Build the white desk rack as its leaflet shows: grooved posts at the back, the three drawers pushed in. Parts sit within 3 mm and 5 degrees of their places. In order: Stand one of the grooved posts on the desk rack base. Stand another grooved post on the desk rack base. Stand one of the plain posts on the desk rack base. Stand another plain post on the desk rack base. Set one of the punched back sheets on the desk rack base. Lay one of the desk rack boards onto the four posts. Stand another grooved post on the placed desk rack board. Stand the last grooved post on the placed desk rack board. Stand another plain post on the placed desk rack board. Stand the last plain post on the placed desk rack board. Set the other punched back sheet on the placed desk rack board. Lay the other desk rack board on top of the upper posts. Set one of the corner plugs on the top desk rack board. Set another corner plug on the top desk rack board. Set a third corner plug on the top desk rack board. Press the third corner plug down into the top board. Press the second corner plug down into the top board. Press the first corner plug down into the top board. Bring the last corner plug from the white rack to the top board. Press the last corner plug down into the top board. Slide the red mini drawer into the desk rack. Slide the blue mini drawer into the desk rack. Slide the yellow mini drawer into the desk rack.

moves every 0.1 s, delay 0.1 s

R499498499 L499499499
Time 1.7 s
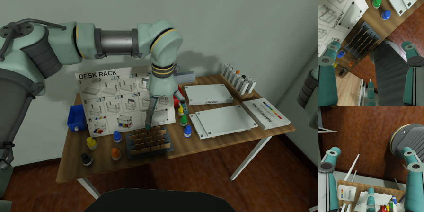C544 R646596273500600500400500505142t500418647i571541647m429541647e594550317 L504595347500600500600500495142t500582647i571459647m429459647e437533328 E503544

R498492500
R495483501
R487477507
R476475514
R463480523
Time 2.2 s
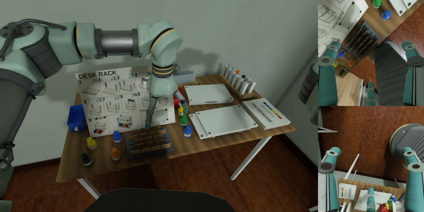C544 R644592274500600500400500505142t500418647i571541647m429541647e592547318 L504595347500600500600500495142t500582647i571459647m429459647e436533328 E503544

R453486530
R447492535
R444495537
R443496537
R443496537
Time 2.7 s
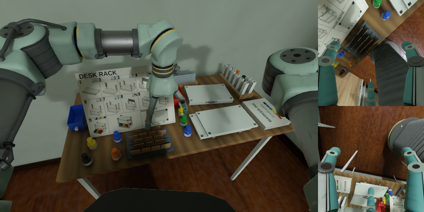C544 R626588287501600500400501505142t500418647i571541647m429541647e572544323 L505595347500600500600500495142t500582647i571459647m429459647e437533328 E503544

R443496536
R444496536
R449501532e437516495
R457509527
R469517519
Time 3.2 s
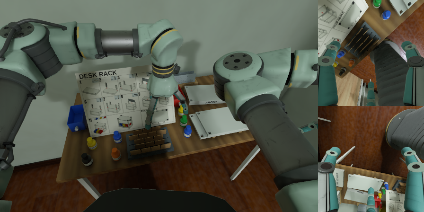C544 R606588301501600500400501505142t500418647i571541647m429541647e545547324 L505595347500600500600500495142t500582647i571459647m429459647e437533328 E503544

R481521512
R491517505
R496511501
R499504499
hold
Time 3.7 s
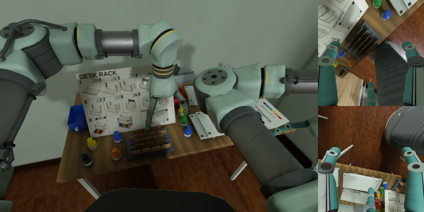C544 R599594305500600500400500505142t500418647i571541647m429541647e535555323 L505595347500600500600500495142t500582647i571459647m429459647e437533328 E503544

hold
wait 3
R500497498
hold
hold
hold
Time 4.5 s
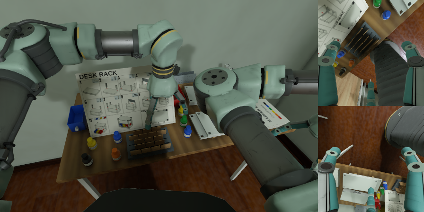C544 R599594305500600500400500505142t500418647i571541647m429541647e535555323 L505595347500600500600500495142t500582647i571459647m429459647e437533328 E503544

hold
L499494498t500495500i495503500m505503500
L499490498t500488500i489506500m511506500
L500489498t500488500i490506500m510506500
L500492499t500490500i491505500m509505500
Lt500494500i491506500m509506500
Lt500495500i490506500m510506500
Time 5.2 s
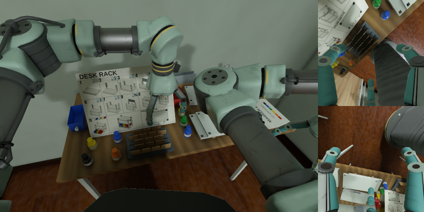C544 R599594305500600500400500505142t500418647i571541647m429541647e535555323 L505593347500600500600500495122t500569647i560465647m440465647e437532328 E503544

Lt500495500i490505500m510505500
Lt500494500i490505500m510505500
Lt500493500i490506500m510506500
Lt500492500i490506500m510506500
L499498498t500491500i490506500m510506500
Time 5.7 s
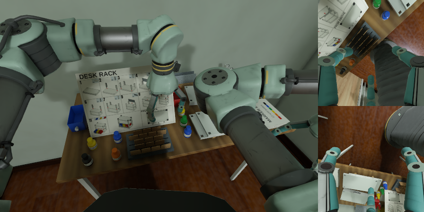C544 R599594305500600500400500505142t500418647i571541647m429541647e535555323 L505593347500600500600500495094t500560647i545474647m455474647e437532328 E503544

Lt500491500i490506500m510506500
L499498498t500491500i489506500m511506500
L499498498t500490500i489506500m511506500
Lt500488500i489506500m511506500
Lt500488500i491506500m509506500
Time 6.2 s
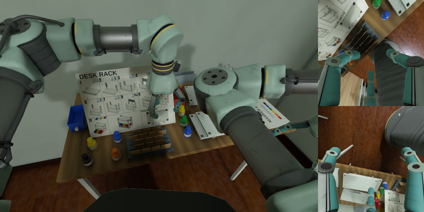C544 R599594305500600500400500505142t500418647i571541647m429541647e535555323 L505592347500600500600500495061t500546647i530482647m470482647e437532328 E503544

Lt500487500i495503500m505503500
Lt500487500i496502500m504502500
Lt500495499i494504498m506504498
Li499501500m501501500 B502498499
Lt500495499i495503498m505503498 B506494496
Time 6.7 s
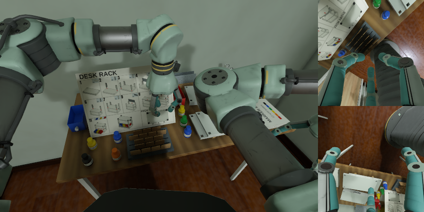C544 R599594305500600500400500505142t500418647i571541647m429541647e535555323 L504592347500600500600500495034t500528647i521488647m479488647e437531327 E503544

Lt500484495i485509492m515509492 B511489492
Lt500500501i502499500m498499500 B516483488
Lt500501501 B522478485
B527472482
B532468478
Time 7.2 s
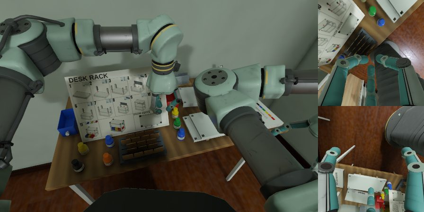C543 R600594305500600500400500505142t500418647i571541647m429541647e536556324 L505592348500600500600500495025t500524646i516491645m484491645e438532328 E503544

B536463475
B540459472
B543455470
B545452468
B547449466
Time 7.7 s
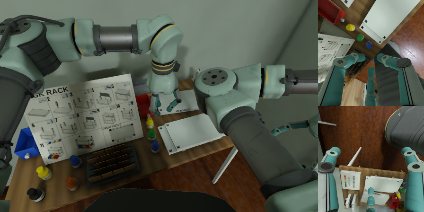C544 R600594305500600500400500505142t500418647i571541647m429541647e536556323 L505592347500600500600500495032t500524646i521488646m479488646e438532328 E503544

B550447465
B552446464
B552446463
B552445463
B552445463
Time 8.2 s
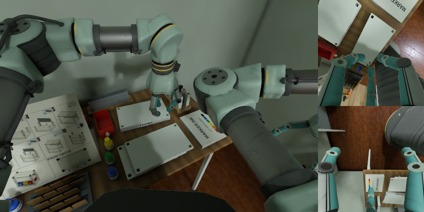C544 R599594305500600500400500505142t500418647i571541647m429541647e535555323 L505592347500600500600500495032t500524646i521488646m479488646e437531327 E503544

B551446464
B549448465
B547450467
B545452468
B542456470
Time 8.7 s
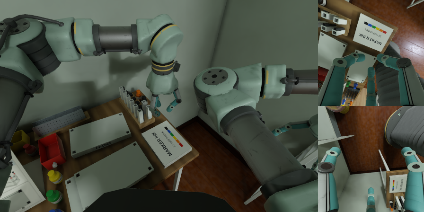C544 R599594304500600500400500505142t500418647i571541647m429541647e535555322 L504592347500600500600500495032t500524646i521488646m479488646e437531327 E503544

B539460473
B535464476
B531468479
B526473482
B521479485
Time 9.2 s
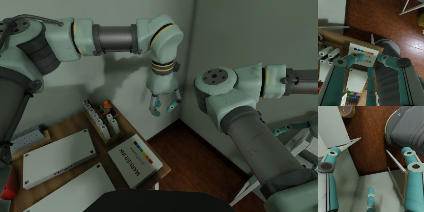C544 R599594304500600500400500505142t500418647i571541647m429541647e535555322 L504592346500600500600500495032t500524646i521488646m479488646e436531327 E503544

B515484489
B510490493
B505495497
hold
hold
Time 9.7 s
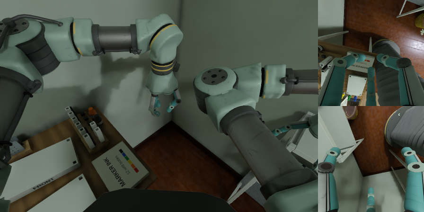C544 R599594304500600500400500505142t500418647i571541647m429541647e534555322 L504592346500600500600500495032t500524646i521488646m479488646e436531327 E503544

hold
hold
hold
E506501
E527505
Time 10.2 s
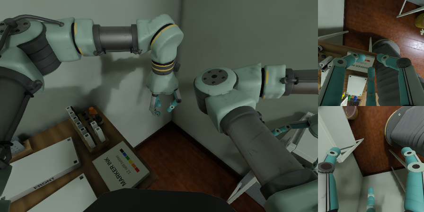C544 R599594305500600500400500505142t500418647i571541647m429541647e535555323 L504592347500600500600500495032t500524646i521488646m479488646e437532328 E503544

E558512
E588518
E602521
E595520
E567514
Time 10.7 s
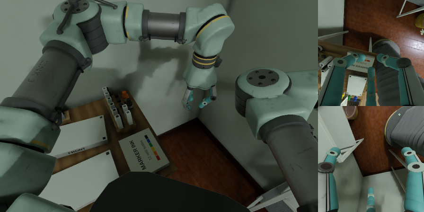C547 R616593274500600500406500534142t500418647i571541647m429541647e560554310 L537591342500600500594500466032t500524646i521488646m479488646e467531343 E520547

hold
hold
hold
hold
hold
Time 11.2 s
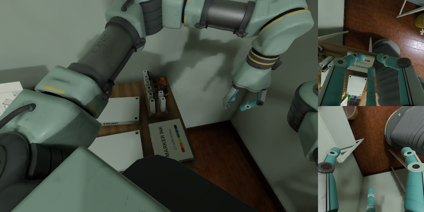C550 R622592248500600500416500554142t500418647i571541647m429541647e576554295 L561591332500600500584500446032t500524646i521488646m479488646e493530349 E533550

hold
L495490503500495500500
L491482508500489500500
L484481516500478500500
L477486523500468500500
L471495529500461500500
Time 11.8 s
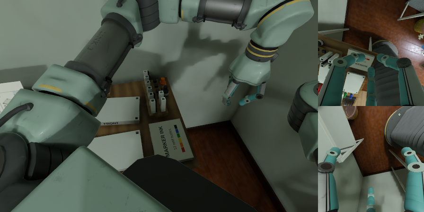C550 R622592248500600500416500555142t500418647i571541647m429541647e576554295 L559587335500600500590500457032t500524646i521488646m479488646e491528349 E533550

L469502532500457500500
L468507533500456500500
L468509533500455500500
L468510533500455500500
L468510533500455500500
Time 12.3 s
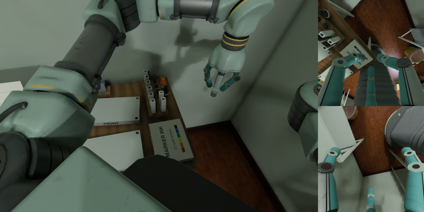C550 R622592248500600500416500555142t500418647i571541647m429541647e576554295 L548588347500600499599500513032t500524646i521488646m479488646e479530354 E533550

L468510533500455500500
L468510533501455500500
L468510533501455501500
L469509533501455501500
L469509533500455500500
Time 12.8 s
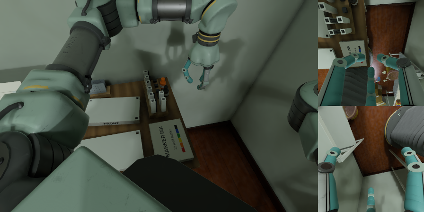C550 R622592247500600500416500555142t500418647i571541647m429541647e576554295 L536592360500600500574500567032t500524646i521488646m479488646e466535357 E533550

L469510532500455500500
L468510533500455500500
L468510532500455500500
L468510533500455500500
L469509533500455500500
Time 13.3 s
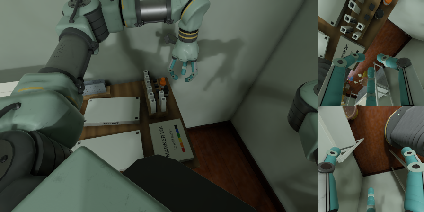C550 R622592247500600500416500555142t500418647i571541647m429541647e576554295 L524597374500600500523500597032t500524646i521488646m479488646e456540358 E533550

L469509533500455501500e485515500
L469510532500455501500
L469510532501455501500
L469510532501455500500
L469509533501455500500
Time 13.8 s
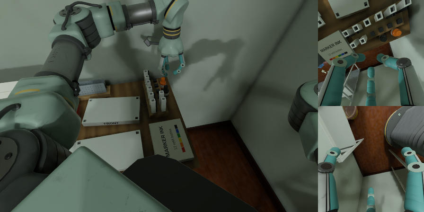C550 R622592247500600500416500555142t500418647i571541647m429541647e576553295 L512601387500600499464500593032t500524646i521488646m479488646e448545357 E533550

L469509532500455500500
L469509533500455500500
L469510532500455500500
L469510532500455500500
L469510532501455501500
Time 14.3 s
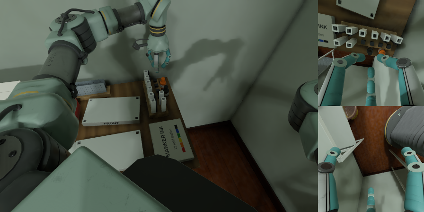C550 R622592247500600500416500555142t500418647i571541647m429541647e576553295 L500605400500600499417501556032t500524646i521488646m479488646e444549357 E533550

L468511532501455501500
L469512532501456501500
L471517530500458500500
L474522527500462500500
L481524519500472500500
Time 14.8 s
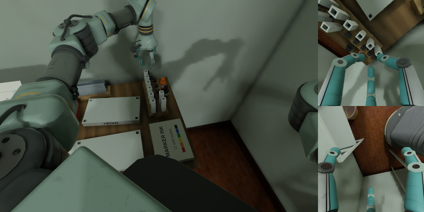C550 R622592247500600500416500555142t500418647i571541647m429541647e577553295 L488610413500600499400500501032t500524646i521488646m479488646e444553357 E533550

L488523512501482500500
L494516505501491500500
hold
hold
hold
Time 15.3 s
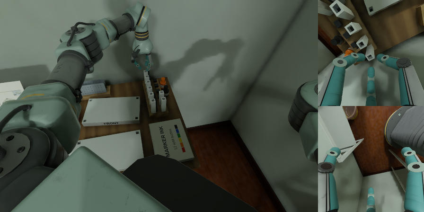C550 R622592247500600500416500555142t500418647i571541647m429541647e577553295 L484618417500600500402500480032t500524646i521488646m479488646e446558357 E533550

hold
L500498498
hold
hold
L501497497
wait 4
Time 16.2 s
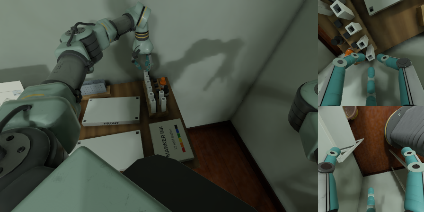C550 R622592247500600500416500555142t500418647i571541647m429541647e577553295 L484618417500600500402500480032t500524646i521488646m479488646e446558357 E533550

L500505498
L501513498
L501520498
L501522498
L501520498
L501517498
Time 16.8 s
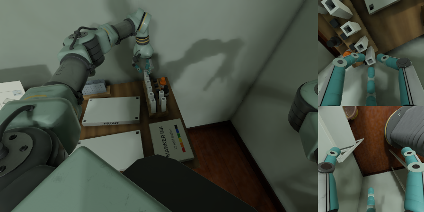C550 R622592247500600500416500555142t500418647i571541647m429541647e577553295 L484624417500600500402500480032t500524646i521488646m479488646e447561357 E533550

L500511498
hold
L500501498501499501500
hold
hold
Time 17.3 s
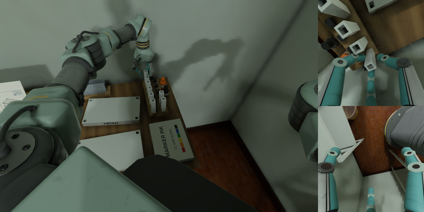C550 R622592247500600500416500555142t500418647i571541647m429541647e577553295 L484628417500600500402500479032t500524646i521488646m479488646e447563357 E533550

L500498498500500500500
hold
hold
hold
Lt500496500i497501500m503501500
Li496502500m504502500
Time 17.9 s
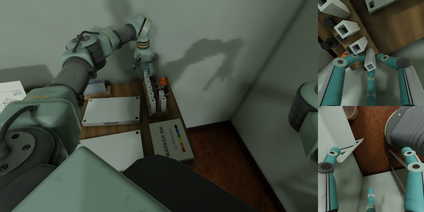C550 R622592247500600500416500555142t500418647i571541647m429541647e577553295 L484628417500600500402500479032t500524646i521488646m479488646e448563357 E533550

Lt500496500
Lt500496500i496502500m504502500
Lt500496500i496502500m504502500
Lt500496500i499501500m499500500
Lt500496500i501499500m499499500
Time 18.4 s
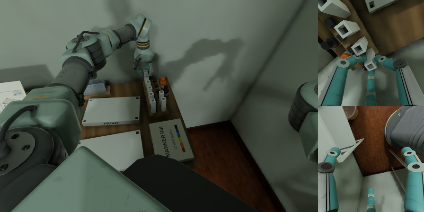C550 R622592247500600500416500555142t500418647i571541647m429541647e577553295 L484628417500600500402500479021t500517646i517491647m483491647e448563357 E533550

Lt500495500i501499500
Lt500498499i495503498m505502498
Lt500493496i487508494m513508494
Lt500488493i480512489m520512489
Lt500486492i479511488m520511488
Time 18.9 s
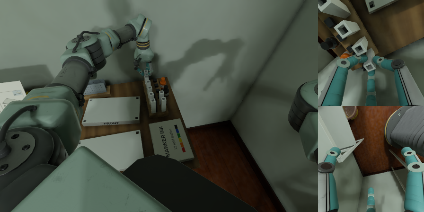C550 R622592247500600500416500555142t500418647i571541647m429541647e577553295 L484628417500600500402500479016t500513645i516492646m484492646e448563357 E533550

Lm520509489
Li481509489
hold
hold
L500488498
L500478498
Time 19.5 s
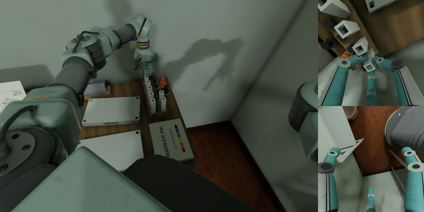C550 R622592247500600500416500555142t500418647i571541647m429541647e577553295 L484628417500600500402500479014t500512645i515493646m485492646e448563357 E533550

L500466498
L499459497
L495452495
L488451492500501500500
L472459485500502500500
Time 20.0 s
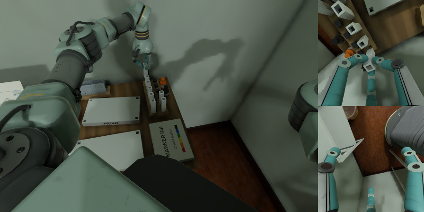C550 R622592247500600500416500555142t500418647i571541647m429541647e577553295 L484615417500600500402500479014t500512645i515493646m485492646e446557357 E533550

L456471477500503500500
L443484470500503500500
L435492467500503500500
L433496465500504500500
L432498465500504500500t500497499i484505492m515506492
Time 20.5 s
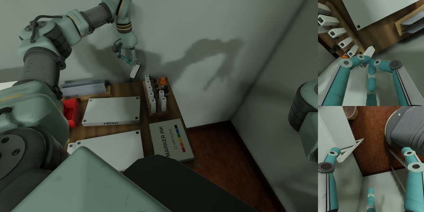C550 R622592247500600500416500555142t500418647i571541647m429541647e577553295 L466606408500600501401500483000t500503640i509497643m492496642e426552352 E533550

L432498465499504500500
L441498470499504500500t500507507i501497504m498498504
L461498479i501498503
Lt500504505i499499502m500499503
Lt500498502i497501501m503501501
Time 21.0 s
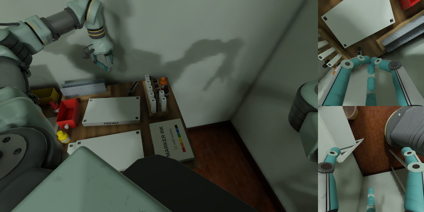C550 R623592248500600500416500555142t500418647i571541647m429541647e577553295 L444606398500600500401500488005t500509646i510495646m490494646e404552340 E533550

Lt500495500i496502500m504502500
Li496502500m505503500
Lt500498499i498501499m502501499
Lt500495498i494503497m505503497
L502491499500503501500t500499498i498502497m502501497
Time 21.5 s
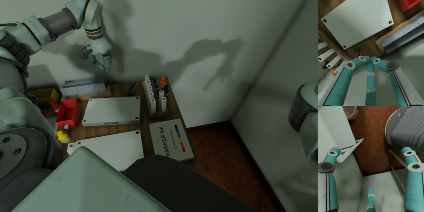C550 R623592248500600500416500555142t500418647i571541647m429541647e577554295 L443606397500600500401500488000t500507647i507495647m493495647e403552339 E533550

L504482501500508502500t500509499i507497499m493496499
L509482505500518506500t500516499i515492500m485492500
L514489508501528509500t500518500i516491501m484491501
L518501511502536512500t500514501
L520509512503541513500t500507500m494497500
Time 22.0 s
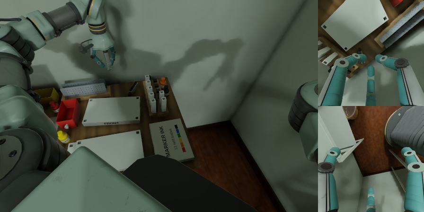C550 R623592248500600500416500555142t500418647i571541647m429541647e577553295 L445602399494600501400494507030t500523646i520489647m480488647e406550341 E533550

L521514513504543513500t500503500
L520517512506543513500
L520518512507544513500
L520518511509544512500
L520517511510544510500
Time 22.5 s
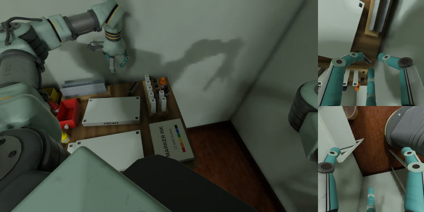C550 R623592247500600500416500555142t500418647i571541647m429541647e577553295 L452608405481597515422476558039t500527647i524486647m476486647e413550346 E533550

L520517511511544509500
L519517512512543507500
L519518511513544506500
L518518512514544504500
L519518511514544502500
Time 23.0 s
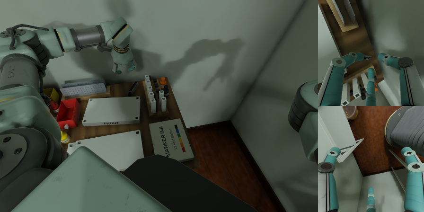C550 R623592248500600500416500555142t500418647i571541647m429541647e577553295 L460616411486591539470458586039t500527647i524486647m476486647e412554345 E533550

L518519512515544501500
L518521512515543499500
L515529510513539498500e490512492
L512538508510532497500
L508540505507521498500
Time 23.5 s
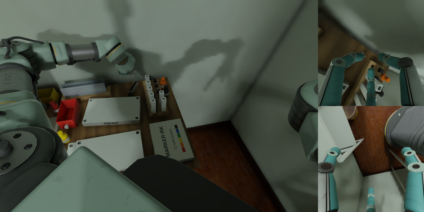C550 R623592248500600500416500555142t500418647i571541647m429541647e577554295 L467625417513582556519443580039t500527647i524486647m476486647e406559341 E533550

L504536503504512498500
L503525500
L501514499
hold
hold
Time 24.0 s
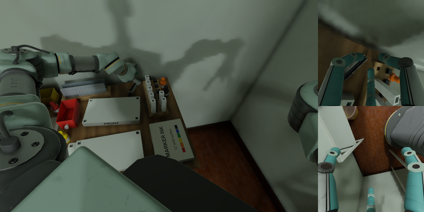C550 R623592248500600500416500555142t500418647i571541647m429541647e577554295 L469637418523579557529439574039t500527647i524486647m476486647e406564340 E533550

hold
hold
hold
hold
L501498499
hold
hold
hold
Lt500497500
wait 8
L500505500501499501500
L500512501501498501500
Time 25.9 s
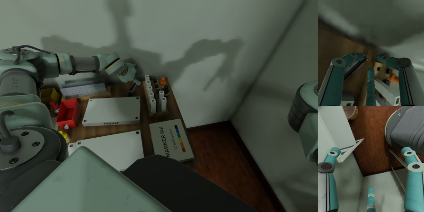C550 R623592248500600500416500555142t500418647i571541647m429541647e577554295 L469637418523579557529439574037t500524647i524486647m476486647e407564341 E533550

L500518500
L499519500
L499518499
L500516499
L501511498
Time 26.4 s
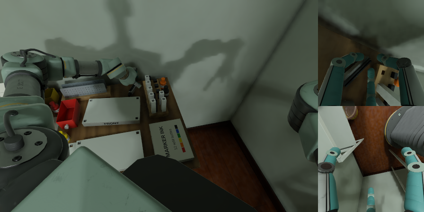C550 R623592248500600500416500555142t500418647i571541647m429541647e577554295 L469644419521579558528438574037t500524647i524486647m476486647e409567341 E533550

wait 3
L500498499
hold
Li499501500m501501500
hold
hold
Li499500500m501500500
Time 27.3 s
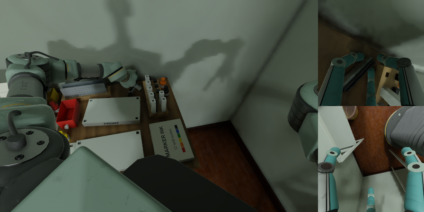C550 R623592248500600500416500555142t500418647i571541647m429541647e577554295 L469647419521579558528438574035t500524647i523487647m477487646e410569342 E533550

Li499500500m501500500
Li499500500m501500500
Lm501501500
Li499501500
Lm501501500
Li499501500
Li499501500m501500500
Li499500500m501500500
Li499500500
Li499500500m501501500
hold
Li499501500m501501500
hold
Li499501500m501500500
Li499501500
Lm501501500
Li499500500m501501500
Li499500500
Lm501500500
Li499501500m501500500
Li499501500
Lm501501500
Li499501500
Lm501501500
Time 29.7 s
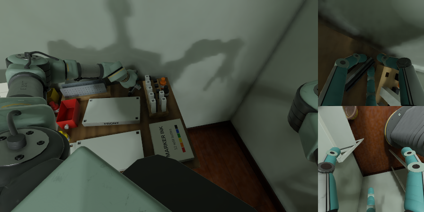C550 R623592248500600500416500555142t500418647i571541647m429541647e577554295 L469647419521579558528438574027t500524647i518490647m482490646e410569342 E533550

Li499500500
hold
Li499500500m501500500
hold
hold
Li498500500m502500500
hold
hold
Lm502500500
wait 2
L500490497499499500500
L499482496497499501500
L499476494495500502500
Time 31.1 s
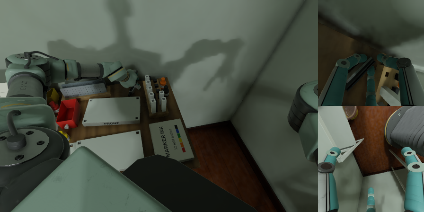C550 R623592248500600500416500555142t500418647i571541647m429541647e577554295 L469646418521579557528439574026t500524647i517490648m483490647e409568342 E533550

L498474493493500503500
L498476492492500503500
L498478491491500503500
L497482491491500503500
L497484490491500503500
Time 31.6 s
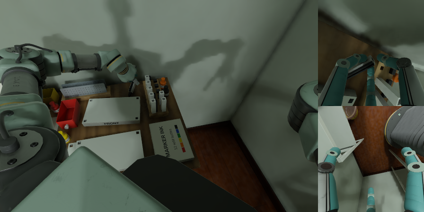C550 R623592248500600500416500555142t500418647i571541647m429541647e577554295 L468638416518585550529447580026t500524647i517490648m483490647e408563342 E533550

L497486490491500504500
L497487490490500504500
L497488491490500504500
L498489491490500503500e509491507
L498490490491500503500
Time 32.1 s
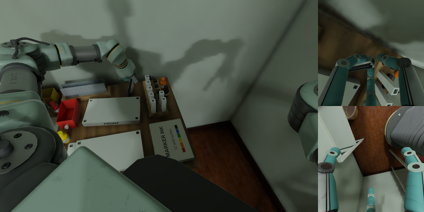C550 R623592248500600500416500555142t500418647i571541647m429541647e577554295 L466633413514591539531459586026t500524647i517490648m483490647e409560343 E533550

L498491490491500503500
L497492490491500504500
L497493490490500504500
L497493490490500504500
L497493490491500504500
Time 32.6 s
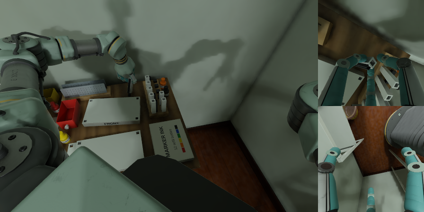C550 R623593248500600500416500555142t500418647i571541647m429541647e577554295 L465631409510596527533472590026t500524647i517490648m483490647e411557344 E533550

L497494491491500504500
L498494491491500503500
L498495491491500503500
L498495490491500503500
L497495489491500504500
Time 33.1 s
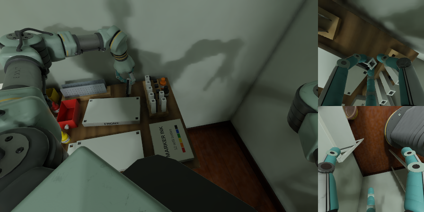C550 R623593248500600500416500555142t500418647i571541647m429541647e577554295 L464630406505599515534484593026t500524647i517490648m483490647e413556346 E533550

L496495488491500504500
L497492489491500504500
L498488492491500503500
L499484494
L499482497496500501500
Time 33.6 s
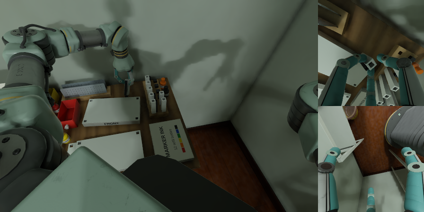C550 R623593247500600500416500555142t500418647i571541647m429541647e577554295 L463628402501600503535497594026t500524647i517490648m483490647e416554347 E533550

L500485498
L500490498
hold
hold
hold
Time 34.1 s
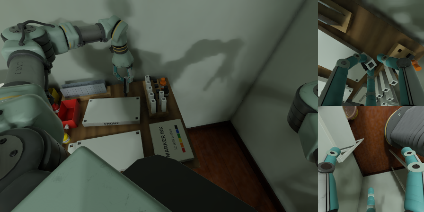C550 R623593247500600500416500555142t500418647i571541647m429541647e577554295 L462624401500600500535500594026t500524647i517490648m483490647e417552348 E533550

Lt500499501
hold
hold
Lt500498500
hold
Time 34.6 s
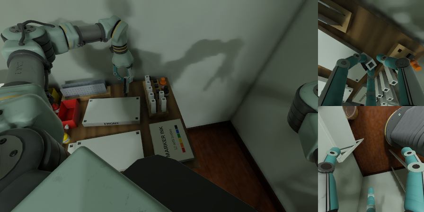C550 R623593247500600500416500555142t500418647i571541647m429541647e577554295 L462624401500600500535500594026t500524648i517490648m483490647e417552348 E533550

hold
Lt500498500
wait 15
Lt500494499i498501499m501501499
Lt500493499
hold
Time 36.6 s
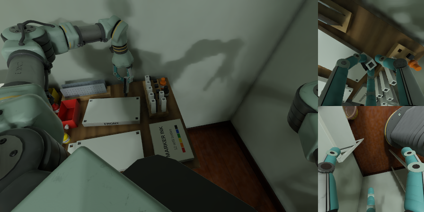C550 R623593247500600500416500555142t500418647i571541647m429541647e577554295 L462624401500600500535500594022t500518647i517490647m483490647e417552348 E533550

Lt500495500
Lt500499500i497501499m502501499
Lt500494497i489506495m510505495
Lt500489494i482510490m518510491
Lt500486492i478512487m522512488
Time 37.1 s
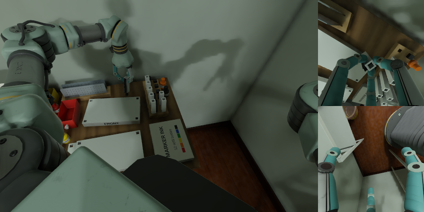C550 R623593247500600500416500555142t500418647i571541647m429541647e577554295 L462624401500600500535500594016t500512646i515492647m484491646e417552348 E533550

hold
Lm520510488
Lm520509488
hold
Li479510487
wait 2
L500489498
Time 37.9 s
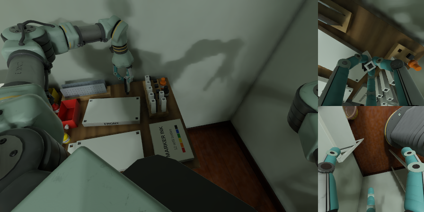C550 R623593247500600500416500555142t500418647i571541647m429541647e577554295 L462624401500600500535500594014t500511645i515493646m485492646e417552348 E533550

L500479498
L499464498500498500500
L496456497501495500500
L488457494502485500500i479509487m521508488
L479465490503475500500
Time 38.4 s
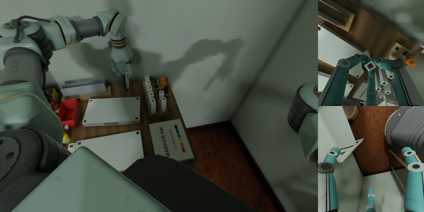C550 R623593247500600500416500555142t500418647i571541647m429541647e577554295 L462616401500600501533499594014t500511645i515493646m485492646e416549347 E533550

L471477487504465500500
L466487486504460500500
L464494485504457501500
L464496485504456501500t500489494i478508488
L464497485505456502500
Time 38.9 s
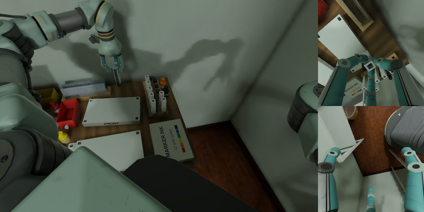C550 R623593248500600500416500555142t500418647i571541647m429541647e577554295 L452607398499600505492495599014t500511645i515493646m485492646e406547341 E533550

L464498485505456502500
L464498485504456503500
L464498485504456503500
L465498485503456504500
L464498486503456504500
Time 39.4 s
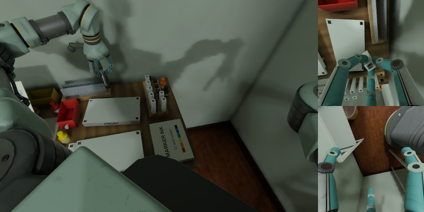C550 R623593248500600500416500555142t500418647i571541647m429541647e577554295 L438607393492599508438488578014t500511645i515492646m485492646e397549334 E533550

L465498486502456505500
L465498486502456505500
L465499486502456505500
L466503487501458505500
L470513488501464504500i477507487m522508488
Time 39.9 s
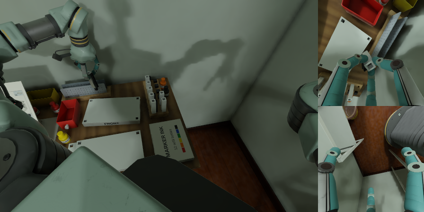C550 R623593248500600500416500555142t500418647i571541647m429541647e577554295 L424607388482598504406482530014t500511645i515492646m485492646e392550329 E533550

L476523490500472504500
L485528493500482503500
L493527496
L498518498
hold
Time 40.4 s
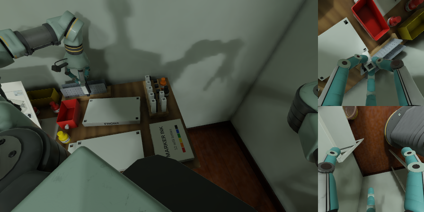C550 R623593248500600500416500555142t500418647i571541647m429541647e577554295 L415615384477597497403477495014t500511645i515492646m485492646e390552327 E533550

hold
L500499498
hold
Lm522507487
hold
L500501499501500499500
L501503499
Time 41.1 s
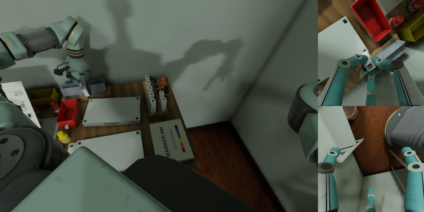C550 R623593248500600500416500555142t500418647i571541647m429541647e577554295 L415617384477597497403477494014t500511645i514492646m485492646e390552327 E533550

L501505498501501499500t500491495
L501506498501501499500
L500506498501501499500
L500506499
L500506499
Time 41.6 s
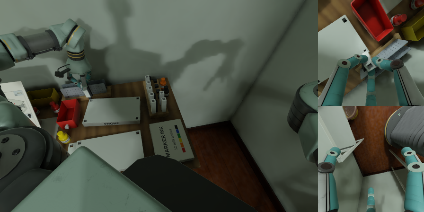C550 R623593248500600500416500555142t500418647i571541647m429541647e577554295 L415620384478598498403478494014t500511645i514492646m484492646e390552326 E533550

L500506499
L500506498
L500506498
L500506498m523507487
L501506499
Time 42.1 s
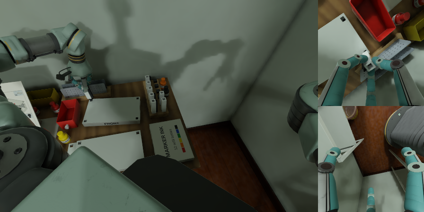C550 R623593248500600500416500555142t500418647i571541647m429541647e577554295 L415623384479598498402479495014t500511645i514492646m484492646e390553326 E533550

L501506499
L501506499
L500506498
L500506498
L500506499
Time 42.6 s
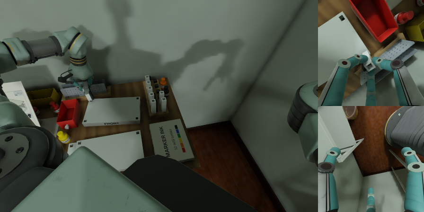C550 R623593248500600500416500555142t500418647i571541647m429541647e577554295 L415626384479598498402479494014t500510645i514492646m485491646e390553327 E533550

L501506499t500492496
hold
hold
hold
L500500498i479509488m522508488
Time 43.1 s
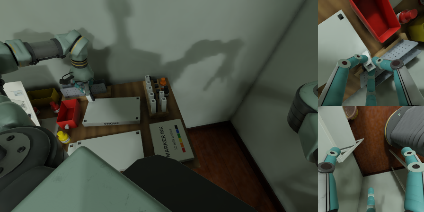C550 R623593248500600500416500555142t500418647i571541647m429541647e577554295 L415628385479598498402479494014t500511645i514492646m485491646e391554327 E533550

Lt500496498i489503495m511503495
Lt500501500i500499500m500500501
Lt500502500i501499500m499499500
Lt500503500i502498500m498498500
Lt500503500i503498500m497498500
Lt500508501i505496500m495496500
Lt500508501m495496500
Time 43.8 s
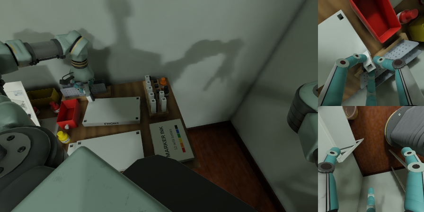C550 R623593248500600500416500555142t500418647i571541647m429541647e577554295 L415629384479598498402479494022t500515645i518490647m481490646e391554327 E533550

Lt500507501i502499500m498498500
Lt500504501m501500500
hold
Lm501501500
Lt500501500
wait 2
L500487499
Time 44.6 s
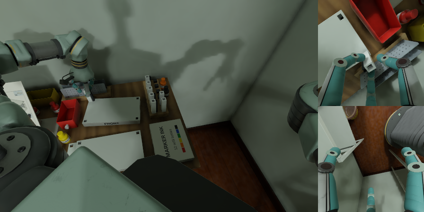C550 R623593248500600500416500555142t500418647i571541647m429541647e577554295 L415629384479598498402479494032t500524647i521488646m479488646e391554327 E533550

L501475499
L504463500
L511458502500500499500
L525462506500499498500
L541470512500498497500
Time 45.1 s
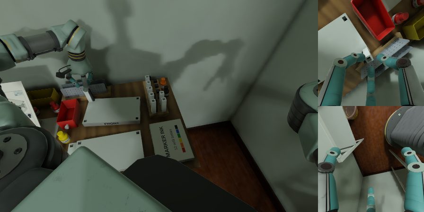C550 R623593248500600500416500555142t500418647i571541647m429541647e577554295 L416619385479598498402479494032t500524647i521488646m479488646e390552327 E533550

L554481516500497496500
L563489519501496495500
L567494520501496494500
L568496520501496494500
L569496520501496494500e546500534
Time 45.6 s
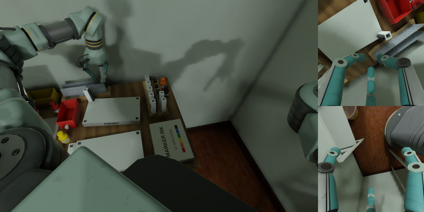C550 R623593248500600500416500555142t500418647i571541647m429541647e577554295 L437613392485599498402485490032t500524647i521488646m479488646e400552336 E533550

L569496520501496494500e548498532
L569496520501496494500e551501529
L569496520501496494500e553502528
L569496520501496494500
L568498520502496494500
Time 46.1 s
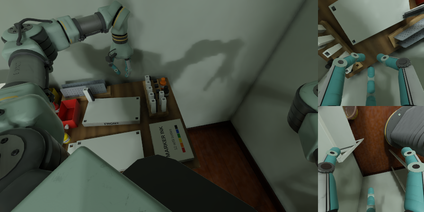C550 R623593248500600500416500555142t500418647i571541647m429541647e577554295 L464612400493600498401493485032t500524647i521488646m479488646e418552348 E533550

L562504518502496495500
L553512515502496495500
L537517509
L522519505
L510514501
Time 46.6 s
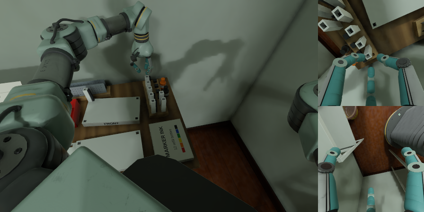C550 R622593247500600500416500555142t500418647i571541647m429541647e576554295 L485616407499600499402499480032t500524647i521488646m479488646e436555355 E533550

hold
L501502499
hold
hold
hold
L500505498500498500500
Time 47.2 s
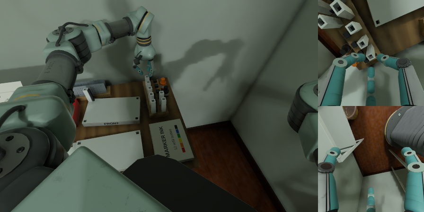C550 R622592247500600500416500555142t500418647i571541647m429541647e577554295 L487619407500600500402500480032t500524647i521488646m479488646e438557356 E533550

L499512498500496500500
L499519498
L500522498
L501520498
L501518498
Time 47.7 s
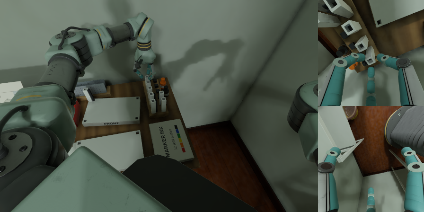C550 R622592247500600500416500555142t500418647i571541647m429541647e577554295 L487625407500600500403500476032t500524647i521488646m479488646e438560355 E533550

L500511498
hold
L500501498
hold
hold
Lt500495500i496502500m504502500
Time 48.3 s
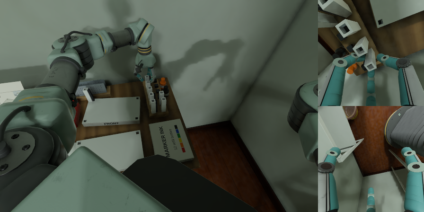C550 R622592247500600500416500555142t500418647i571541647m429541647e577554295 L487629407500600500403500476032t500524647i521488646m479488646e439563355 E533550

hold
Lt500495500i496502500m504502500
Lt500495500i496502500m504502500
Lt500495500i496502500m504502500
Lt500495500i499500500m500499500
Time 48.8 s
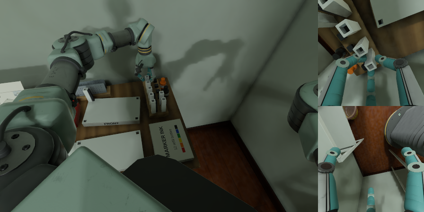C550 R622592247500600500416500555142t500418647i571541647m429541647e577554295 L487629407500600500403500476022t500518647i517490647m483490647e439563355 E533550

Lt500499499i498501499m502501499
Lt500494497i490506495m510506495
Lt500489494i482510490m518511490
Lt500485492i479512487m522512487
Lt500485492
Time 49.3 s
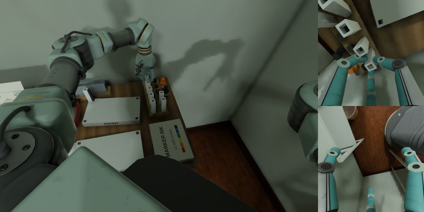C550 R622592247500600500416500555142t500418647i571541647m429541647e577554295 L487629407500600500403500476017t500515646i515492646m484492646e439563355 E533550

Li480510488m520510488
hold
hold
L500488499
L500478499
L500465499
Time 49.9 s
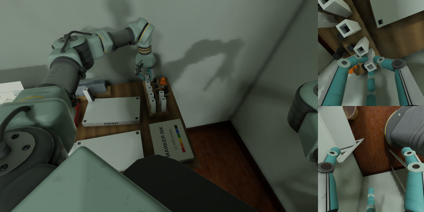C550 R622592247500600500416500555142t500418647i571541647m429541647e577554295 L487628407500600500403500476016t500514646i515492646m485492646e439563355 E533550

L500457497500501500500
L499448496500508500500
L498443494500518500500
L496449492500529500500
L495460491500538500500
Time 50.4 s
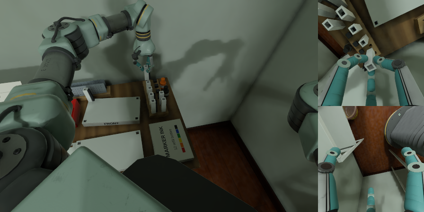C550 R622592247500600500416500555142t500418647i571541647m429541647e577554295 L486611407500600500401500486016t500514646i515492646m485492646e437554356 E533550

L494473490500543500500
L495481489500545500500
L495486489500546500500
L495489489500547500500i479509488m521509488
L494492489500547500500
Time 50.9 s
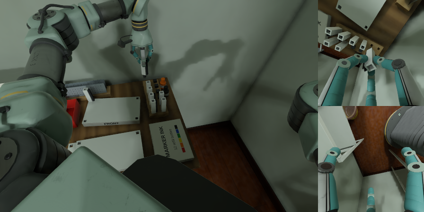C550 R622592247500600500416500555142t500418647i571541647m429541647e577554295 L484601403500600500409500542016t500514646i515492646m485492646e433546354 E533550

L494494489500547500500
L494498489500546500500
L495500489500547500500
L495503489500547500500
L494503489500547500500
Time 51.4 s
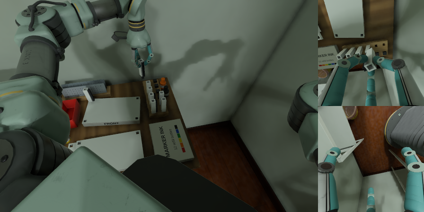C550 R622592247500600500416500555142t500418647i571541647m429541647e577554295 L482600400500600500451500587016t500514646i515492646m485492646e429544353 E533550

L494504489500547500500
L494503489500546500500
L494504489500547500500
L494504489500546500500
L495504488500547500500
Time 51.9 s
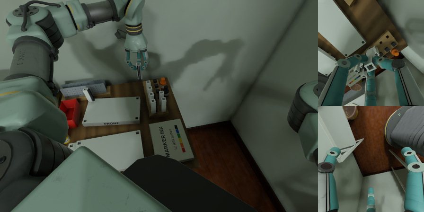C550 R623592247500600500416500555142t500418647i571541647m429541647e577554295 L480602396500600500511500599016t500514646i515492646m485492646e425543351 E533550

L495504489500547500500
L495504489500547500500
L494504489500547500500
L494504489500547500500
L494504489500546500500
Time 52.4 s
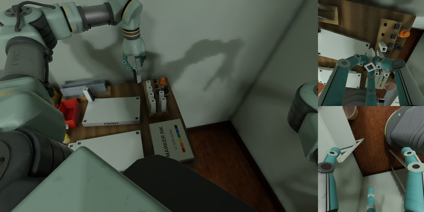C550 R623592247500600500416500555142t500418647i571541647m429541647e577554295 L477605393500600500567500574016t500514646i515492646m485492646e422543350 E533550

L494506489500546500500
L495509489500546500500
L495517490500543500500
L496525491500537500500
L497529493500525500500t500487493i478508488m521508488
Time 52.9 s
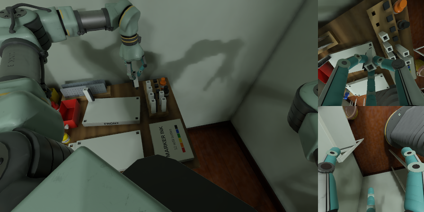C550 R623592248500600500416500555142t500418647i571541647m429541647e577554295 L475609389500600500597500523016t500514646i515492646m485492646e418543348 E533550

L498528496500514500500
L499519497
L500510498
hold
hold
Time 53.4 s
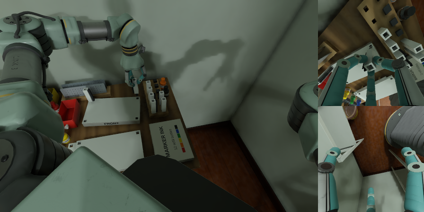C550 R623592248500600500416500555142t500418647i571541647m429541647e577554295 L475618388500600499600500506016t500513645i515491646m485491646e418547348 E533550

hold
L500499498
L500501498
L501503499500501501500
L501505499500501502500
L501506499
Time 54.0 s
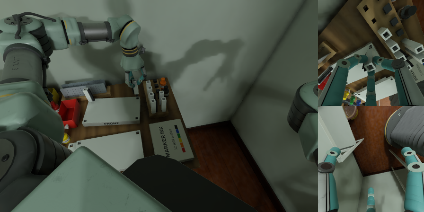C550 R623592248500600500416500555142t500418647i571541647m429541647e577554295 L475619388499600499600501506016t500513645i515491646m485491646e418547348 E533550

L501506499501500502500
L500506499
L500506499t500488494m522508488
L500506498
L500506498
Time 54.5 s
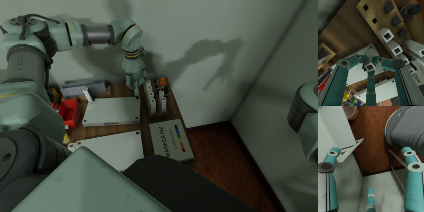C550 R623592248500600500416500555142t500418647i571541647m429541647e577554295 L475622388497600500600503506016t500513645i515491646m485491646e419548349 E533550

L500506498
L500506499
L501506499
L501507499
L500507498
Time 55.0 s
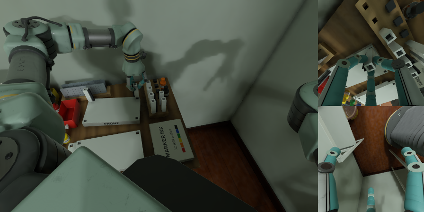C550 R623592248500600500416500555142t500418647i571541647m429541647e577554295 L475625388497600500600503506016t500513645i515491646m485491646e419550349 E533550

L500507498
L500506498
L500506499
L500506499
L500505499
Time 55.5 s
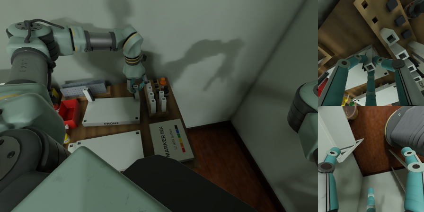C550 R623592248500600500416500555142t500418647i571541647m429541647e577554295 L475628388497600500600503506016t500513645i515491646m485491646e420551349 E533550

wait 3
L500498499
hold
hold
Li477508487
hold
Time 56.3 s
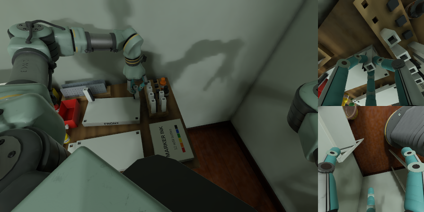C550 R623592248500600500416500555142t500418647i571541647m429541647e577554295 L475629388497600500600503506016t500513645i515491646m485491646e420552349 E533550

Lt500494497i487504494m513505494
Lt500499500i499501500m501501500
Lt500501500i501500500m499499500
Lt500503500i502499500m498499500
Lt500504499i503498499m498498499
Lt500507500i504497500m496497500
Lt500506501m496497500
Lt500505501i502499500m498499500
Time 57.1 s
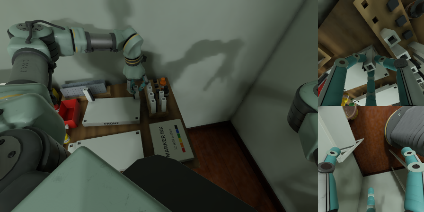C550 R623592248500600500416500555142t500418647i571541647m429541647e577554295 L475629388497600500600503506025t500518645i519489646m482489646e420552349 E533550

hold
hold
hold
L501488498
L501477498
L505467500500499500500
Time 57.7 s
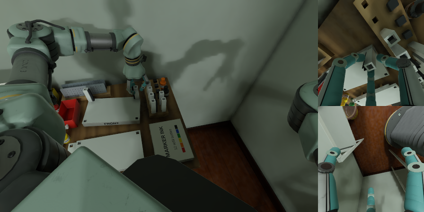C550 R623592248500600500416500555142t500418647i571541647m429541647e577554295 L475628388497600500600503506031t500523646i521488646m479488646e420552349 E533550

L510465504500498499500
L521470511500494499500
L532477517500491498500
L537485520500490498500
L535491519500490498500
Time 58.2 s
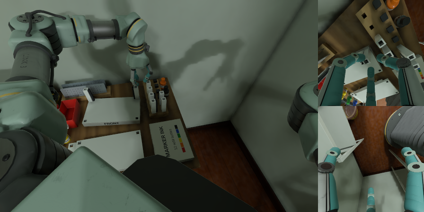C550 R623592248500600500416500555142t500418647i571541647m429541647e577554295 L481617392499600500599501512031t500523646i521488646m479488646e424547351 E533550

L526501514
L516509508500495499500
L508510503
hold
hold
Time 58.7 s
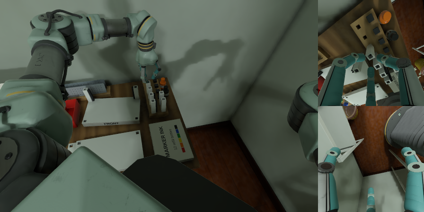C550 R622592247500600500416500555142t500418647i571541647m429541647e576554295 L489619397500600499598500520031t500523646i521488646m479488646e433548354 E533550

hold
hold
L500504499501497501500
L499509499501495501500
L499516499501494501500
L499519500
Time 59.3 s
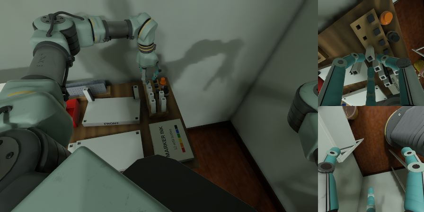C550 R622592247500600500416500555142t500418647i571541647m429541647e577554295 L489621397500600500597500523031t500523646i521488646m479488646e434549355 E533550

L499520499
L500519499
L500512498
L500506498
hold
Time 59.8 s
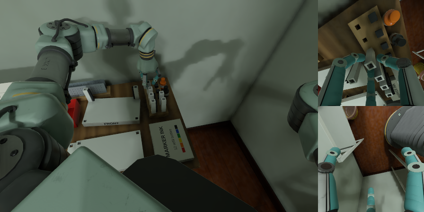C550 R622592247500600500416500555142t500418647i571541647m429541647e577554295 L489628397499600500597501526031t500523646i521488646m479488646e435553355 E533550

hold
hold
hold
Lt500496500i496502500m503502500
hold
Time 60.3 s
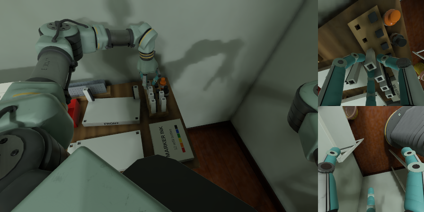C550 R622592247500600500416500555142t500418647i571541647m429541647e577554295 L489629397499600500597500526031t500523646i521488646m479488646e435554355 E533550

Lt500496500m503502500
Lt500496500i496502500m504502500
Lt500496500i496502500m504502500
Lt500496500i500500501m499500500
Lt500496500i501499500
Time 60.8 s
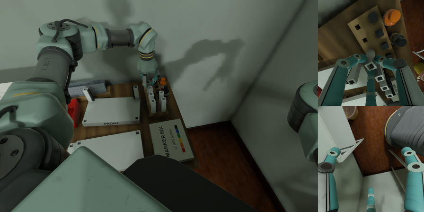C550 R622592247500600500416500555142t500418647i571541647m429541647e577554295 L489629397499600500597500526021t500517646i516491647m483490647e435554355 E533550

Lt500498499i495503498m505503498
Lt500493496i487508493m513508494
Lt500488493i480512489m520511490
Lt500486492i479511488m520510489
Li480509488
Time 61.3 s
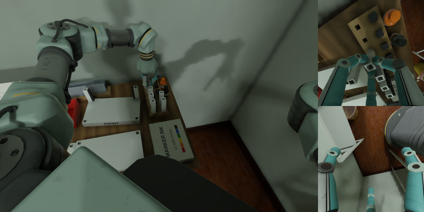C550 R622592247500600500416500555142t500418647i571541647m429541647e577554295 L489629397499600500597500526016t500514645i515493646m485492646e435554355 E533550

Lt500487493
hold
Li480509489
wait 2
L500493499
L501484499
L501472499
L500462498
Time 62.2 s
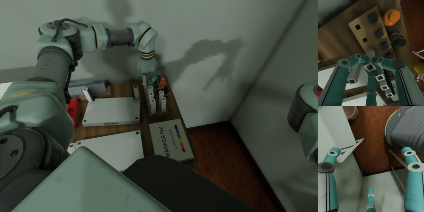C550 R622592247500600500416500555142t500418647i571541647m429541647e577554295 L489628397499600500597501526015t500513645i515493646m485492646e434553355 E533550

L498452497
L494442495
L484440488500501500500
L470445480500502500500
L456457471500504500500
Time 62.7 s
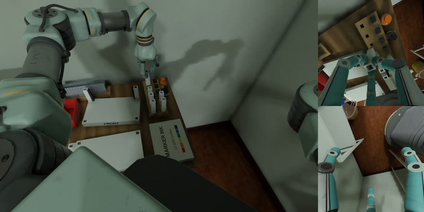C550 R622592247500600500416500555142t500418647i571541647m429541647e577554295 L488610396500600501597500526015t500513645i515493646m485492646e431544354 E533550

L446470465500504500500
L441484461500505500500
L439494460500505500500
L438501459499505500500
L438505459499505500500t500488494m519510489
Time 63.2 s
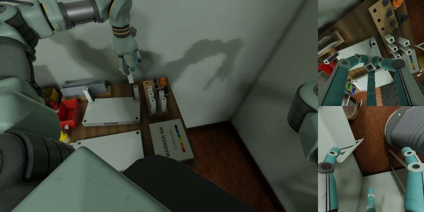C550 R622592248500600500416500555142t500418647i571541647m429541647e577554295 L468599385500600501598500520015t500513645i515493646m485492646e410541343 E533550

L438508459499505500500
L438509459500505500500
L438510460500505501500
L438510460500505501500
L439511460500505501500
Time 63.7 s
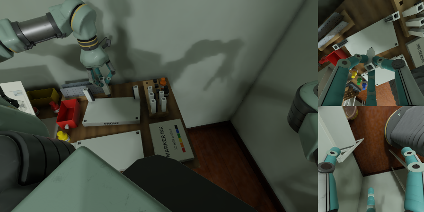C550 R623592248500600500416500555142t500418647i571541647m429541647e577554295 L444602370500600501599499514015t500513645i515493646m485493646e389549325 E533550

L439513460500505500500e467531441
L446519464500505500500
L456528471
L471533480
L484532488499501501500
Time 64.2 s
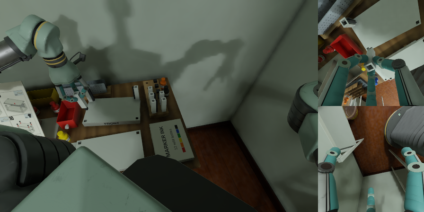C550 R623592248500600500416500555142t500418647i571541647m429541647e577554295 L422609356501600501600499507015t500513645i515493646m485493646e376560303 E533550

L494524494
hold
hold
hold
hold
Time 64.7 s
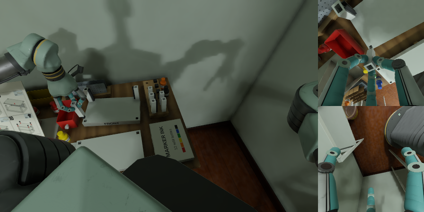C550 R623593248500600500416500555142t500418647i571541647m429541647e577554295 L418618353500600500600500506015t500513645i515493646m485493646e374563298 E533550

hold
L500500499
L501502499500500502500
L501504499500501503500
L501505499500501504500
L501505499
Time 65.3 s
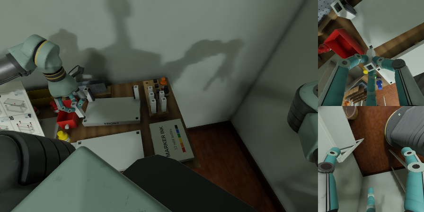C550 R623592248500600500416500555142t500418647i571541647m429541647e577554295 L418619353498600500600501506015t500513645i515493646m485493646e374562299 E533550

L501506499
L501506499500500501500
L501506499
L500506498e502504503
L500506499
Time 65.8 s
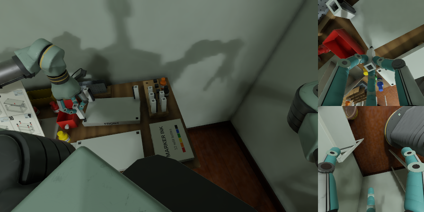C550 R623593248500600500416500555142t500418647i571541647m429541647e577554295 L418622353496600500600504506015t500513645i515493646m485493646e375562300 E533550

L500506499
L500506499t500489494m520511488
L500506498
L500507498
L500507498
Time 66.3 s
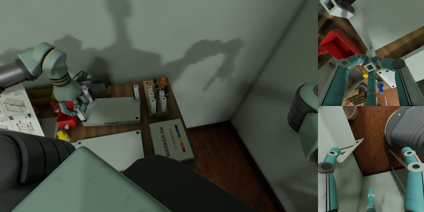C550 R623592248500600500416500555142t500418647i571541647m429541647e577554295 L418625354496600500600504506015t500513645i515493646m484493646e375563300 E533550

L500507499
L501506499
L501506499
L501505499
L500503499
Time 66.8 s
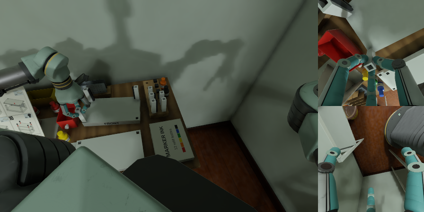C550 R623592248500600500416500555142t500418647i571541647m429541647e577554295 L418628353496600500600504506015t500513645i515493646m484493646e375563300 E533550

hold
L500500498
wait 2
Lt500492496i486507492m514507492
Lt500498499i496502498m504502498
Lt500501500i501500500m499500500
Lt500502500i502499500m498499500
Lt500503500i502498500m497498500
Lt500505500i503497500m497497500
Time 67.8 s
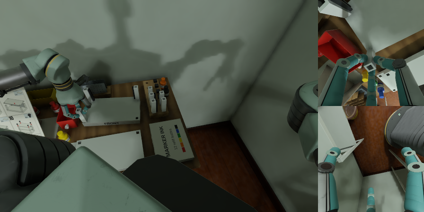C550 R623592248500600500416500555142t500418647i571541647m429541647e577554295 L418629354496600500600504506019t500515645i517492646m483492646e375563300 E533550

Lt500506501i504497500m496497500
Lt500506501i503497500m498498500
Lm499498501
hold
hold
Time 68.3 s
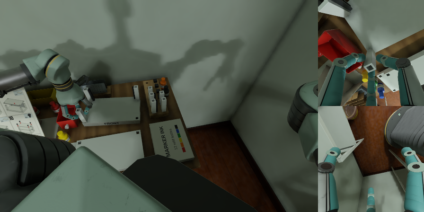C550 R623592248500600500416500555142t500418647i571541647m429541647e577554295 L418629353496600500600504506031t500523646i521488646m479489646e375563300 E533550

L500487499
L501475499t500501500
L506463502e502494507
L515458505500499500500e506491517
L531463513500498500500e513487533
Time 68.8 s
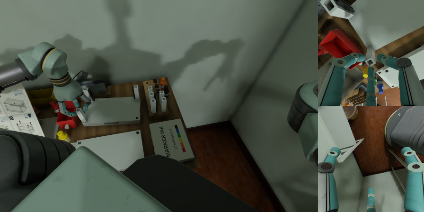C550 R623592248500600500416500555142t500418647i571541647m429541647e577554295 L419623354496600500600504506032t500524646i521488646m479488647e375562300 E533550

L546473520500497499500
L558483525500497499500
L564489528500496499500
L567492529500496499500
L568494529500496499500
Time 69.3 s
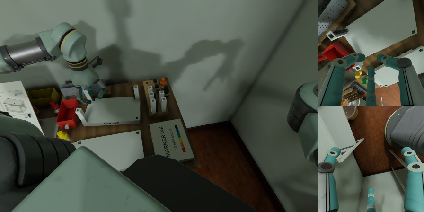C550 R623592248500600500416500555142t500418647i571541647m429541647e577554295 L437614362496600500599504509032t500524646i521488646m479488647e383555316 E533550

L568495529500496498500
L569495529500496498500e556471552
L569495529501496498500e559476548
L568495529501496498500
L568495529501496498500
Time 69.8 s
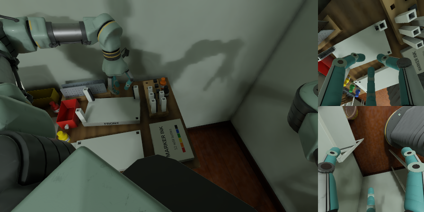C550 R623592248500600500416500555142t500418647i571541647m429541647e577554295 L463613374498600499599502515032t500524646i521488646m479488647e402544338 E533550

L567496529501496498500
L562503526501496499500
L555510523501497499500
L539517515
L524519509
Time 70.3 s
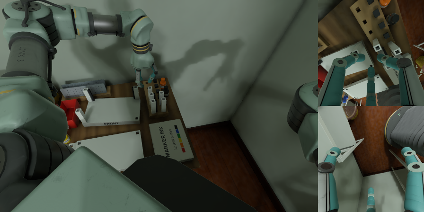C550 R622593248500600500416500555142t500418647i571541647m429541647e577554295 L487614385499600500598501520032t500524646i521488646m479488647e425540351 E533550

L511514503
hold
L501502499
hold
hold
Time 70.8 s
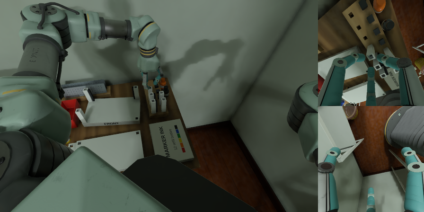C550 R622593247500600500416500555142t500418647i571541647m429541647e577554295 L492619387500600500598500520032t500524646i521488646m479488647e431543354 E533550

hold
L501504499500502500500
L501511499500504500500
L501517499
L500521498500503500500
L500521498
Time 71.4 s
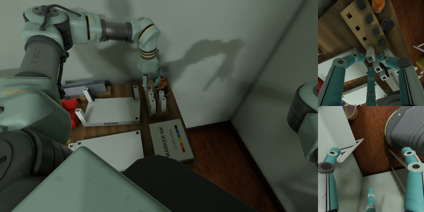C550 R622593248500600500416500555142t500418647i571541647m429541647e577554295 L492622387500600500598500517032t500524646i521488646m479488647e432545354 E533550

L500518498
L500512498
hold
hold
hold
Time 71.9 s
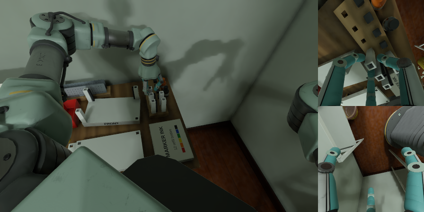C550 R622593247500600500416500555142t500418647i571541647m429541647e577554295 L492629387500600500599500516032t500524646i521488646m479488647e432548354 E533550

hold
Lt500497501i497502501m504502500
Lt500496501m505503500
Lt500496500i496502500
Lt500494500i495503500m505503500
Lt500494500i495503500m505503500
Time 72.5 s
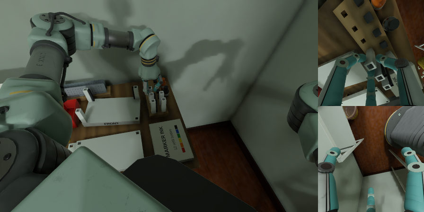C550 R622593248500600500416500555142t500418647i571541647m429541647e577554295 L492629387500600500599500516025t500521647i518490647m483490647e432548354 E533550

Lt500495500i499500500m501500500
Lt500497500
Lt500494497i490505495m510505495
Lt500489494i481511490m518511490
Lt500485491i476514486m523514486
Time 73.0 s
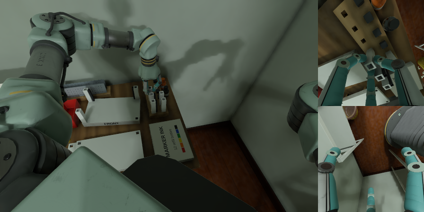C550 R622593248500600500416500555142t500418647i571541647m429541647e577554295 L492629387500600500599500516019t500515647i517490647m484491647e432548354 E533550

Lm522512486
Li478511487
Li479511487m522510487
hold
hold
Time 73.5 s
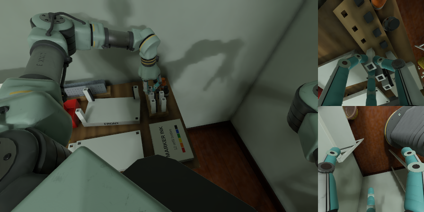C550 R622593248500600500416500555142t500418647i571541647m429541647e577554295 L492629387500600500599500516016t500514646i515492647m485493646e432548354 E533550

L501489499
L501480499
L501470499
L500463498
L499453497
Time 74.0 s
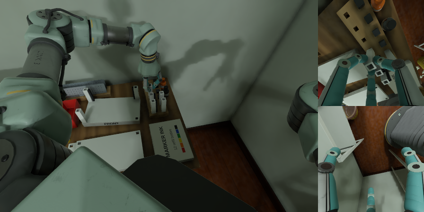C550 R622593247500600500416500555142t500418647i571541647m429541647e577554295 L492623387500600500599500516016t500514646i515492647m485493646e432546354 E533550

L497445494
L494441486500501500500
L490445477500502500500
L485459468500503500500t500486493i478510487m523509487
L481476461500504500500e474489487
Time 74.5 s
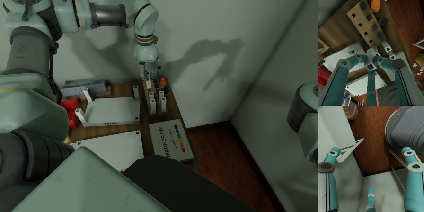C550 R622593247500600500416500555142t500418647i571541647m429541647e577554295 L490604383500600500599500515016t500514646i515492647m485493646e428537352 E533550

L477495454500504500500
L475510449499504500500
L475519448499504500500
L477523451499504500500
L482529461
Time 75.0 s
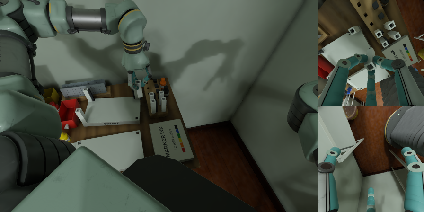C550 R623593248500600500416500555142t500418647i571541647m429541647e577554295 L481604366500600500600500510016t500514646i515492647m485492647e415536346 E533550

L487534471500503500500
L492534482
L496529490
L499518496
hold
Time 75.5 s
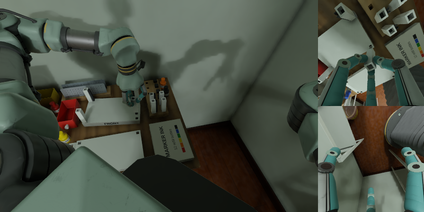C550 R623593248500600500416500555142t500418647i571541647m429541647e577554295 L477616357500600500600500506016t500514646i515492647m485492647e409543343 E533550

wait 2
L500499498
hold
Lt500487493i477509487
L500501499500500501500
L500503499500499502500
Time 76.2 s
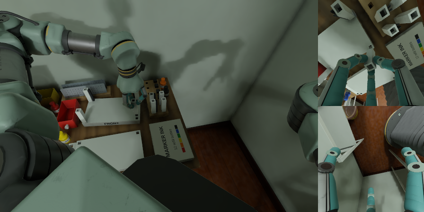C550 R623593248500600500416500555142t500418647i571541647m429541647e577554295 L477618357500600500600500506016t500514646i515492647m485492647e409544343 E533550

L500505498500499503500
L501506498500499503500
L501506498
L500506499
L500506499m524508487
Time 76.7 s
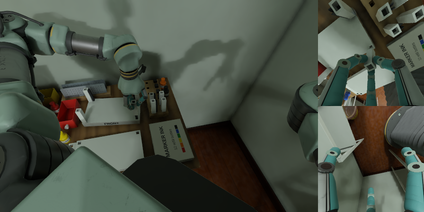C550 R623593248500600500416500555142t500418647i571541647m429541647e577554295 L477620357497600500600503507016t500514646i515492647m485492647e411544344 E533550

L500506498
L500506498
L501507498
L500507499
L500507499
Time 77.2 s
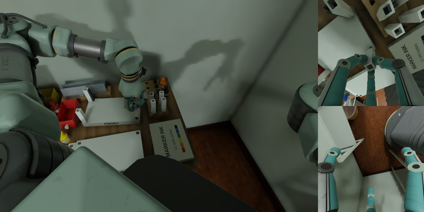C550 R623593248500600500416500555142t500418647i571541647m429541647e577554295 L477623357497600500600503507016t500514645i515492647m485492647e411546345 E533550

L500506499
L500506499
L501506498
L500507498
L500507498
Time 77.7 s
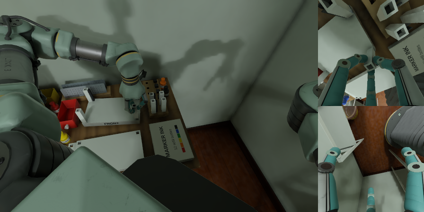C550 R623593248500600500416500555142t500418647i571541647m429541647e577554295 L477626357497600500600503507016t500514645i515492647m485492647e412547345 E533550

L500506499
L500504499
hold
hold
Lt500488494i476508486m524508486
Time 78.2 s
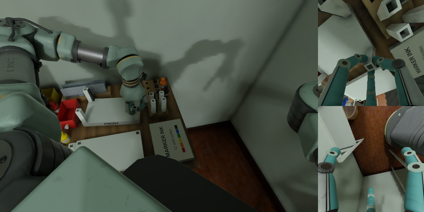C550 R623593248500600500416500555142t500418647i571541647m429541647e577554295 L477629357497600500600503507016t500514645i515492647m485492647e412548345 E533550

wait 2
Lt500493497i485505493m515505493
Lt500499499i497501499m503501499
Lt500501500i501500500m499500500
Lt500503500i502499500m498499500
Lt500504500i502498500m497498500
Lt500507500i504497499m495497499
hold
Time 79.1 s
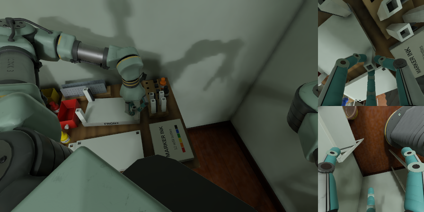C550 R623593248500600500416500555142t500418647i571541647m429541647e577554295 L476629357497600500600503507023t500518646i518490647m482490647e412548345 E533550

Lt500505501m498498500
hold
hold
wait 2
Rt500507500i494497500m506497500 L501489499e503493501
Rt500512500i490494500m510494500 L500478498
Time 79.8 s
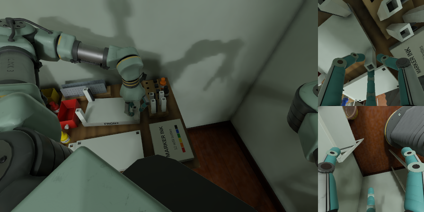C550 R623593248500600500416500555142t500418647i571541647m429541647e577554295 L476629357497600500600503507032t500523647i521488646m479488647e412548345 E533550

Rt500511500i490494500m510494500 L498464497
Rt500509499i491495499m509495499 L495454494
Rt500506500i491495500m509495500 L490446491
Rt500505500i490495500m510495500 L486441488500500499500
Rt500505500i490494500m510494500 L483441486
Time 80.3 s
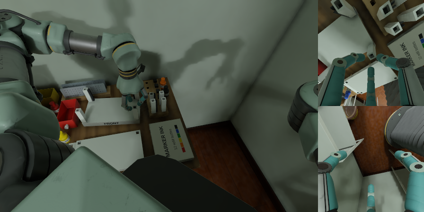C550 R623592248500600500416500555116t500433647i557533647m443533647e577554295 L475617356497600500600503507032t500523647i521488646m479488647e409543343 E533550

Rt500507500i490494500m510494500 L482443485500500498500
Rt500508500i490494500m510494500 L484450486
Rt500508500i490494500m510494500 L486459488
Rt500508500i490494500m510494500 L490473491
Rt500508500i490494500m510494500 L493486494
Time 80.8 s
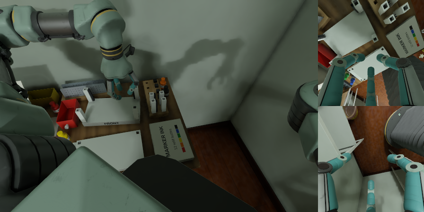C550 R623592248500600500416500555086t500443647i542524647m458524647e577554295 L469596351500600500600500508032t500523647i521488646m479488647e401539336 E533550

Rt500509500i490494500m510494500 L496495496500500500500
Rt500511500i489494500m511494500
Rt500512500i489494500m511494500
Rt500512500i491495500m509495500
Rt500512500i495497500m505497500
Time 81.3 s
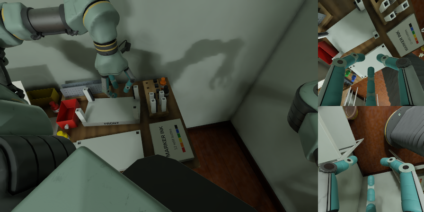C550 R623592248500600500416500555053t500458647i527516647m473516647e577554295 L467593350500600500600500507032t500523647i521488646m479488647e399539335 E533550

Rt500513500i497498500m503498500
Rt500503499i495497498m505497498
Rt500512496i483490492m518490492
Rt500503499i497498499m503498499
R501500498t500513496i489493494m511493494
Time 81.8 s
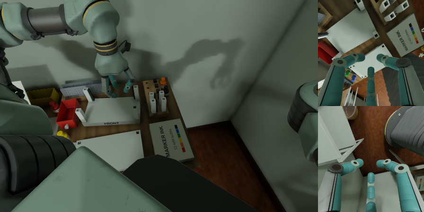C550 R623592248500600500416500555028t500473646i517510645m483510645e577554295 L467593350500600500600500507032t500523647i521488646m479488647e399539335 E533550

Rt500499502i509505504m491505504
hold
hold
hold
B500500503
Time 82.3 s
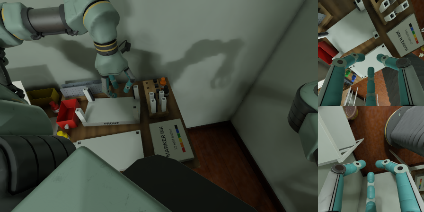C550 R623592248500600500416500555029t500477646i519511646m481511646e577554295 L467593350500600500600500507032t500523647i521488646m479488647e399539335 E533550

B500501509
B500501516
B500502522
B500502529
B500502535
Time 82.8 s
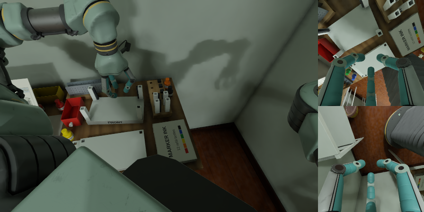C550 R623593248500600500416500555031t500476646i521512647m480512647e577554295 L467593350500600500600500507032t500523647i521488646m479488647e399539335 E533550

B501503541
B501503547
B500504553
B500504558
B500505563
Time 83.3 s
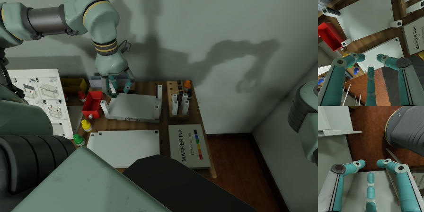C550 R623593248500600500416500555031t500476646i521512647m480512647e577554295 L467593350500600500600500507032t500523647i521488646m479488647e399539334 E533550

B500505568
B500505572
B500505576
B500505579
B500506582
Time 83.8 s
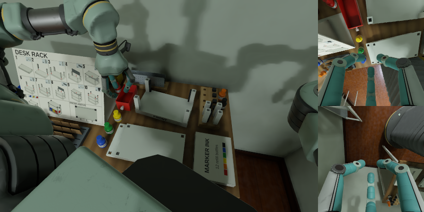C550 R623592248500600500416500555031t500476646i521512647m480512647e577554295 L467593350500600500600500507032t500523647i521488646m479488647e399539335 E533550

B501506585
B501506587
B500506588
B500506589
B500506590
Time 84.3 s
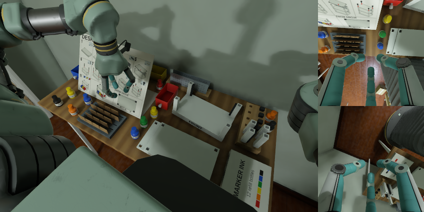C550 R623593248500600500416500555031t500476646i521512647m480512647e577554295 L467593350500600500600500507032t500523647i521488646m479488647e399539334 E533550

B500506590
B500507590
B500507589
B500506587
B500506585
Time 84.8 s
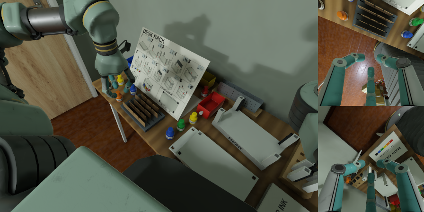C550 R623592248500600500416500555031t500476646i521512647m480512647e577554295 L467593350500600500600500507032t500523647i521488646m479488647e399539335 E533550

B500505582
B500505579
B501505576
B501505573
B500505569
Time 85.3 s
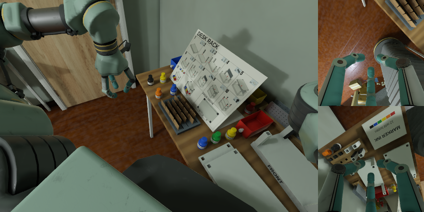C550 R623592248500600500416500555031t500476646i521512647m480512647e577554295 L467593350500600500600500507032t500523647i521488646m479488647e399539335 E533550

B500505564
B500504558
B500504553
B500503548
B501503542
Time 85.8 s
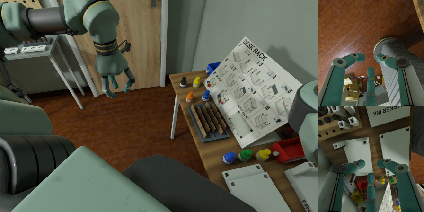C550 R623592247500600500416500555031t500476646i521512647m480512647e577554295 L467593350500600500600500507032t500523647i521488646m479488647e399539334 E533550

B501502536
B500502530
B500502523
B500501516
B500501510
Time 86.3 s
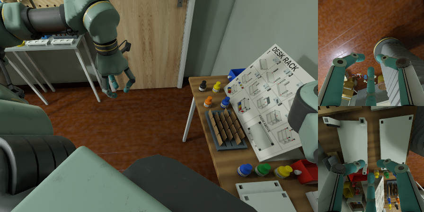C550 R623593248500600500416500555031t500476646i521512647m480512647e577554295 L467593350500600500600500507032t500523647i521488646m479488647e399539335 E533550

hold
hold
hold
hold
hold
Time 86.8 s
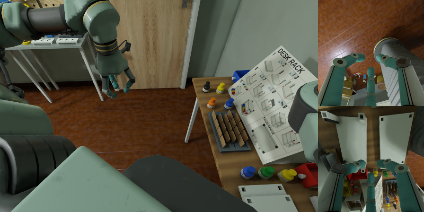C550 R623593248500600500416500555031t500476646i521512647m480512647e577554295 L467593350500600500600500507032t500523647i521488646m479488647e399539335 E533550

hold
E490500
E469501
E438502
E405502
E376503
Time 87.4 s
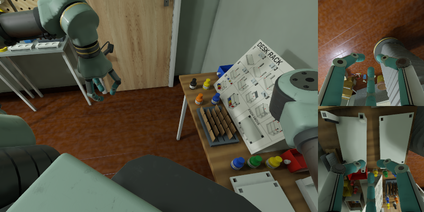C550 R620592265500600500409500542031t500476646i521512647m480512647e568554305 L451593344500600500598500522032t500523647i521488646m479488647e386539319 E525550

E354503
E341504
E338504
E345504
E362504
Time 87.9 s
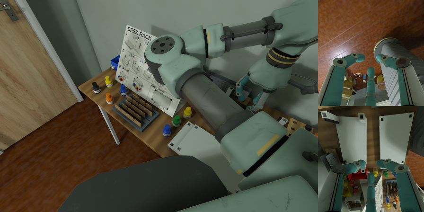C551 R566592338500600500405500467031t500476646i521512647m480512647e500554331 L389593278500600500555500583032t500523647i521488646m479488647e360539215 E481551

E388503
E421502
hold
hold
hold
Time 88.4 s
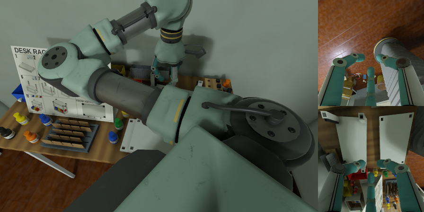C552 R510592356500600500432500427031t500476646i521512647m480512647e455554319 L382593220500600500510500600032t500523647i521488646m479488647e386538150 E453552

hold
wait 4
R504498501
R508495502500501499500
R514491504501503497500
R521486507501504495500e507503514
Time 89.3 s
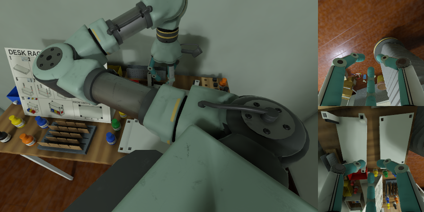C552 R509592356500600500433500426031t500476646i521512647m480512647e454553319 L382593218500600500508500600032t500523647i521488646m479488647e387538149 E452552

R528481508502506494500e511502520
R535476509502507492500e513501524
R542471508502508490500e518500529
R548465507501510488500e521500533
R554460504501512486500e527497537
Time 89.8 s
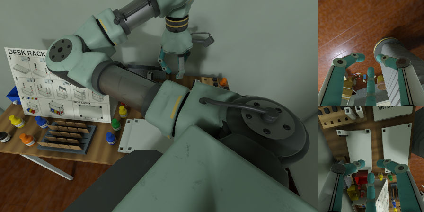C552 R519584359509600502428508431031t500476646i521512647m480512647e458552326 L382592218500600500508500600032t500523647i521488646m479488647e387538149 E452552

R559455499501515485500e531497540
R563450494500517483500e536496542
R565445487499519481500e542497544
R565441479498521480500e546498544
R563438471497524479500e551498544
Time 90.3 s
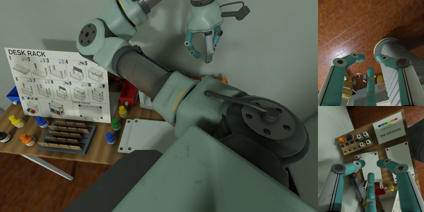C552 R541567359529596499419524446031t500476646i521512647m480512647e471551342 L382593218500600500508500600032t500523647i521488646m479488647e387539148 E452552

R558435463496527478500e556498542 Le499499502
R552433456495529478500e562497540
R543432449493532478500e565497537 Le499498503
R532432444492534478500e569497534 Le499497503
R521434441491536478500e572497529
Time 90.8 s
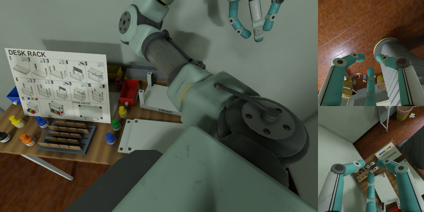C552 R563542344551583480415546474031t500476646i521512647m480512647e493549359 L382593218500600500508500600032t500523647i521488646m479488647e387538148 E452552

R508437441491538479500e576498525
R496441443490540480500e579498520
R483447447490542481500e578497514
R473454454490544482500e578499509
R464461463490544482500e579497503
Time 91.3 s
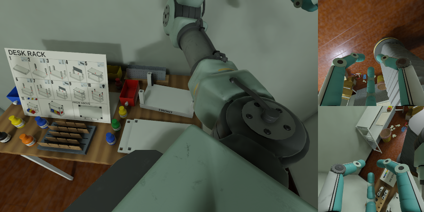C552 R567518321553564444427568508031t500476646i521512647m480512647e522546368 L382593218500600500508500600032t500523647i521488646m479488647e387538148 E452552

R458468474491544483500e576499499
R455476485491544484500e575499494 Le498502503
R454484496492544485500e573499489
R456492505493543486500e570498485
R459499514494541487500e566500482
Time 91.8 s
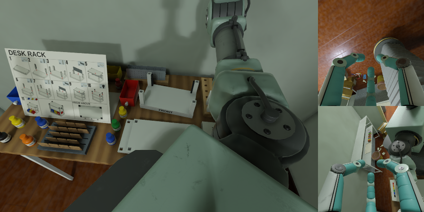C552 R550505310523546414457584533031t500476646i521512647m480512647e551546368 L382593218500600500508501600032t500523647i521488646m479488647e386539148 E452552

R465504521495539487500e562499479
R470509526496537487500e556500478
R477514529496534488500e551500477
R483516531497531489500e546500476
R488518530497528490500e541500477
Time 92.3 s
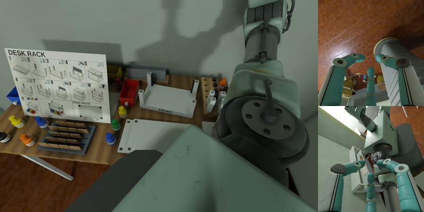C552 R534506318484539409493591540031t500476646i521512647m480512647e575545360 L382593218500600500508500600032t500523647i521488646m479488647e386539148 E452552

R493518528498525490500e534500479
R497517525498521492500e529500481
R500515522498518493500
R501513518498514494500
R502510513499511495500
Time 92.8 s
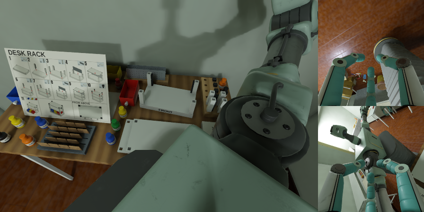C552 R530513329460539417517592535031t500476646i521512647m480512647e589545352 L382593218500600500508500600032t500523647i521488646m479488647e386539149 E452552

R501506508500507497500
hold
hold
hold
R501499499
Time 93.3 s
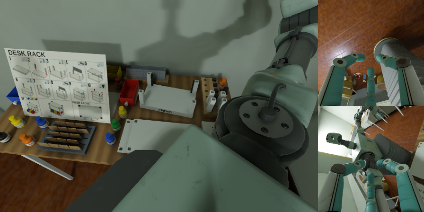C552 R530516333453540421524592532031t500476646i521512647m480512647e593545349 L382593218500600500508501600032t500523647i521488646m479488647e386539149 E452552

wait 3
R498501501
R492504506501501500500
R481511516503503501500
R469520527505504502500
R456532539508506502500e478503514
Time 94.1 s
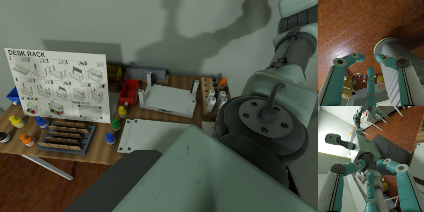C552 R528518335453540422524592532031t500476646i521512647m480512647e592545350 L382593218500600500508500600032t500523647i521488646m479488647e386539149 E452552

R446544548511506501500e473503517
R438557556515506500500e468502520
R434570561519505497500e463502522
R434582564524504495500e460502522
R437592566528501492500e455500522
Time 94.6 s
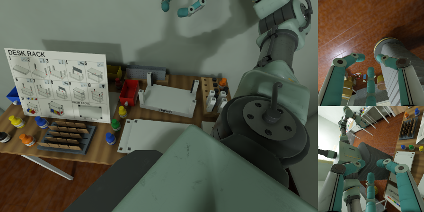C552 R508535354447550432526586543031t500476646i521512647m480512647e582546356 L382593218500600499508501600032t500523647i521488646m479488647e386539149 E452552

R445600566533497489500e452500522
R456602565536493486500e451498520
R468600563537489483500e451499518
R480592561537485481500e454499514
R491582558536482480500e456497512
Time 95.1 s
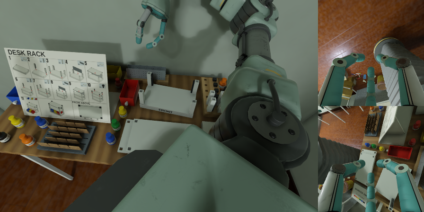C552 R488573380459580456533558574031t500476646i521512647m480512647e565546364 L382592218500600500508500600032t500523647i521488646m479488647e386539148 E452552

R499569554533480480500e460496509
R504554549530480481500
R507540542525482482500
R508527534520485485500
R507517524514489489500
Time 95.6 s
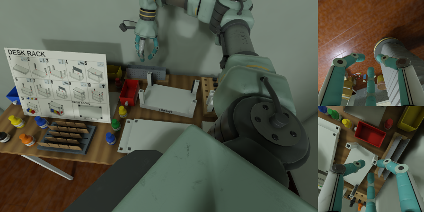C552 R487601402489599488521514597031t500476646i521512647m480512647e551545368 L382592218500600500508500600032t500523647i521488646m479488647e387539148 E452552

R504509514
R503503506504497497500
hold
hold
hold
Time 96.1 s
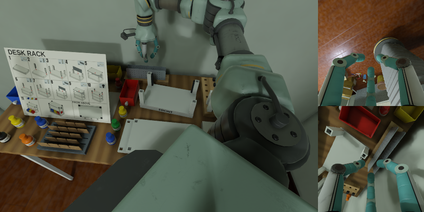C552 R489606409499600499512501599031t500476646i521512647m480512647e547545368 L382592218500600500508500600032t500523647i521488646m479488647e387539148 E452552

hold
hold
R500499498
R499498498
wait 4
R499498501
R497500504500499500500
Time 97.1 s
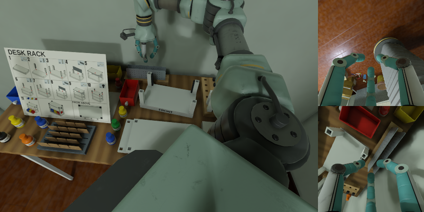C552 R488605408500600499512501599031t500476646i521512647m480512647e547545368 L382592218500600500508500600032t500523647i521488646m479488647e387539148 E452552

R493511509
R489525514
R486539518501498500500
R484544520501498500500
R486540518501498500500
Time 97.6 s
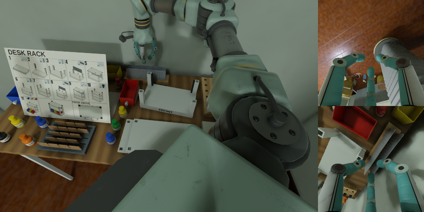C552 R485611412500600499511501599031t500476646i521512647m480512647e541548369 L382592218500600500508500600032t500523647i521488646m479488647e386539148 E452552

R489531514
R494519508
hold
hold
hold
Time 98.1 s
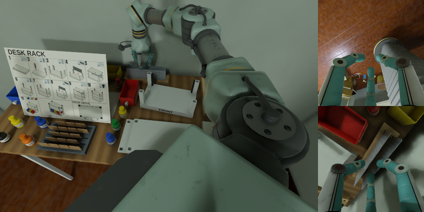C552 R481623418500600500509500600031t500476646i521512647m480512647e532554369 L382592218500600500508500600032t500523647i521488646m479488647e387539148 E452552

hold
R499505499
R499512499500501500500
R499518498
R500520498500502500500
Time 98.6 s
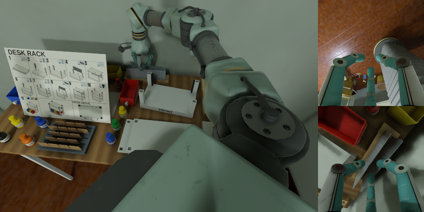C552 R481626418500600500509500600031t500476646i521512647m480512647e531555369 L382592218500600500508500600032t500523647i521488646m479488647e387539148 E452552

R501518499
R501515499
R501510499
hold
hold
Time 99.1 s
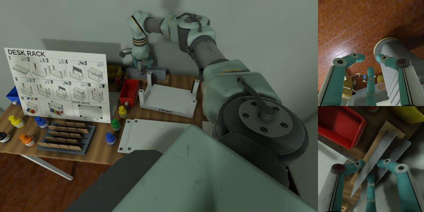C552 R481632418500600500511500599031t500476646i521512647m480512647e530559369 L382592218500600500508500600032t500523647i521488646m479488647e387539148 E452552

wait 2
Rt500504500i496498500m504498500
Rt500505500
Rt500505500i495498500m505497500
Rt500505500i495497500m505497500
Rt500505500i496497500m505497500
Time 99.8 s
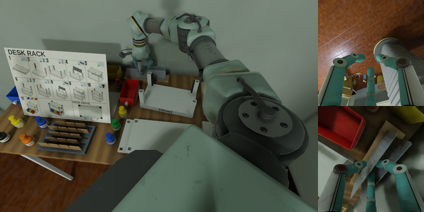C552 R481633418500600500511500599023t500481646i517510647m483510647e530559369 L382592218500600500508500600032t500523647i521488646m479488647e387539148 E452552

Rt500505500i495497500m505497500
Rt500505500i495497500m505497500
Rt500505500i495497500m505497500
Rt500505500i495497500m505497500
Rt500505500i495497500m505497500
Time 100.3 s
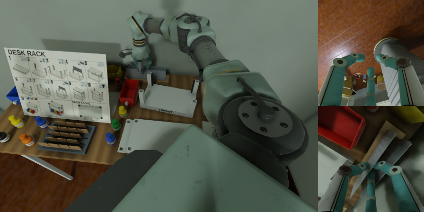C552 R481633418500600500511500599008t500488647i511506647m490506647e530559369 L382592218500600500508500600032t500523647i521488646m479488647e387539148 E452552

Rt500499500i495497500m501499500
Rt500504498i495497497m505497497
Rt500510495i489493492m512492492
Rt500517491i483490487m519489486
Rt500517490i482489486m520488485
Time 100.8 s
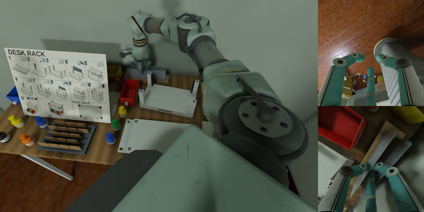C552 R481633418500600500511500599001t500490647i506504647m493504647e530559369 L382592218500600500508500600032t500523647i521488646m479488647e387539148 E452552

Rt500517490i481488486m520488485
Rt500516491
hold
hold
R501489499
R501479499
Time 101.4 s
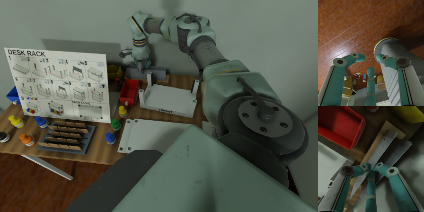C552 R481633418500600500511500599000t500491646i506504646m495504646e530559368 L382592218500600500508500600032t500523647i521488646m479488647e387539148 E452552

R501467499
R501458498
R506448495
R513443491500501500500
R527447483500503500500
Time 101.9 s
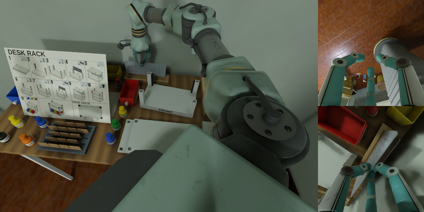C552 R481619417500600500511500599000t500491646i506504646m495504646e532553369 L382592218500600500508500600032t500523647i521488646m479488647e387539148 E452552

R540456476500505500500
R551465469500506499500
R558469465500507499500
R559471463500507500500
R557474464499507500500
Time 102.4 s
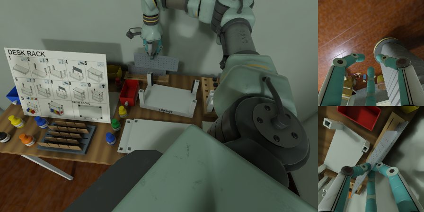C552 R497604408500600501517499598000t500491646i506504646m495504646e552544367 L382592218500600500508500600032t500523647i521488646m479488647e387539148 E452552

R550482468499506500500
R540493474499505500500
R527506483
R516514490
R508514495
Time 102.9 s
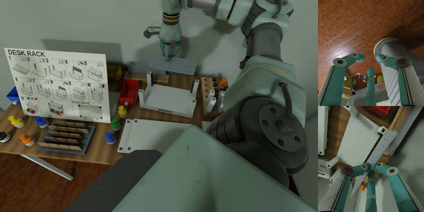C552 R514600398500600500524500597000t500491646i506504646m495504646e573545361 L382592218500600500508500600032t500523647i521488646m479488647e386539148 E452552

hold
hold
hold
hold
R501503498500501499500
R501508499500501498500
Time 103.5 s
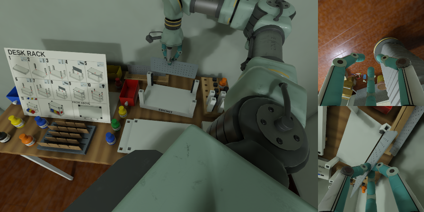C552 R515603397500600500524500597000t500491646i506504646m495504646e575546360 L382592218500600500508501600032t500523647i521488646m479488647e386539148 E452552

R500511499
R500512499
R500510499500500499500
R501510499
R501509498
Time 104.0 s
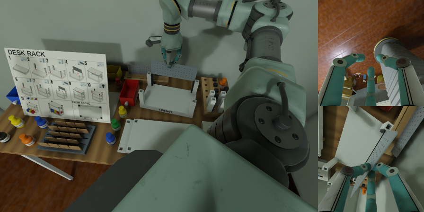C552 R515608397502600500525500597000t500491646i506504646m495504646e575547360 L382592218500600500508501600032t500523647i521488646m479488647e386539148 E452552

R501509499
hold
hold
R500500499
hold
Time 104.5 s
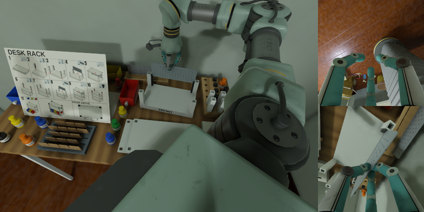C552 R515611397502600500525500597000t500491646i506504646m495504646e574548360 L382592218500600500508500600032t500523647i521488646m479488647e386539148 E452552

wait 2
R500507499
R500517499
R501527499
R501531499
R501530499
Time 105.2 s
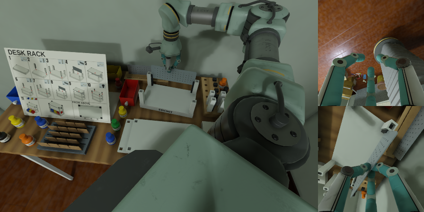C552 R515615397502600500525500597000t500491646i506504646m495504646e574549361 L382592218500600500508500600032t500523647i521488646m479488647e386539148 E452552

R500527499
R500522499
R500517499
R501510499
hold
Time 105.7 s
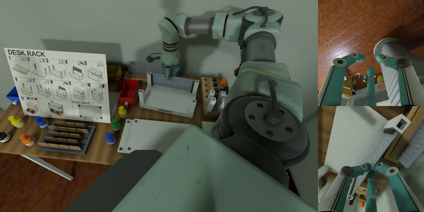C552 R515626397502600500525500597000t500491646i506504646m495504646e573552361 L382592218500600500508500600032t500523647i521488646m479488647e386539148 E452552

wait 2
Rt500512494i486491490m515491490
Rt500504498i495497497m505497497
Rt500499500i501500500m499500500
Rt500498500i502501500m498501500
Rt500497500i503501500m497501500
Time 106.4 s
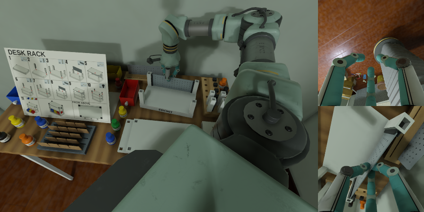C552 R515627397502600500525500597002t500490647i507505646m493505647e573553361 L382592218500600500508500600032t500523647i521488646m479488647e386539148 E452552

Rt500496500i503502500m497502500
R500499499t500487500i511506500m488506500
Ri512506500m488506500
Rt500492500
hold
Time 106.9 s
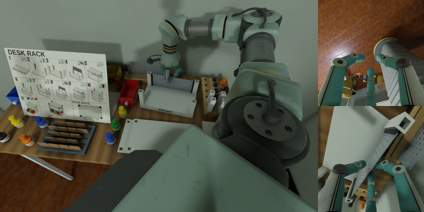C552 R515627397502600500525500597026t500477647i517510646m483510646e573553361 L382592218500600500508501600032t500523647i521488646m479488647e386539148 E452552

hold
hold
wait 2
R501487499t500492500i507504500m493504500
R500475497t500484500i515508500m485508500
R495464491499501501500t500477500i521512500m479512500
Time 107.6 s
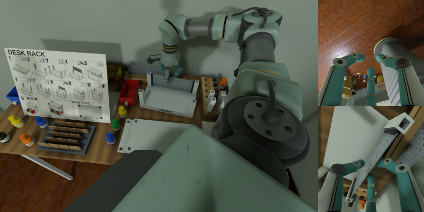C552 R515626397502600500525500597038t500472647i523513646m477513646e573552361 L382592218500600500508501600032t500523647i521488646m479488647e386539148 E452552

R487462481498503501500t500474500i524514500m476514500
R476469467496506502500t500476500i521513500m479513500
R466478455495508502500e487493505
R460488445494509502500t500493499e483495507
R457493441494510502500
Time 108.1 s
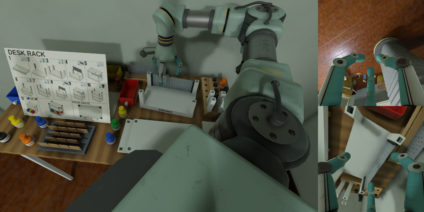C552 R507615387500600496531504595105t500439647i552530647m448530647e573550361 L382592218500600500508500600032t500523647i521488646m479488647e386539148 E452552

R457497439493510503500
R457498439493511503500i501500500m499500500
R457498439493511504500
R456498439493511504500
R456498439493511504500
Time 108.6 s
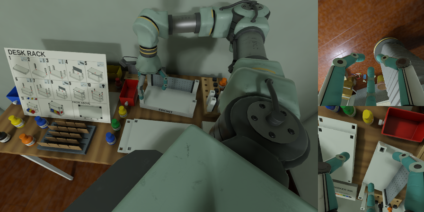C552 R490614364495599488543512589107t500438646i553531647m447531647e564549365 L382592218500600500508501600032t500523647i521488646m479488647e386539148 E452552

R456498439494510504500
R457498439494510504500
R457498438494510505500
R457498439494511505500
R457498439494511505500e450511504
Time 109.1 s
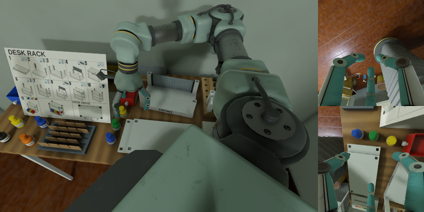C552 R473613341488598482554522581107t500438646i554531647m447531647e550553368 L382592218500600500508500600032t500523647i521488646m479488647e387539148 E452552

R457499439494511505500
R457500440494511505500
R461506444494510505500
R466512451495509505500
R476518464
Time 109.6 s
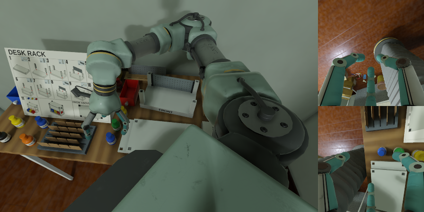C552 R456614318480595477563531571107t500438646i554531647m447531647e530558369 L382593218500600500508500600032t500523647i521488646m479488647e387539148 E452552

R485519477498504503500
R493515489
hold
R501503499
hold
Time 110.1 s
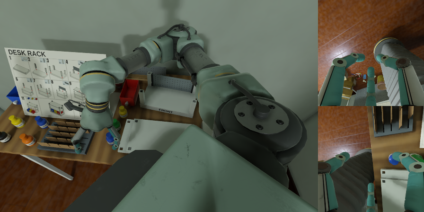C552 R450620311476594476566534567107t500438646i554531647m447531647e521565367 L382593218500600500508500600032t500523647i521488646m479488647e387539148 E452552

hold
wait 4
R502499501
hold
hold
hold
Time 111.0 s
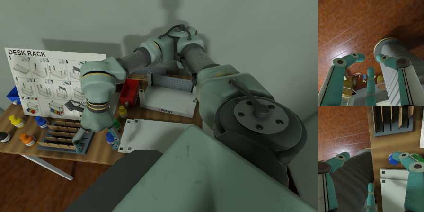C552 R451620311476594476566534567107t500438646i554531647m447531647e521565367 L382593218500600500508500600032t500523647i521488646m479488647e387539148 E452552

hold
B500500498
B500500491
B500500480
B500500468
B500501458
B500501449
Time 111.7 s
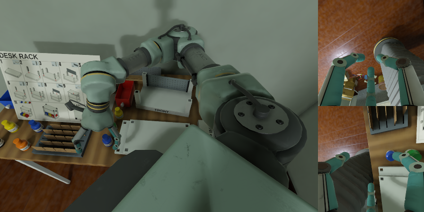C552 R451620311476594476566534567107t500438646i554531647m447531647e521565367 L382593218500600500508500600032t500523647i521488646m479488647e387539149 E452552

B500501441
B500500433
B501501427
B501501422
B500501418
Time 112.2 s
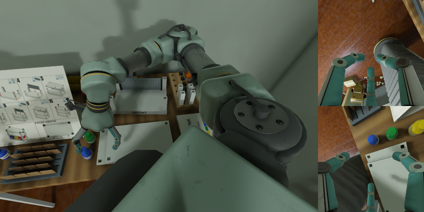C552 R451620311476594476566534567107t500438646i554531647m447531647e521565367 L382593218500600500508500600032t500523647i521488646m479488647e387539149 E452552

B500500416
B500501415
B501501417
B500501419
B500500423
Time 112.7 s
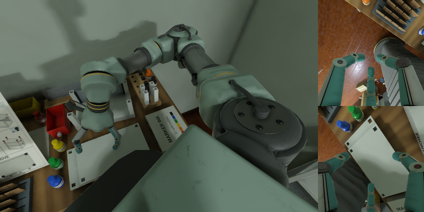C552 R451620311476594476566534567107t500438646i554531647m447531647e521565367 L382593218500600500508500600032t500523647i521488646m479488647e387539148 E452552

B500501428
B501501435
B500501443
B500500451
B500500461
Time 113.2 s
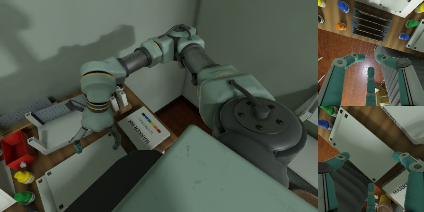C552 R451620311476594476566534567107t500438646i554531647m447531647e521565367 L382593218500600499508501600032t500523647i521488646m479488647e387539148 E452552

B500500471
B500500483
hold
hold
B500500500
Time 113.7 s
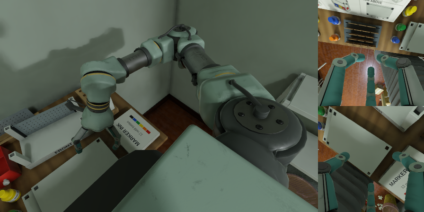C552 R451620311476594476565534567107t500438646i554531647m447531647e521565367 L382592218500600499508501600032t500523647i521488646m479488647e387539148 E452552

E509500
E532500
E566500
E600500
E626500
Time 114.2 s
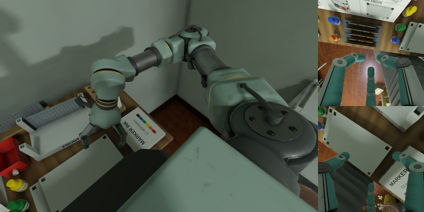C552 R459620316473594478572534560107t500438646i554531647m447531647e535565364 L381593230500600500518500598032t500523647i521488646m479488647e379539160 E458552

E639500
E636500
E618500
E586500
hold
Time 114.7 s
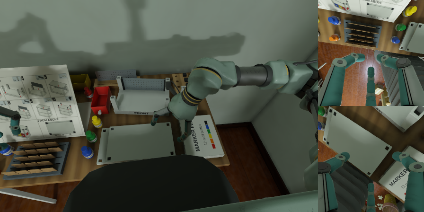C552 R518620325466594500594534503107t500438646i554531647m447531647e608565317 L404593306500600500575500566032t500523647i521488646m479488647e359539253 E496552

hold
hold
hold
hold
hold
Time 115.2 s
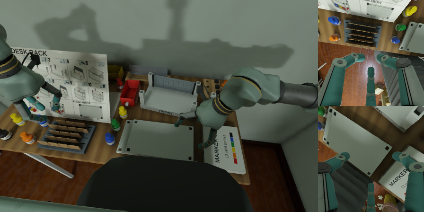C552 R533620321466594505593534487107t500438646i554531647m447531647e620565297 L418593322500600500585500552032t500523647i521488646m479488647e364539277 E506552

hold
R501510498 L504490499500501500500t500507500i505497500m494497500
R501521498 L509485500501503499500t500516500i513493500m487493500
R501529498 L520491502502508497500t500523500i519489500m480489500
R502528498 L531505504503512494500t500526500i523487500m477487500
R501520498 L542524506504517492500t500524500i522487500m478487500
R501511498500501500500 L549537508504520490500
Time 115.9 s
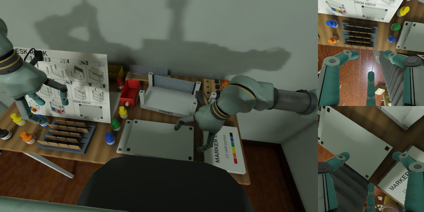C552 R533628321466594505593534487107t500438646i554531647m447531647e620570297 L422590323502600501588498547073t500546647i538478647m462478647e365537280 E506552

R501504499 L554545508504522489500
L556548508503523488500
L557548508503523488500
L558546509502523488500e525517542
L558541509502524487500e529517542
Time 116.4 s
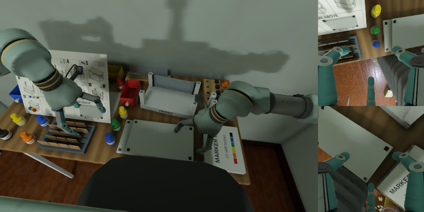C552 R533631321466594505593534486107t500438646i554531647m447531647e620572296 L442607326516599503597484520107t500562647i553469647m447470647e371542292 E506552

L558536509501524487500e530517541
L551536508501521489500e528522536
L542537507500517491500e525524530
L528536504500511494500
L516531502500506496500
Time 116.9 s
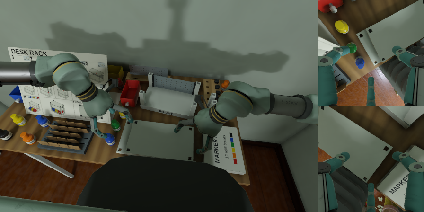C552 R533631321466594505593534486107t500438646i554531647m447531647e620572296 L463622330531595497595469491107t500562647i553469647m447469647e382549306 E506552

L506520500
L502510499
hold
hold
hold
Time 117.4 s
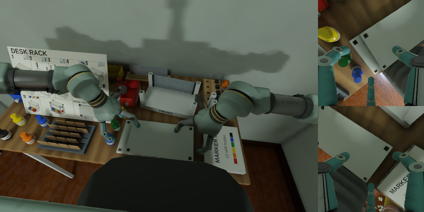C552 R533631321466594505593534486107t500438646i554531647m447531647e620571296 L467630330534594495593466486107t500562647i553469647m447469647e385554309 E506552

hold
hold
hold
L499499499
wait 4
R500505499500499500500 L501505499
R499512500 L501512499
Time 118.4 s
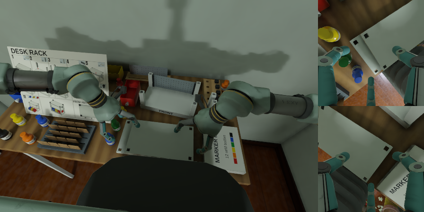C552 R533631321466594505593534486107t500438646i554531647m447531647e620571296 L467631330534594495593466486107t500562647i553469647m447469647e385554309 E506552

R499518500 L501518499
R499519500 L501520499
R500518499 L501518499
R500515499 L501515499
R501510498 L500510499
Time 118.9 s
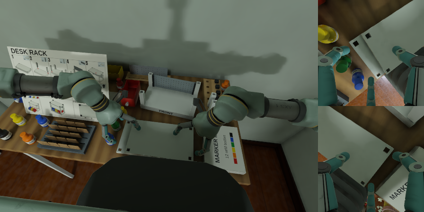C552 R533637321466594505593534487107t500438646i554531647m447531647e619575295 L467637331534594495593466486107t500562647i553469647m447469647e385557310 E506552

R500505498
hold
R500500499
hold
hold
R499499499 L501498498
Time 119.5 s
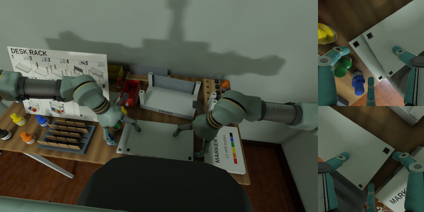C552 R533640321466594505593534487107t500438646i554531647m447531647e619577295 L467640331534594495593466486107t500562647i553469647m447469647e386559310 E506552

R498499500
R494499500499500501500 L502498498
R491499501
R487499501 L502499499
R485499501500500500500 L502499499
R484499501 L502499499
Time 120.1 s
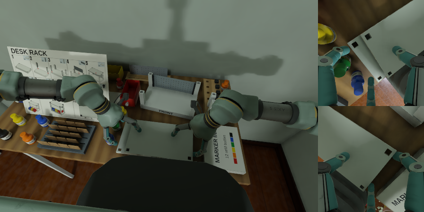C552 R531640321466594504593535486108t500438646i554531647m447532647e617577296 L468639330534594495593466486107t500562647i553469647m447469647e386559310 E506552

R483499501 L502499499
R484499501 Li501500500
R486499501i500499500m500499500 L503499498m499500499
R488499501m500498500 L505499498i501501500
R490499501 L507499497m499501499
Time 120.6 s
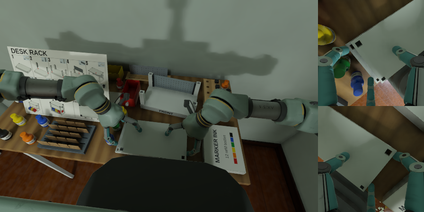C552 R525640322466594504593534486108t500438646i554532647m446532647e612578300 L468639330534594495593466486108t500562647i553468646m447468647e387559311 E506552

R491499501 L508499498
R494499500i500498500 L507499498
R496498500m500497500 L506498498500500499500i500504501m500504501
hold
Ri500495500m500495500 Li499506501m500507501
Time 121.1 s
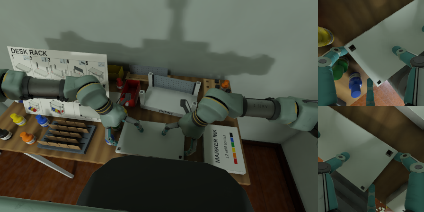C552 R522640323466594504593534486110t500438646i554534646m446534646e610579302 L470640330533594495593466487111t500562647i555465646m446465646e388559312 E506552

Rm501494500 L504499498i499508501
Ri500494500m501493500 Lm500508501
Li498509501m501509501
R498497499i500493501m501492501 L504498498i498510501m501510501
R498491499 L504491498m501511501
R498482500i500492501m501491501 L504482498i498511501m501511501
R498468501i500491501 L505468499i498511500m501511501
R498456503m501490501 L506457502i498511500m501511501
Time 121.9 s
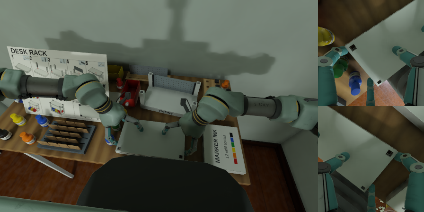C552 R522637322467594504593534486110t500438646i554534646m446534646e610578302 L470637330533594495593466487110t500562647i554467647m446467646e387559311 E506552

R502451511501501501500i500490501m501489501 L510451512501501499500i498511500m501511501
R506451522 L514451524500502499500
R511457533501503501500i500489500m502488500 L520457537500504499500i499511500m502512500e524476520
R514464541500503502500m502488500 L524464547500505499500i499511500e531480525
R516470546500504502500i499489500m502487500 L526470553500505499500i499512500e538483528
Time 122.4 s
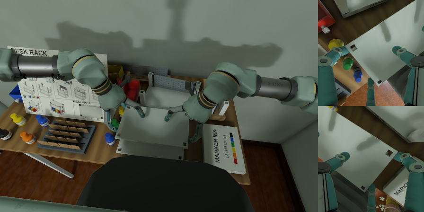C552 R525621329467594505593533484110t500438646i554533647m446534646e611567305 L473621338533594495593467485109t500562647i554468646m446468647e389550314 E506552

R517473549500504502500i499489500 L528473555500505499500m502512500
R517476550501504501500m501487500 L528476556500505499500i498512500
R517478550501504501500i499488500m501487500 L528478557501505498500
R517479550501504501500m501487500 L529479557501505498500
R516482550501504501500m501487500 L529482556501505498500
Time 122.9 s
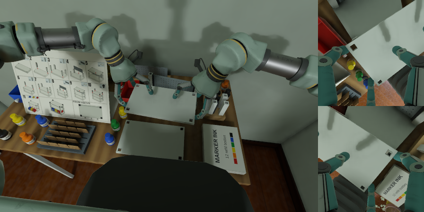C552 R533612348467594506592533479109t500438646i554532646m446532646e611560305 L481612360532594492592467480108t500562647i554469646m446469646e403544323 E506552

R515489547501504501500i498489500 L528489552500505498500i498511501
R513498542501504501500m501487501 L526497545500504499500
R508508529i498489501 L520508532500503499500i497511501
R503514518 L515514518m503512501
R499513508 L510513506
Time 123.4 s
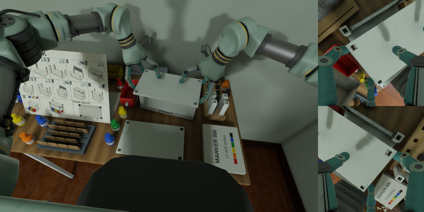C552 R540611364468594508591533474108t500438646i554531646m446531647e608557308 L488611379532594491591467475108t500562647i554469647m446469646e421544331 E506552

hold
L506502497500501498500
hold
Rm502488500
Lm503512500
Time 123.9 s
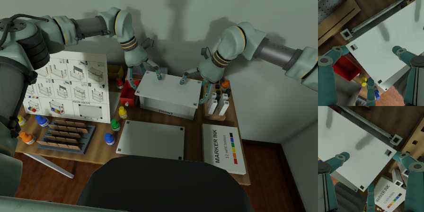C552 R540614365468594509591533474108t500438646i554531647m446531647e607559308 L488614380532594491591467474108t500562647i554469647m446469647e424547332 E506552

R495498501i499490500 L507498497
R496499506m503488500 L508500502
R498501512 L510502509m503512500
R500503517500500502500 L512504514
R501505519 L513505516499500499500i496511500
R500507516 L512506513
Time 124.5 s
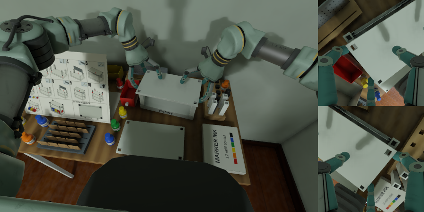C552 R541615368468594509591533474108t500438646i554531647m446530647e606559309 L489615383532594491591467474108t500562647i554469647m446469647e428548333 E506552

R498508511i499491500 L511508507
R496508505 L509509502
R495508502m502489500 L507508498
R494505500 L507505496i496510500
hold
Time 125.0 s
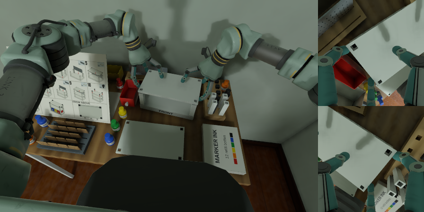C552 R543619372468594508590533473108t500438646i554530647m446531647e603561310 L491619388532594491591467474108t500562647i554470647m446469647e434551334 E506552

Ri498492500
hold
Li497509501
Rm503489500
R495498499i498492501 L506498495
R498498498m503490500 L502498497
R502498497 L498498498i496509500
R506498496i498493501 L494498499
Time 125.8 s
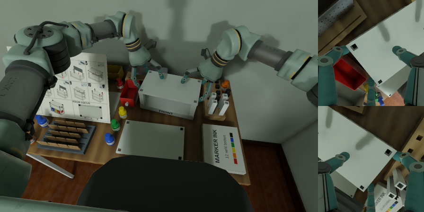C552 R543620373468594508590534473107t500438646i554530647m447530646e603561310 L491620388532594491591467474107t500562647i554470647m446470647e435551334 E506552

R508498496 L493498499m504510500
R506497496m502493500 L494498499499500499500i497505500
Rm501495500 Li499503500m502506500
R502498498i500499500m500497500 Li500498500m501501500
Ri500505499m498499500 Li502493500m500499500
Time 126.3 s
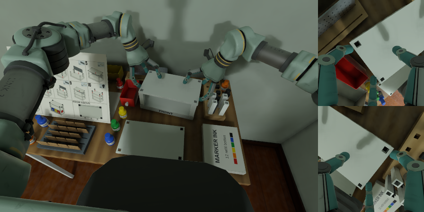C552 R545620372467594509590535474102t500438646i553524647m448523647e606562309 L488620389533594490590466474100t500562647i551477647m448479647e433552334 E506552

Ri501506499m498500500 Li503492500m500497500
Ri501506499m498502500 Lm499496500
Rm500507500 Lm498494500
Rm500508500 Lm498494500
L499499497m498495500
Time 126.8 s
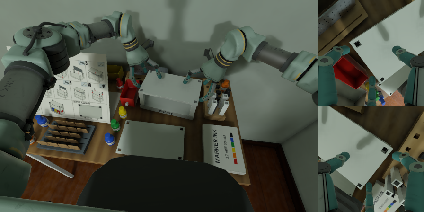C552 R545620372466594509590535474106t500438646i553530646m447526647e606562309 L488620389533594490590466474105t500562647i554470647m448473647e434552334 E506552

R499498498 L498499497
hold
Rm500501500
hold
hold
R500487499t500509500i492496500m507496500 L500486498
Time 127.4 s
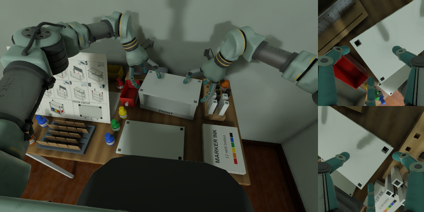C552 R545620372466594509590535474107t500438646i554531646m447531647e606562309 L488620388533594490590466474107t500562647i554470647m446470647e433552334 E506552

R501475497t500512500i489494500m510494500 L499474497
R506463491499501499500t500511500i489494500m510494500 L494458492501500501500
R514460482499503499500t500506500i489494500m510494500 L486448484501500502500
R526466468499506498500t500503500i489494500m510494500 L475445474501500503500
R538476456499508497500t500503500i490494500m510494500 L466447466501500504500
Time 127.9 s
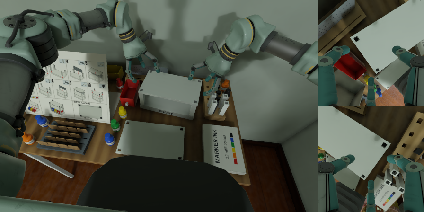C552 R547610369467594509590534472080t500451646i540523646m459524647e608556307 L486608386532594490591467474107t500562647i554470647m446470647e430545333 E506552

R546486446498510496500t500509500i490494500m510494500 L460452460501500505500
R550493443498511495500t500512500i490494500m511494500 L456455456502500506500
R551496441498511495500t500512500i490494500m511494500 L455457455502500507500
R551497441498511495500t500512500i491495500m510494500 L454458454501500507500
R551497441498511495500t500512500i496498500m505497500 L453460454501501507500
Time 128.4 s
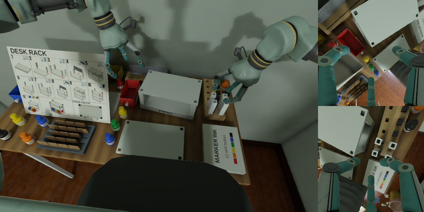C552 R565606350474596511587528459048t500464646i526515647m474515647e626552292 L470590372525597493593474474107t500562647i554470647m446469647e410531324 E506552

R551497441497511496500t500508500 L452462454501500506500
R551497441497511496500t500504499i493496498m507496498 L451469452502500507500
R551497442497511496500t500503500i498499500m502499500 L449476450502500507500
R551497442497511495500t500504499i495497498m506497498 L448489449502500507500
R551497442496511495500t500511497i489494495m511493495 L446499448501500507500e457500456
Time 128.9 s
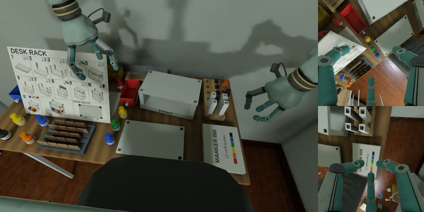C552 R586605328481597512581522446031t500475646i520511646m481511646e641551269 L451578354516599496595483473107t500562647i554470647m446469647e392522310 E506552

R551497442496511496500t500501500i499499500m501499500 L446507448501500507500e458505454
R551497442496511496500t500498501i504502502m495503502 L446511448501500508500
R551498442496511496500t500495502 L447513448502501508500
R551498442497511496500 L448515449502501508500
R551497442497511496500 L453520454502500507500
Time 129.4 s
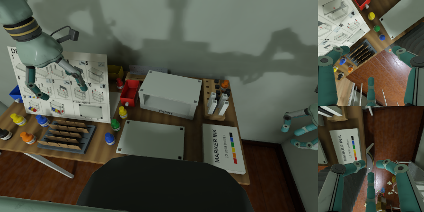C552 R606605306488599510573515434030t500477646i520511646m480511646e648550242 L430581335507600499596493472107t500562647i554470647m446469647e375525292 E506552

R551497442496511496500 L460524460501500506500
R551497442496511496500 L471527472
R552497442496511496500 L482525482
R552498442496511496500e485499438 L491518491
R552497442496511496500e482498441 L497509496500500501500
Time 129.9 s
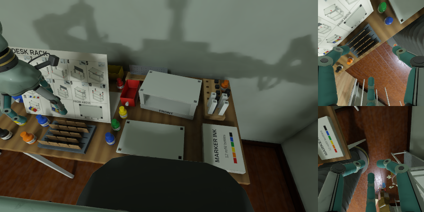C552 R626604284494600507563509423032t500476646i520512646m479512647e646550214 L417591323501600500596499472107t500562647i554470647m446469647e364535277 E506552

R552498442495511497500e481496447 L499503498
R551499442495511497500e480494451
R548504446496511497500e481493460
R542511452496510497500e483495466
R530517465e488499477
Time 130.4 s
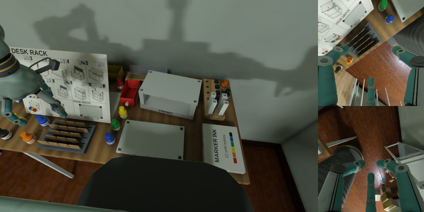C552 R646604263498600502551503414032t500476646i520512646m479512647e638548193 L417592323500600500596500472107t500562647i554470647m446469647e364536276 E506552

R519520477498504499500e493503487
R509515488e497505494
R504509495e499502498
Re500501500
hold
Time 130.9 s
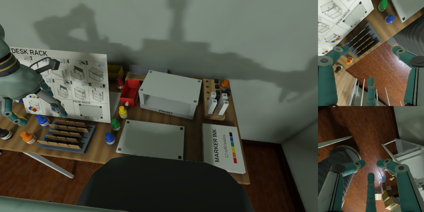C552 R652610255499600500547500412032t500476646i520512646m479512647e635549187 L417592323500600500596500472107t500562647i554470647m446469647e364536277 E506552

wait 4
R499499500
L500499500
hold
hold
hold
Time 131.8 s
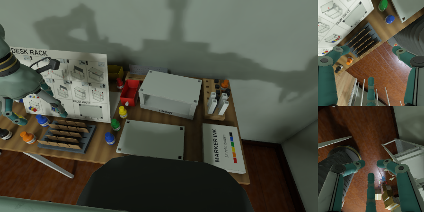C552 R652610255499600500547500412032t500476646i520512646m479512647e635549187 L417592323500600500596500472107t500562647i554470647m446469647e364536277 E506552

hold
L499499499 B500500502
B500500509
B500501520
B501502531
B501503541
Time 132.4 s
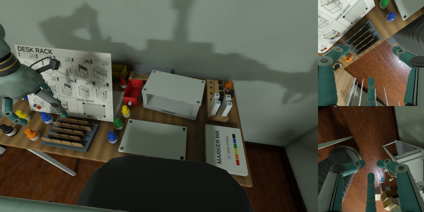C552 R652611255499600500547500412032t500476646i520512646m479512647e635549186 L417592323500600500596500472107t500562647i554470647m446469647e364536278 E506552

B501503550
R499498500 B501503559
B502503566
B502504572
B502504578
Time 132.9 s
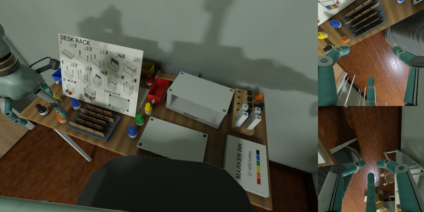C552 R652610255499600500547500412032t500476646i520512646m479512647e634549184 L417592323500600500596500472107t500562647i554470647m446469647e365536280 E506552

B502504582
B502504584
B501505584
B501505584
B502505583
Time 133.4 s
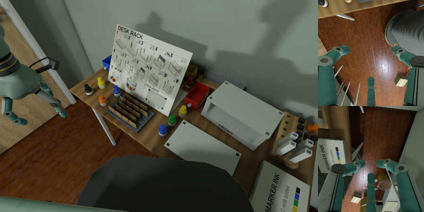C552 R652610255499600500547500412032t500476646i520512646m479512647e634549183 L417592323500600500596500472107t500562647i554470647m446469647e365536280 E506552

B502504580
B502504575
B501504568
B501503561
B501503553
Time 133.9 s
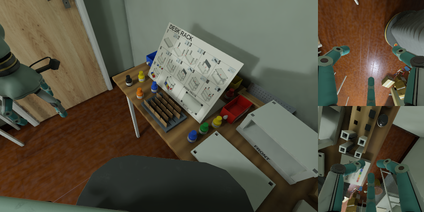C552 R652610255499600499547500412032t500476646i520512646m479512647e635549184 L417592323500600500596500472107t500562647i554470647m446469647e365536279 E506552

B501502544
B501502534
B501501524
B501501513
hold
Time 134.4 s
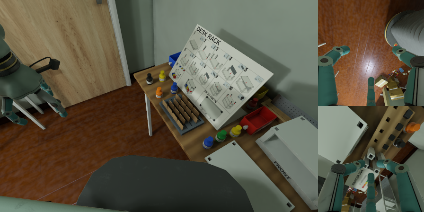C552 R653610255499600500547500412032t500476646i520512646m479512647e635549187 L417592323500600500596500472107t500562647i554470647m446469647e364536277 E506552

hold
hold
hold
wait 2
E494500
E473500
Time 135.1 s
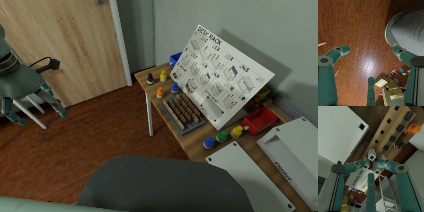C552 R652610255499600500547500412032t500476646i520512646m479512647e635549187 L417592323500600500596500472107t500562647i554470647m446469647e364536277 E506552

E442500
E407500
E377500
E357500
E349500
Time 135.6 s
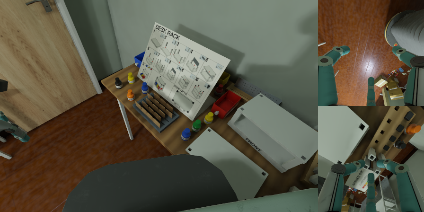C552 R639610301499600500572500431032t500476646i520512646m479512647e643549231 L394592292500600500600500503107t500562647i554470647m446469647e358536232 E488552

E354500
E371500
E399500
E435500
hold
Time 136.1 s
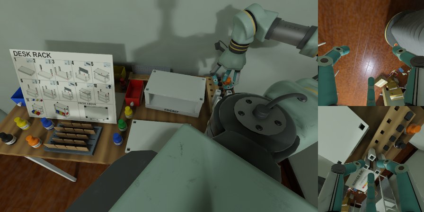C552 R562610374500600499600500495032t500476646i520512646m479512647e611549325 L383592207500600500573500568107t500562647i554470647m446469647e395536138 E447552

hold
hold
hold
hold
hold
R500507500
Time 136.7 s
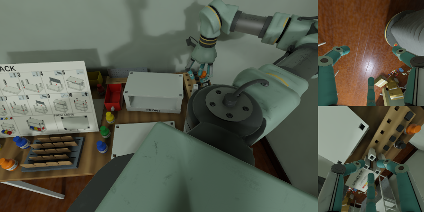C552 R545610380500600499600500507032t500476646i520512646m479512647e600549337 L387592193500600500565500576107t500562647i554470647m446469647e407536126 E440552

R500515501
R500520501
R500520501501500500500
R500514501
hold
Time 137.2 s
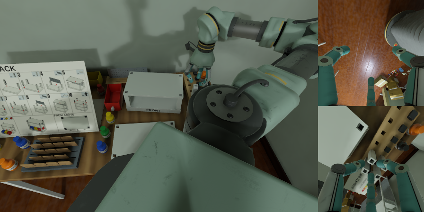C552 R545616381500600500600500507032t500476646i520512646m479512647e599550338 L387592193500600500565500576107t500562647i554470647m446469647e407536126 E440552

R501502499
hold
hold
R501499499
R501500499
R501504500500503500500
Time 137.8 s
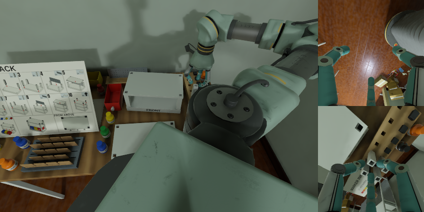C552 R545618381500600500600500507032t500476646i520512646m479512647e599550338 L387592193500600500565500576107t500562647i554470647m446469647e407536126 E440552

R501509500500505500500
R501516500500506500500e499509501
R500520500500505500500e498512502
R500522499e498512502
R500520499e499507502
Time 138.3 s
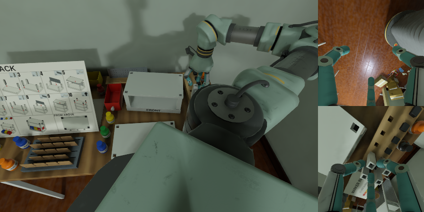C552 R545622381500600500600500502032t500476646i520512646m479512647e599552338 L387592193500600500565500576107t500562647i554470647m446469647e408536126 E440552

R501514499
hold
hold
hold
hold
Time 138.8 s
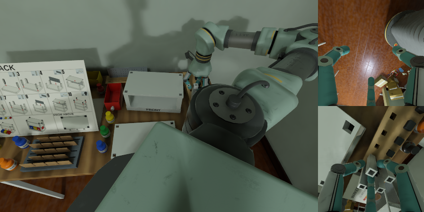C552 R545627381500600500600500501032t500476646i520512646m479512647e599553339 L387591193500600500565500576107t500562647i554470647m446469647e408536126 E440552

Rt500504500i497498500m504498500
Rt500505500i496498500m504497500
Rm504497500
Rt500505500i496498500m505497500
Rt500505500i496498500m505497500
Ri501500500m501500500
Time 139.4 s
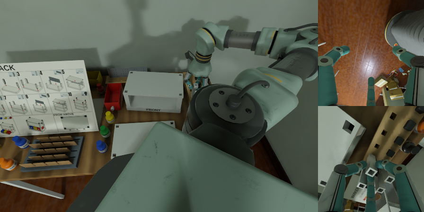C552 R545627381500600500600500501023t500482646i517510647m483509647e599553339 L387591193500600500565500576107t500562647i554470647m446469647e408536126 E440552

Rt500501500i499499500m502499499
Rt500505497i491495496m510495495
Rt500511494i482490491m518490490
Rt500515492i478488487m522488487
hold
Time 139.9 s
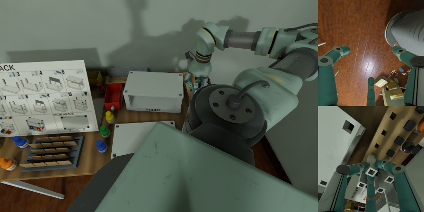C552 R545627381500600500600500501018t500485646i516508647m485508647e599553339 L387591193500600500565500576107t500562647i554470647m446469647e408536126 E440552

hold
R500489499i479490488
R500479499
R500466499
R500458499500502500500e502488498
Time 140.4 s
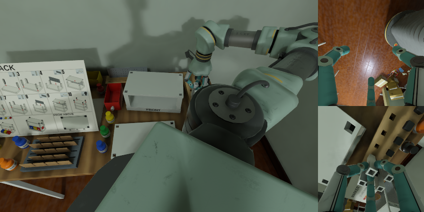C552 R545625381500600500600500501016t500486646i516508646m486508646e599553338 L387591193500600500565500576107t500562647i554470647m446469647e408536126 E440552

R499452500500510500500e500491500
R497450502500520500500
R495458504500532500500
R493470506500540500500i478491488
R492480506500544500500
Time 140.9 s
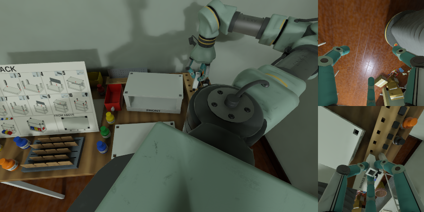C552 R544609382500600500599500484016t500486646i516508646m485508646e599550338 L387593193500600500565500576107t500562647i554470647m446469647e407536126 E440552

R492486506500546500500e493506510
R492488506500547500500e491509510
R492489506500547500500e492510510
R492488506500547500500e492508510
R492489506500547500500e490506511
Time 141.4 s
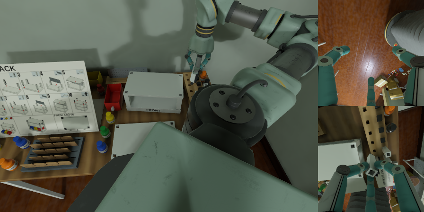C552 R541603385500600500572500431016t500486645i515508646m485507646e596551342 L387592193500600500565500576107t500562647i554470647m446469647e408536126 E440552

R492489506500547500500e490506511
R492490506500547500500
R492490506500547500500
R492489506500547500500
R492489506500547500500i478491487m521491488
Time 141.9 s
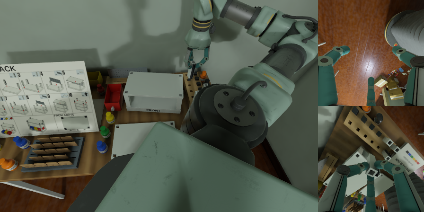C552 R537599387500600500518500402016t500486645i515508646m485507646e593554346 L387592193500600500565500576107t500562647i554470647m446469647e408536126 E440552

R492489506500547500500e490505510
R492489506501547500500e488507511
R492489506500547500500e490502510
R491489506500547500500e490497510
R492490506500547500500e491492509
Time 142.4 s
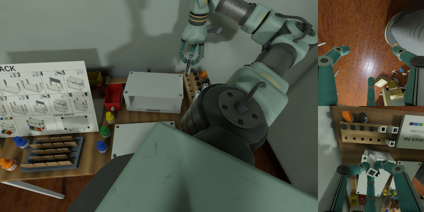C552 R534596390500600500457500410016t500486645i515508646m485508646e589555350 L387592193500600500565500576107t500562647i554470647m446469647e408536126 E440552

R492490506500547500500
R492489506500547500500
R492489506500547500500
R492490506501547500500
R492494506501545500500
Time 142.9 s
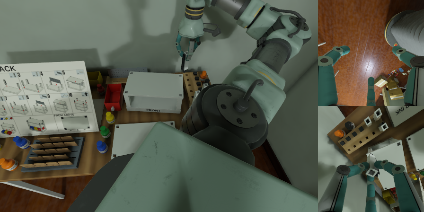C552 R531592393500600500412500452016t500486645i515508646m485508646e585553353 L387592193500600500565500576107t500562647i554470647m446469647e408536126 E440552

R493499505501541500500
R494506504500532500500
R497511502500523500500
R499510501
R500506500500507501500
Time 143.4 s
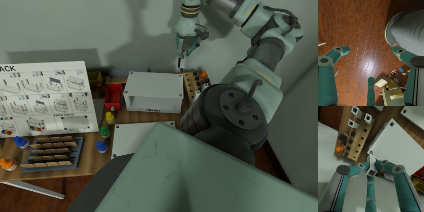C552 R528593395500600500400500501016t500486645i515508646m485508646e583554355 L387592193500600500565500576107t500562647i554470647m446469647e408536126 E440552

hold
hold
R500498499500500500500i477492487m522492488
hold
hold
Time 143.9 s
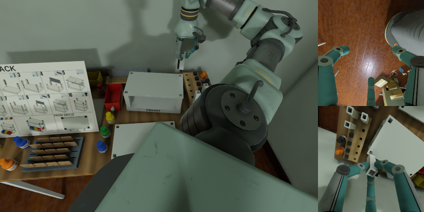C552 R528594395500600500400500507016t500486645i515509646m485508646e583555355 L387592193500600500565500576107t500562647i554470647m446469647e408536126 E440552

R501499499
R501501499
R502503499500499501500
R502505499500499502500
R502506499499499503500t500512494
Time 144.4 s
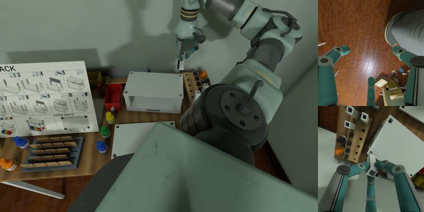C552 R528595395500600500400500506016t500486645i515509646m485508647e583555355 L387592193500600500565500576107t500562647i554470647m446469647e408536126 E440552

R502507499
R501507499
R501507499
R501506499
R501506499
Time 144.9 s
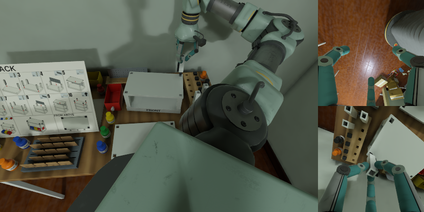C552 R528598395497600499400497506016t500486645i515509646m485508647e584556354 L387592193500600500565500576107t500562647i554470647m446469647e408536126 E440552

R501506499
R501507499
R500507499
R500506499
R500506499
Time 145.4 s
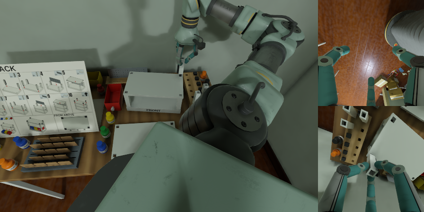C552 R528601395497600499400497506016t500486645i515509646m485508647e584556354 L387592193500600500565500576107t500562647i554470647m446469647e408536126 E440552

R501506499
R501507499
R501507499
R501507499
hold
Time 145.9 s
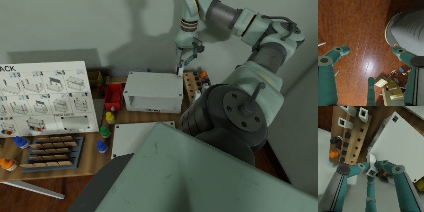C552 R528604395497600499400497506016t500486645i515509646m485508647e585557353 L387592193500600500565500576107t500562647i554470647m446469647e408536126 E440552

hold
hold
Rt500511494i477492486m523492487
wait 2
Rt500505497i487495494m512496494
Rt500500501i500500501m500499500
Rt500498500i501501500m499500500
Rt500497500i502501500m498501500
Rt500496499i503502499m497502499
Rt500494500i504503499m496503499
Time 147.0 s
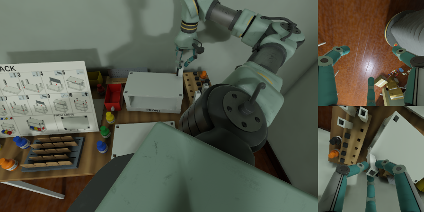C552 R528605396497600499400497506021t500484646i517510647m483509647e585557353 L387592193500600500565500576107t500562647i554470647m446469647e408536126 E440552

R500499499t500494501i504502500m496503500
Ri502501500
Rt500497501
hold
hold
R501487499
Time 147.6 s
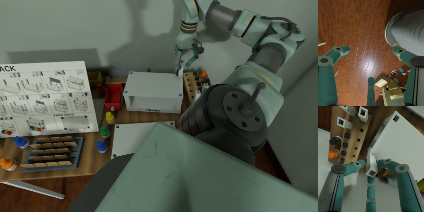C552 R528606395497600499400497506032t500477646i521512646m479512647e585557353 L387592193500600500565500576107t500562647i554470647m446469647e408536126 E440552

R501476498501498500500
R502464497501492500500
R504461494501483500500
R505468492500472499500
R507481489500464499500
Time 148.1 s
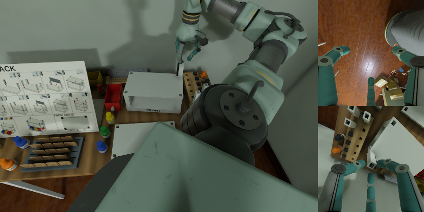C552 R529596395497600500400497496032t500476646i521512646m479512647e585555354 L387592193500600500565500576107t500562647i554470647m446469647e408536126 E440552

R508493488500459499500
R509502488500457500500e507499493
R509506488500456500500
R509508488500455500500
R509509487500455500500
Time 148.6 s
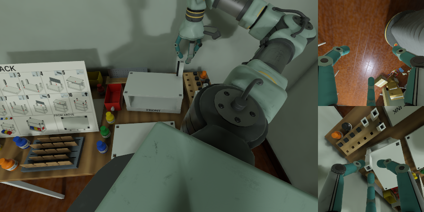C552 R532594391498600499417498445032t500476646i521512646m479512647e587553351 L387592193500600500565500576107t500562647i554470647m446469647e408536126 E440552

R509510487501455500500
R508511487500455500500
R509511487501455500500e511497490
R509512487500455500500e510498490
R509512487500456500500e510499490
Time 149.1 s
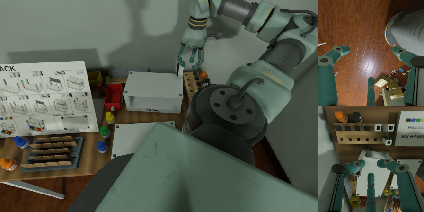C552 R535599386500600499463499407032t500476646i521512646m479512647e591551347 L387592193500600500565500576107t500562647i554470647m446469647e408536126 E440552

R509513487500456500500e509498490
R509513487501456500500e509497489
R509513487501455500500e509495489
R508513488501455501500e509496489
R509513488500455500500e509494489
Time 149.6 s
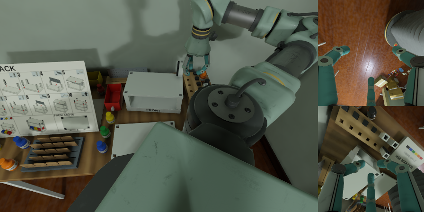C552 R538604382501600499521499402032t500476646i521512646m479512647e595550343 L387592193500600500565500576107t500562647i554470647m446469647e408536126 E440552

R508513487500456501500e507495490
R509513487500456500500e509496489
R509513487500456501500
R509513487500455501500
R509513488500455501500
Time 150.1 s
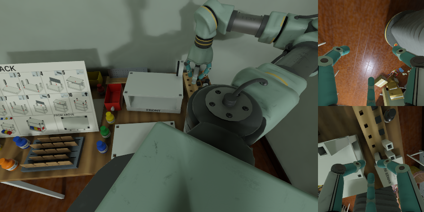C552 R541610377500600499572499431032t500476646i521512646m479512647e599548339 L387592193500600500565500576107t500562647i554470647m446469647e408536126 E440552

R509513487500455500500e507494490
R509513488500456500500
R508512488500459500500
R507511489500462501500
R506508491500470501500
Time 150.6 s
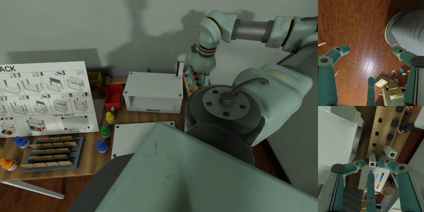C552 R544616373500600499598500482032t500476646i521512646m479512647e601546335 L387592193500600500565500576107t500562647i554470647m446469647e407536126 E440552

R505506493500477501500
R504504495500486500500
hold
R501500499
hold
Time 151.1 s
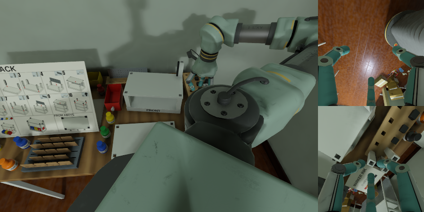C552 R546618371500600499600500507032t500476646i521512646m479512647e602544333 L387592193500600500565500576107t500562647i554470647m446469647e407536126 E440552

hold
R501505499500498500500
R501512499501497500500e500507501
R501518499501497500500
R500521499
R500520499
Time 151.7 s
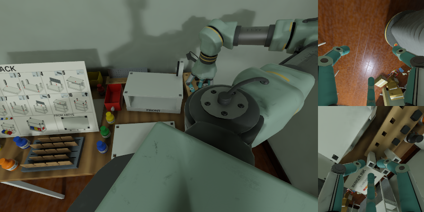C552 R546621371500600500599500510032t500476646i521512646m479512647e602545333 L387592193500600500565500576107t500562647i554470647m446469647e407536126 E440552

R500518499500499500500
hold
R501506499
hold
hold
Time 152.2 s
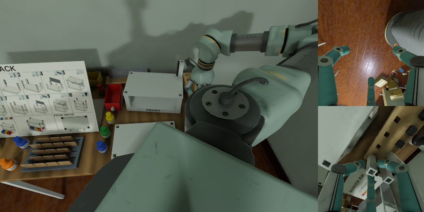C552 R545627371500600500599500511032t500476646i521512646m479512647e602546334 L387592193500600500565500576107t500562647i554470647m446469647e407536126 E440552

hold
hold
Rt500505500i497498500m504498500
hold
Rt500505500i497498500m505497500
Rt500505500i496498500m505497500
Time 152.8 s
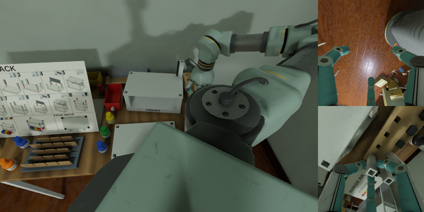C552 R546627371500600500599500511026t500481646i519511646m482511647e602546334 L387592193500600500565500576107t500562647i554470647m446469647e407536126 E440552

Rt500505500m505497500
Rt500505500i499499500m501500500
Rt500501500m502499499
Rt500506497i491495496m510494495
Rt500511494i483491491m518490490
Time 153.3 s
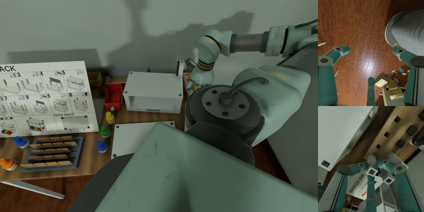C552 R546627371500600500599500511020t500485647i518510647m484509647e602546335 L387592193500600500565500576107t500562647i554470647m446469647e407536126 E440552

Rt500515492i479488488m522488487
Rt500514492i480489488m521489487
hold
Ri480491489
hold
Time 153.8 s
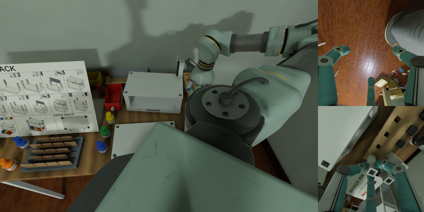C552 R546627371500600500599500511016t500487645i516508646m486508646e602546334 L387592193500600500565500576107t500562647i554470647m446469647e407536126 E440552

hold
R500489500
R500478500
R501465499e503491494
R500456499e504490493
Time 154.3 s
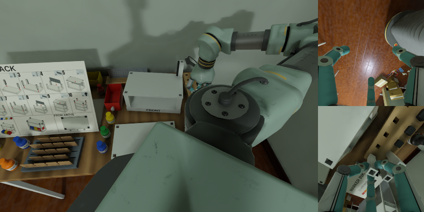C552 R545624371500600500599500511016t500487645i516509646m486508646e602546334 L387592193500600500565500576107t500562647i554470647m446469647e407536126 E440552

R494446501500501500500
R486439505
R471439510500502500500
R457445515500503500500
R445454519500504500500e461498548
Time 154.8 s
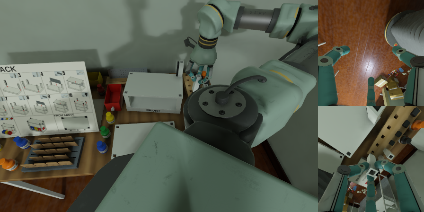C552 R540604373500600500600500510016t500487645i516509646m486508646e601541335 L387592193500600500565500576107t500562647i554470647m446469647e407536126 E440552

R438463522500504500500e452505554
R433472524500504500500i479491488m520490488e444514557
R431480525500505501500
R429486525500505501500
R428490525500505501500
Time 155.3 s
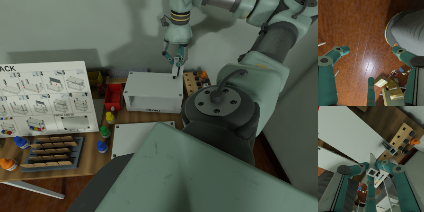C552 R516591382500600500600500504016t500487645i516509646m486508646e583542354 L387592193500600500565500576107t500562647i554470647m446469647e408536126 E440552

R428492525500505500500
R427493525500505500500
R427493524500505500500e418519530 Le499501501
R428494524500505500500e422506523
R433499522501504500500e430496516 Le499500501
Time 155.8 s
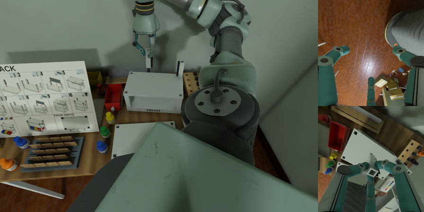C552 R488589392500600499600500498016t500487645i516509646m486508646e555552370 L387592193500600500565500576107t500562647i554470647m446469647e408536125 E440552

R441505520501504500500e440494511
R458513515t500512494i479491488m521491488e458497506
R474517509
R489514504
R496509501
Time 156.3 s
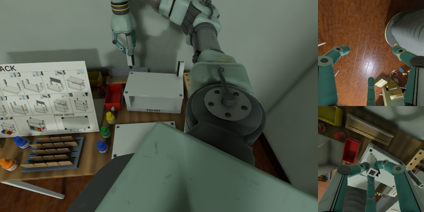C552 R470592399500600499600499494016t500487645i516509646m486508646e534551375 L387592193500600500565500576107t500562647i554470647m446469647e409536125 E440552

hold
hold
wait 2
R501500499
R501502499501500499500
R501504499501500498500
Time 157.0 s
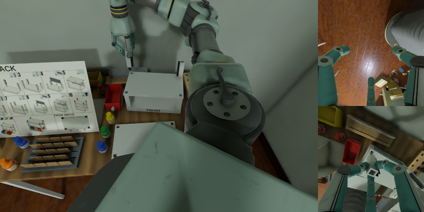C552 R469594399500600500600500494016t500487645i516509646m486508646e533552375 L387592193500600500565500576107t500562647i554470647m446469647e408536125 E440552

R500506499501500497500
R500507499
R500507499
R501507499500500499500
R501506499i478492488m521492488
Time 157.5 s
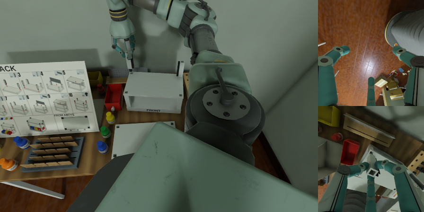C552 R469597399503600501600497493016t500487645i516509646m486508646e532553375 L387592193500600500565500576107t500562647i554470647m446469647e408536125 E440552

R501506499
R501506500
R501507499
R501507499
R501507499
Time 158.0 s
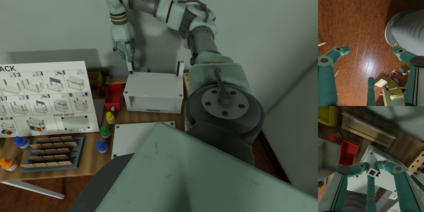C552 R469600399504600500600497494016t500487645i516509646m486508646e532554375 L387592193500600500565500576107t500562647i554470647m446469647e408536125 E440552

R501507499
R501506499
R501507499
R501507499
R500507499
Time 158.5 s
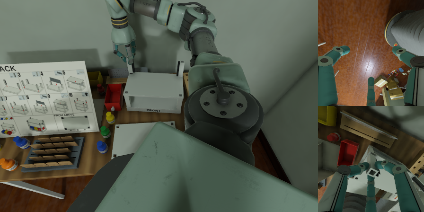C552 R469603399504600500600497494016t500487645i516509646m486508646e532556375 L387592193500600500565500576107t500562647i554470647m446469647e408536125 E440552

R500505499
R501503499
hold
hold
hold
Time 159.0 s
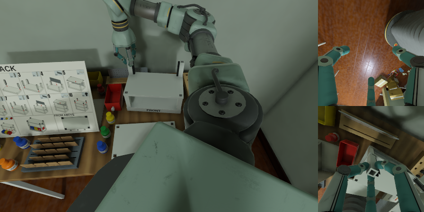C552 R469605399503600500600497494016t500487645i516509646m486508646e532557375 L387592193500600500565500576107t500562647i554470647m446469647e408536125 E440552

Rt500506497i487495494m513495494
Rt500501500i499499500m501499500
Rt500499500i501501500m499501500
Rt500497500i502501500m498501500
Rt500496499i502502499m497502499
Rt500493500i504503500m495503500
Rt500493501i505503500
Ri503502501
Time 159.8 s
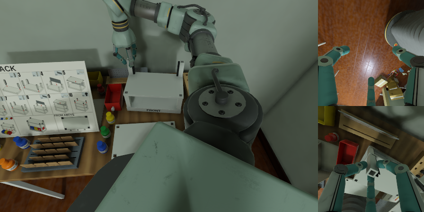C552 R469606399504600500600496494027t500481645i520512646m481511646e532557375 L387592193500600500565500576107t500562647i554470647m446469647e408536125 E440552

Rt500497501i500500501m499501500
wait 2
R500487500
R502475499
R508464498
R518461496
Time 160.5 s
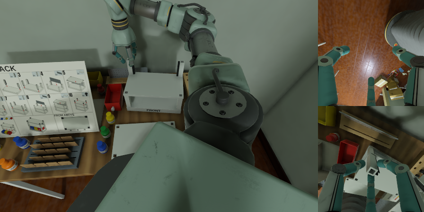C552 R469603399503600500600497494032t500477647i521512647m479512647e532556375 L387592193500600500565500576107t500562647i554470647m446469647e408536125 E440552

R536468492500499501500
R553478489500498501500
R566490486500497501500
R573497485500496501500
R575502485499496500500
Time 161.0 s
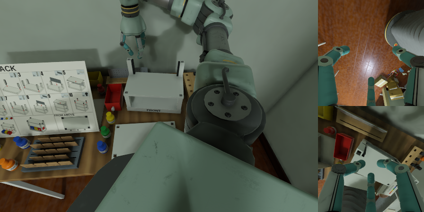C552 R482592397502600501600498495032t500477647i521512647m479512647e545551373 L387592193500600500565500576107t500562647i554470647m446469647e408536125 E440552

R575503485499496500500
R575503484499497500500
R575504484500497501500
R576505484500497501500e563492459
R575508484500496501500
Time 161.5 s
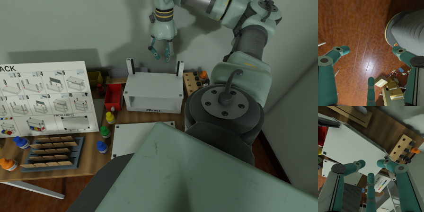C552 R511594391502600501600498500032t500477647i521512647m479512647e573548362 L387592193500600500565500576107t500562647i554470647m446469647e408536125 E440552

R574513484
R572520485499497501500
R569527486499497501500e545501451
R566533486499497501500e539505453
R558538487500497500500e531512460
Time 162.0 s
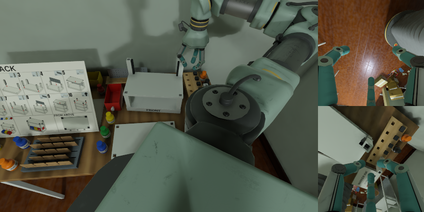C552 R538600386500600500600500504032t500477647i521512647m479512647e594545344 L387592193500600500565500576107t500562647i554470647m446469647e408536126 E440552

R548541489
R532538492
R519533495500499500500
R509521498
hold
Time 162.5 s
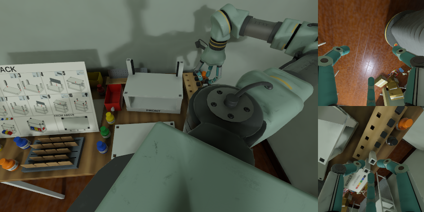C552 R555615382500600500600500507032t500477647i521512647m479512647e603550332 L387593193500600500565500576107t500562647i554470647m446469647e407536126 E440552

hold
hold
hold
R501506498
R501513498
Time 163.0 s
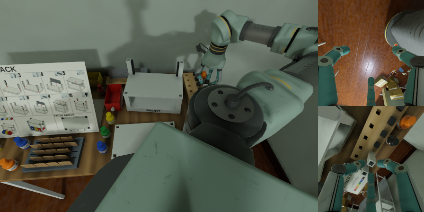C552 R557618382500600500600500508032t500477647i521512647m479512647e604551331 L387593193500600500565500576107t500562647i554470647m446469647e407536126 E440552

R501519498
R501521498
R501520499e499512501
R500518499e499512501
R500512499e500508500
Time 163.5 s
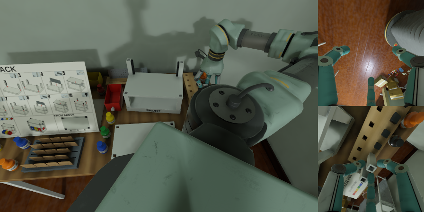C552 R557625382500600500600500508032t500477647i521512647m479512647e604553331 L387592193500600500565500576107t500562647i554470647m446469647e407536126 E440552

hold
hold
hold
hold
Rt500504500i495497500m504498500
R501499499t500505500
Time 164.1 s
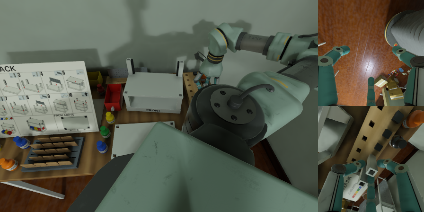C552 R557628382500600500600500508032t500477647i521512647m479512647e604555331 L387592193500600500565500576107t500562647i554470647m446469647e407536126 E440552

Rt500505500i495497500m504497500
Rt500505500i494497499m504497500
Rt500505500i498499499m505497500
Rt500505500i499500499m501500500
Rt500503499i495497498m505498498
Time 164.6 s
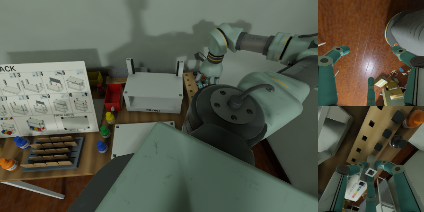C552 R557628382500600500600500508020t500484647i516509647m483509648e603555331 L387592193500600500565500576107t500562647i554470647m446469647e407536126 E440552

Rt500508495i486492493m512493493
Rt500513492i479488488m520489488
Rt500515492i478488487m522488487
hold
Rt500513493
Ri479490487m521490488
hold
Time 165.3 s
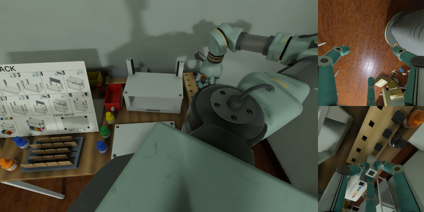C552 R557628382500600500600500508016t500486645i515507646m484508646e604555331 L387592193500600500565500576107t500562647i554470647m446469647e407536126 E440552

hold
R500489499
R500479499
R500467499
R500460499e503486498
R494451498e499483500
R485446497500501500500e496483506
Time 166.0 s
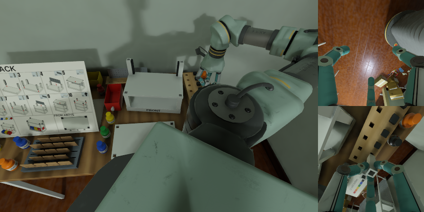C552 R557620382500600500600500508016t500486645i515507646m484508646e604552331 L387592193500600500565500576107t500562647i554470647m446469647e407536126 E440552

R469447494
R454452492500502500500
R442460490500503500500i478491487
R435467489500503500500e469499541
R431474488500503500500
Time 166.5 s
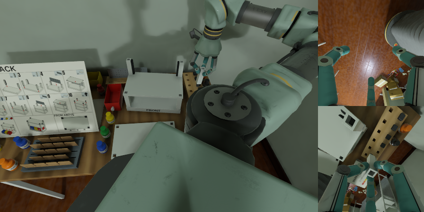C552 R545601380500600500600500506016t500486645i514508646m484508646e600546337 L387592193500600500565500576107t500562647i554470647m446469647e407536126 E440552

R430479488500503500500
R428483487500503500500m522491487
R428487487500504500500
R427489487
R427489487500504501500
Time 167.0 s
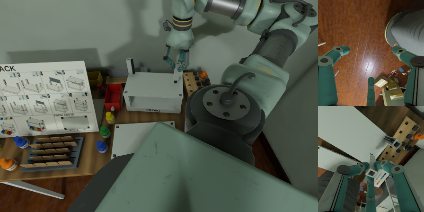C552 R517593376500600500600500502016t500486645i514508646m484508646e583546355 L387592193500600500565500576107t500562647i554470647m446469647e408536126 E440552

R427489487
R427489487500504501500
R427489487
R428491487500503500500e423503524 Le499500501
R432497488500503500500
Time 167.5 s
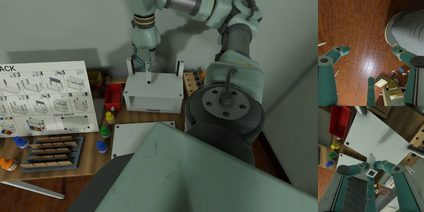C552 R489590372500600500600500497016t500487645i514508646m484508646e557550370 L387592193500600500565500576107t500562647i554470647m446469647e408536126 E440552

R440505489500503500500
R457512492
R474517494
R489514497
hold
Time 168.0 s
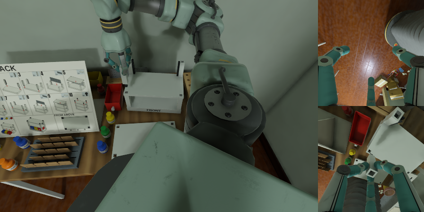C552 R468592368501600500600499494016t500487645i514508646m484508646e536551375 L387592193500600500565500576107t500562647i554470647m446469647e409537125 E440552

Ri477492487m523492487
R500500499500500501500
hold
hold
hold
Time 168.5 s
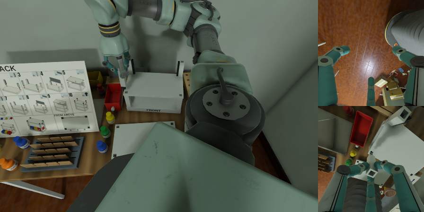C552 R466594368500600500600500493016t500487645i514508646m484508646e534553375 L387592193500600500565500576107t500562647i554470647m446469647e408537125 E440552

R501501500500500499500
R501504500500500498500
R501506501500500497500
R501507501499500497500
R501507501
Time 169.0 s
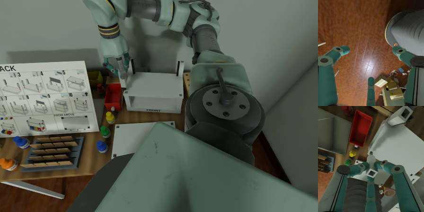C552 R467596368502600500600498493016t500487645i514508646m484508646e534553375 L387592193500600500565500576107t500562647i554470647m446469647e408537125 E440552

R501507500
R501506499
R501506499
R501506499
R501507499t500512494m523492487
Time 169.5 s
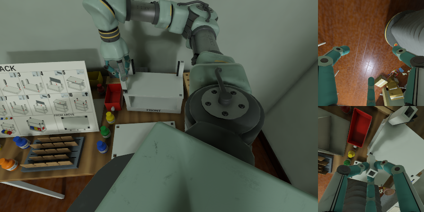C552 R467599368503600499600497494016t500487645i514508646m484508646e533554375 L387592193500600500565500576107t500562647i554470647m446469647e408537125 E440552

R501507499
R501507500
R501507500
R501507499
R501507499
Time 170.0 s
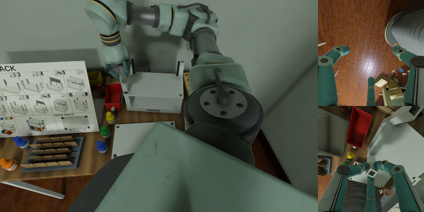C552 R467602368503600499600497493016t500487645i514508646m485508646e534555375 L387592193500600500565500576107t500562647i554470647m446469647e408537125 E440552

R501506499
R501506499
R501507499
R501506500
Rt500511495i477492487
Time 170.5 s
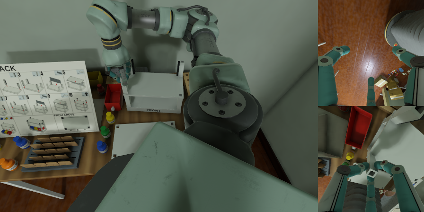C552 R467605368503600499600497493016t500487645i514508646m485508646e534557375 L387592193500600500565500576107t500562647i554470647m446469647e408537125 E440552

hold
R501500499
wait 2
Rt500508496i483493491m518493491
Rt500503499i494498498m507498498
Rt500499500i501500500m499500500
Rt500498500i501501500m498501500
Rt500497500i502502500m497502500
Rt500496500i503502500m497502500
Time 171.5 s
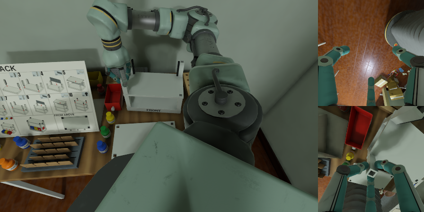C552 R467605368503600499600497493019t500485646i516509647m483509647e534557375 L387592193500600500565500576107t500562647i554470647m446469647e408537126 E440552

Rt500493501i505503500m496503500
Rt500494501i503502500m498502500
Rt500495501
hold
hold
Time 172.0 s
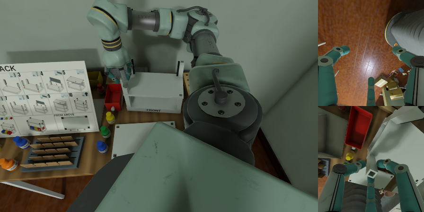C552 R467606368503600499600497493031t500477647i520512647m479512647e534557375 L387592193500600500565500576107t500562647i554470647m446469647e408537125 E440552

R501499500
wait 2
R501487499
R502476499
R507465500
R516464500500499500500
R534473501500498500500
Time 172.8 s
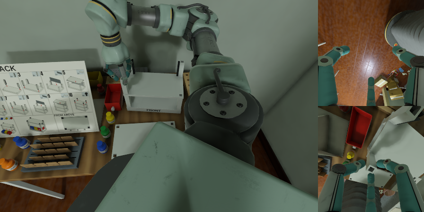C552 R467601368503600499600497493032t500476647i520512647m479512647e534555375 L387592193500600500565500576107t500562647i554470647m446469647e408537125 E440552

R551486501500497500500
R565499502
R572507502500497500500
R574512502500497501500
R575513502500497501500
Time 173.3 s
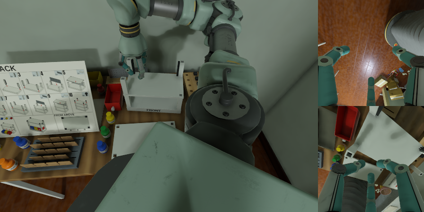C552 R485595369503600500600497496032t500476647i520512647m479512647e552551371 L387592193500600500565500576107t500562647i554470647m446469647e408537125 E440552

R575514501500497501500
R575514501500497500500
R574514501500496500500e567485452
R574514501e561486449
R574513502500497501500e556490446
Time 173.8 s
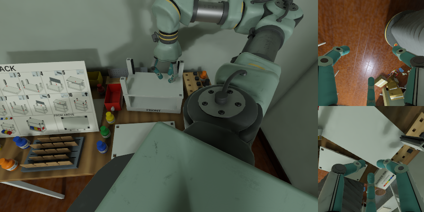C552 R513601370502600500600498501032t500476647i520512647m479512647e581545356 L387592193500600500565500576107t500562647i554470647m446469647e408537126 E440552

R575514502501497501500e550490444
R575514502500497501500e547491442
R574516501500497501500e538491445
R567520501500497500500e531496452
R558525501500497500500
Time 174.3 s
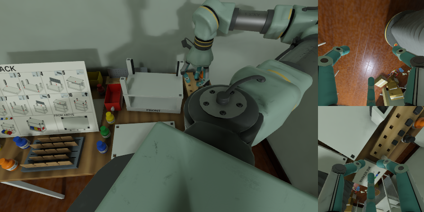C552 R541607371500600500600500505032t500476647i520512647m479512647e601542335 L387592193500600500565500576107t500562647i554470647m446469647e407536126 E440552

R541526501
R525525500
R512518500
hold
hold
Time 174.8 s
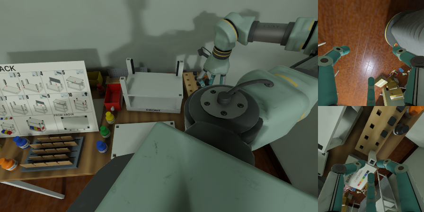C552 R557617372500600500600500508032t500476647i520512647m479512647e607542325 L387592193500600500565500576107t500562647i554470647m446469647e407536126 E440552

hold
hold
R501505498501497500500
R501511498501495501500
R501517498
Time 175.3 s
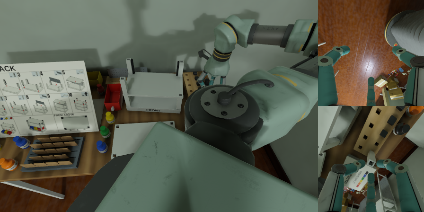C552 R557618372501600500600499509032t500476647i520512647m479512647e607543325 L387592193500600500565500576107t500562647i554470647m446469647e407536126 E440552

R500520499500497501500e500512502
R500521499
R500519500500499500500
R501513500
hold
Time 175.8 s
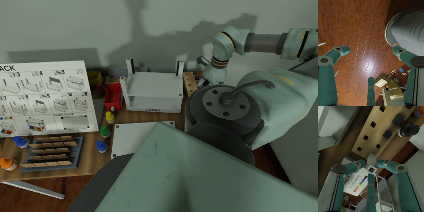C552 R557626372500600500599500512032t500476647i520512647m479512647e607546326 L387592193500600500565500576107t500562647i554470647m446469647e407536126 E440552

R501502499
hold
hold
Rt500505500i496498500m504498500
Rt500506500i495497500m505497500
Rt500506500
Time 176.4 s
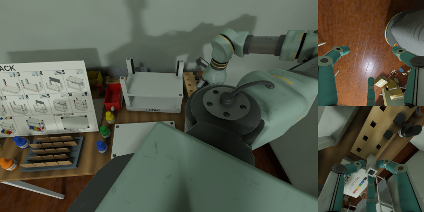C552 R557627372500600500599500513028t500479647i519511647m481511647e607547326 L387592193500600500565500576107t500562647i554470647m446469647e407536126 E440552

Rt500506500i495497500m505497500
Rt500506500i499500500m501500500
Rt500502499i498499499m502499499
Rt500506497i490494495m510494495
Rt500511494i482490490m518490490
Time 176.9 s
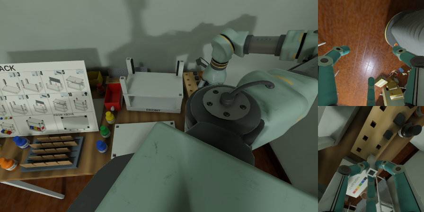C552 R557627372500600500599500513020t500485647i517510647m483510647e607547326 L387592193500600500565500576107t500562647i554470647m446469647e407536126 E440552

Rt500515491i478488486m522488486
Ri479489487m521489487
hold
Rt500513493
hold
Ri479490488m521490488
hold
R500497499
R500489499
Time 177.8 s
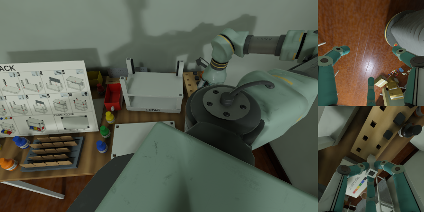C552 R557627372500600500599500512016t500486645i515508646m485508646e607547326 L387592193500600500565500576107t500562647i554470647m446469647e407536126 E440552

R500480499
R501469499
R500460499e501485495
R496450498e501482495
R490444497500502500500e499480498
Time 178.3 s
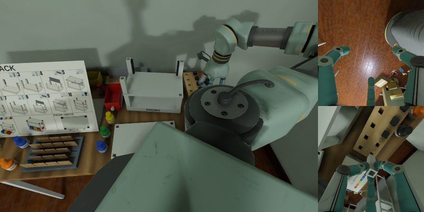C552 R557618372500600501599500513016t500486645i515508646m485508646e607543325 L387592193500600500565500576107t500562647i554470647m446469647e407536126 E440552

R477446494500504500500e495484507
R464452490500506500500
R451457487499508500500
R445461486499509500500
R444464485499510500500
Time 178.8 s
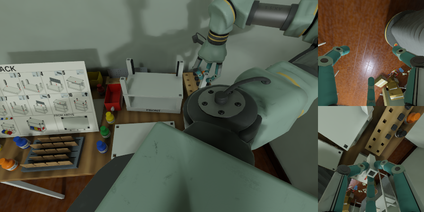C552 R546600369500600501600500506016t500486645i515508646m485508646e605538328 L387592193500600500565500576107t500562647i554470647m446469647e407536126 E440552

R448468486500509500500i478491488m522491488
R456478487500508500500
R466490490500506500500
R477504493500504501500e485511520
R487513496
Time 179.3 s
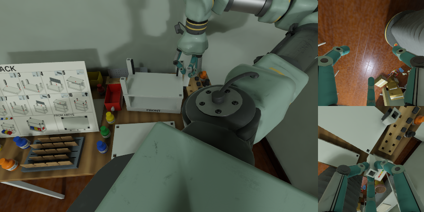C552 R528591364501600500600499495016t500487645i515508646m485508646e595537342 L387592193500600500565500576107t500562647i554470647m446469647e408536126 E440552

R494513498500501501500
hold
hold
hold
hold
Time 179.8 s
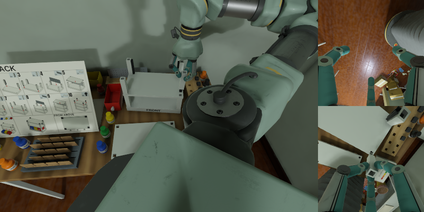C552 R525594364500600500600500494016t500487645i515508646m485508646e593540345 L387592193500600500565500576107t500562647i554470647m446469647e408536126 E440552

R501499499
R501501499500501499500
R501504499500501498500t500512494i477491487m522491487
R501506500500501497500
R500507500500501497500
R500507500500501497500
R500507500
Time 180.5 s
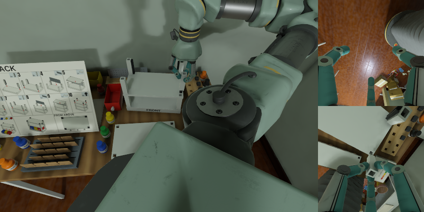C552 R525596364502600500600498493016t500487645i515508646m485509646e592540346 L387592193500600500565500576107t500562647i554470647m446469647e408536126 E440552

R501507499
R501506499
R501506499
R501507499
R501507499
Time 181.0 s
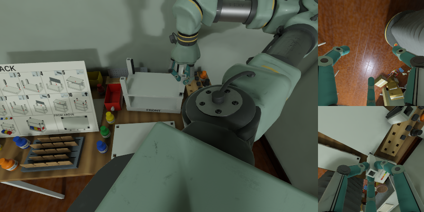C552 R525599364504600500600496492016t500487645i515508646m485509646e591540347 L387592193500600500565500576107t500562647i554470647m446469647e408536126 E440552

R501507499
R500507499
R501507499
R501507499i477492486m523492487
R501507500
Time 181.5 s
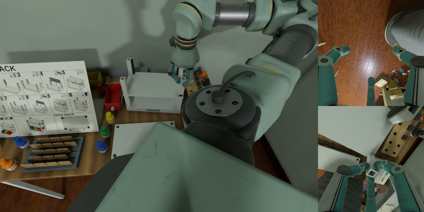C552 R525602364504600500600496492016t500487645i515508646m485509646e591540347 L387592193500600500565500576107t500562647i554470647m446469647e408536126 E440552

R501507499
R501507499
R500505499
hold
R501501499
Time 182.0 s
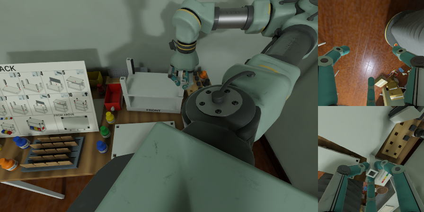C552 R525605364504600500600496492016t500487645i515509646m485509646e591541347 L387592193500600500565500576107t500562647i554470647m446469647e408536126 E440552

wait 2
Rt500509496i481493490m518493490
Rt500503499i492497497m507497497
Rt500499500i501500500m499500500
Rt500498500i502501500m499501500
Rt500497500i502502500m498502500
Rt500496500i503502500m497502500
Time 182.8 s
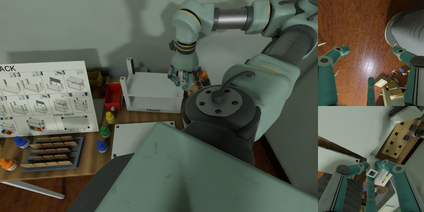C552 R525606364504600500600496492020t500485646i517509647m483510647e591541347 L387592193500600500565500576107t500562647i554470647m446469647e408536126 E440552

Rt500493500i504503500m495503500
R500499500t500494501m497502500
Rt500495501i502501500
hold
hold
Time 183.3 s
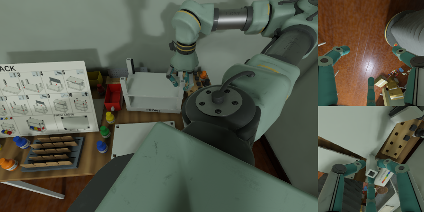C552 R525606364504600500600496492032t500477647i521512647m479512647e591541347 L387592193500600500565500576107t500562647i554470647m446469647e408536126 E440552

hold
R501487499
R500476500500499500500
R496464503500496500500e494497505
R488460509500491500500e487499513
R474466520499482500500e471504527
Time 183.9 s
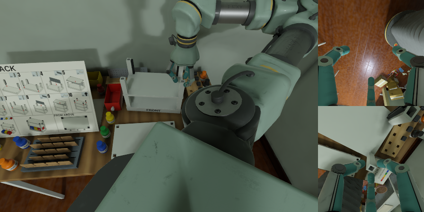C552 R524599365504600500600496494032t500476647i521512647m479512647e591540347 L387592193500600500565500576107t500562647i554470647m446469647e407536126 E440552

R461475531500473499500
R451486540500465499500
R445493544500461499500
R443496545500459499500
R443498545500459500500
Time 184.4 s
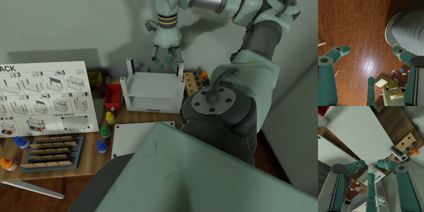C552 R509591378505600502594495532032t500476647i521512647m479512647e576543360 L387592193500600500565500576107t500562647i554470647m446469647e408536126 E440552

R443498545500458500500
R443499545500458500500e432521526
R442499545501458500500e434507521
R443500545502458499500e436494516 Le499500501
R444505545502459499500e439489512
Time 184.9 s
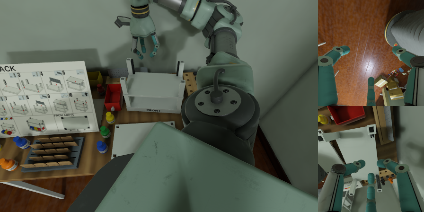C552 R486592396503600503564496577032t500476647i521512647m479512647e550554372 L387592193500600500565500576107t500562647i554470647m446469647e408537125 E440552

R445512545502459500500e440491509
R448521543502461500500e441494505 Le499499501
R451531541502463501500e441501503
R457541536502467501500
R463550531502472501500
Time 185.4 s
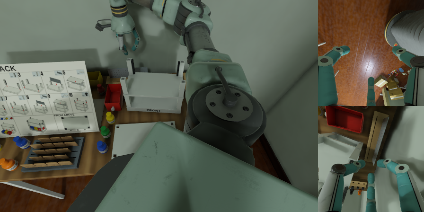C552 R466599413502600505517494598032t500476647i521512647m479512647e527551375 L387592193500600500565500576107t500562647i554470647m446469647e408537125 E440552

R473556522502480501500
R483557514501486501500
R491549508501492501500
R496537503
R499522501
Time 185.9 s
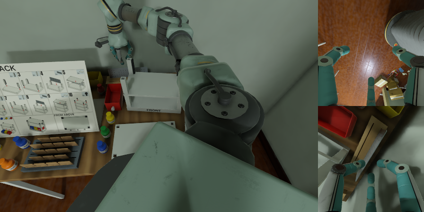C552 R457619420500600506493494600032t500476647i521512647m479512647e513558374 L387592193500600500565500576107t500562647i554470647m446469647e409537125 E440552

R500511499
hold
hold
hold
hold
R502505498
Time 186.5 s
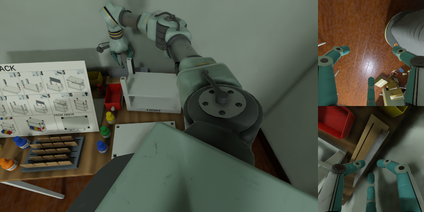C552 R456623421500600507493493599032t500476647i521512647m479512647e513561374 L387592193500600500565500576107t500562647i554470647m446469647e408537125 E440552

R502512497
R502518497
R501520498
R501519499
R501516499
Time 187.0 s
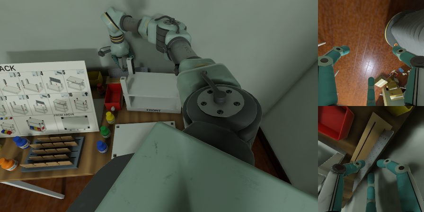C552 R456629420500600507493493599032t500476647i521512647m479512647e513564373 L387592193500600500565500576107t500562647i554470647m446469647e408537125 E440552

R501510499
hold
hold
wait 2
Rt500505500i496498500m504497500
hold
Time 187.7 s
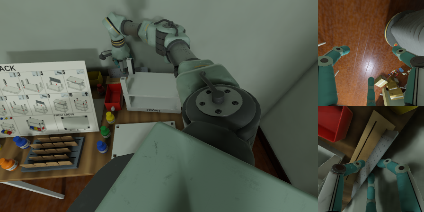C552 R456632420500600507493493600032t500476647i521512647m479512647e512566373 L387592193500600500565500576107t500562647i554470647m446469647e408537125 E440552

Rt500505500i496498500m504497500
Rt500505500i496498500m504497500
Rt500505500i496498500m504498500
Rt500505500i496498500m504498500
Rt500505500i496497500m505498500
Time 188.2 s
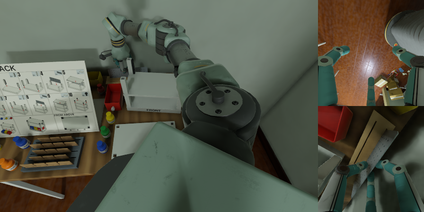C552 R456632420500600507493493599019t500484647i516509647m485509647e512566373 L387592193500600500565500576107t500562647i554470647m446469647e408537125 E440552

Rt500505500i496497500m505498500
Rt500505500i495497500m505497500
Rt500505500i495498500m505497500
Rt500500499i495497500m505497500
Rt500500499i495497499m505496499
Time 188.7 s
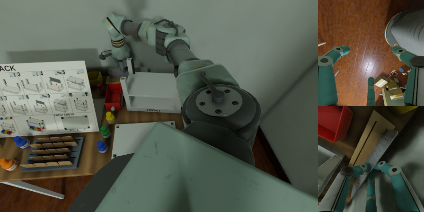C552 R456632420500600507493493599006t500490647i510506647m491506647e512566373 L387592193500600500565500576107t500562647i554470647m446469647e408537125 E440552

Ri494496499m505496499
Rt500508497i493495495m507495495
Rt500515493i486492490m514492490
Rt500519490i480489484m520488484
Ri481489485
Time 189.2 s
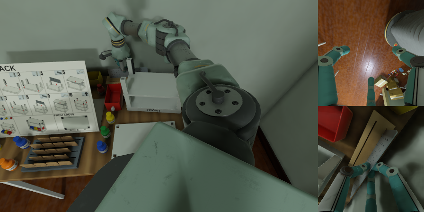C552 R456632420500600507493493599000t500491647i506504647m494504647e512566373 L387592193500600500565500576107t500562647i554470647m446469647e408537125 E440552

Ri482488486
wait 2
R501490499
R501481499
R501470499
R502462499
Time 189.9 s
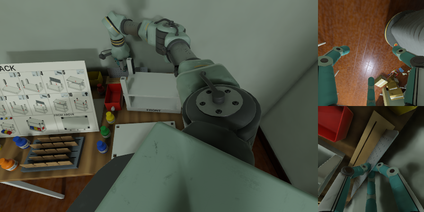C552 R456631420500600507493493599000t500492646i506504646m495504646e513565373 L387592193500600500565500576107t500562647i554470647m446469647e408537125 E440552

R504452497
R508443494
R518439489500502500500
R528440483500503499500
R537444478500504499500e542478503
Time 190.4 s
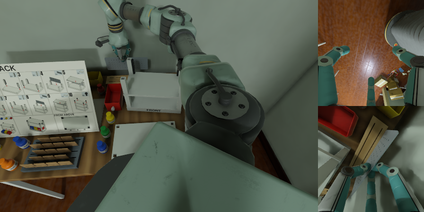C552 R458613419499600507493493599000t500492646i506504646m495504646e517556374 L387592193500600500565500576107t500562647i554470647m446469647e409537125 E440552

R542446475500504500500e544481501
R545448474499505500500
R545448474499505500500
R545449473499505500500e542478494
R545451473500505500500e542478492
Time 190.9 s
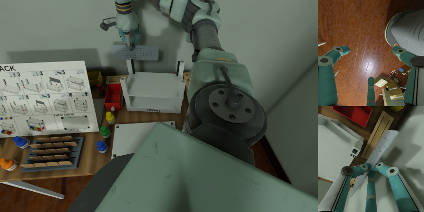C552 R473592410500600507499493600000t500492646i506504646m495504646e535548375 L387592193500600500565500576107t500562647i554470647m446469647e408537125 E440552

R544455473500504500500e539479491
R542462474499504499500e536484490
R537477478499504499500e531492491
R530492482
R520507488
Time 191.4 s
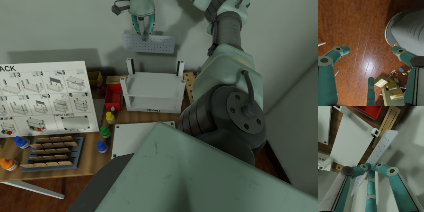C552 R489576401500600507504493600000t500492646i506504646m495504646e551541371 L387592193500600500565500576107t500562647i554470647m446469647e408537125 E440552

R512514492
R505513496
hold
hold
hold
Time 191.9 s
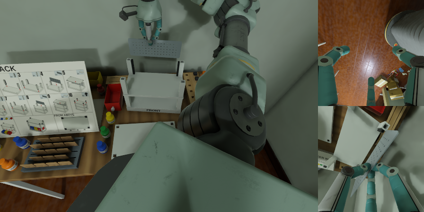C552 R494580398501600507506493600000t500492646i506504646m495504646e556543370 L387592193500600500565500576107t500562647i554470647m446469647e408537125 E440552

hold
R501502499498501499500
R501505499497501499500
R501509499496501498500
R501511499
R501511499498500499500
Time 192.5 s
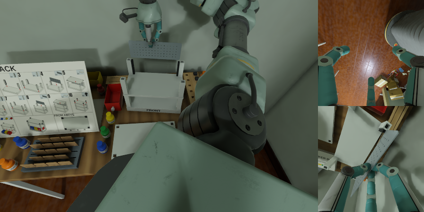C552 R494583398502600504507496600000t500492646i506504646m495504646e556544370 L387592193500600500565500576107t500562647i554470647m446469647e408537125 E440552

R501511498
R501510498
R501510499
hold
hold
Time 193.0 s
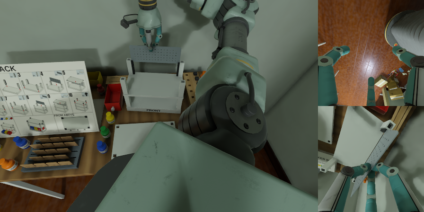C552 R494587398503600502507497600000t500492646i506504646m495504646e556545370 L387592193500600500565500576107t500562647i554470647m446469647e408537125 E440552

R501500499
hold
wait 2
R500508499
R500517499
R500527499
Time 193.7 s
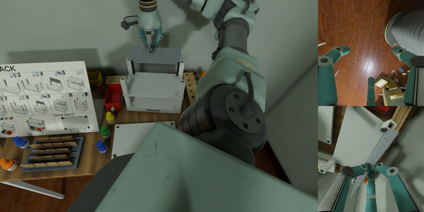C552 R494589398503600502507497600000t500492646i506504646m495504646e556545370 L387592193500600500565500576107t500562647i554470647m446469647e408537125 E440552

R501531499
R501530499
R500527499499500500500
R500522498
R500517498
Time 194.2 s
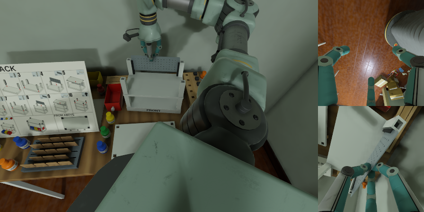C552 R494600398503600502507498600000t500492646i506504646m495504646e557548369 L387592193500600500565500576107t500562647i554470647m446469647e408537125 E440552

R501510498
R501504499
hold
hold
hold
Rt500509496i490494494m510494494
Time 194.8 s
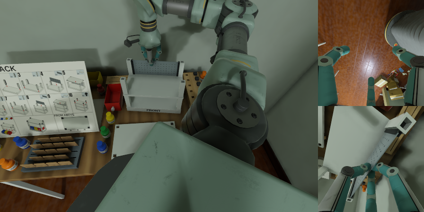C552 R494605398503600502507498600000t500492647i506504646m495504646e558549370 L387592193500600500565500576107t500562647i554470647m446469647e408537125 E440552

Rt500499500i499500500m501500500
R501499499t500498500i501501500m499501500
Rt500497500i502501500m498501500
Rt500497499i503501499m497501499
Rt500493500i507503500m493504500
Rt500488500i512506500m487506500
hold
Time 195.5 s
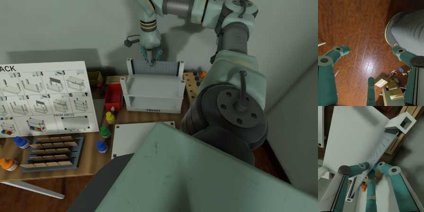C552 R494605398503600502507498600008t500486646i509506646m491506646e558549369 L387592193500600500565500576107t500562647i554470647m446469647e408537125 E440552

Ri508504500
hold
hold
hold
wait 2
R500488499t500492500i507504500m493504500
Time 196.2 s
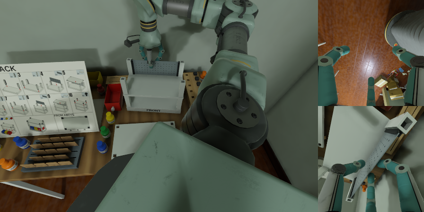C552 R494605398503600502507498600032t500476647i521512646m479512647e558549369 L387592193500600500565500576107t500562647i554470647m446469647e408537125 E440552

R500476498t500483500i515508500m485508500
R495465492500501500500t500476500i521512500m479512500
R490463482499502500500t500474500i524514500m476514500
R481470467497504500500t500477500i521512500m479512500
R473479453496506501500
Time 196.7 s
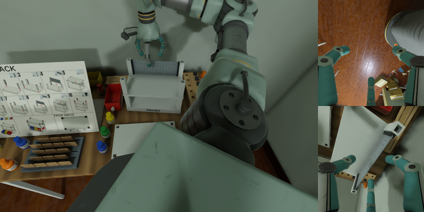C552 R493596395503600501508499600085t500449647i543525647m457525647e556547370 L387592193500600500565500576107t500562647i554470647m446469647e408537125 E440552

R468490443494507501500m493504499
R465498438494508501500
R465504437493508501500e473496507
R464507437494509502500e470498507
R465509437493509502500e470499507
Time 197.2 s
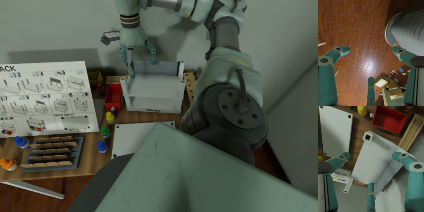C552 R480593374502600494517506598107t500438647i553531647m447531646e549546372 L387592193500600500565500576107t500562647i554470647m446469647e408537126 E440552

R465511437494509502500e466503507
R465512437493509502500e462504506
R464513437493508503500
R464514437493508503500
R465514437494509503500
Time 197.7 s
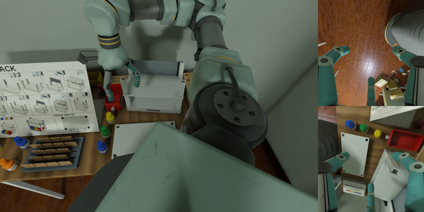C552 R466598350498599486528514595107t500438647i553531647m447531646e536546375 L387592193500600500565500576107t500562647i554470647m446469647e408536125 E440552

R465514437494509503500
R465514438494509503500
R465515438494509503500
R465515438494509503500
R466516438494508504500
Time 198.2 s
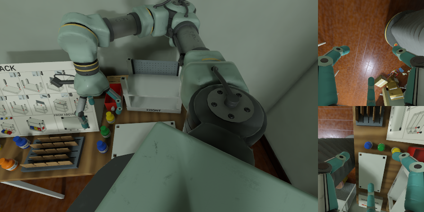C552 R451604326493598479538522590107t500438647i553531647m447531646e517551375 L387592193500600500565500576107t500562647i554470647m446469647e408536126 E440552

R466516438494508504500
R466516438494508504500
R466517439494508504500
R470521445495508504500
R475526453496507503500
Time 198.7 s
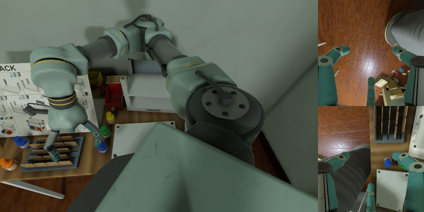C552 R437610302486595474546530583107t500438647i553531647m447531646e495559370 L387592193500600500565500576107t500562647i554470647m446469647e408536126 E440552

R483527467497505502500
R490525480
R496517491
hold
hold
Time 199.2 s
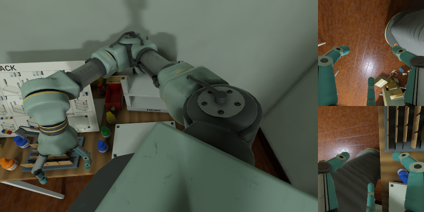C552 R431620291483594471550533580107t500438647i553531647m447531646e485569364 L388592193500600500565500576107t500562647i554470647m446469647e409537126 E440552

R501500500500500501500
hold
R501499500
hold
B500500495
B500499486
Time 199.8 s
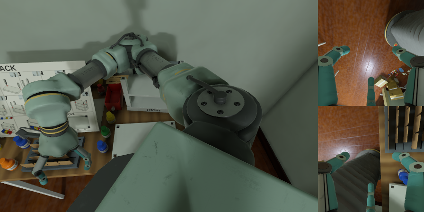C552 R431620291482594472550534580107t500438647i553531647m447531646e484570363 L387592193500600500565500576107t500562647i554470647m446469647e409537126 E440552

B499499474
B499498464
B499498455
B499497446
B498497437
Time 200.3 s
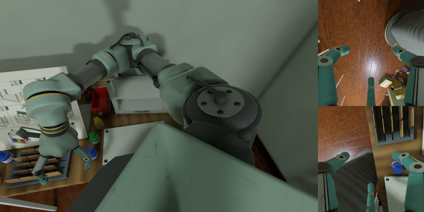C552 R431620291482594472550534580107t500438647i553531647m447531646e482570363 L388592193500600500565500576107t500562647i554470647m446469647e410536124 E440552

B498496430
B498496425
B498496421
B497496417
B497495415
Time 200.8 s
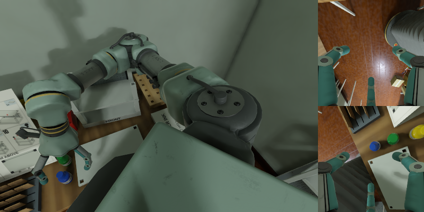C552 R431620291482594471550534580107t500438647i553531647m447531646e481570362 L388592193500600500565500576107t500562647i554470647m446469647e412536123 E440552

B498495415
B498496417
B498496419
B498496423
B498496428
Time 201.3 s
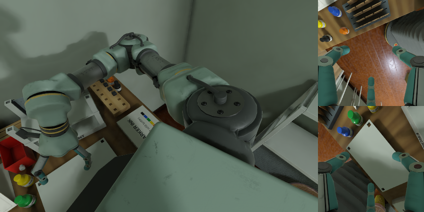C552 R431620291482594471550534580107t500438647i553531647m447531646e481570362 L387592193500600500565500576107t500562647i554470647m446469647e412536123 E440552

B498497434
B498497442
B499497451
B499498460
B499499470
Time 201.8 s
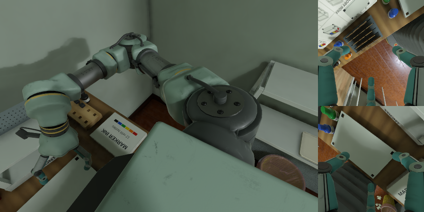C552 R431620291482594471550534580107t500438647i553531647m447531646e482570363 L387592193500600500565500576107t500562647i554470647m446469647e410536124 E440552

B499499480
hold
hold
hold
hold
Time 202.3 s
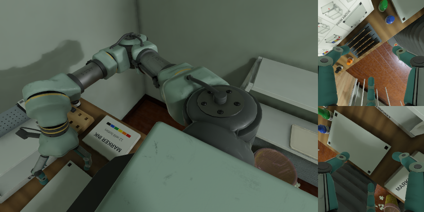C552 R431620291482594471550534580107t500438647i553531647m447531646e484570363 L387592193500600500565500576107t500562647i554470647m446469647e408536126 E440552

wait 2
E501500
E514500
E539500
E573500
E606500
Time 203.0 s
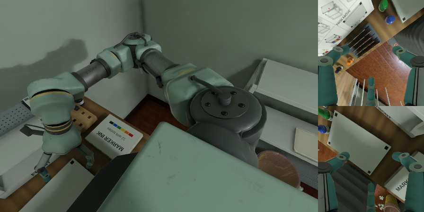C552 R434620294481594472554534577107t500438647i553531647m447531646e491570364 L386592198500600500568500573107t500562647i554470647m446469647e403537130 E443552

E632500
E648500
E651500
E641500
E619500
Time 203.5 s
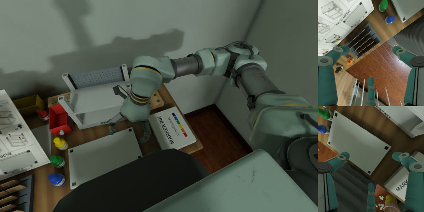C552 R484620324468594490590534529107t500438647i553531647m447531646e571570345 L387592276500600500599500517107t500562647i554470647m446469647e360536211 E480552

E587500
hold
hold
hold
hold
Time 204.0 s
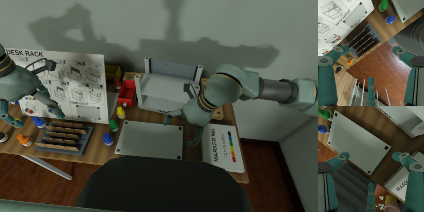C552 R524620323467594504593534488107t500438647i553531647m447531646e612570304 L416592322500600500596500473107t500562647i554470647m446469647e364536275 E505552

hold
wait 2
R501507499 L504491499
R501516498 L509485500500499499500
R501525498 L519491502499498497500
R501530498 L529504504499498494500
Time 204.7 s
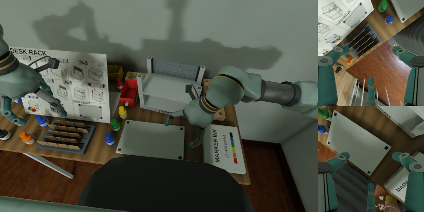C552 R525622323467594505593534487107t500438647i553531647m447531646e612571303 L418590322500600500596500472107t500562647i554470647m446469647e365536276 E506552

R501528498500500501500 L540523505498497492500
R501523498 L548537507498496490500
R501514498 L553545507497496489500
L556549507497495489500
L557550507498495488500
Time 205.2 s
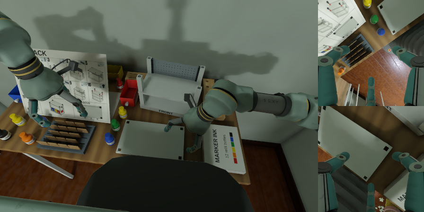C552 R525632322466594504593534487107t500438647i553531647m447531646e612577301 L432598325510600498597490476107t500562647i554470647m446469647e369536286 E506552

L558550508498495488500e526519543
L560546508498495487500
L561543508498495487500
L556542507499495488500
L547542506499496490500
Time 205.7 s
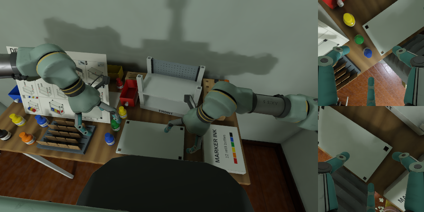C552 R525633322466594505593534487107t500438647i553531647m447531646e612577301 L455617328525597495595475483107t500562647i554470647m446469647e378543302 E506552

R500499499 L531539504
L517532502
L507521500
hold
hold
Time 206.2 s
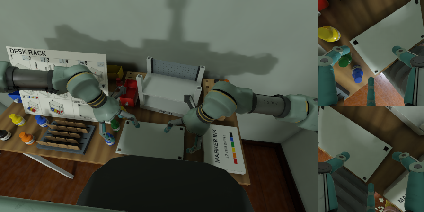C552 R524633322466594505593534487107t500438647i553531647m447531646e612577300 L467631330533594495593466487107t500562647i554470647m446469647e385552310 E506552

hold
hold
L501499499
R500500499 L501500499
R500505499 L500506498
R499512499 L500512498500499499500
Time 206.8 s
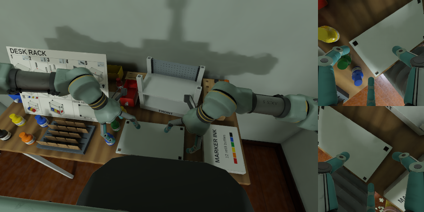C552 R524633322466594505593534487107t500438647i553531647m447531646e612577301 L467633330533594495593466487107t500562647i554470647m446469647e385553310 E506552

R499517499 L500518498
R499520499 L500519499
R500519499 L500518499
R500516498 L500515499
R500510498 L501510499
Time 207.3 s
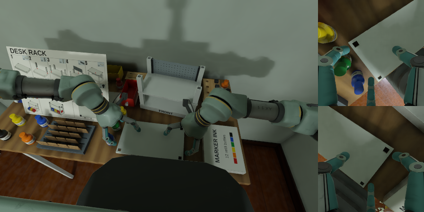C552 R524640322466594504593534487107t500438647i553531647m447531646e611581300 L467640330534594495593465487107t500562647i554470647m446469647e386557310 E506552

L501505498
hold
L500500499
hold
hold
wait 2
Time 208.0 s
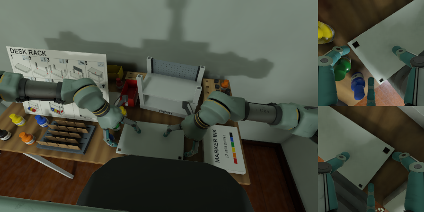C552 R524642322466594505593534487107t500438647i553531647m447531646e611583299 L467642330534594495593465488107t500562647i554470647m446469647e386559310 E506552

R501499499 L501498499
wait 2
L502498499501501500500
R499499499501501500500 L503498499501501501500
R498499500 L504498498
R496499500 L504498498
R495499500 L506499498
R494499500 L507499498
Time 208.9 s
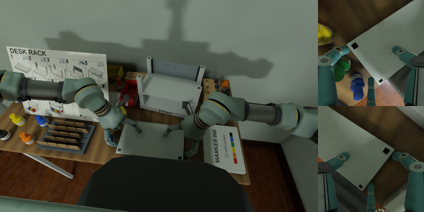C552 R524642322466594505593534487107t500438647i553531647m447531646e611583299 L468642330534594496593466486107t500562647i554470647m446469647e387559311 E506552

R494499500 L508499498
R494499500 L507499497
hold
L504499498
Ri500496501m500495501 Li499505500m500505500
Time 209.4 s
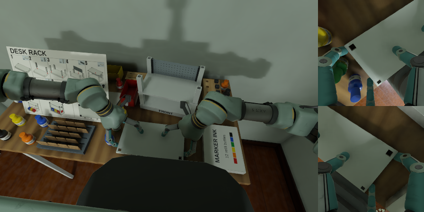C552 R522642322467594505593534486110t500438647i553534646m446535646e609583300 L470642330533594496593467487110t500562647i554466646m446466646e388559312 E506552

Rm500494501
Ri501494501 Li499506501m500506501
Rm500492501 Li499507501m501507501
R497498499i501493500 L503498498m501508501
R497492499m500491501 L503492498i499508501
R497484500i500493500 L503484498i499509501m501509501e500491501
R497471500i500492501m500490501 L504471499e500484501
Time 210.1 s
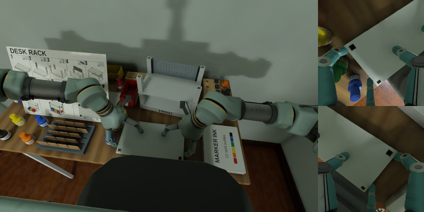C552 R522641322467594505593533486110t500438647i554533646m446534646e609583301 L470641330533594496593467487110t500562647i554466646m446466646e388559312 E506552

R497460500m501490501 L504461499i499510500m501510500e498477500
R498451502m501489501 L505451501m501510500
R499445505i501491500 L507445505500501499500m501511500
R501442509500500501500m501488501 L509443510i499510501
R502442513500501501500i500490500m501488500 L510442514500502499500m501511500
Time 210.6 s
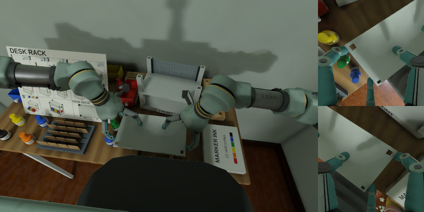C552 R522626323467594505593533486110t500438647i554533647m446534647e610575303 L470626331533594496593467487109t500562647i554467646m446467646e387550312 E506552

R504442516i500490500m501487500 L512442517i498510501m501512500
R505443519501501501500 L513443520500503499500i498511500
R506444521501502501500i500490500m500487500 L515444523
R506445523 L516445525500503499500m500512500
R507447526501502501500i500489500 L517448529500503499500m501512500
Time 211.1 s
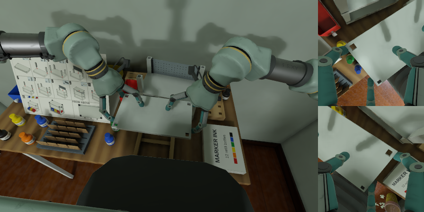C552 R525605330468594506593533484109t500438647i554532646m446532647e611561306 L473605339532595495593467485109t500562647i554468646m446468646e390539313 E506552

R508450529501502501500m501487500 L518450532500503498500i498511501e528473515
R510456534501503502500 L520456538500504498500m501513501
R512462538501504502500m501487500 L523462543500504498500
R514471543501504502500i500489500 L525471548500504499500i498512501
R516478546501504501500 L527479551500505499500i498512500
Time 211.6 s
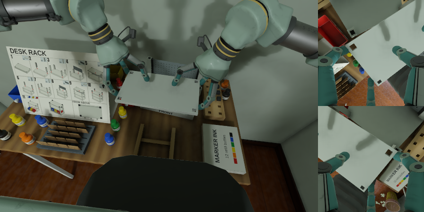C552 R530589342468594507592533480109t500438647i554532646m446532647e611549307 L478589353532594494592467481109t500562647i554468647m446468647e398530318 E506552

R517485549501504501500m501486499 L528485554500505499500m502514500
R516490548501504501500i500489500 L528490553500505499500
R514499544501504501500m501486500 L526499548500504499500
R511508537 L523509539500504498500
R506516525501502501500 L518517526
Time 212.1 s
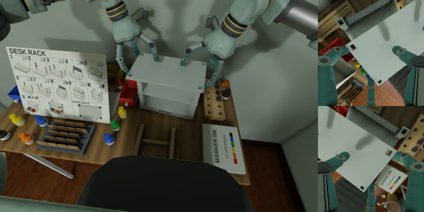C552 R538585360468594508591533475108t500438647i554531646m446531646e608544308 L486585374531595492591467476108t500562647i554469647m446469647e417527326 E506552

R501519514 L513519514
R497514506 L509515504m502513500
Ri499490501
R495502500 Lm503513500
hold
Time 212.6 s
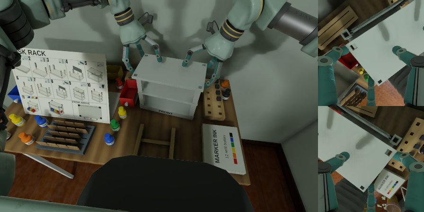C552 R540591365468594509591533474108t500438647i554531647m446531646e607547309 L488591380532594491591467474108t500562647i554469647m446469647e424532330 E506552

hold
hold
R496500505i499490500m501486501 L507500503
R497502512 L509502509m503512500
R499504517 L510504514
R499505519 L511505516
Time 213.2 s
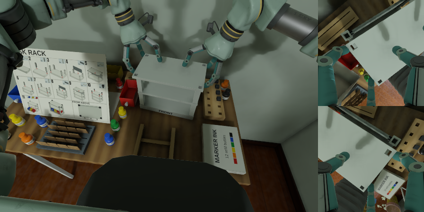C552 R541592366468594509591533474108t500438647i554531647m446531647e606547309 L489592381532594492591467474108t500562647i554470646m446469646e426533331 E506552

R499507516 L510507512499500499500
R497508510 L509508507
R496508505i500491500 L508509501
R495507501 L507508498i498509501
R494504500m502488500
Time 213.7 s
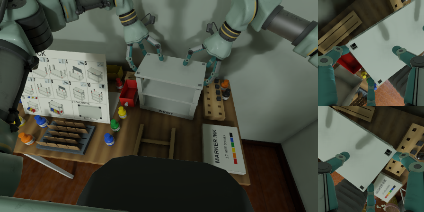C552 R542596372468594509591533474108t500438647i553530647m446530647e604549310 L490595387532594491591467475107t500562647i554470646m446469646e432536332 E506552

L506502496m502511501
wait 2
Ri500492500 Li497508500
hold
R495498499 Lm503511500
R499498498 L502498496
R503498497m502489499 L498498498
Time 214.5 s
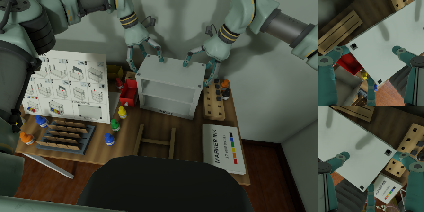C552 R542597372468594509591533474108t500438647i554530647m446530647e603550311 L490597387532594491591467475108t500562647i554470647m446469647e433537333 E506552

R506498496 L494498499
R507498495i500494500 L492498500i497507500
R506498496m501494500 L493498499i497504500
Ri500497500m500495500 Li499502500m501505500
Ri499504500m499497500 Li500497500m499503500
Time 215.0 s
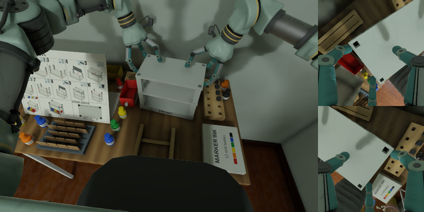C552 R544597371468594509591534474103t500438647i554524647m447523646e606550309 L488597388532594491590466474101t500562647i552476647m448477647e431537332 E506552

Ri499507500m499500500 Li502494500m500499500
Rm499502501 Li502493500m500497500
Rm499503501 Lm499495500
Ri501502500m500508501 Lm499493500
Rm501508500 Lm499493500
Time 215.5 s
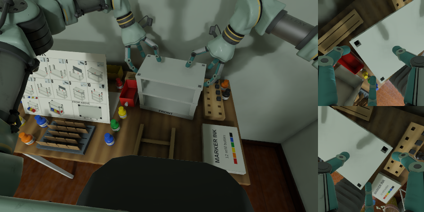C552 R545597371467594510590534474105t500438647i553530647m446523647e606550309 L488597388533594491590466474104t500562647i553470647m448476647e431537332 E506552

L499499498
L499499497
hold
hold
Lm499500500
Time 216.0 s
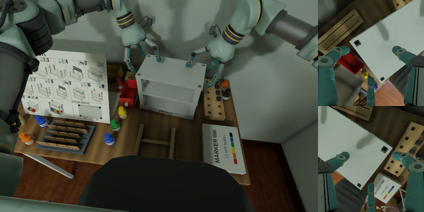C552 R545597371467594510590534474108t500438647i554531647m447531647e606550309 L487597388533594491590466474107t500562647i553469647m447469647e431537332 E506552

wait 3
R499488498t500509500i493496500m506496500 L499487498
R500476498t500513500i490494500m510494500 L498475497
R503463497i490494500 L493463492501500501500
R509458496500501499500i490494500m510494500 L485460484501500502500
R521463493499503498500t500503500i490494500m510494500 L472467471501500504500
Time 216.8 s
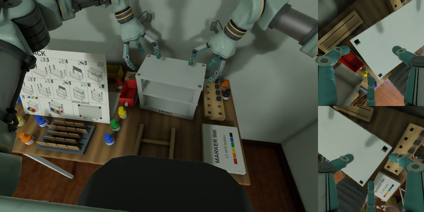C552 R545592371467594510590534474088t500449647i546526647m455526647e606547309 L487592387533594491590466474107t500562647i553469647m447469647e430534332 E506552

R534473489499504498500t500503500i490494500m510494500 L459477459501500506500
R548483485498506497500t500507500i489494500m511494500 L451488451502500507500
R557488483499506496500t500512500i489494500m511494500 L447494447502500507500
R561490482498507495500t500512500i489494500m511494500e529495475 L446497446502500507500
R560493483498506496500t500513500i490494500m510494500 L446498445501500507500
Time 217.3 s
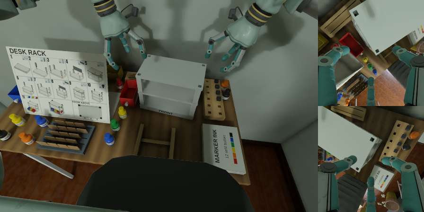C552 R558582368471595510590531469060t500457647i531518647m469518647e613540303 L473583374526596493593473474107t500562647i553469647m447469647e411525323 E506552

R550501485498506496500t500513500i495497500m505497500 L446498445501500508500
R539509488t500506499m502499499 L445499445501501508500
R525517492t500505498i492496497m508495497 L446500445502501508500
R514519495500502499500t500504500i498499500m502499500 L445501446502500508500e455499455
R506515497500501499500t500507498i493496497m507496497 L446501446502500508500
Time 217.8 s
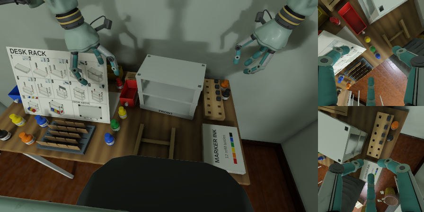C552 R577583363476596510589526462035t500473646i522512646m478512646e623540295 L451583353516599496595483473107t500562647i553469647m447469647e389523308 E506552

Rt500512496i488493494m512493494 L445501446501500508500
Rt500500501i502501501m498501501 L446501445501500508500
R500500499t500496502 L447502446501500508500
L451508450502500507500
L457515457501500506500
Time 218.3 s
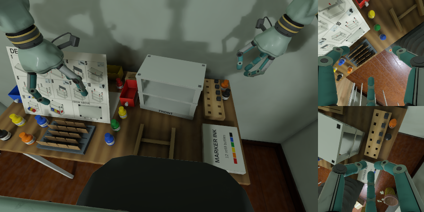C552 R579587363477597510589526461024t500478646i517510645m483510645e624542294 L430584333506600499596494473107t500562647i553469647m446469647e372526288 E506552

L469520469501500505500
L481521480
L491516490
hold
hold
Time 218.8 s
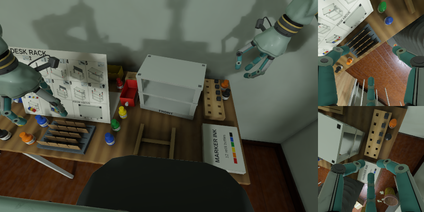C552 R579587363477597510589525462032t500476647i520512647m480512647e624543295 L418591322500600500596500473107t500562647i553469647m446469647e364535276 E506552

hold
hold
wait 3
L501498500
hold
hold
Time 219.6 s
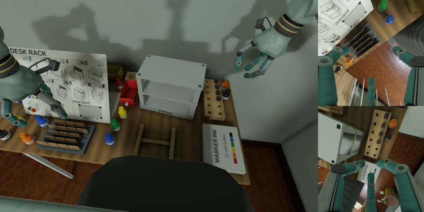C552 R579588363477597510589525462032t500476647i520512647m480512647e624543295 L417592321500600500596500473107t500562647i553469647m446469647e364536275 E506552

L501499499
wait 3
B500500503
B500500512
B500500524
B500500538
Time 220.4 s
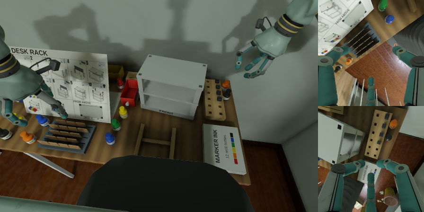C552 R579588363477597510589526461032t500476647i520512647m480512647e624543294 L418592322500600500596500473107t500562647i553469647m446469647e364536276 E506552

B500501550
B500501561
B500501569
B500501575
B500501578
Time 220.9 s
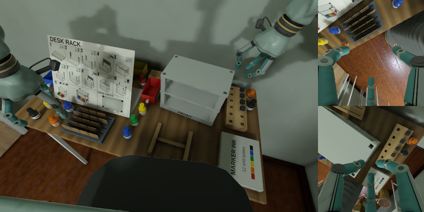C552 R579588363477597510589526462032t500476647i520512647m480512647e624543294 L418592322500600500596500473107t500562647i553469647m446469647e364536275 E506552

B500501580
B500501579
B501501576
B501500570
B500500563
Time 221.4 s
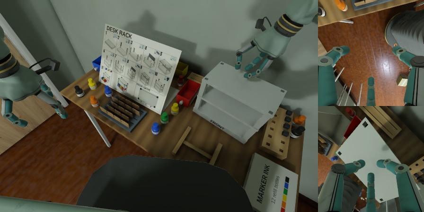C552 R579587363477597510589525462032t500476647i520512647m480512647e624542295 L418592322500600500596500473107t500562647i553469647m446469647e364536275 E506552

B500501553
B500501541
B500500528
B500500515
hold
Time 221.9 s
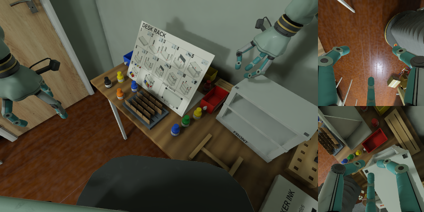C552 R579587363477597510589525462032t500476647i520512647m480512647e624542295 L418592322500600500596500473107t500562647i553469647m446469647e365536275 E506552

hold
hold
hold
hold
E498500
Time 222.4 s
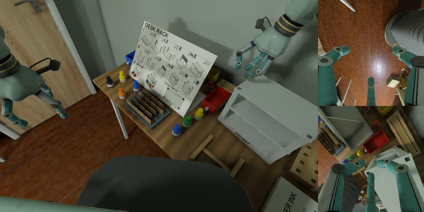C552 R579588363477597510589526461032t500476647i520512647m480512647e624543294 L418592322500600500596500473107t500562647i553469647m446469647e364536275 E506552

E481500
E452500
E416500
E386500
E366500
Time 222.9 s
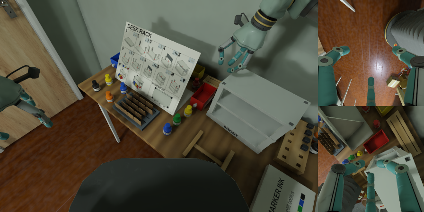C552 R559588373475597507593526475032t500476647i520512647m480512647e614543312 L406592308500600500599500487107t500562647i553469647m446469647e360536254 E497552

E361500
E371500
E396500
E432500
hold
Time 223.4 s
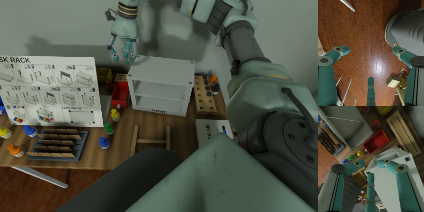C552 R461588378477597490589526538032t500476647i520512647m480512647e542543364 L381592232500600500586500551107t500562647i553469647m446469647e378536162 E459552

hold
hold
hold
hold
hold
R506489501
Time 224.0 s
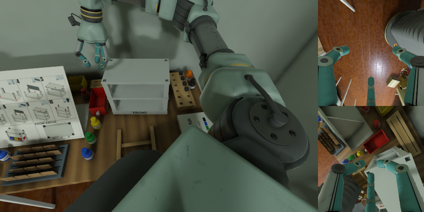C552 R444588372478597487583526549032t500476647i520512647m480512647e525543368 L382592217500600500579500562107t500562647i553469647m446469647e388536147 E452552

R513480502501501499500
R529477506501503498500
R545481509502506497500
R560490512502507496500
R568496514502508496500
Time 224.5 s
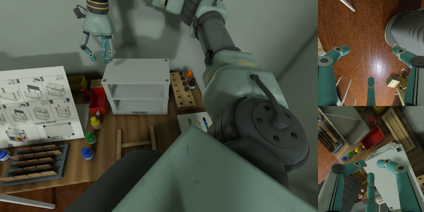C552 R452582374480597489585523547032t500476647i520512647m480512647e531539369 L382592217500600500579500562107t500562647i553469647m446469647e388536147 E452552

R572501514502508495500
R573504515502509495500
R572504515502509494500
R572504515502509494500
R572504514502508494500
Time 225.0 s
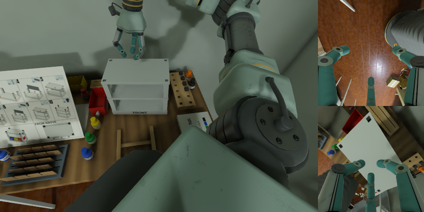C552 R479583380485599494591516537032t500476647i520512647m480512647e553539367 L382592218500600500579500562107t500562647i553469647m446469647e388536147 E452552

R572505514502508494500
R572508514502508494500
R570513514501508494500
R568521513501508495500
R564529513501508495500
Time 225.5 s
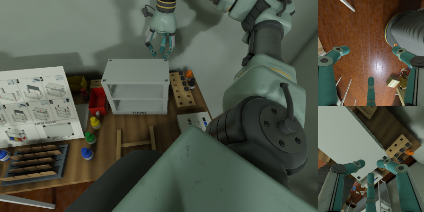C552 R507586386492600498596509527032t500476647i520512647m480512647e573542361 L382592218500600500579500562107t500562647i553469647m446469647e388536147 E452552

R561537512501507495500
R556544511501507495500
R550551510501506496500
R543556508501505496500
R534562506501504497500
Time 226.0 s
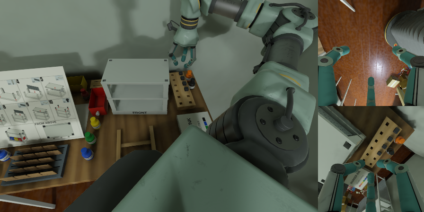C552 R529602391497600499598503518032t500476647i520512647m480512647e587549353 L382592218500600500579500562107t500562647i553469647m446469647e387536147 E452552

R526565504501503498500
R518564502
R512559501
R507548500
R503536499
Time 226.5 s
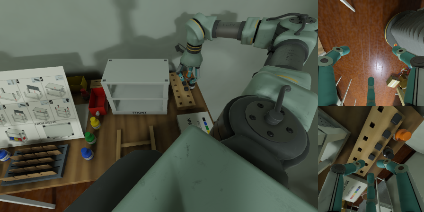C552 R537627393500600500599500515032t500476647i520512647m480512647e591552350 L382592218500600500579500562107t500562647i553469647m446469647e387536147 E452552

R501522499
hold
hold
hold
hold
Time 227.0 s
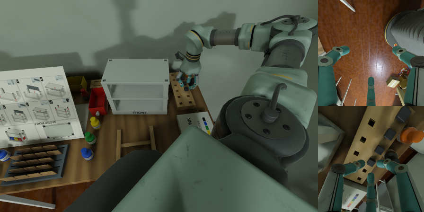C552 R538634393500600500599500515032t500476647i520512647m480512647e590553351 L382592218500600500579500562107t500562647i553469647m446469647e387536147 E452552

hold
hold
hold
R500498498
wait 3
R500506500500501499500
R500514500
R500520500
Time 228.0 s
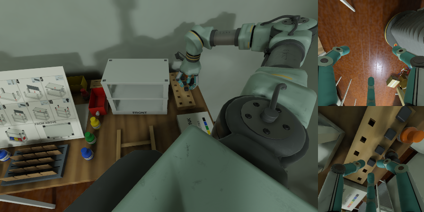C552 R538635393500600500599500514032t500476647i520512647m480512647e590553351 L382592218500600500579500562107t500562647i553469647m446469647e387536147 E452552

R500520499
R500514499
hold
hold
hold
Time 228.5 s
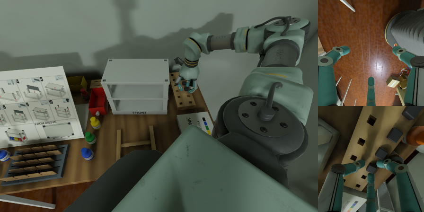C552 R538641393501600500599499514032t500476646i520512647m479512647e588554353 L382592218500600500579500562107t500562647i553469647m446469647e387536147 E452552

hold
R500499499
hold
Rt500505500i496498500m504498500
hold
Rt500505500i496497500m504498500
Rt500505500i496497500m505497500
Rt500505500i495497500
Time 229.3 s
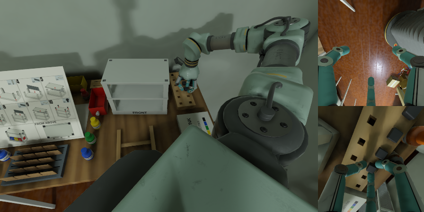C552 R538641393501600500599499514023t500481646i517510647m483510647e588554353 L382592218500600500579500562107t500562647i553469647m446469647e387536147 E452552

Rt500505500i499500500m500500499
Rt500503500m500500499
Rt500505497i491495495m510495495
Rt500510494i483490491m518490491
Rt500514492i478487487m523487487
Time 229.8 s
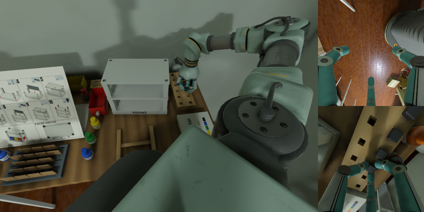C552 R538641393501600500599499514018t500486646i516509647m484509646e588554353 L382592218500600500579500562107t500562647i553469647m446469647e387536147 E452552

hold
Ri479490488m521490488
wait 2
R501489499
R501478499
R500466499
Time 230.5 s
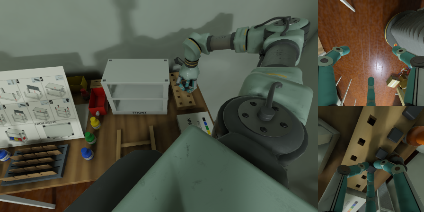C552 R538641393501600500599499514016t500486646i515507646m485508646e588554353 L382592218500600500579500562107t500562647i553469647m446469647e387536147 E452552

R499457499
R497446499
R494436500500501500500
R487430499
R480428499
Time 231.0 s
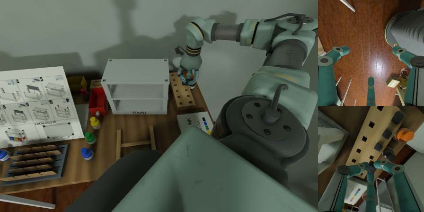C552 R537625393500600500599500514016t500486646i515507646m485508646e591552350 L382592218500600500579500562107t500562647i553469647m446469647e387536147 E452552

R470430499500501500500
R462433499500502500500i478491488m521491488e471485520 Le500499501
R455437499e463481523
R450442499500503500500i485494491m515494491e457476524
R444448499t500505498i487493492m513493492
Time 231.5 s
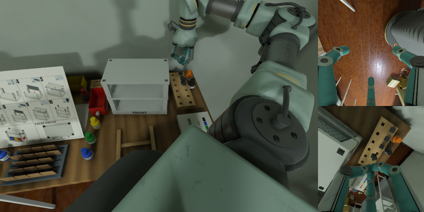C552 R526599394500600500599500512000t500495641i507504643m493504642e584548355 L382592218500600500579500562107t500562647i553469647m446469647e387535147 E452552

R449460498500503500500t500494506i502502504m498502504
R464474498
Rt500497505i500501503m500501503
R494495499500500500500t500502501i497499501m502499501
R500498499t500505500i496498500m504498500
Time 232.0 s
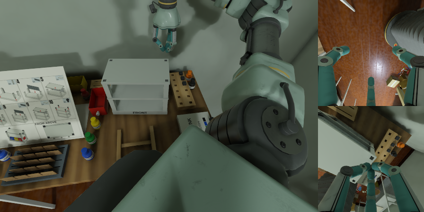C552 R509585393500600500600500509005t500490647i509505647m491506646e571541362 L382592218500600500579500562107t500562647i553469647m446469647e388535147 E452552

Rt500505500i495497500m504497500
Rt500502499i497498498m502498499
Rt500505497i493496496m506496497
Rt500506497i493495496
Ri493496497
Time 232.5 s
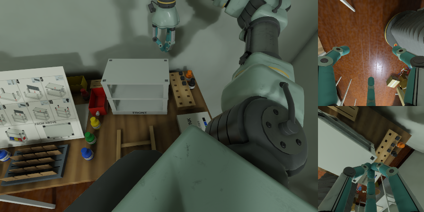C552 R508585393500600500600500509000t500493647i507504647m493504647e570541362 L382592218500600500579500562107t500562647i553469647m446469647e388535147 E452552

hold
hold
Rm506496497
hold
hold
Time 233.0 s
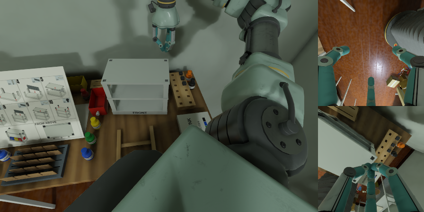C552 R508585393500600500600500509000t500494647i506504648m493504647e570541362 L382592218500600500579500562107t500562647i553469647m446469647e388535147 E452552

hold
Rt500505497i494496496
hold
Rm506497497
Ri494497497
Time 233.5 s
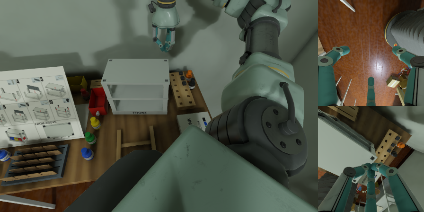C552 R508585393500600500600500509000t500493647i506504647m493504647e570541362 L382592218500600500579500562107t500562647i553469647m446469647e388535147 E452552

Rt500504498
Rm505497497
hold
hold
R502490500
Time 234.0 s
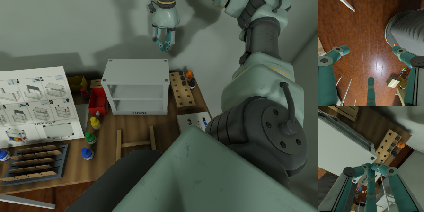C552 R508585393500600500600500509000t500493647i506504648m493504647e570541362 L382592218500600500579500562107t500562647i553469647m446469647e388535147 E452552

R505483500t500501498i497499497m502499497
R511487503t500492499i506503499m494503499
R518499505500499500500t500484500i513508500m487507500
R528518509t500483500i514509500m487508500
R536534512500498500500t500489500i511506500
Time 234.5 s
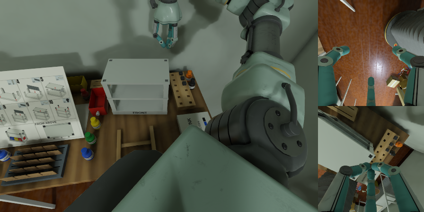C552 R511582394500600500600500509010t500486646i510507646m489507646e571540362 L382592218500600500579500562107t500562647i553469647m446469647e388535147 E452552

R540547514500498500500m495503500
R541555514500498500500
R538560512500498500500
R535564511500498500500t500501500i500499500
R531566509
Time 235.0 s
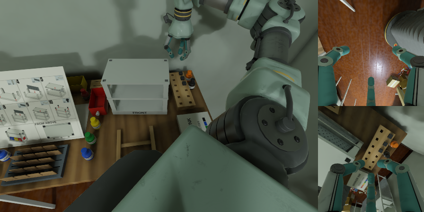C552 R525599399500600500599500512033t500475646i521513646m479512646e580547357 L382592218500600500579500562107t500562647i553469647m446469647e387535147 E452552

R528566509501498501500
R523564507
R517559505
R511548502
R506536500
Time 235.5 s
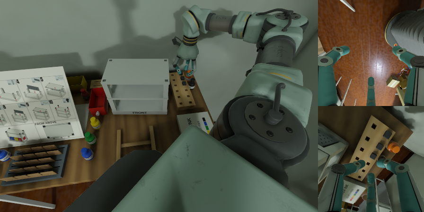C552 R535624403500600500599500514032t500476646i521512646m479512646e585552355 L382592218500600500579500562107t500562647i553469647m446469647e387535147 E452552

R503522499
hold
R500503499500500500500
hold
hold
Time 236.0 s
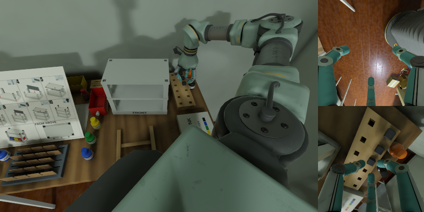C552 R536634403500600500599500514032t500476646i521512646m479512646e584554355 L382592218500600500579500562107t500562647i553469647m446469647e387535147 E452552

hold
R500506500
R499514500
R499519500
R499519499
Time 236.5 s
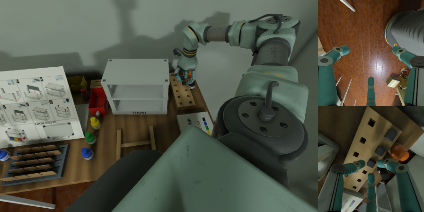C552 R536637404500600500599500514032t500476646i521512646m479512646e583554356 L382592218500600500579500562107t500562647i553469647m446469647e387535147 E452552

R500513499
R500507499
hold
hold
Ri502500501
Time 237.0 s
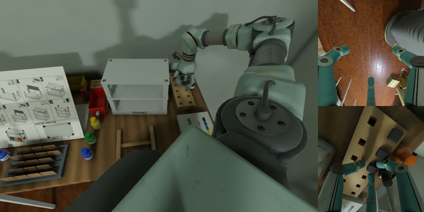C552 R536641404500600500599500514031t500476646i519512646m479512646e581555357 L382592218500600500579500562107t500562647i553469647m446469647e387535147 E452552

hold
Rt500503500i498498501m503498500
Rt500504500i497497500
Rt500504500i496497500m504497500
Rt500504500i496497500m504498500
Rt500504500i496497500m504498500
Rt500504500i500499500m499500500
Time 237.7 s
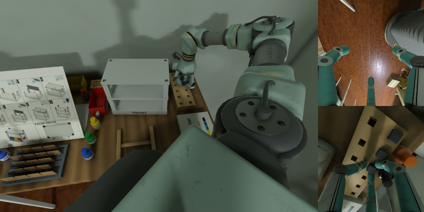C552 R536641404500600500599500514023t500482646i516510647m482510647e581556357 L382592218500600500579500562107t500562647i553469647m446469647e387535147 E452552

Rt500504500
Rt500504500i501500499
Rt500504501
R501499499t500502499i494496498m506497498
Rt500507496i487492494m513493494
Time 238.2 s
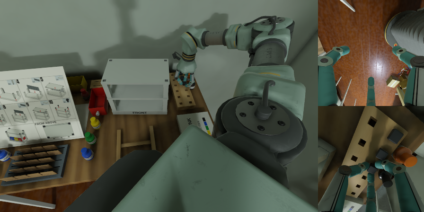C552 R536641404500600500599500514020t500487647i517510646m481511647e581556357 L382592218500600500579500562107t500562647i553469647m446469647e387535147 E452552

Rt500511493i481489490m519489490
Rt500509495i486493493m514493493
hold
Rt500507496
Ri487494493
hold
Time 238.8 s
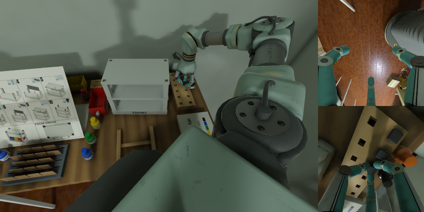C552 R536642404500600500599500514015t500488645i514507646m484508646e581556357 L382592218500600500579500562107t500562647i553469647m446469647e387535147 E452552

hold
R500489499
R500479499
R500471498500503500500
R500469494500508500500
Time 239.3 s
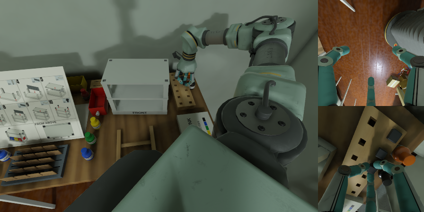C552 R536640404500600500599500514015t500488645i514507646m484508646e582555356 L382592218500600500579500562107t500562647i553469647m446469647e388535147 E452552

R500474486500516500500
R500481478500523500500
R500487472500528500500
R500491469500532500500
R500494468500533500500
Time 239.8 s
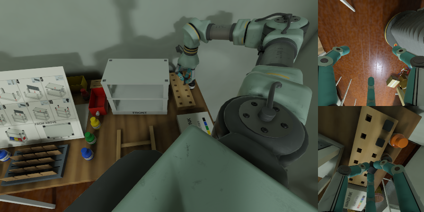C552 R536631399500600500600500494015t500488645i514507646m484508646e587553353 L382592218500600500579500562107t500562647i553469647m446469647e388535147 E452552

R500495468500534500500
R499496468500535500500
R499496468500535500500
R499496468499535500500i486495493m513493494
R500495468499535500500
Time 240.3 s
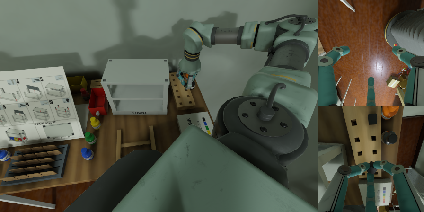C552 R535629387500600500587500451015t500488645i514507646m484508646e592552349 L382592218500600500579500562107t500562647i553469647m446469647e387535147 E452552

R500495468499535500500
R500495468500535500500e510502491 Le499499501
R500495468500535500500
R500496468500535500500
R500496469500533500500
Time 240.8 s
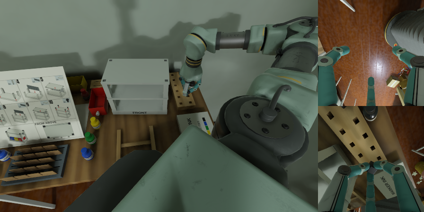C552 R535628375500600500556500417015t500488645i514507646m483508646e597552346 L382592218500600500579500562107t500562647i553469647m446469647e387535148 E452552

R500496471499531500500
R500496477500526500500
R500497482499520500500
R500498489500512500500
hold
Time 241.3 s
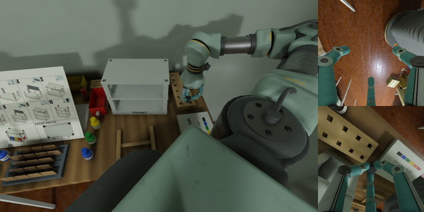C552 R535627365500600500520500402015t500488645i514507646m483508646e600552343 L382592218500600500579500562107t500562647i553469647m446469647e387535148 E452552

hold
R500499498500501500500t500506497i487493493m514493493
hold
hold
hold
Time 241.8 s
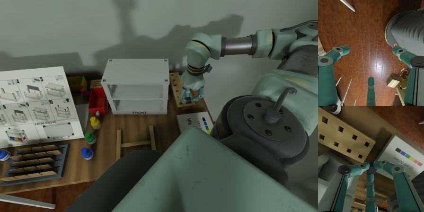C552 R535627364500600500514500401015t500488645i514507646m483508646e600552343 L382592218500600500579500562107t500562647i553469647m446469647e387535148 E452552

R499486499
R497473500
R489456500500502500500
R482445499500503500500
R473437498500505500500
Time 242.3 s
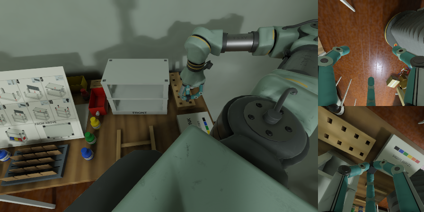C552 R534621364500600500514500401015t500488645i514507646m483507646e600552342 L382592218500600500579500562107t500562647i553469647m446469647e387535148 E452552

R468434498500505500500t500508496i484493491m516493491
R464434498500506500500t500510495i482492490m518492490
R463435498500506500500t500511494i481491488m519491489
R464440497500506500500
R466447497500506500500e459482525
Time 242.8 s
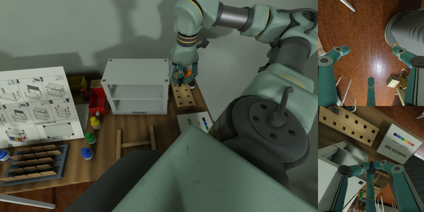C552 R522597364500600500507500400014t500488645i514506646m484507646e590549351 L382592218500600500579500562107t500562647i553469647m446469647e387535148 E452552

R471461497500505500500t500509496i484493491m516493491e465483520
R476475498500504500500t500506497i487494493m514494493e472486515
R484494499e482493509
R491507499
R496510499
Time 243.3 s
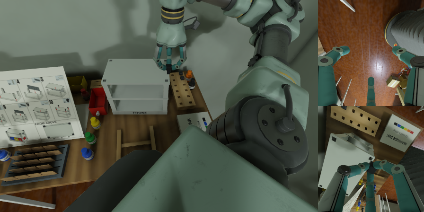C552 R511583363500600500501500400015t500487645i514506645m483507646e578544359 L382592218500600500579500562107t500562647i553469647m446469647e388535147 E452552

R499507499
hold
hold
hold
hold
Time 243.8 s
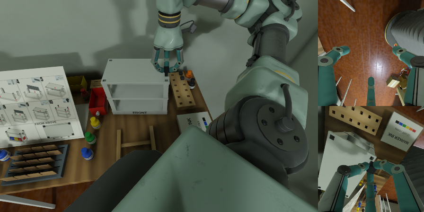C552 R509585363500600500500500400015t500487645i514506645m483507646e577544359 L382592218500600500579500562107t500562647i553469647m446469647e388535147 E452552

hold
hold
R502499500
hold
hold
R501499499
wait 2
R501500499
R501503500499500500500
R501505500
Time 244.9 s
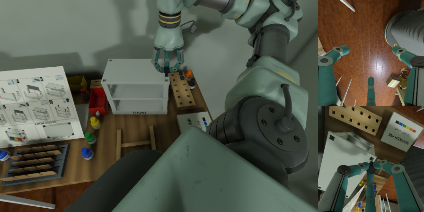C552 R510586363500600500501500400015t500487645i514506645m483507646e578544359 L382592218500600500579500562107t500562647i553469647m446469647e388535147 E452552

R502506500498500500500
R502506500
R501507499
R501507499
R501507499
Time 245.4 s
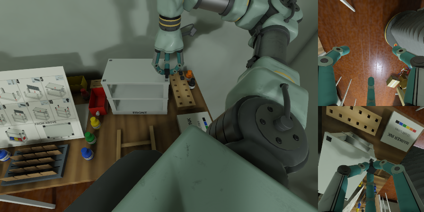C552 R510588363500600498501498400015t500487645i514506645m483507646e578545359 L382592218500600500579500562107t500562647i553469647m446469647e388535147 E452552

R501507499
R501507499
R500507499
R500507499
R501507499
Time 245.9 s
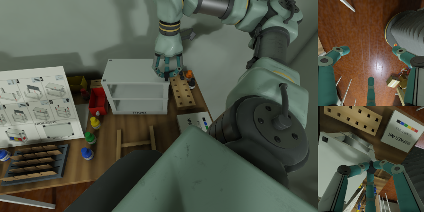C552 R510592363500600498501498400015t500487645i514506645m484507646e579546358 L382592218500600500579500562107t500562647i553469647m446469647e388535147 E452552

R501499499t500508497i484494492m515492492
Rt500509496i483493491m516492491
hold
hold
hold
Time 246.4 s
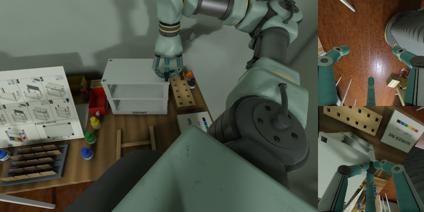C552 R510592363500600498501498400015t500487646i514506645m483507646e579546358 L382592218500600500579500562107t500562647i553469647m446469647e388535147 E452552

hold
Rt500507497i486495493m514494493
R501500499m513494493
R501502500
R501504500
R501506500499500500500i485494492m515493492
R501508500t500509495i484493490m516492491
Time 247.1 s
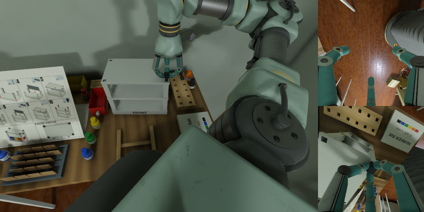C552 R510592363500600498501498400015t500487646i514506645m483507645e579546359 L382592218500600500579500562107t500562647i553469647m446469647e388535148 E452552

R501509500t500511495i482492490m518491490
R501510500t500511494i481491489m519491489
R501499500500500500500i482492490
hold
hold
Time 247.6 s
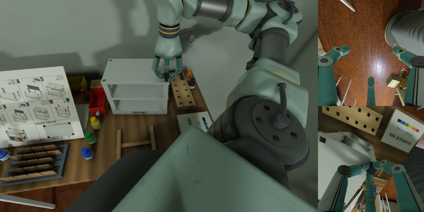C552 R510593364500600497501497400014t500488645i514506645m484506645e579547359 L382592218500600500579500562107t500562647i553469647m446469647e387535148 E452552

R501498499
hold
hold
Rt500509496i484493492m516493492
Rt500505498i490496496m510496496
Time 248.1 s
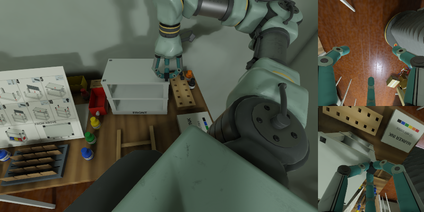C552 R510593363500600497501497400015t500487646i514506645m483507645e579547358 L382592218500600500579500562107t500562647i553469647m446469647e388535147 E452552

Rt500502500i496499499m504499499
Rt500499500i501500500m500500499
Rt500498499i501501499m499501499
Rt500497499i502501499m498501499
Rt500496500i503502500m497502500
Rt500493501i505504501m496504501
Rt500493501i504504501m497504501
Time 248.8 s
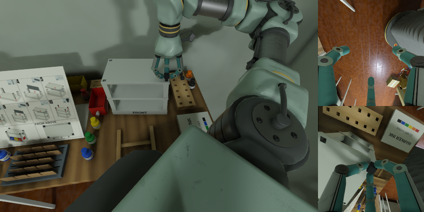C552 R510593363500600498501498400023t500483645i517508645m480508645e579547358 L382592218500600500579500562107t500562647i553469647m446469647e388535147 E452552

Rm500502501
Ri501502501m501501501
R501499499
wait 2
R501488499
R502477500500499500500
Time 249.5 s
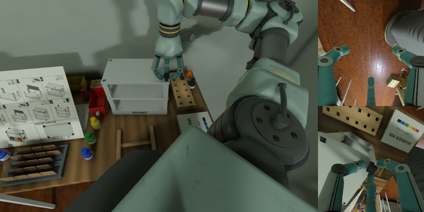C552 R510593363500600498501498400031t500477646i521512647m479512647e579547358 L382592218500600500579500562107t500562647i553469647m446469647e388535147 E452552

R507471505500495500500
R514474510500490500500
R523487517500484499500
R530499523500480500500t500499500
R534510527500476500500
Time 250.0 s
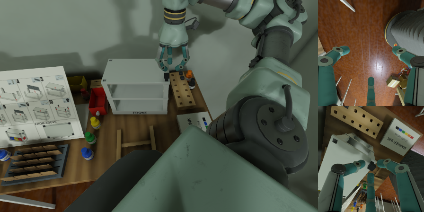C552 R514585367500600498511498401031t500477646i521512647m479512647e580545358 L382592218500600500579500562107t500562647i553469647m446469647e388535148 E452552

R536516529501475500500
R537519529501474500500
R537520529501474500500
R537520529501474500500
R536520529501474500500
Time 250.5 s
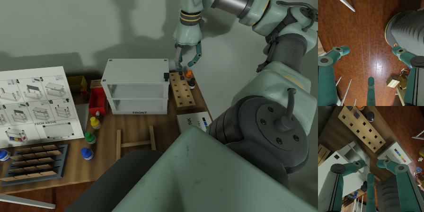C552 R527592378501600498543498410032t500476646i521512647m479512647e589548352 L382592218500600500579500562107t500562647i553469647m446469647e387535147 E452552

R537519529501474500500
R536519529501474500500
R537519528501474500500
R536519528501474500500
R536520528501474500500
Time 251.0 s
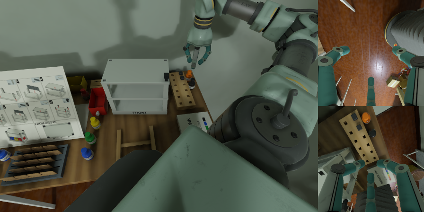C552 R541600390501600499571498430032t500476646i521512647m479512647e595550347 L382592218500600500579500562107t500562647i553469647m446469647e387535147 E452552

R536519529501474500500
R537520529501474500500
R537519529501474500500
R536520528501474500500
R536521528501474500500
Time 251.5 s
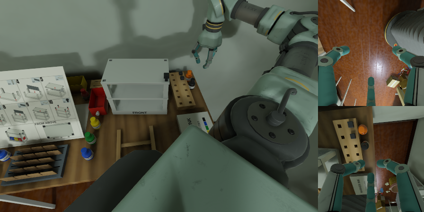C552 R555608401501600500591499458032t500476646i521512647m479512647e597551345 L382592218500600500579500562107t500562647i553469647m446469647e387535147 E452552

R533526526501476500500
R529530523500479500500
R521530516500485500500
R513526510501490500500
R506518504
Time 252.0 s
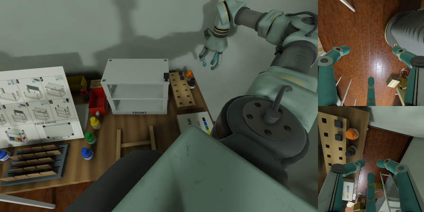C552 R566619411501600499599499485032t500476646i521512647m479512647e595551347 L382592218500600500579500562107t500562647i553469647m446469647e387535147 E452552

hold
hold
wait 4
R500498498
hold
R500497498
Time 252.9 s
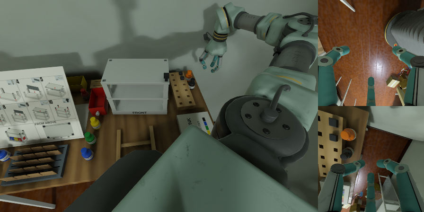C552 R567622411501600501599499488032t500476646i521512647m479512647e595552347 L382592218500600500579500562107t500562647i553469647m446469647e387535147 E452552

hold
hold
hold
R498488499
R494480499500499500500
R484480500500497500500
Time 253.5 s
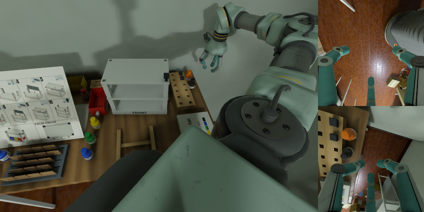C552 R567622411501600501599499488032t500476646i521512647m479512647e595552347 L382592218500600500579500562107t500562647i553469647m446469647e387535147 E452552

R473488501500494500500
R458501502499490500500
R446512503499487501500
R438518504499485501500
R437522503500485501500
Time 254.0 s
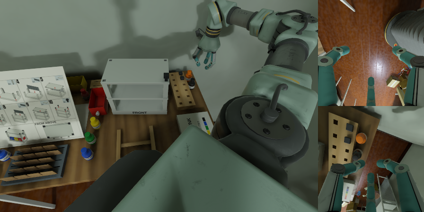C552 R556619412500600500600500497032t500476646i521512647m479512647e590552351 L382592218500600500579500562107t500562647i553469647m446469647e387535148 E452552

R445525503500487501500
R457529501500490500500
R473529500
R485527499
R494518499
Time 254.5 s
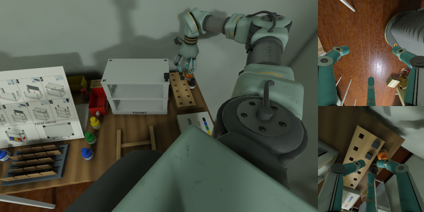C552 R536629414500600499599500513032t500476646i521512647m479512647e578555359 L382592218500600500579500562107t500562647i553469647m446469647e388535147 E452552

hold
R500503499
hold
hold
hold
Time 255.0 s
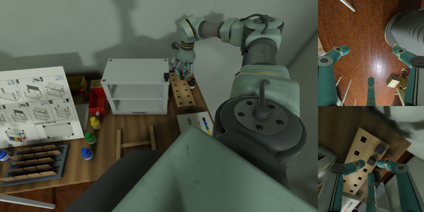C552 R535634414500600499599500514032t500476646i521512647m479512647e576556360 L382592218500600500579500562107t500562647i553469647m446469647e388535147 E452552

R500506500501499501500
R499514501
R499520501
R500520500
R501513499
hold
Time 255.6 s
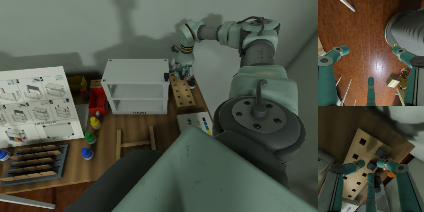C552 R534639414499600500599501515032t500476646i521512647m479512647e574558360 L382592218500600500579500562107t500562647i553469647m446469647e388535147 E452552

R500502499
R500500499
Ri502500500
hold
Rm500501500
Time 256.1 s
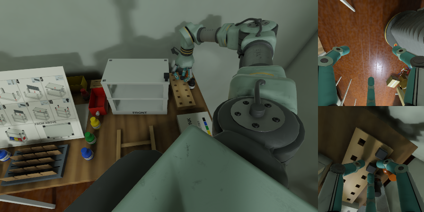C552 R534641414499600500599501515031t500476646i520512646m479511647e574559360 L382592218500600500579500562107t500562647i553469647m446469647e388535147 E452552

Rt500504500i497498500m504498500
hold
Rt500504500m504498500
Rt500504500i496498500m504498500
Rt500504500i496498500m504498500
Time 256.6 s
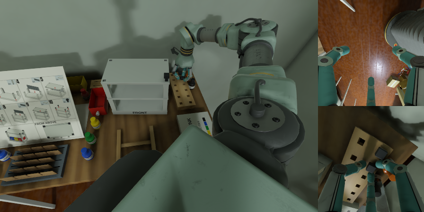C552 R534641414499600500599501515025t500479646i518511646m483510647e574559360 L382592218500600500579500562107t500562647i553469647m446469647e388535147 E452552

Rt500504500i501500500m501500500
Rt500504500
Rt500503498i493496497m507497497
Rt500508495i484491492m515492492
Rt500513492i477488487m521488487
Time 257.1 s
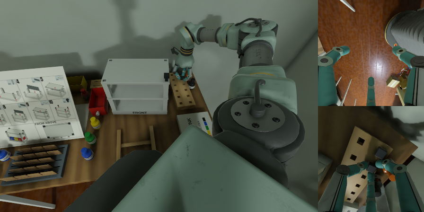C552 R534641414499600500599501515020t500484646i518510647m484509647e574559360 L382592218500600500579500562107t500562647i553469647m446469647e388535147 E452552

Rm521489488
Ri479490488
Rt500512494m521491488
hold
hold
R500489499
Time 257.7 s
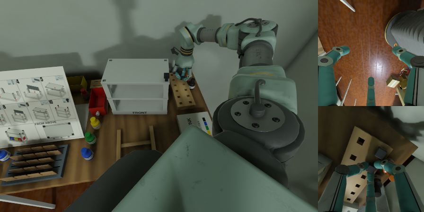C552 R534641414499600500599501515016t500485645i516508646m485507646e574559360 L382592218500600500579500562107t500562647i553469647m446469647e388535147 E452552

R500478499
R500466499
R499457499
R493448497
R483441495500501500500
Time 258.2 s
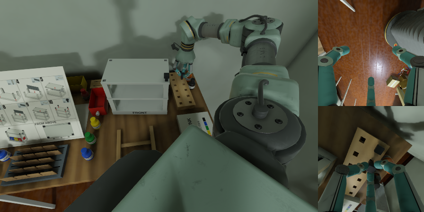C552 R534634414499600500599501515016t500485645i516508646m485507646e576556359 L382592218500600500579500562107t500562647i553469647m446469647e388535147 E452552

R469440491
R457442488500502499500i479491488m521492488e480483510 Le499499502
R447447486500503499500e471484513
R441451485e465483514
R438454484500503500500e461483514
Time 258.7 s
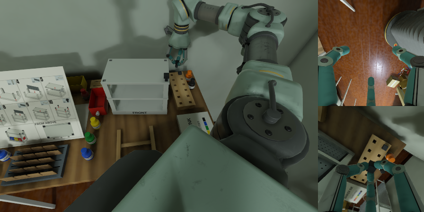C552 R523612411500600500599500513016t500486645i516508646m485507646e573551361 L382592218500600500579500562107t500562647i553469647m446469647e387535147 E452552

R437457483500503500500
R436459483500503500500
R434462482500503500500
R433465482500503500500
R431468482500504500500t500511495i478492488m522492488
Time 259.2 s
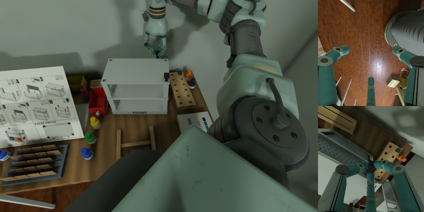C552 R498596406500600500600500509016t500486645i516508646m485507646e557544366 L382592218500600500579500562107t500562647i553469647m446469647e388535147 E452552

R431470482
R430472481500504500500
R430472481
R431475481500503501500
R436483483500503501500
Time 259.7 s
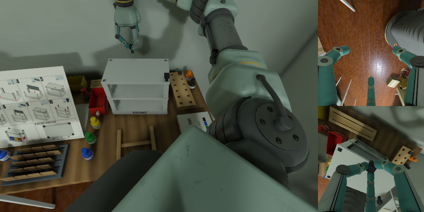C552 R472585399500600500600500504016t500486645i515509646m485507646e534537368 L382592218500600500579500562107t500562647i553469647m446469647e388535147 E452552

R445493485m523493487
R461506489501502500500
R476514493
R489514497
hold
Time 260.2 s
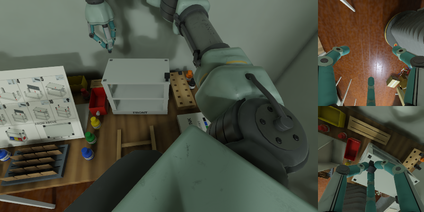C552 R452583394500600501600500501016t500486645i515509646m486508646e516535366 L382592217500600500579500562107t500562647i553469647m446469647e388535147 E452552

R501503499500500501500
hold
hold
hold
R501499500
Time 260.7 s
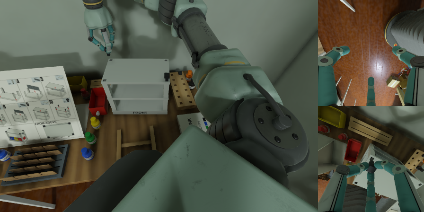C552 R450585394500600501600500501016t500486645i515509646m486508646e515536366 L382592217500600500579500562107t500562647i553469647m446469647e388535147 E452552

hold
R501500500499501499500
R501502500498501498500t500510495i477493487
R501504500497502496500
R501505500496502496500
R501506500
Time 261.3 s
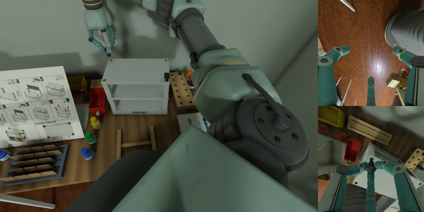C552 R450587394502600499600498500016t500486645i515509646m485508646e513536365 L382592217500600500579500562107t500562647i553469647m446469647e388535147 E452552

R501506500498501498500
R502507500
R502507500
R502507499
R501506499
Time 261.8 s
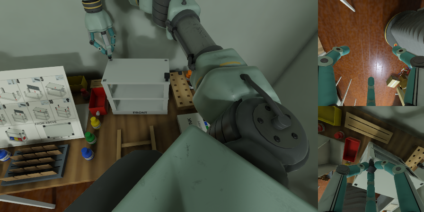C552 R450589394505600496600495498016t500486645i515509646m485508646e511537365 L382592217500600500579500562107t500562647i553469647m446469647e388535147 E452552

R501506499t500509496i478493488m523493487
R501507500
R502507500
R502508500
R502509499
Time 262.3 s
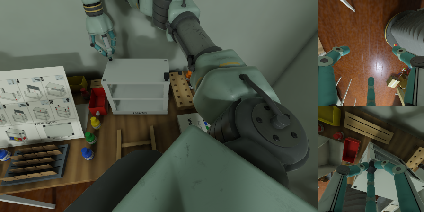C552 R450592394504600496600495498016t500486645i515509646m485508646e511539365 L382592217500600500579500562107t500562647i553469647m446469647e388535147 E452552

R501510500
R501499500
hold
hold
hold
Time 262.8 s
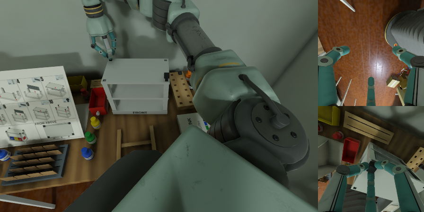C552 R450593394505600496600495498016t500486645i515509646m485508646e511540365 L382592218500600500579500562107t500562647i553469647m446469647e388535147 E452552

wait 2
Rt500506497i484494492m516494491
Rt500502499i495498498m505499498
Rt500499500i501500500m499500500
R502498499t500498500i502501500m498501500
Rt500497500i502502500m498502500
Rt500496500i503502500m497502500
hold
Rt500497500m498501500
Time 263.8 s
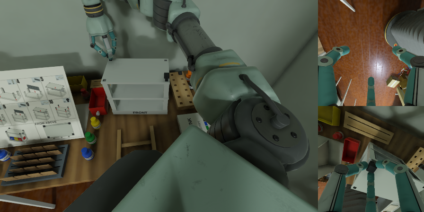C552 R450592394505600496600495498024t500483645i519511646m482510646e511539365 L382592217500600500579500562107t500562647i553469647m446469647e388535147 E452552

Rt500497501m498501500
Rt500496501
Rm499501500
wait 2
Rt500499500
hold
R502499500
hold
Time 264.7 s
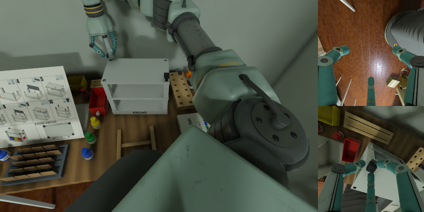C552 R450592394505600496600495499032t500476646i520512646m479512647e511539365 L382592217500600500579500562107t500562647i553469647m446469647e388535147 E452552

hold
R503488499
R504476499500501500500
R512466496498505499500
R522465493496510498500
R534472489493516497500
R543482487492520497500
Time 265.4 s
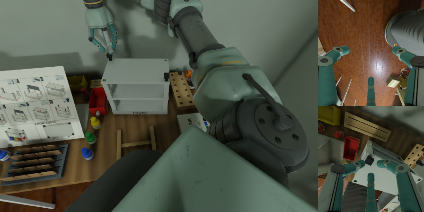C552 R453585394505600495600495495032t500476646i520512646m479512647e513535365 L382592217500600500579500562107t500562647i553469647m446469647e388535147 E452552

R547491485490523497500
R549497485490524498500
R550499485489524498500
R550500485489524499500
R550499484489524499500
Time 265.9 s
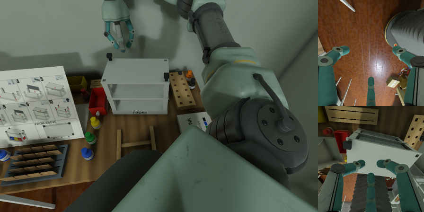C552 R470581388505598481594489467032t500476646i520512646m479512647e529534367 L382592217500600500579500562107t500562647i553469647m446469647e388535147 E452552

R550499484489524500500
R551499484489524501500
R551499484490524501500
R551499484490524502500
R550500484490524502500
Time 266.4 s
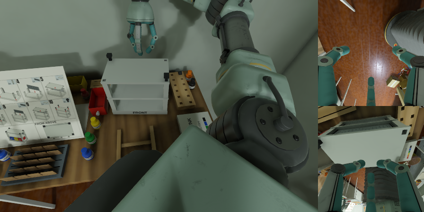C552 R488581382496594467579483441032t500476646i520512646m479512647e551540367 L382592217500600500579500562107t500562647i553469647m446469647e388535147 E452552

R550503484490524503500
R550507484490524504500
R551515483490524505500
R551522483491524505500
R551532483491524506500
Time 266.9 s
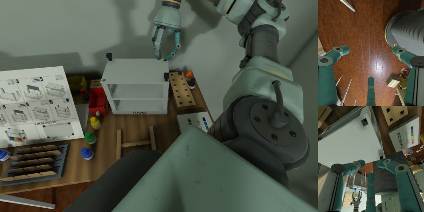C552 R507583376480589459558477422032t500476646i520512646m479512647e575547360 L382592218500600500579500562107t500562647i553469647m446469647e388535147 E452552

R549539483492523506500
R546548484493522506500
R541555485494520506500
R534562488495517505500
R527566490496513504500
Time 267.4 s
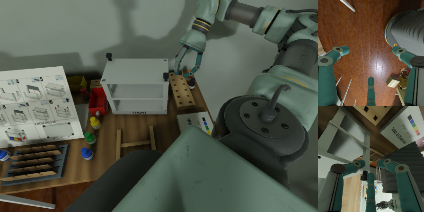C552 R524598370461582459534471410032t500476646i520512646m479512647e597550345 L382592218500600500579500562107t500562647i553469647m446469647e387535147 E452552

R519565493498509503500
R513560495499506502500
R508549497500504501500
R505537498
R503522499
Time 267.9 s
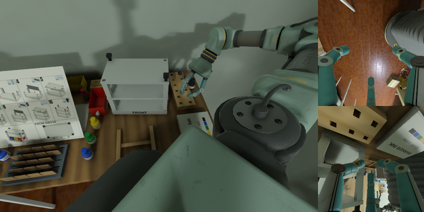C552 R532623368452579461524469408032t500476646i520512646m479512647e602550340 L382592218500600500579500562107t500562647i553469647m446469647e387535148 E452552

R502511498
hold
R500500499
hold
hold
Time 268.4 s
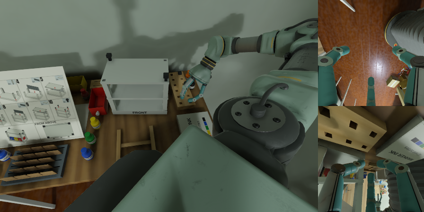C552 R532629368452579462523469408032t500476646i520512646m479512647e601550342 L382592218500600500579500562107t500562647i553469647m446469647e387535148 E452552

hold
hold
R499498499
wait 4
R511499500501503498500
R523499502502506495500
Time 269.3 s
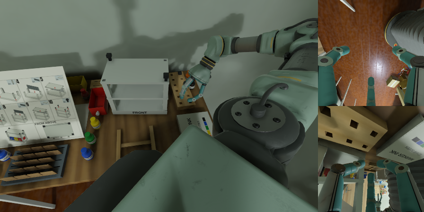C552 R532628368452579462523469408032t500476646i520512646m479512647e601551342 L382592218500600500579500562107t500562647i553469647m446469647e387535148 E452552

R540499505504510492500e519495480
R552499506505513489500e522493474
R561499508506515487500e524491470
R565500508506516485500e522488470
R567501510506517485500e519488472
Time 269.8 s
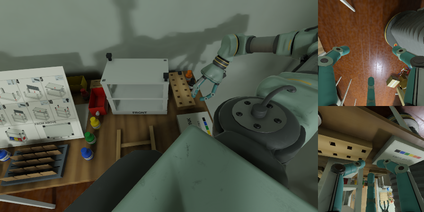C552 R548629370457586473505473404032t500476646i520512646m479512647e607548334 L382592218500600500579500562107t500562647i553469647m446469647e387535148 E452552

R567504511507517484500e516488475
R566509512507517484500e513490478
R563514514507517484500e509495485
R557519514506516486500e505497491
R549521514506514487500
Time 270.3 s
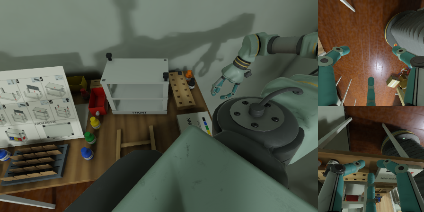C552 R574633376472595489479482404032t500476646i520512646m479512647e614544325 L382592218500600500579500562107t500562647i553469647m446469647e387535148 E452552

R539519512505511490500
R529515509503509492500
R518509505502505495500
hold
hold
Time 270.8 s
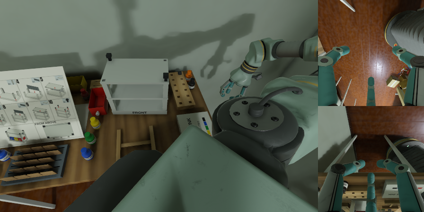C552 R587639380482598497464490407032t500476646i520512646m479512647e614544324 L382592218500600500579500562107t500562647i553469647m446469647e387535148 E452552

hold
hold
hold
R497488501500502500500
R493478505500504499500
R482471513500510498500
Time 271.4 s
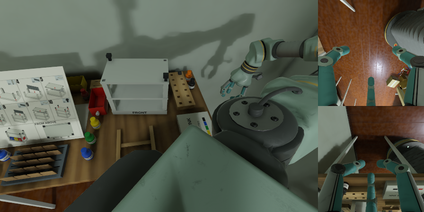C552 R587638381483598497463491407032t500476646i520512646m479512647e614544324 L382592218500600500579500562107t500562647i553469647m446469647e387535148 E452552

R471471521501516497500
R462476529501521497500e487503521
R457481533500523496500
R455485535500525496500
R454487536499525496500
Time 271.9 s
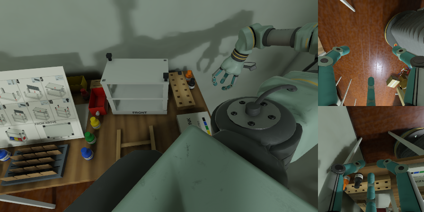C552 R576629390486599501443493418032t500476646i520512646m479512647e611543329 L382592218500600500579500562107t500562647i553469647m446469647e387535148 E452552

R454489536499526496500
R454490536499526496500
R454492535499526496500
R454494535499525496500
R454496535499525496500
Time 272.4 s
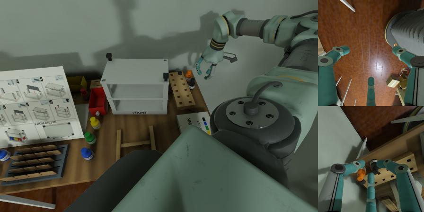C552 R558626405493600503419496442032t500476646i520512646m479512647e599548343 L382592218500600500579500562107t500562647i553469647m446469647e387535148 E452552

R454497536499525496500
R454498536498525497500
R455500535498525497500
R460508531498522497500
R467516525498519498500
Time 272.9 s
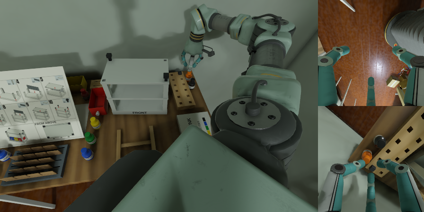C552 R541626419498600501404499472032t500476646i520512646m479512647e581556357 L382592218500600500579500562107t500562647i553469647m446469647e387535147 E452552

R478522516499513498500e460513516
R488522508
R495516503
hold
hold
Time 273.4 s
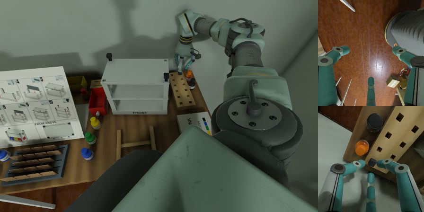C552 R534633424500600500401500486032t500476646i520512646m479512647e567561363 L382592217500600500579500562107t500562647i553469647m446469647e388535147 E452552

hold
hold
hold
R499507499500500501500
R497514499
R497520499
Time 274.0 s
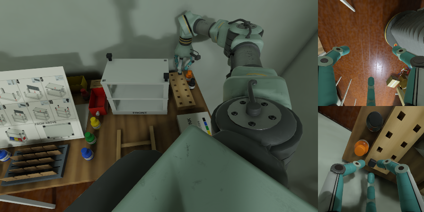C552 R534635424500600500401500486032t500476646i520512646m479512647e566562363 L382592218500600500579500562107t500562647i553469647m446469647e388535147 E452552

R498520499
R500514499
hold
hold
hold
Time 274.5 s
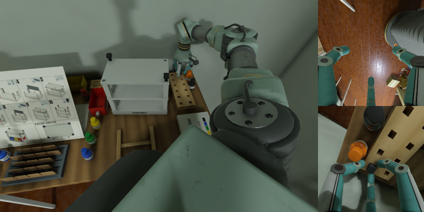C552 R533642424500600500401500486032t500476646i520512646m480512646e564565363 L382592218500600500579500562107t500562647i553469647m446469647e388535147 E452552

Rt500503500i497498500m503498500
Rt500504500i496498500m504498500
Rt500504500i496498500m504498500
Rt500504500i496497500m504498500
Rt500504500i496497500m504498500
Rt500504500i500499500m500501500
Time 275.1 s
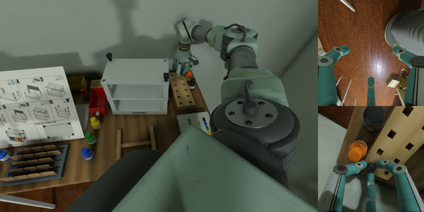C552 R533641424500600500401500486023t500481646i517510647m483510647e564565363 L382592218500600500579500562107t500562647i553469647m446469647e388535147 E452552

Rt500504501m500501500
Rt500502499i494497498m506497498
Rt500507496i486492493m514492493
Rt500512492i479488488m521488488
Rt500514492i478489487m521488487
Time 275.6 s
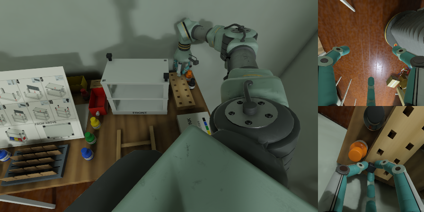C552 R533642424500600500401500486018t500484646i516508646m485508646e564565363 L382592218500600500579500562107t500562647i553469647m446469647e388535147 E452552

Ri479490488m521489488
hold
hold
R500489499m521490488
R500480499
R500469499
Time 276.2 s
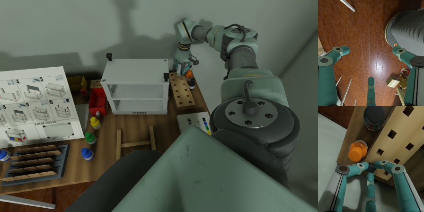C552 R533641424500600500401500486017t500485645i515508646m485508646e564565363 L382592218500600500579500562107t500562647i553469647m446469647e388535147 E452552

R500462498500499500500
R497451496500498500500
R493443493500496500500
R484438486500492500500t500512494i479491488
R475439479500487500500
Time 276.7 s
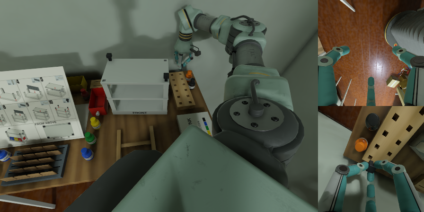C552 R532627424500600500401500484017t500485645i515508646m485508646e567559363 L382592218500600500579500562107t500562647i553469647m446469647e388535147 E452552

R467442473500483500500
R461446469500480500500
R458449467500479500500
R456452465500478500500
R454454464500477500500
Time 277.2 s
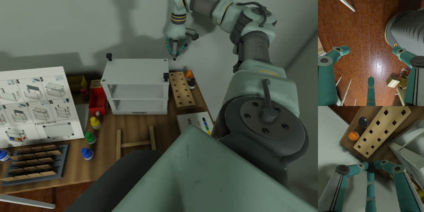C552 R520605415500600500407500464017t500485645i515508646m485508646e568551363 L382592218500600500579500562107t500562647i553469647m446469647e388535147 E452552

R453456463500476500500
R452459462500476500500
R451463461500475500500i478492488m521491488
R450468461499475500500
R450473460499475500500
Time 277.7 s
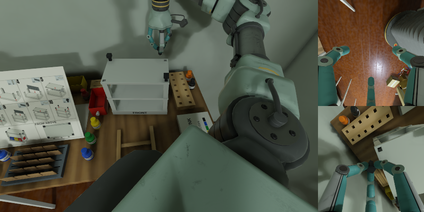C552 R502589401500600501423500437017t500485645i515508646m485508646e561545365 L382592218500600500579500562107t500562647i553469647m446469647e388535147 E452552

R449479460499475500500
R450484460500474500500
R450488461500474500500
R450491460500474500500
R449493460500474500500
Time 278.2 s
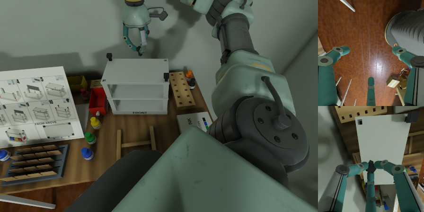C552 R482581386500600500448500414017t500485645i515508646m485508646e548540368 L382592218500600500579500562107t500562647i553469647m446469647e388535147 E452552

R449494460500475501500
R449494461499475501500
R451496461499475501500
R455503464499476500500
R460511468500479500500i478492488m522491487
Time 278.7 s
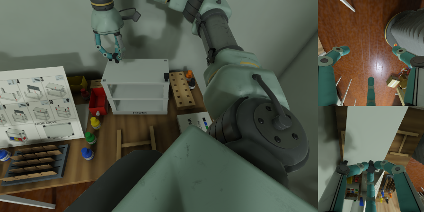C552 R462579372500600500480500402017t500485645i515508646m485508646e531537368 L382592218500600500579500562107t500562647i553469647m446469647e388535147 E452552

R472518477500485500500
R483520486
R493515493500496501500
R498509497
hold
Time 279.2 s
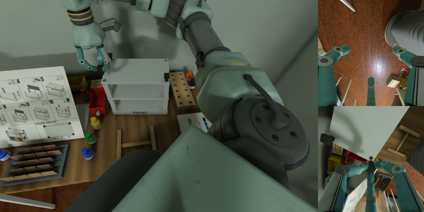C552 R451585363500600499500499400016t500485645i515508646m485508646e520540367 L382592218500600500579500562107t500562647i553469647m446469647e388535147 E452552

hold
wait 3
R502499500
R503499500i478493488m523492487
hold
R503499500
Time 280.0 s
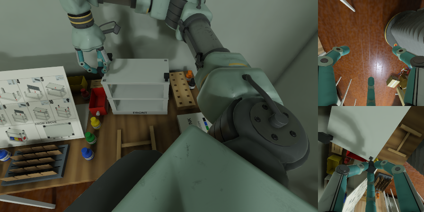C552 R451586363500600500500500400016t500485645i515508646m485508646e520541367 L382592217500600500579500562107t500562647i553469647m446469647e388536147 E452552

hold
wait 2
R501499500
R501501500499500500500
R500504500497500500500
R500506500496500499500
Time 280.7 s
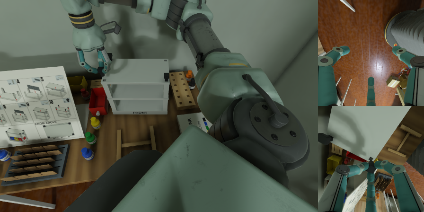C552 R451586363500600499500499400016t500486645i515509646m485508646e520541368 L382592218500600500579500562107t500562647i553469647m446469647e388536147 E452552

R500507500
R501506500
R501507500t500511495
R501507500
R501507500
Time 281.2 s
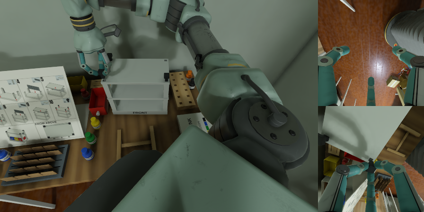C552 R451589363501600496500496400016t500486645i515509646m485508646e520543368 L382592218500600500579500562107t500562647i553469647m446469647e388535147 E452552

R501507500
R502506500
R502507500
R502507499
R501508499
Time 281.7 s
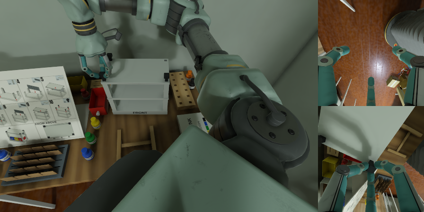C552 R451592363501600496500496400016t500486645i515509646m485508646e520545368 L382592218500600500579500562107t500562647i553469647m446469647e388536147 E452552

R501509500
R501499500
hold
hold
hold
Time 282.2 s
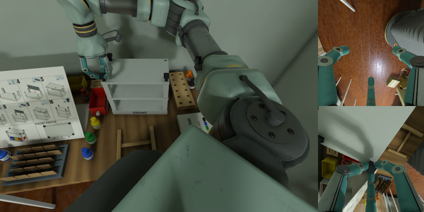C552 R450593363501600496500496400016t500486645i515509646m485509646e520545368 L382592218500600500579500562107t500562647i553469647m446469647e388535148 E452552

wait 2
Rt500509496i480492489m520492489
Rt500504498i490497496m510497496
Rt500499500i500501500m500501500
Rt500498500i501501500m499501500
Rt500497500i502501500m498501500
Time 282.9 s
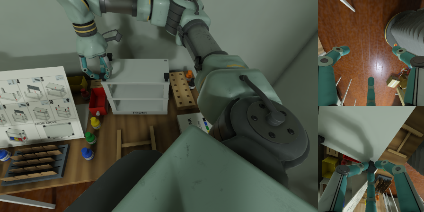C552 R451592363501600496500496400019t500485645i516509647m484509647e520545368 L382592217500600500579500562107t500562647i553469647m446469647e388536147 E452552

Rt500496500i503502500m497502500
Rt500495500i504502499m496502499
Rt500495501i503502500m497502500
Rt500496501
hold
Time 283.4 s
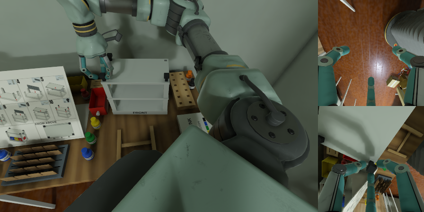C552 R451592363501600496500496400030t500478646i521512646m480512647e520545368 L382592217500600500579500562107t500562647i553469647m446469647e388536147 E452552

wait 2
R502490500t500499500
R502483499
R502480499502500501500
R501484498504500501500
R501490498504500501500
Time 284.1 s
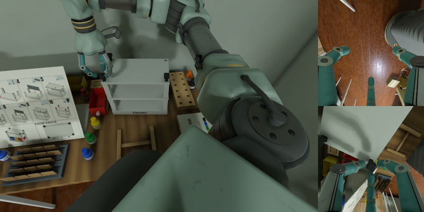C552 R451589363501600496500496400032t500476646i521512647m479512647e520543368 L382592217500600500579500562107t500562647i553469647m446469647e388536147 E452552

hold
hold
hold
hold
Rt500504500i495498500m505498500
hold
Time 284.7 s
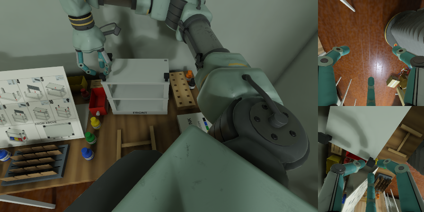C552 R451587363500600500500500400032t500476646i521512647m479512647e520541367 L382592218500600500579500562107t500562647i553469647m446469647e388535147 E452552

Rt500504500i495497500m505497500
Rt500504500i495497500m505497500
Rt500504500i496497500m505497500
Rt500504500i495497500m505497500
Rt500504501i495497500m505497500
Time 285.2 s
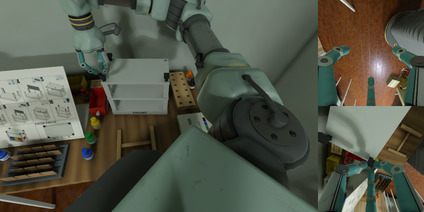C552 R451587363500600500500500400016t500483646i514508647m487508647e520541368 L382592218500600500579500562107t500562647i553469647m446469647e388536147 E452552

Rt500504501i495497500m505497500
Rt500505500i495497500m505497500
Rt500506499i495497499m505497499
Rt500506499i495497499m505497499
Rt500505500
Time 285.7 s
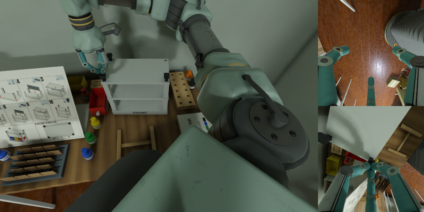C552 R451587363500600500500500400001t500490647i507504647m493504647e520541368 L382592218500600500579500562107t500562647i553469647m446469647e388536147 E452552

Rt500505500
Rt500502499i496498498m504497498
Rt500504497i493496496m507496496
Rt500504497
Rt500505498
Rm507496497
hold
R502501500
R502505500501500500500m507496496
R502508500
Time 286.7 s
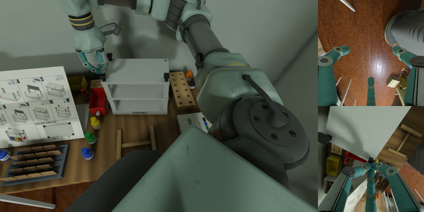C552 R451587363500600500500500400000t500492647i507503647m494503648e520541368 L382592218500600500579500562107t500562647i553469647m446469647e388536147 E452552

R502510500
R501511500
R502512500m506496497
R502515500t500507496i490494494m510494494
R502517501t500508496i489494494m511494494
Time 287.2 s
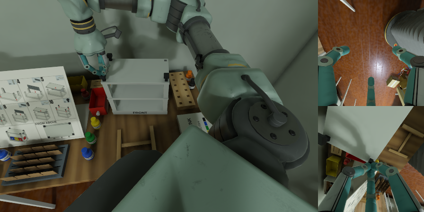C552 R451589363499600501500501400000t500492647i507503647m495503647e520543368 L382592218500600500579500562107t500562647i553469647m446469647e388536148 E452552

R502518501
R502519501
R502517501
hold
hold
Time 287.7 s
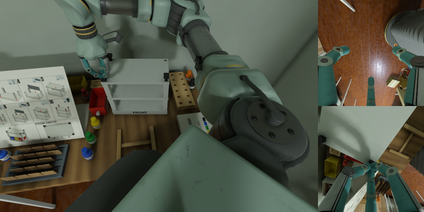C552 R450593363499600501500501400000t500492647i506503647m495503647e520545369 L382592218500600500579500562107t500562647i553469647m446469647e388535148 E452552

hold
hold
R502499500
R502487501
R502478506
R502472513
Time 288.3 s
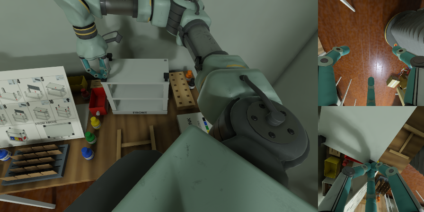C552 R451593363500600500500500400000t500492647i506503647m495503647e520545368 L382592218500600500579500562107t500562647i553469647m446469647e388535148 E452552

R502477528
R502486543500500500500
R502494558
R501498565500500499500
R502499562
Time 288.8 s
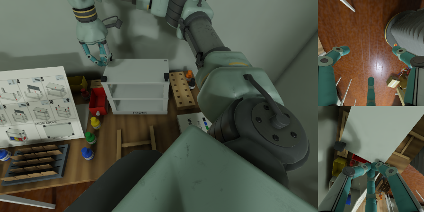C552 R451586374500600500500500400000t500492647i506503647m495503648e520539368 L382592218500600500579500562107t500562647i553469647m446469647e388536147 E452552

R502501553t500504498i493497497m506496497
R502506537500500500500
R502511522i494497497
R502515510
R501515504
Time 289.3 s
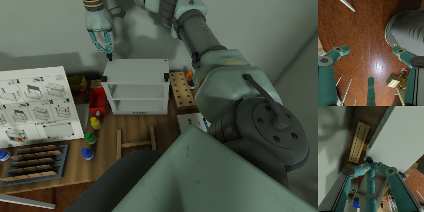C552 R451587393501600499500499400000t500492647i507503648m494503648e515538366 L382592217500600500579500562107t500562647i553469647m446469647e388536147 E452552

R501514501
R502516500m505497496
R502519501t500504498
R502520501t500506497i492496496m507496496
R502521501t500507496i490495494m510494494
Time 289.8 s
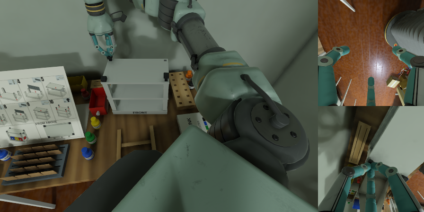C551 R451591395500600500500500400000t500492647i506503647m494503647e515540367 L382592218500600500579500562107t500562647i553469647m446469647e388536148 E452552

R502519501
R502515501t500507496
R502515501t500508497i489495495m511494495
hold
hold
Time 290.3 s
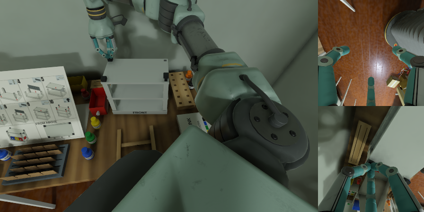C551 R450593395500600500500500400000t500492646i506502646m495503646e515542368 L382592218500600500579500562107t500562647i553469647m446469647e387535149 E452552

hold
hold
R503504501
R503493501
R505483499
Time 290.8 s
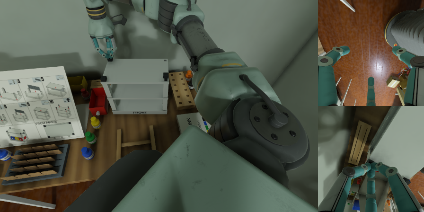C551 R450593395500600500500500400000t500493647i506503647m495503647e514542368 L382592218500600500579500562107t500562647i553469647m446469647e387535149 E452552

R510475496
R523475487t500508496
R536482480m511494493
R548492474
R555497471
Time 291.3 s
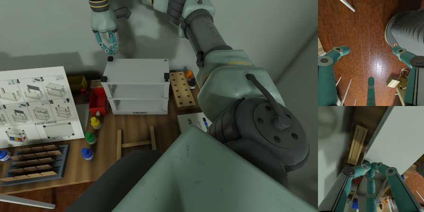C552 R458586391501600500500500400000t500492647i506503648m495503648e521538367 L382592217500600500579500562107t500562647i553469647m446469647e388536147 E452552

R559499470
R560499469t500505497i492496496m507496496
R560499468t500504497i493497496m506496496
R560499467i494497496
R561499467m506496496
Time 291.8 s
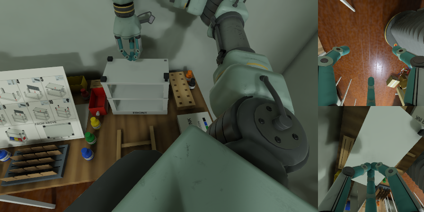C552 R479586379500600500500500400000t500492647i506503648m494503648e545540368 L382592217500600500579500562107t500562647i553469647m446469647e388535147 E452552

R561499467t500505498
R559499468
R556499469i494497497
R549501473500500499500m505497497
R539503478
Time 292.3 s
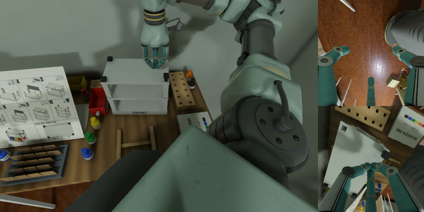C552 R501586367500600500500500400000t500492647i507503647m494503647e568543363 L382592218500600500579500562107t500562647i553469647m446469647e388535147 E452552

R526508486
R514513492t500504498
R506515496
R502515498
R502515499i495497497
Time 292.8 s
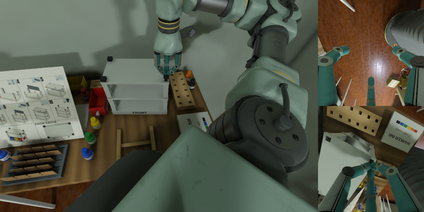C552 R509589363501600500500500400000t500491647i507502647m494502647e577545359 L382592218500600500579500562107t500562647i553469647m446469647e387535148 E452552

R502518501
R502520502t500506497i493497497m506497497
R502521502t500509496i490496495m509495495
R502521501
R502520501
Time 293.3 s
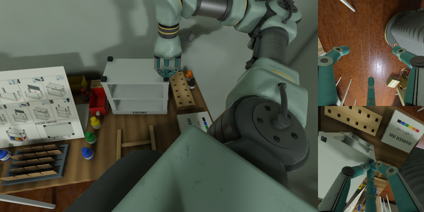C551 R509593363501600500500500400000t500491647i506502646m495502646e578546360 L382592218500600500579500562107t500562647i553469647m446469647e387535148 E452552

R502517500m509495495
Ri490496496m510495496
Ri489496496
hold
hold
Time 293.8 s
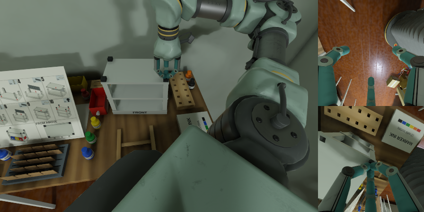C551 R509594364500600501500501400000t500491647i506501646m495501646e578547360 L382593218500600500579500562107t500562647i553469647m446469647e387535149 E452552

hold
R503506502
R504495501
R507481501499498499500
R512468499500495500500
R521465496500489500500i489495494
R530471493500483500500
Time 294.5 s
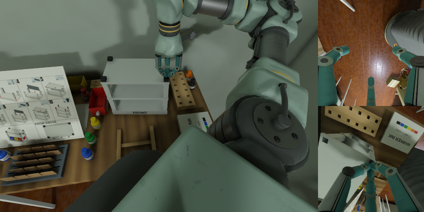C552 R511590363501600500502500400000t500492647i506502647m494502647e579546358 L382592218500600500579500562107t500562647i553469647m446469647e388535147 E452552

R537483492500479500500
R540491493500476500500
R541495494500476500500
R541496493499475500500
R542497493499475500500t500505498i494497497m506497497
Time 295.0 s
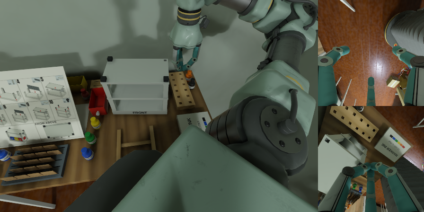C552 R524583361501600500528500404000t500492647i506502647m494502647e589547352 L382592218500600500579500562107t500562647i553469647m446469647e388535148 E452552

R542497492500475500500
R542497492500475500500
R542497492500475500500t500505497m506497496
R541497492500475499500e530500468 Le499500501
R541498493500475499500m505497496e530494465 Le499501501
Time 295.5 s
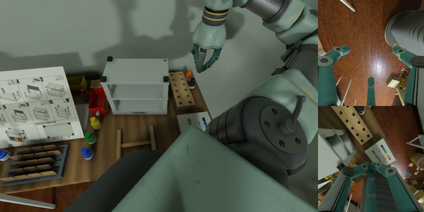C552 R539582358501600500557500418000t500491648i507502648m494503648e601551342 L382592218500600500579500562107t500562647i553469647m446469647e387535148 E452552

R537504493500477499500i494497496e529492463
R532511494500480500500
R522517495500486500500
R514519497
R507515498500496500500i495497497
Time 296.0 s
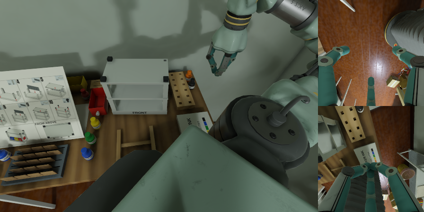C552 R553584356501600500578499438000t500491647i506502647m494503647e612550328 L382592218500600500579500562107t500562647i553469647m446469647e387536148 E452552

hold
R501503499
hold
Rm505497497
hold
hold
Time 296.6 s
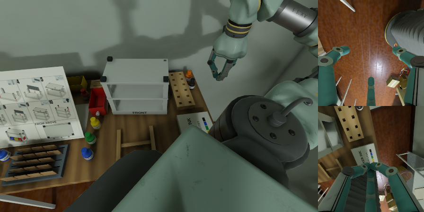C552 R554588356501600500580499441000t500491647i507502647m494503647e613551326 L382592218500600500579500562107t500562647i553469647m446469647e387536148 E452552

hold
R500499499
hold
R500499498t500504498
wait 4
Rm504497497 B498504495
Ri495497497 B494512487
R500498498 B490522477
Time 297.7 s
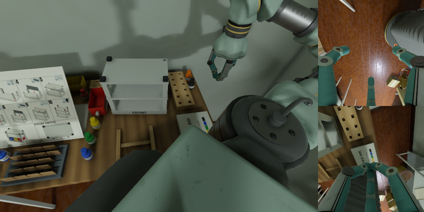C552 R554589356501600500580499440000t500491647i507502647m494503647e613551326 L382592218500600500579500562107t500562647i553469647m446469647e388536147 E452552

B486531468
B483539459
B480547451
B478553444
B476559439
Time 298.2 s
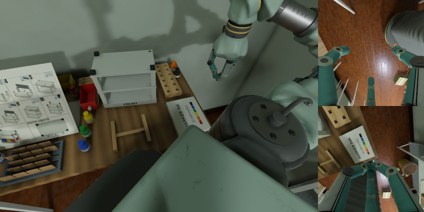C552 R554588355501600500580499440000t500491647i507502647m494503647e612551330 L381592217500600500579500562107t500562647i553469647m446469647e389536147 E452552

B474563435
Ri496498497 B473566432
B473567430
B473567429
B473566431
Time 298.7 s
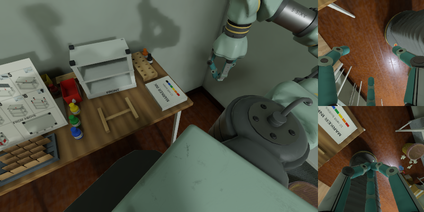C552 R554588356501600500580499440000t500491647i507502646m494503646e611551332 L381592218500600500579500562107t500562647i553469647m446469647e390536149 E452552

B474563433
B476559438
B478554443
B480548450
B482541457
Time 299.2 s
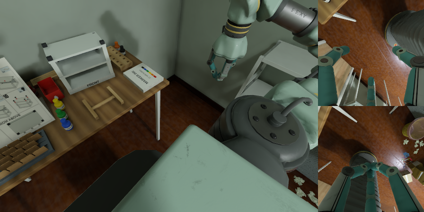C551 R554588356501600500580499440000t500491647i507503646m494503646e612551331 L382592218500600500579500562107t500562647i553469647m446469647e389536149 E452552

B486533465
Ri495497498 B489524474
B493514484
hold
hold
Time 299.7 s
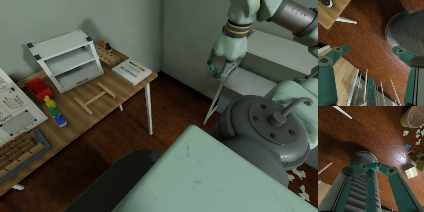C551 R554588357501600500580499441000t500491647i507502647m494503646e614551328 L382592219500600500579500562107t500562647i553469647m446469647e388536150 E452552

hold
hold
hold
hold
hold
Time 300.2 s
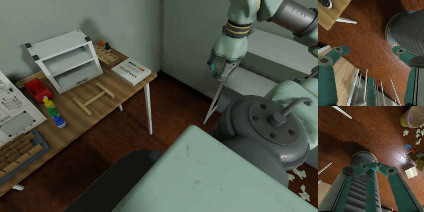C552 R554589356501600500580499440000t500491647i507502647m494503646e613551326 L382592218500600500579500562107t500562647i553469647m446469647e387536148 E452552

hold
hold
E503500
R501499499 E521500
E551500
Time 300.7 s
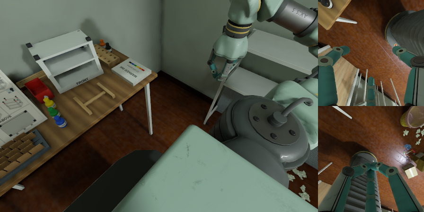C552 R555588356501600500580499440000t500491647i507502647m494503646e614551325 L382592219500600500579500561107t500562647i553469647m446469647e387536148 E452552

E586500
E614500
E627500
E622500
E598500
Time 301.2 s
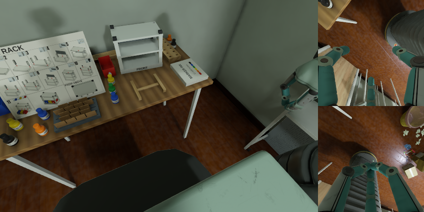C552 R605588317501600500543499410000t500491647i507502647m494503646e643551263 L388592276500600500598500518107t500562647i553469647m446469647e360536212 E480552

E562500
hold
hold
hold
hold
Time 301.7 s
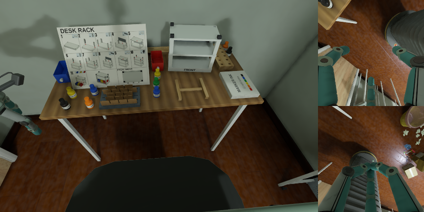C552 R624588286501600499517499401000t500491647i507502647m494503646e645551223 L404592306500600500599500490107t500562647i553469647m446469647e359536252 E496552

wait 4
R501499501
R502500503500499499500
R503500506500498499500
R503501509499497498500
R504502512499497498500e502491512
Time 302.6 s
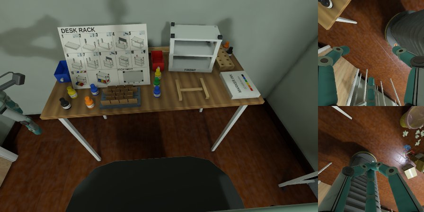C552 R624589287501600499518499402000t500491647i507502647m494503646e645551224 L404592306500600500599500490107t500562647i553469647m446469647e359536252 E496552

R505503514499496498500e502489515
R506505517499495498500e502488517
R506507520498494498500e503490520
R506510523498493497500e503491524
R506513526498492497500e503493527
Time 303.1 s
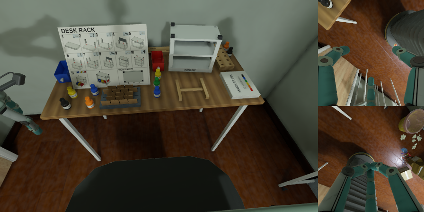C552 R626591293504600497524496403000t500491647i507502647m494503646e646547229 L404592306500600500599500490107t500562647i553469647m446469647e359536252 E496552

R505517528498492497500e502493530
R504521529498491498500e502496530
R503526530498491499500e501499532
R501531531498490500500e500503534
R500536531498490500500e500509535
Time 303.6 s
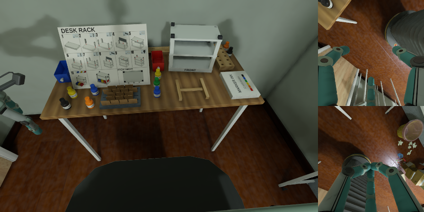C552 R629599305507600494534492406000t500491647i507502647m494503646e647545240 L404592306500600500599500490107t500562647i553469647m446469647e359536252 E496552

R498542530498490501500e498513536
R496548528497490502500
R494554525497491503500
R492560520497491503500
R490566515497492504500e495531528 Le500499502
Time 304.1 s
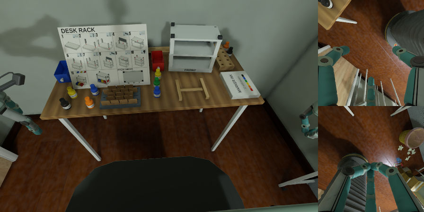C552 R628617316506599491546489412000t500491647i507502647m494503646e647550253 L404592306500600500599500490107t500562647i553469647m446469647e359536252 E496552

R488571509497492505500i495498497e493537525
R487577503496493506500e492543521
R486584495496494507500e491548515
R486585487496495508500e490550508
R485586481497495508500e489551502
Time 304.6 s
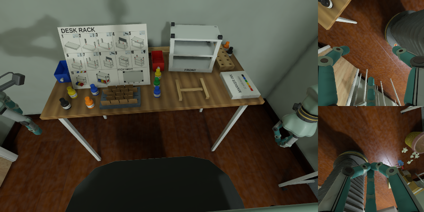C552 R623645319500599486556489418000t500491647i507503647m494503646e644563263 L404592306500600500599500490107t500562647i553469647m446469647e359536252 E496552

R481587478499492510500e487554496
R475589480502486513500e482561492
R470589483506480517500e477568486
R467587484510476518500e472570481
R468584482513475517500e469569474
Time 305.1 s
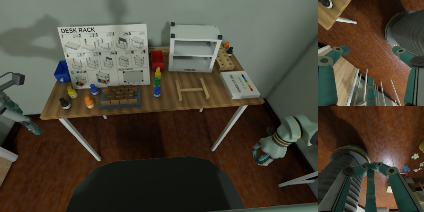C552 R614679312486598485569499428000t500491647i507503647m494503646e639584262 L404592306500600500599500490107t500562647i553469647m446469647e359536252 E496552

R472582476516475514500e466565467
R478580468516477509500e463562461
R486578460516480503500e460557455
R493574452515482498500e458551452
R498569445512484493500e458543450
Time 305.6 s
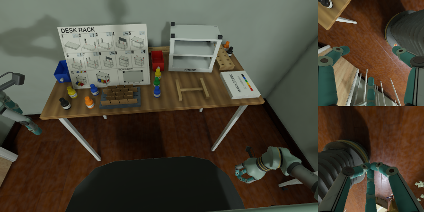C552 R604711303473596498586523455000t500491647i507503647m494503646e626609250 L404592306500600500599500490107t500562647i553469647m446469647e359536252 E496552

R502563439510486490500e458536450
R503556434507487488500e459530451
R504548431504488488500e460524452
R504541429502489488500e463519454
R503535429500490489500e465514458
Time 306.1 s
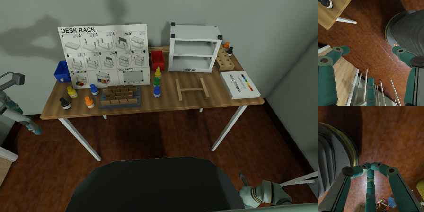C552 R605734279485599505595515474000t500491647i507503647m494503646e610623231 L404592306500600500599500490107t500562647i553469647m446469647e359536252 E496552

R502529431499491490500e468510461
R501523436498491492500e472506466
R500517443498492493500e475504471
R500513451498494495500e480502476
R499509460498495496500e484501481
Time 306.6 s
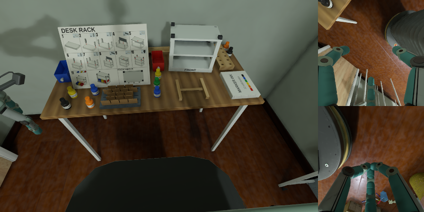C552 R606744255496600502599504486000t500491647i507503647m494503646e598627217 L404592306500600500599500490107t500562647i553469647m446469647e359536252 E496552

R500506471498497497500e488501486
R499503482e492501492
Re496500496
hold
hold
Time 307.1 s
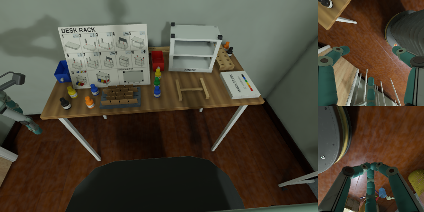C552 R606747245500600500599500489000t500491647i507503647m494503646e594628211 L404592307500600500599500490107t500562647i553469647m446469647e359536253 E496552

hold
Ri496497498
hold
hold
R501500501
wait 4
B500497501
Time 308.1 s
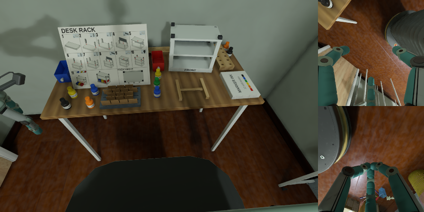C552 R606747245500600500599500489000t500491647i507502647m494503646e594628212 L404592306500600500599500490107t500562647i553469647m446469647e359536252 E496552

B501490502
R500500499500499500500 B501481504
B502472506
R502501500 B502464508
B503456510
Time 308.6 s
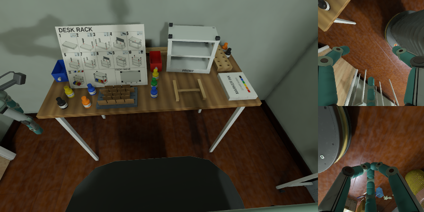C552 R607747246500600500599500490000t500491647i507502647m494503646e593628211 L405592307500600500599500490107t500562647i553469647m446469647e359535253 E496552

R501500500 B503449512
B504443513
B504438514
B504433515
B505429516
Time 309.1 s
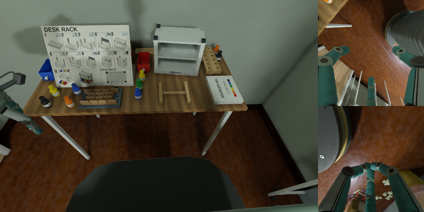C552 R607747246500600500600500490000t500491647i507502647m494503646e591628211 L404592307500600500599500490107t500562647i553469647m446469647e357535253 E496552

B505427517
B505426517
B505426517
B505426517
B505428517
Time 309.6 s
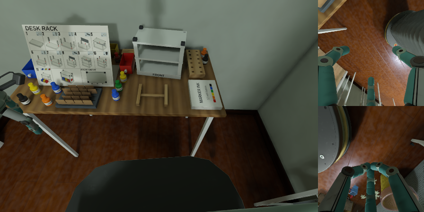C552 R606747246500600500600500490000t500491647i507502647m494503646e590628211 L404592307500600500599500490107t500562647i553469647m446469647e355536253 E496552

B505431516
Ri495497497 B505435515
B504439514
B504445512
B503452511
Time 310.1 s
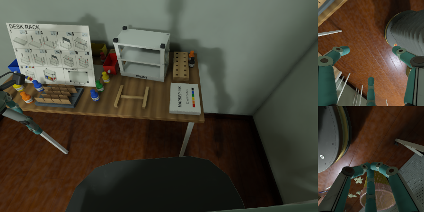C552 R606747245500600500600500490000t500491647i507502647m494503646e590628211 L404592307500600500599500490107t500562647i553469647m446469647e356536253 E496552

B503460509
B502467508
B501475506
B500484504
hold
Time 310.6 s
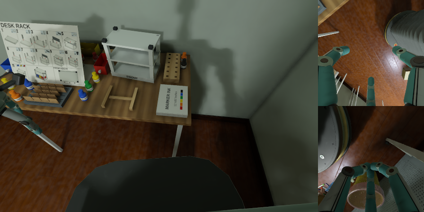C552 R605747245500600500600500490000t500491647i507502647m494503646e592628211 L403592306500600500599500490107t500562647i553469647m446469647e357536252 E496552

hold
hold
hold
hold
hold
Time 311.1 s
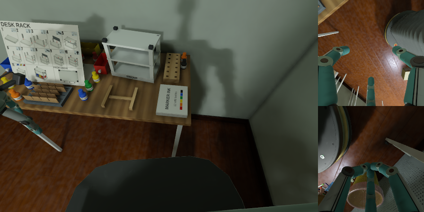C552 R607747245500600500599500490000t500491647i507502647m494503646e594628212 L404593307500600500599500490107t500562647i553469647m446469647e360536253 E496552

hold
hold
hold
hold
R500501500m505496498 L500500499
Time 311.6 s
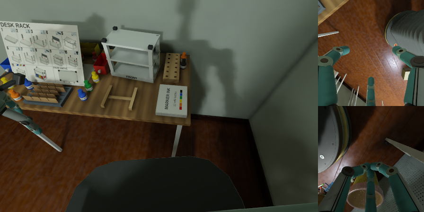C552 R606747245500600500600500490000t500491647i507502647m494503646e594628212 L404592307500600500599500490107t500562647i553469647m446469647e359536252 E496552

R500504500e500505500 L501503499e500505500
R500509500e500510500 L501508499e500510500
R500514499e500515499 L501514499e500515500
R500519499e501520499 L501519499e500520500
R500524499m504497497e500525500 L501523499e500524500
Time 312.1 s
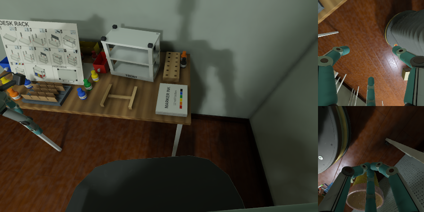C552 R606747246500600500600500490000t500491647i507502647m494502647e594627212 L404593307500600500599500490107t500562647i553469647m446469647e359535252 E496552

R500529499e500529502 L501528499e500528500
R501533500e499532505 L500532499e500531500
R501534500e498532505 L500533499e500531500
R501532500e499531503 L500531499e500531500
R500530500e499531502 L501529499e500530500
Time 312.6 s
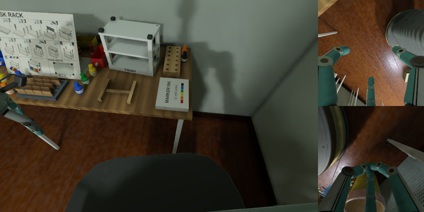C552 R606749245500600500600500490000t500491647i507502647m494502647e593628213 L404594306500600500599500490107t500562647i553469647m446469647e359535253 E496552

R500527500e500529499 L501526499e500529500
R500527500e500528499 L501526499e500528500
R500528500e500528500 L501527499e500528500
R500528500e501528500 L500527499e500528500
R501529500e500529501 L500528499e500529501
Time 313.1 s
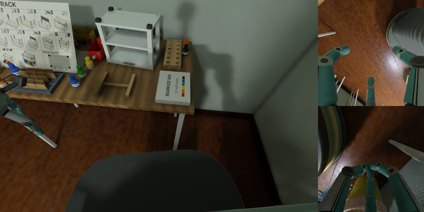C552 R606749245500600500600500490000t500491647i507502647m494502647e593628213 L404594306500600500599500490107t500562647i553469647m446469647e359535253 E496552

R501528500e501529499 L500527499e500529500
R501529500e500530499 L501528499e500530501
R500530499e500531500 L501529499e500531501
R500529499e500530500 L501529499e500530501
R500528499e500529500 L501528499e500529501
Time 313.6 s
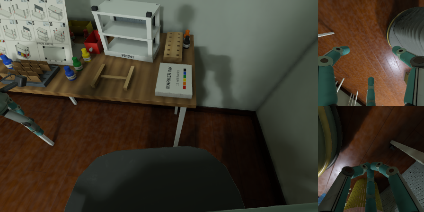C552 R606749245500600500600500490000t500491647i507502647m494502647e593628213 L404594306500600500599500490107t500562647i553469647m446469647e359535253 E496552

R500527500e500528500 L500527499e500528500
R500527500e500528500 L500526499e500528500
R500527500e500528500 L500526499e500528500
R500529500e500529501 L500528500e500528501
R500528500e500529500 L501528500e500528501
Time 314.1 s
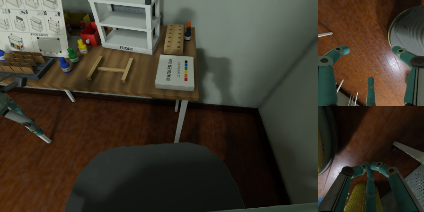C552 R606749245500600500600500490000t500491647i507502647m494502647e593628213 L404594306500600500599500490107t500562647i553469647m446469647e359535253 E496552

R500529500e500530501 L501529499e500529501
R500528500e500529499 L501527499e500529500
R500528499e500529499 L501527499e500529500
R500528500t500503497e500529500 L500527499e500529500
R501528499e500529500 L500527499e500529500
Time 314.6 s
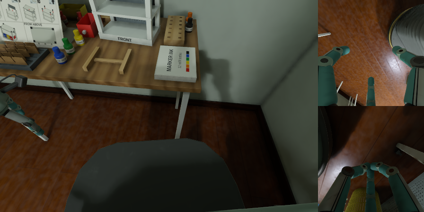C552 R606749245500600500600500490000t500491647i507502647m494502647e593628213 L404594306500600500599500490107t500562647i553469647m446469647e359535253 E496552

R500528500t500504498e500529500 L500527499e500529500
R500528500e500529500 L500527499e500529500
R500528500i496498498e501529500 L501527499e500528501
R500528500t500504498e501529500 L501527500e500528501
R501528500e501529500 L501528500e500529501
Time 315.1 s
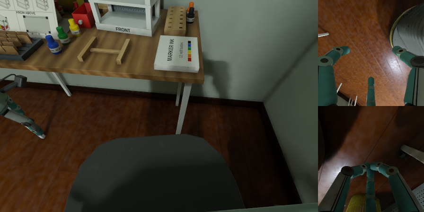C552 R606749245500600500600500490000t500491647i507502646m494502647e593628213 L404594306500600500599500490107t500562647i553469647m446469647e359535253 E496552

R500528500e500529499 L500527500e500529500
R500526500e501528497 L500525499e500528500
R500523500e502526494 L500522499e500527500
R500518500e502521495 L501517499e500522500
R501513499e501515497 L501512499e500516500
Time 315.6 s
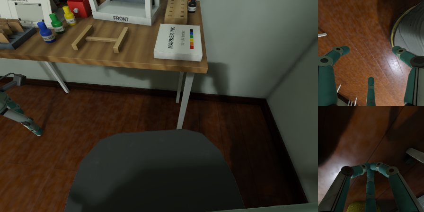C552 R606748246500600500600500490000t500491647i507502647m494502646e593627213 L404593306500600500599500490107t500562647i553469647m446469647e359535253 E496552

Re500508499 L501507500
hold
hold
R499501500 L500500499
hold
hold
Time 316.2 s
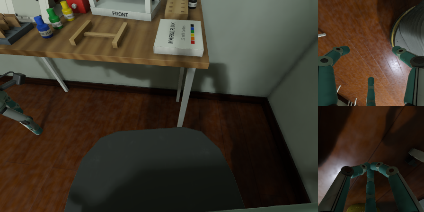C552 R606747245500600500599500490000t500491647i507502647m494502647e594628212 L404592307500600500599500490107t500562647i553469647m446469647e359536253 E496552

hold
Ri500501499
Rt500505498i503503500m505497497
hold
Ri505504502m506497497
Ri505504502
Rt500504499i505504502m505496498
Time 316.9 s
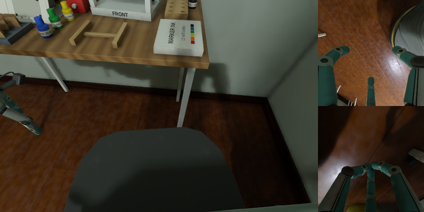C552 R606747245500600500600500490002t500492646i511506647m495503646e594628212 L404592307500600500599500490107t500562647i553469647m446469647e359536253 E496552

Ri505503502m505496498
Ri505503502
Rt500505498i505503502m506496497
Ri505503502
Ri505503502
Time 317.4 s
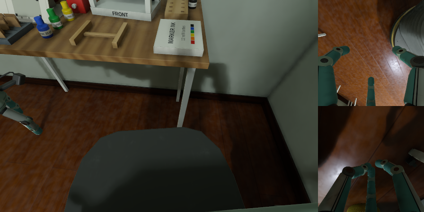C552 R606747245500600500600500490007t500493647i518510650m496504647e594628212 L404592307500600500599500490107t500562647i553469647m446469647e359536253 E496552

Rt500504498i505503501
Ri505503501
Ri505503501
R501500499i505503501
R505504494500499499500i505503501
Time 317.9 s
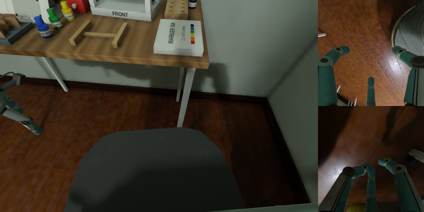C552 R606747245500600500600500490012t500493647i525514652m496504647e594628212 L404592307500600500599500490107t500562647i553469647m446469647e359536253 E496552

R510509488500499498500i505503501
R514513483500498497500i505503501
R516516480500498497500i505503501
R516517480500497496500i505503501
R517517480i505503500
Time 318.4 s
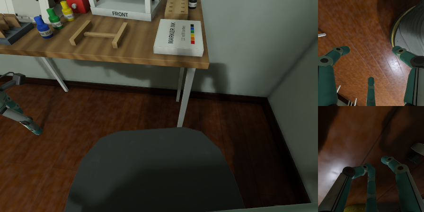C552 R610751240503600500600497492018t500493647i533519654m496504647e593629214 L404592307500600500599500490107t500562647i553469647m446469647e359536253 E496552

R515516480500498497500i505503500
R514514483500498497500i505503500
R511509487i505503500
Ri505503500
Ri505503500
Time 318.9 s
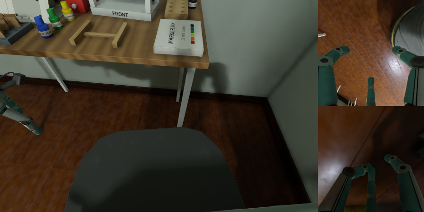C552 R616757234506600500600494495023t500493647i540523654m496504647e592632221 L404592306500600500599500490107t500562647i553469647m446469647e359536253 E496552

Ri505503500
Ri505503500
Ri505503500
Ri505503499 B500499500
Ri505503499 B498490500
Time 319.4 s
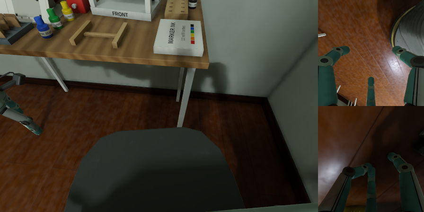C552 R616757233507600500600493495029t500493647i547527654m496504647e592632222 L404592306500600500599500490107t500562647i553469647m446469647e359536253 E496552

Ri505503499 B495476500
Ri505503499 B493464500
Ri505503499 B493463500
Ri505503499 B495473500
Ri505503499
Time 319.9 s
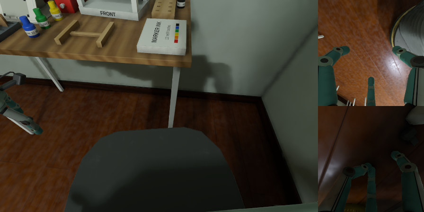C552 R615758234506600500600494495034t500493647i554531653m496504647e589632222 L404592307499600500599501490107t500562647i553469647m446469647e356535253 E496552

Ri505503499
Ri505503499
Ri505503499
Ri505503498
hold
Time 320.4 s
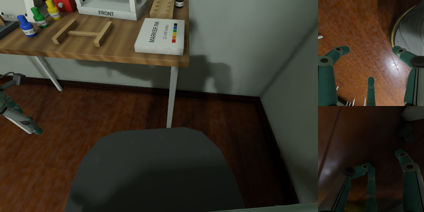C552 R616757233507600500600493495040t500493647i561535651m496504647e592632222 L404593307500600500599500490107t500562647i553469647m446469647e359536253 E496552

Ri503502499
Ri504503498
Ri504503498
hold
Ri504502498
Ri504502498
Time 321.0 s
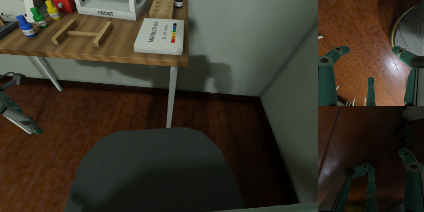C552 R616757233507600500600493495044t500493647i567539648m496504647e592632222 L404592307500600500599500490107t500562647i553469647m446469647e359536253 E496552

hold
hold
R500498504
R501496509
R502495514
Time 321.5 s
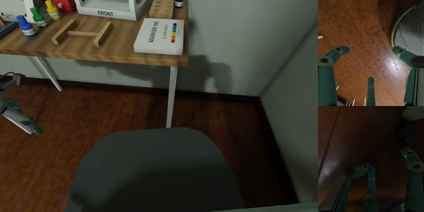C552 R616757234507600500600493495047t500493647i571541647m496504647e592632222 L404592307500600500599500490107t500562647i553469647m446469647e359536253 E496552

R503494516
R502496517
R501497517
R500499516
R500500516
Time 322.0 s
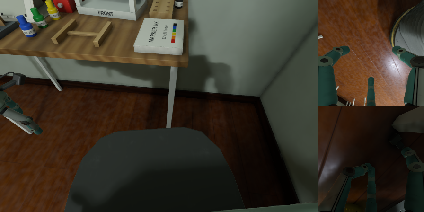C552 R617755239507600500600493495047t500493647i571541646m496504647e593632222 L404592307500600500599500490107t500562647i553469647m446469647e359536253 E496552

R499504513
R499507510
R497509506
R497510503500500501500
R497508501
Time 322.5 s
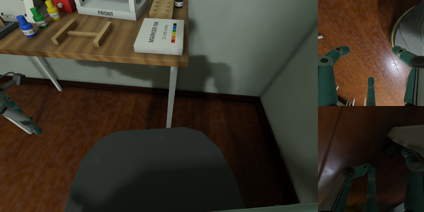C552 R617757244507600500600493495047t500493647i571541646m496504647e593633228 L404592306500600500599500490107t500562647i553469647m446469647e359536253 E496552

hold
hold
hold
hold
hold
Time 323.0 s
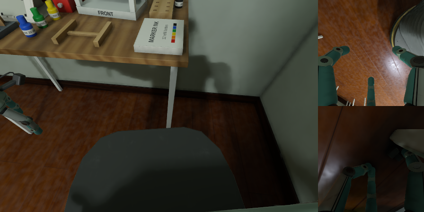C552 R616759244506600500600494495047t500493647i571541646m496504647e591635233 L404592306500600500599500490107t500562647i553469647m446469647e359536253 E496552

R499499498
R497499496
R495499494
R494500492
R493500492
R492499491
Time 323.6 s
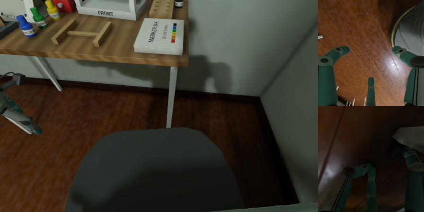C552 R615759243506600499600494495047t500493647i571541646m496504647e591635231 L404592306500600500599500490107t500562647i553469647m446469647e359536253 E496552

R491499489
R490499488
R490499488
R490499488
R490499488500500501500
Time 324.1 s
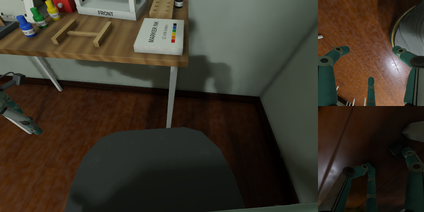C552 R611759239506600500600494495047t500493647i571541646m496504647e590634226 L404592306500600500599500490107t500562647i553469647m446469647e359536253 E496552

R490499489
R491500488
R491500488
R491500488
R490499488
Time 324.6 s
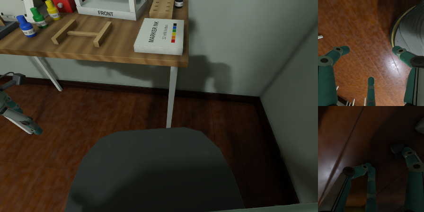C552 R608759235505600499600495495047t500493647i571541646m496504647e588634221 L404592306500600500599500490107t500562647i553469647m446469647e359536253 E496552

R490499488
R490499489
R491499488
R491499489
R494499493500500501500
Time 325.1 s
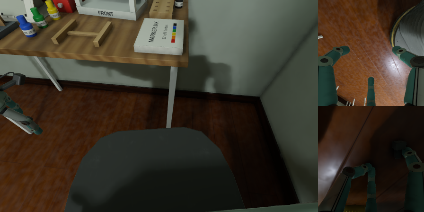C552 R604759230505600499600495495047t500493647i571541646m496504647e586633217 L404593307500600500599500490107t500562647i553469647m446469647e359536253 E496552

R496500496
hold
hold
hold
hold
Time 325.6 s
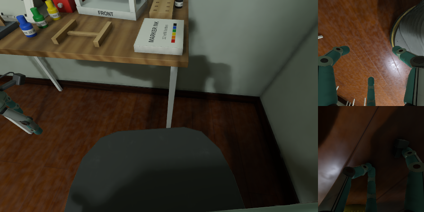C552 R602759228504600499600496495047t500493647i571541646m496504647e586633216 L404593307500600500599500490107t500562647i553469647m446469647e359536253 E496552

R502494503t500499499i488493504m500498498
R505488506t500483500i452472501m482509500
R507484508500501501500t500482500i453473500
R507482510m485508500e508490484
R506485511501502501500i487492496e507493488
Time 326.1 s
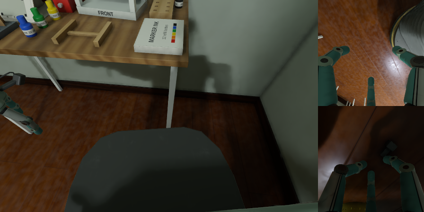C552 R603756230504600499600496495035t500478647i530517649m483511647e587631213 L404593307500600500599500490107t500562647i553469647m446469647e359536253 E496552

R504489512501502501500e504495493
R502493512
R501496512500502501500
R500498511500502501500
R499499511
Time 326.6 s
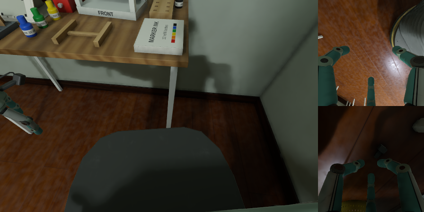C552 R605753234503600500600497492035t500475647i522513646m478513646e589629210 L404593307500600500599500490107t500562647i553469647m446469647e359536253 E496552

R499500510500502500500
R499500510500502500500
R499500510500502500500
R499499510500502500500
R499499510500502500500
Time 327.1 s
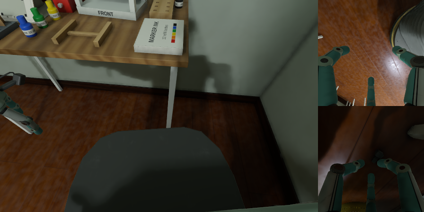C552 R604753238503600499599497490035t500475647i522513646m478513646e589630212 L404593307500600500599500490107t500562647i553469647m446469647e359536253 E496552

R499499511501502500500
R499500511501502500500
R499500510500502501500
R499500510500502501500
R499499509500502500500
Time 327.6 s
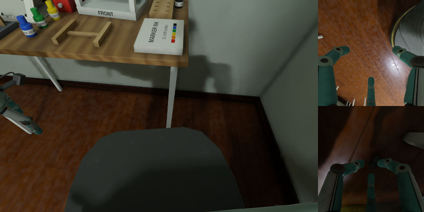C552 R604753242502600500599498487035t500475647i522513646m478513646e589631214 L404593307500600500599500490107t500562647i553469647m446469647e359536253 E496552

R499499510500502500500
R499499511500502500500
R499499511500502500500
R500499510500502500500
hold
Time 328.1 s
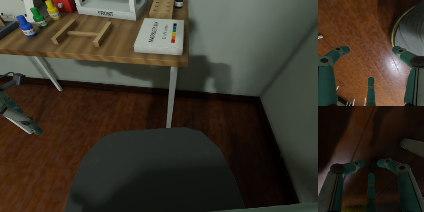C552 R604753246502600499599498484035t500475647i522513646m478513646e589632216 L404593306500600500599500490107t500562647i553469647m446469647e359536253 E496552

hold
R500500501
hold
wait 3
R495500502
R490502504501500501500
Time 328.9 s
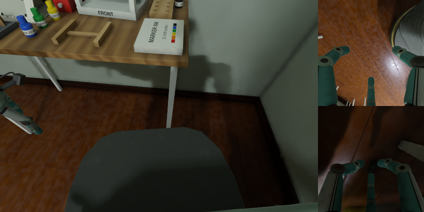C552 R604753247502600499599498483035t500475647i522513646m478513646e589632217 L404593306500600500599500490107t500562647i553469647m446469647e359536253 E496552

R486504506
R486507505
R490511504
R495514501
R501513498
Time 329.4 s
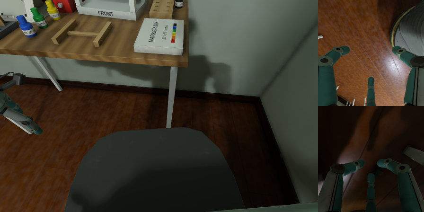C552 R599755249501600500599499483035t500475647i522513646m478513646e586634219 L404593306500600500599500490107t500562647i553469647m446469647e359536253 E496552

R504511496
R507506494
R509503494
R510501494500499499500
R510500495500498499500
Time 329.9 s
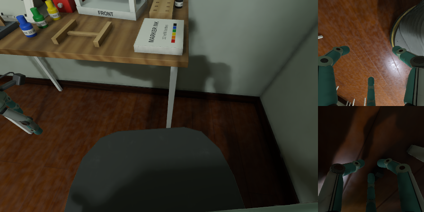C552 R601759247501600500599499483035t500475647i522513646m478513646e585635224 L404593306500600500599500490107t500562647i553469647m446469647e359536253 E496552

R509500496500497499500
R507500497500497499500
R505500499500496499500
R504499500500496500500
R504499500500496500500
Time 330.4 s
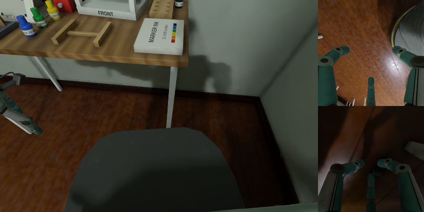C552 R604759246503600500599497487035t500475647i522513646m478513646e587635225 L404593306500600500599500490107t500562647i553469647m446469647e359536253 E496552

R503499500500496500500
R502500500500495500500
R502500500499495500500
R502500500499495500500
R502499500500496500500
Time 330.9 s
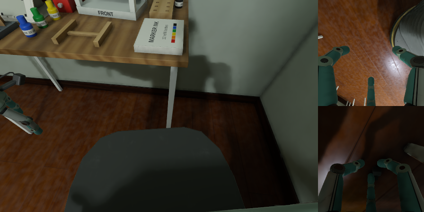C552 R605759246503600500600497493035t500475647i522513646m478513646e588635226 L404593306500600500599500490107t500562647i553469647m446469647e359536253 E496552

R502499500500496500500
R502499500500496499500
R502499500500495499500e498501500
R502500501500495500500
R501500501500495500500
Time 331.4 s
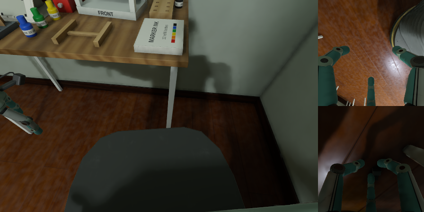C552 R606759246504600500600496499035t500475647i522513646m478513646e588635226 L404593306500600500599500490107t500562647i553469647m446469647e359536253 E496552

R501500501500496500500
R501499500500496500500
R502499500500496500500
hold
hold
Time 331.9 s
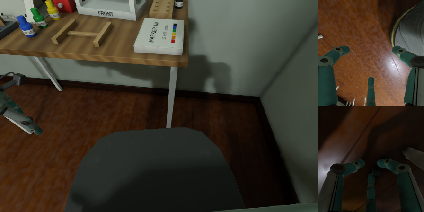C552 R606759246504600500600496505035t500475647i522513646m478513646e588635227 L404593306500600500599500490107t500562647i553469647m446469647e359536253 E496552

R500499500500500500500
R500499500500502500500
R499499499500503500500
R499499499500504501500
R499499499500505501500
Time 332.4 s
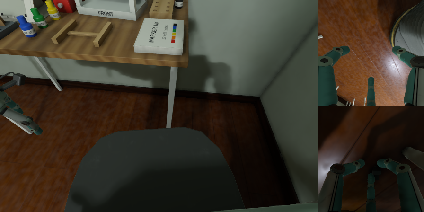C552 R606759246504600500600496504035t500475647i522513646m478513646e588635227 L404593306500600500599500490107t500562647i553469647m446469647e359536253 E496552

R499499499500505501500
R499499499500505500500
R498499499501504500500
R498500500501504500500
R499500500501504500500
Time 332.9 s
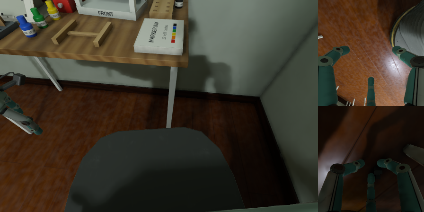C552 R606759246503600500600497498035t500475647i522513646m478513646e588635226 L404593306500600500599500490107t500562647i553469647m446469647e359536253 E496552

R498500500500505501500
R498499500500505501500
R498499500500505501500
R498499500
R499500500500503500500
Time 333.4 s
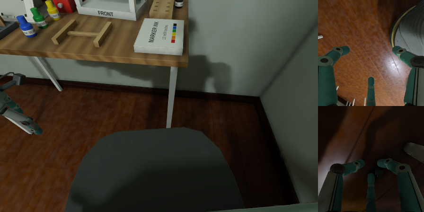C552 R605759246502600500600498491035t500475647i522513646m478513646e588635226 L404593306500600500599500490107t500562647i553469647m446469647e359536253 E496552

hold
hold
R500499500
hold
hold
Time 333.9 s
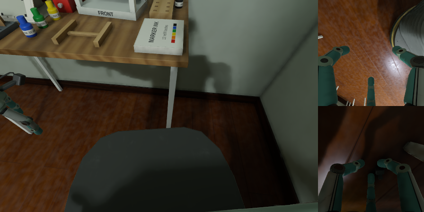C552 R605759246502600500599498489035t500475647i522513646m478513646e587635226 L404593306500600500599500490107t500562647i553469647m446469647e359536253 E496552

hold
R500500499500495500500
R501500498500491500500
R501500497500486500500
R502500497500482500500
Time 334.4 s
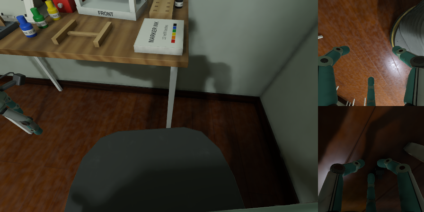C552 R605759246502600500600497495035t500475647i522513646m478513646e588635226 L404593306500600500599500490107t500562647i553469647m446469647e359536253 E496552

R502500496500480500500
R502499496500479500500
R501499496499478499500
R500499495499478499500
R499500495499480500500e502499498
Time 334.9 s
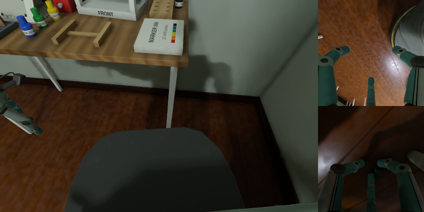C552 R606759244503600500598497521035t500475647i522513646m478513646e590634226 L404593306500600500599500490107t500562647i553469647m446469647e359536253 E496552

R500500496500482500500
R501500498500485500500
R503499499500487500500
R504499500499489500500
R505499501499490500500
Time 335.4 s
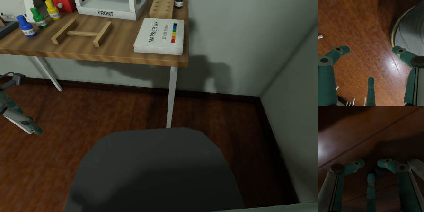C552 R606759243503600500590497542035t500475647i522513646m478513646e591633225 L404592306500600500599500490107t500562647i553469647m446469647e359536253 E496552

R504500501500490500500
R504500501500490500500
R504500501500490499500
R504499502499490499500
R503499502499490499500
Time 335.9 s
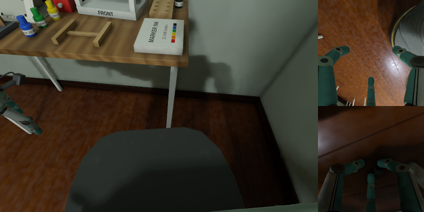C552 R607759243504600500584497554035t500475647i522513646m478513646e592633227 L404592306500600500599500490107t500562647i553469647m446469647e359536253 E496552

R503499502500491500500
R503500502500492500500
R503500503500494500500
R501500503500501500500
R500499503500509500500
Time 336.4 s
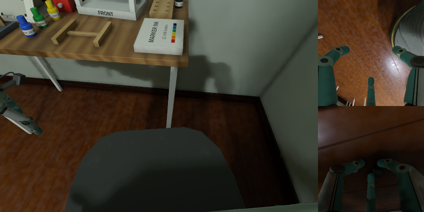C552 R609759244505600500578497563035t500475647i522513646m478513646e593633229 L404592306500600500599500490107t500562647i553469647m446469647e359536253 E496552

R499499502501516500500
R498499502501519500500
R498499502501521500500
R498499502501521500500
R499499503501522501500
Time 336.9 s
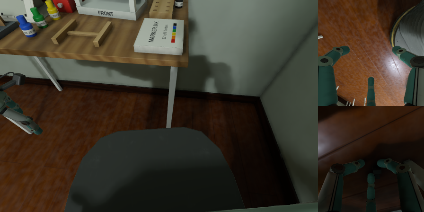C552 R608759245504600499589496546035t500475647i522513646m478513646e593633228 L404592306500600500599500490107t500562647i553469647m446469647e359536253 E496552

R499500503501522501500
R499500503501522501500
R498500502501522500500
R499499502501521500500
R499499502501521500500e492503497
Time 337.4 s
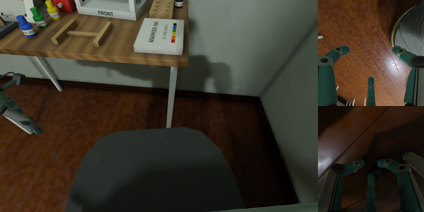C552 R608759246504600500598497518035t500475647i522513646m478513646e591634228 L404592306500600500599500490107t500562647i553469647m446469647e359536253 E496552

R499499502501521500500
R498499502501520501500
R498499502501517500500
R499499502501513500500
hold
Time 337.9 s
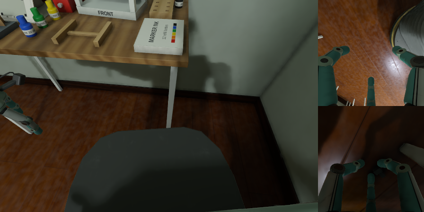C552 R607759247503600500600497492035t500475647i522513646m478513646e588635227 L404592306500600500599500490107t500562647i553469647m446469647e359536253 E496552

hold
hold
hold
R500500501500503500500
R501499503500506500500
R501499504500509500500
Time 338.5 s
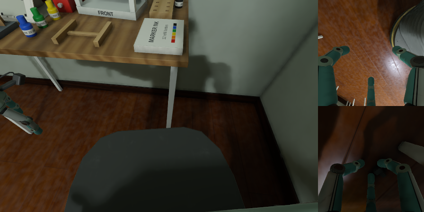C552 R607759247503600500599497486035t500475647i522513646m478513646e588635227 L404592306500600500599500490107t500562647i553469647m446469647e359536253 E496552

R502499504501510500500
R502499503501511500500
R503499502501512500500
R503499501502513500500
R503500500502514499500
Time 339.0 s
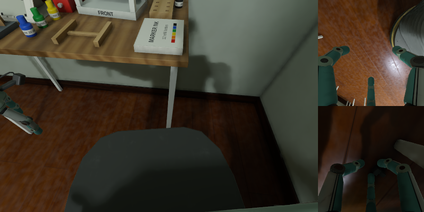C552 R608759249503600500596497473035t500475647i522513646m478513646e587635228 L404592306500600500599500490107t500562647i553469647m446469647e359536253 E496552

R503500500502513499500
R503500500501510499500
hold
R501499500
hold
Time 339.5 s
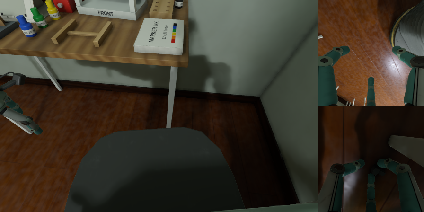C552 R609759249505600502591496459035t500475647i522513646m478513646e587636228 L404592306500600500599500490107t500562647i553469647m446469647e359536253 E496552

R500499499500501500500
hold
hold
Ri499500500m501499500
hold
hold
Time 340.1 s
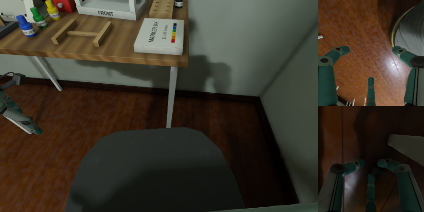C552 R609759249505600501590496458034t500475647i522513646m479512646e586636227 L404592306500600500599500490107t500562647i553469647m446469647e359536253 E496552

Ri499499500m501499500
Rm501499500
Ri499499500
Ri499499500m501500500
Rm501500500
Ri499500500
Ri499500500m501499500
hold
Ri499499500m501499500
Rm501499500
Ri499499500
Ri499499500m501500500
Rm501500500
Ri499500500m501500500
Ri499500500m501499500
Ri499500500m501499500
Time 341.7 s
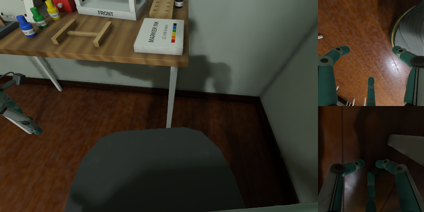C552 R609759249505600501591496458028t500474647i518510646m483510646e586636227 L404592306500600500599500490107t500562647i553469647m446469647e359536253 E496552

hold
Ri499499500m501500500
hold
hold
Ri498500500m502500500
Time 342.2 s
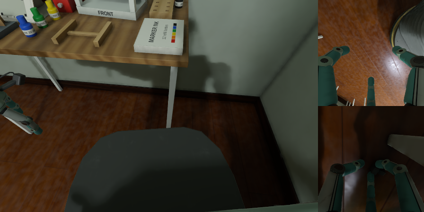C552 R609759249505600501590496458028t500474647i518510647m483510646e586636227 L404592306500600500599500490107t500562647i553469647m446469647e359536253 E496552

hold
Ri498501500
Rm502500500
R500499500
R500496500500498501500i498500500
R499492499500496501500
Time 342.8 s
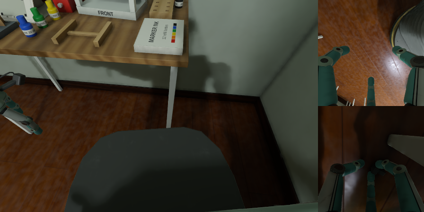C552 R609759249505600501591496458027t500475647i517510647m483510647e586636227 L404592306500600500599500490107t500562647i553469647m446469647e359536253 E496552

R497489498500495502500
R495488496499494502500
R493488495499493502500
R491488494499492503500
R489489493499492503500
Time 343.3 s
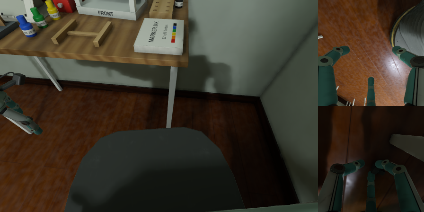C552 R607755248503600501593498464027t500475647i517511647m483510647e589634222 L404592306500600500599500490107t500562647i553469647m446469647e359536253 E496552

R490491493500493503500
R493494496e499497489
R497496498500498501500
hold
hold
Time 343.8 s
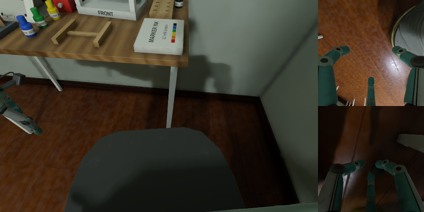C552 R604752246500600500596500471027t500475647i517511647m483510647e590631216 L404592306500600500599500490107t500562647i553469647m446469647e359536253 E496552

hold
hold
B499504499
B497514496
B494527491
R499498500 B491539487
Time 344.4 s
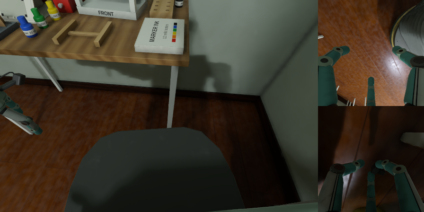C552 R603752246499600500596501471027t500475647i517511647m483510647e589631216 L403592306499600500599501490107t500562647i553469647m446469647e359536252 E496552

B489550484
B488558482
B487563480
B486566480
B486566480
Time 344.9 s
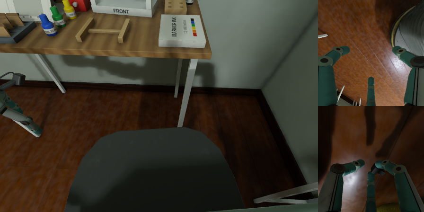C552 R604752246500600500596500471027t500475647i517511647m483510647e593632218 L404592306500600500599500490107t500562647i553469647m446469647e362536252 E496552

B487562480
B489556482
B490548485
B492537488
B494525492
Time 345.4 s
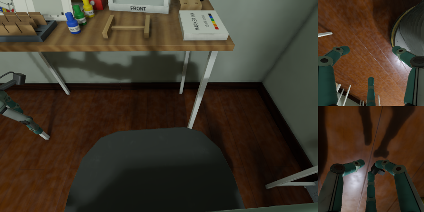C552 R605752246500600500596500471027t500475647i517511647m483510647e592632217 L404593307500600500599500490107t500562647i553469647m446469647e362536253 E496552

B498512496
hold
hold
hold
hold
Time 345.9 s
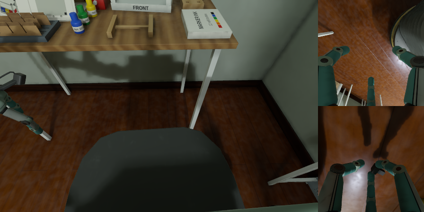C552 R604752246500600500596500471027t500475647i517511647m483510647e589632216 L404592306500600500599500490107t500562647i553469647m446469647e359535253 E496552

hold
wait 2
R500499500
R500497500 L500496499
R500493500e500494500 L500492499e500493500
R500488500e500488501 L500487499e500488500
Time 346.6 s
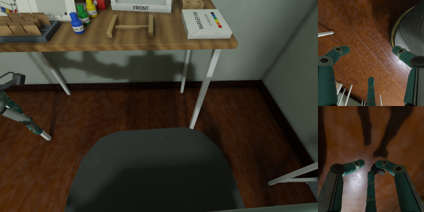C552 R604752246500600500596500471027t500475647i517511647m483510647e589631216 L404592306500600500599500490107t500562647i553469647m446469647e359536253 E496552

R500483500e500482502 L501482499e500482501
R500478500e499478502 L501478499e500478501
R500473500e500474500 L501473500e500474501
R500468500e501470497 L500468500e500471500
R500464500e502467493 L500463500e500468500
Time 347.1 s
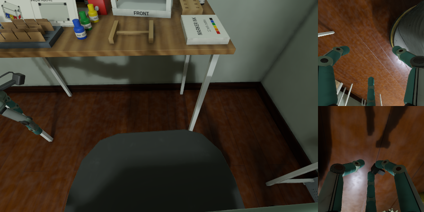C552 R604752246500600500596500471027t500475647i517511647m483510647e589631216 L404592306500600500599500490107t500562647i553469647m446469647e359536253 E496552

R500465500e502468495 L500464499e500469500
R500466500e502469496 L501465499e500469500
R501470500e500471500 L501469499e500471500
R501471499e500471501 L501470499e500471500
R500471500e500471501 L501470499e500470500
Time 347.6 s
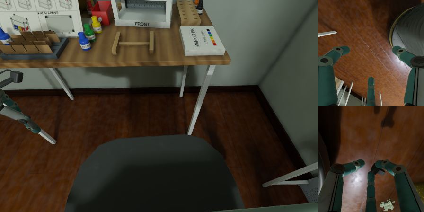C552 R604750246500600500596500471027t500475647i517511647m483510647e590630214 L404591306500600500599500490107t500562647i553469647m446469647e359535253 E496552

R500471500e500471501 L500470499e500471500
R500470500e500471500 L500469499e500471500
R500471500e500471501 L500470499e500471500
R500469500e500470499 L501469499e500470501
R500470500e500471500 L501470500e500470501
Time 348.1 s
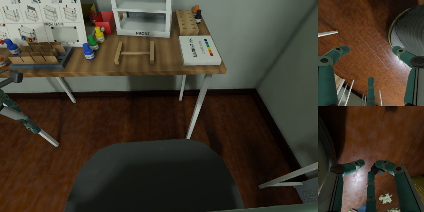C552 R604750246500600500596500471027t500475647i517511647m483510647e590631214 L404590306500600500599500490107t500562647i553469647m446469647e359535252 E496552

R500470500e500471500 L501470500e500471501
R500472499e500472501 L500471499e500471500
R500472500e500472501 L500471499e500472500
R500472500e500472501 L500471499e500472500
R501472500e499472501 L501471499e500472501
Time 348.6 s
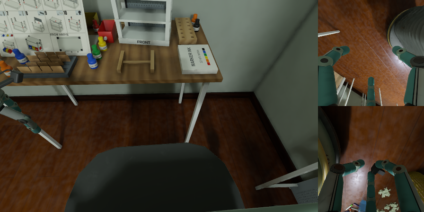C552 R604750246500600500596500471027t500475647i517511647m483510647e590631214 L404591306500600500599500490107t500562647i553469647m446469647e359535252 E496552

R500470500e500471500 L501470499e500471501
R500471500e499471501 L501470499e500471500
R500470500e500471500 L501469499e500470500
R500471499e500472501 L500471499e500471500
R500471500e500471501 L500470499e500471500
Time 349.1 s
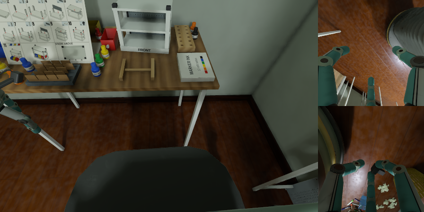C552 R604750246500600500596500471027t500475647i517511647m483510647e590631214 L404591306500600500599500490107t500562647i553469647m446469647e359535252 E496552

R500471499e500471501 L500470499e500471501
R501470500e500470500 L501469499e500471501
R501470500e500471500 L501469499e500471501
R500470500e500471499 L501469499e500471501
R500472499e500472501 L501471499e500471500
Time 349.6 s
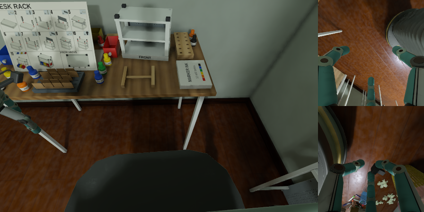C552 R604750246500600500596500471027t500475647i517511647m483510647e590631214 L404591306500600500599500490107t500562647i553469647m446469647e359535252 E496552

R500471499e500472500 L501471499e500471500
R500472499e500472501 L501471499e500471500
R500471500e500472501 L500471499e500472501
R500472500e499472502 L500471499e500472501
R500474500e498473505 L500473499e500472501
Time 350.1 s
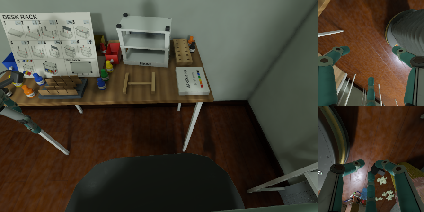C552 R604750246500600500596500471027t500475647i517511647m483510647e590631214 L404591306500600500599500490107t500562647i553469647m446469647e359535252 E496552

R500478500e497476507 L501477499e500474501
R500483500e498481506 L501482499e500479501
R500488500e499487504 L501488499e500486500
hold
hold
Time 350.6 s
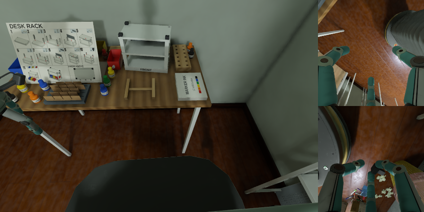C552 R604752246500600500596500471027t500475647i517511647m483510647e589632216 L404593306500600500599500490107t500562647i553469647m446469647e359536252 E496552

hold
L500497499
hold
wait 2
R501489507500497500500
R502478515500494500500 L501498499
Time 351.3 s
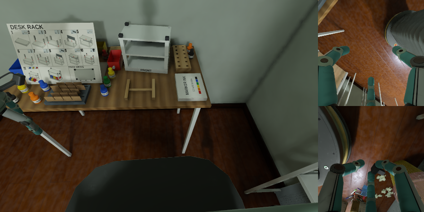C552 R604752246500600500596500471027t500475647i517511647m483510647e589632216 L404593306500600500599500490107t500562647i553469647m446469647e359536252 E496552

R504463526500489500500
R505452534500486500500
R505444540500484500500e537477492
R505440543500483500500e543474500
R505438544500482500500
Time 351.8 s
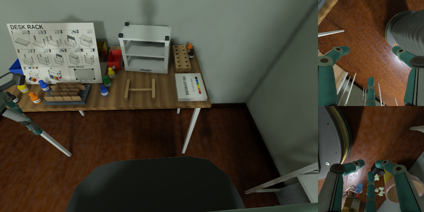C552 R606739255500600500599500484027t500475647i517511647m483510647e598626212 L404593306500600500599500490107t500562647i553469647m446469647e359536252 E496552

R505438544500481501500
R505438544500481501500
R504438544500482501500
R503438543500482500500
R502438543500482500500e539469532
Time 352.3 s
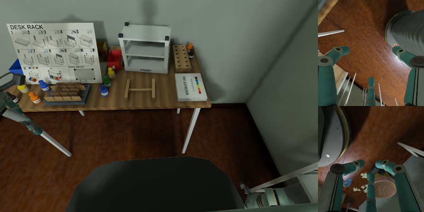C552 R607716273500600500600500509027t500475647i517510647m483510647e616615217 L404593306500600500599500490107t500562647i553469647m446469647e359536252 E496552

R499437542500481500500e536469534
R496436541500481501500e533469536
R491435540500481501500e531468539
R487436538500480500500e527469541
R483436536500480500500e523470543
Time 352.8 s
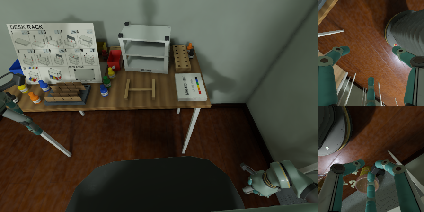C552 R607692289500600500594500533027t500475647i517510647m483510647e630603230 L404593306500600500599500490107t500562647i553469647m446469647e359536252 E496552

R479436534500480500500e519472544
R475436532500481500500e514476544
R471436530500481500500e509480545
R468437527500481500500e504485545
R464438525499481500500e500490547
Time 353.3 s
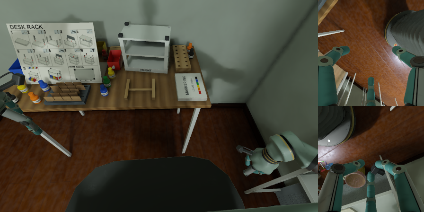C552 R598668303500600500583500556027t500475647i517510647m483510647e637592246 L404592306500600500599500490107t500562647i553469647m446469647e359536252 E496552

R461439523499481500500e495494550
R459440522500482501500e490497553
R457441522500482501500e486497557
R457441521500482501500e481496561
R456440521500482500500e480488566
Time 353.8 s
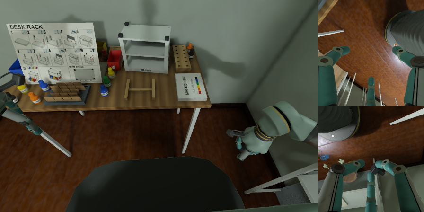C552 R584645312500600500566500575027t500475647i517510647m483510647e636589265 L404592306500600500599500490107t500562647i553469647m446469647e359536252 E496552

R456440521500482500500e478477569
R456440521500482500500e478465570
R456440521500482500500e475456569
R457440521500482500500e472450565
R457441521501482500500e469446560
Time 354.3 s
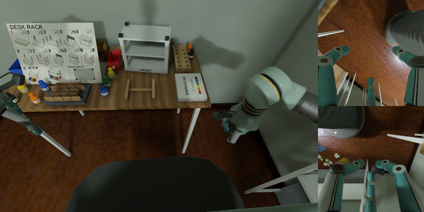C552 R567623320500600500546501589027t500475647i517510647m483510647e628581291 L404592306500600500599500490107t500562647i553469647m446469647e359536252 E496552

R460443520501483500500e468448552
R463448518501484500500e468454544
R470457514500487500500
R477468510500490500500
R486480506
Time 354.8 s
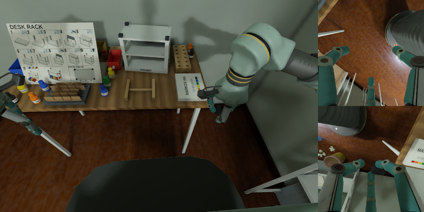C552 R551602328500600500525500597027t500475647i517510647m483510647e616562310 L404593306500600500599500490107t500562647i553469647m446469647e359536251 E496552

hold
hold
hold
hold
hold
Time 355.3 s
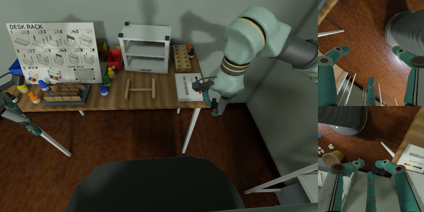C552 R548598330500600500520500598027t500475647i517510647m483510647e613559314 L404592306500600500599500490107t500562647i553469647m446469647e359536251 E496552

hold
R501499498
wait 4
B502501500
B507504501
B515509503
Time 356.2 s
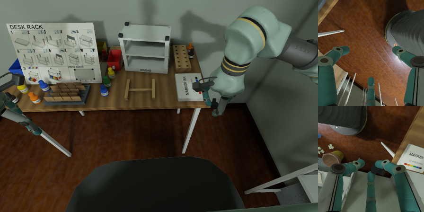C552 R548597330500600500520500598027t500475647i517510647m483510647e613559314 L404592306500600500599500490107t500562647i553469647m446469647e359536251 E496552

B524515504
B533520505
B540524506
B546528507
B550531508
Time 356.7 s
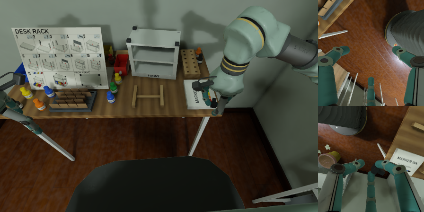C552 R548598330500600500520500598027t500475647i517510647m483510647e614559312 L404592306500600500599500490107t500562647i553469647m446469647e361536250 E496552

B554533508
B557535509
B558536509
B558536509
B558535509
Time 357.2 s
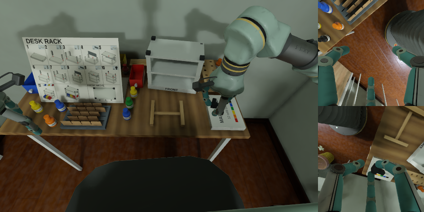C552 R548598330500600500520500598027t500475647i517510647m483510647e615559311 L404592306500600500599500490107t500562647i553469647m446469647e361536249 E496552

B556534509
B552532508
B546529507
B541525507
B534520506
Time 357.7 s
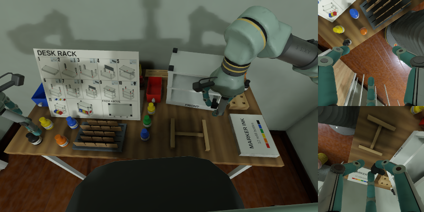C552 R548598329500600500520500598027t500475647i517510647m483510647e615559310 L404593305500600500599500490107t500562647i553469647m446469647e361536248 E496552

B527516504
R503499498 B519511503
B510506502
hold
hold
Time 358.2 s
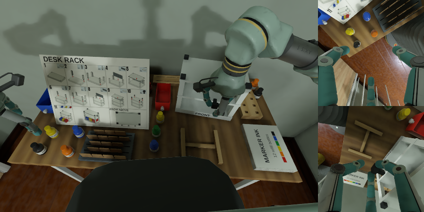C552 R548598329500600500520500598027t500475647i517510647m483510647e614558312 L404593305500600500599500490107t500562647i553469647m446469647e360536250 E496552

hold
hold
hold
R500493504
R502487507
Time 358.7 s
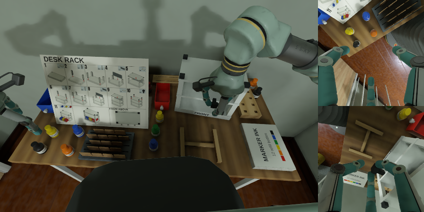C552 R548598330500600500520500598027t500475647i517510647m483510647e613559314 L404592306500600500599500490107t500562647i553469647m446469647e359536251 E496552

R504490517
R506499528
R507508537e496494503
R507514539e496498503
R506518531
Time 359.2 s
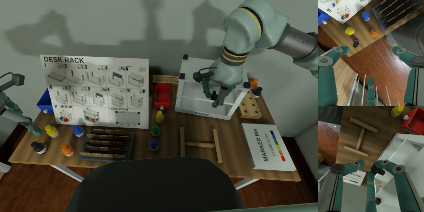C552 R549597339500600500520500598027t500475647i517510647m483510647e613556315 L404593306500600500599500490107t500562647i553469647m446469647e359536251 E496552

R504520520
R502516509
L501498498
hold
R501500499
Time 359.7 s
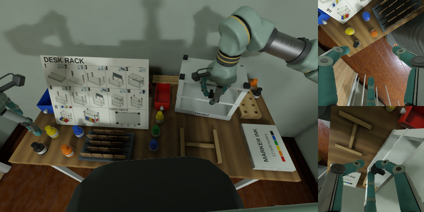C552 R550603345500600500520500598027t500475647i517510647m483510647e612558315 L404593306500600500599500490107t500562647i553469647m446469647e359536251 E496552

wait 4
R501498498
hold
hold
hold
R502498503
R503498507
R504496510
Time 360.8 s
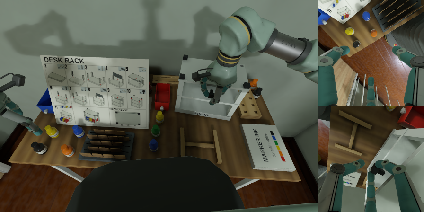C552 R550603345500600500520500598027t500475647i517510647m483510647e612558315 L404593306500600500599500490107t500562647i553469647m446469647e359536251 E496552

R504494510
R503490507500501500500
R502487504
R501486503
R502485504
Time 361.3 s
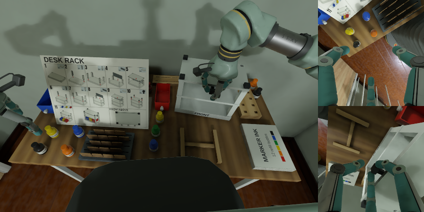C552 R551601349500600500521500598027t500475647i517510647m483510647e612556315 L404593306500600500599500490107t500562647i553469647m446469647e359536251 E496552

R502486506
R503488509
R503490511
R503492511
R503495508
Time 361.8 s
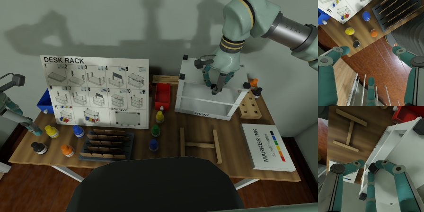C552 R552596352500600500521500598027t500475647i517510647m483510647e611552316 L404593306500600500599500490107t500562647i553469647m446469647e359536251 E496552

hold
hold
hold
hold
Rt500506500i499499499m501499499
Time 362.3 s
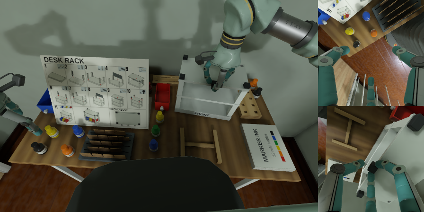C552 R553595354500600500521500598027t500475647i517510647m483510647e610551316 L404593306500600500599500490107t500562647i553469647m446469647e359536251 E496552

hold
hold
R500499499t500506500
Rt500505500m501500500
Rt500505500
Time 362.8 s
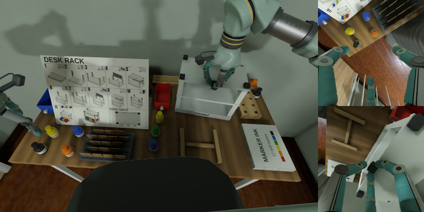C552 R553595354500600500521500598022t500482647i517510647m483509647e610551316 L404593306500600500599500490107t500562647i553469647m446469647e359536251 E496552

Rt500506500
Rt500505500
Rt500506500
Rt500503498i494497497m507497497
Rt500508495i486492493m514492493
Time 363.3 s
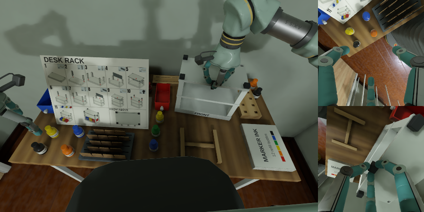C552 R552595354500600500521500598017t500490647i517510647m483509647e610551316 L404593306500600500599500490107t500562647i553469647m446469647e359536251 E496552

Rt500512491i479488488m521488487
Rt500513492i479489488m521489487
hold
hold
R501490499
R501481499i480491488m521491488
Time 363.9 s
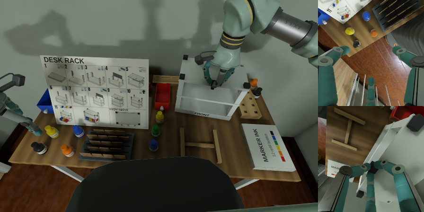C552 R552595354500600500521500598013t500491645i515508646m485507646e610551316 L404593306500600500599500490107t500562647i553469647m446469647e359536251 E496552

R503470501500502500500
R506465503500506500500
R513466510500516501500
R521472516500526501500
R528481523500535501500
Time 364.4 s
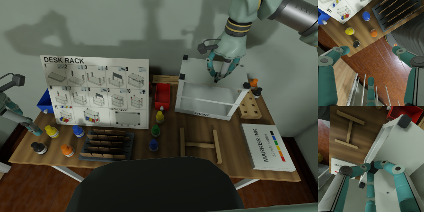C552 R554586355500600500527500596013t500491645i515508646m485507646e610545316 L404593306500600500599500490107t500562647i553469647m446469647e359536251 E496552

R532488526500540500500
R534493528500542500500
R534495528500543500500t500511494i479492489m521492488
R534495527500543500500
R534495527500543500500
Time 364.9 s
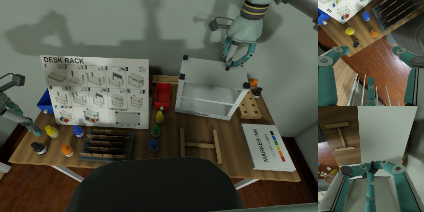C552 R565581365499600499570501571013t500491645i515508646m485507646e611542315 L404593306500600500599500490107t500562647i553469647m446469647e359536251 E496552

R535495528500543500500e495494502
R535495528501543500500
R534495528501543499500
R533497527501542499500e488492507
R530503524500538500500
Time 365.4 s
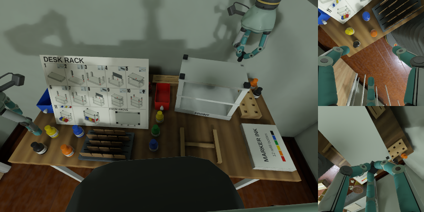C552 R578579376499600500598501522013t500491645i515508646m485507646e610539316 L404592306500600500599500490107t500562647i553469647m446469647e359536251 E496552

R526510521501533500500
R518517514501523500500i478492488m522493488
R512520508501514499500
R506515503500507500500
hold
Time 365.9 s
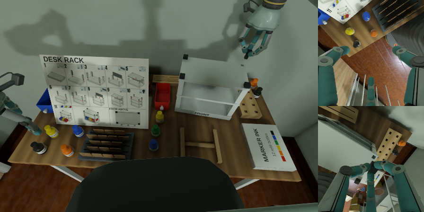C552 R587583384499600500598501481013t500491645i515508646m485508646e607540318 L404592306500600500599500490107t500562647i553469647m446469647e359536251 E496552

R501502499500501500500
hold
hold
hold
hold
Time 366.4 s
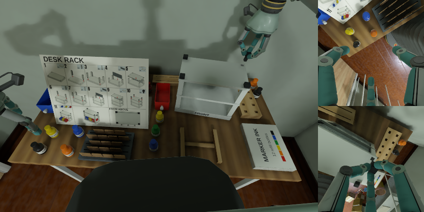C552 R588585385499600500598501478013t500491645i515508646m485508646e607542318 L404592306500600500599500490107t500562647i553469647m446469647e359536251 E496552

R500501499
R500504499499500500500
R500506499t500510495i477493487m523493487
R500507499
R500507499499500500500
R500507499
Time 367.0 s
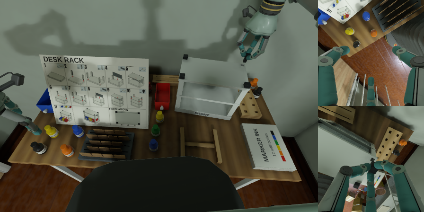C552 R588587385499600499598500478013t500491645i515509646m485508646e606542318 L404592306500600500599500490107t500562647i553469647m446469647e359536251 E496552

R500507499
R500507498
R500507498
R501507498
R501507499
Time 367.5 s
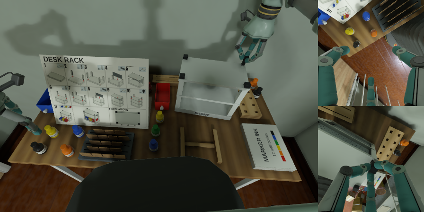C552 R587590385499600499598500478013t500491645i515509646m485508646e606544318 L404592305500600500599500490107t500562647i553469647m446469647e359536251 E496552

R501507499
R500507499
R501509499t500509496
R501509499
R501499499
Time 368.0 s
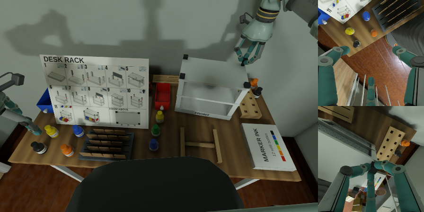C552 R588592385499600499598500478013t500491645i515509646m485508646e607546319 L404592306500600500599500490107t500562647i553469647m446469647e359536251 E496552

hold
hold
hold
hold
hold
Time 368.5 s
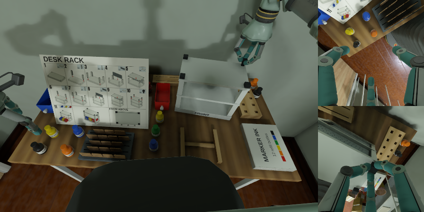C552 R587593385499600499598500478013t500491646i515509646m485508646e607545318 L404592306500600500599500490107t500562647i553469647m446469647e359536251 E496552

Rt500506496i483494491m517494491
R501498498t500502499i494498498m506498498
Rt500499500i501500500m499500500
Rt500498500i502501500m498501500
Rt500497500i502502500m498502500
Rt500496500i503502500m497502500
Rt500489500i506505500m494505500
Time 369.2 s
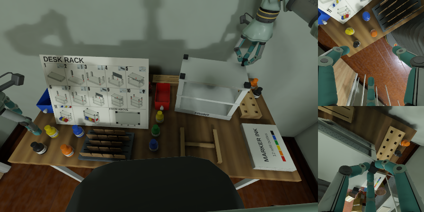C552 R588592385499600499598500478018t500488646i518509646m482509646e607545318 L404592305500600500599500490107t500562647i553469647m446469647e359536251 E496552

Rt500489500i505503500m495504500
Ri502501500m499502500
Ri499499500m501500500
hold
hold
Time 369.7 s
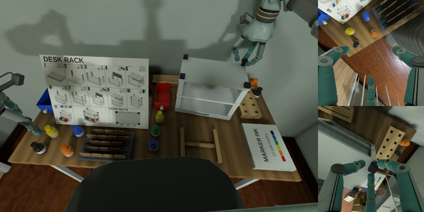C552 R588592385499600499598500478032t500476646i521512646m479512646e607545318 L404592306500600500599500490107t500562647i553469647m446469647e359536251 E496552

hold
hold
R499499499t500500501
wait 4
R500490498
R501483498
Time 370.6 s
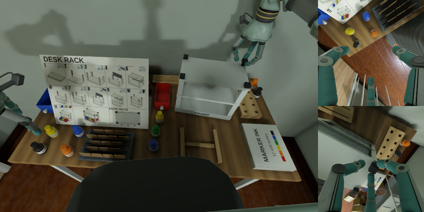C552 R587592385499600499598500478032t500476647i521512646m479512646e607545318 L404592306500600500599500490107t500562647i553469647m446469647e359536251 E496552

R503480498
R505484497501500499500
R505489497
hold
hold
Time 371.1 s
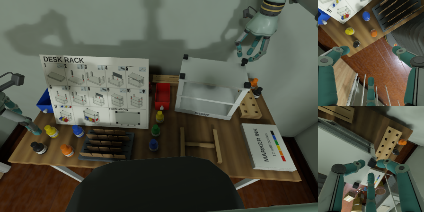C552 R589587385500600499598500478032t500476647i521512646m479512646e607542318 L404592306500600500599500490107t500562647i553469647m446469647e359536251 E496552

hold
hold
Rt500505500i497499501m503498501
Rt500506500i497498501
Rt500506500i496498500m504497500
Rt500506500i495497500m505497500
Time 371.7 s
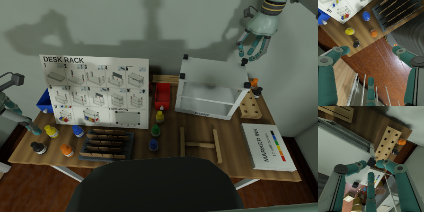C552 R589587385500600500598500478026t500481647i519511647m481511647e607542318 L404592306500600500599500490107t500562647i553469647m446469647e359536251 E496552

Rt500506500i495497500m505497500
Rt500506500i495497500m505497500
Rt500506500i495497500m506497500
Rt500506500i495497500m506497500
Rt500506500i495497500m506497500
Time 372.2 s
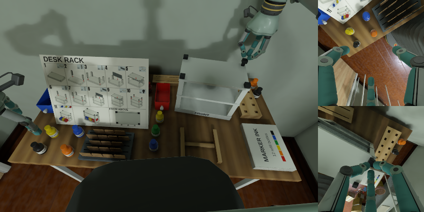C552 R589587385500600500598500478009t500490647i512507647m488507647e607542318 L404592306500600500599500490107t500562647i553469647m446469647e359536251 E496552

Rt500505499i495497499m506497499
Ri495497499m506497499
Rt500501499m503498499
Rt500505498i495497497m506496497
Ri495497497m506496496
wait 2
R501503498
R501507498501500501500
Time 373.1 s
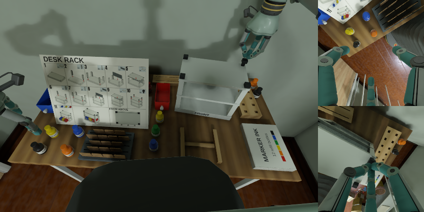C552 R589587385500600500598500478000t500494647i507504647m494505647e607542318 L404592306500600500599500490107t500562647i553469647m446469647e359536251 E496552

R501511498
R501512499
R500511499
R501512499t500506497i494496496m507495496
R501515499t500508496i491495495m509494495
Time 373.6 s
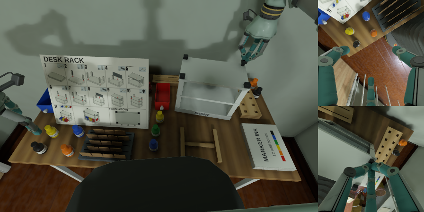C552 R589590385499600501598501478000t500494647i507504647m494505647e608544318 L404592306500600500599500490107t500562647i553469647m446469647e359536251 E496552

R501517499
R501517499
R501516499
hold
hold
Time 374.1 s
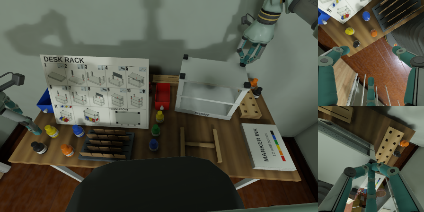C552 R589593385499600501598501478000t500495647i507505646m494505647e609546318 L404592306500600500599500490107t500562647i553469647m446469647e359536252 E496552

R502511499
hold
hold
R502500499
R501489498499502499500t500501498i497497497m503497497
R497476497499510499500t500490499i506503499m493502499
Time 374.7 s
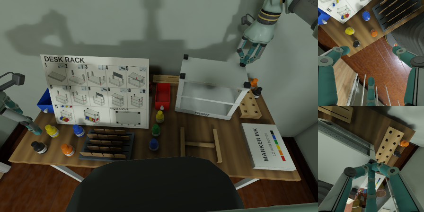C552 R589593385499600501598501478000t500495647i507505647m494505647e609546318 L404592306500600500599500490107t500562647i553469647m446469647e360536252 E496552

R492465494500520500500t500483500i512506500m487506500
R486466491500531500500i512507501m487507501
R482475489500538500500
R480486490500542500500
R480493491500543500500e496498502
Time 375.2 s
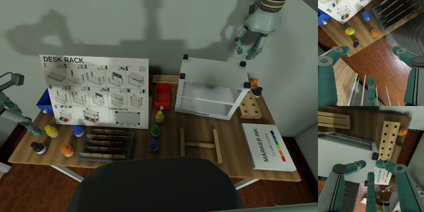C552 R585583383500600500586500448028t500478647i519511647m481511647e608541318 L404592305500600500599500490107t500562647i553469647m446469647e359536251 E496552

R480497491500544500500e496499503
R481497490500544500500e497498502
R480497490500544500500e496499502
R480497489500544500500
R480497490500544501500e496500502
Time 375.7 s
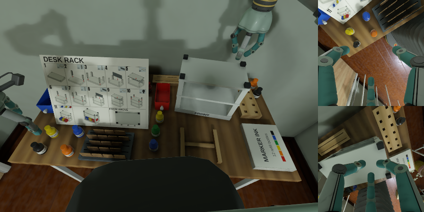C552 R577582379500600500543500410030t500477647i520511647m480512647e607540318 L404592306500600500599500490107t500562647i553469647m446469647e359536251 E496552

R480497490500544501500
R480497490500545501500
R480497490500545500500e493501505
R480498490499545500500e493500504
R480497490500544500500e494498503
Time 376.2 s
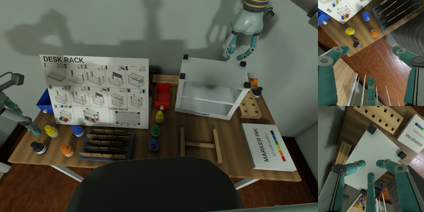C552 R569581376500600500486500401030t500477647i520511647m480512647e606541318 L404592306500600500599500490107t500562647i553469647m446469647e359536251 E496552

R480497490500544501500
R480497490500544501500
R480497490500544501500e492502506
R481497490500544500500e492501505
R481497490500544500500e492499505
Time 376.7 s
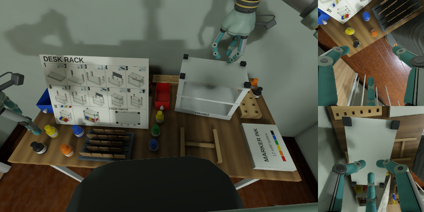C552 R561581373499600500433500425030t500477647i520511647m480512647e604541320 L404592306500600500599500490107t500562647i553469647m446469647e359536251 E496552

R481498490500544500500e491501505
R480498490500545501500e492500505
R480500491500544501500e491501505
R482505491500542501500e491506506
R484512492500537501500e492512506
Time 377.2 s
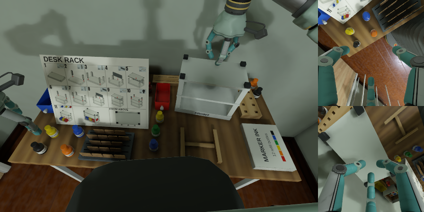C552 R553580370499600501403500475030t500477647i520511647m480512647e602541321 L404592306500600500599500490107t500562647i553469647m446469647e359536251 E496552

R488517493500528500500e495512504
R492519495500518500500
R496515497500510500500
hold
hold
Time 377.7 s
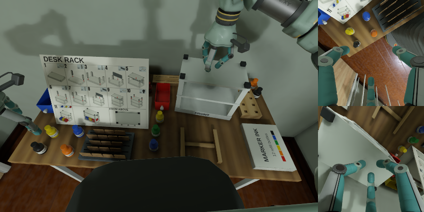C552 R549587368500600500400500506030t500477647i520511647m480512647e601545322 L404592306500600500599500490107t500562647i553469647m446469647e359536251 E496552

hold
hold
B500501500
B497507500
B491520500
B484534500
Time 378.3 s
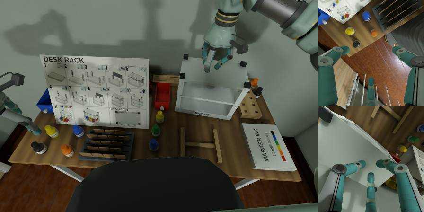C552 R549587368499600500400499507030t500477647i520511647m480512647e600546322 L404592305500600500599500490107t500562647i553469647m446469647e358536251 E496552

B479546500
B476553500
B475556500
B476554500
B479548500
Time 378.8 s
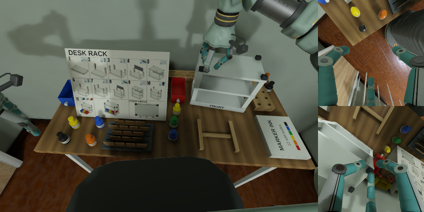C552 R549586368500600501400500506030t500477647i520511647m480512647e601546323 L404592305500600500599500490107t500562647i553469647m446469647e360536251 E496552

B483537500
B489523500
B495510500
hold
hold
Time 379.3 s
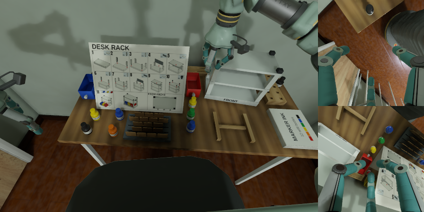C552 R551587368500600501400500507030t500477647i520511647m480512647e603546323 L405592306500600500599500490107t500562647i553469647m446469647e362535253 E496552

R501499499
hold
hold
hold
hold
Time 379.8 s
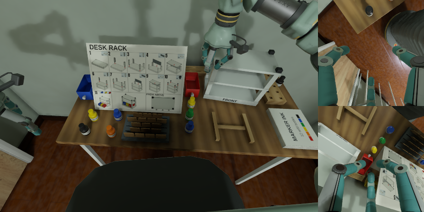C552 R549587368499600501400499507030t500477647i520511647m480512647e601546322 L404592305500600500599500490107t500562647i553469647m446469647e359536251 E496552

hold
hold
hold
hold
R500500498500501500500
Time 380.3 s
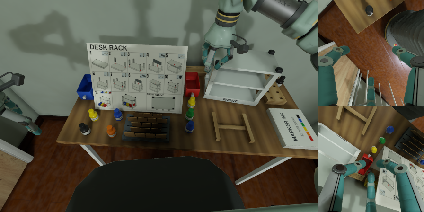C552 R549587368499600500400499507030t500477647i520511647m480512647e601546322 L404592306500600500599500490107t500562647i553469647m446469647e359536251 E496552

R500507499501504500500
R499517500502509500500
R497528502503515501500
R496537502504520501500
R495543502504523501500
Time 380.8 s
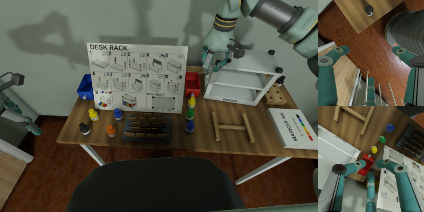C552 R549591368500600502401499514030t500477647i520511647m480512647e601549322 L404592306500600500599500490107t500562647i553469647m446469647e359536251 E496552

R494546503505523501500
R494550507505522501500e495535499
R494553511504520501500
R496552518504518501500
R498547523503515501500
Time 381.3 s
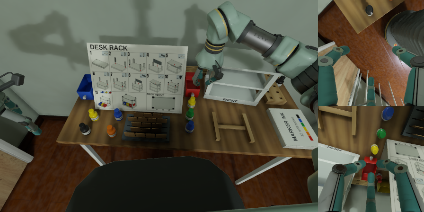C552 R546609371500600508409497542030t500477647i520511647m480512647e600563322 L404592306500600500599500490107t500562647i553469647m446469647e359536251 E496552

R499540528502511500500e481519505
R500534530502507500500e479512507
R501528528
R502522523
R502514515
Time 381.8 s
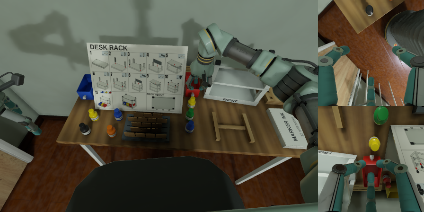C552 R546626381501599510417495555030t500477647i520511647m480512647e593571324 L404592306500600500599500490107t500562647i553469647m446469647e359536251 E496552

hold
hold
hold
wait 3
R500505500
R500512500
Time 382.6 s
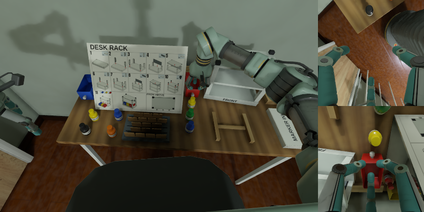C552 R546630385501599511417495555030t500477647i520511647m480512647e591572324 L404592305500600500599500490107t500562647i553469647m446469647e359536251 E496552

R500518500500500501500
R500520500
R501519499
R501516499
hold
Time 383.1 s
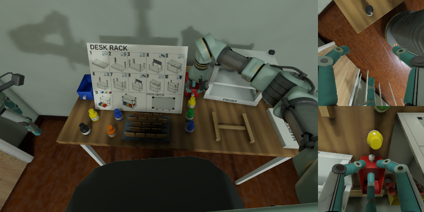C552 R546636386500599511417494555030t500477647i520511647m480512647e589576324 L404592305500600500599500490107t500562647i553469647m446469647e359536251 E496552

R501505499500500500500
R501501499
hold
hold
hold
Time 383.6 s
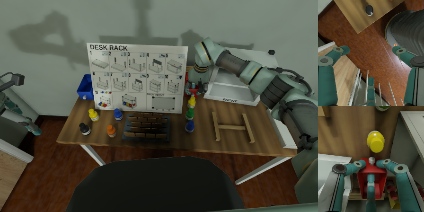C552 R546639386500599510417495555030t500477647i520511647m480512647e589578323 L404592305500600500599500490107t500562647i553469647m446469647e359536251 E496552

Rt500505500i496498500m505497500
Ri495497500
Rt500505500m505497500
Rt500505500i495497500m506497500
Rt500505500i495497500m506497500
Rt500505500i495497500m506497500
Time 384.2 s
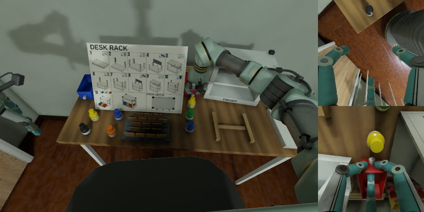C552 R546639386500599510417495555018t500483647i515509647m485508647e589578323 L404592305500600500599500490107t500562647i553469647m446469647e359536251 E496552

Rt500505500i495497500m506496499
Rt500505499i495497499m506496499
Rt500506500i499499499m502499499
Rt500505497i492496495m508496495
Rt500513493i482490488m519490487
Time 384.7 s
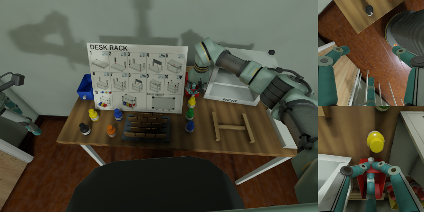C552 R546639386500599510417494555006t500490647i510506647m490505648e589578323 L404592306500600500599500490107t500562647i553469647m446469647e359536251 E496552

Rt500519487i473485480m529484477
Rt500519487i474486480m531484475
Ri475487480m530484475
Rt500519487m529484476
hold
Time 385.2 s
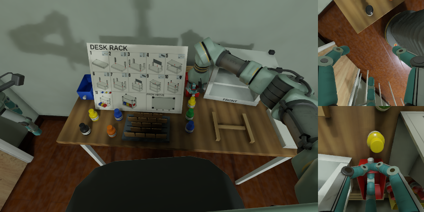C552 R546639386500599510417495555000t500493645i506502644m492504647e589578323 L404592305500600500599500490107t500562647i553469647m446469647e359536251 E496552

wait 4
R501498499
hold
hold
R501487499
R501474498
R501461497
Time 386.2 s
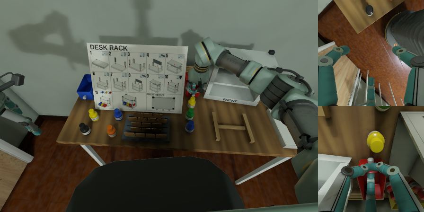C552 R546638385500599510417495555000t500493645i506502644m492504647e589577323 L404592305500600500599500490107t500562647i553469647m446469647e359536251 E496552

R502453496
R502449494
R501449490
R501457477
R501468463
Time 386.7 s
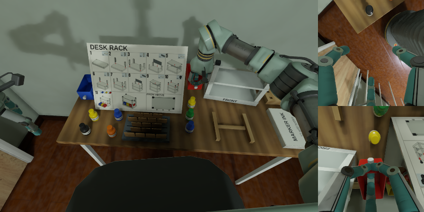C552 R546622384500599511417494555000t500493645i506502644m492504647e592568325 L404592305500600500599500490107t500562647i553469647m446469647e359536251 E496552

R500480448
R500490437
R500496431
R501499430
R505500432500501500500
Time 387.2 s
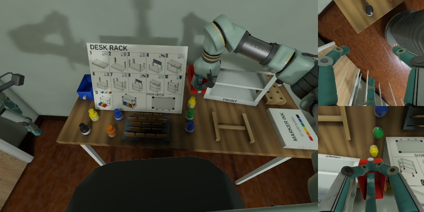C552 R545614366500599511417494555000t500493645i506502644m492504647e603565320 L404592305500600500599500490107t500562647i553469647m446469647e359536251 E496552

R512500437500502500500
R528502449499503501500
R545504463499504501500
R560507475499505501500
R568509483500506501500
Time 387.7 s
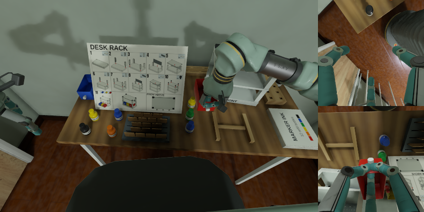C552 R552615344500599511418494557000t500493645i506502644m492504647e616568310 L404592306500600500599500490107t500562647i553469647m446469647e359536251 E496552

R571514488500507501500
R570517491500507501500
R569520493500507501500
R567522494500506501500
R564522495500506501500
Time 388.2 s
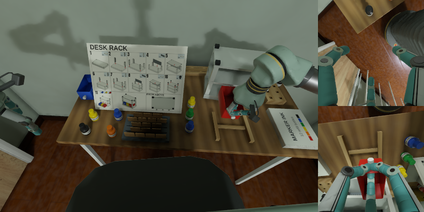C552 R577620339499599510423493564000t500493645i506502644m492504647e633567290 L404592306500600500599500490107t500562647i553469647m446469647e359536251 E496552

R559521495501505500500
R549517496501505500500
R537513497501504500500
R523507498
hold
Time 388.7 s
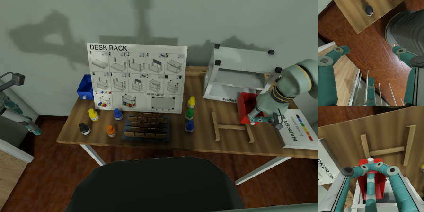C552 R599629338499599510428492569000t500493645i506502644m492504647e640565275 L404592306500600500599500490107t500562647i553469647m446469647e359536252 E496552

hold
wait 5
R499498499
hold
hold
R499499505500500501500
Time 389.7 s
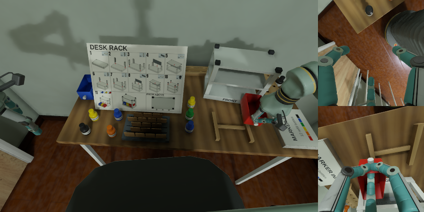C552 R602630338499599511429492570000t500493645i506502644m492504647e641564273 L404592306500600500599500490107t500562647i553469647m446469647e359536251 E496552

R499499510
R500499515
R501499516
R503499516
R503499514
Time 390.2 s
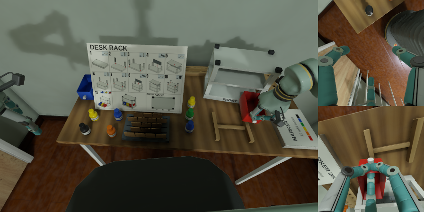C552 R602630342498599510429492570000t500493645i506502644m492504647e640566276 L404592306500600500599500490107t500562647i553469647m446469647e359536251 E496552

R502499510
hold
R501498502
hold
hold
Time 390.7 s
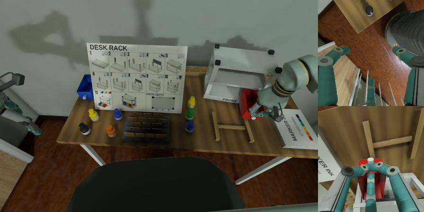C552 R603630346498599510429492570000t500493645i506502644m492504647e639567278 L404592306500600500599500490107t500562647i553469647m446469647e359536251 E496552

hold
R502499507
R504500515
R507500524
R508500528
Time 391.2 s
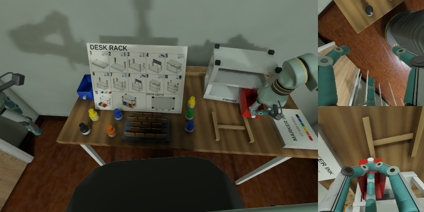C552 R603630349498599510429492570000t500493645i506502644m492504647e638567280 L404592306500600500599500490107t500562647i553469647m446469647e359536252 E496552

R508500529
R507500527
R506502521
R504503516
hold
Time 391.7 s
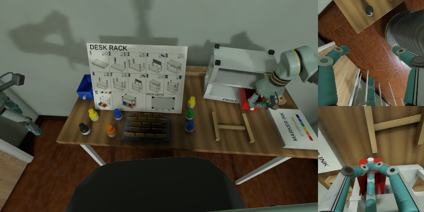C552 R606631359498599510429492570000t500493645i506502644m492504647e634569287 L404592306500600500599500490107t500562647i553469647m446469647e359536251 E496552

R501501504
hold
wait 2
R500499499t500515491i481490486m523487484
Rt500505497i493496496m508495495
Rt500499500i501500500m499500500
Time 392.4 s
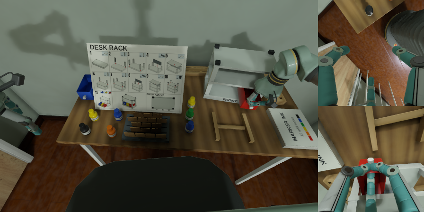C552 R607632361498599510429492570000t500493645i506502644m492505647e633570289 L404592306500600500599500490107t500562647i553469647m446469647e359536251 E496552

Rt500498500i502501500m498501500
Rt500497500i503502500m498502500
Rt500496500i503502500m497502500
Rt500492500i507505501m493505499
Rt500492501i507505502m494504500
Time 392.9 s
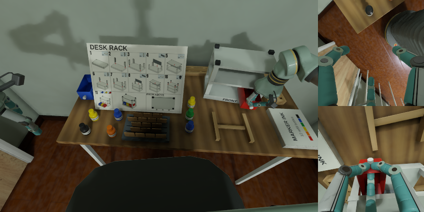C552 R607632361498599511429491570008t500488645i510504645m488507647e633570288 L404592306500600500599500490107t500562647i553469647m446469647e359536251 E496552

Ri506505502m496503500
Ri503503501m499501500
hold
Ri501501500
Rt500499500
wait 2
R500489498t500492500i507505500m493504500
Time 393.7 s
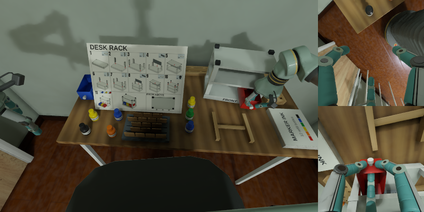C552 R607632361498599510429492570023t500480646i517509647m483510647e633570288 L404592306500600500599500490107t500562647i553469647m446469647e359536251 E496552

R500480497500498500500t500491500i508505500m491505500
R499477496502492497500t500492500
R499482495504485494500m496502500
R498491493506479491500
R498497491507475490500
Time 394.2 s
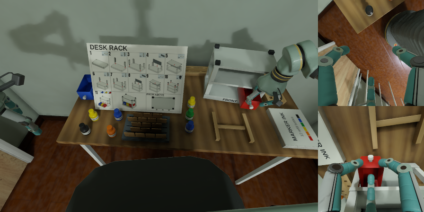C552 R607626360501599513423493563041t500471646i524514647m475514647e634568288 L404592306500600500599500490107t500562647i553469647m446469647e359536251 E496552

R497500490508472489500
R497502490508470488500
R497502490508470488500
R497503490508470488500
R498504490508470488500
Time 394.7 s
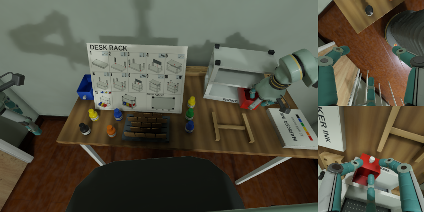C552 R606627357509597525405501530042t500471646i525514647m475514647e637566283 L404592306500600500599500490107t500562647i553469647m446469647e359536251 E496552

R497505489508470489500
R498506489508471489500e508493484
R498507490508473489500e508493484
R498508492507474490500e506497486
R499510494506477491500e504500489
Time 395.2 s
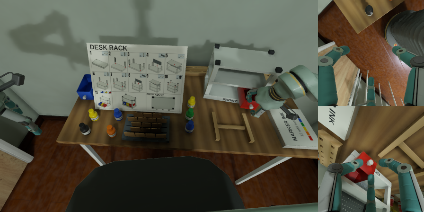C552 R605629354511592539401515493042t500471646i525514647m475514647e640564276 L404592306500600500599500490107t500562647i553469647m446469647e359536251 E496552

R499517496505482493500
R500521499
R501520504502494498500
R502514509
R504507514
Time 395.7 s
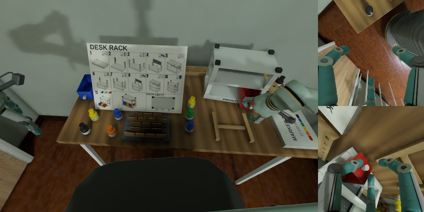C552 R605636354510589545406523475042t500471646i525514647m475514647e641565273 L404592306500600500599500490107t500562647i553469647m446469647e359536252 E496552

R504502518
R504499521
R505498524
R505498524
R505498523
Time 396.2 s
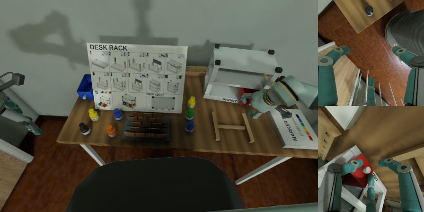C552 R607637362509589545406523474042t500471646i525514647m475514647e639568277 L404592306500600500599500490107t500562647i553469647m446469647e359536252 E496552

R504499520
R503499516
R502498510
hold
hold
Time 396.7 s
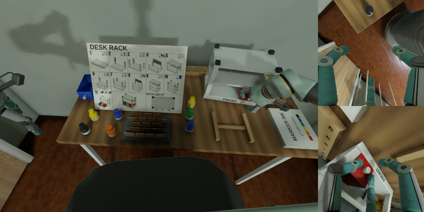C552 R608637369509589545406523474042t500471646i525514647m475514647e637569281 L404592306500600500599500490107t500562647i553469647m446469647e359536251 E496552

hold
R501499499
hold
R500499497 L500498500500499500500t500496500i497502500m503501500
R498497489 L500491503500495500500t500488500i490506500m509505500
R496493479 L501484508500488500500i490506500m509505500
R493488469498500500500 L501485515500477500500t500492500i490506500m509506500
R491482463496500501500 L502490522499467500500t500496500i490506500m510506500
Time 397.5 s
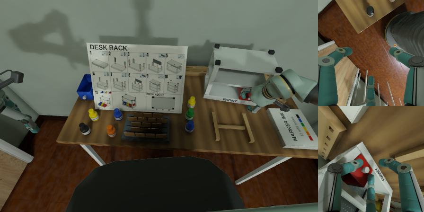C552 R608637367510588546406523474042t500471646i525514647m475514647e637569280 L404591307500600500600500494091t500552647i546473647m453473647e359535252 E496552

R488474460493499501500 L502500527499460500500t500497500i490506500m510506500
R487466460491499502500 L502507530499456500500t500496500i490506500m510506500
R485461460489499502500 L502511531499455501500t500489500i489506500m511506500
R485458460487498502500 L502514531499455500500t500488500i489506500m511506500
R484457460487498502500 L502514531499455500500t500488500i489506500m511506500
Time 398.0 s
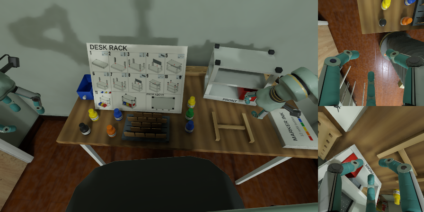C552 R603627352508592538406520472042t500471646i525514647m475514647e641563274 L404590317500600498591501543064t500545647i532481647m467481647e362532261 E496552

R484457460486498502500 L502515531499454500500t500487500i494504500m510506500e511501529
R484457459486498503500 L503515531499454500500t500487500i495503500m506503500e512501529
R485457460486498503500 L503515532499454500500t500498499i497502499m503502499
R485457460486498503500 L502515531500454499500t500494497i489506496m510506496
R484457460486498502500 L502514531500454499500t500496499i497502499m504502499
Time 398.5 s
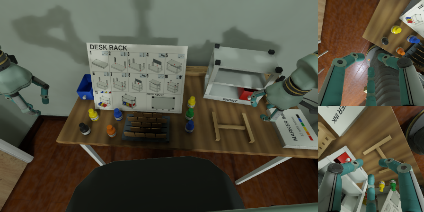C552 R597611337504598522406512467042t500471646i525514647m475514647e642556272 L406596329501600496550502587034t500526647i522488647m479488647e366532272 E496552

R484458461486498502500e499486507 L502515531500454499500t500489498i491505497m510506496
R485461464487498502500e499486508 L502515531500454499500t500486496i488507494m513508493
R488467470489499502500 L502515531500454499500t500501502i504498502m495497502
R491475476491499502500 L502515531500454499500t500506503
R494484484 L502514531500454499500t500508503m489493505
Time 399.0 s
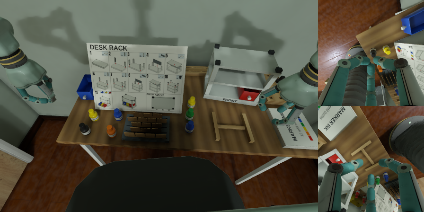C552 R592596322501600505407503464042t500471646i525514647m475514647e642551273 L407602342504600497491503600008t500515643i510494642m491495642e370536281 E496552

R497491491 L502514531500454499500
R499496496499500500500 L502515531501454499500
L502515531501454499500
L502515530501454499500
L502514531501454499500
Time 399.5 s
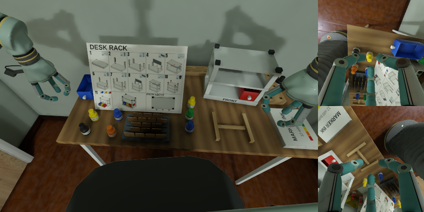C552 R590592318500600500407500463042t500471646i525514647m475514647e642550274 L407609354506600501435504576029t500523646i520489647m480489647e375541289 E496552

L503514531501454499500
L503515531501454499500
L503515531502454499500
L502515530502454499500
L502516530502454499500
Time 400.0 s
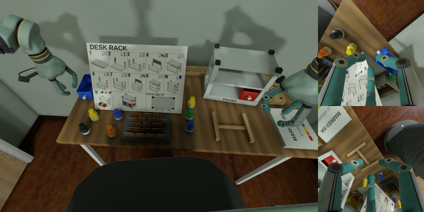C552 R590592318500600500407500463042t500471646i525514647m475514647e642550274 L408615367506600505403504525029t500523646i520489647m480488647e381547297 E496552

L502518530502455499500
L503522529501457500500
L502526526501461500500
L502528519501471500500
L501525512501481500500
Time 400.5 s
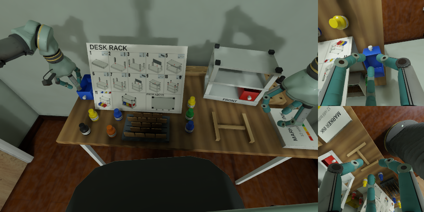C552 R590592318500600500407500463042t500471646i525514647m475514647e642550273 L409623379502600509406505468029t500523646i520489647m480488647e390553305 E496552

L500518505501490500500
hold
hold
hold
hold
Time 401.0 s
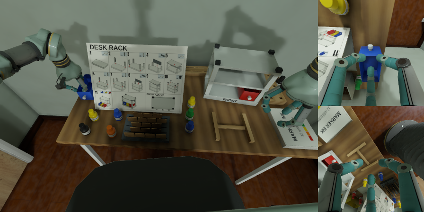C552 R590592318500600500407500463042t500471646i525514647m475514647e642550273 L409630382500599510412505452029t500523646i520489647m480488647e393558308 E496552

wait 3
L499499498
hold
hold
L500505497
L502511495
L502517495
L501519496
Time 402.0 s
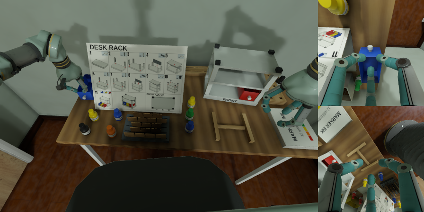C552 R590592318500600500407500463042t500471646i525514647m475514647e642550273 L409631382500599510412505452029t500523646i520489647m480488647e393559308 E496552

L500518498
L500516498
L500510499
hold
hold
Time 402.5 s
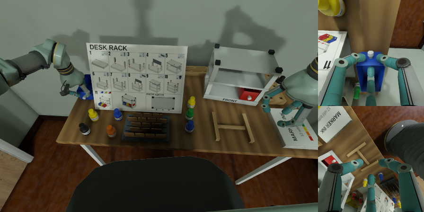C552 R590592318500600500407500463042t500471646i525514647m475514647e642550273 L410638381500599510412505452029t500523646i520489647m480488647e394563308 E496552

L500500498
hold
hold
Lt500496500i496502500m503502500
Lt500495500i495502500m504503500
Li495502500m504503500
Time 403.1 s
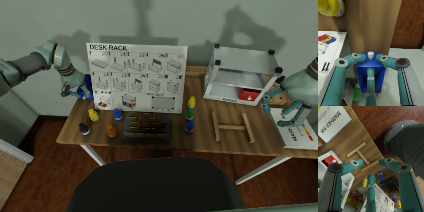C552 R590592318500600500407500463042t500471646i525514647m475514647e642550273 L410639381500599510412505452026t500521647i518490647m481489647e394563308 E496552

Lt500495500i495503500m504503500
Lt500495500i495503500m505502500
Lt500495500i495503500m505502500
Lt500495500i495503500m505502500
Lt500495500i495503500m505503500
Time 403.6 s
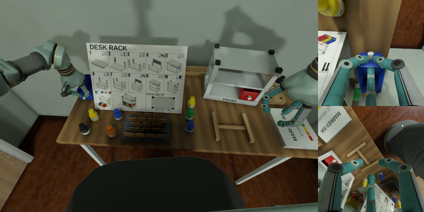C552 R590592318500600500407500463042t500471646i525514647m475514647e642550273 L410639381500599510412505452011t500513647i511493647m488493647e394563308 E496552

Lt500495500i495503500m505503500
Lt500495500m501501499
Lt500497498i494504496m506504496
Lt500489493i483510488m518510488
Lt500482487i474515479m528515479
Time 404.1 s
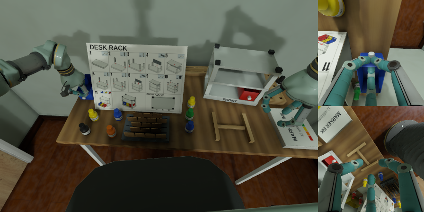C552 R590592318500600500407500463042t500471646i525514647m475514647e642550273 L410639381500599510412505452003t500509647i508496647m490495647e394563308 E496552

Lt500479486i472516476m529516476
Li473514478m529515477
Lt500481488i474514478
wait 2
L499488497
L499476496
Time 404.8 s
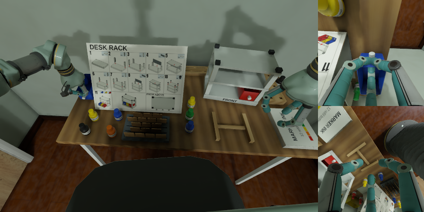C552 R590592318500600500407500463042t500471646i525514647m475514647e642550273 L410639381500599510412505452000t500506645i506497646m491496646e394563308 E496552

L498463494e492476497
L498456493
L498452491
L497452489500501500500
L497454481
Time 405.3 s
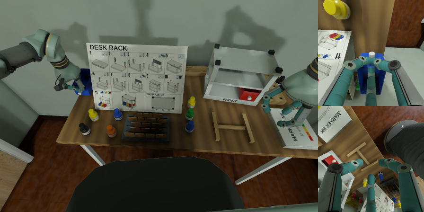C552 R590592318500600500407500463042t500471646i525514647m475514647e642550273 L409627379500599510412505452000t500506645i506497646m491496646e390555306 E496552

L496459470500502500500
L496469456500503500500
R499498499 L496480445500503500500
L496489437499504500500
L497495434499504500500
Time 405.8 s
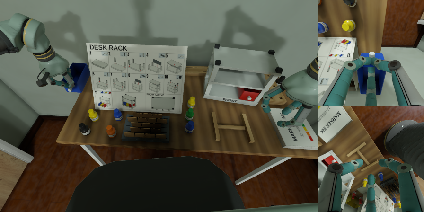C552 R590592318500600500407500463042t500471646i525514647m475514647e642550273 L408613368500599511411505454000t500506645i506497646m491496646e380547296 E496552

L502497436499505500500
L511498441499505499500
L526498453499505499500
L541498467499505499500
L554498480499505500500
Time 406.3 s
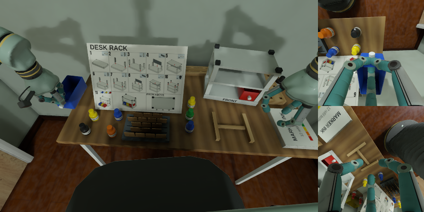C552 R590592318500600500407500463042t500471646i525514647m475514647e642550274 L410612345501600510409505460000t500506645i506497646m491496646e369547282 E496552

L562499489499505500500e521497532
L565499493499505500500
L566498495499505500500
L563498495499505500500
L558498496499504499500
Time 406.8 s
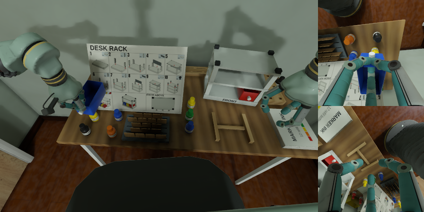C552 R590593318500600500407500463042t500471646i525514647m475514647e642550274 L432613339501600508406504466000t500506645i506497646m491496646e376547292 E496552

L547498497500503499500
L535499497500502499500
L521499498
hold
hold
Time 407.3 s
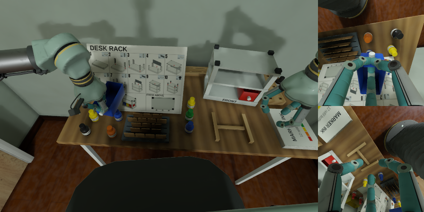C552 R590593318500600500407500463042t500471646i525514647m475514647e642550273 L450612339502600507405504470000t500506645i506497646m491496646e386547303 E496552

hold
L500498499
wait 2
B499495500
B497486501
B494476501
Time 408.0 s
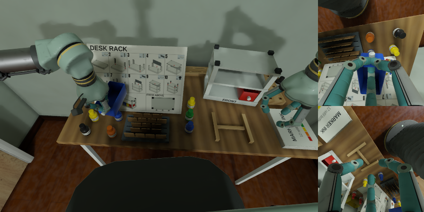C552 R590593318500600500407500463042t500471646i525514647m475514647e642550273 L452612339503600507405505470000t500506645i506497646m491496646e388547303 E496552

B492466502
B490457502
B489449503
B487443503
L500499499 B486438503
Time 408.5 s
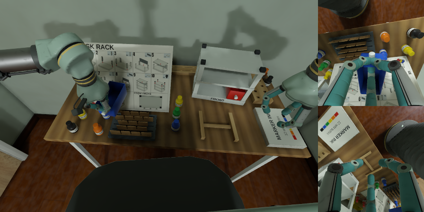C552 R591593318500600500407500463042t500471646i525514647m475514647e643550273 L452612339502600507405505470000t500506645i506497646m491496646e388547304 E496552

R500499499 B485434503
B485433503
B484433503
B485435503
B486437503
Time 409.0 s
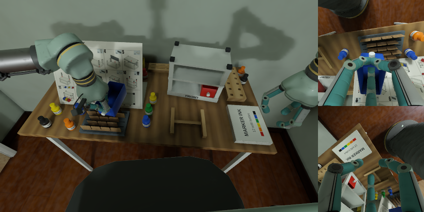C552 R590593318500600500407500463042t500471646i525514647m475514647e642550273 L451612338502600507405504470000t500506645i506497646m491496646e387547303 E496552

B487442503
B488449503
B490457503
B492465502
B494474501
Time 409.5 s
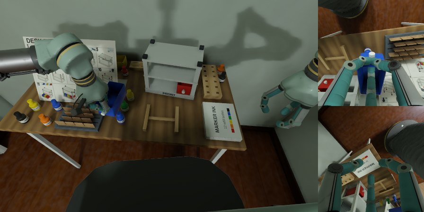C552 R589593318500600500407500463042t500471646i525514647m475514647e640550274 L451612339502600507405504470000t500506645i506497646m491496646e385548303 E496552

B497484501
hold
hold
hold
hold
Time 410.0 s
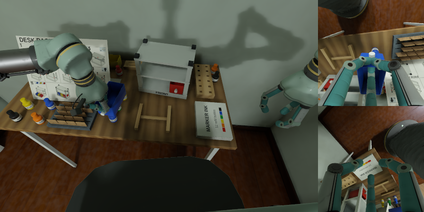C552 R589593318500600500407500463042t500471646i525514647m475514647e641550274 L451612339502600507405504470000t500506645i506497646m491496646e386548303 E496552

hold
hold
hold
hold
hold
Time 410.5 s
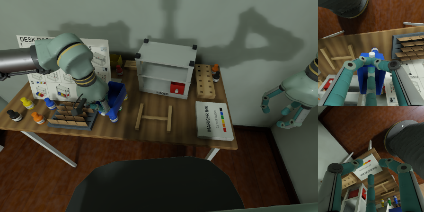C552 R590593318500600500407500463042t500471646i525514647m475514647e642550273 L451612339502600507405504470000t500506645i506497646m491496646e387547303 E496552

hold
hold
hold
L509500504
L520502509
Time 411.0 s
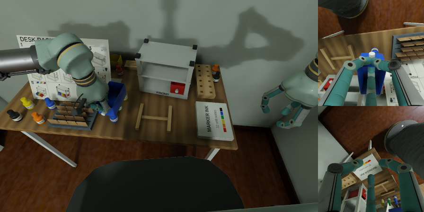C552 R590593318500600500407500463042t500471646i525514647m475514647e642550273 L451612339502600507405504470000t500506645i506497646m491496646e387547303 E496552

L534504516m528515478
L543506521
L548508524501500499500
L548511525
L544517525
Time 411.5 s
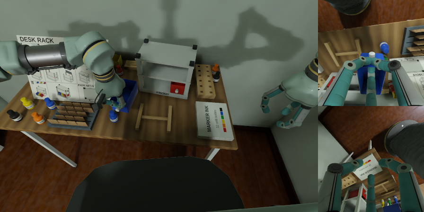C552 R590593318500600500407500463042t500471646i525514647m475514647e642550273 L465615346502600507405504470000t500506645i506497646m491496646e398549312 E496552

L537523524
L530529522500500499500
L523532520
L517530516
L512524513501500499500
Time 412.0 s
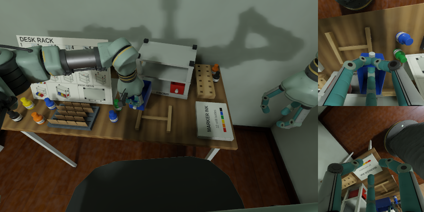C552 R590593318500600500407500463042t500471646i525514647m475514647e642550273 L478625355503600507405505470000t500506645i506497646m491496646e413556319 E496552

L507515508
hold
hold
hold
hold
L502498504
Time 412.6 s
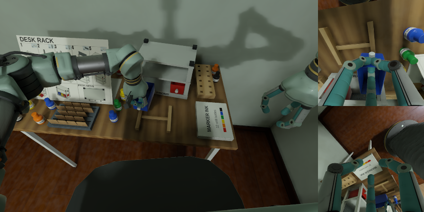C552 R590593318500600500407500463042t500471646i525514647m475514647e642550273 L481630358504600507405506470000t500506645i506497646m491496646e417561321 E496552

L504499510
L505499515
L505499516
L504499516
L503498514
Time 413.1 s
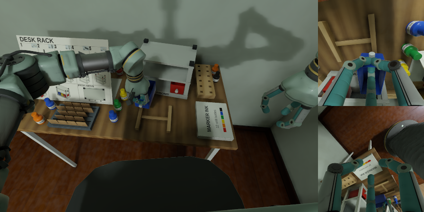C552 R590593318500600500407500463042t500471646i525514647m475514647e641550273 L483631362504600507405506470000t500506645i506497646m491496646e420561321 E496552

L501498510
hold
hold
hold
hold
L501499508
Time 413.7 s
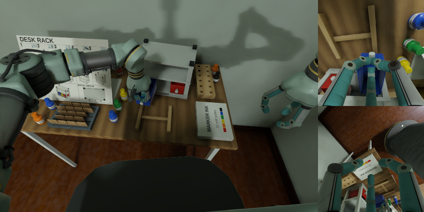C552 R590593318500600500407500463042t500471646i525514647m475514647e642550273 L483631366504600507405506470000t500506645i506497646m491496646e423561322 E496552

L503500516
L504500524500500499500
L505500528
L505500529
L505500527500500500500
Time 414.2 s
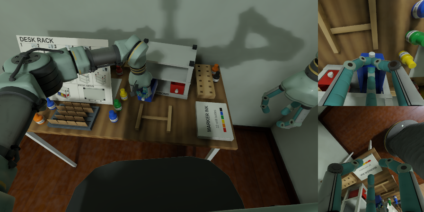C552 R590593318500600500407500463042t500471646i525514647m475514647e641550273 L485631373505600507405506470000t500506645i506497646m491496646e428561323 E496552

L504502522
L503503516
L501503509
hold
hold
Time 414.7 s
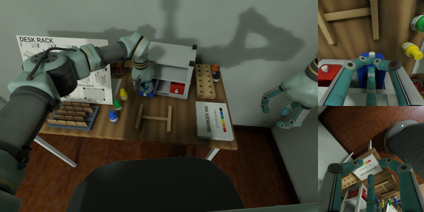C552 R590593318500600500407500463042t500471646i525514647m475514647e641550273 L486632381504600506405506470000t500506645i506497646m491496646e437562325 E496552

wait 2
Lt500486491i479511484m522512484
Lt500495498i492504496m508504496
Lt500501500i501500500m499500500
Lt500502500i502499500m498499500
Lt500503499i503498499m498499499
Lt500504499i503498499m498498499
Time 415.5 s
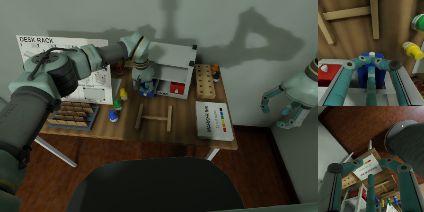C552 R590593318500600500407500463042t500471646i525514647m475514647e641550273 L487633381504600507405506470004t500509645i508497646m488495647e437562325 E496552

Lt500510501i508495501m494495500
Li508495501m495496500
hold
Lt500502501
hold
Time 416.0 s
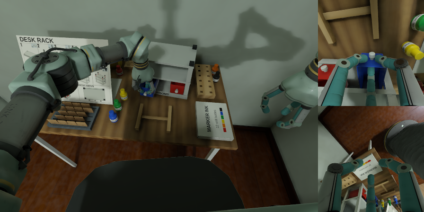C552 R590593318500600500407500463042t500471646i525514647m475514647e641550273 L487633381504600507405506470022t500519646i516491646m483490646e437562325 E496552

hold
L499489498500501500500t500509500i508495500m493496500
L499480497501503500500t500510500m492495500
L498477495504509502500i507495500
L498482493507516503500
L497491491510524505500
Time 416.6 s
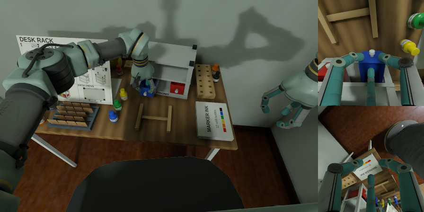C552 R590593318500600500407500463042t500471646i525514647m475514647e641550273 L486628381504600508403506475040t500528647i524486646m476486646e436560325 E496552

L497498490512528506500
L497501489513531506500
L497502489514531507500
L497503489514532507500
L497503489514532507500
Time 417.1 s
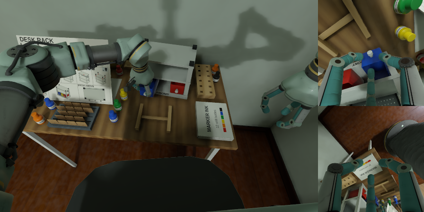C552 R590593318500600500407500463042t500471646i525514647m475514647e641550273 L486627378502597524401499512042t500529647i525485646m475486646e428557324 E496552

L496505489514531506500
L496507488513531506500
L496509489513529506500e481501494
L497511491512527506500
L498515494510523505500
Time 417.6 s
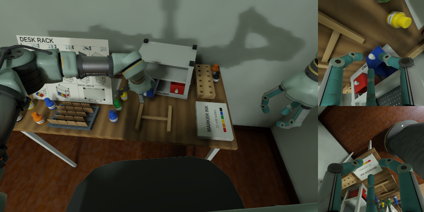C552 R590593318500600500407500463042t500471646i525514647m475514647e642550273 L485630375507592539414485550042t500529647i525485646m475486646e420557322 E496552

L499519496507518504500
L500520501504511502500
L501518506
L502511512
L503506516501501500500
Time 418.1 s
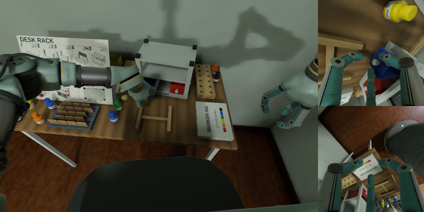C552 R590593318500600500407500463042t500471646i525514647m475514647e642550273 L485637375511589545426477564042t500529647i525485646m475486646e418560321 E496552

L504501520
L505499523
L506498524
L505498524
L504499521
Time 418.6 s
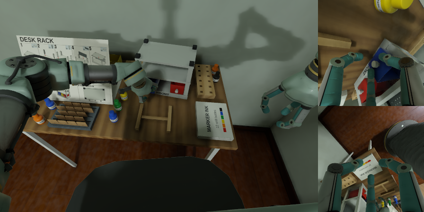C552 R590593318500600500407500463042t500471646i525514647m475514647e642550273 L487638384511589545427477564042t500529647i525485646m475485646e422563322 E496552

L503499517
L502498511
L501498505
hold
hold
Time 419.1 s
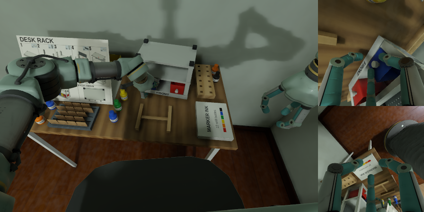C552 R590593318500600500407500463042t500471646i525514647m475514647e641550273 L488638389511589545427477564042t500529647i525485646m475485646e427564323 E496552

hold
L497495489t500495500i496502500m504502500
L494492478
L489486468499500500500t500495500i496502500m504502500e478484496
L485481462497500500500t500496498i495503498m505503498
L479472461494500501500t500487495i484509493m516509493
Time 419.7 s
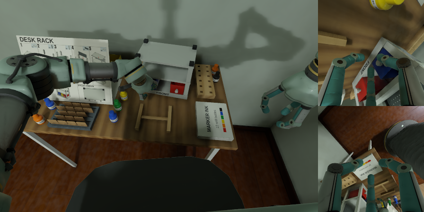C552 R590593318500600500407500463042t500471646i525514647m475514647e641550273 L486636383511589545427477564032t500524647i521487646m479487646e423562322 E496552

L473465461491500502500t500497499i496503499m504503499
L468458463489500503500t500492498i490506496m509506496
L465455464487500503500t500507503i508496504m492496504
L464454464486500503500
L463453465486500503500
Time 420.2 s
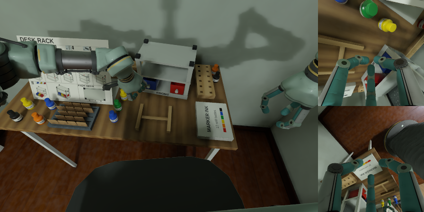C552 R590594318500600500407500463042t500471646i525514647m475514647e642550273 L476623369509594534427482566017t500518645i514492644m486492644e411550319 E496552

L463453465485500504500
L463453465485500504500
L464453465485500504500
L464454465486500503500
L466456466487500503500
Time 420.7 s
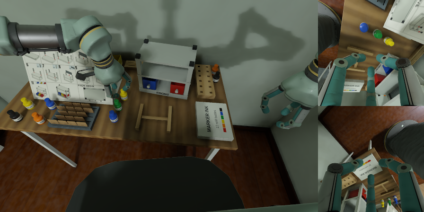C552 R590594318500600500407500463042t500471646i525514647m475514647e642550273 L462606356504599516428492569029t500523646i520489647m480489646e400535312 E496552

L468459468488500503500
L473466474489500503500
L479474480491500502500
L487484487
hold
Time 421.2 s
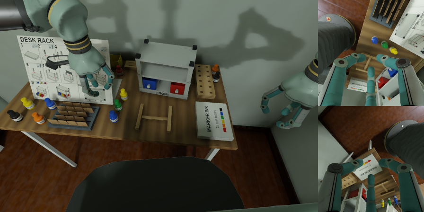C552 R590594318500600500407500463042t500471646i525514647m475514647e642550273 L451592345501600502428499569029t500523646i520489647m480489646e393525304 E496552

hold
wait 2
L499498499
R499494499e499497503 L499494499e503493501
R499487499e499489503 L499487499e503486501
R499476499e499480503 L500477499e503477501
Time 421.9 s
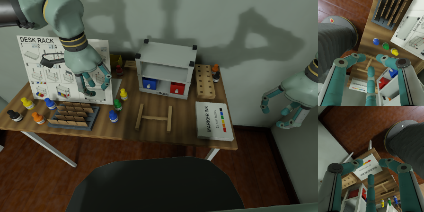C552 R590594318500600500407500463042t500471646i525514647m475514647e642550273 L450591344500600500428500569029t500523646i520489647m480489646e393524303 E496552

R499468499e499473503 L500468499e502471501
R499463498e499469504 L499463499e502467500
R499465499e499470503 L499465499e502469501
R499467499e499471503 L499468499e501471501
R499469499e499471503 L499470499e501472502
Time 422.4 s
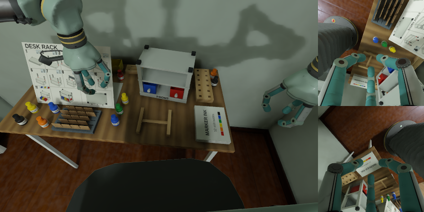C552 R590591318500600500407500463042t500471646i525514647m475514647e642550274 L450588344500600500428500569029t500523646i520489647m480489646e393522303 E496552

R499469499e499470502 L499470499e501471502
R499473498e500470501 L499473499e501472502
R499480498e500476501 L499481498e501479503
hold
hold
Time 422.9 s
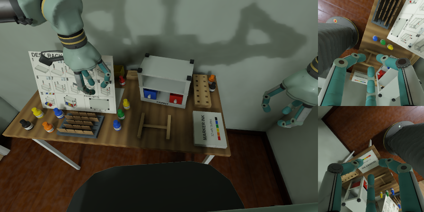C552 R590592318500600500407500463042t500471646i525514647m475514647e642550274 L450589344500600500428500569029t500523646i520489647m480489646e393522303 E496552

L499498499
hold
hold
hold
hold
B500501498
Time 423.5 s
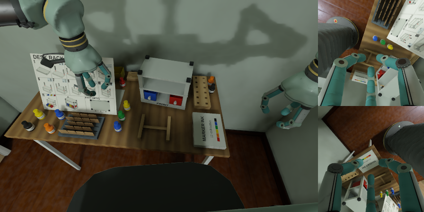C552 R590593318500600500407500463042t500471646i525514647m475514647e642551273 L450591344500600500428500569029t500523646i520489647m480489646e393523303 E496552

B501505491
B501510481
B502515470
B503520461
B504526452
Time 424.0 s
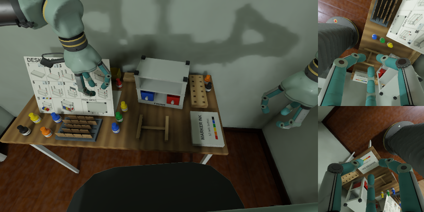C552 R590594318500600500407500463042t500471646i525514647m475514647e641551274 L450591344500600500428500569029t500523646i520489647m480489646e392523303 E496552

B505530443
B505533435
B506536429
B507539424
B508542420
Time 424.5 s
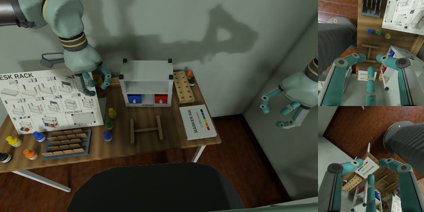C552 R590593318500600500407500463042t500471646i525514647m475514647e642551274 L450591344500600500428500569029t500523646i520489647m480489646e393523303 E496552

B508543417
B508544415
B508544415
B508544416
B508542418
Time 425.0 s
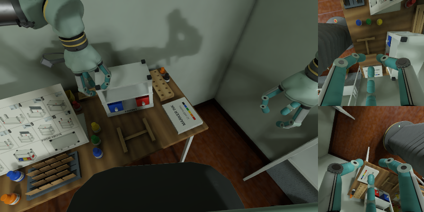C552 R590593318500600500407500463042t500471646i525514647m475514647e642551274 L450591344500600500428500569029t500523646i520489647m480489646e393523303 E496552

B508540422
B507537427
B506535433
B505531440
B504527448
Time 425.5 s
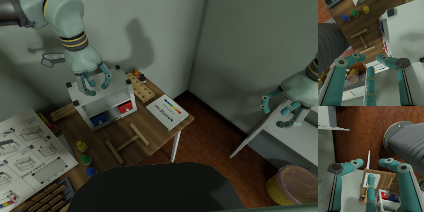C552 R590593318500600500407500463042t500471646i525514647m475514647e642551273 L450591344500600500428500569029t500523646i520489647m480489646e393523303 E496552

B504522457
B503518466
B502513476
B500507486
hold
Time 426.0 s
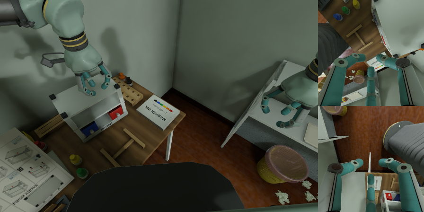C552 R590593318500600500407500463042t500471646i525514647m475514647e642551273 L450591344500600500428500569029t500523646i520489647m480489646e394523303 E496552

hold
hold
hold
hold
hold
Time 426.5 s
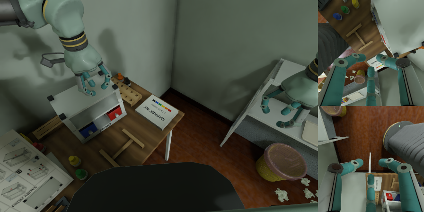C552 R590593318500600500407500463042t500471646i525514647m475514647e641551273 L450590344500600500428500569029t500523646i520489647m480489646e392523303 E496552

hold
hold
hold
E502500
E517500
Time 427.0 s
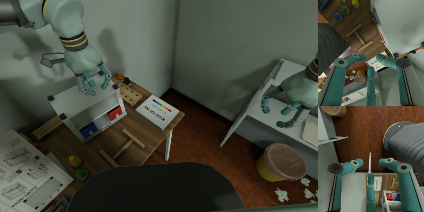C552 R590593318500600500407500463042t500471646i525514647m475514647e642551273 L450591344500600500428500569029t500523646i520489647m480489646e393523303 E496552

E545500
E578500
E600500
E603500
E583500
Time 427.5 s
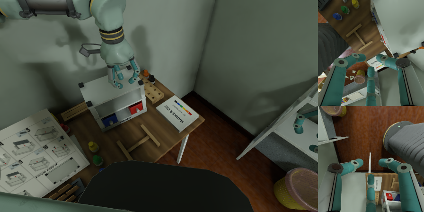C552 R608593294500600500401500487042t500471646i525514647m475514647e647551238 L479591353500600500447500585029t500523646i520489647m480489646e413523328 E510552

hold
hold
hold
hold
hold
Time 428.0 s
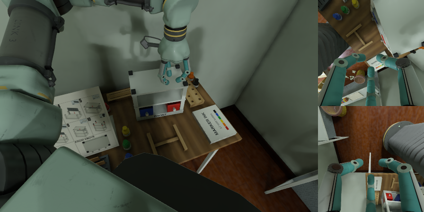C552 R620593261500600500401500516042t500471646i525514647m475514647e642551197 L513591355500600500473500596029t500523646i520489647m480489646e443523349 E527552

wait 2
L487499501500498500500
L473499504500496499500
L454498508501494499500
L440498510501492498500
L431498512501491498500
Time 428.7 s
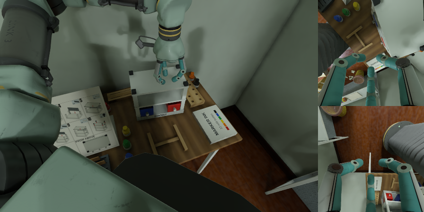C552 R620593261500600500401500516042t500471646i525514647m475514647e641551196 L508591356501600500471500596029t500523646i520489647m480489646e437524348 E527552

L427498512501490498500
L425498512501490499500
L425499512501490499500
L425499513501490499500
L425499512501490499500
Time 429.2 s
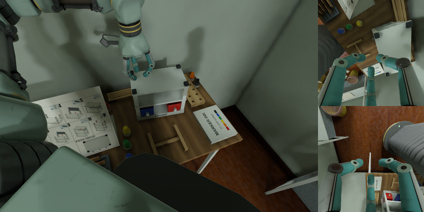C552 R620593261500600500401500516042t500471646i525514647m475514647e642551196 L481590362503600502459500591029t500523646i520489647m480489646e412528340 E527552

L425498512501490499500
L425498513501490498500
L426499513501489498500
L426501514501489499500
L427502515501489499500
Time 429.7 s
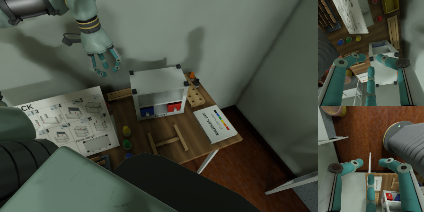C552 R620593261500600500401500516042t500471646i525514647m475514647e642551196 L453590367505600504447500585029t500523646i520489647m480489646e391536326 E527552

L427504517501490499500
L428506518501490499500
L428508520501490499500
L429510521501490499500
L430512522501490499500
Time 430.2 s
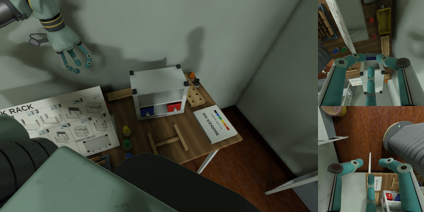C552 R621593261500600500401500516042t500471646i525514647m475514647e642551197 L425592374507600506436500577029t500523646i520489647m480489646e380546315 E527552

L433517522501491499500
L438523521501493500500
L446533517501494500500
L457542514501495500500
L469548510501495500500
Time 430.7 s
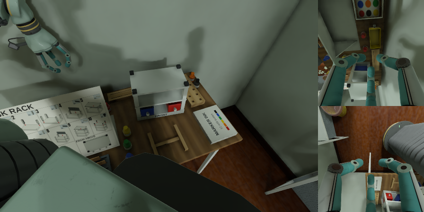C552 R621593261500600500401500516042t500471646i525514647m475514647e642551197 L400600383508599507428501569029t500523646i520489647m480489646e378549311 E527552

L479552508501496500500
L487553505501497500500
L492554503
L494553502
L495551502
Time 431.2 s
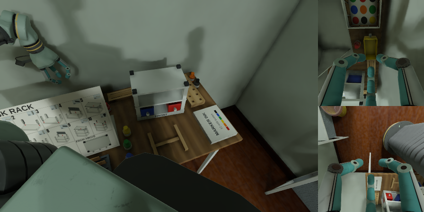C552 R621593261500600500401500516042t500471646i525514647m475514647e642551197 L391620387508599507424501565029t500523646i520489647m480489646e379551313 E527552

L496543502
L496534501
L498521500
hold
hold
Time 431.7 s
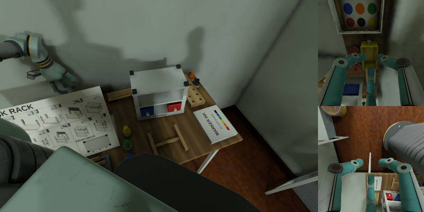C552 R621593261500600500401500516042t500471646i525514647m475514647e642551196 L389637388508599508424501565029t500523646i520489647m480489646e382552317 E527552

hold
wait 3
L501498499
L502498499
hold
hold
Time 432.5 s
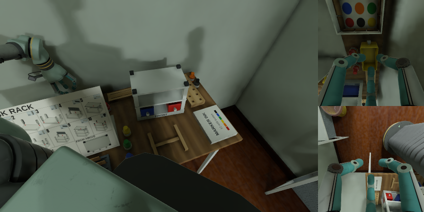C552 R621593261500600500401500516042t500471646i525514647m475514647e642551196 L389638388508599508424501565029t500523646i520489647m480489646e383552318 E527552

hold
hold
L501507498
L501517498501499500500
L501528497
L501535497
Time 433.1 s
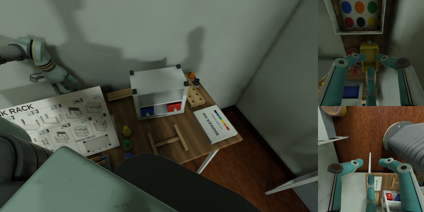C552 R621593261500600500401500516042t500471646i525514647m475514647e642551197 L390641388508599508424501565029t500523646i520489647m480489646e383553318 E527552

L502538497
L502538498
L501535498
L501530498
L500525498
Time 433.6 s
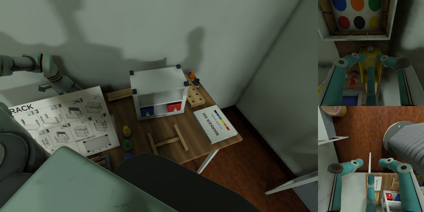C552 R621593261500600500401500516042t500471646i525514647m475514647e642551196 L390655387508599509424501565029t500523646i520489647m480489646e387557323 E527552

L500520499
L500513499
hold
hold
hold
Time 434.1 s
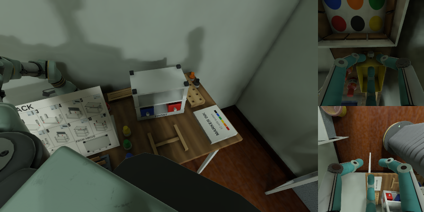C552 R621593261500600500401500516042t500471646i525514647m475514647e642551196 L390662387508599509424501564029t500523646i520489647m480489646e390561326 E527552

hold
Lt500496500i496502500m503502500
Lt500495500m504502500
Li496502500m504502500
Lt500495500i495503500m504502500
Lt500495500m504502500
Li495503500m504502500
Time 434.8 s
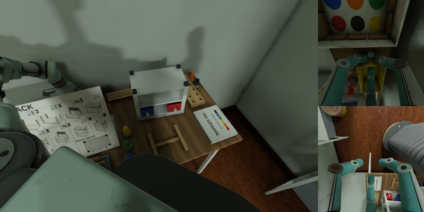C552 R621593261500600500401500516042t500471646i525514647m475514647e642551196 L390662387508599509424501564020t500517646i515491647m484491647e390561326 E527552

Lt500495500i495503500m504502500
Lt500495500i495503500m504503500
Lt500495500i495503500m504503500
Lt500495500i495503500m505503500
Lt500495500i495503500m501500500
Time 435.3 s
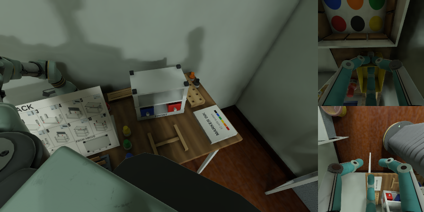C552 R621593261500600500401500516042t500471646i525514647m475514647e642551196 L390662387508599509424501564006t500510647i509495647m489494647e390561326 E527552

Lt500498500i497501499m503501499
Lt500491495i487507492m513507492
Lt500484489i478513482m523513483
Li479512483
Lt500484490i478513483m524513484
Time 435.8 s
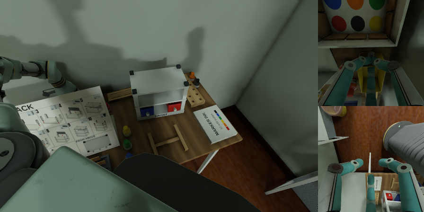C552 R621593261500600500401500516042t500471646i525514647m475514647e642551196 L390662387508599509424501564000t500506646i506497647m490495647e390561326 E527552

hold
Lt500483490i477513483m524512484
Lm525513483
Lt500482489i476513482m525513482
Li476513481
L500497498t500481488i475514480m526514480
L501488497m527514480
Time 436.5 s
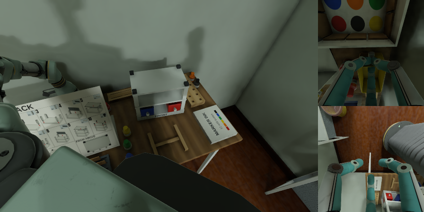C552 R621593261500600500401500516042t500471646i525514647m475514647e642551196 L390662387508599509424500564000t500506646i506497646m491496647e390561326 E527552

L501476496i474514479
L502464495t500480487m528515479
L502456494i473515478m528515478
L505447494t500479486i472516476m529516477
L507439495
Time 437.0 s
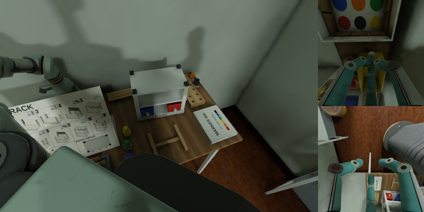C552 R621593261500600500401500516042t500471646i525514647m475514647e642551196 L390654386508599509424500564000t500506646i506497646m491496647e386557322 E527552

L509432496
L510427496
L510424496
L511423496
L512422497500499500500
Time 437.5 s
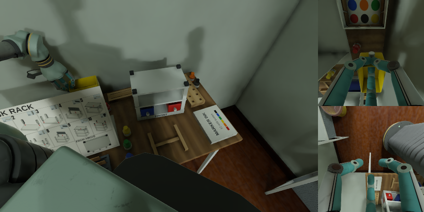C552 R621593261500600500401500516042t500471646i525514647m475514647e642551197 L394629385508599509424500565000t500506646i506498646m491496647e379552312 E527552

L515423496500498500500
L522426495500497500500
L532432493499496500500
L545442491499496500500
L556454489499496500500
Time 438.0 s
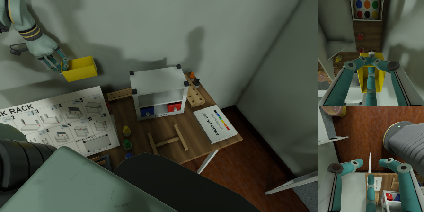C552 R621593261500600500401500516042t500471646i525514647m475514647e643551197 L400601384507599510422500563000t500506646i506498646m491496647e378550311 E527552

L565468487500496499500
L571481486500496499500
L574490485500495499500e518486522
L575496485500494499500
L575498484500493500500
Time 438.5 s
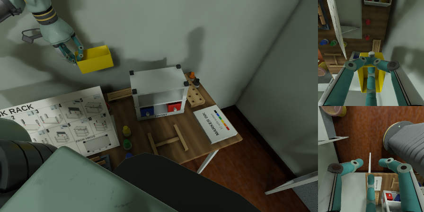C552 R621593261500600500401500516042t500471646i525514647m475514647e642551197 L424589380507599510419500558000t500506646i506498646m491496647e382546317 E527552

L575499484500493499500
L575500483500493499500
L575501482500493499500
L575502481500493499500
L575502480500493499500e546489536
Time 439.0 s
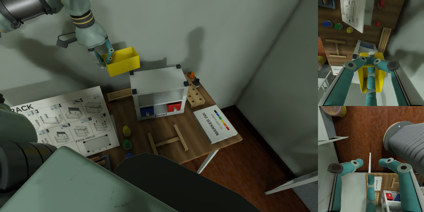C552 R620593261500600500401500516042t500471646i525514647m475514647e642551196 L453589375506599510414500550000t500506646i506498646m491496647e392541328 E527552

L574503479499493499500e549489535
L574503478500493499500
L573504478500493499500
L573504478500494499500
L573505478500494499500
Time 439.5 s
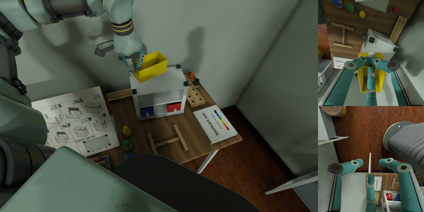C552 R620593261500600500401500516042t500471646i525514647m475514647e642551196 L482590367505599511409500542000t500506646i506498646m491496647e411537342 E527552

L572504479500494499500
L569504480500493499500
L563503481500494499500
L551503484500495499500
L537502487
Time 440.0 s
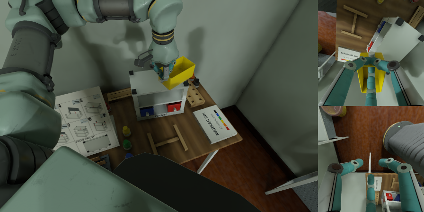C552 R620593261500600500401500516042t500471646i525514647m475514647e642551196 L509593360504599511406500534000t500506646i506498646m491496647e436537351 E527552

L522501492500498499500
hold
hold
hold
hold
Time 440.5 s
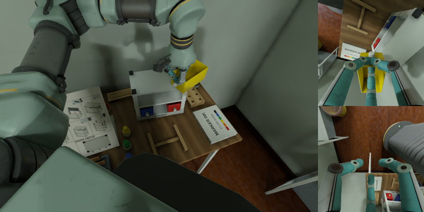C552 R620593261500600500401500516042t500471646i525514647m475514647e642551196 L519594356504599511405501531000t500506646i506498646m491496647e446537353 E527552

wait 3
L497499500
hold
hold
L497499500
hold
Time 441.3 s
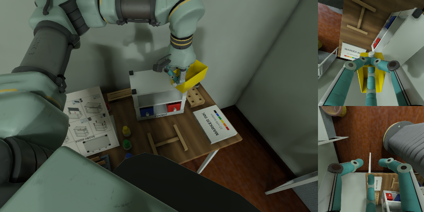C552 R620593261500600500401500516042t500471646i525514647m475514647e642551196 L519594357505599511405501531000t500506646i506498646m491496647e446537353 E527552

hold
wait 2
B500497505
B501490513
B501483523
L502498498 B502476533
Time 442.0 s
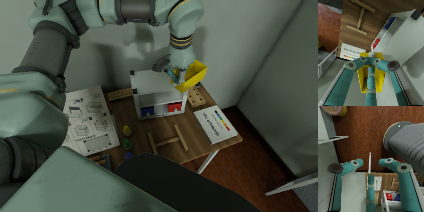C552 R621593261500600500401500516042t500471646i525514647m475514647e643551196 L519594357505599511405501531000t500506646i506498646m491496647e447537353 E527552

B502469542
B503462550
B504457558
B505453565
B506448571
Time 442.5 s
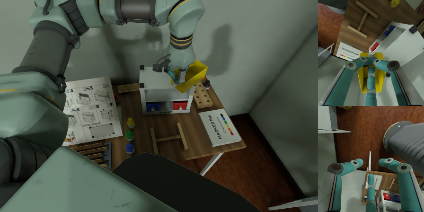C552 R620593261500600500401500516042t500471646i525514647m475514647e642551196 L519594357505599511405501531000t500506646i506498646m491496647e446538353 E527552

B507444576
B508441581
B508440584
B507438585
B507437585
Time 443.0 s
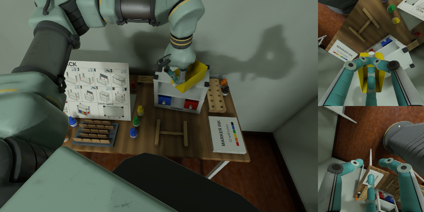C552 R620593261500600500401500516042t500471646i525514647m475514647e642551197 L519594357505599511405501531000t500506646i506498646m491496647e446538353 E527552

B508437585
B508439584
B507441581
B507444577
B507448572
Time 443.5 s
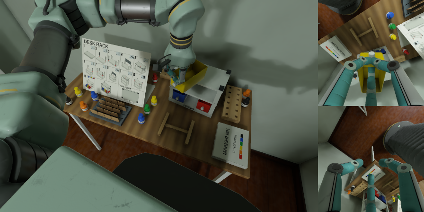C552 R620594262500600500401500516042t500471646i525514647m475514647e641551197 L519594357504599511405501531000t500506646i506498646m491496647e445538354 E527552

B506452566
B504457559
B503463551
B502469543
B502475534
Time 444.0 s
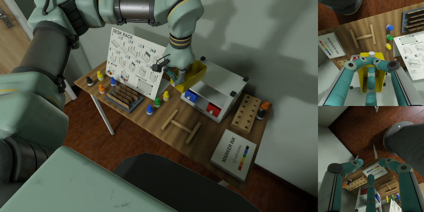C552 R620594261500600500401500516042t500471646i525514647m475514647e641551197 L518594357504599511405501531000t500506646i506498646m491496647e444538353 E527552

B501482525
Lm529516476 B501489514
hold
hold
hold
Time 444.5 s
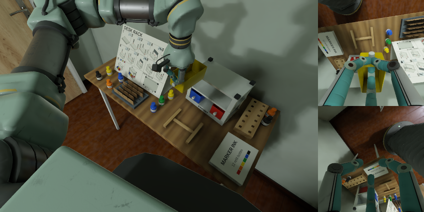C552 R620594261500600500401500516042t500471646i525514647m475514647e641551197 L518594357504599511405501531000t500506646i506498646m491496647e444538353 E527552

hold
hold
hold
hold
hold
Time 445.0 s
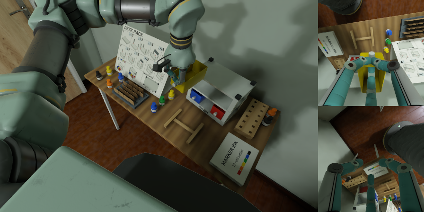C552 R620593261500600500401500516042t500471646i525514647m475514647e642551196 L519594357505599511405501531000t500506646i506498646m491496647e446537353 E527552

hold
L500509499
L503521498
L507538497499500499500
L510551496
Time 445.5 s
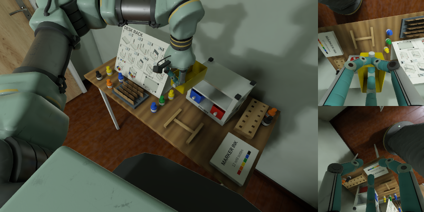C552 R620593261500600500401500516042t500471646i525514647m475514647e642551196 L519596357505599511405501531000t500506646i506498646m491496647e446539353 E527552

L512560496
L513564495499500498500
L513565495
L513564495
L514560497
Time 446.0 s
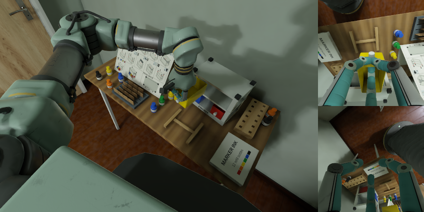C552 R620593261500600500401500516042t500471646i525514647m475514647e642551196 L524618355506599509405503531000t500506646i506498646m491496647e450554354 E527552

L514556498500500499500
L514549500
L514544500
L514540501
L513537502500500499500
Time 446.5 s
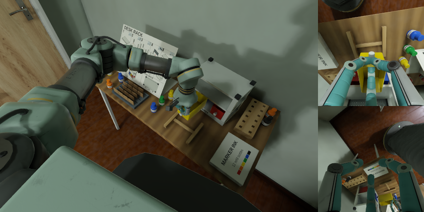C552 R620593261500600500401500516042t500471646i525514647m475514647e642551196 L530640355506599509405503531000t500506646i506498646m491496647e457568353 E527552

L512532502
L509526501
L506516500
L502508500
hold
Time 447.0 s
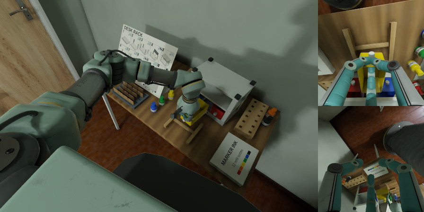C552 R620593261500600500401500516042t500471646i525514647m475514647e641551196 L535652356507599508405504531000t500506646i506498646m491496647e462577350 E527552

hold
hold
hold
L504499503
L509499506e513496500
L513499509501500500500e517497499
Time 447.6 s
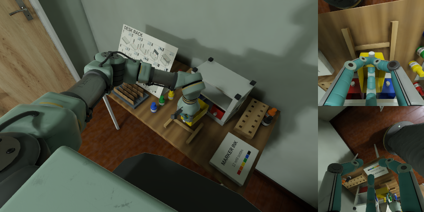C552 R620593261500600500401500516042t500471646i525514647m475514647e642551196 L535653356507599508405504531000t500506646i506498646m491496647e463577350 E527552

L514499511
L513499511
L512498510
L507498507
hold
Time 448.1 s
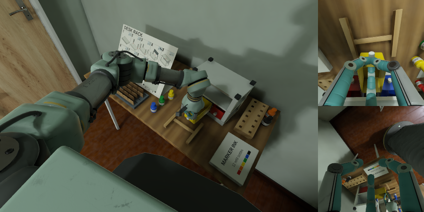C552 R620593261500600500401500516042t500471646i525514647m475514647e641551196 L541654360506599509405503531000t500506646i506498646m491496647e468577350 E527552

hold
hold
hold
L505499505
L512500511
L518500517
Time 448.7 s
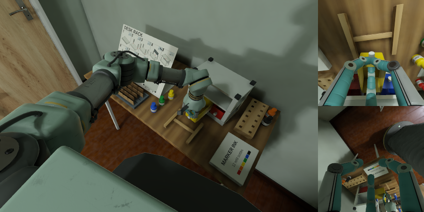C552 R620593261500600500401500516042t500471646i525514647m475514647e642551196 L542654361507599509405503531000t500506646i506498646m491496647e470577349 E527552

L521500520
L522500520
L521500519
L516502515
L511503511
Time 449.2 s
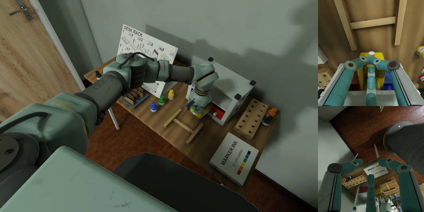C552 R620593261500600500401500516042t500471646i525514647m475514647e641551196 L550654368506599509405503531000t500506646i506498646m491496647e480577347 E527552

L506503506
hold
hold
hold
hold
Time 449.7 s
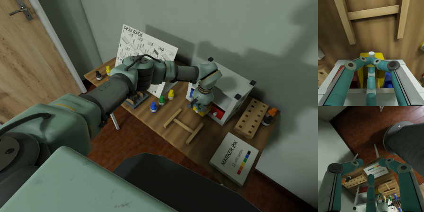C552 R620593261500600500401500516042t500471646i525514647m475514647e641551196 L553656372507599509405504531000t500506646i506498646m491496647e484578345 E527552

Lt500484490i478512483m523512484
Lt500494497i492504495m508505495
Lt500501500i501500500m499500500
Lt500502500i502499500m498499500
Lt500503500i503499500m498499500
Lt500504499i503498499m498498499
Lt500510500i509495500m493495499
Li508495500
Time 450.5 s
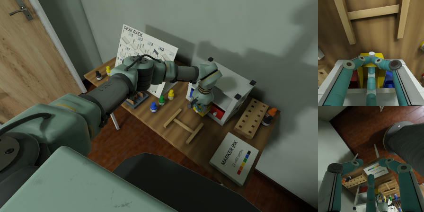C552 R620593261500600500401500516042t500471646i525514647m475514647e641551196 L553656372507599509405504531006t500510646i509496646m488494647e484578345 E527552

Lm496497500
Lm499499500
Lm501500500
Li501499500
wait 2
L498488499500501499500t500510500i508495500m493495500
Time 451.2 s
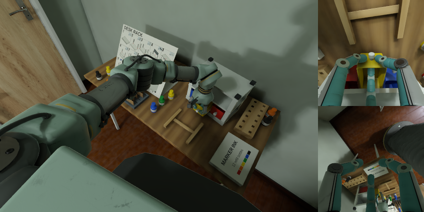C552 R620593261500600500401500516042t500471646i525514647m475514647e641551196 L553656372507599509405504531022t500519646i517491646m483490646e484578345 E527552

L497480498501503499500m492495500
L496477497504509499500
L495483496507517499500
L493491494510524499500
L492497494511528499500
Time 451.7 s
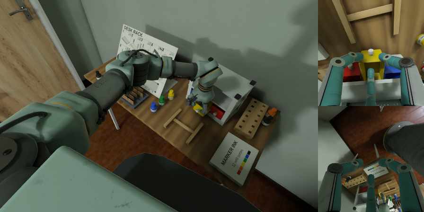C552 R620593261500600500401500516042t500471646i525514647m475514647e641551196 L553650371509599513409503541041t500529646i525486646m475486646e481574347 E527552

L491501493513530498500
L491503493513531498500
L491503493513532498500
L491503493513532498500
L490505493513531498500
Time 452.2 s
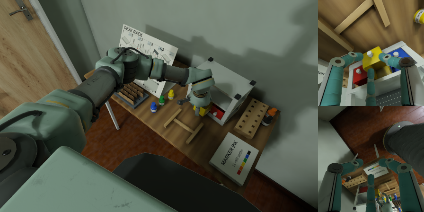C552 R620593261500600500401500516042t500471646i525514647m475514647e641551196 L550651369519595524433495574041t500529646i525486647m475485646e473574350 E527552

L490507493513530498500
L491509493512529499500e482504501
L492510495512527499500e485503501
L495514496510523499500
L497519499508517499500
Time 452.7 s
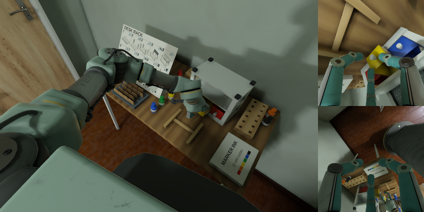C552 R620593261500600500401500516042t500471646i525514647m475514647e642551196 L548654367531590530466481592041t500529646i525486647m475485646e464575351 E527552

L501520501504511499500
L504517504
L509511508
L512505510
L515501513
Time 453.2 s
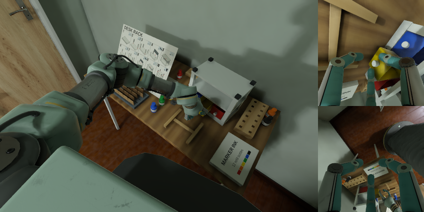C552 R620593261500600500401500516042t500471646i525514647m475514647e642551196 L549661369535589530477477595041t500529646i525486647m475485646e464579350 E527552

L517499515
L518499516
L518499516
L516498514
L512498512
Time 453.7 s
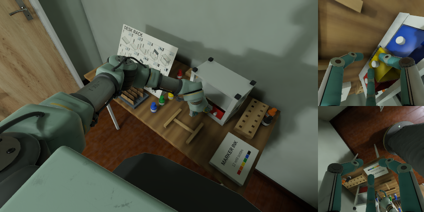C552 R620593261500600500401500516042t500471646i525514647m475514647e641551196 L556661375535589530477477595041t500529646i525486647m475485646e471580348 E527552

L508498507
hold
hold
hold
hold
L490498492t500509500i508495500m492496500
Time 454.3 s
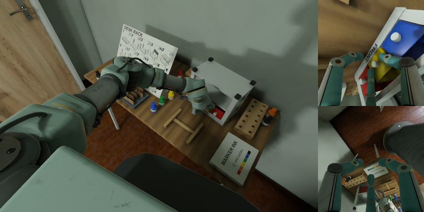C552 R620593261500600500401500516042t500471646i525514647m475514647e641551196 L559661377535589530477477595041t500529646i525486647m475485646e475580347 E527552

L481496485t500511500i510494500m490495500e484495505
L470488479499500502500e474486509
L463477475498500503500e470477512
L459467474496500505500
L457459474495500506500
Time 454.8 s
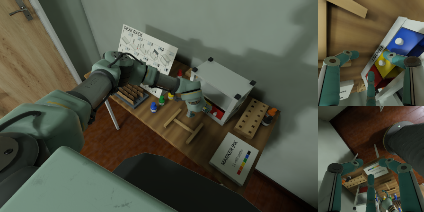C552 R620593261500600500401500516042t500471646i525514647m475514647e641550196 L551658371534589529477478595063t500539646i534480647m466481646e468577350 E527552

L456455474494500507500
L456453475494500507500
L456453475494500507500
L456453475493500507500
L458455476493500507500
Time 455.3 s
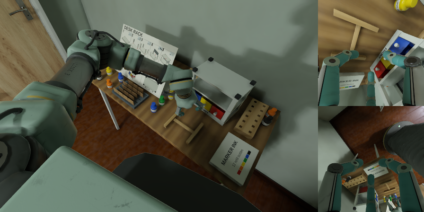C552 R620593261500600500401500516042t500471646i525514647m475514647e642550196 L535641362526594523479482596064t500540646i535480647m465480646e454563354 E527552

Re500501503 L461458477494500507500e474465500
L468465481495500506500e480471500
L475473485e485478498
Re501501502 L484484491e490487499
L491492495
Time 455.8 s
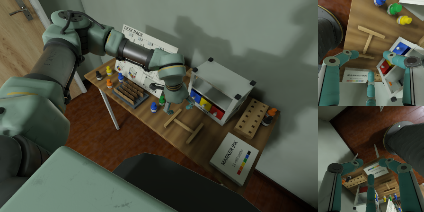C552 R620593261500600500401500516042t500471646i525514647m475514647e642551196 L522627354519597517480487597064t500540646i535480647m465480646e444550354 E527552

L496496498499500501500
hold
hold
hold
hold
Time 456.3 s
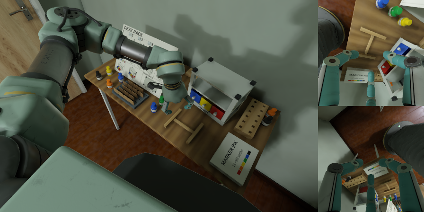C552 R620593261500600500401500516042t500471646i525514647m475514647e642551196 L521626353518597516480488597064t500540646i535480647m465480646e443549354 E527552

hold
hold
hold
hold
hold
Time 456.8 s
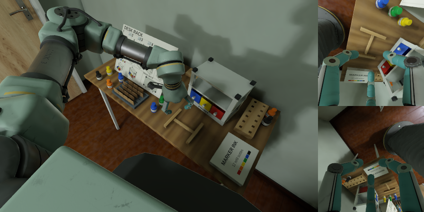C552 R620593261500600500401500516042t500471646i525514647m475514647e642551196 L521626353518597516480488597064t500540646i535480647m465480646e443549354 E527552

hold
hold
hold
hold
hold
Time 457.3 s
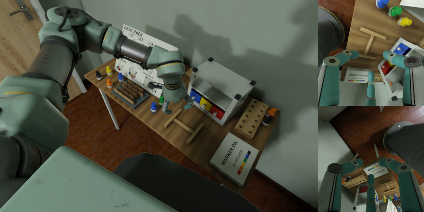C552 R620593261500600500401500516042t500471646i525514647m475514647e642551196 L521626353518597516480488597064t500540646i535480647m465480646e443549354 E527552

done
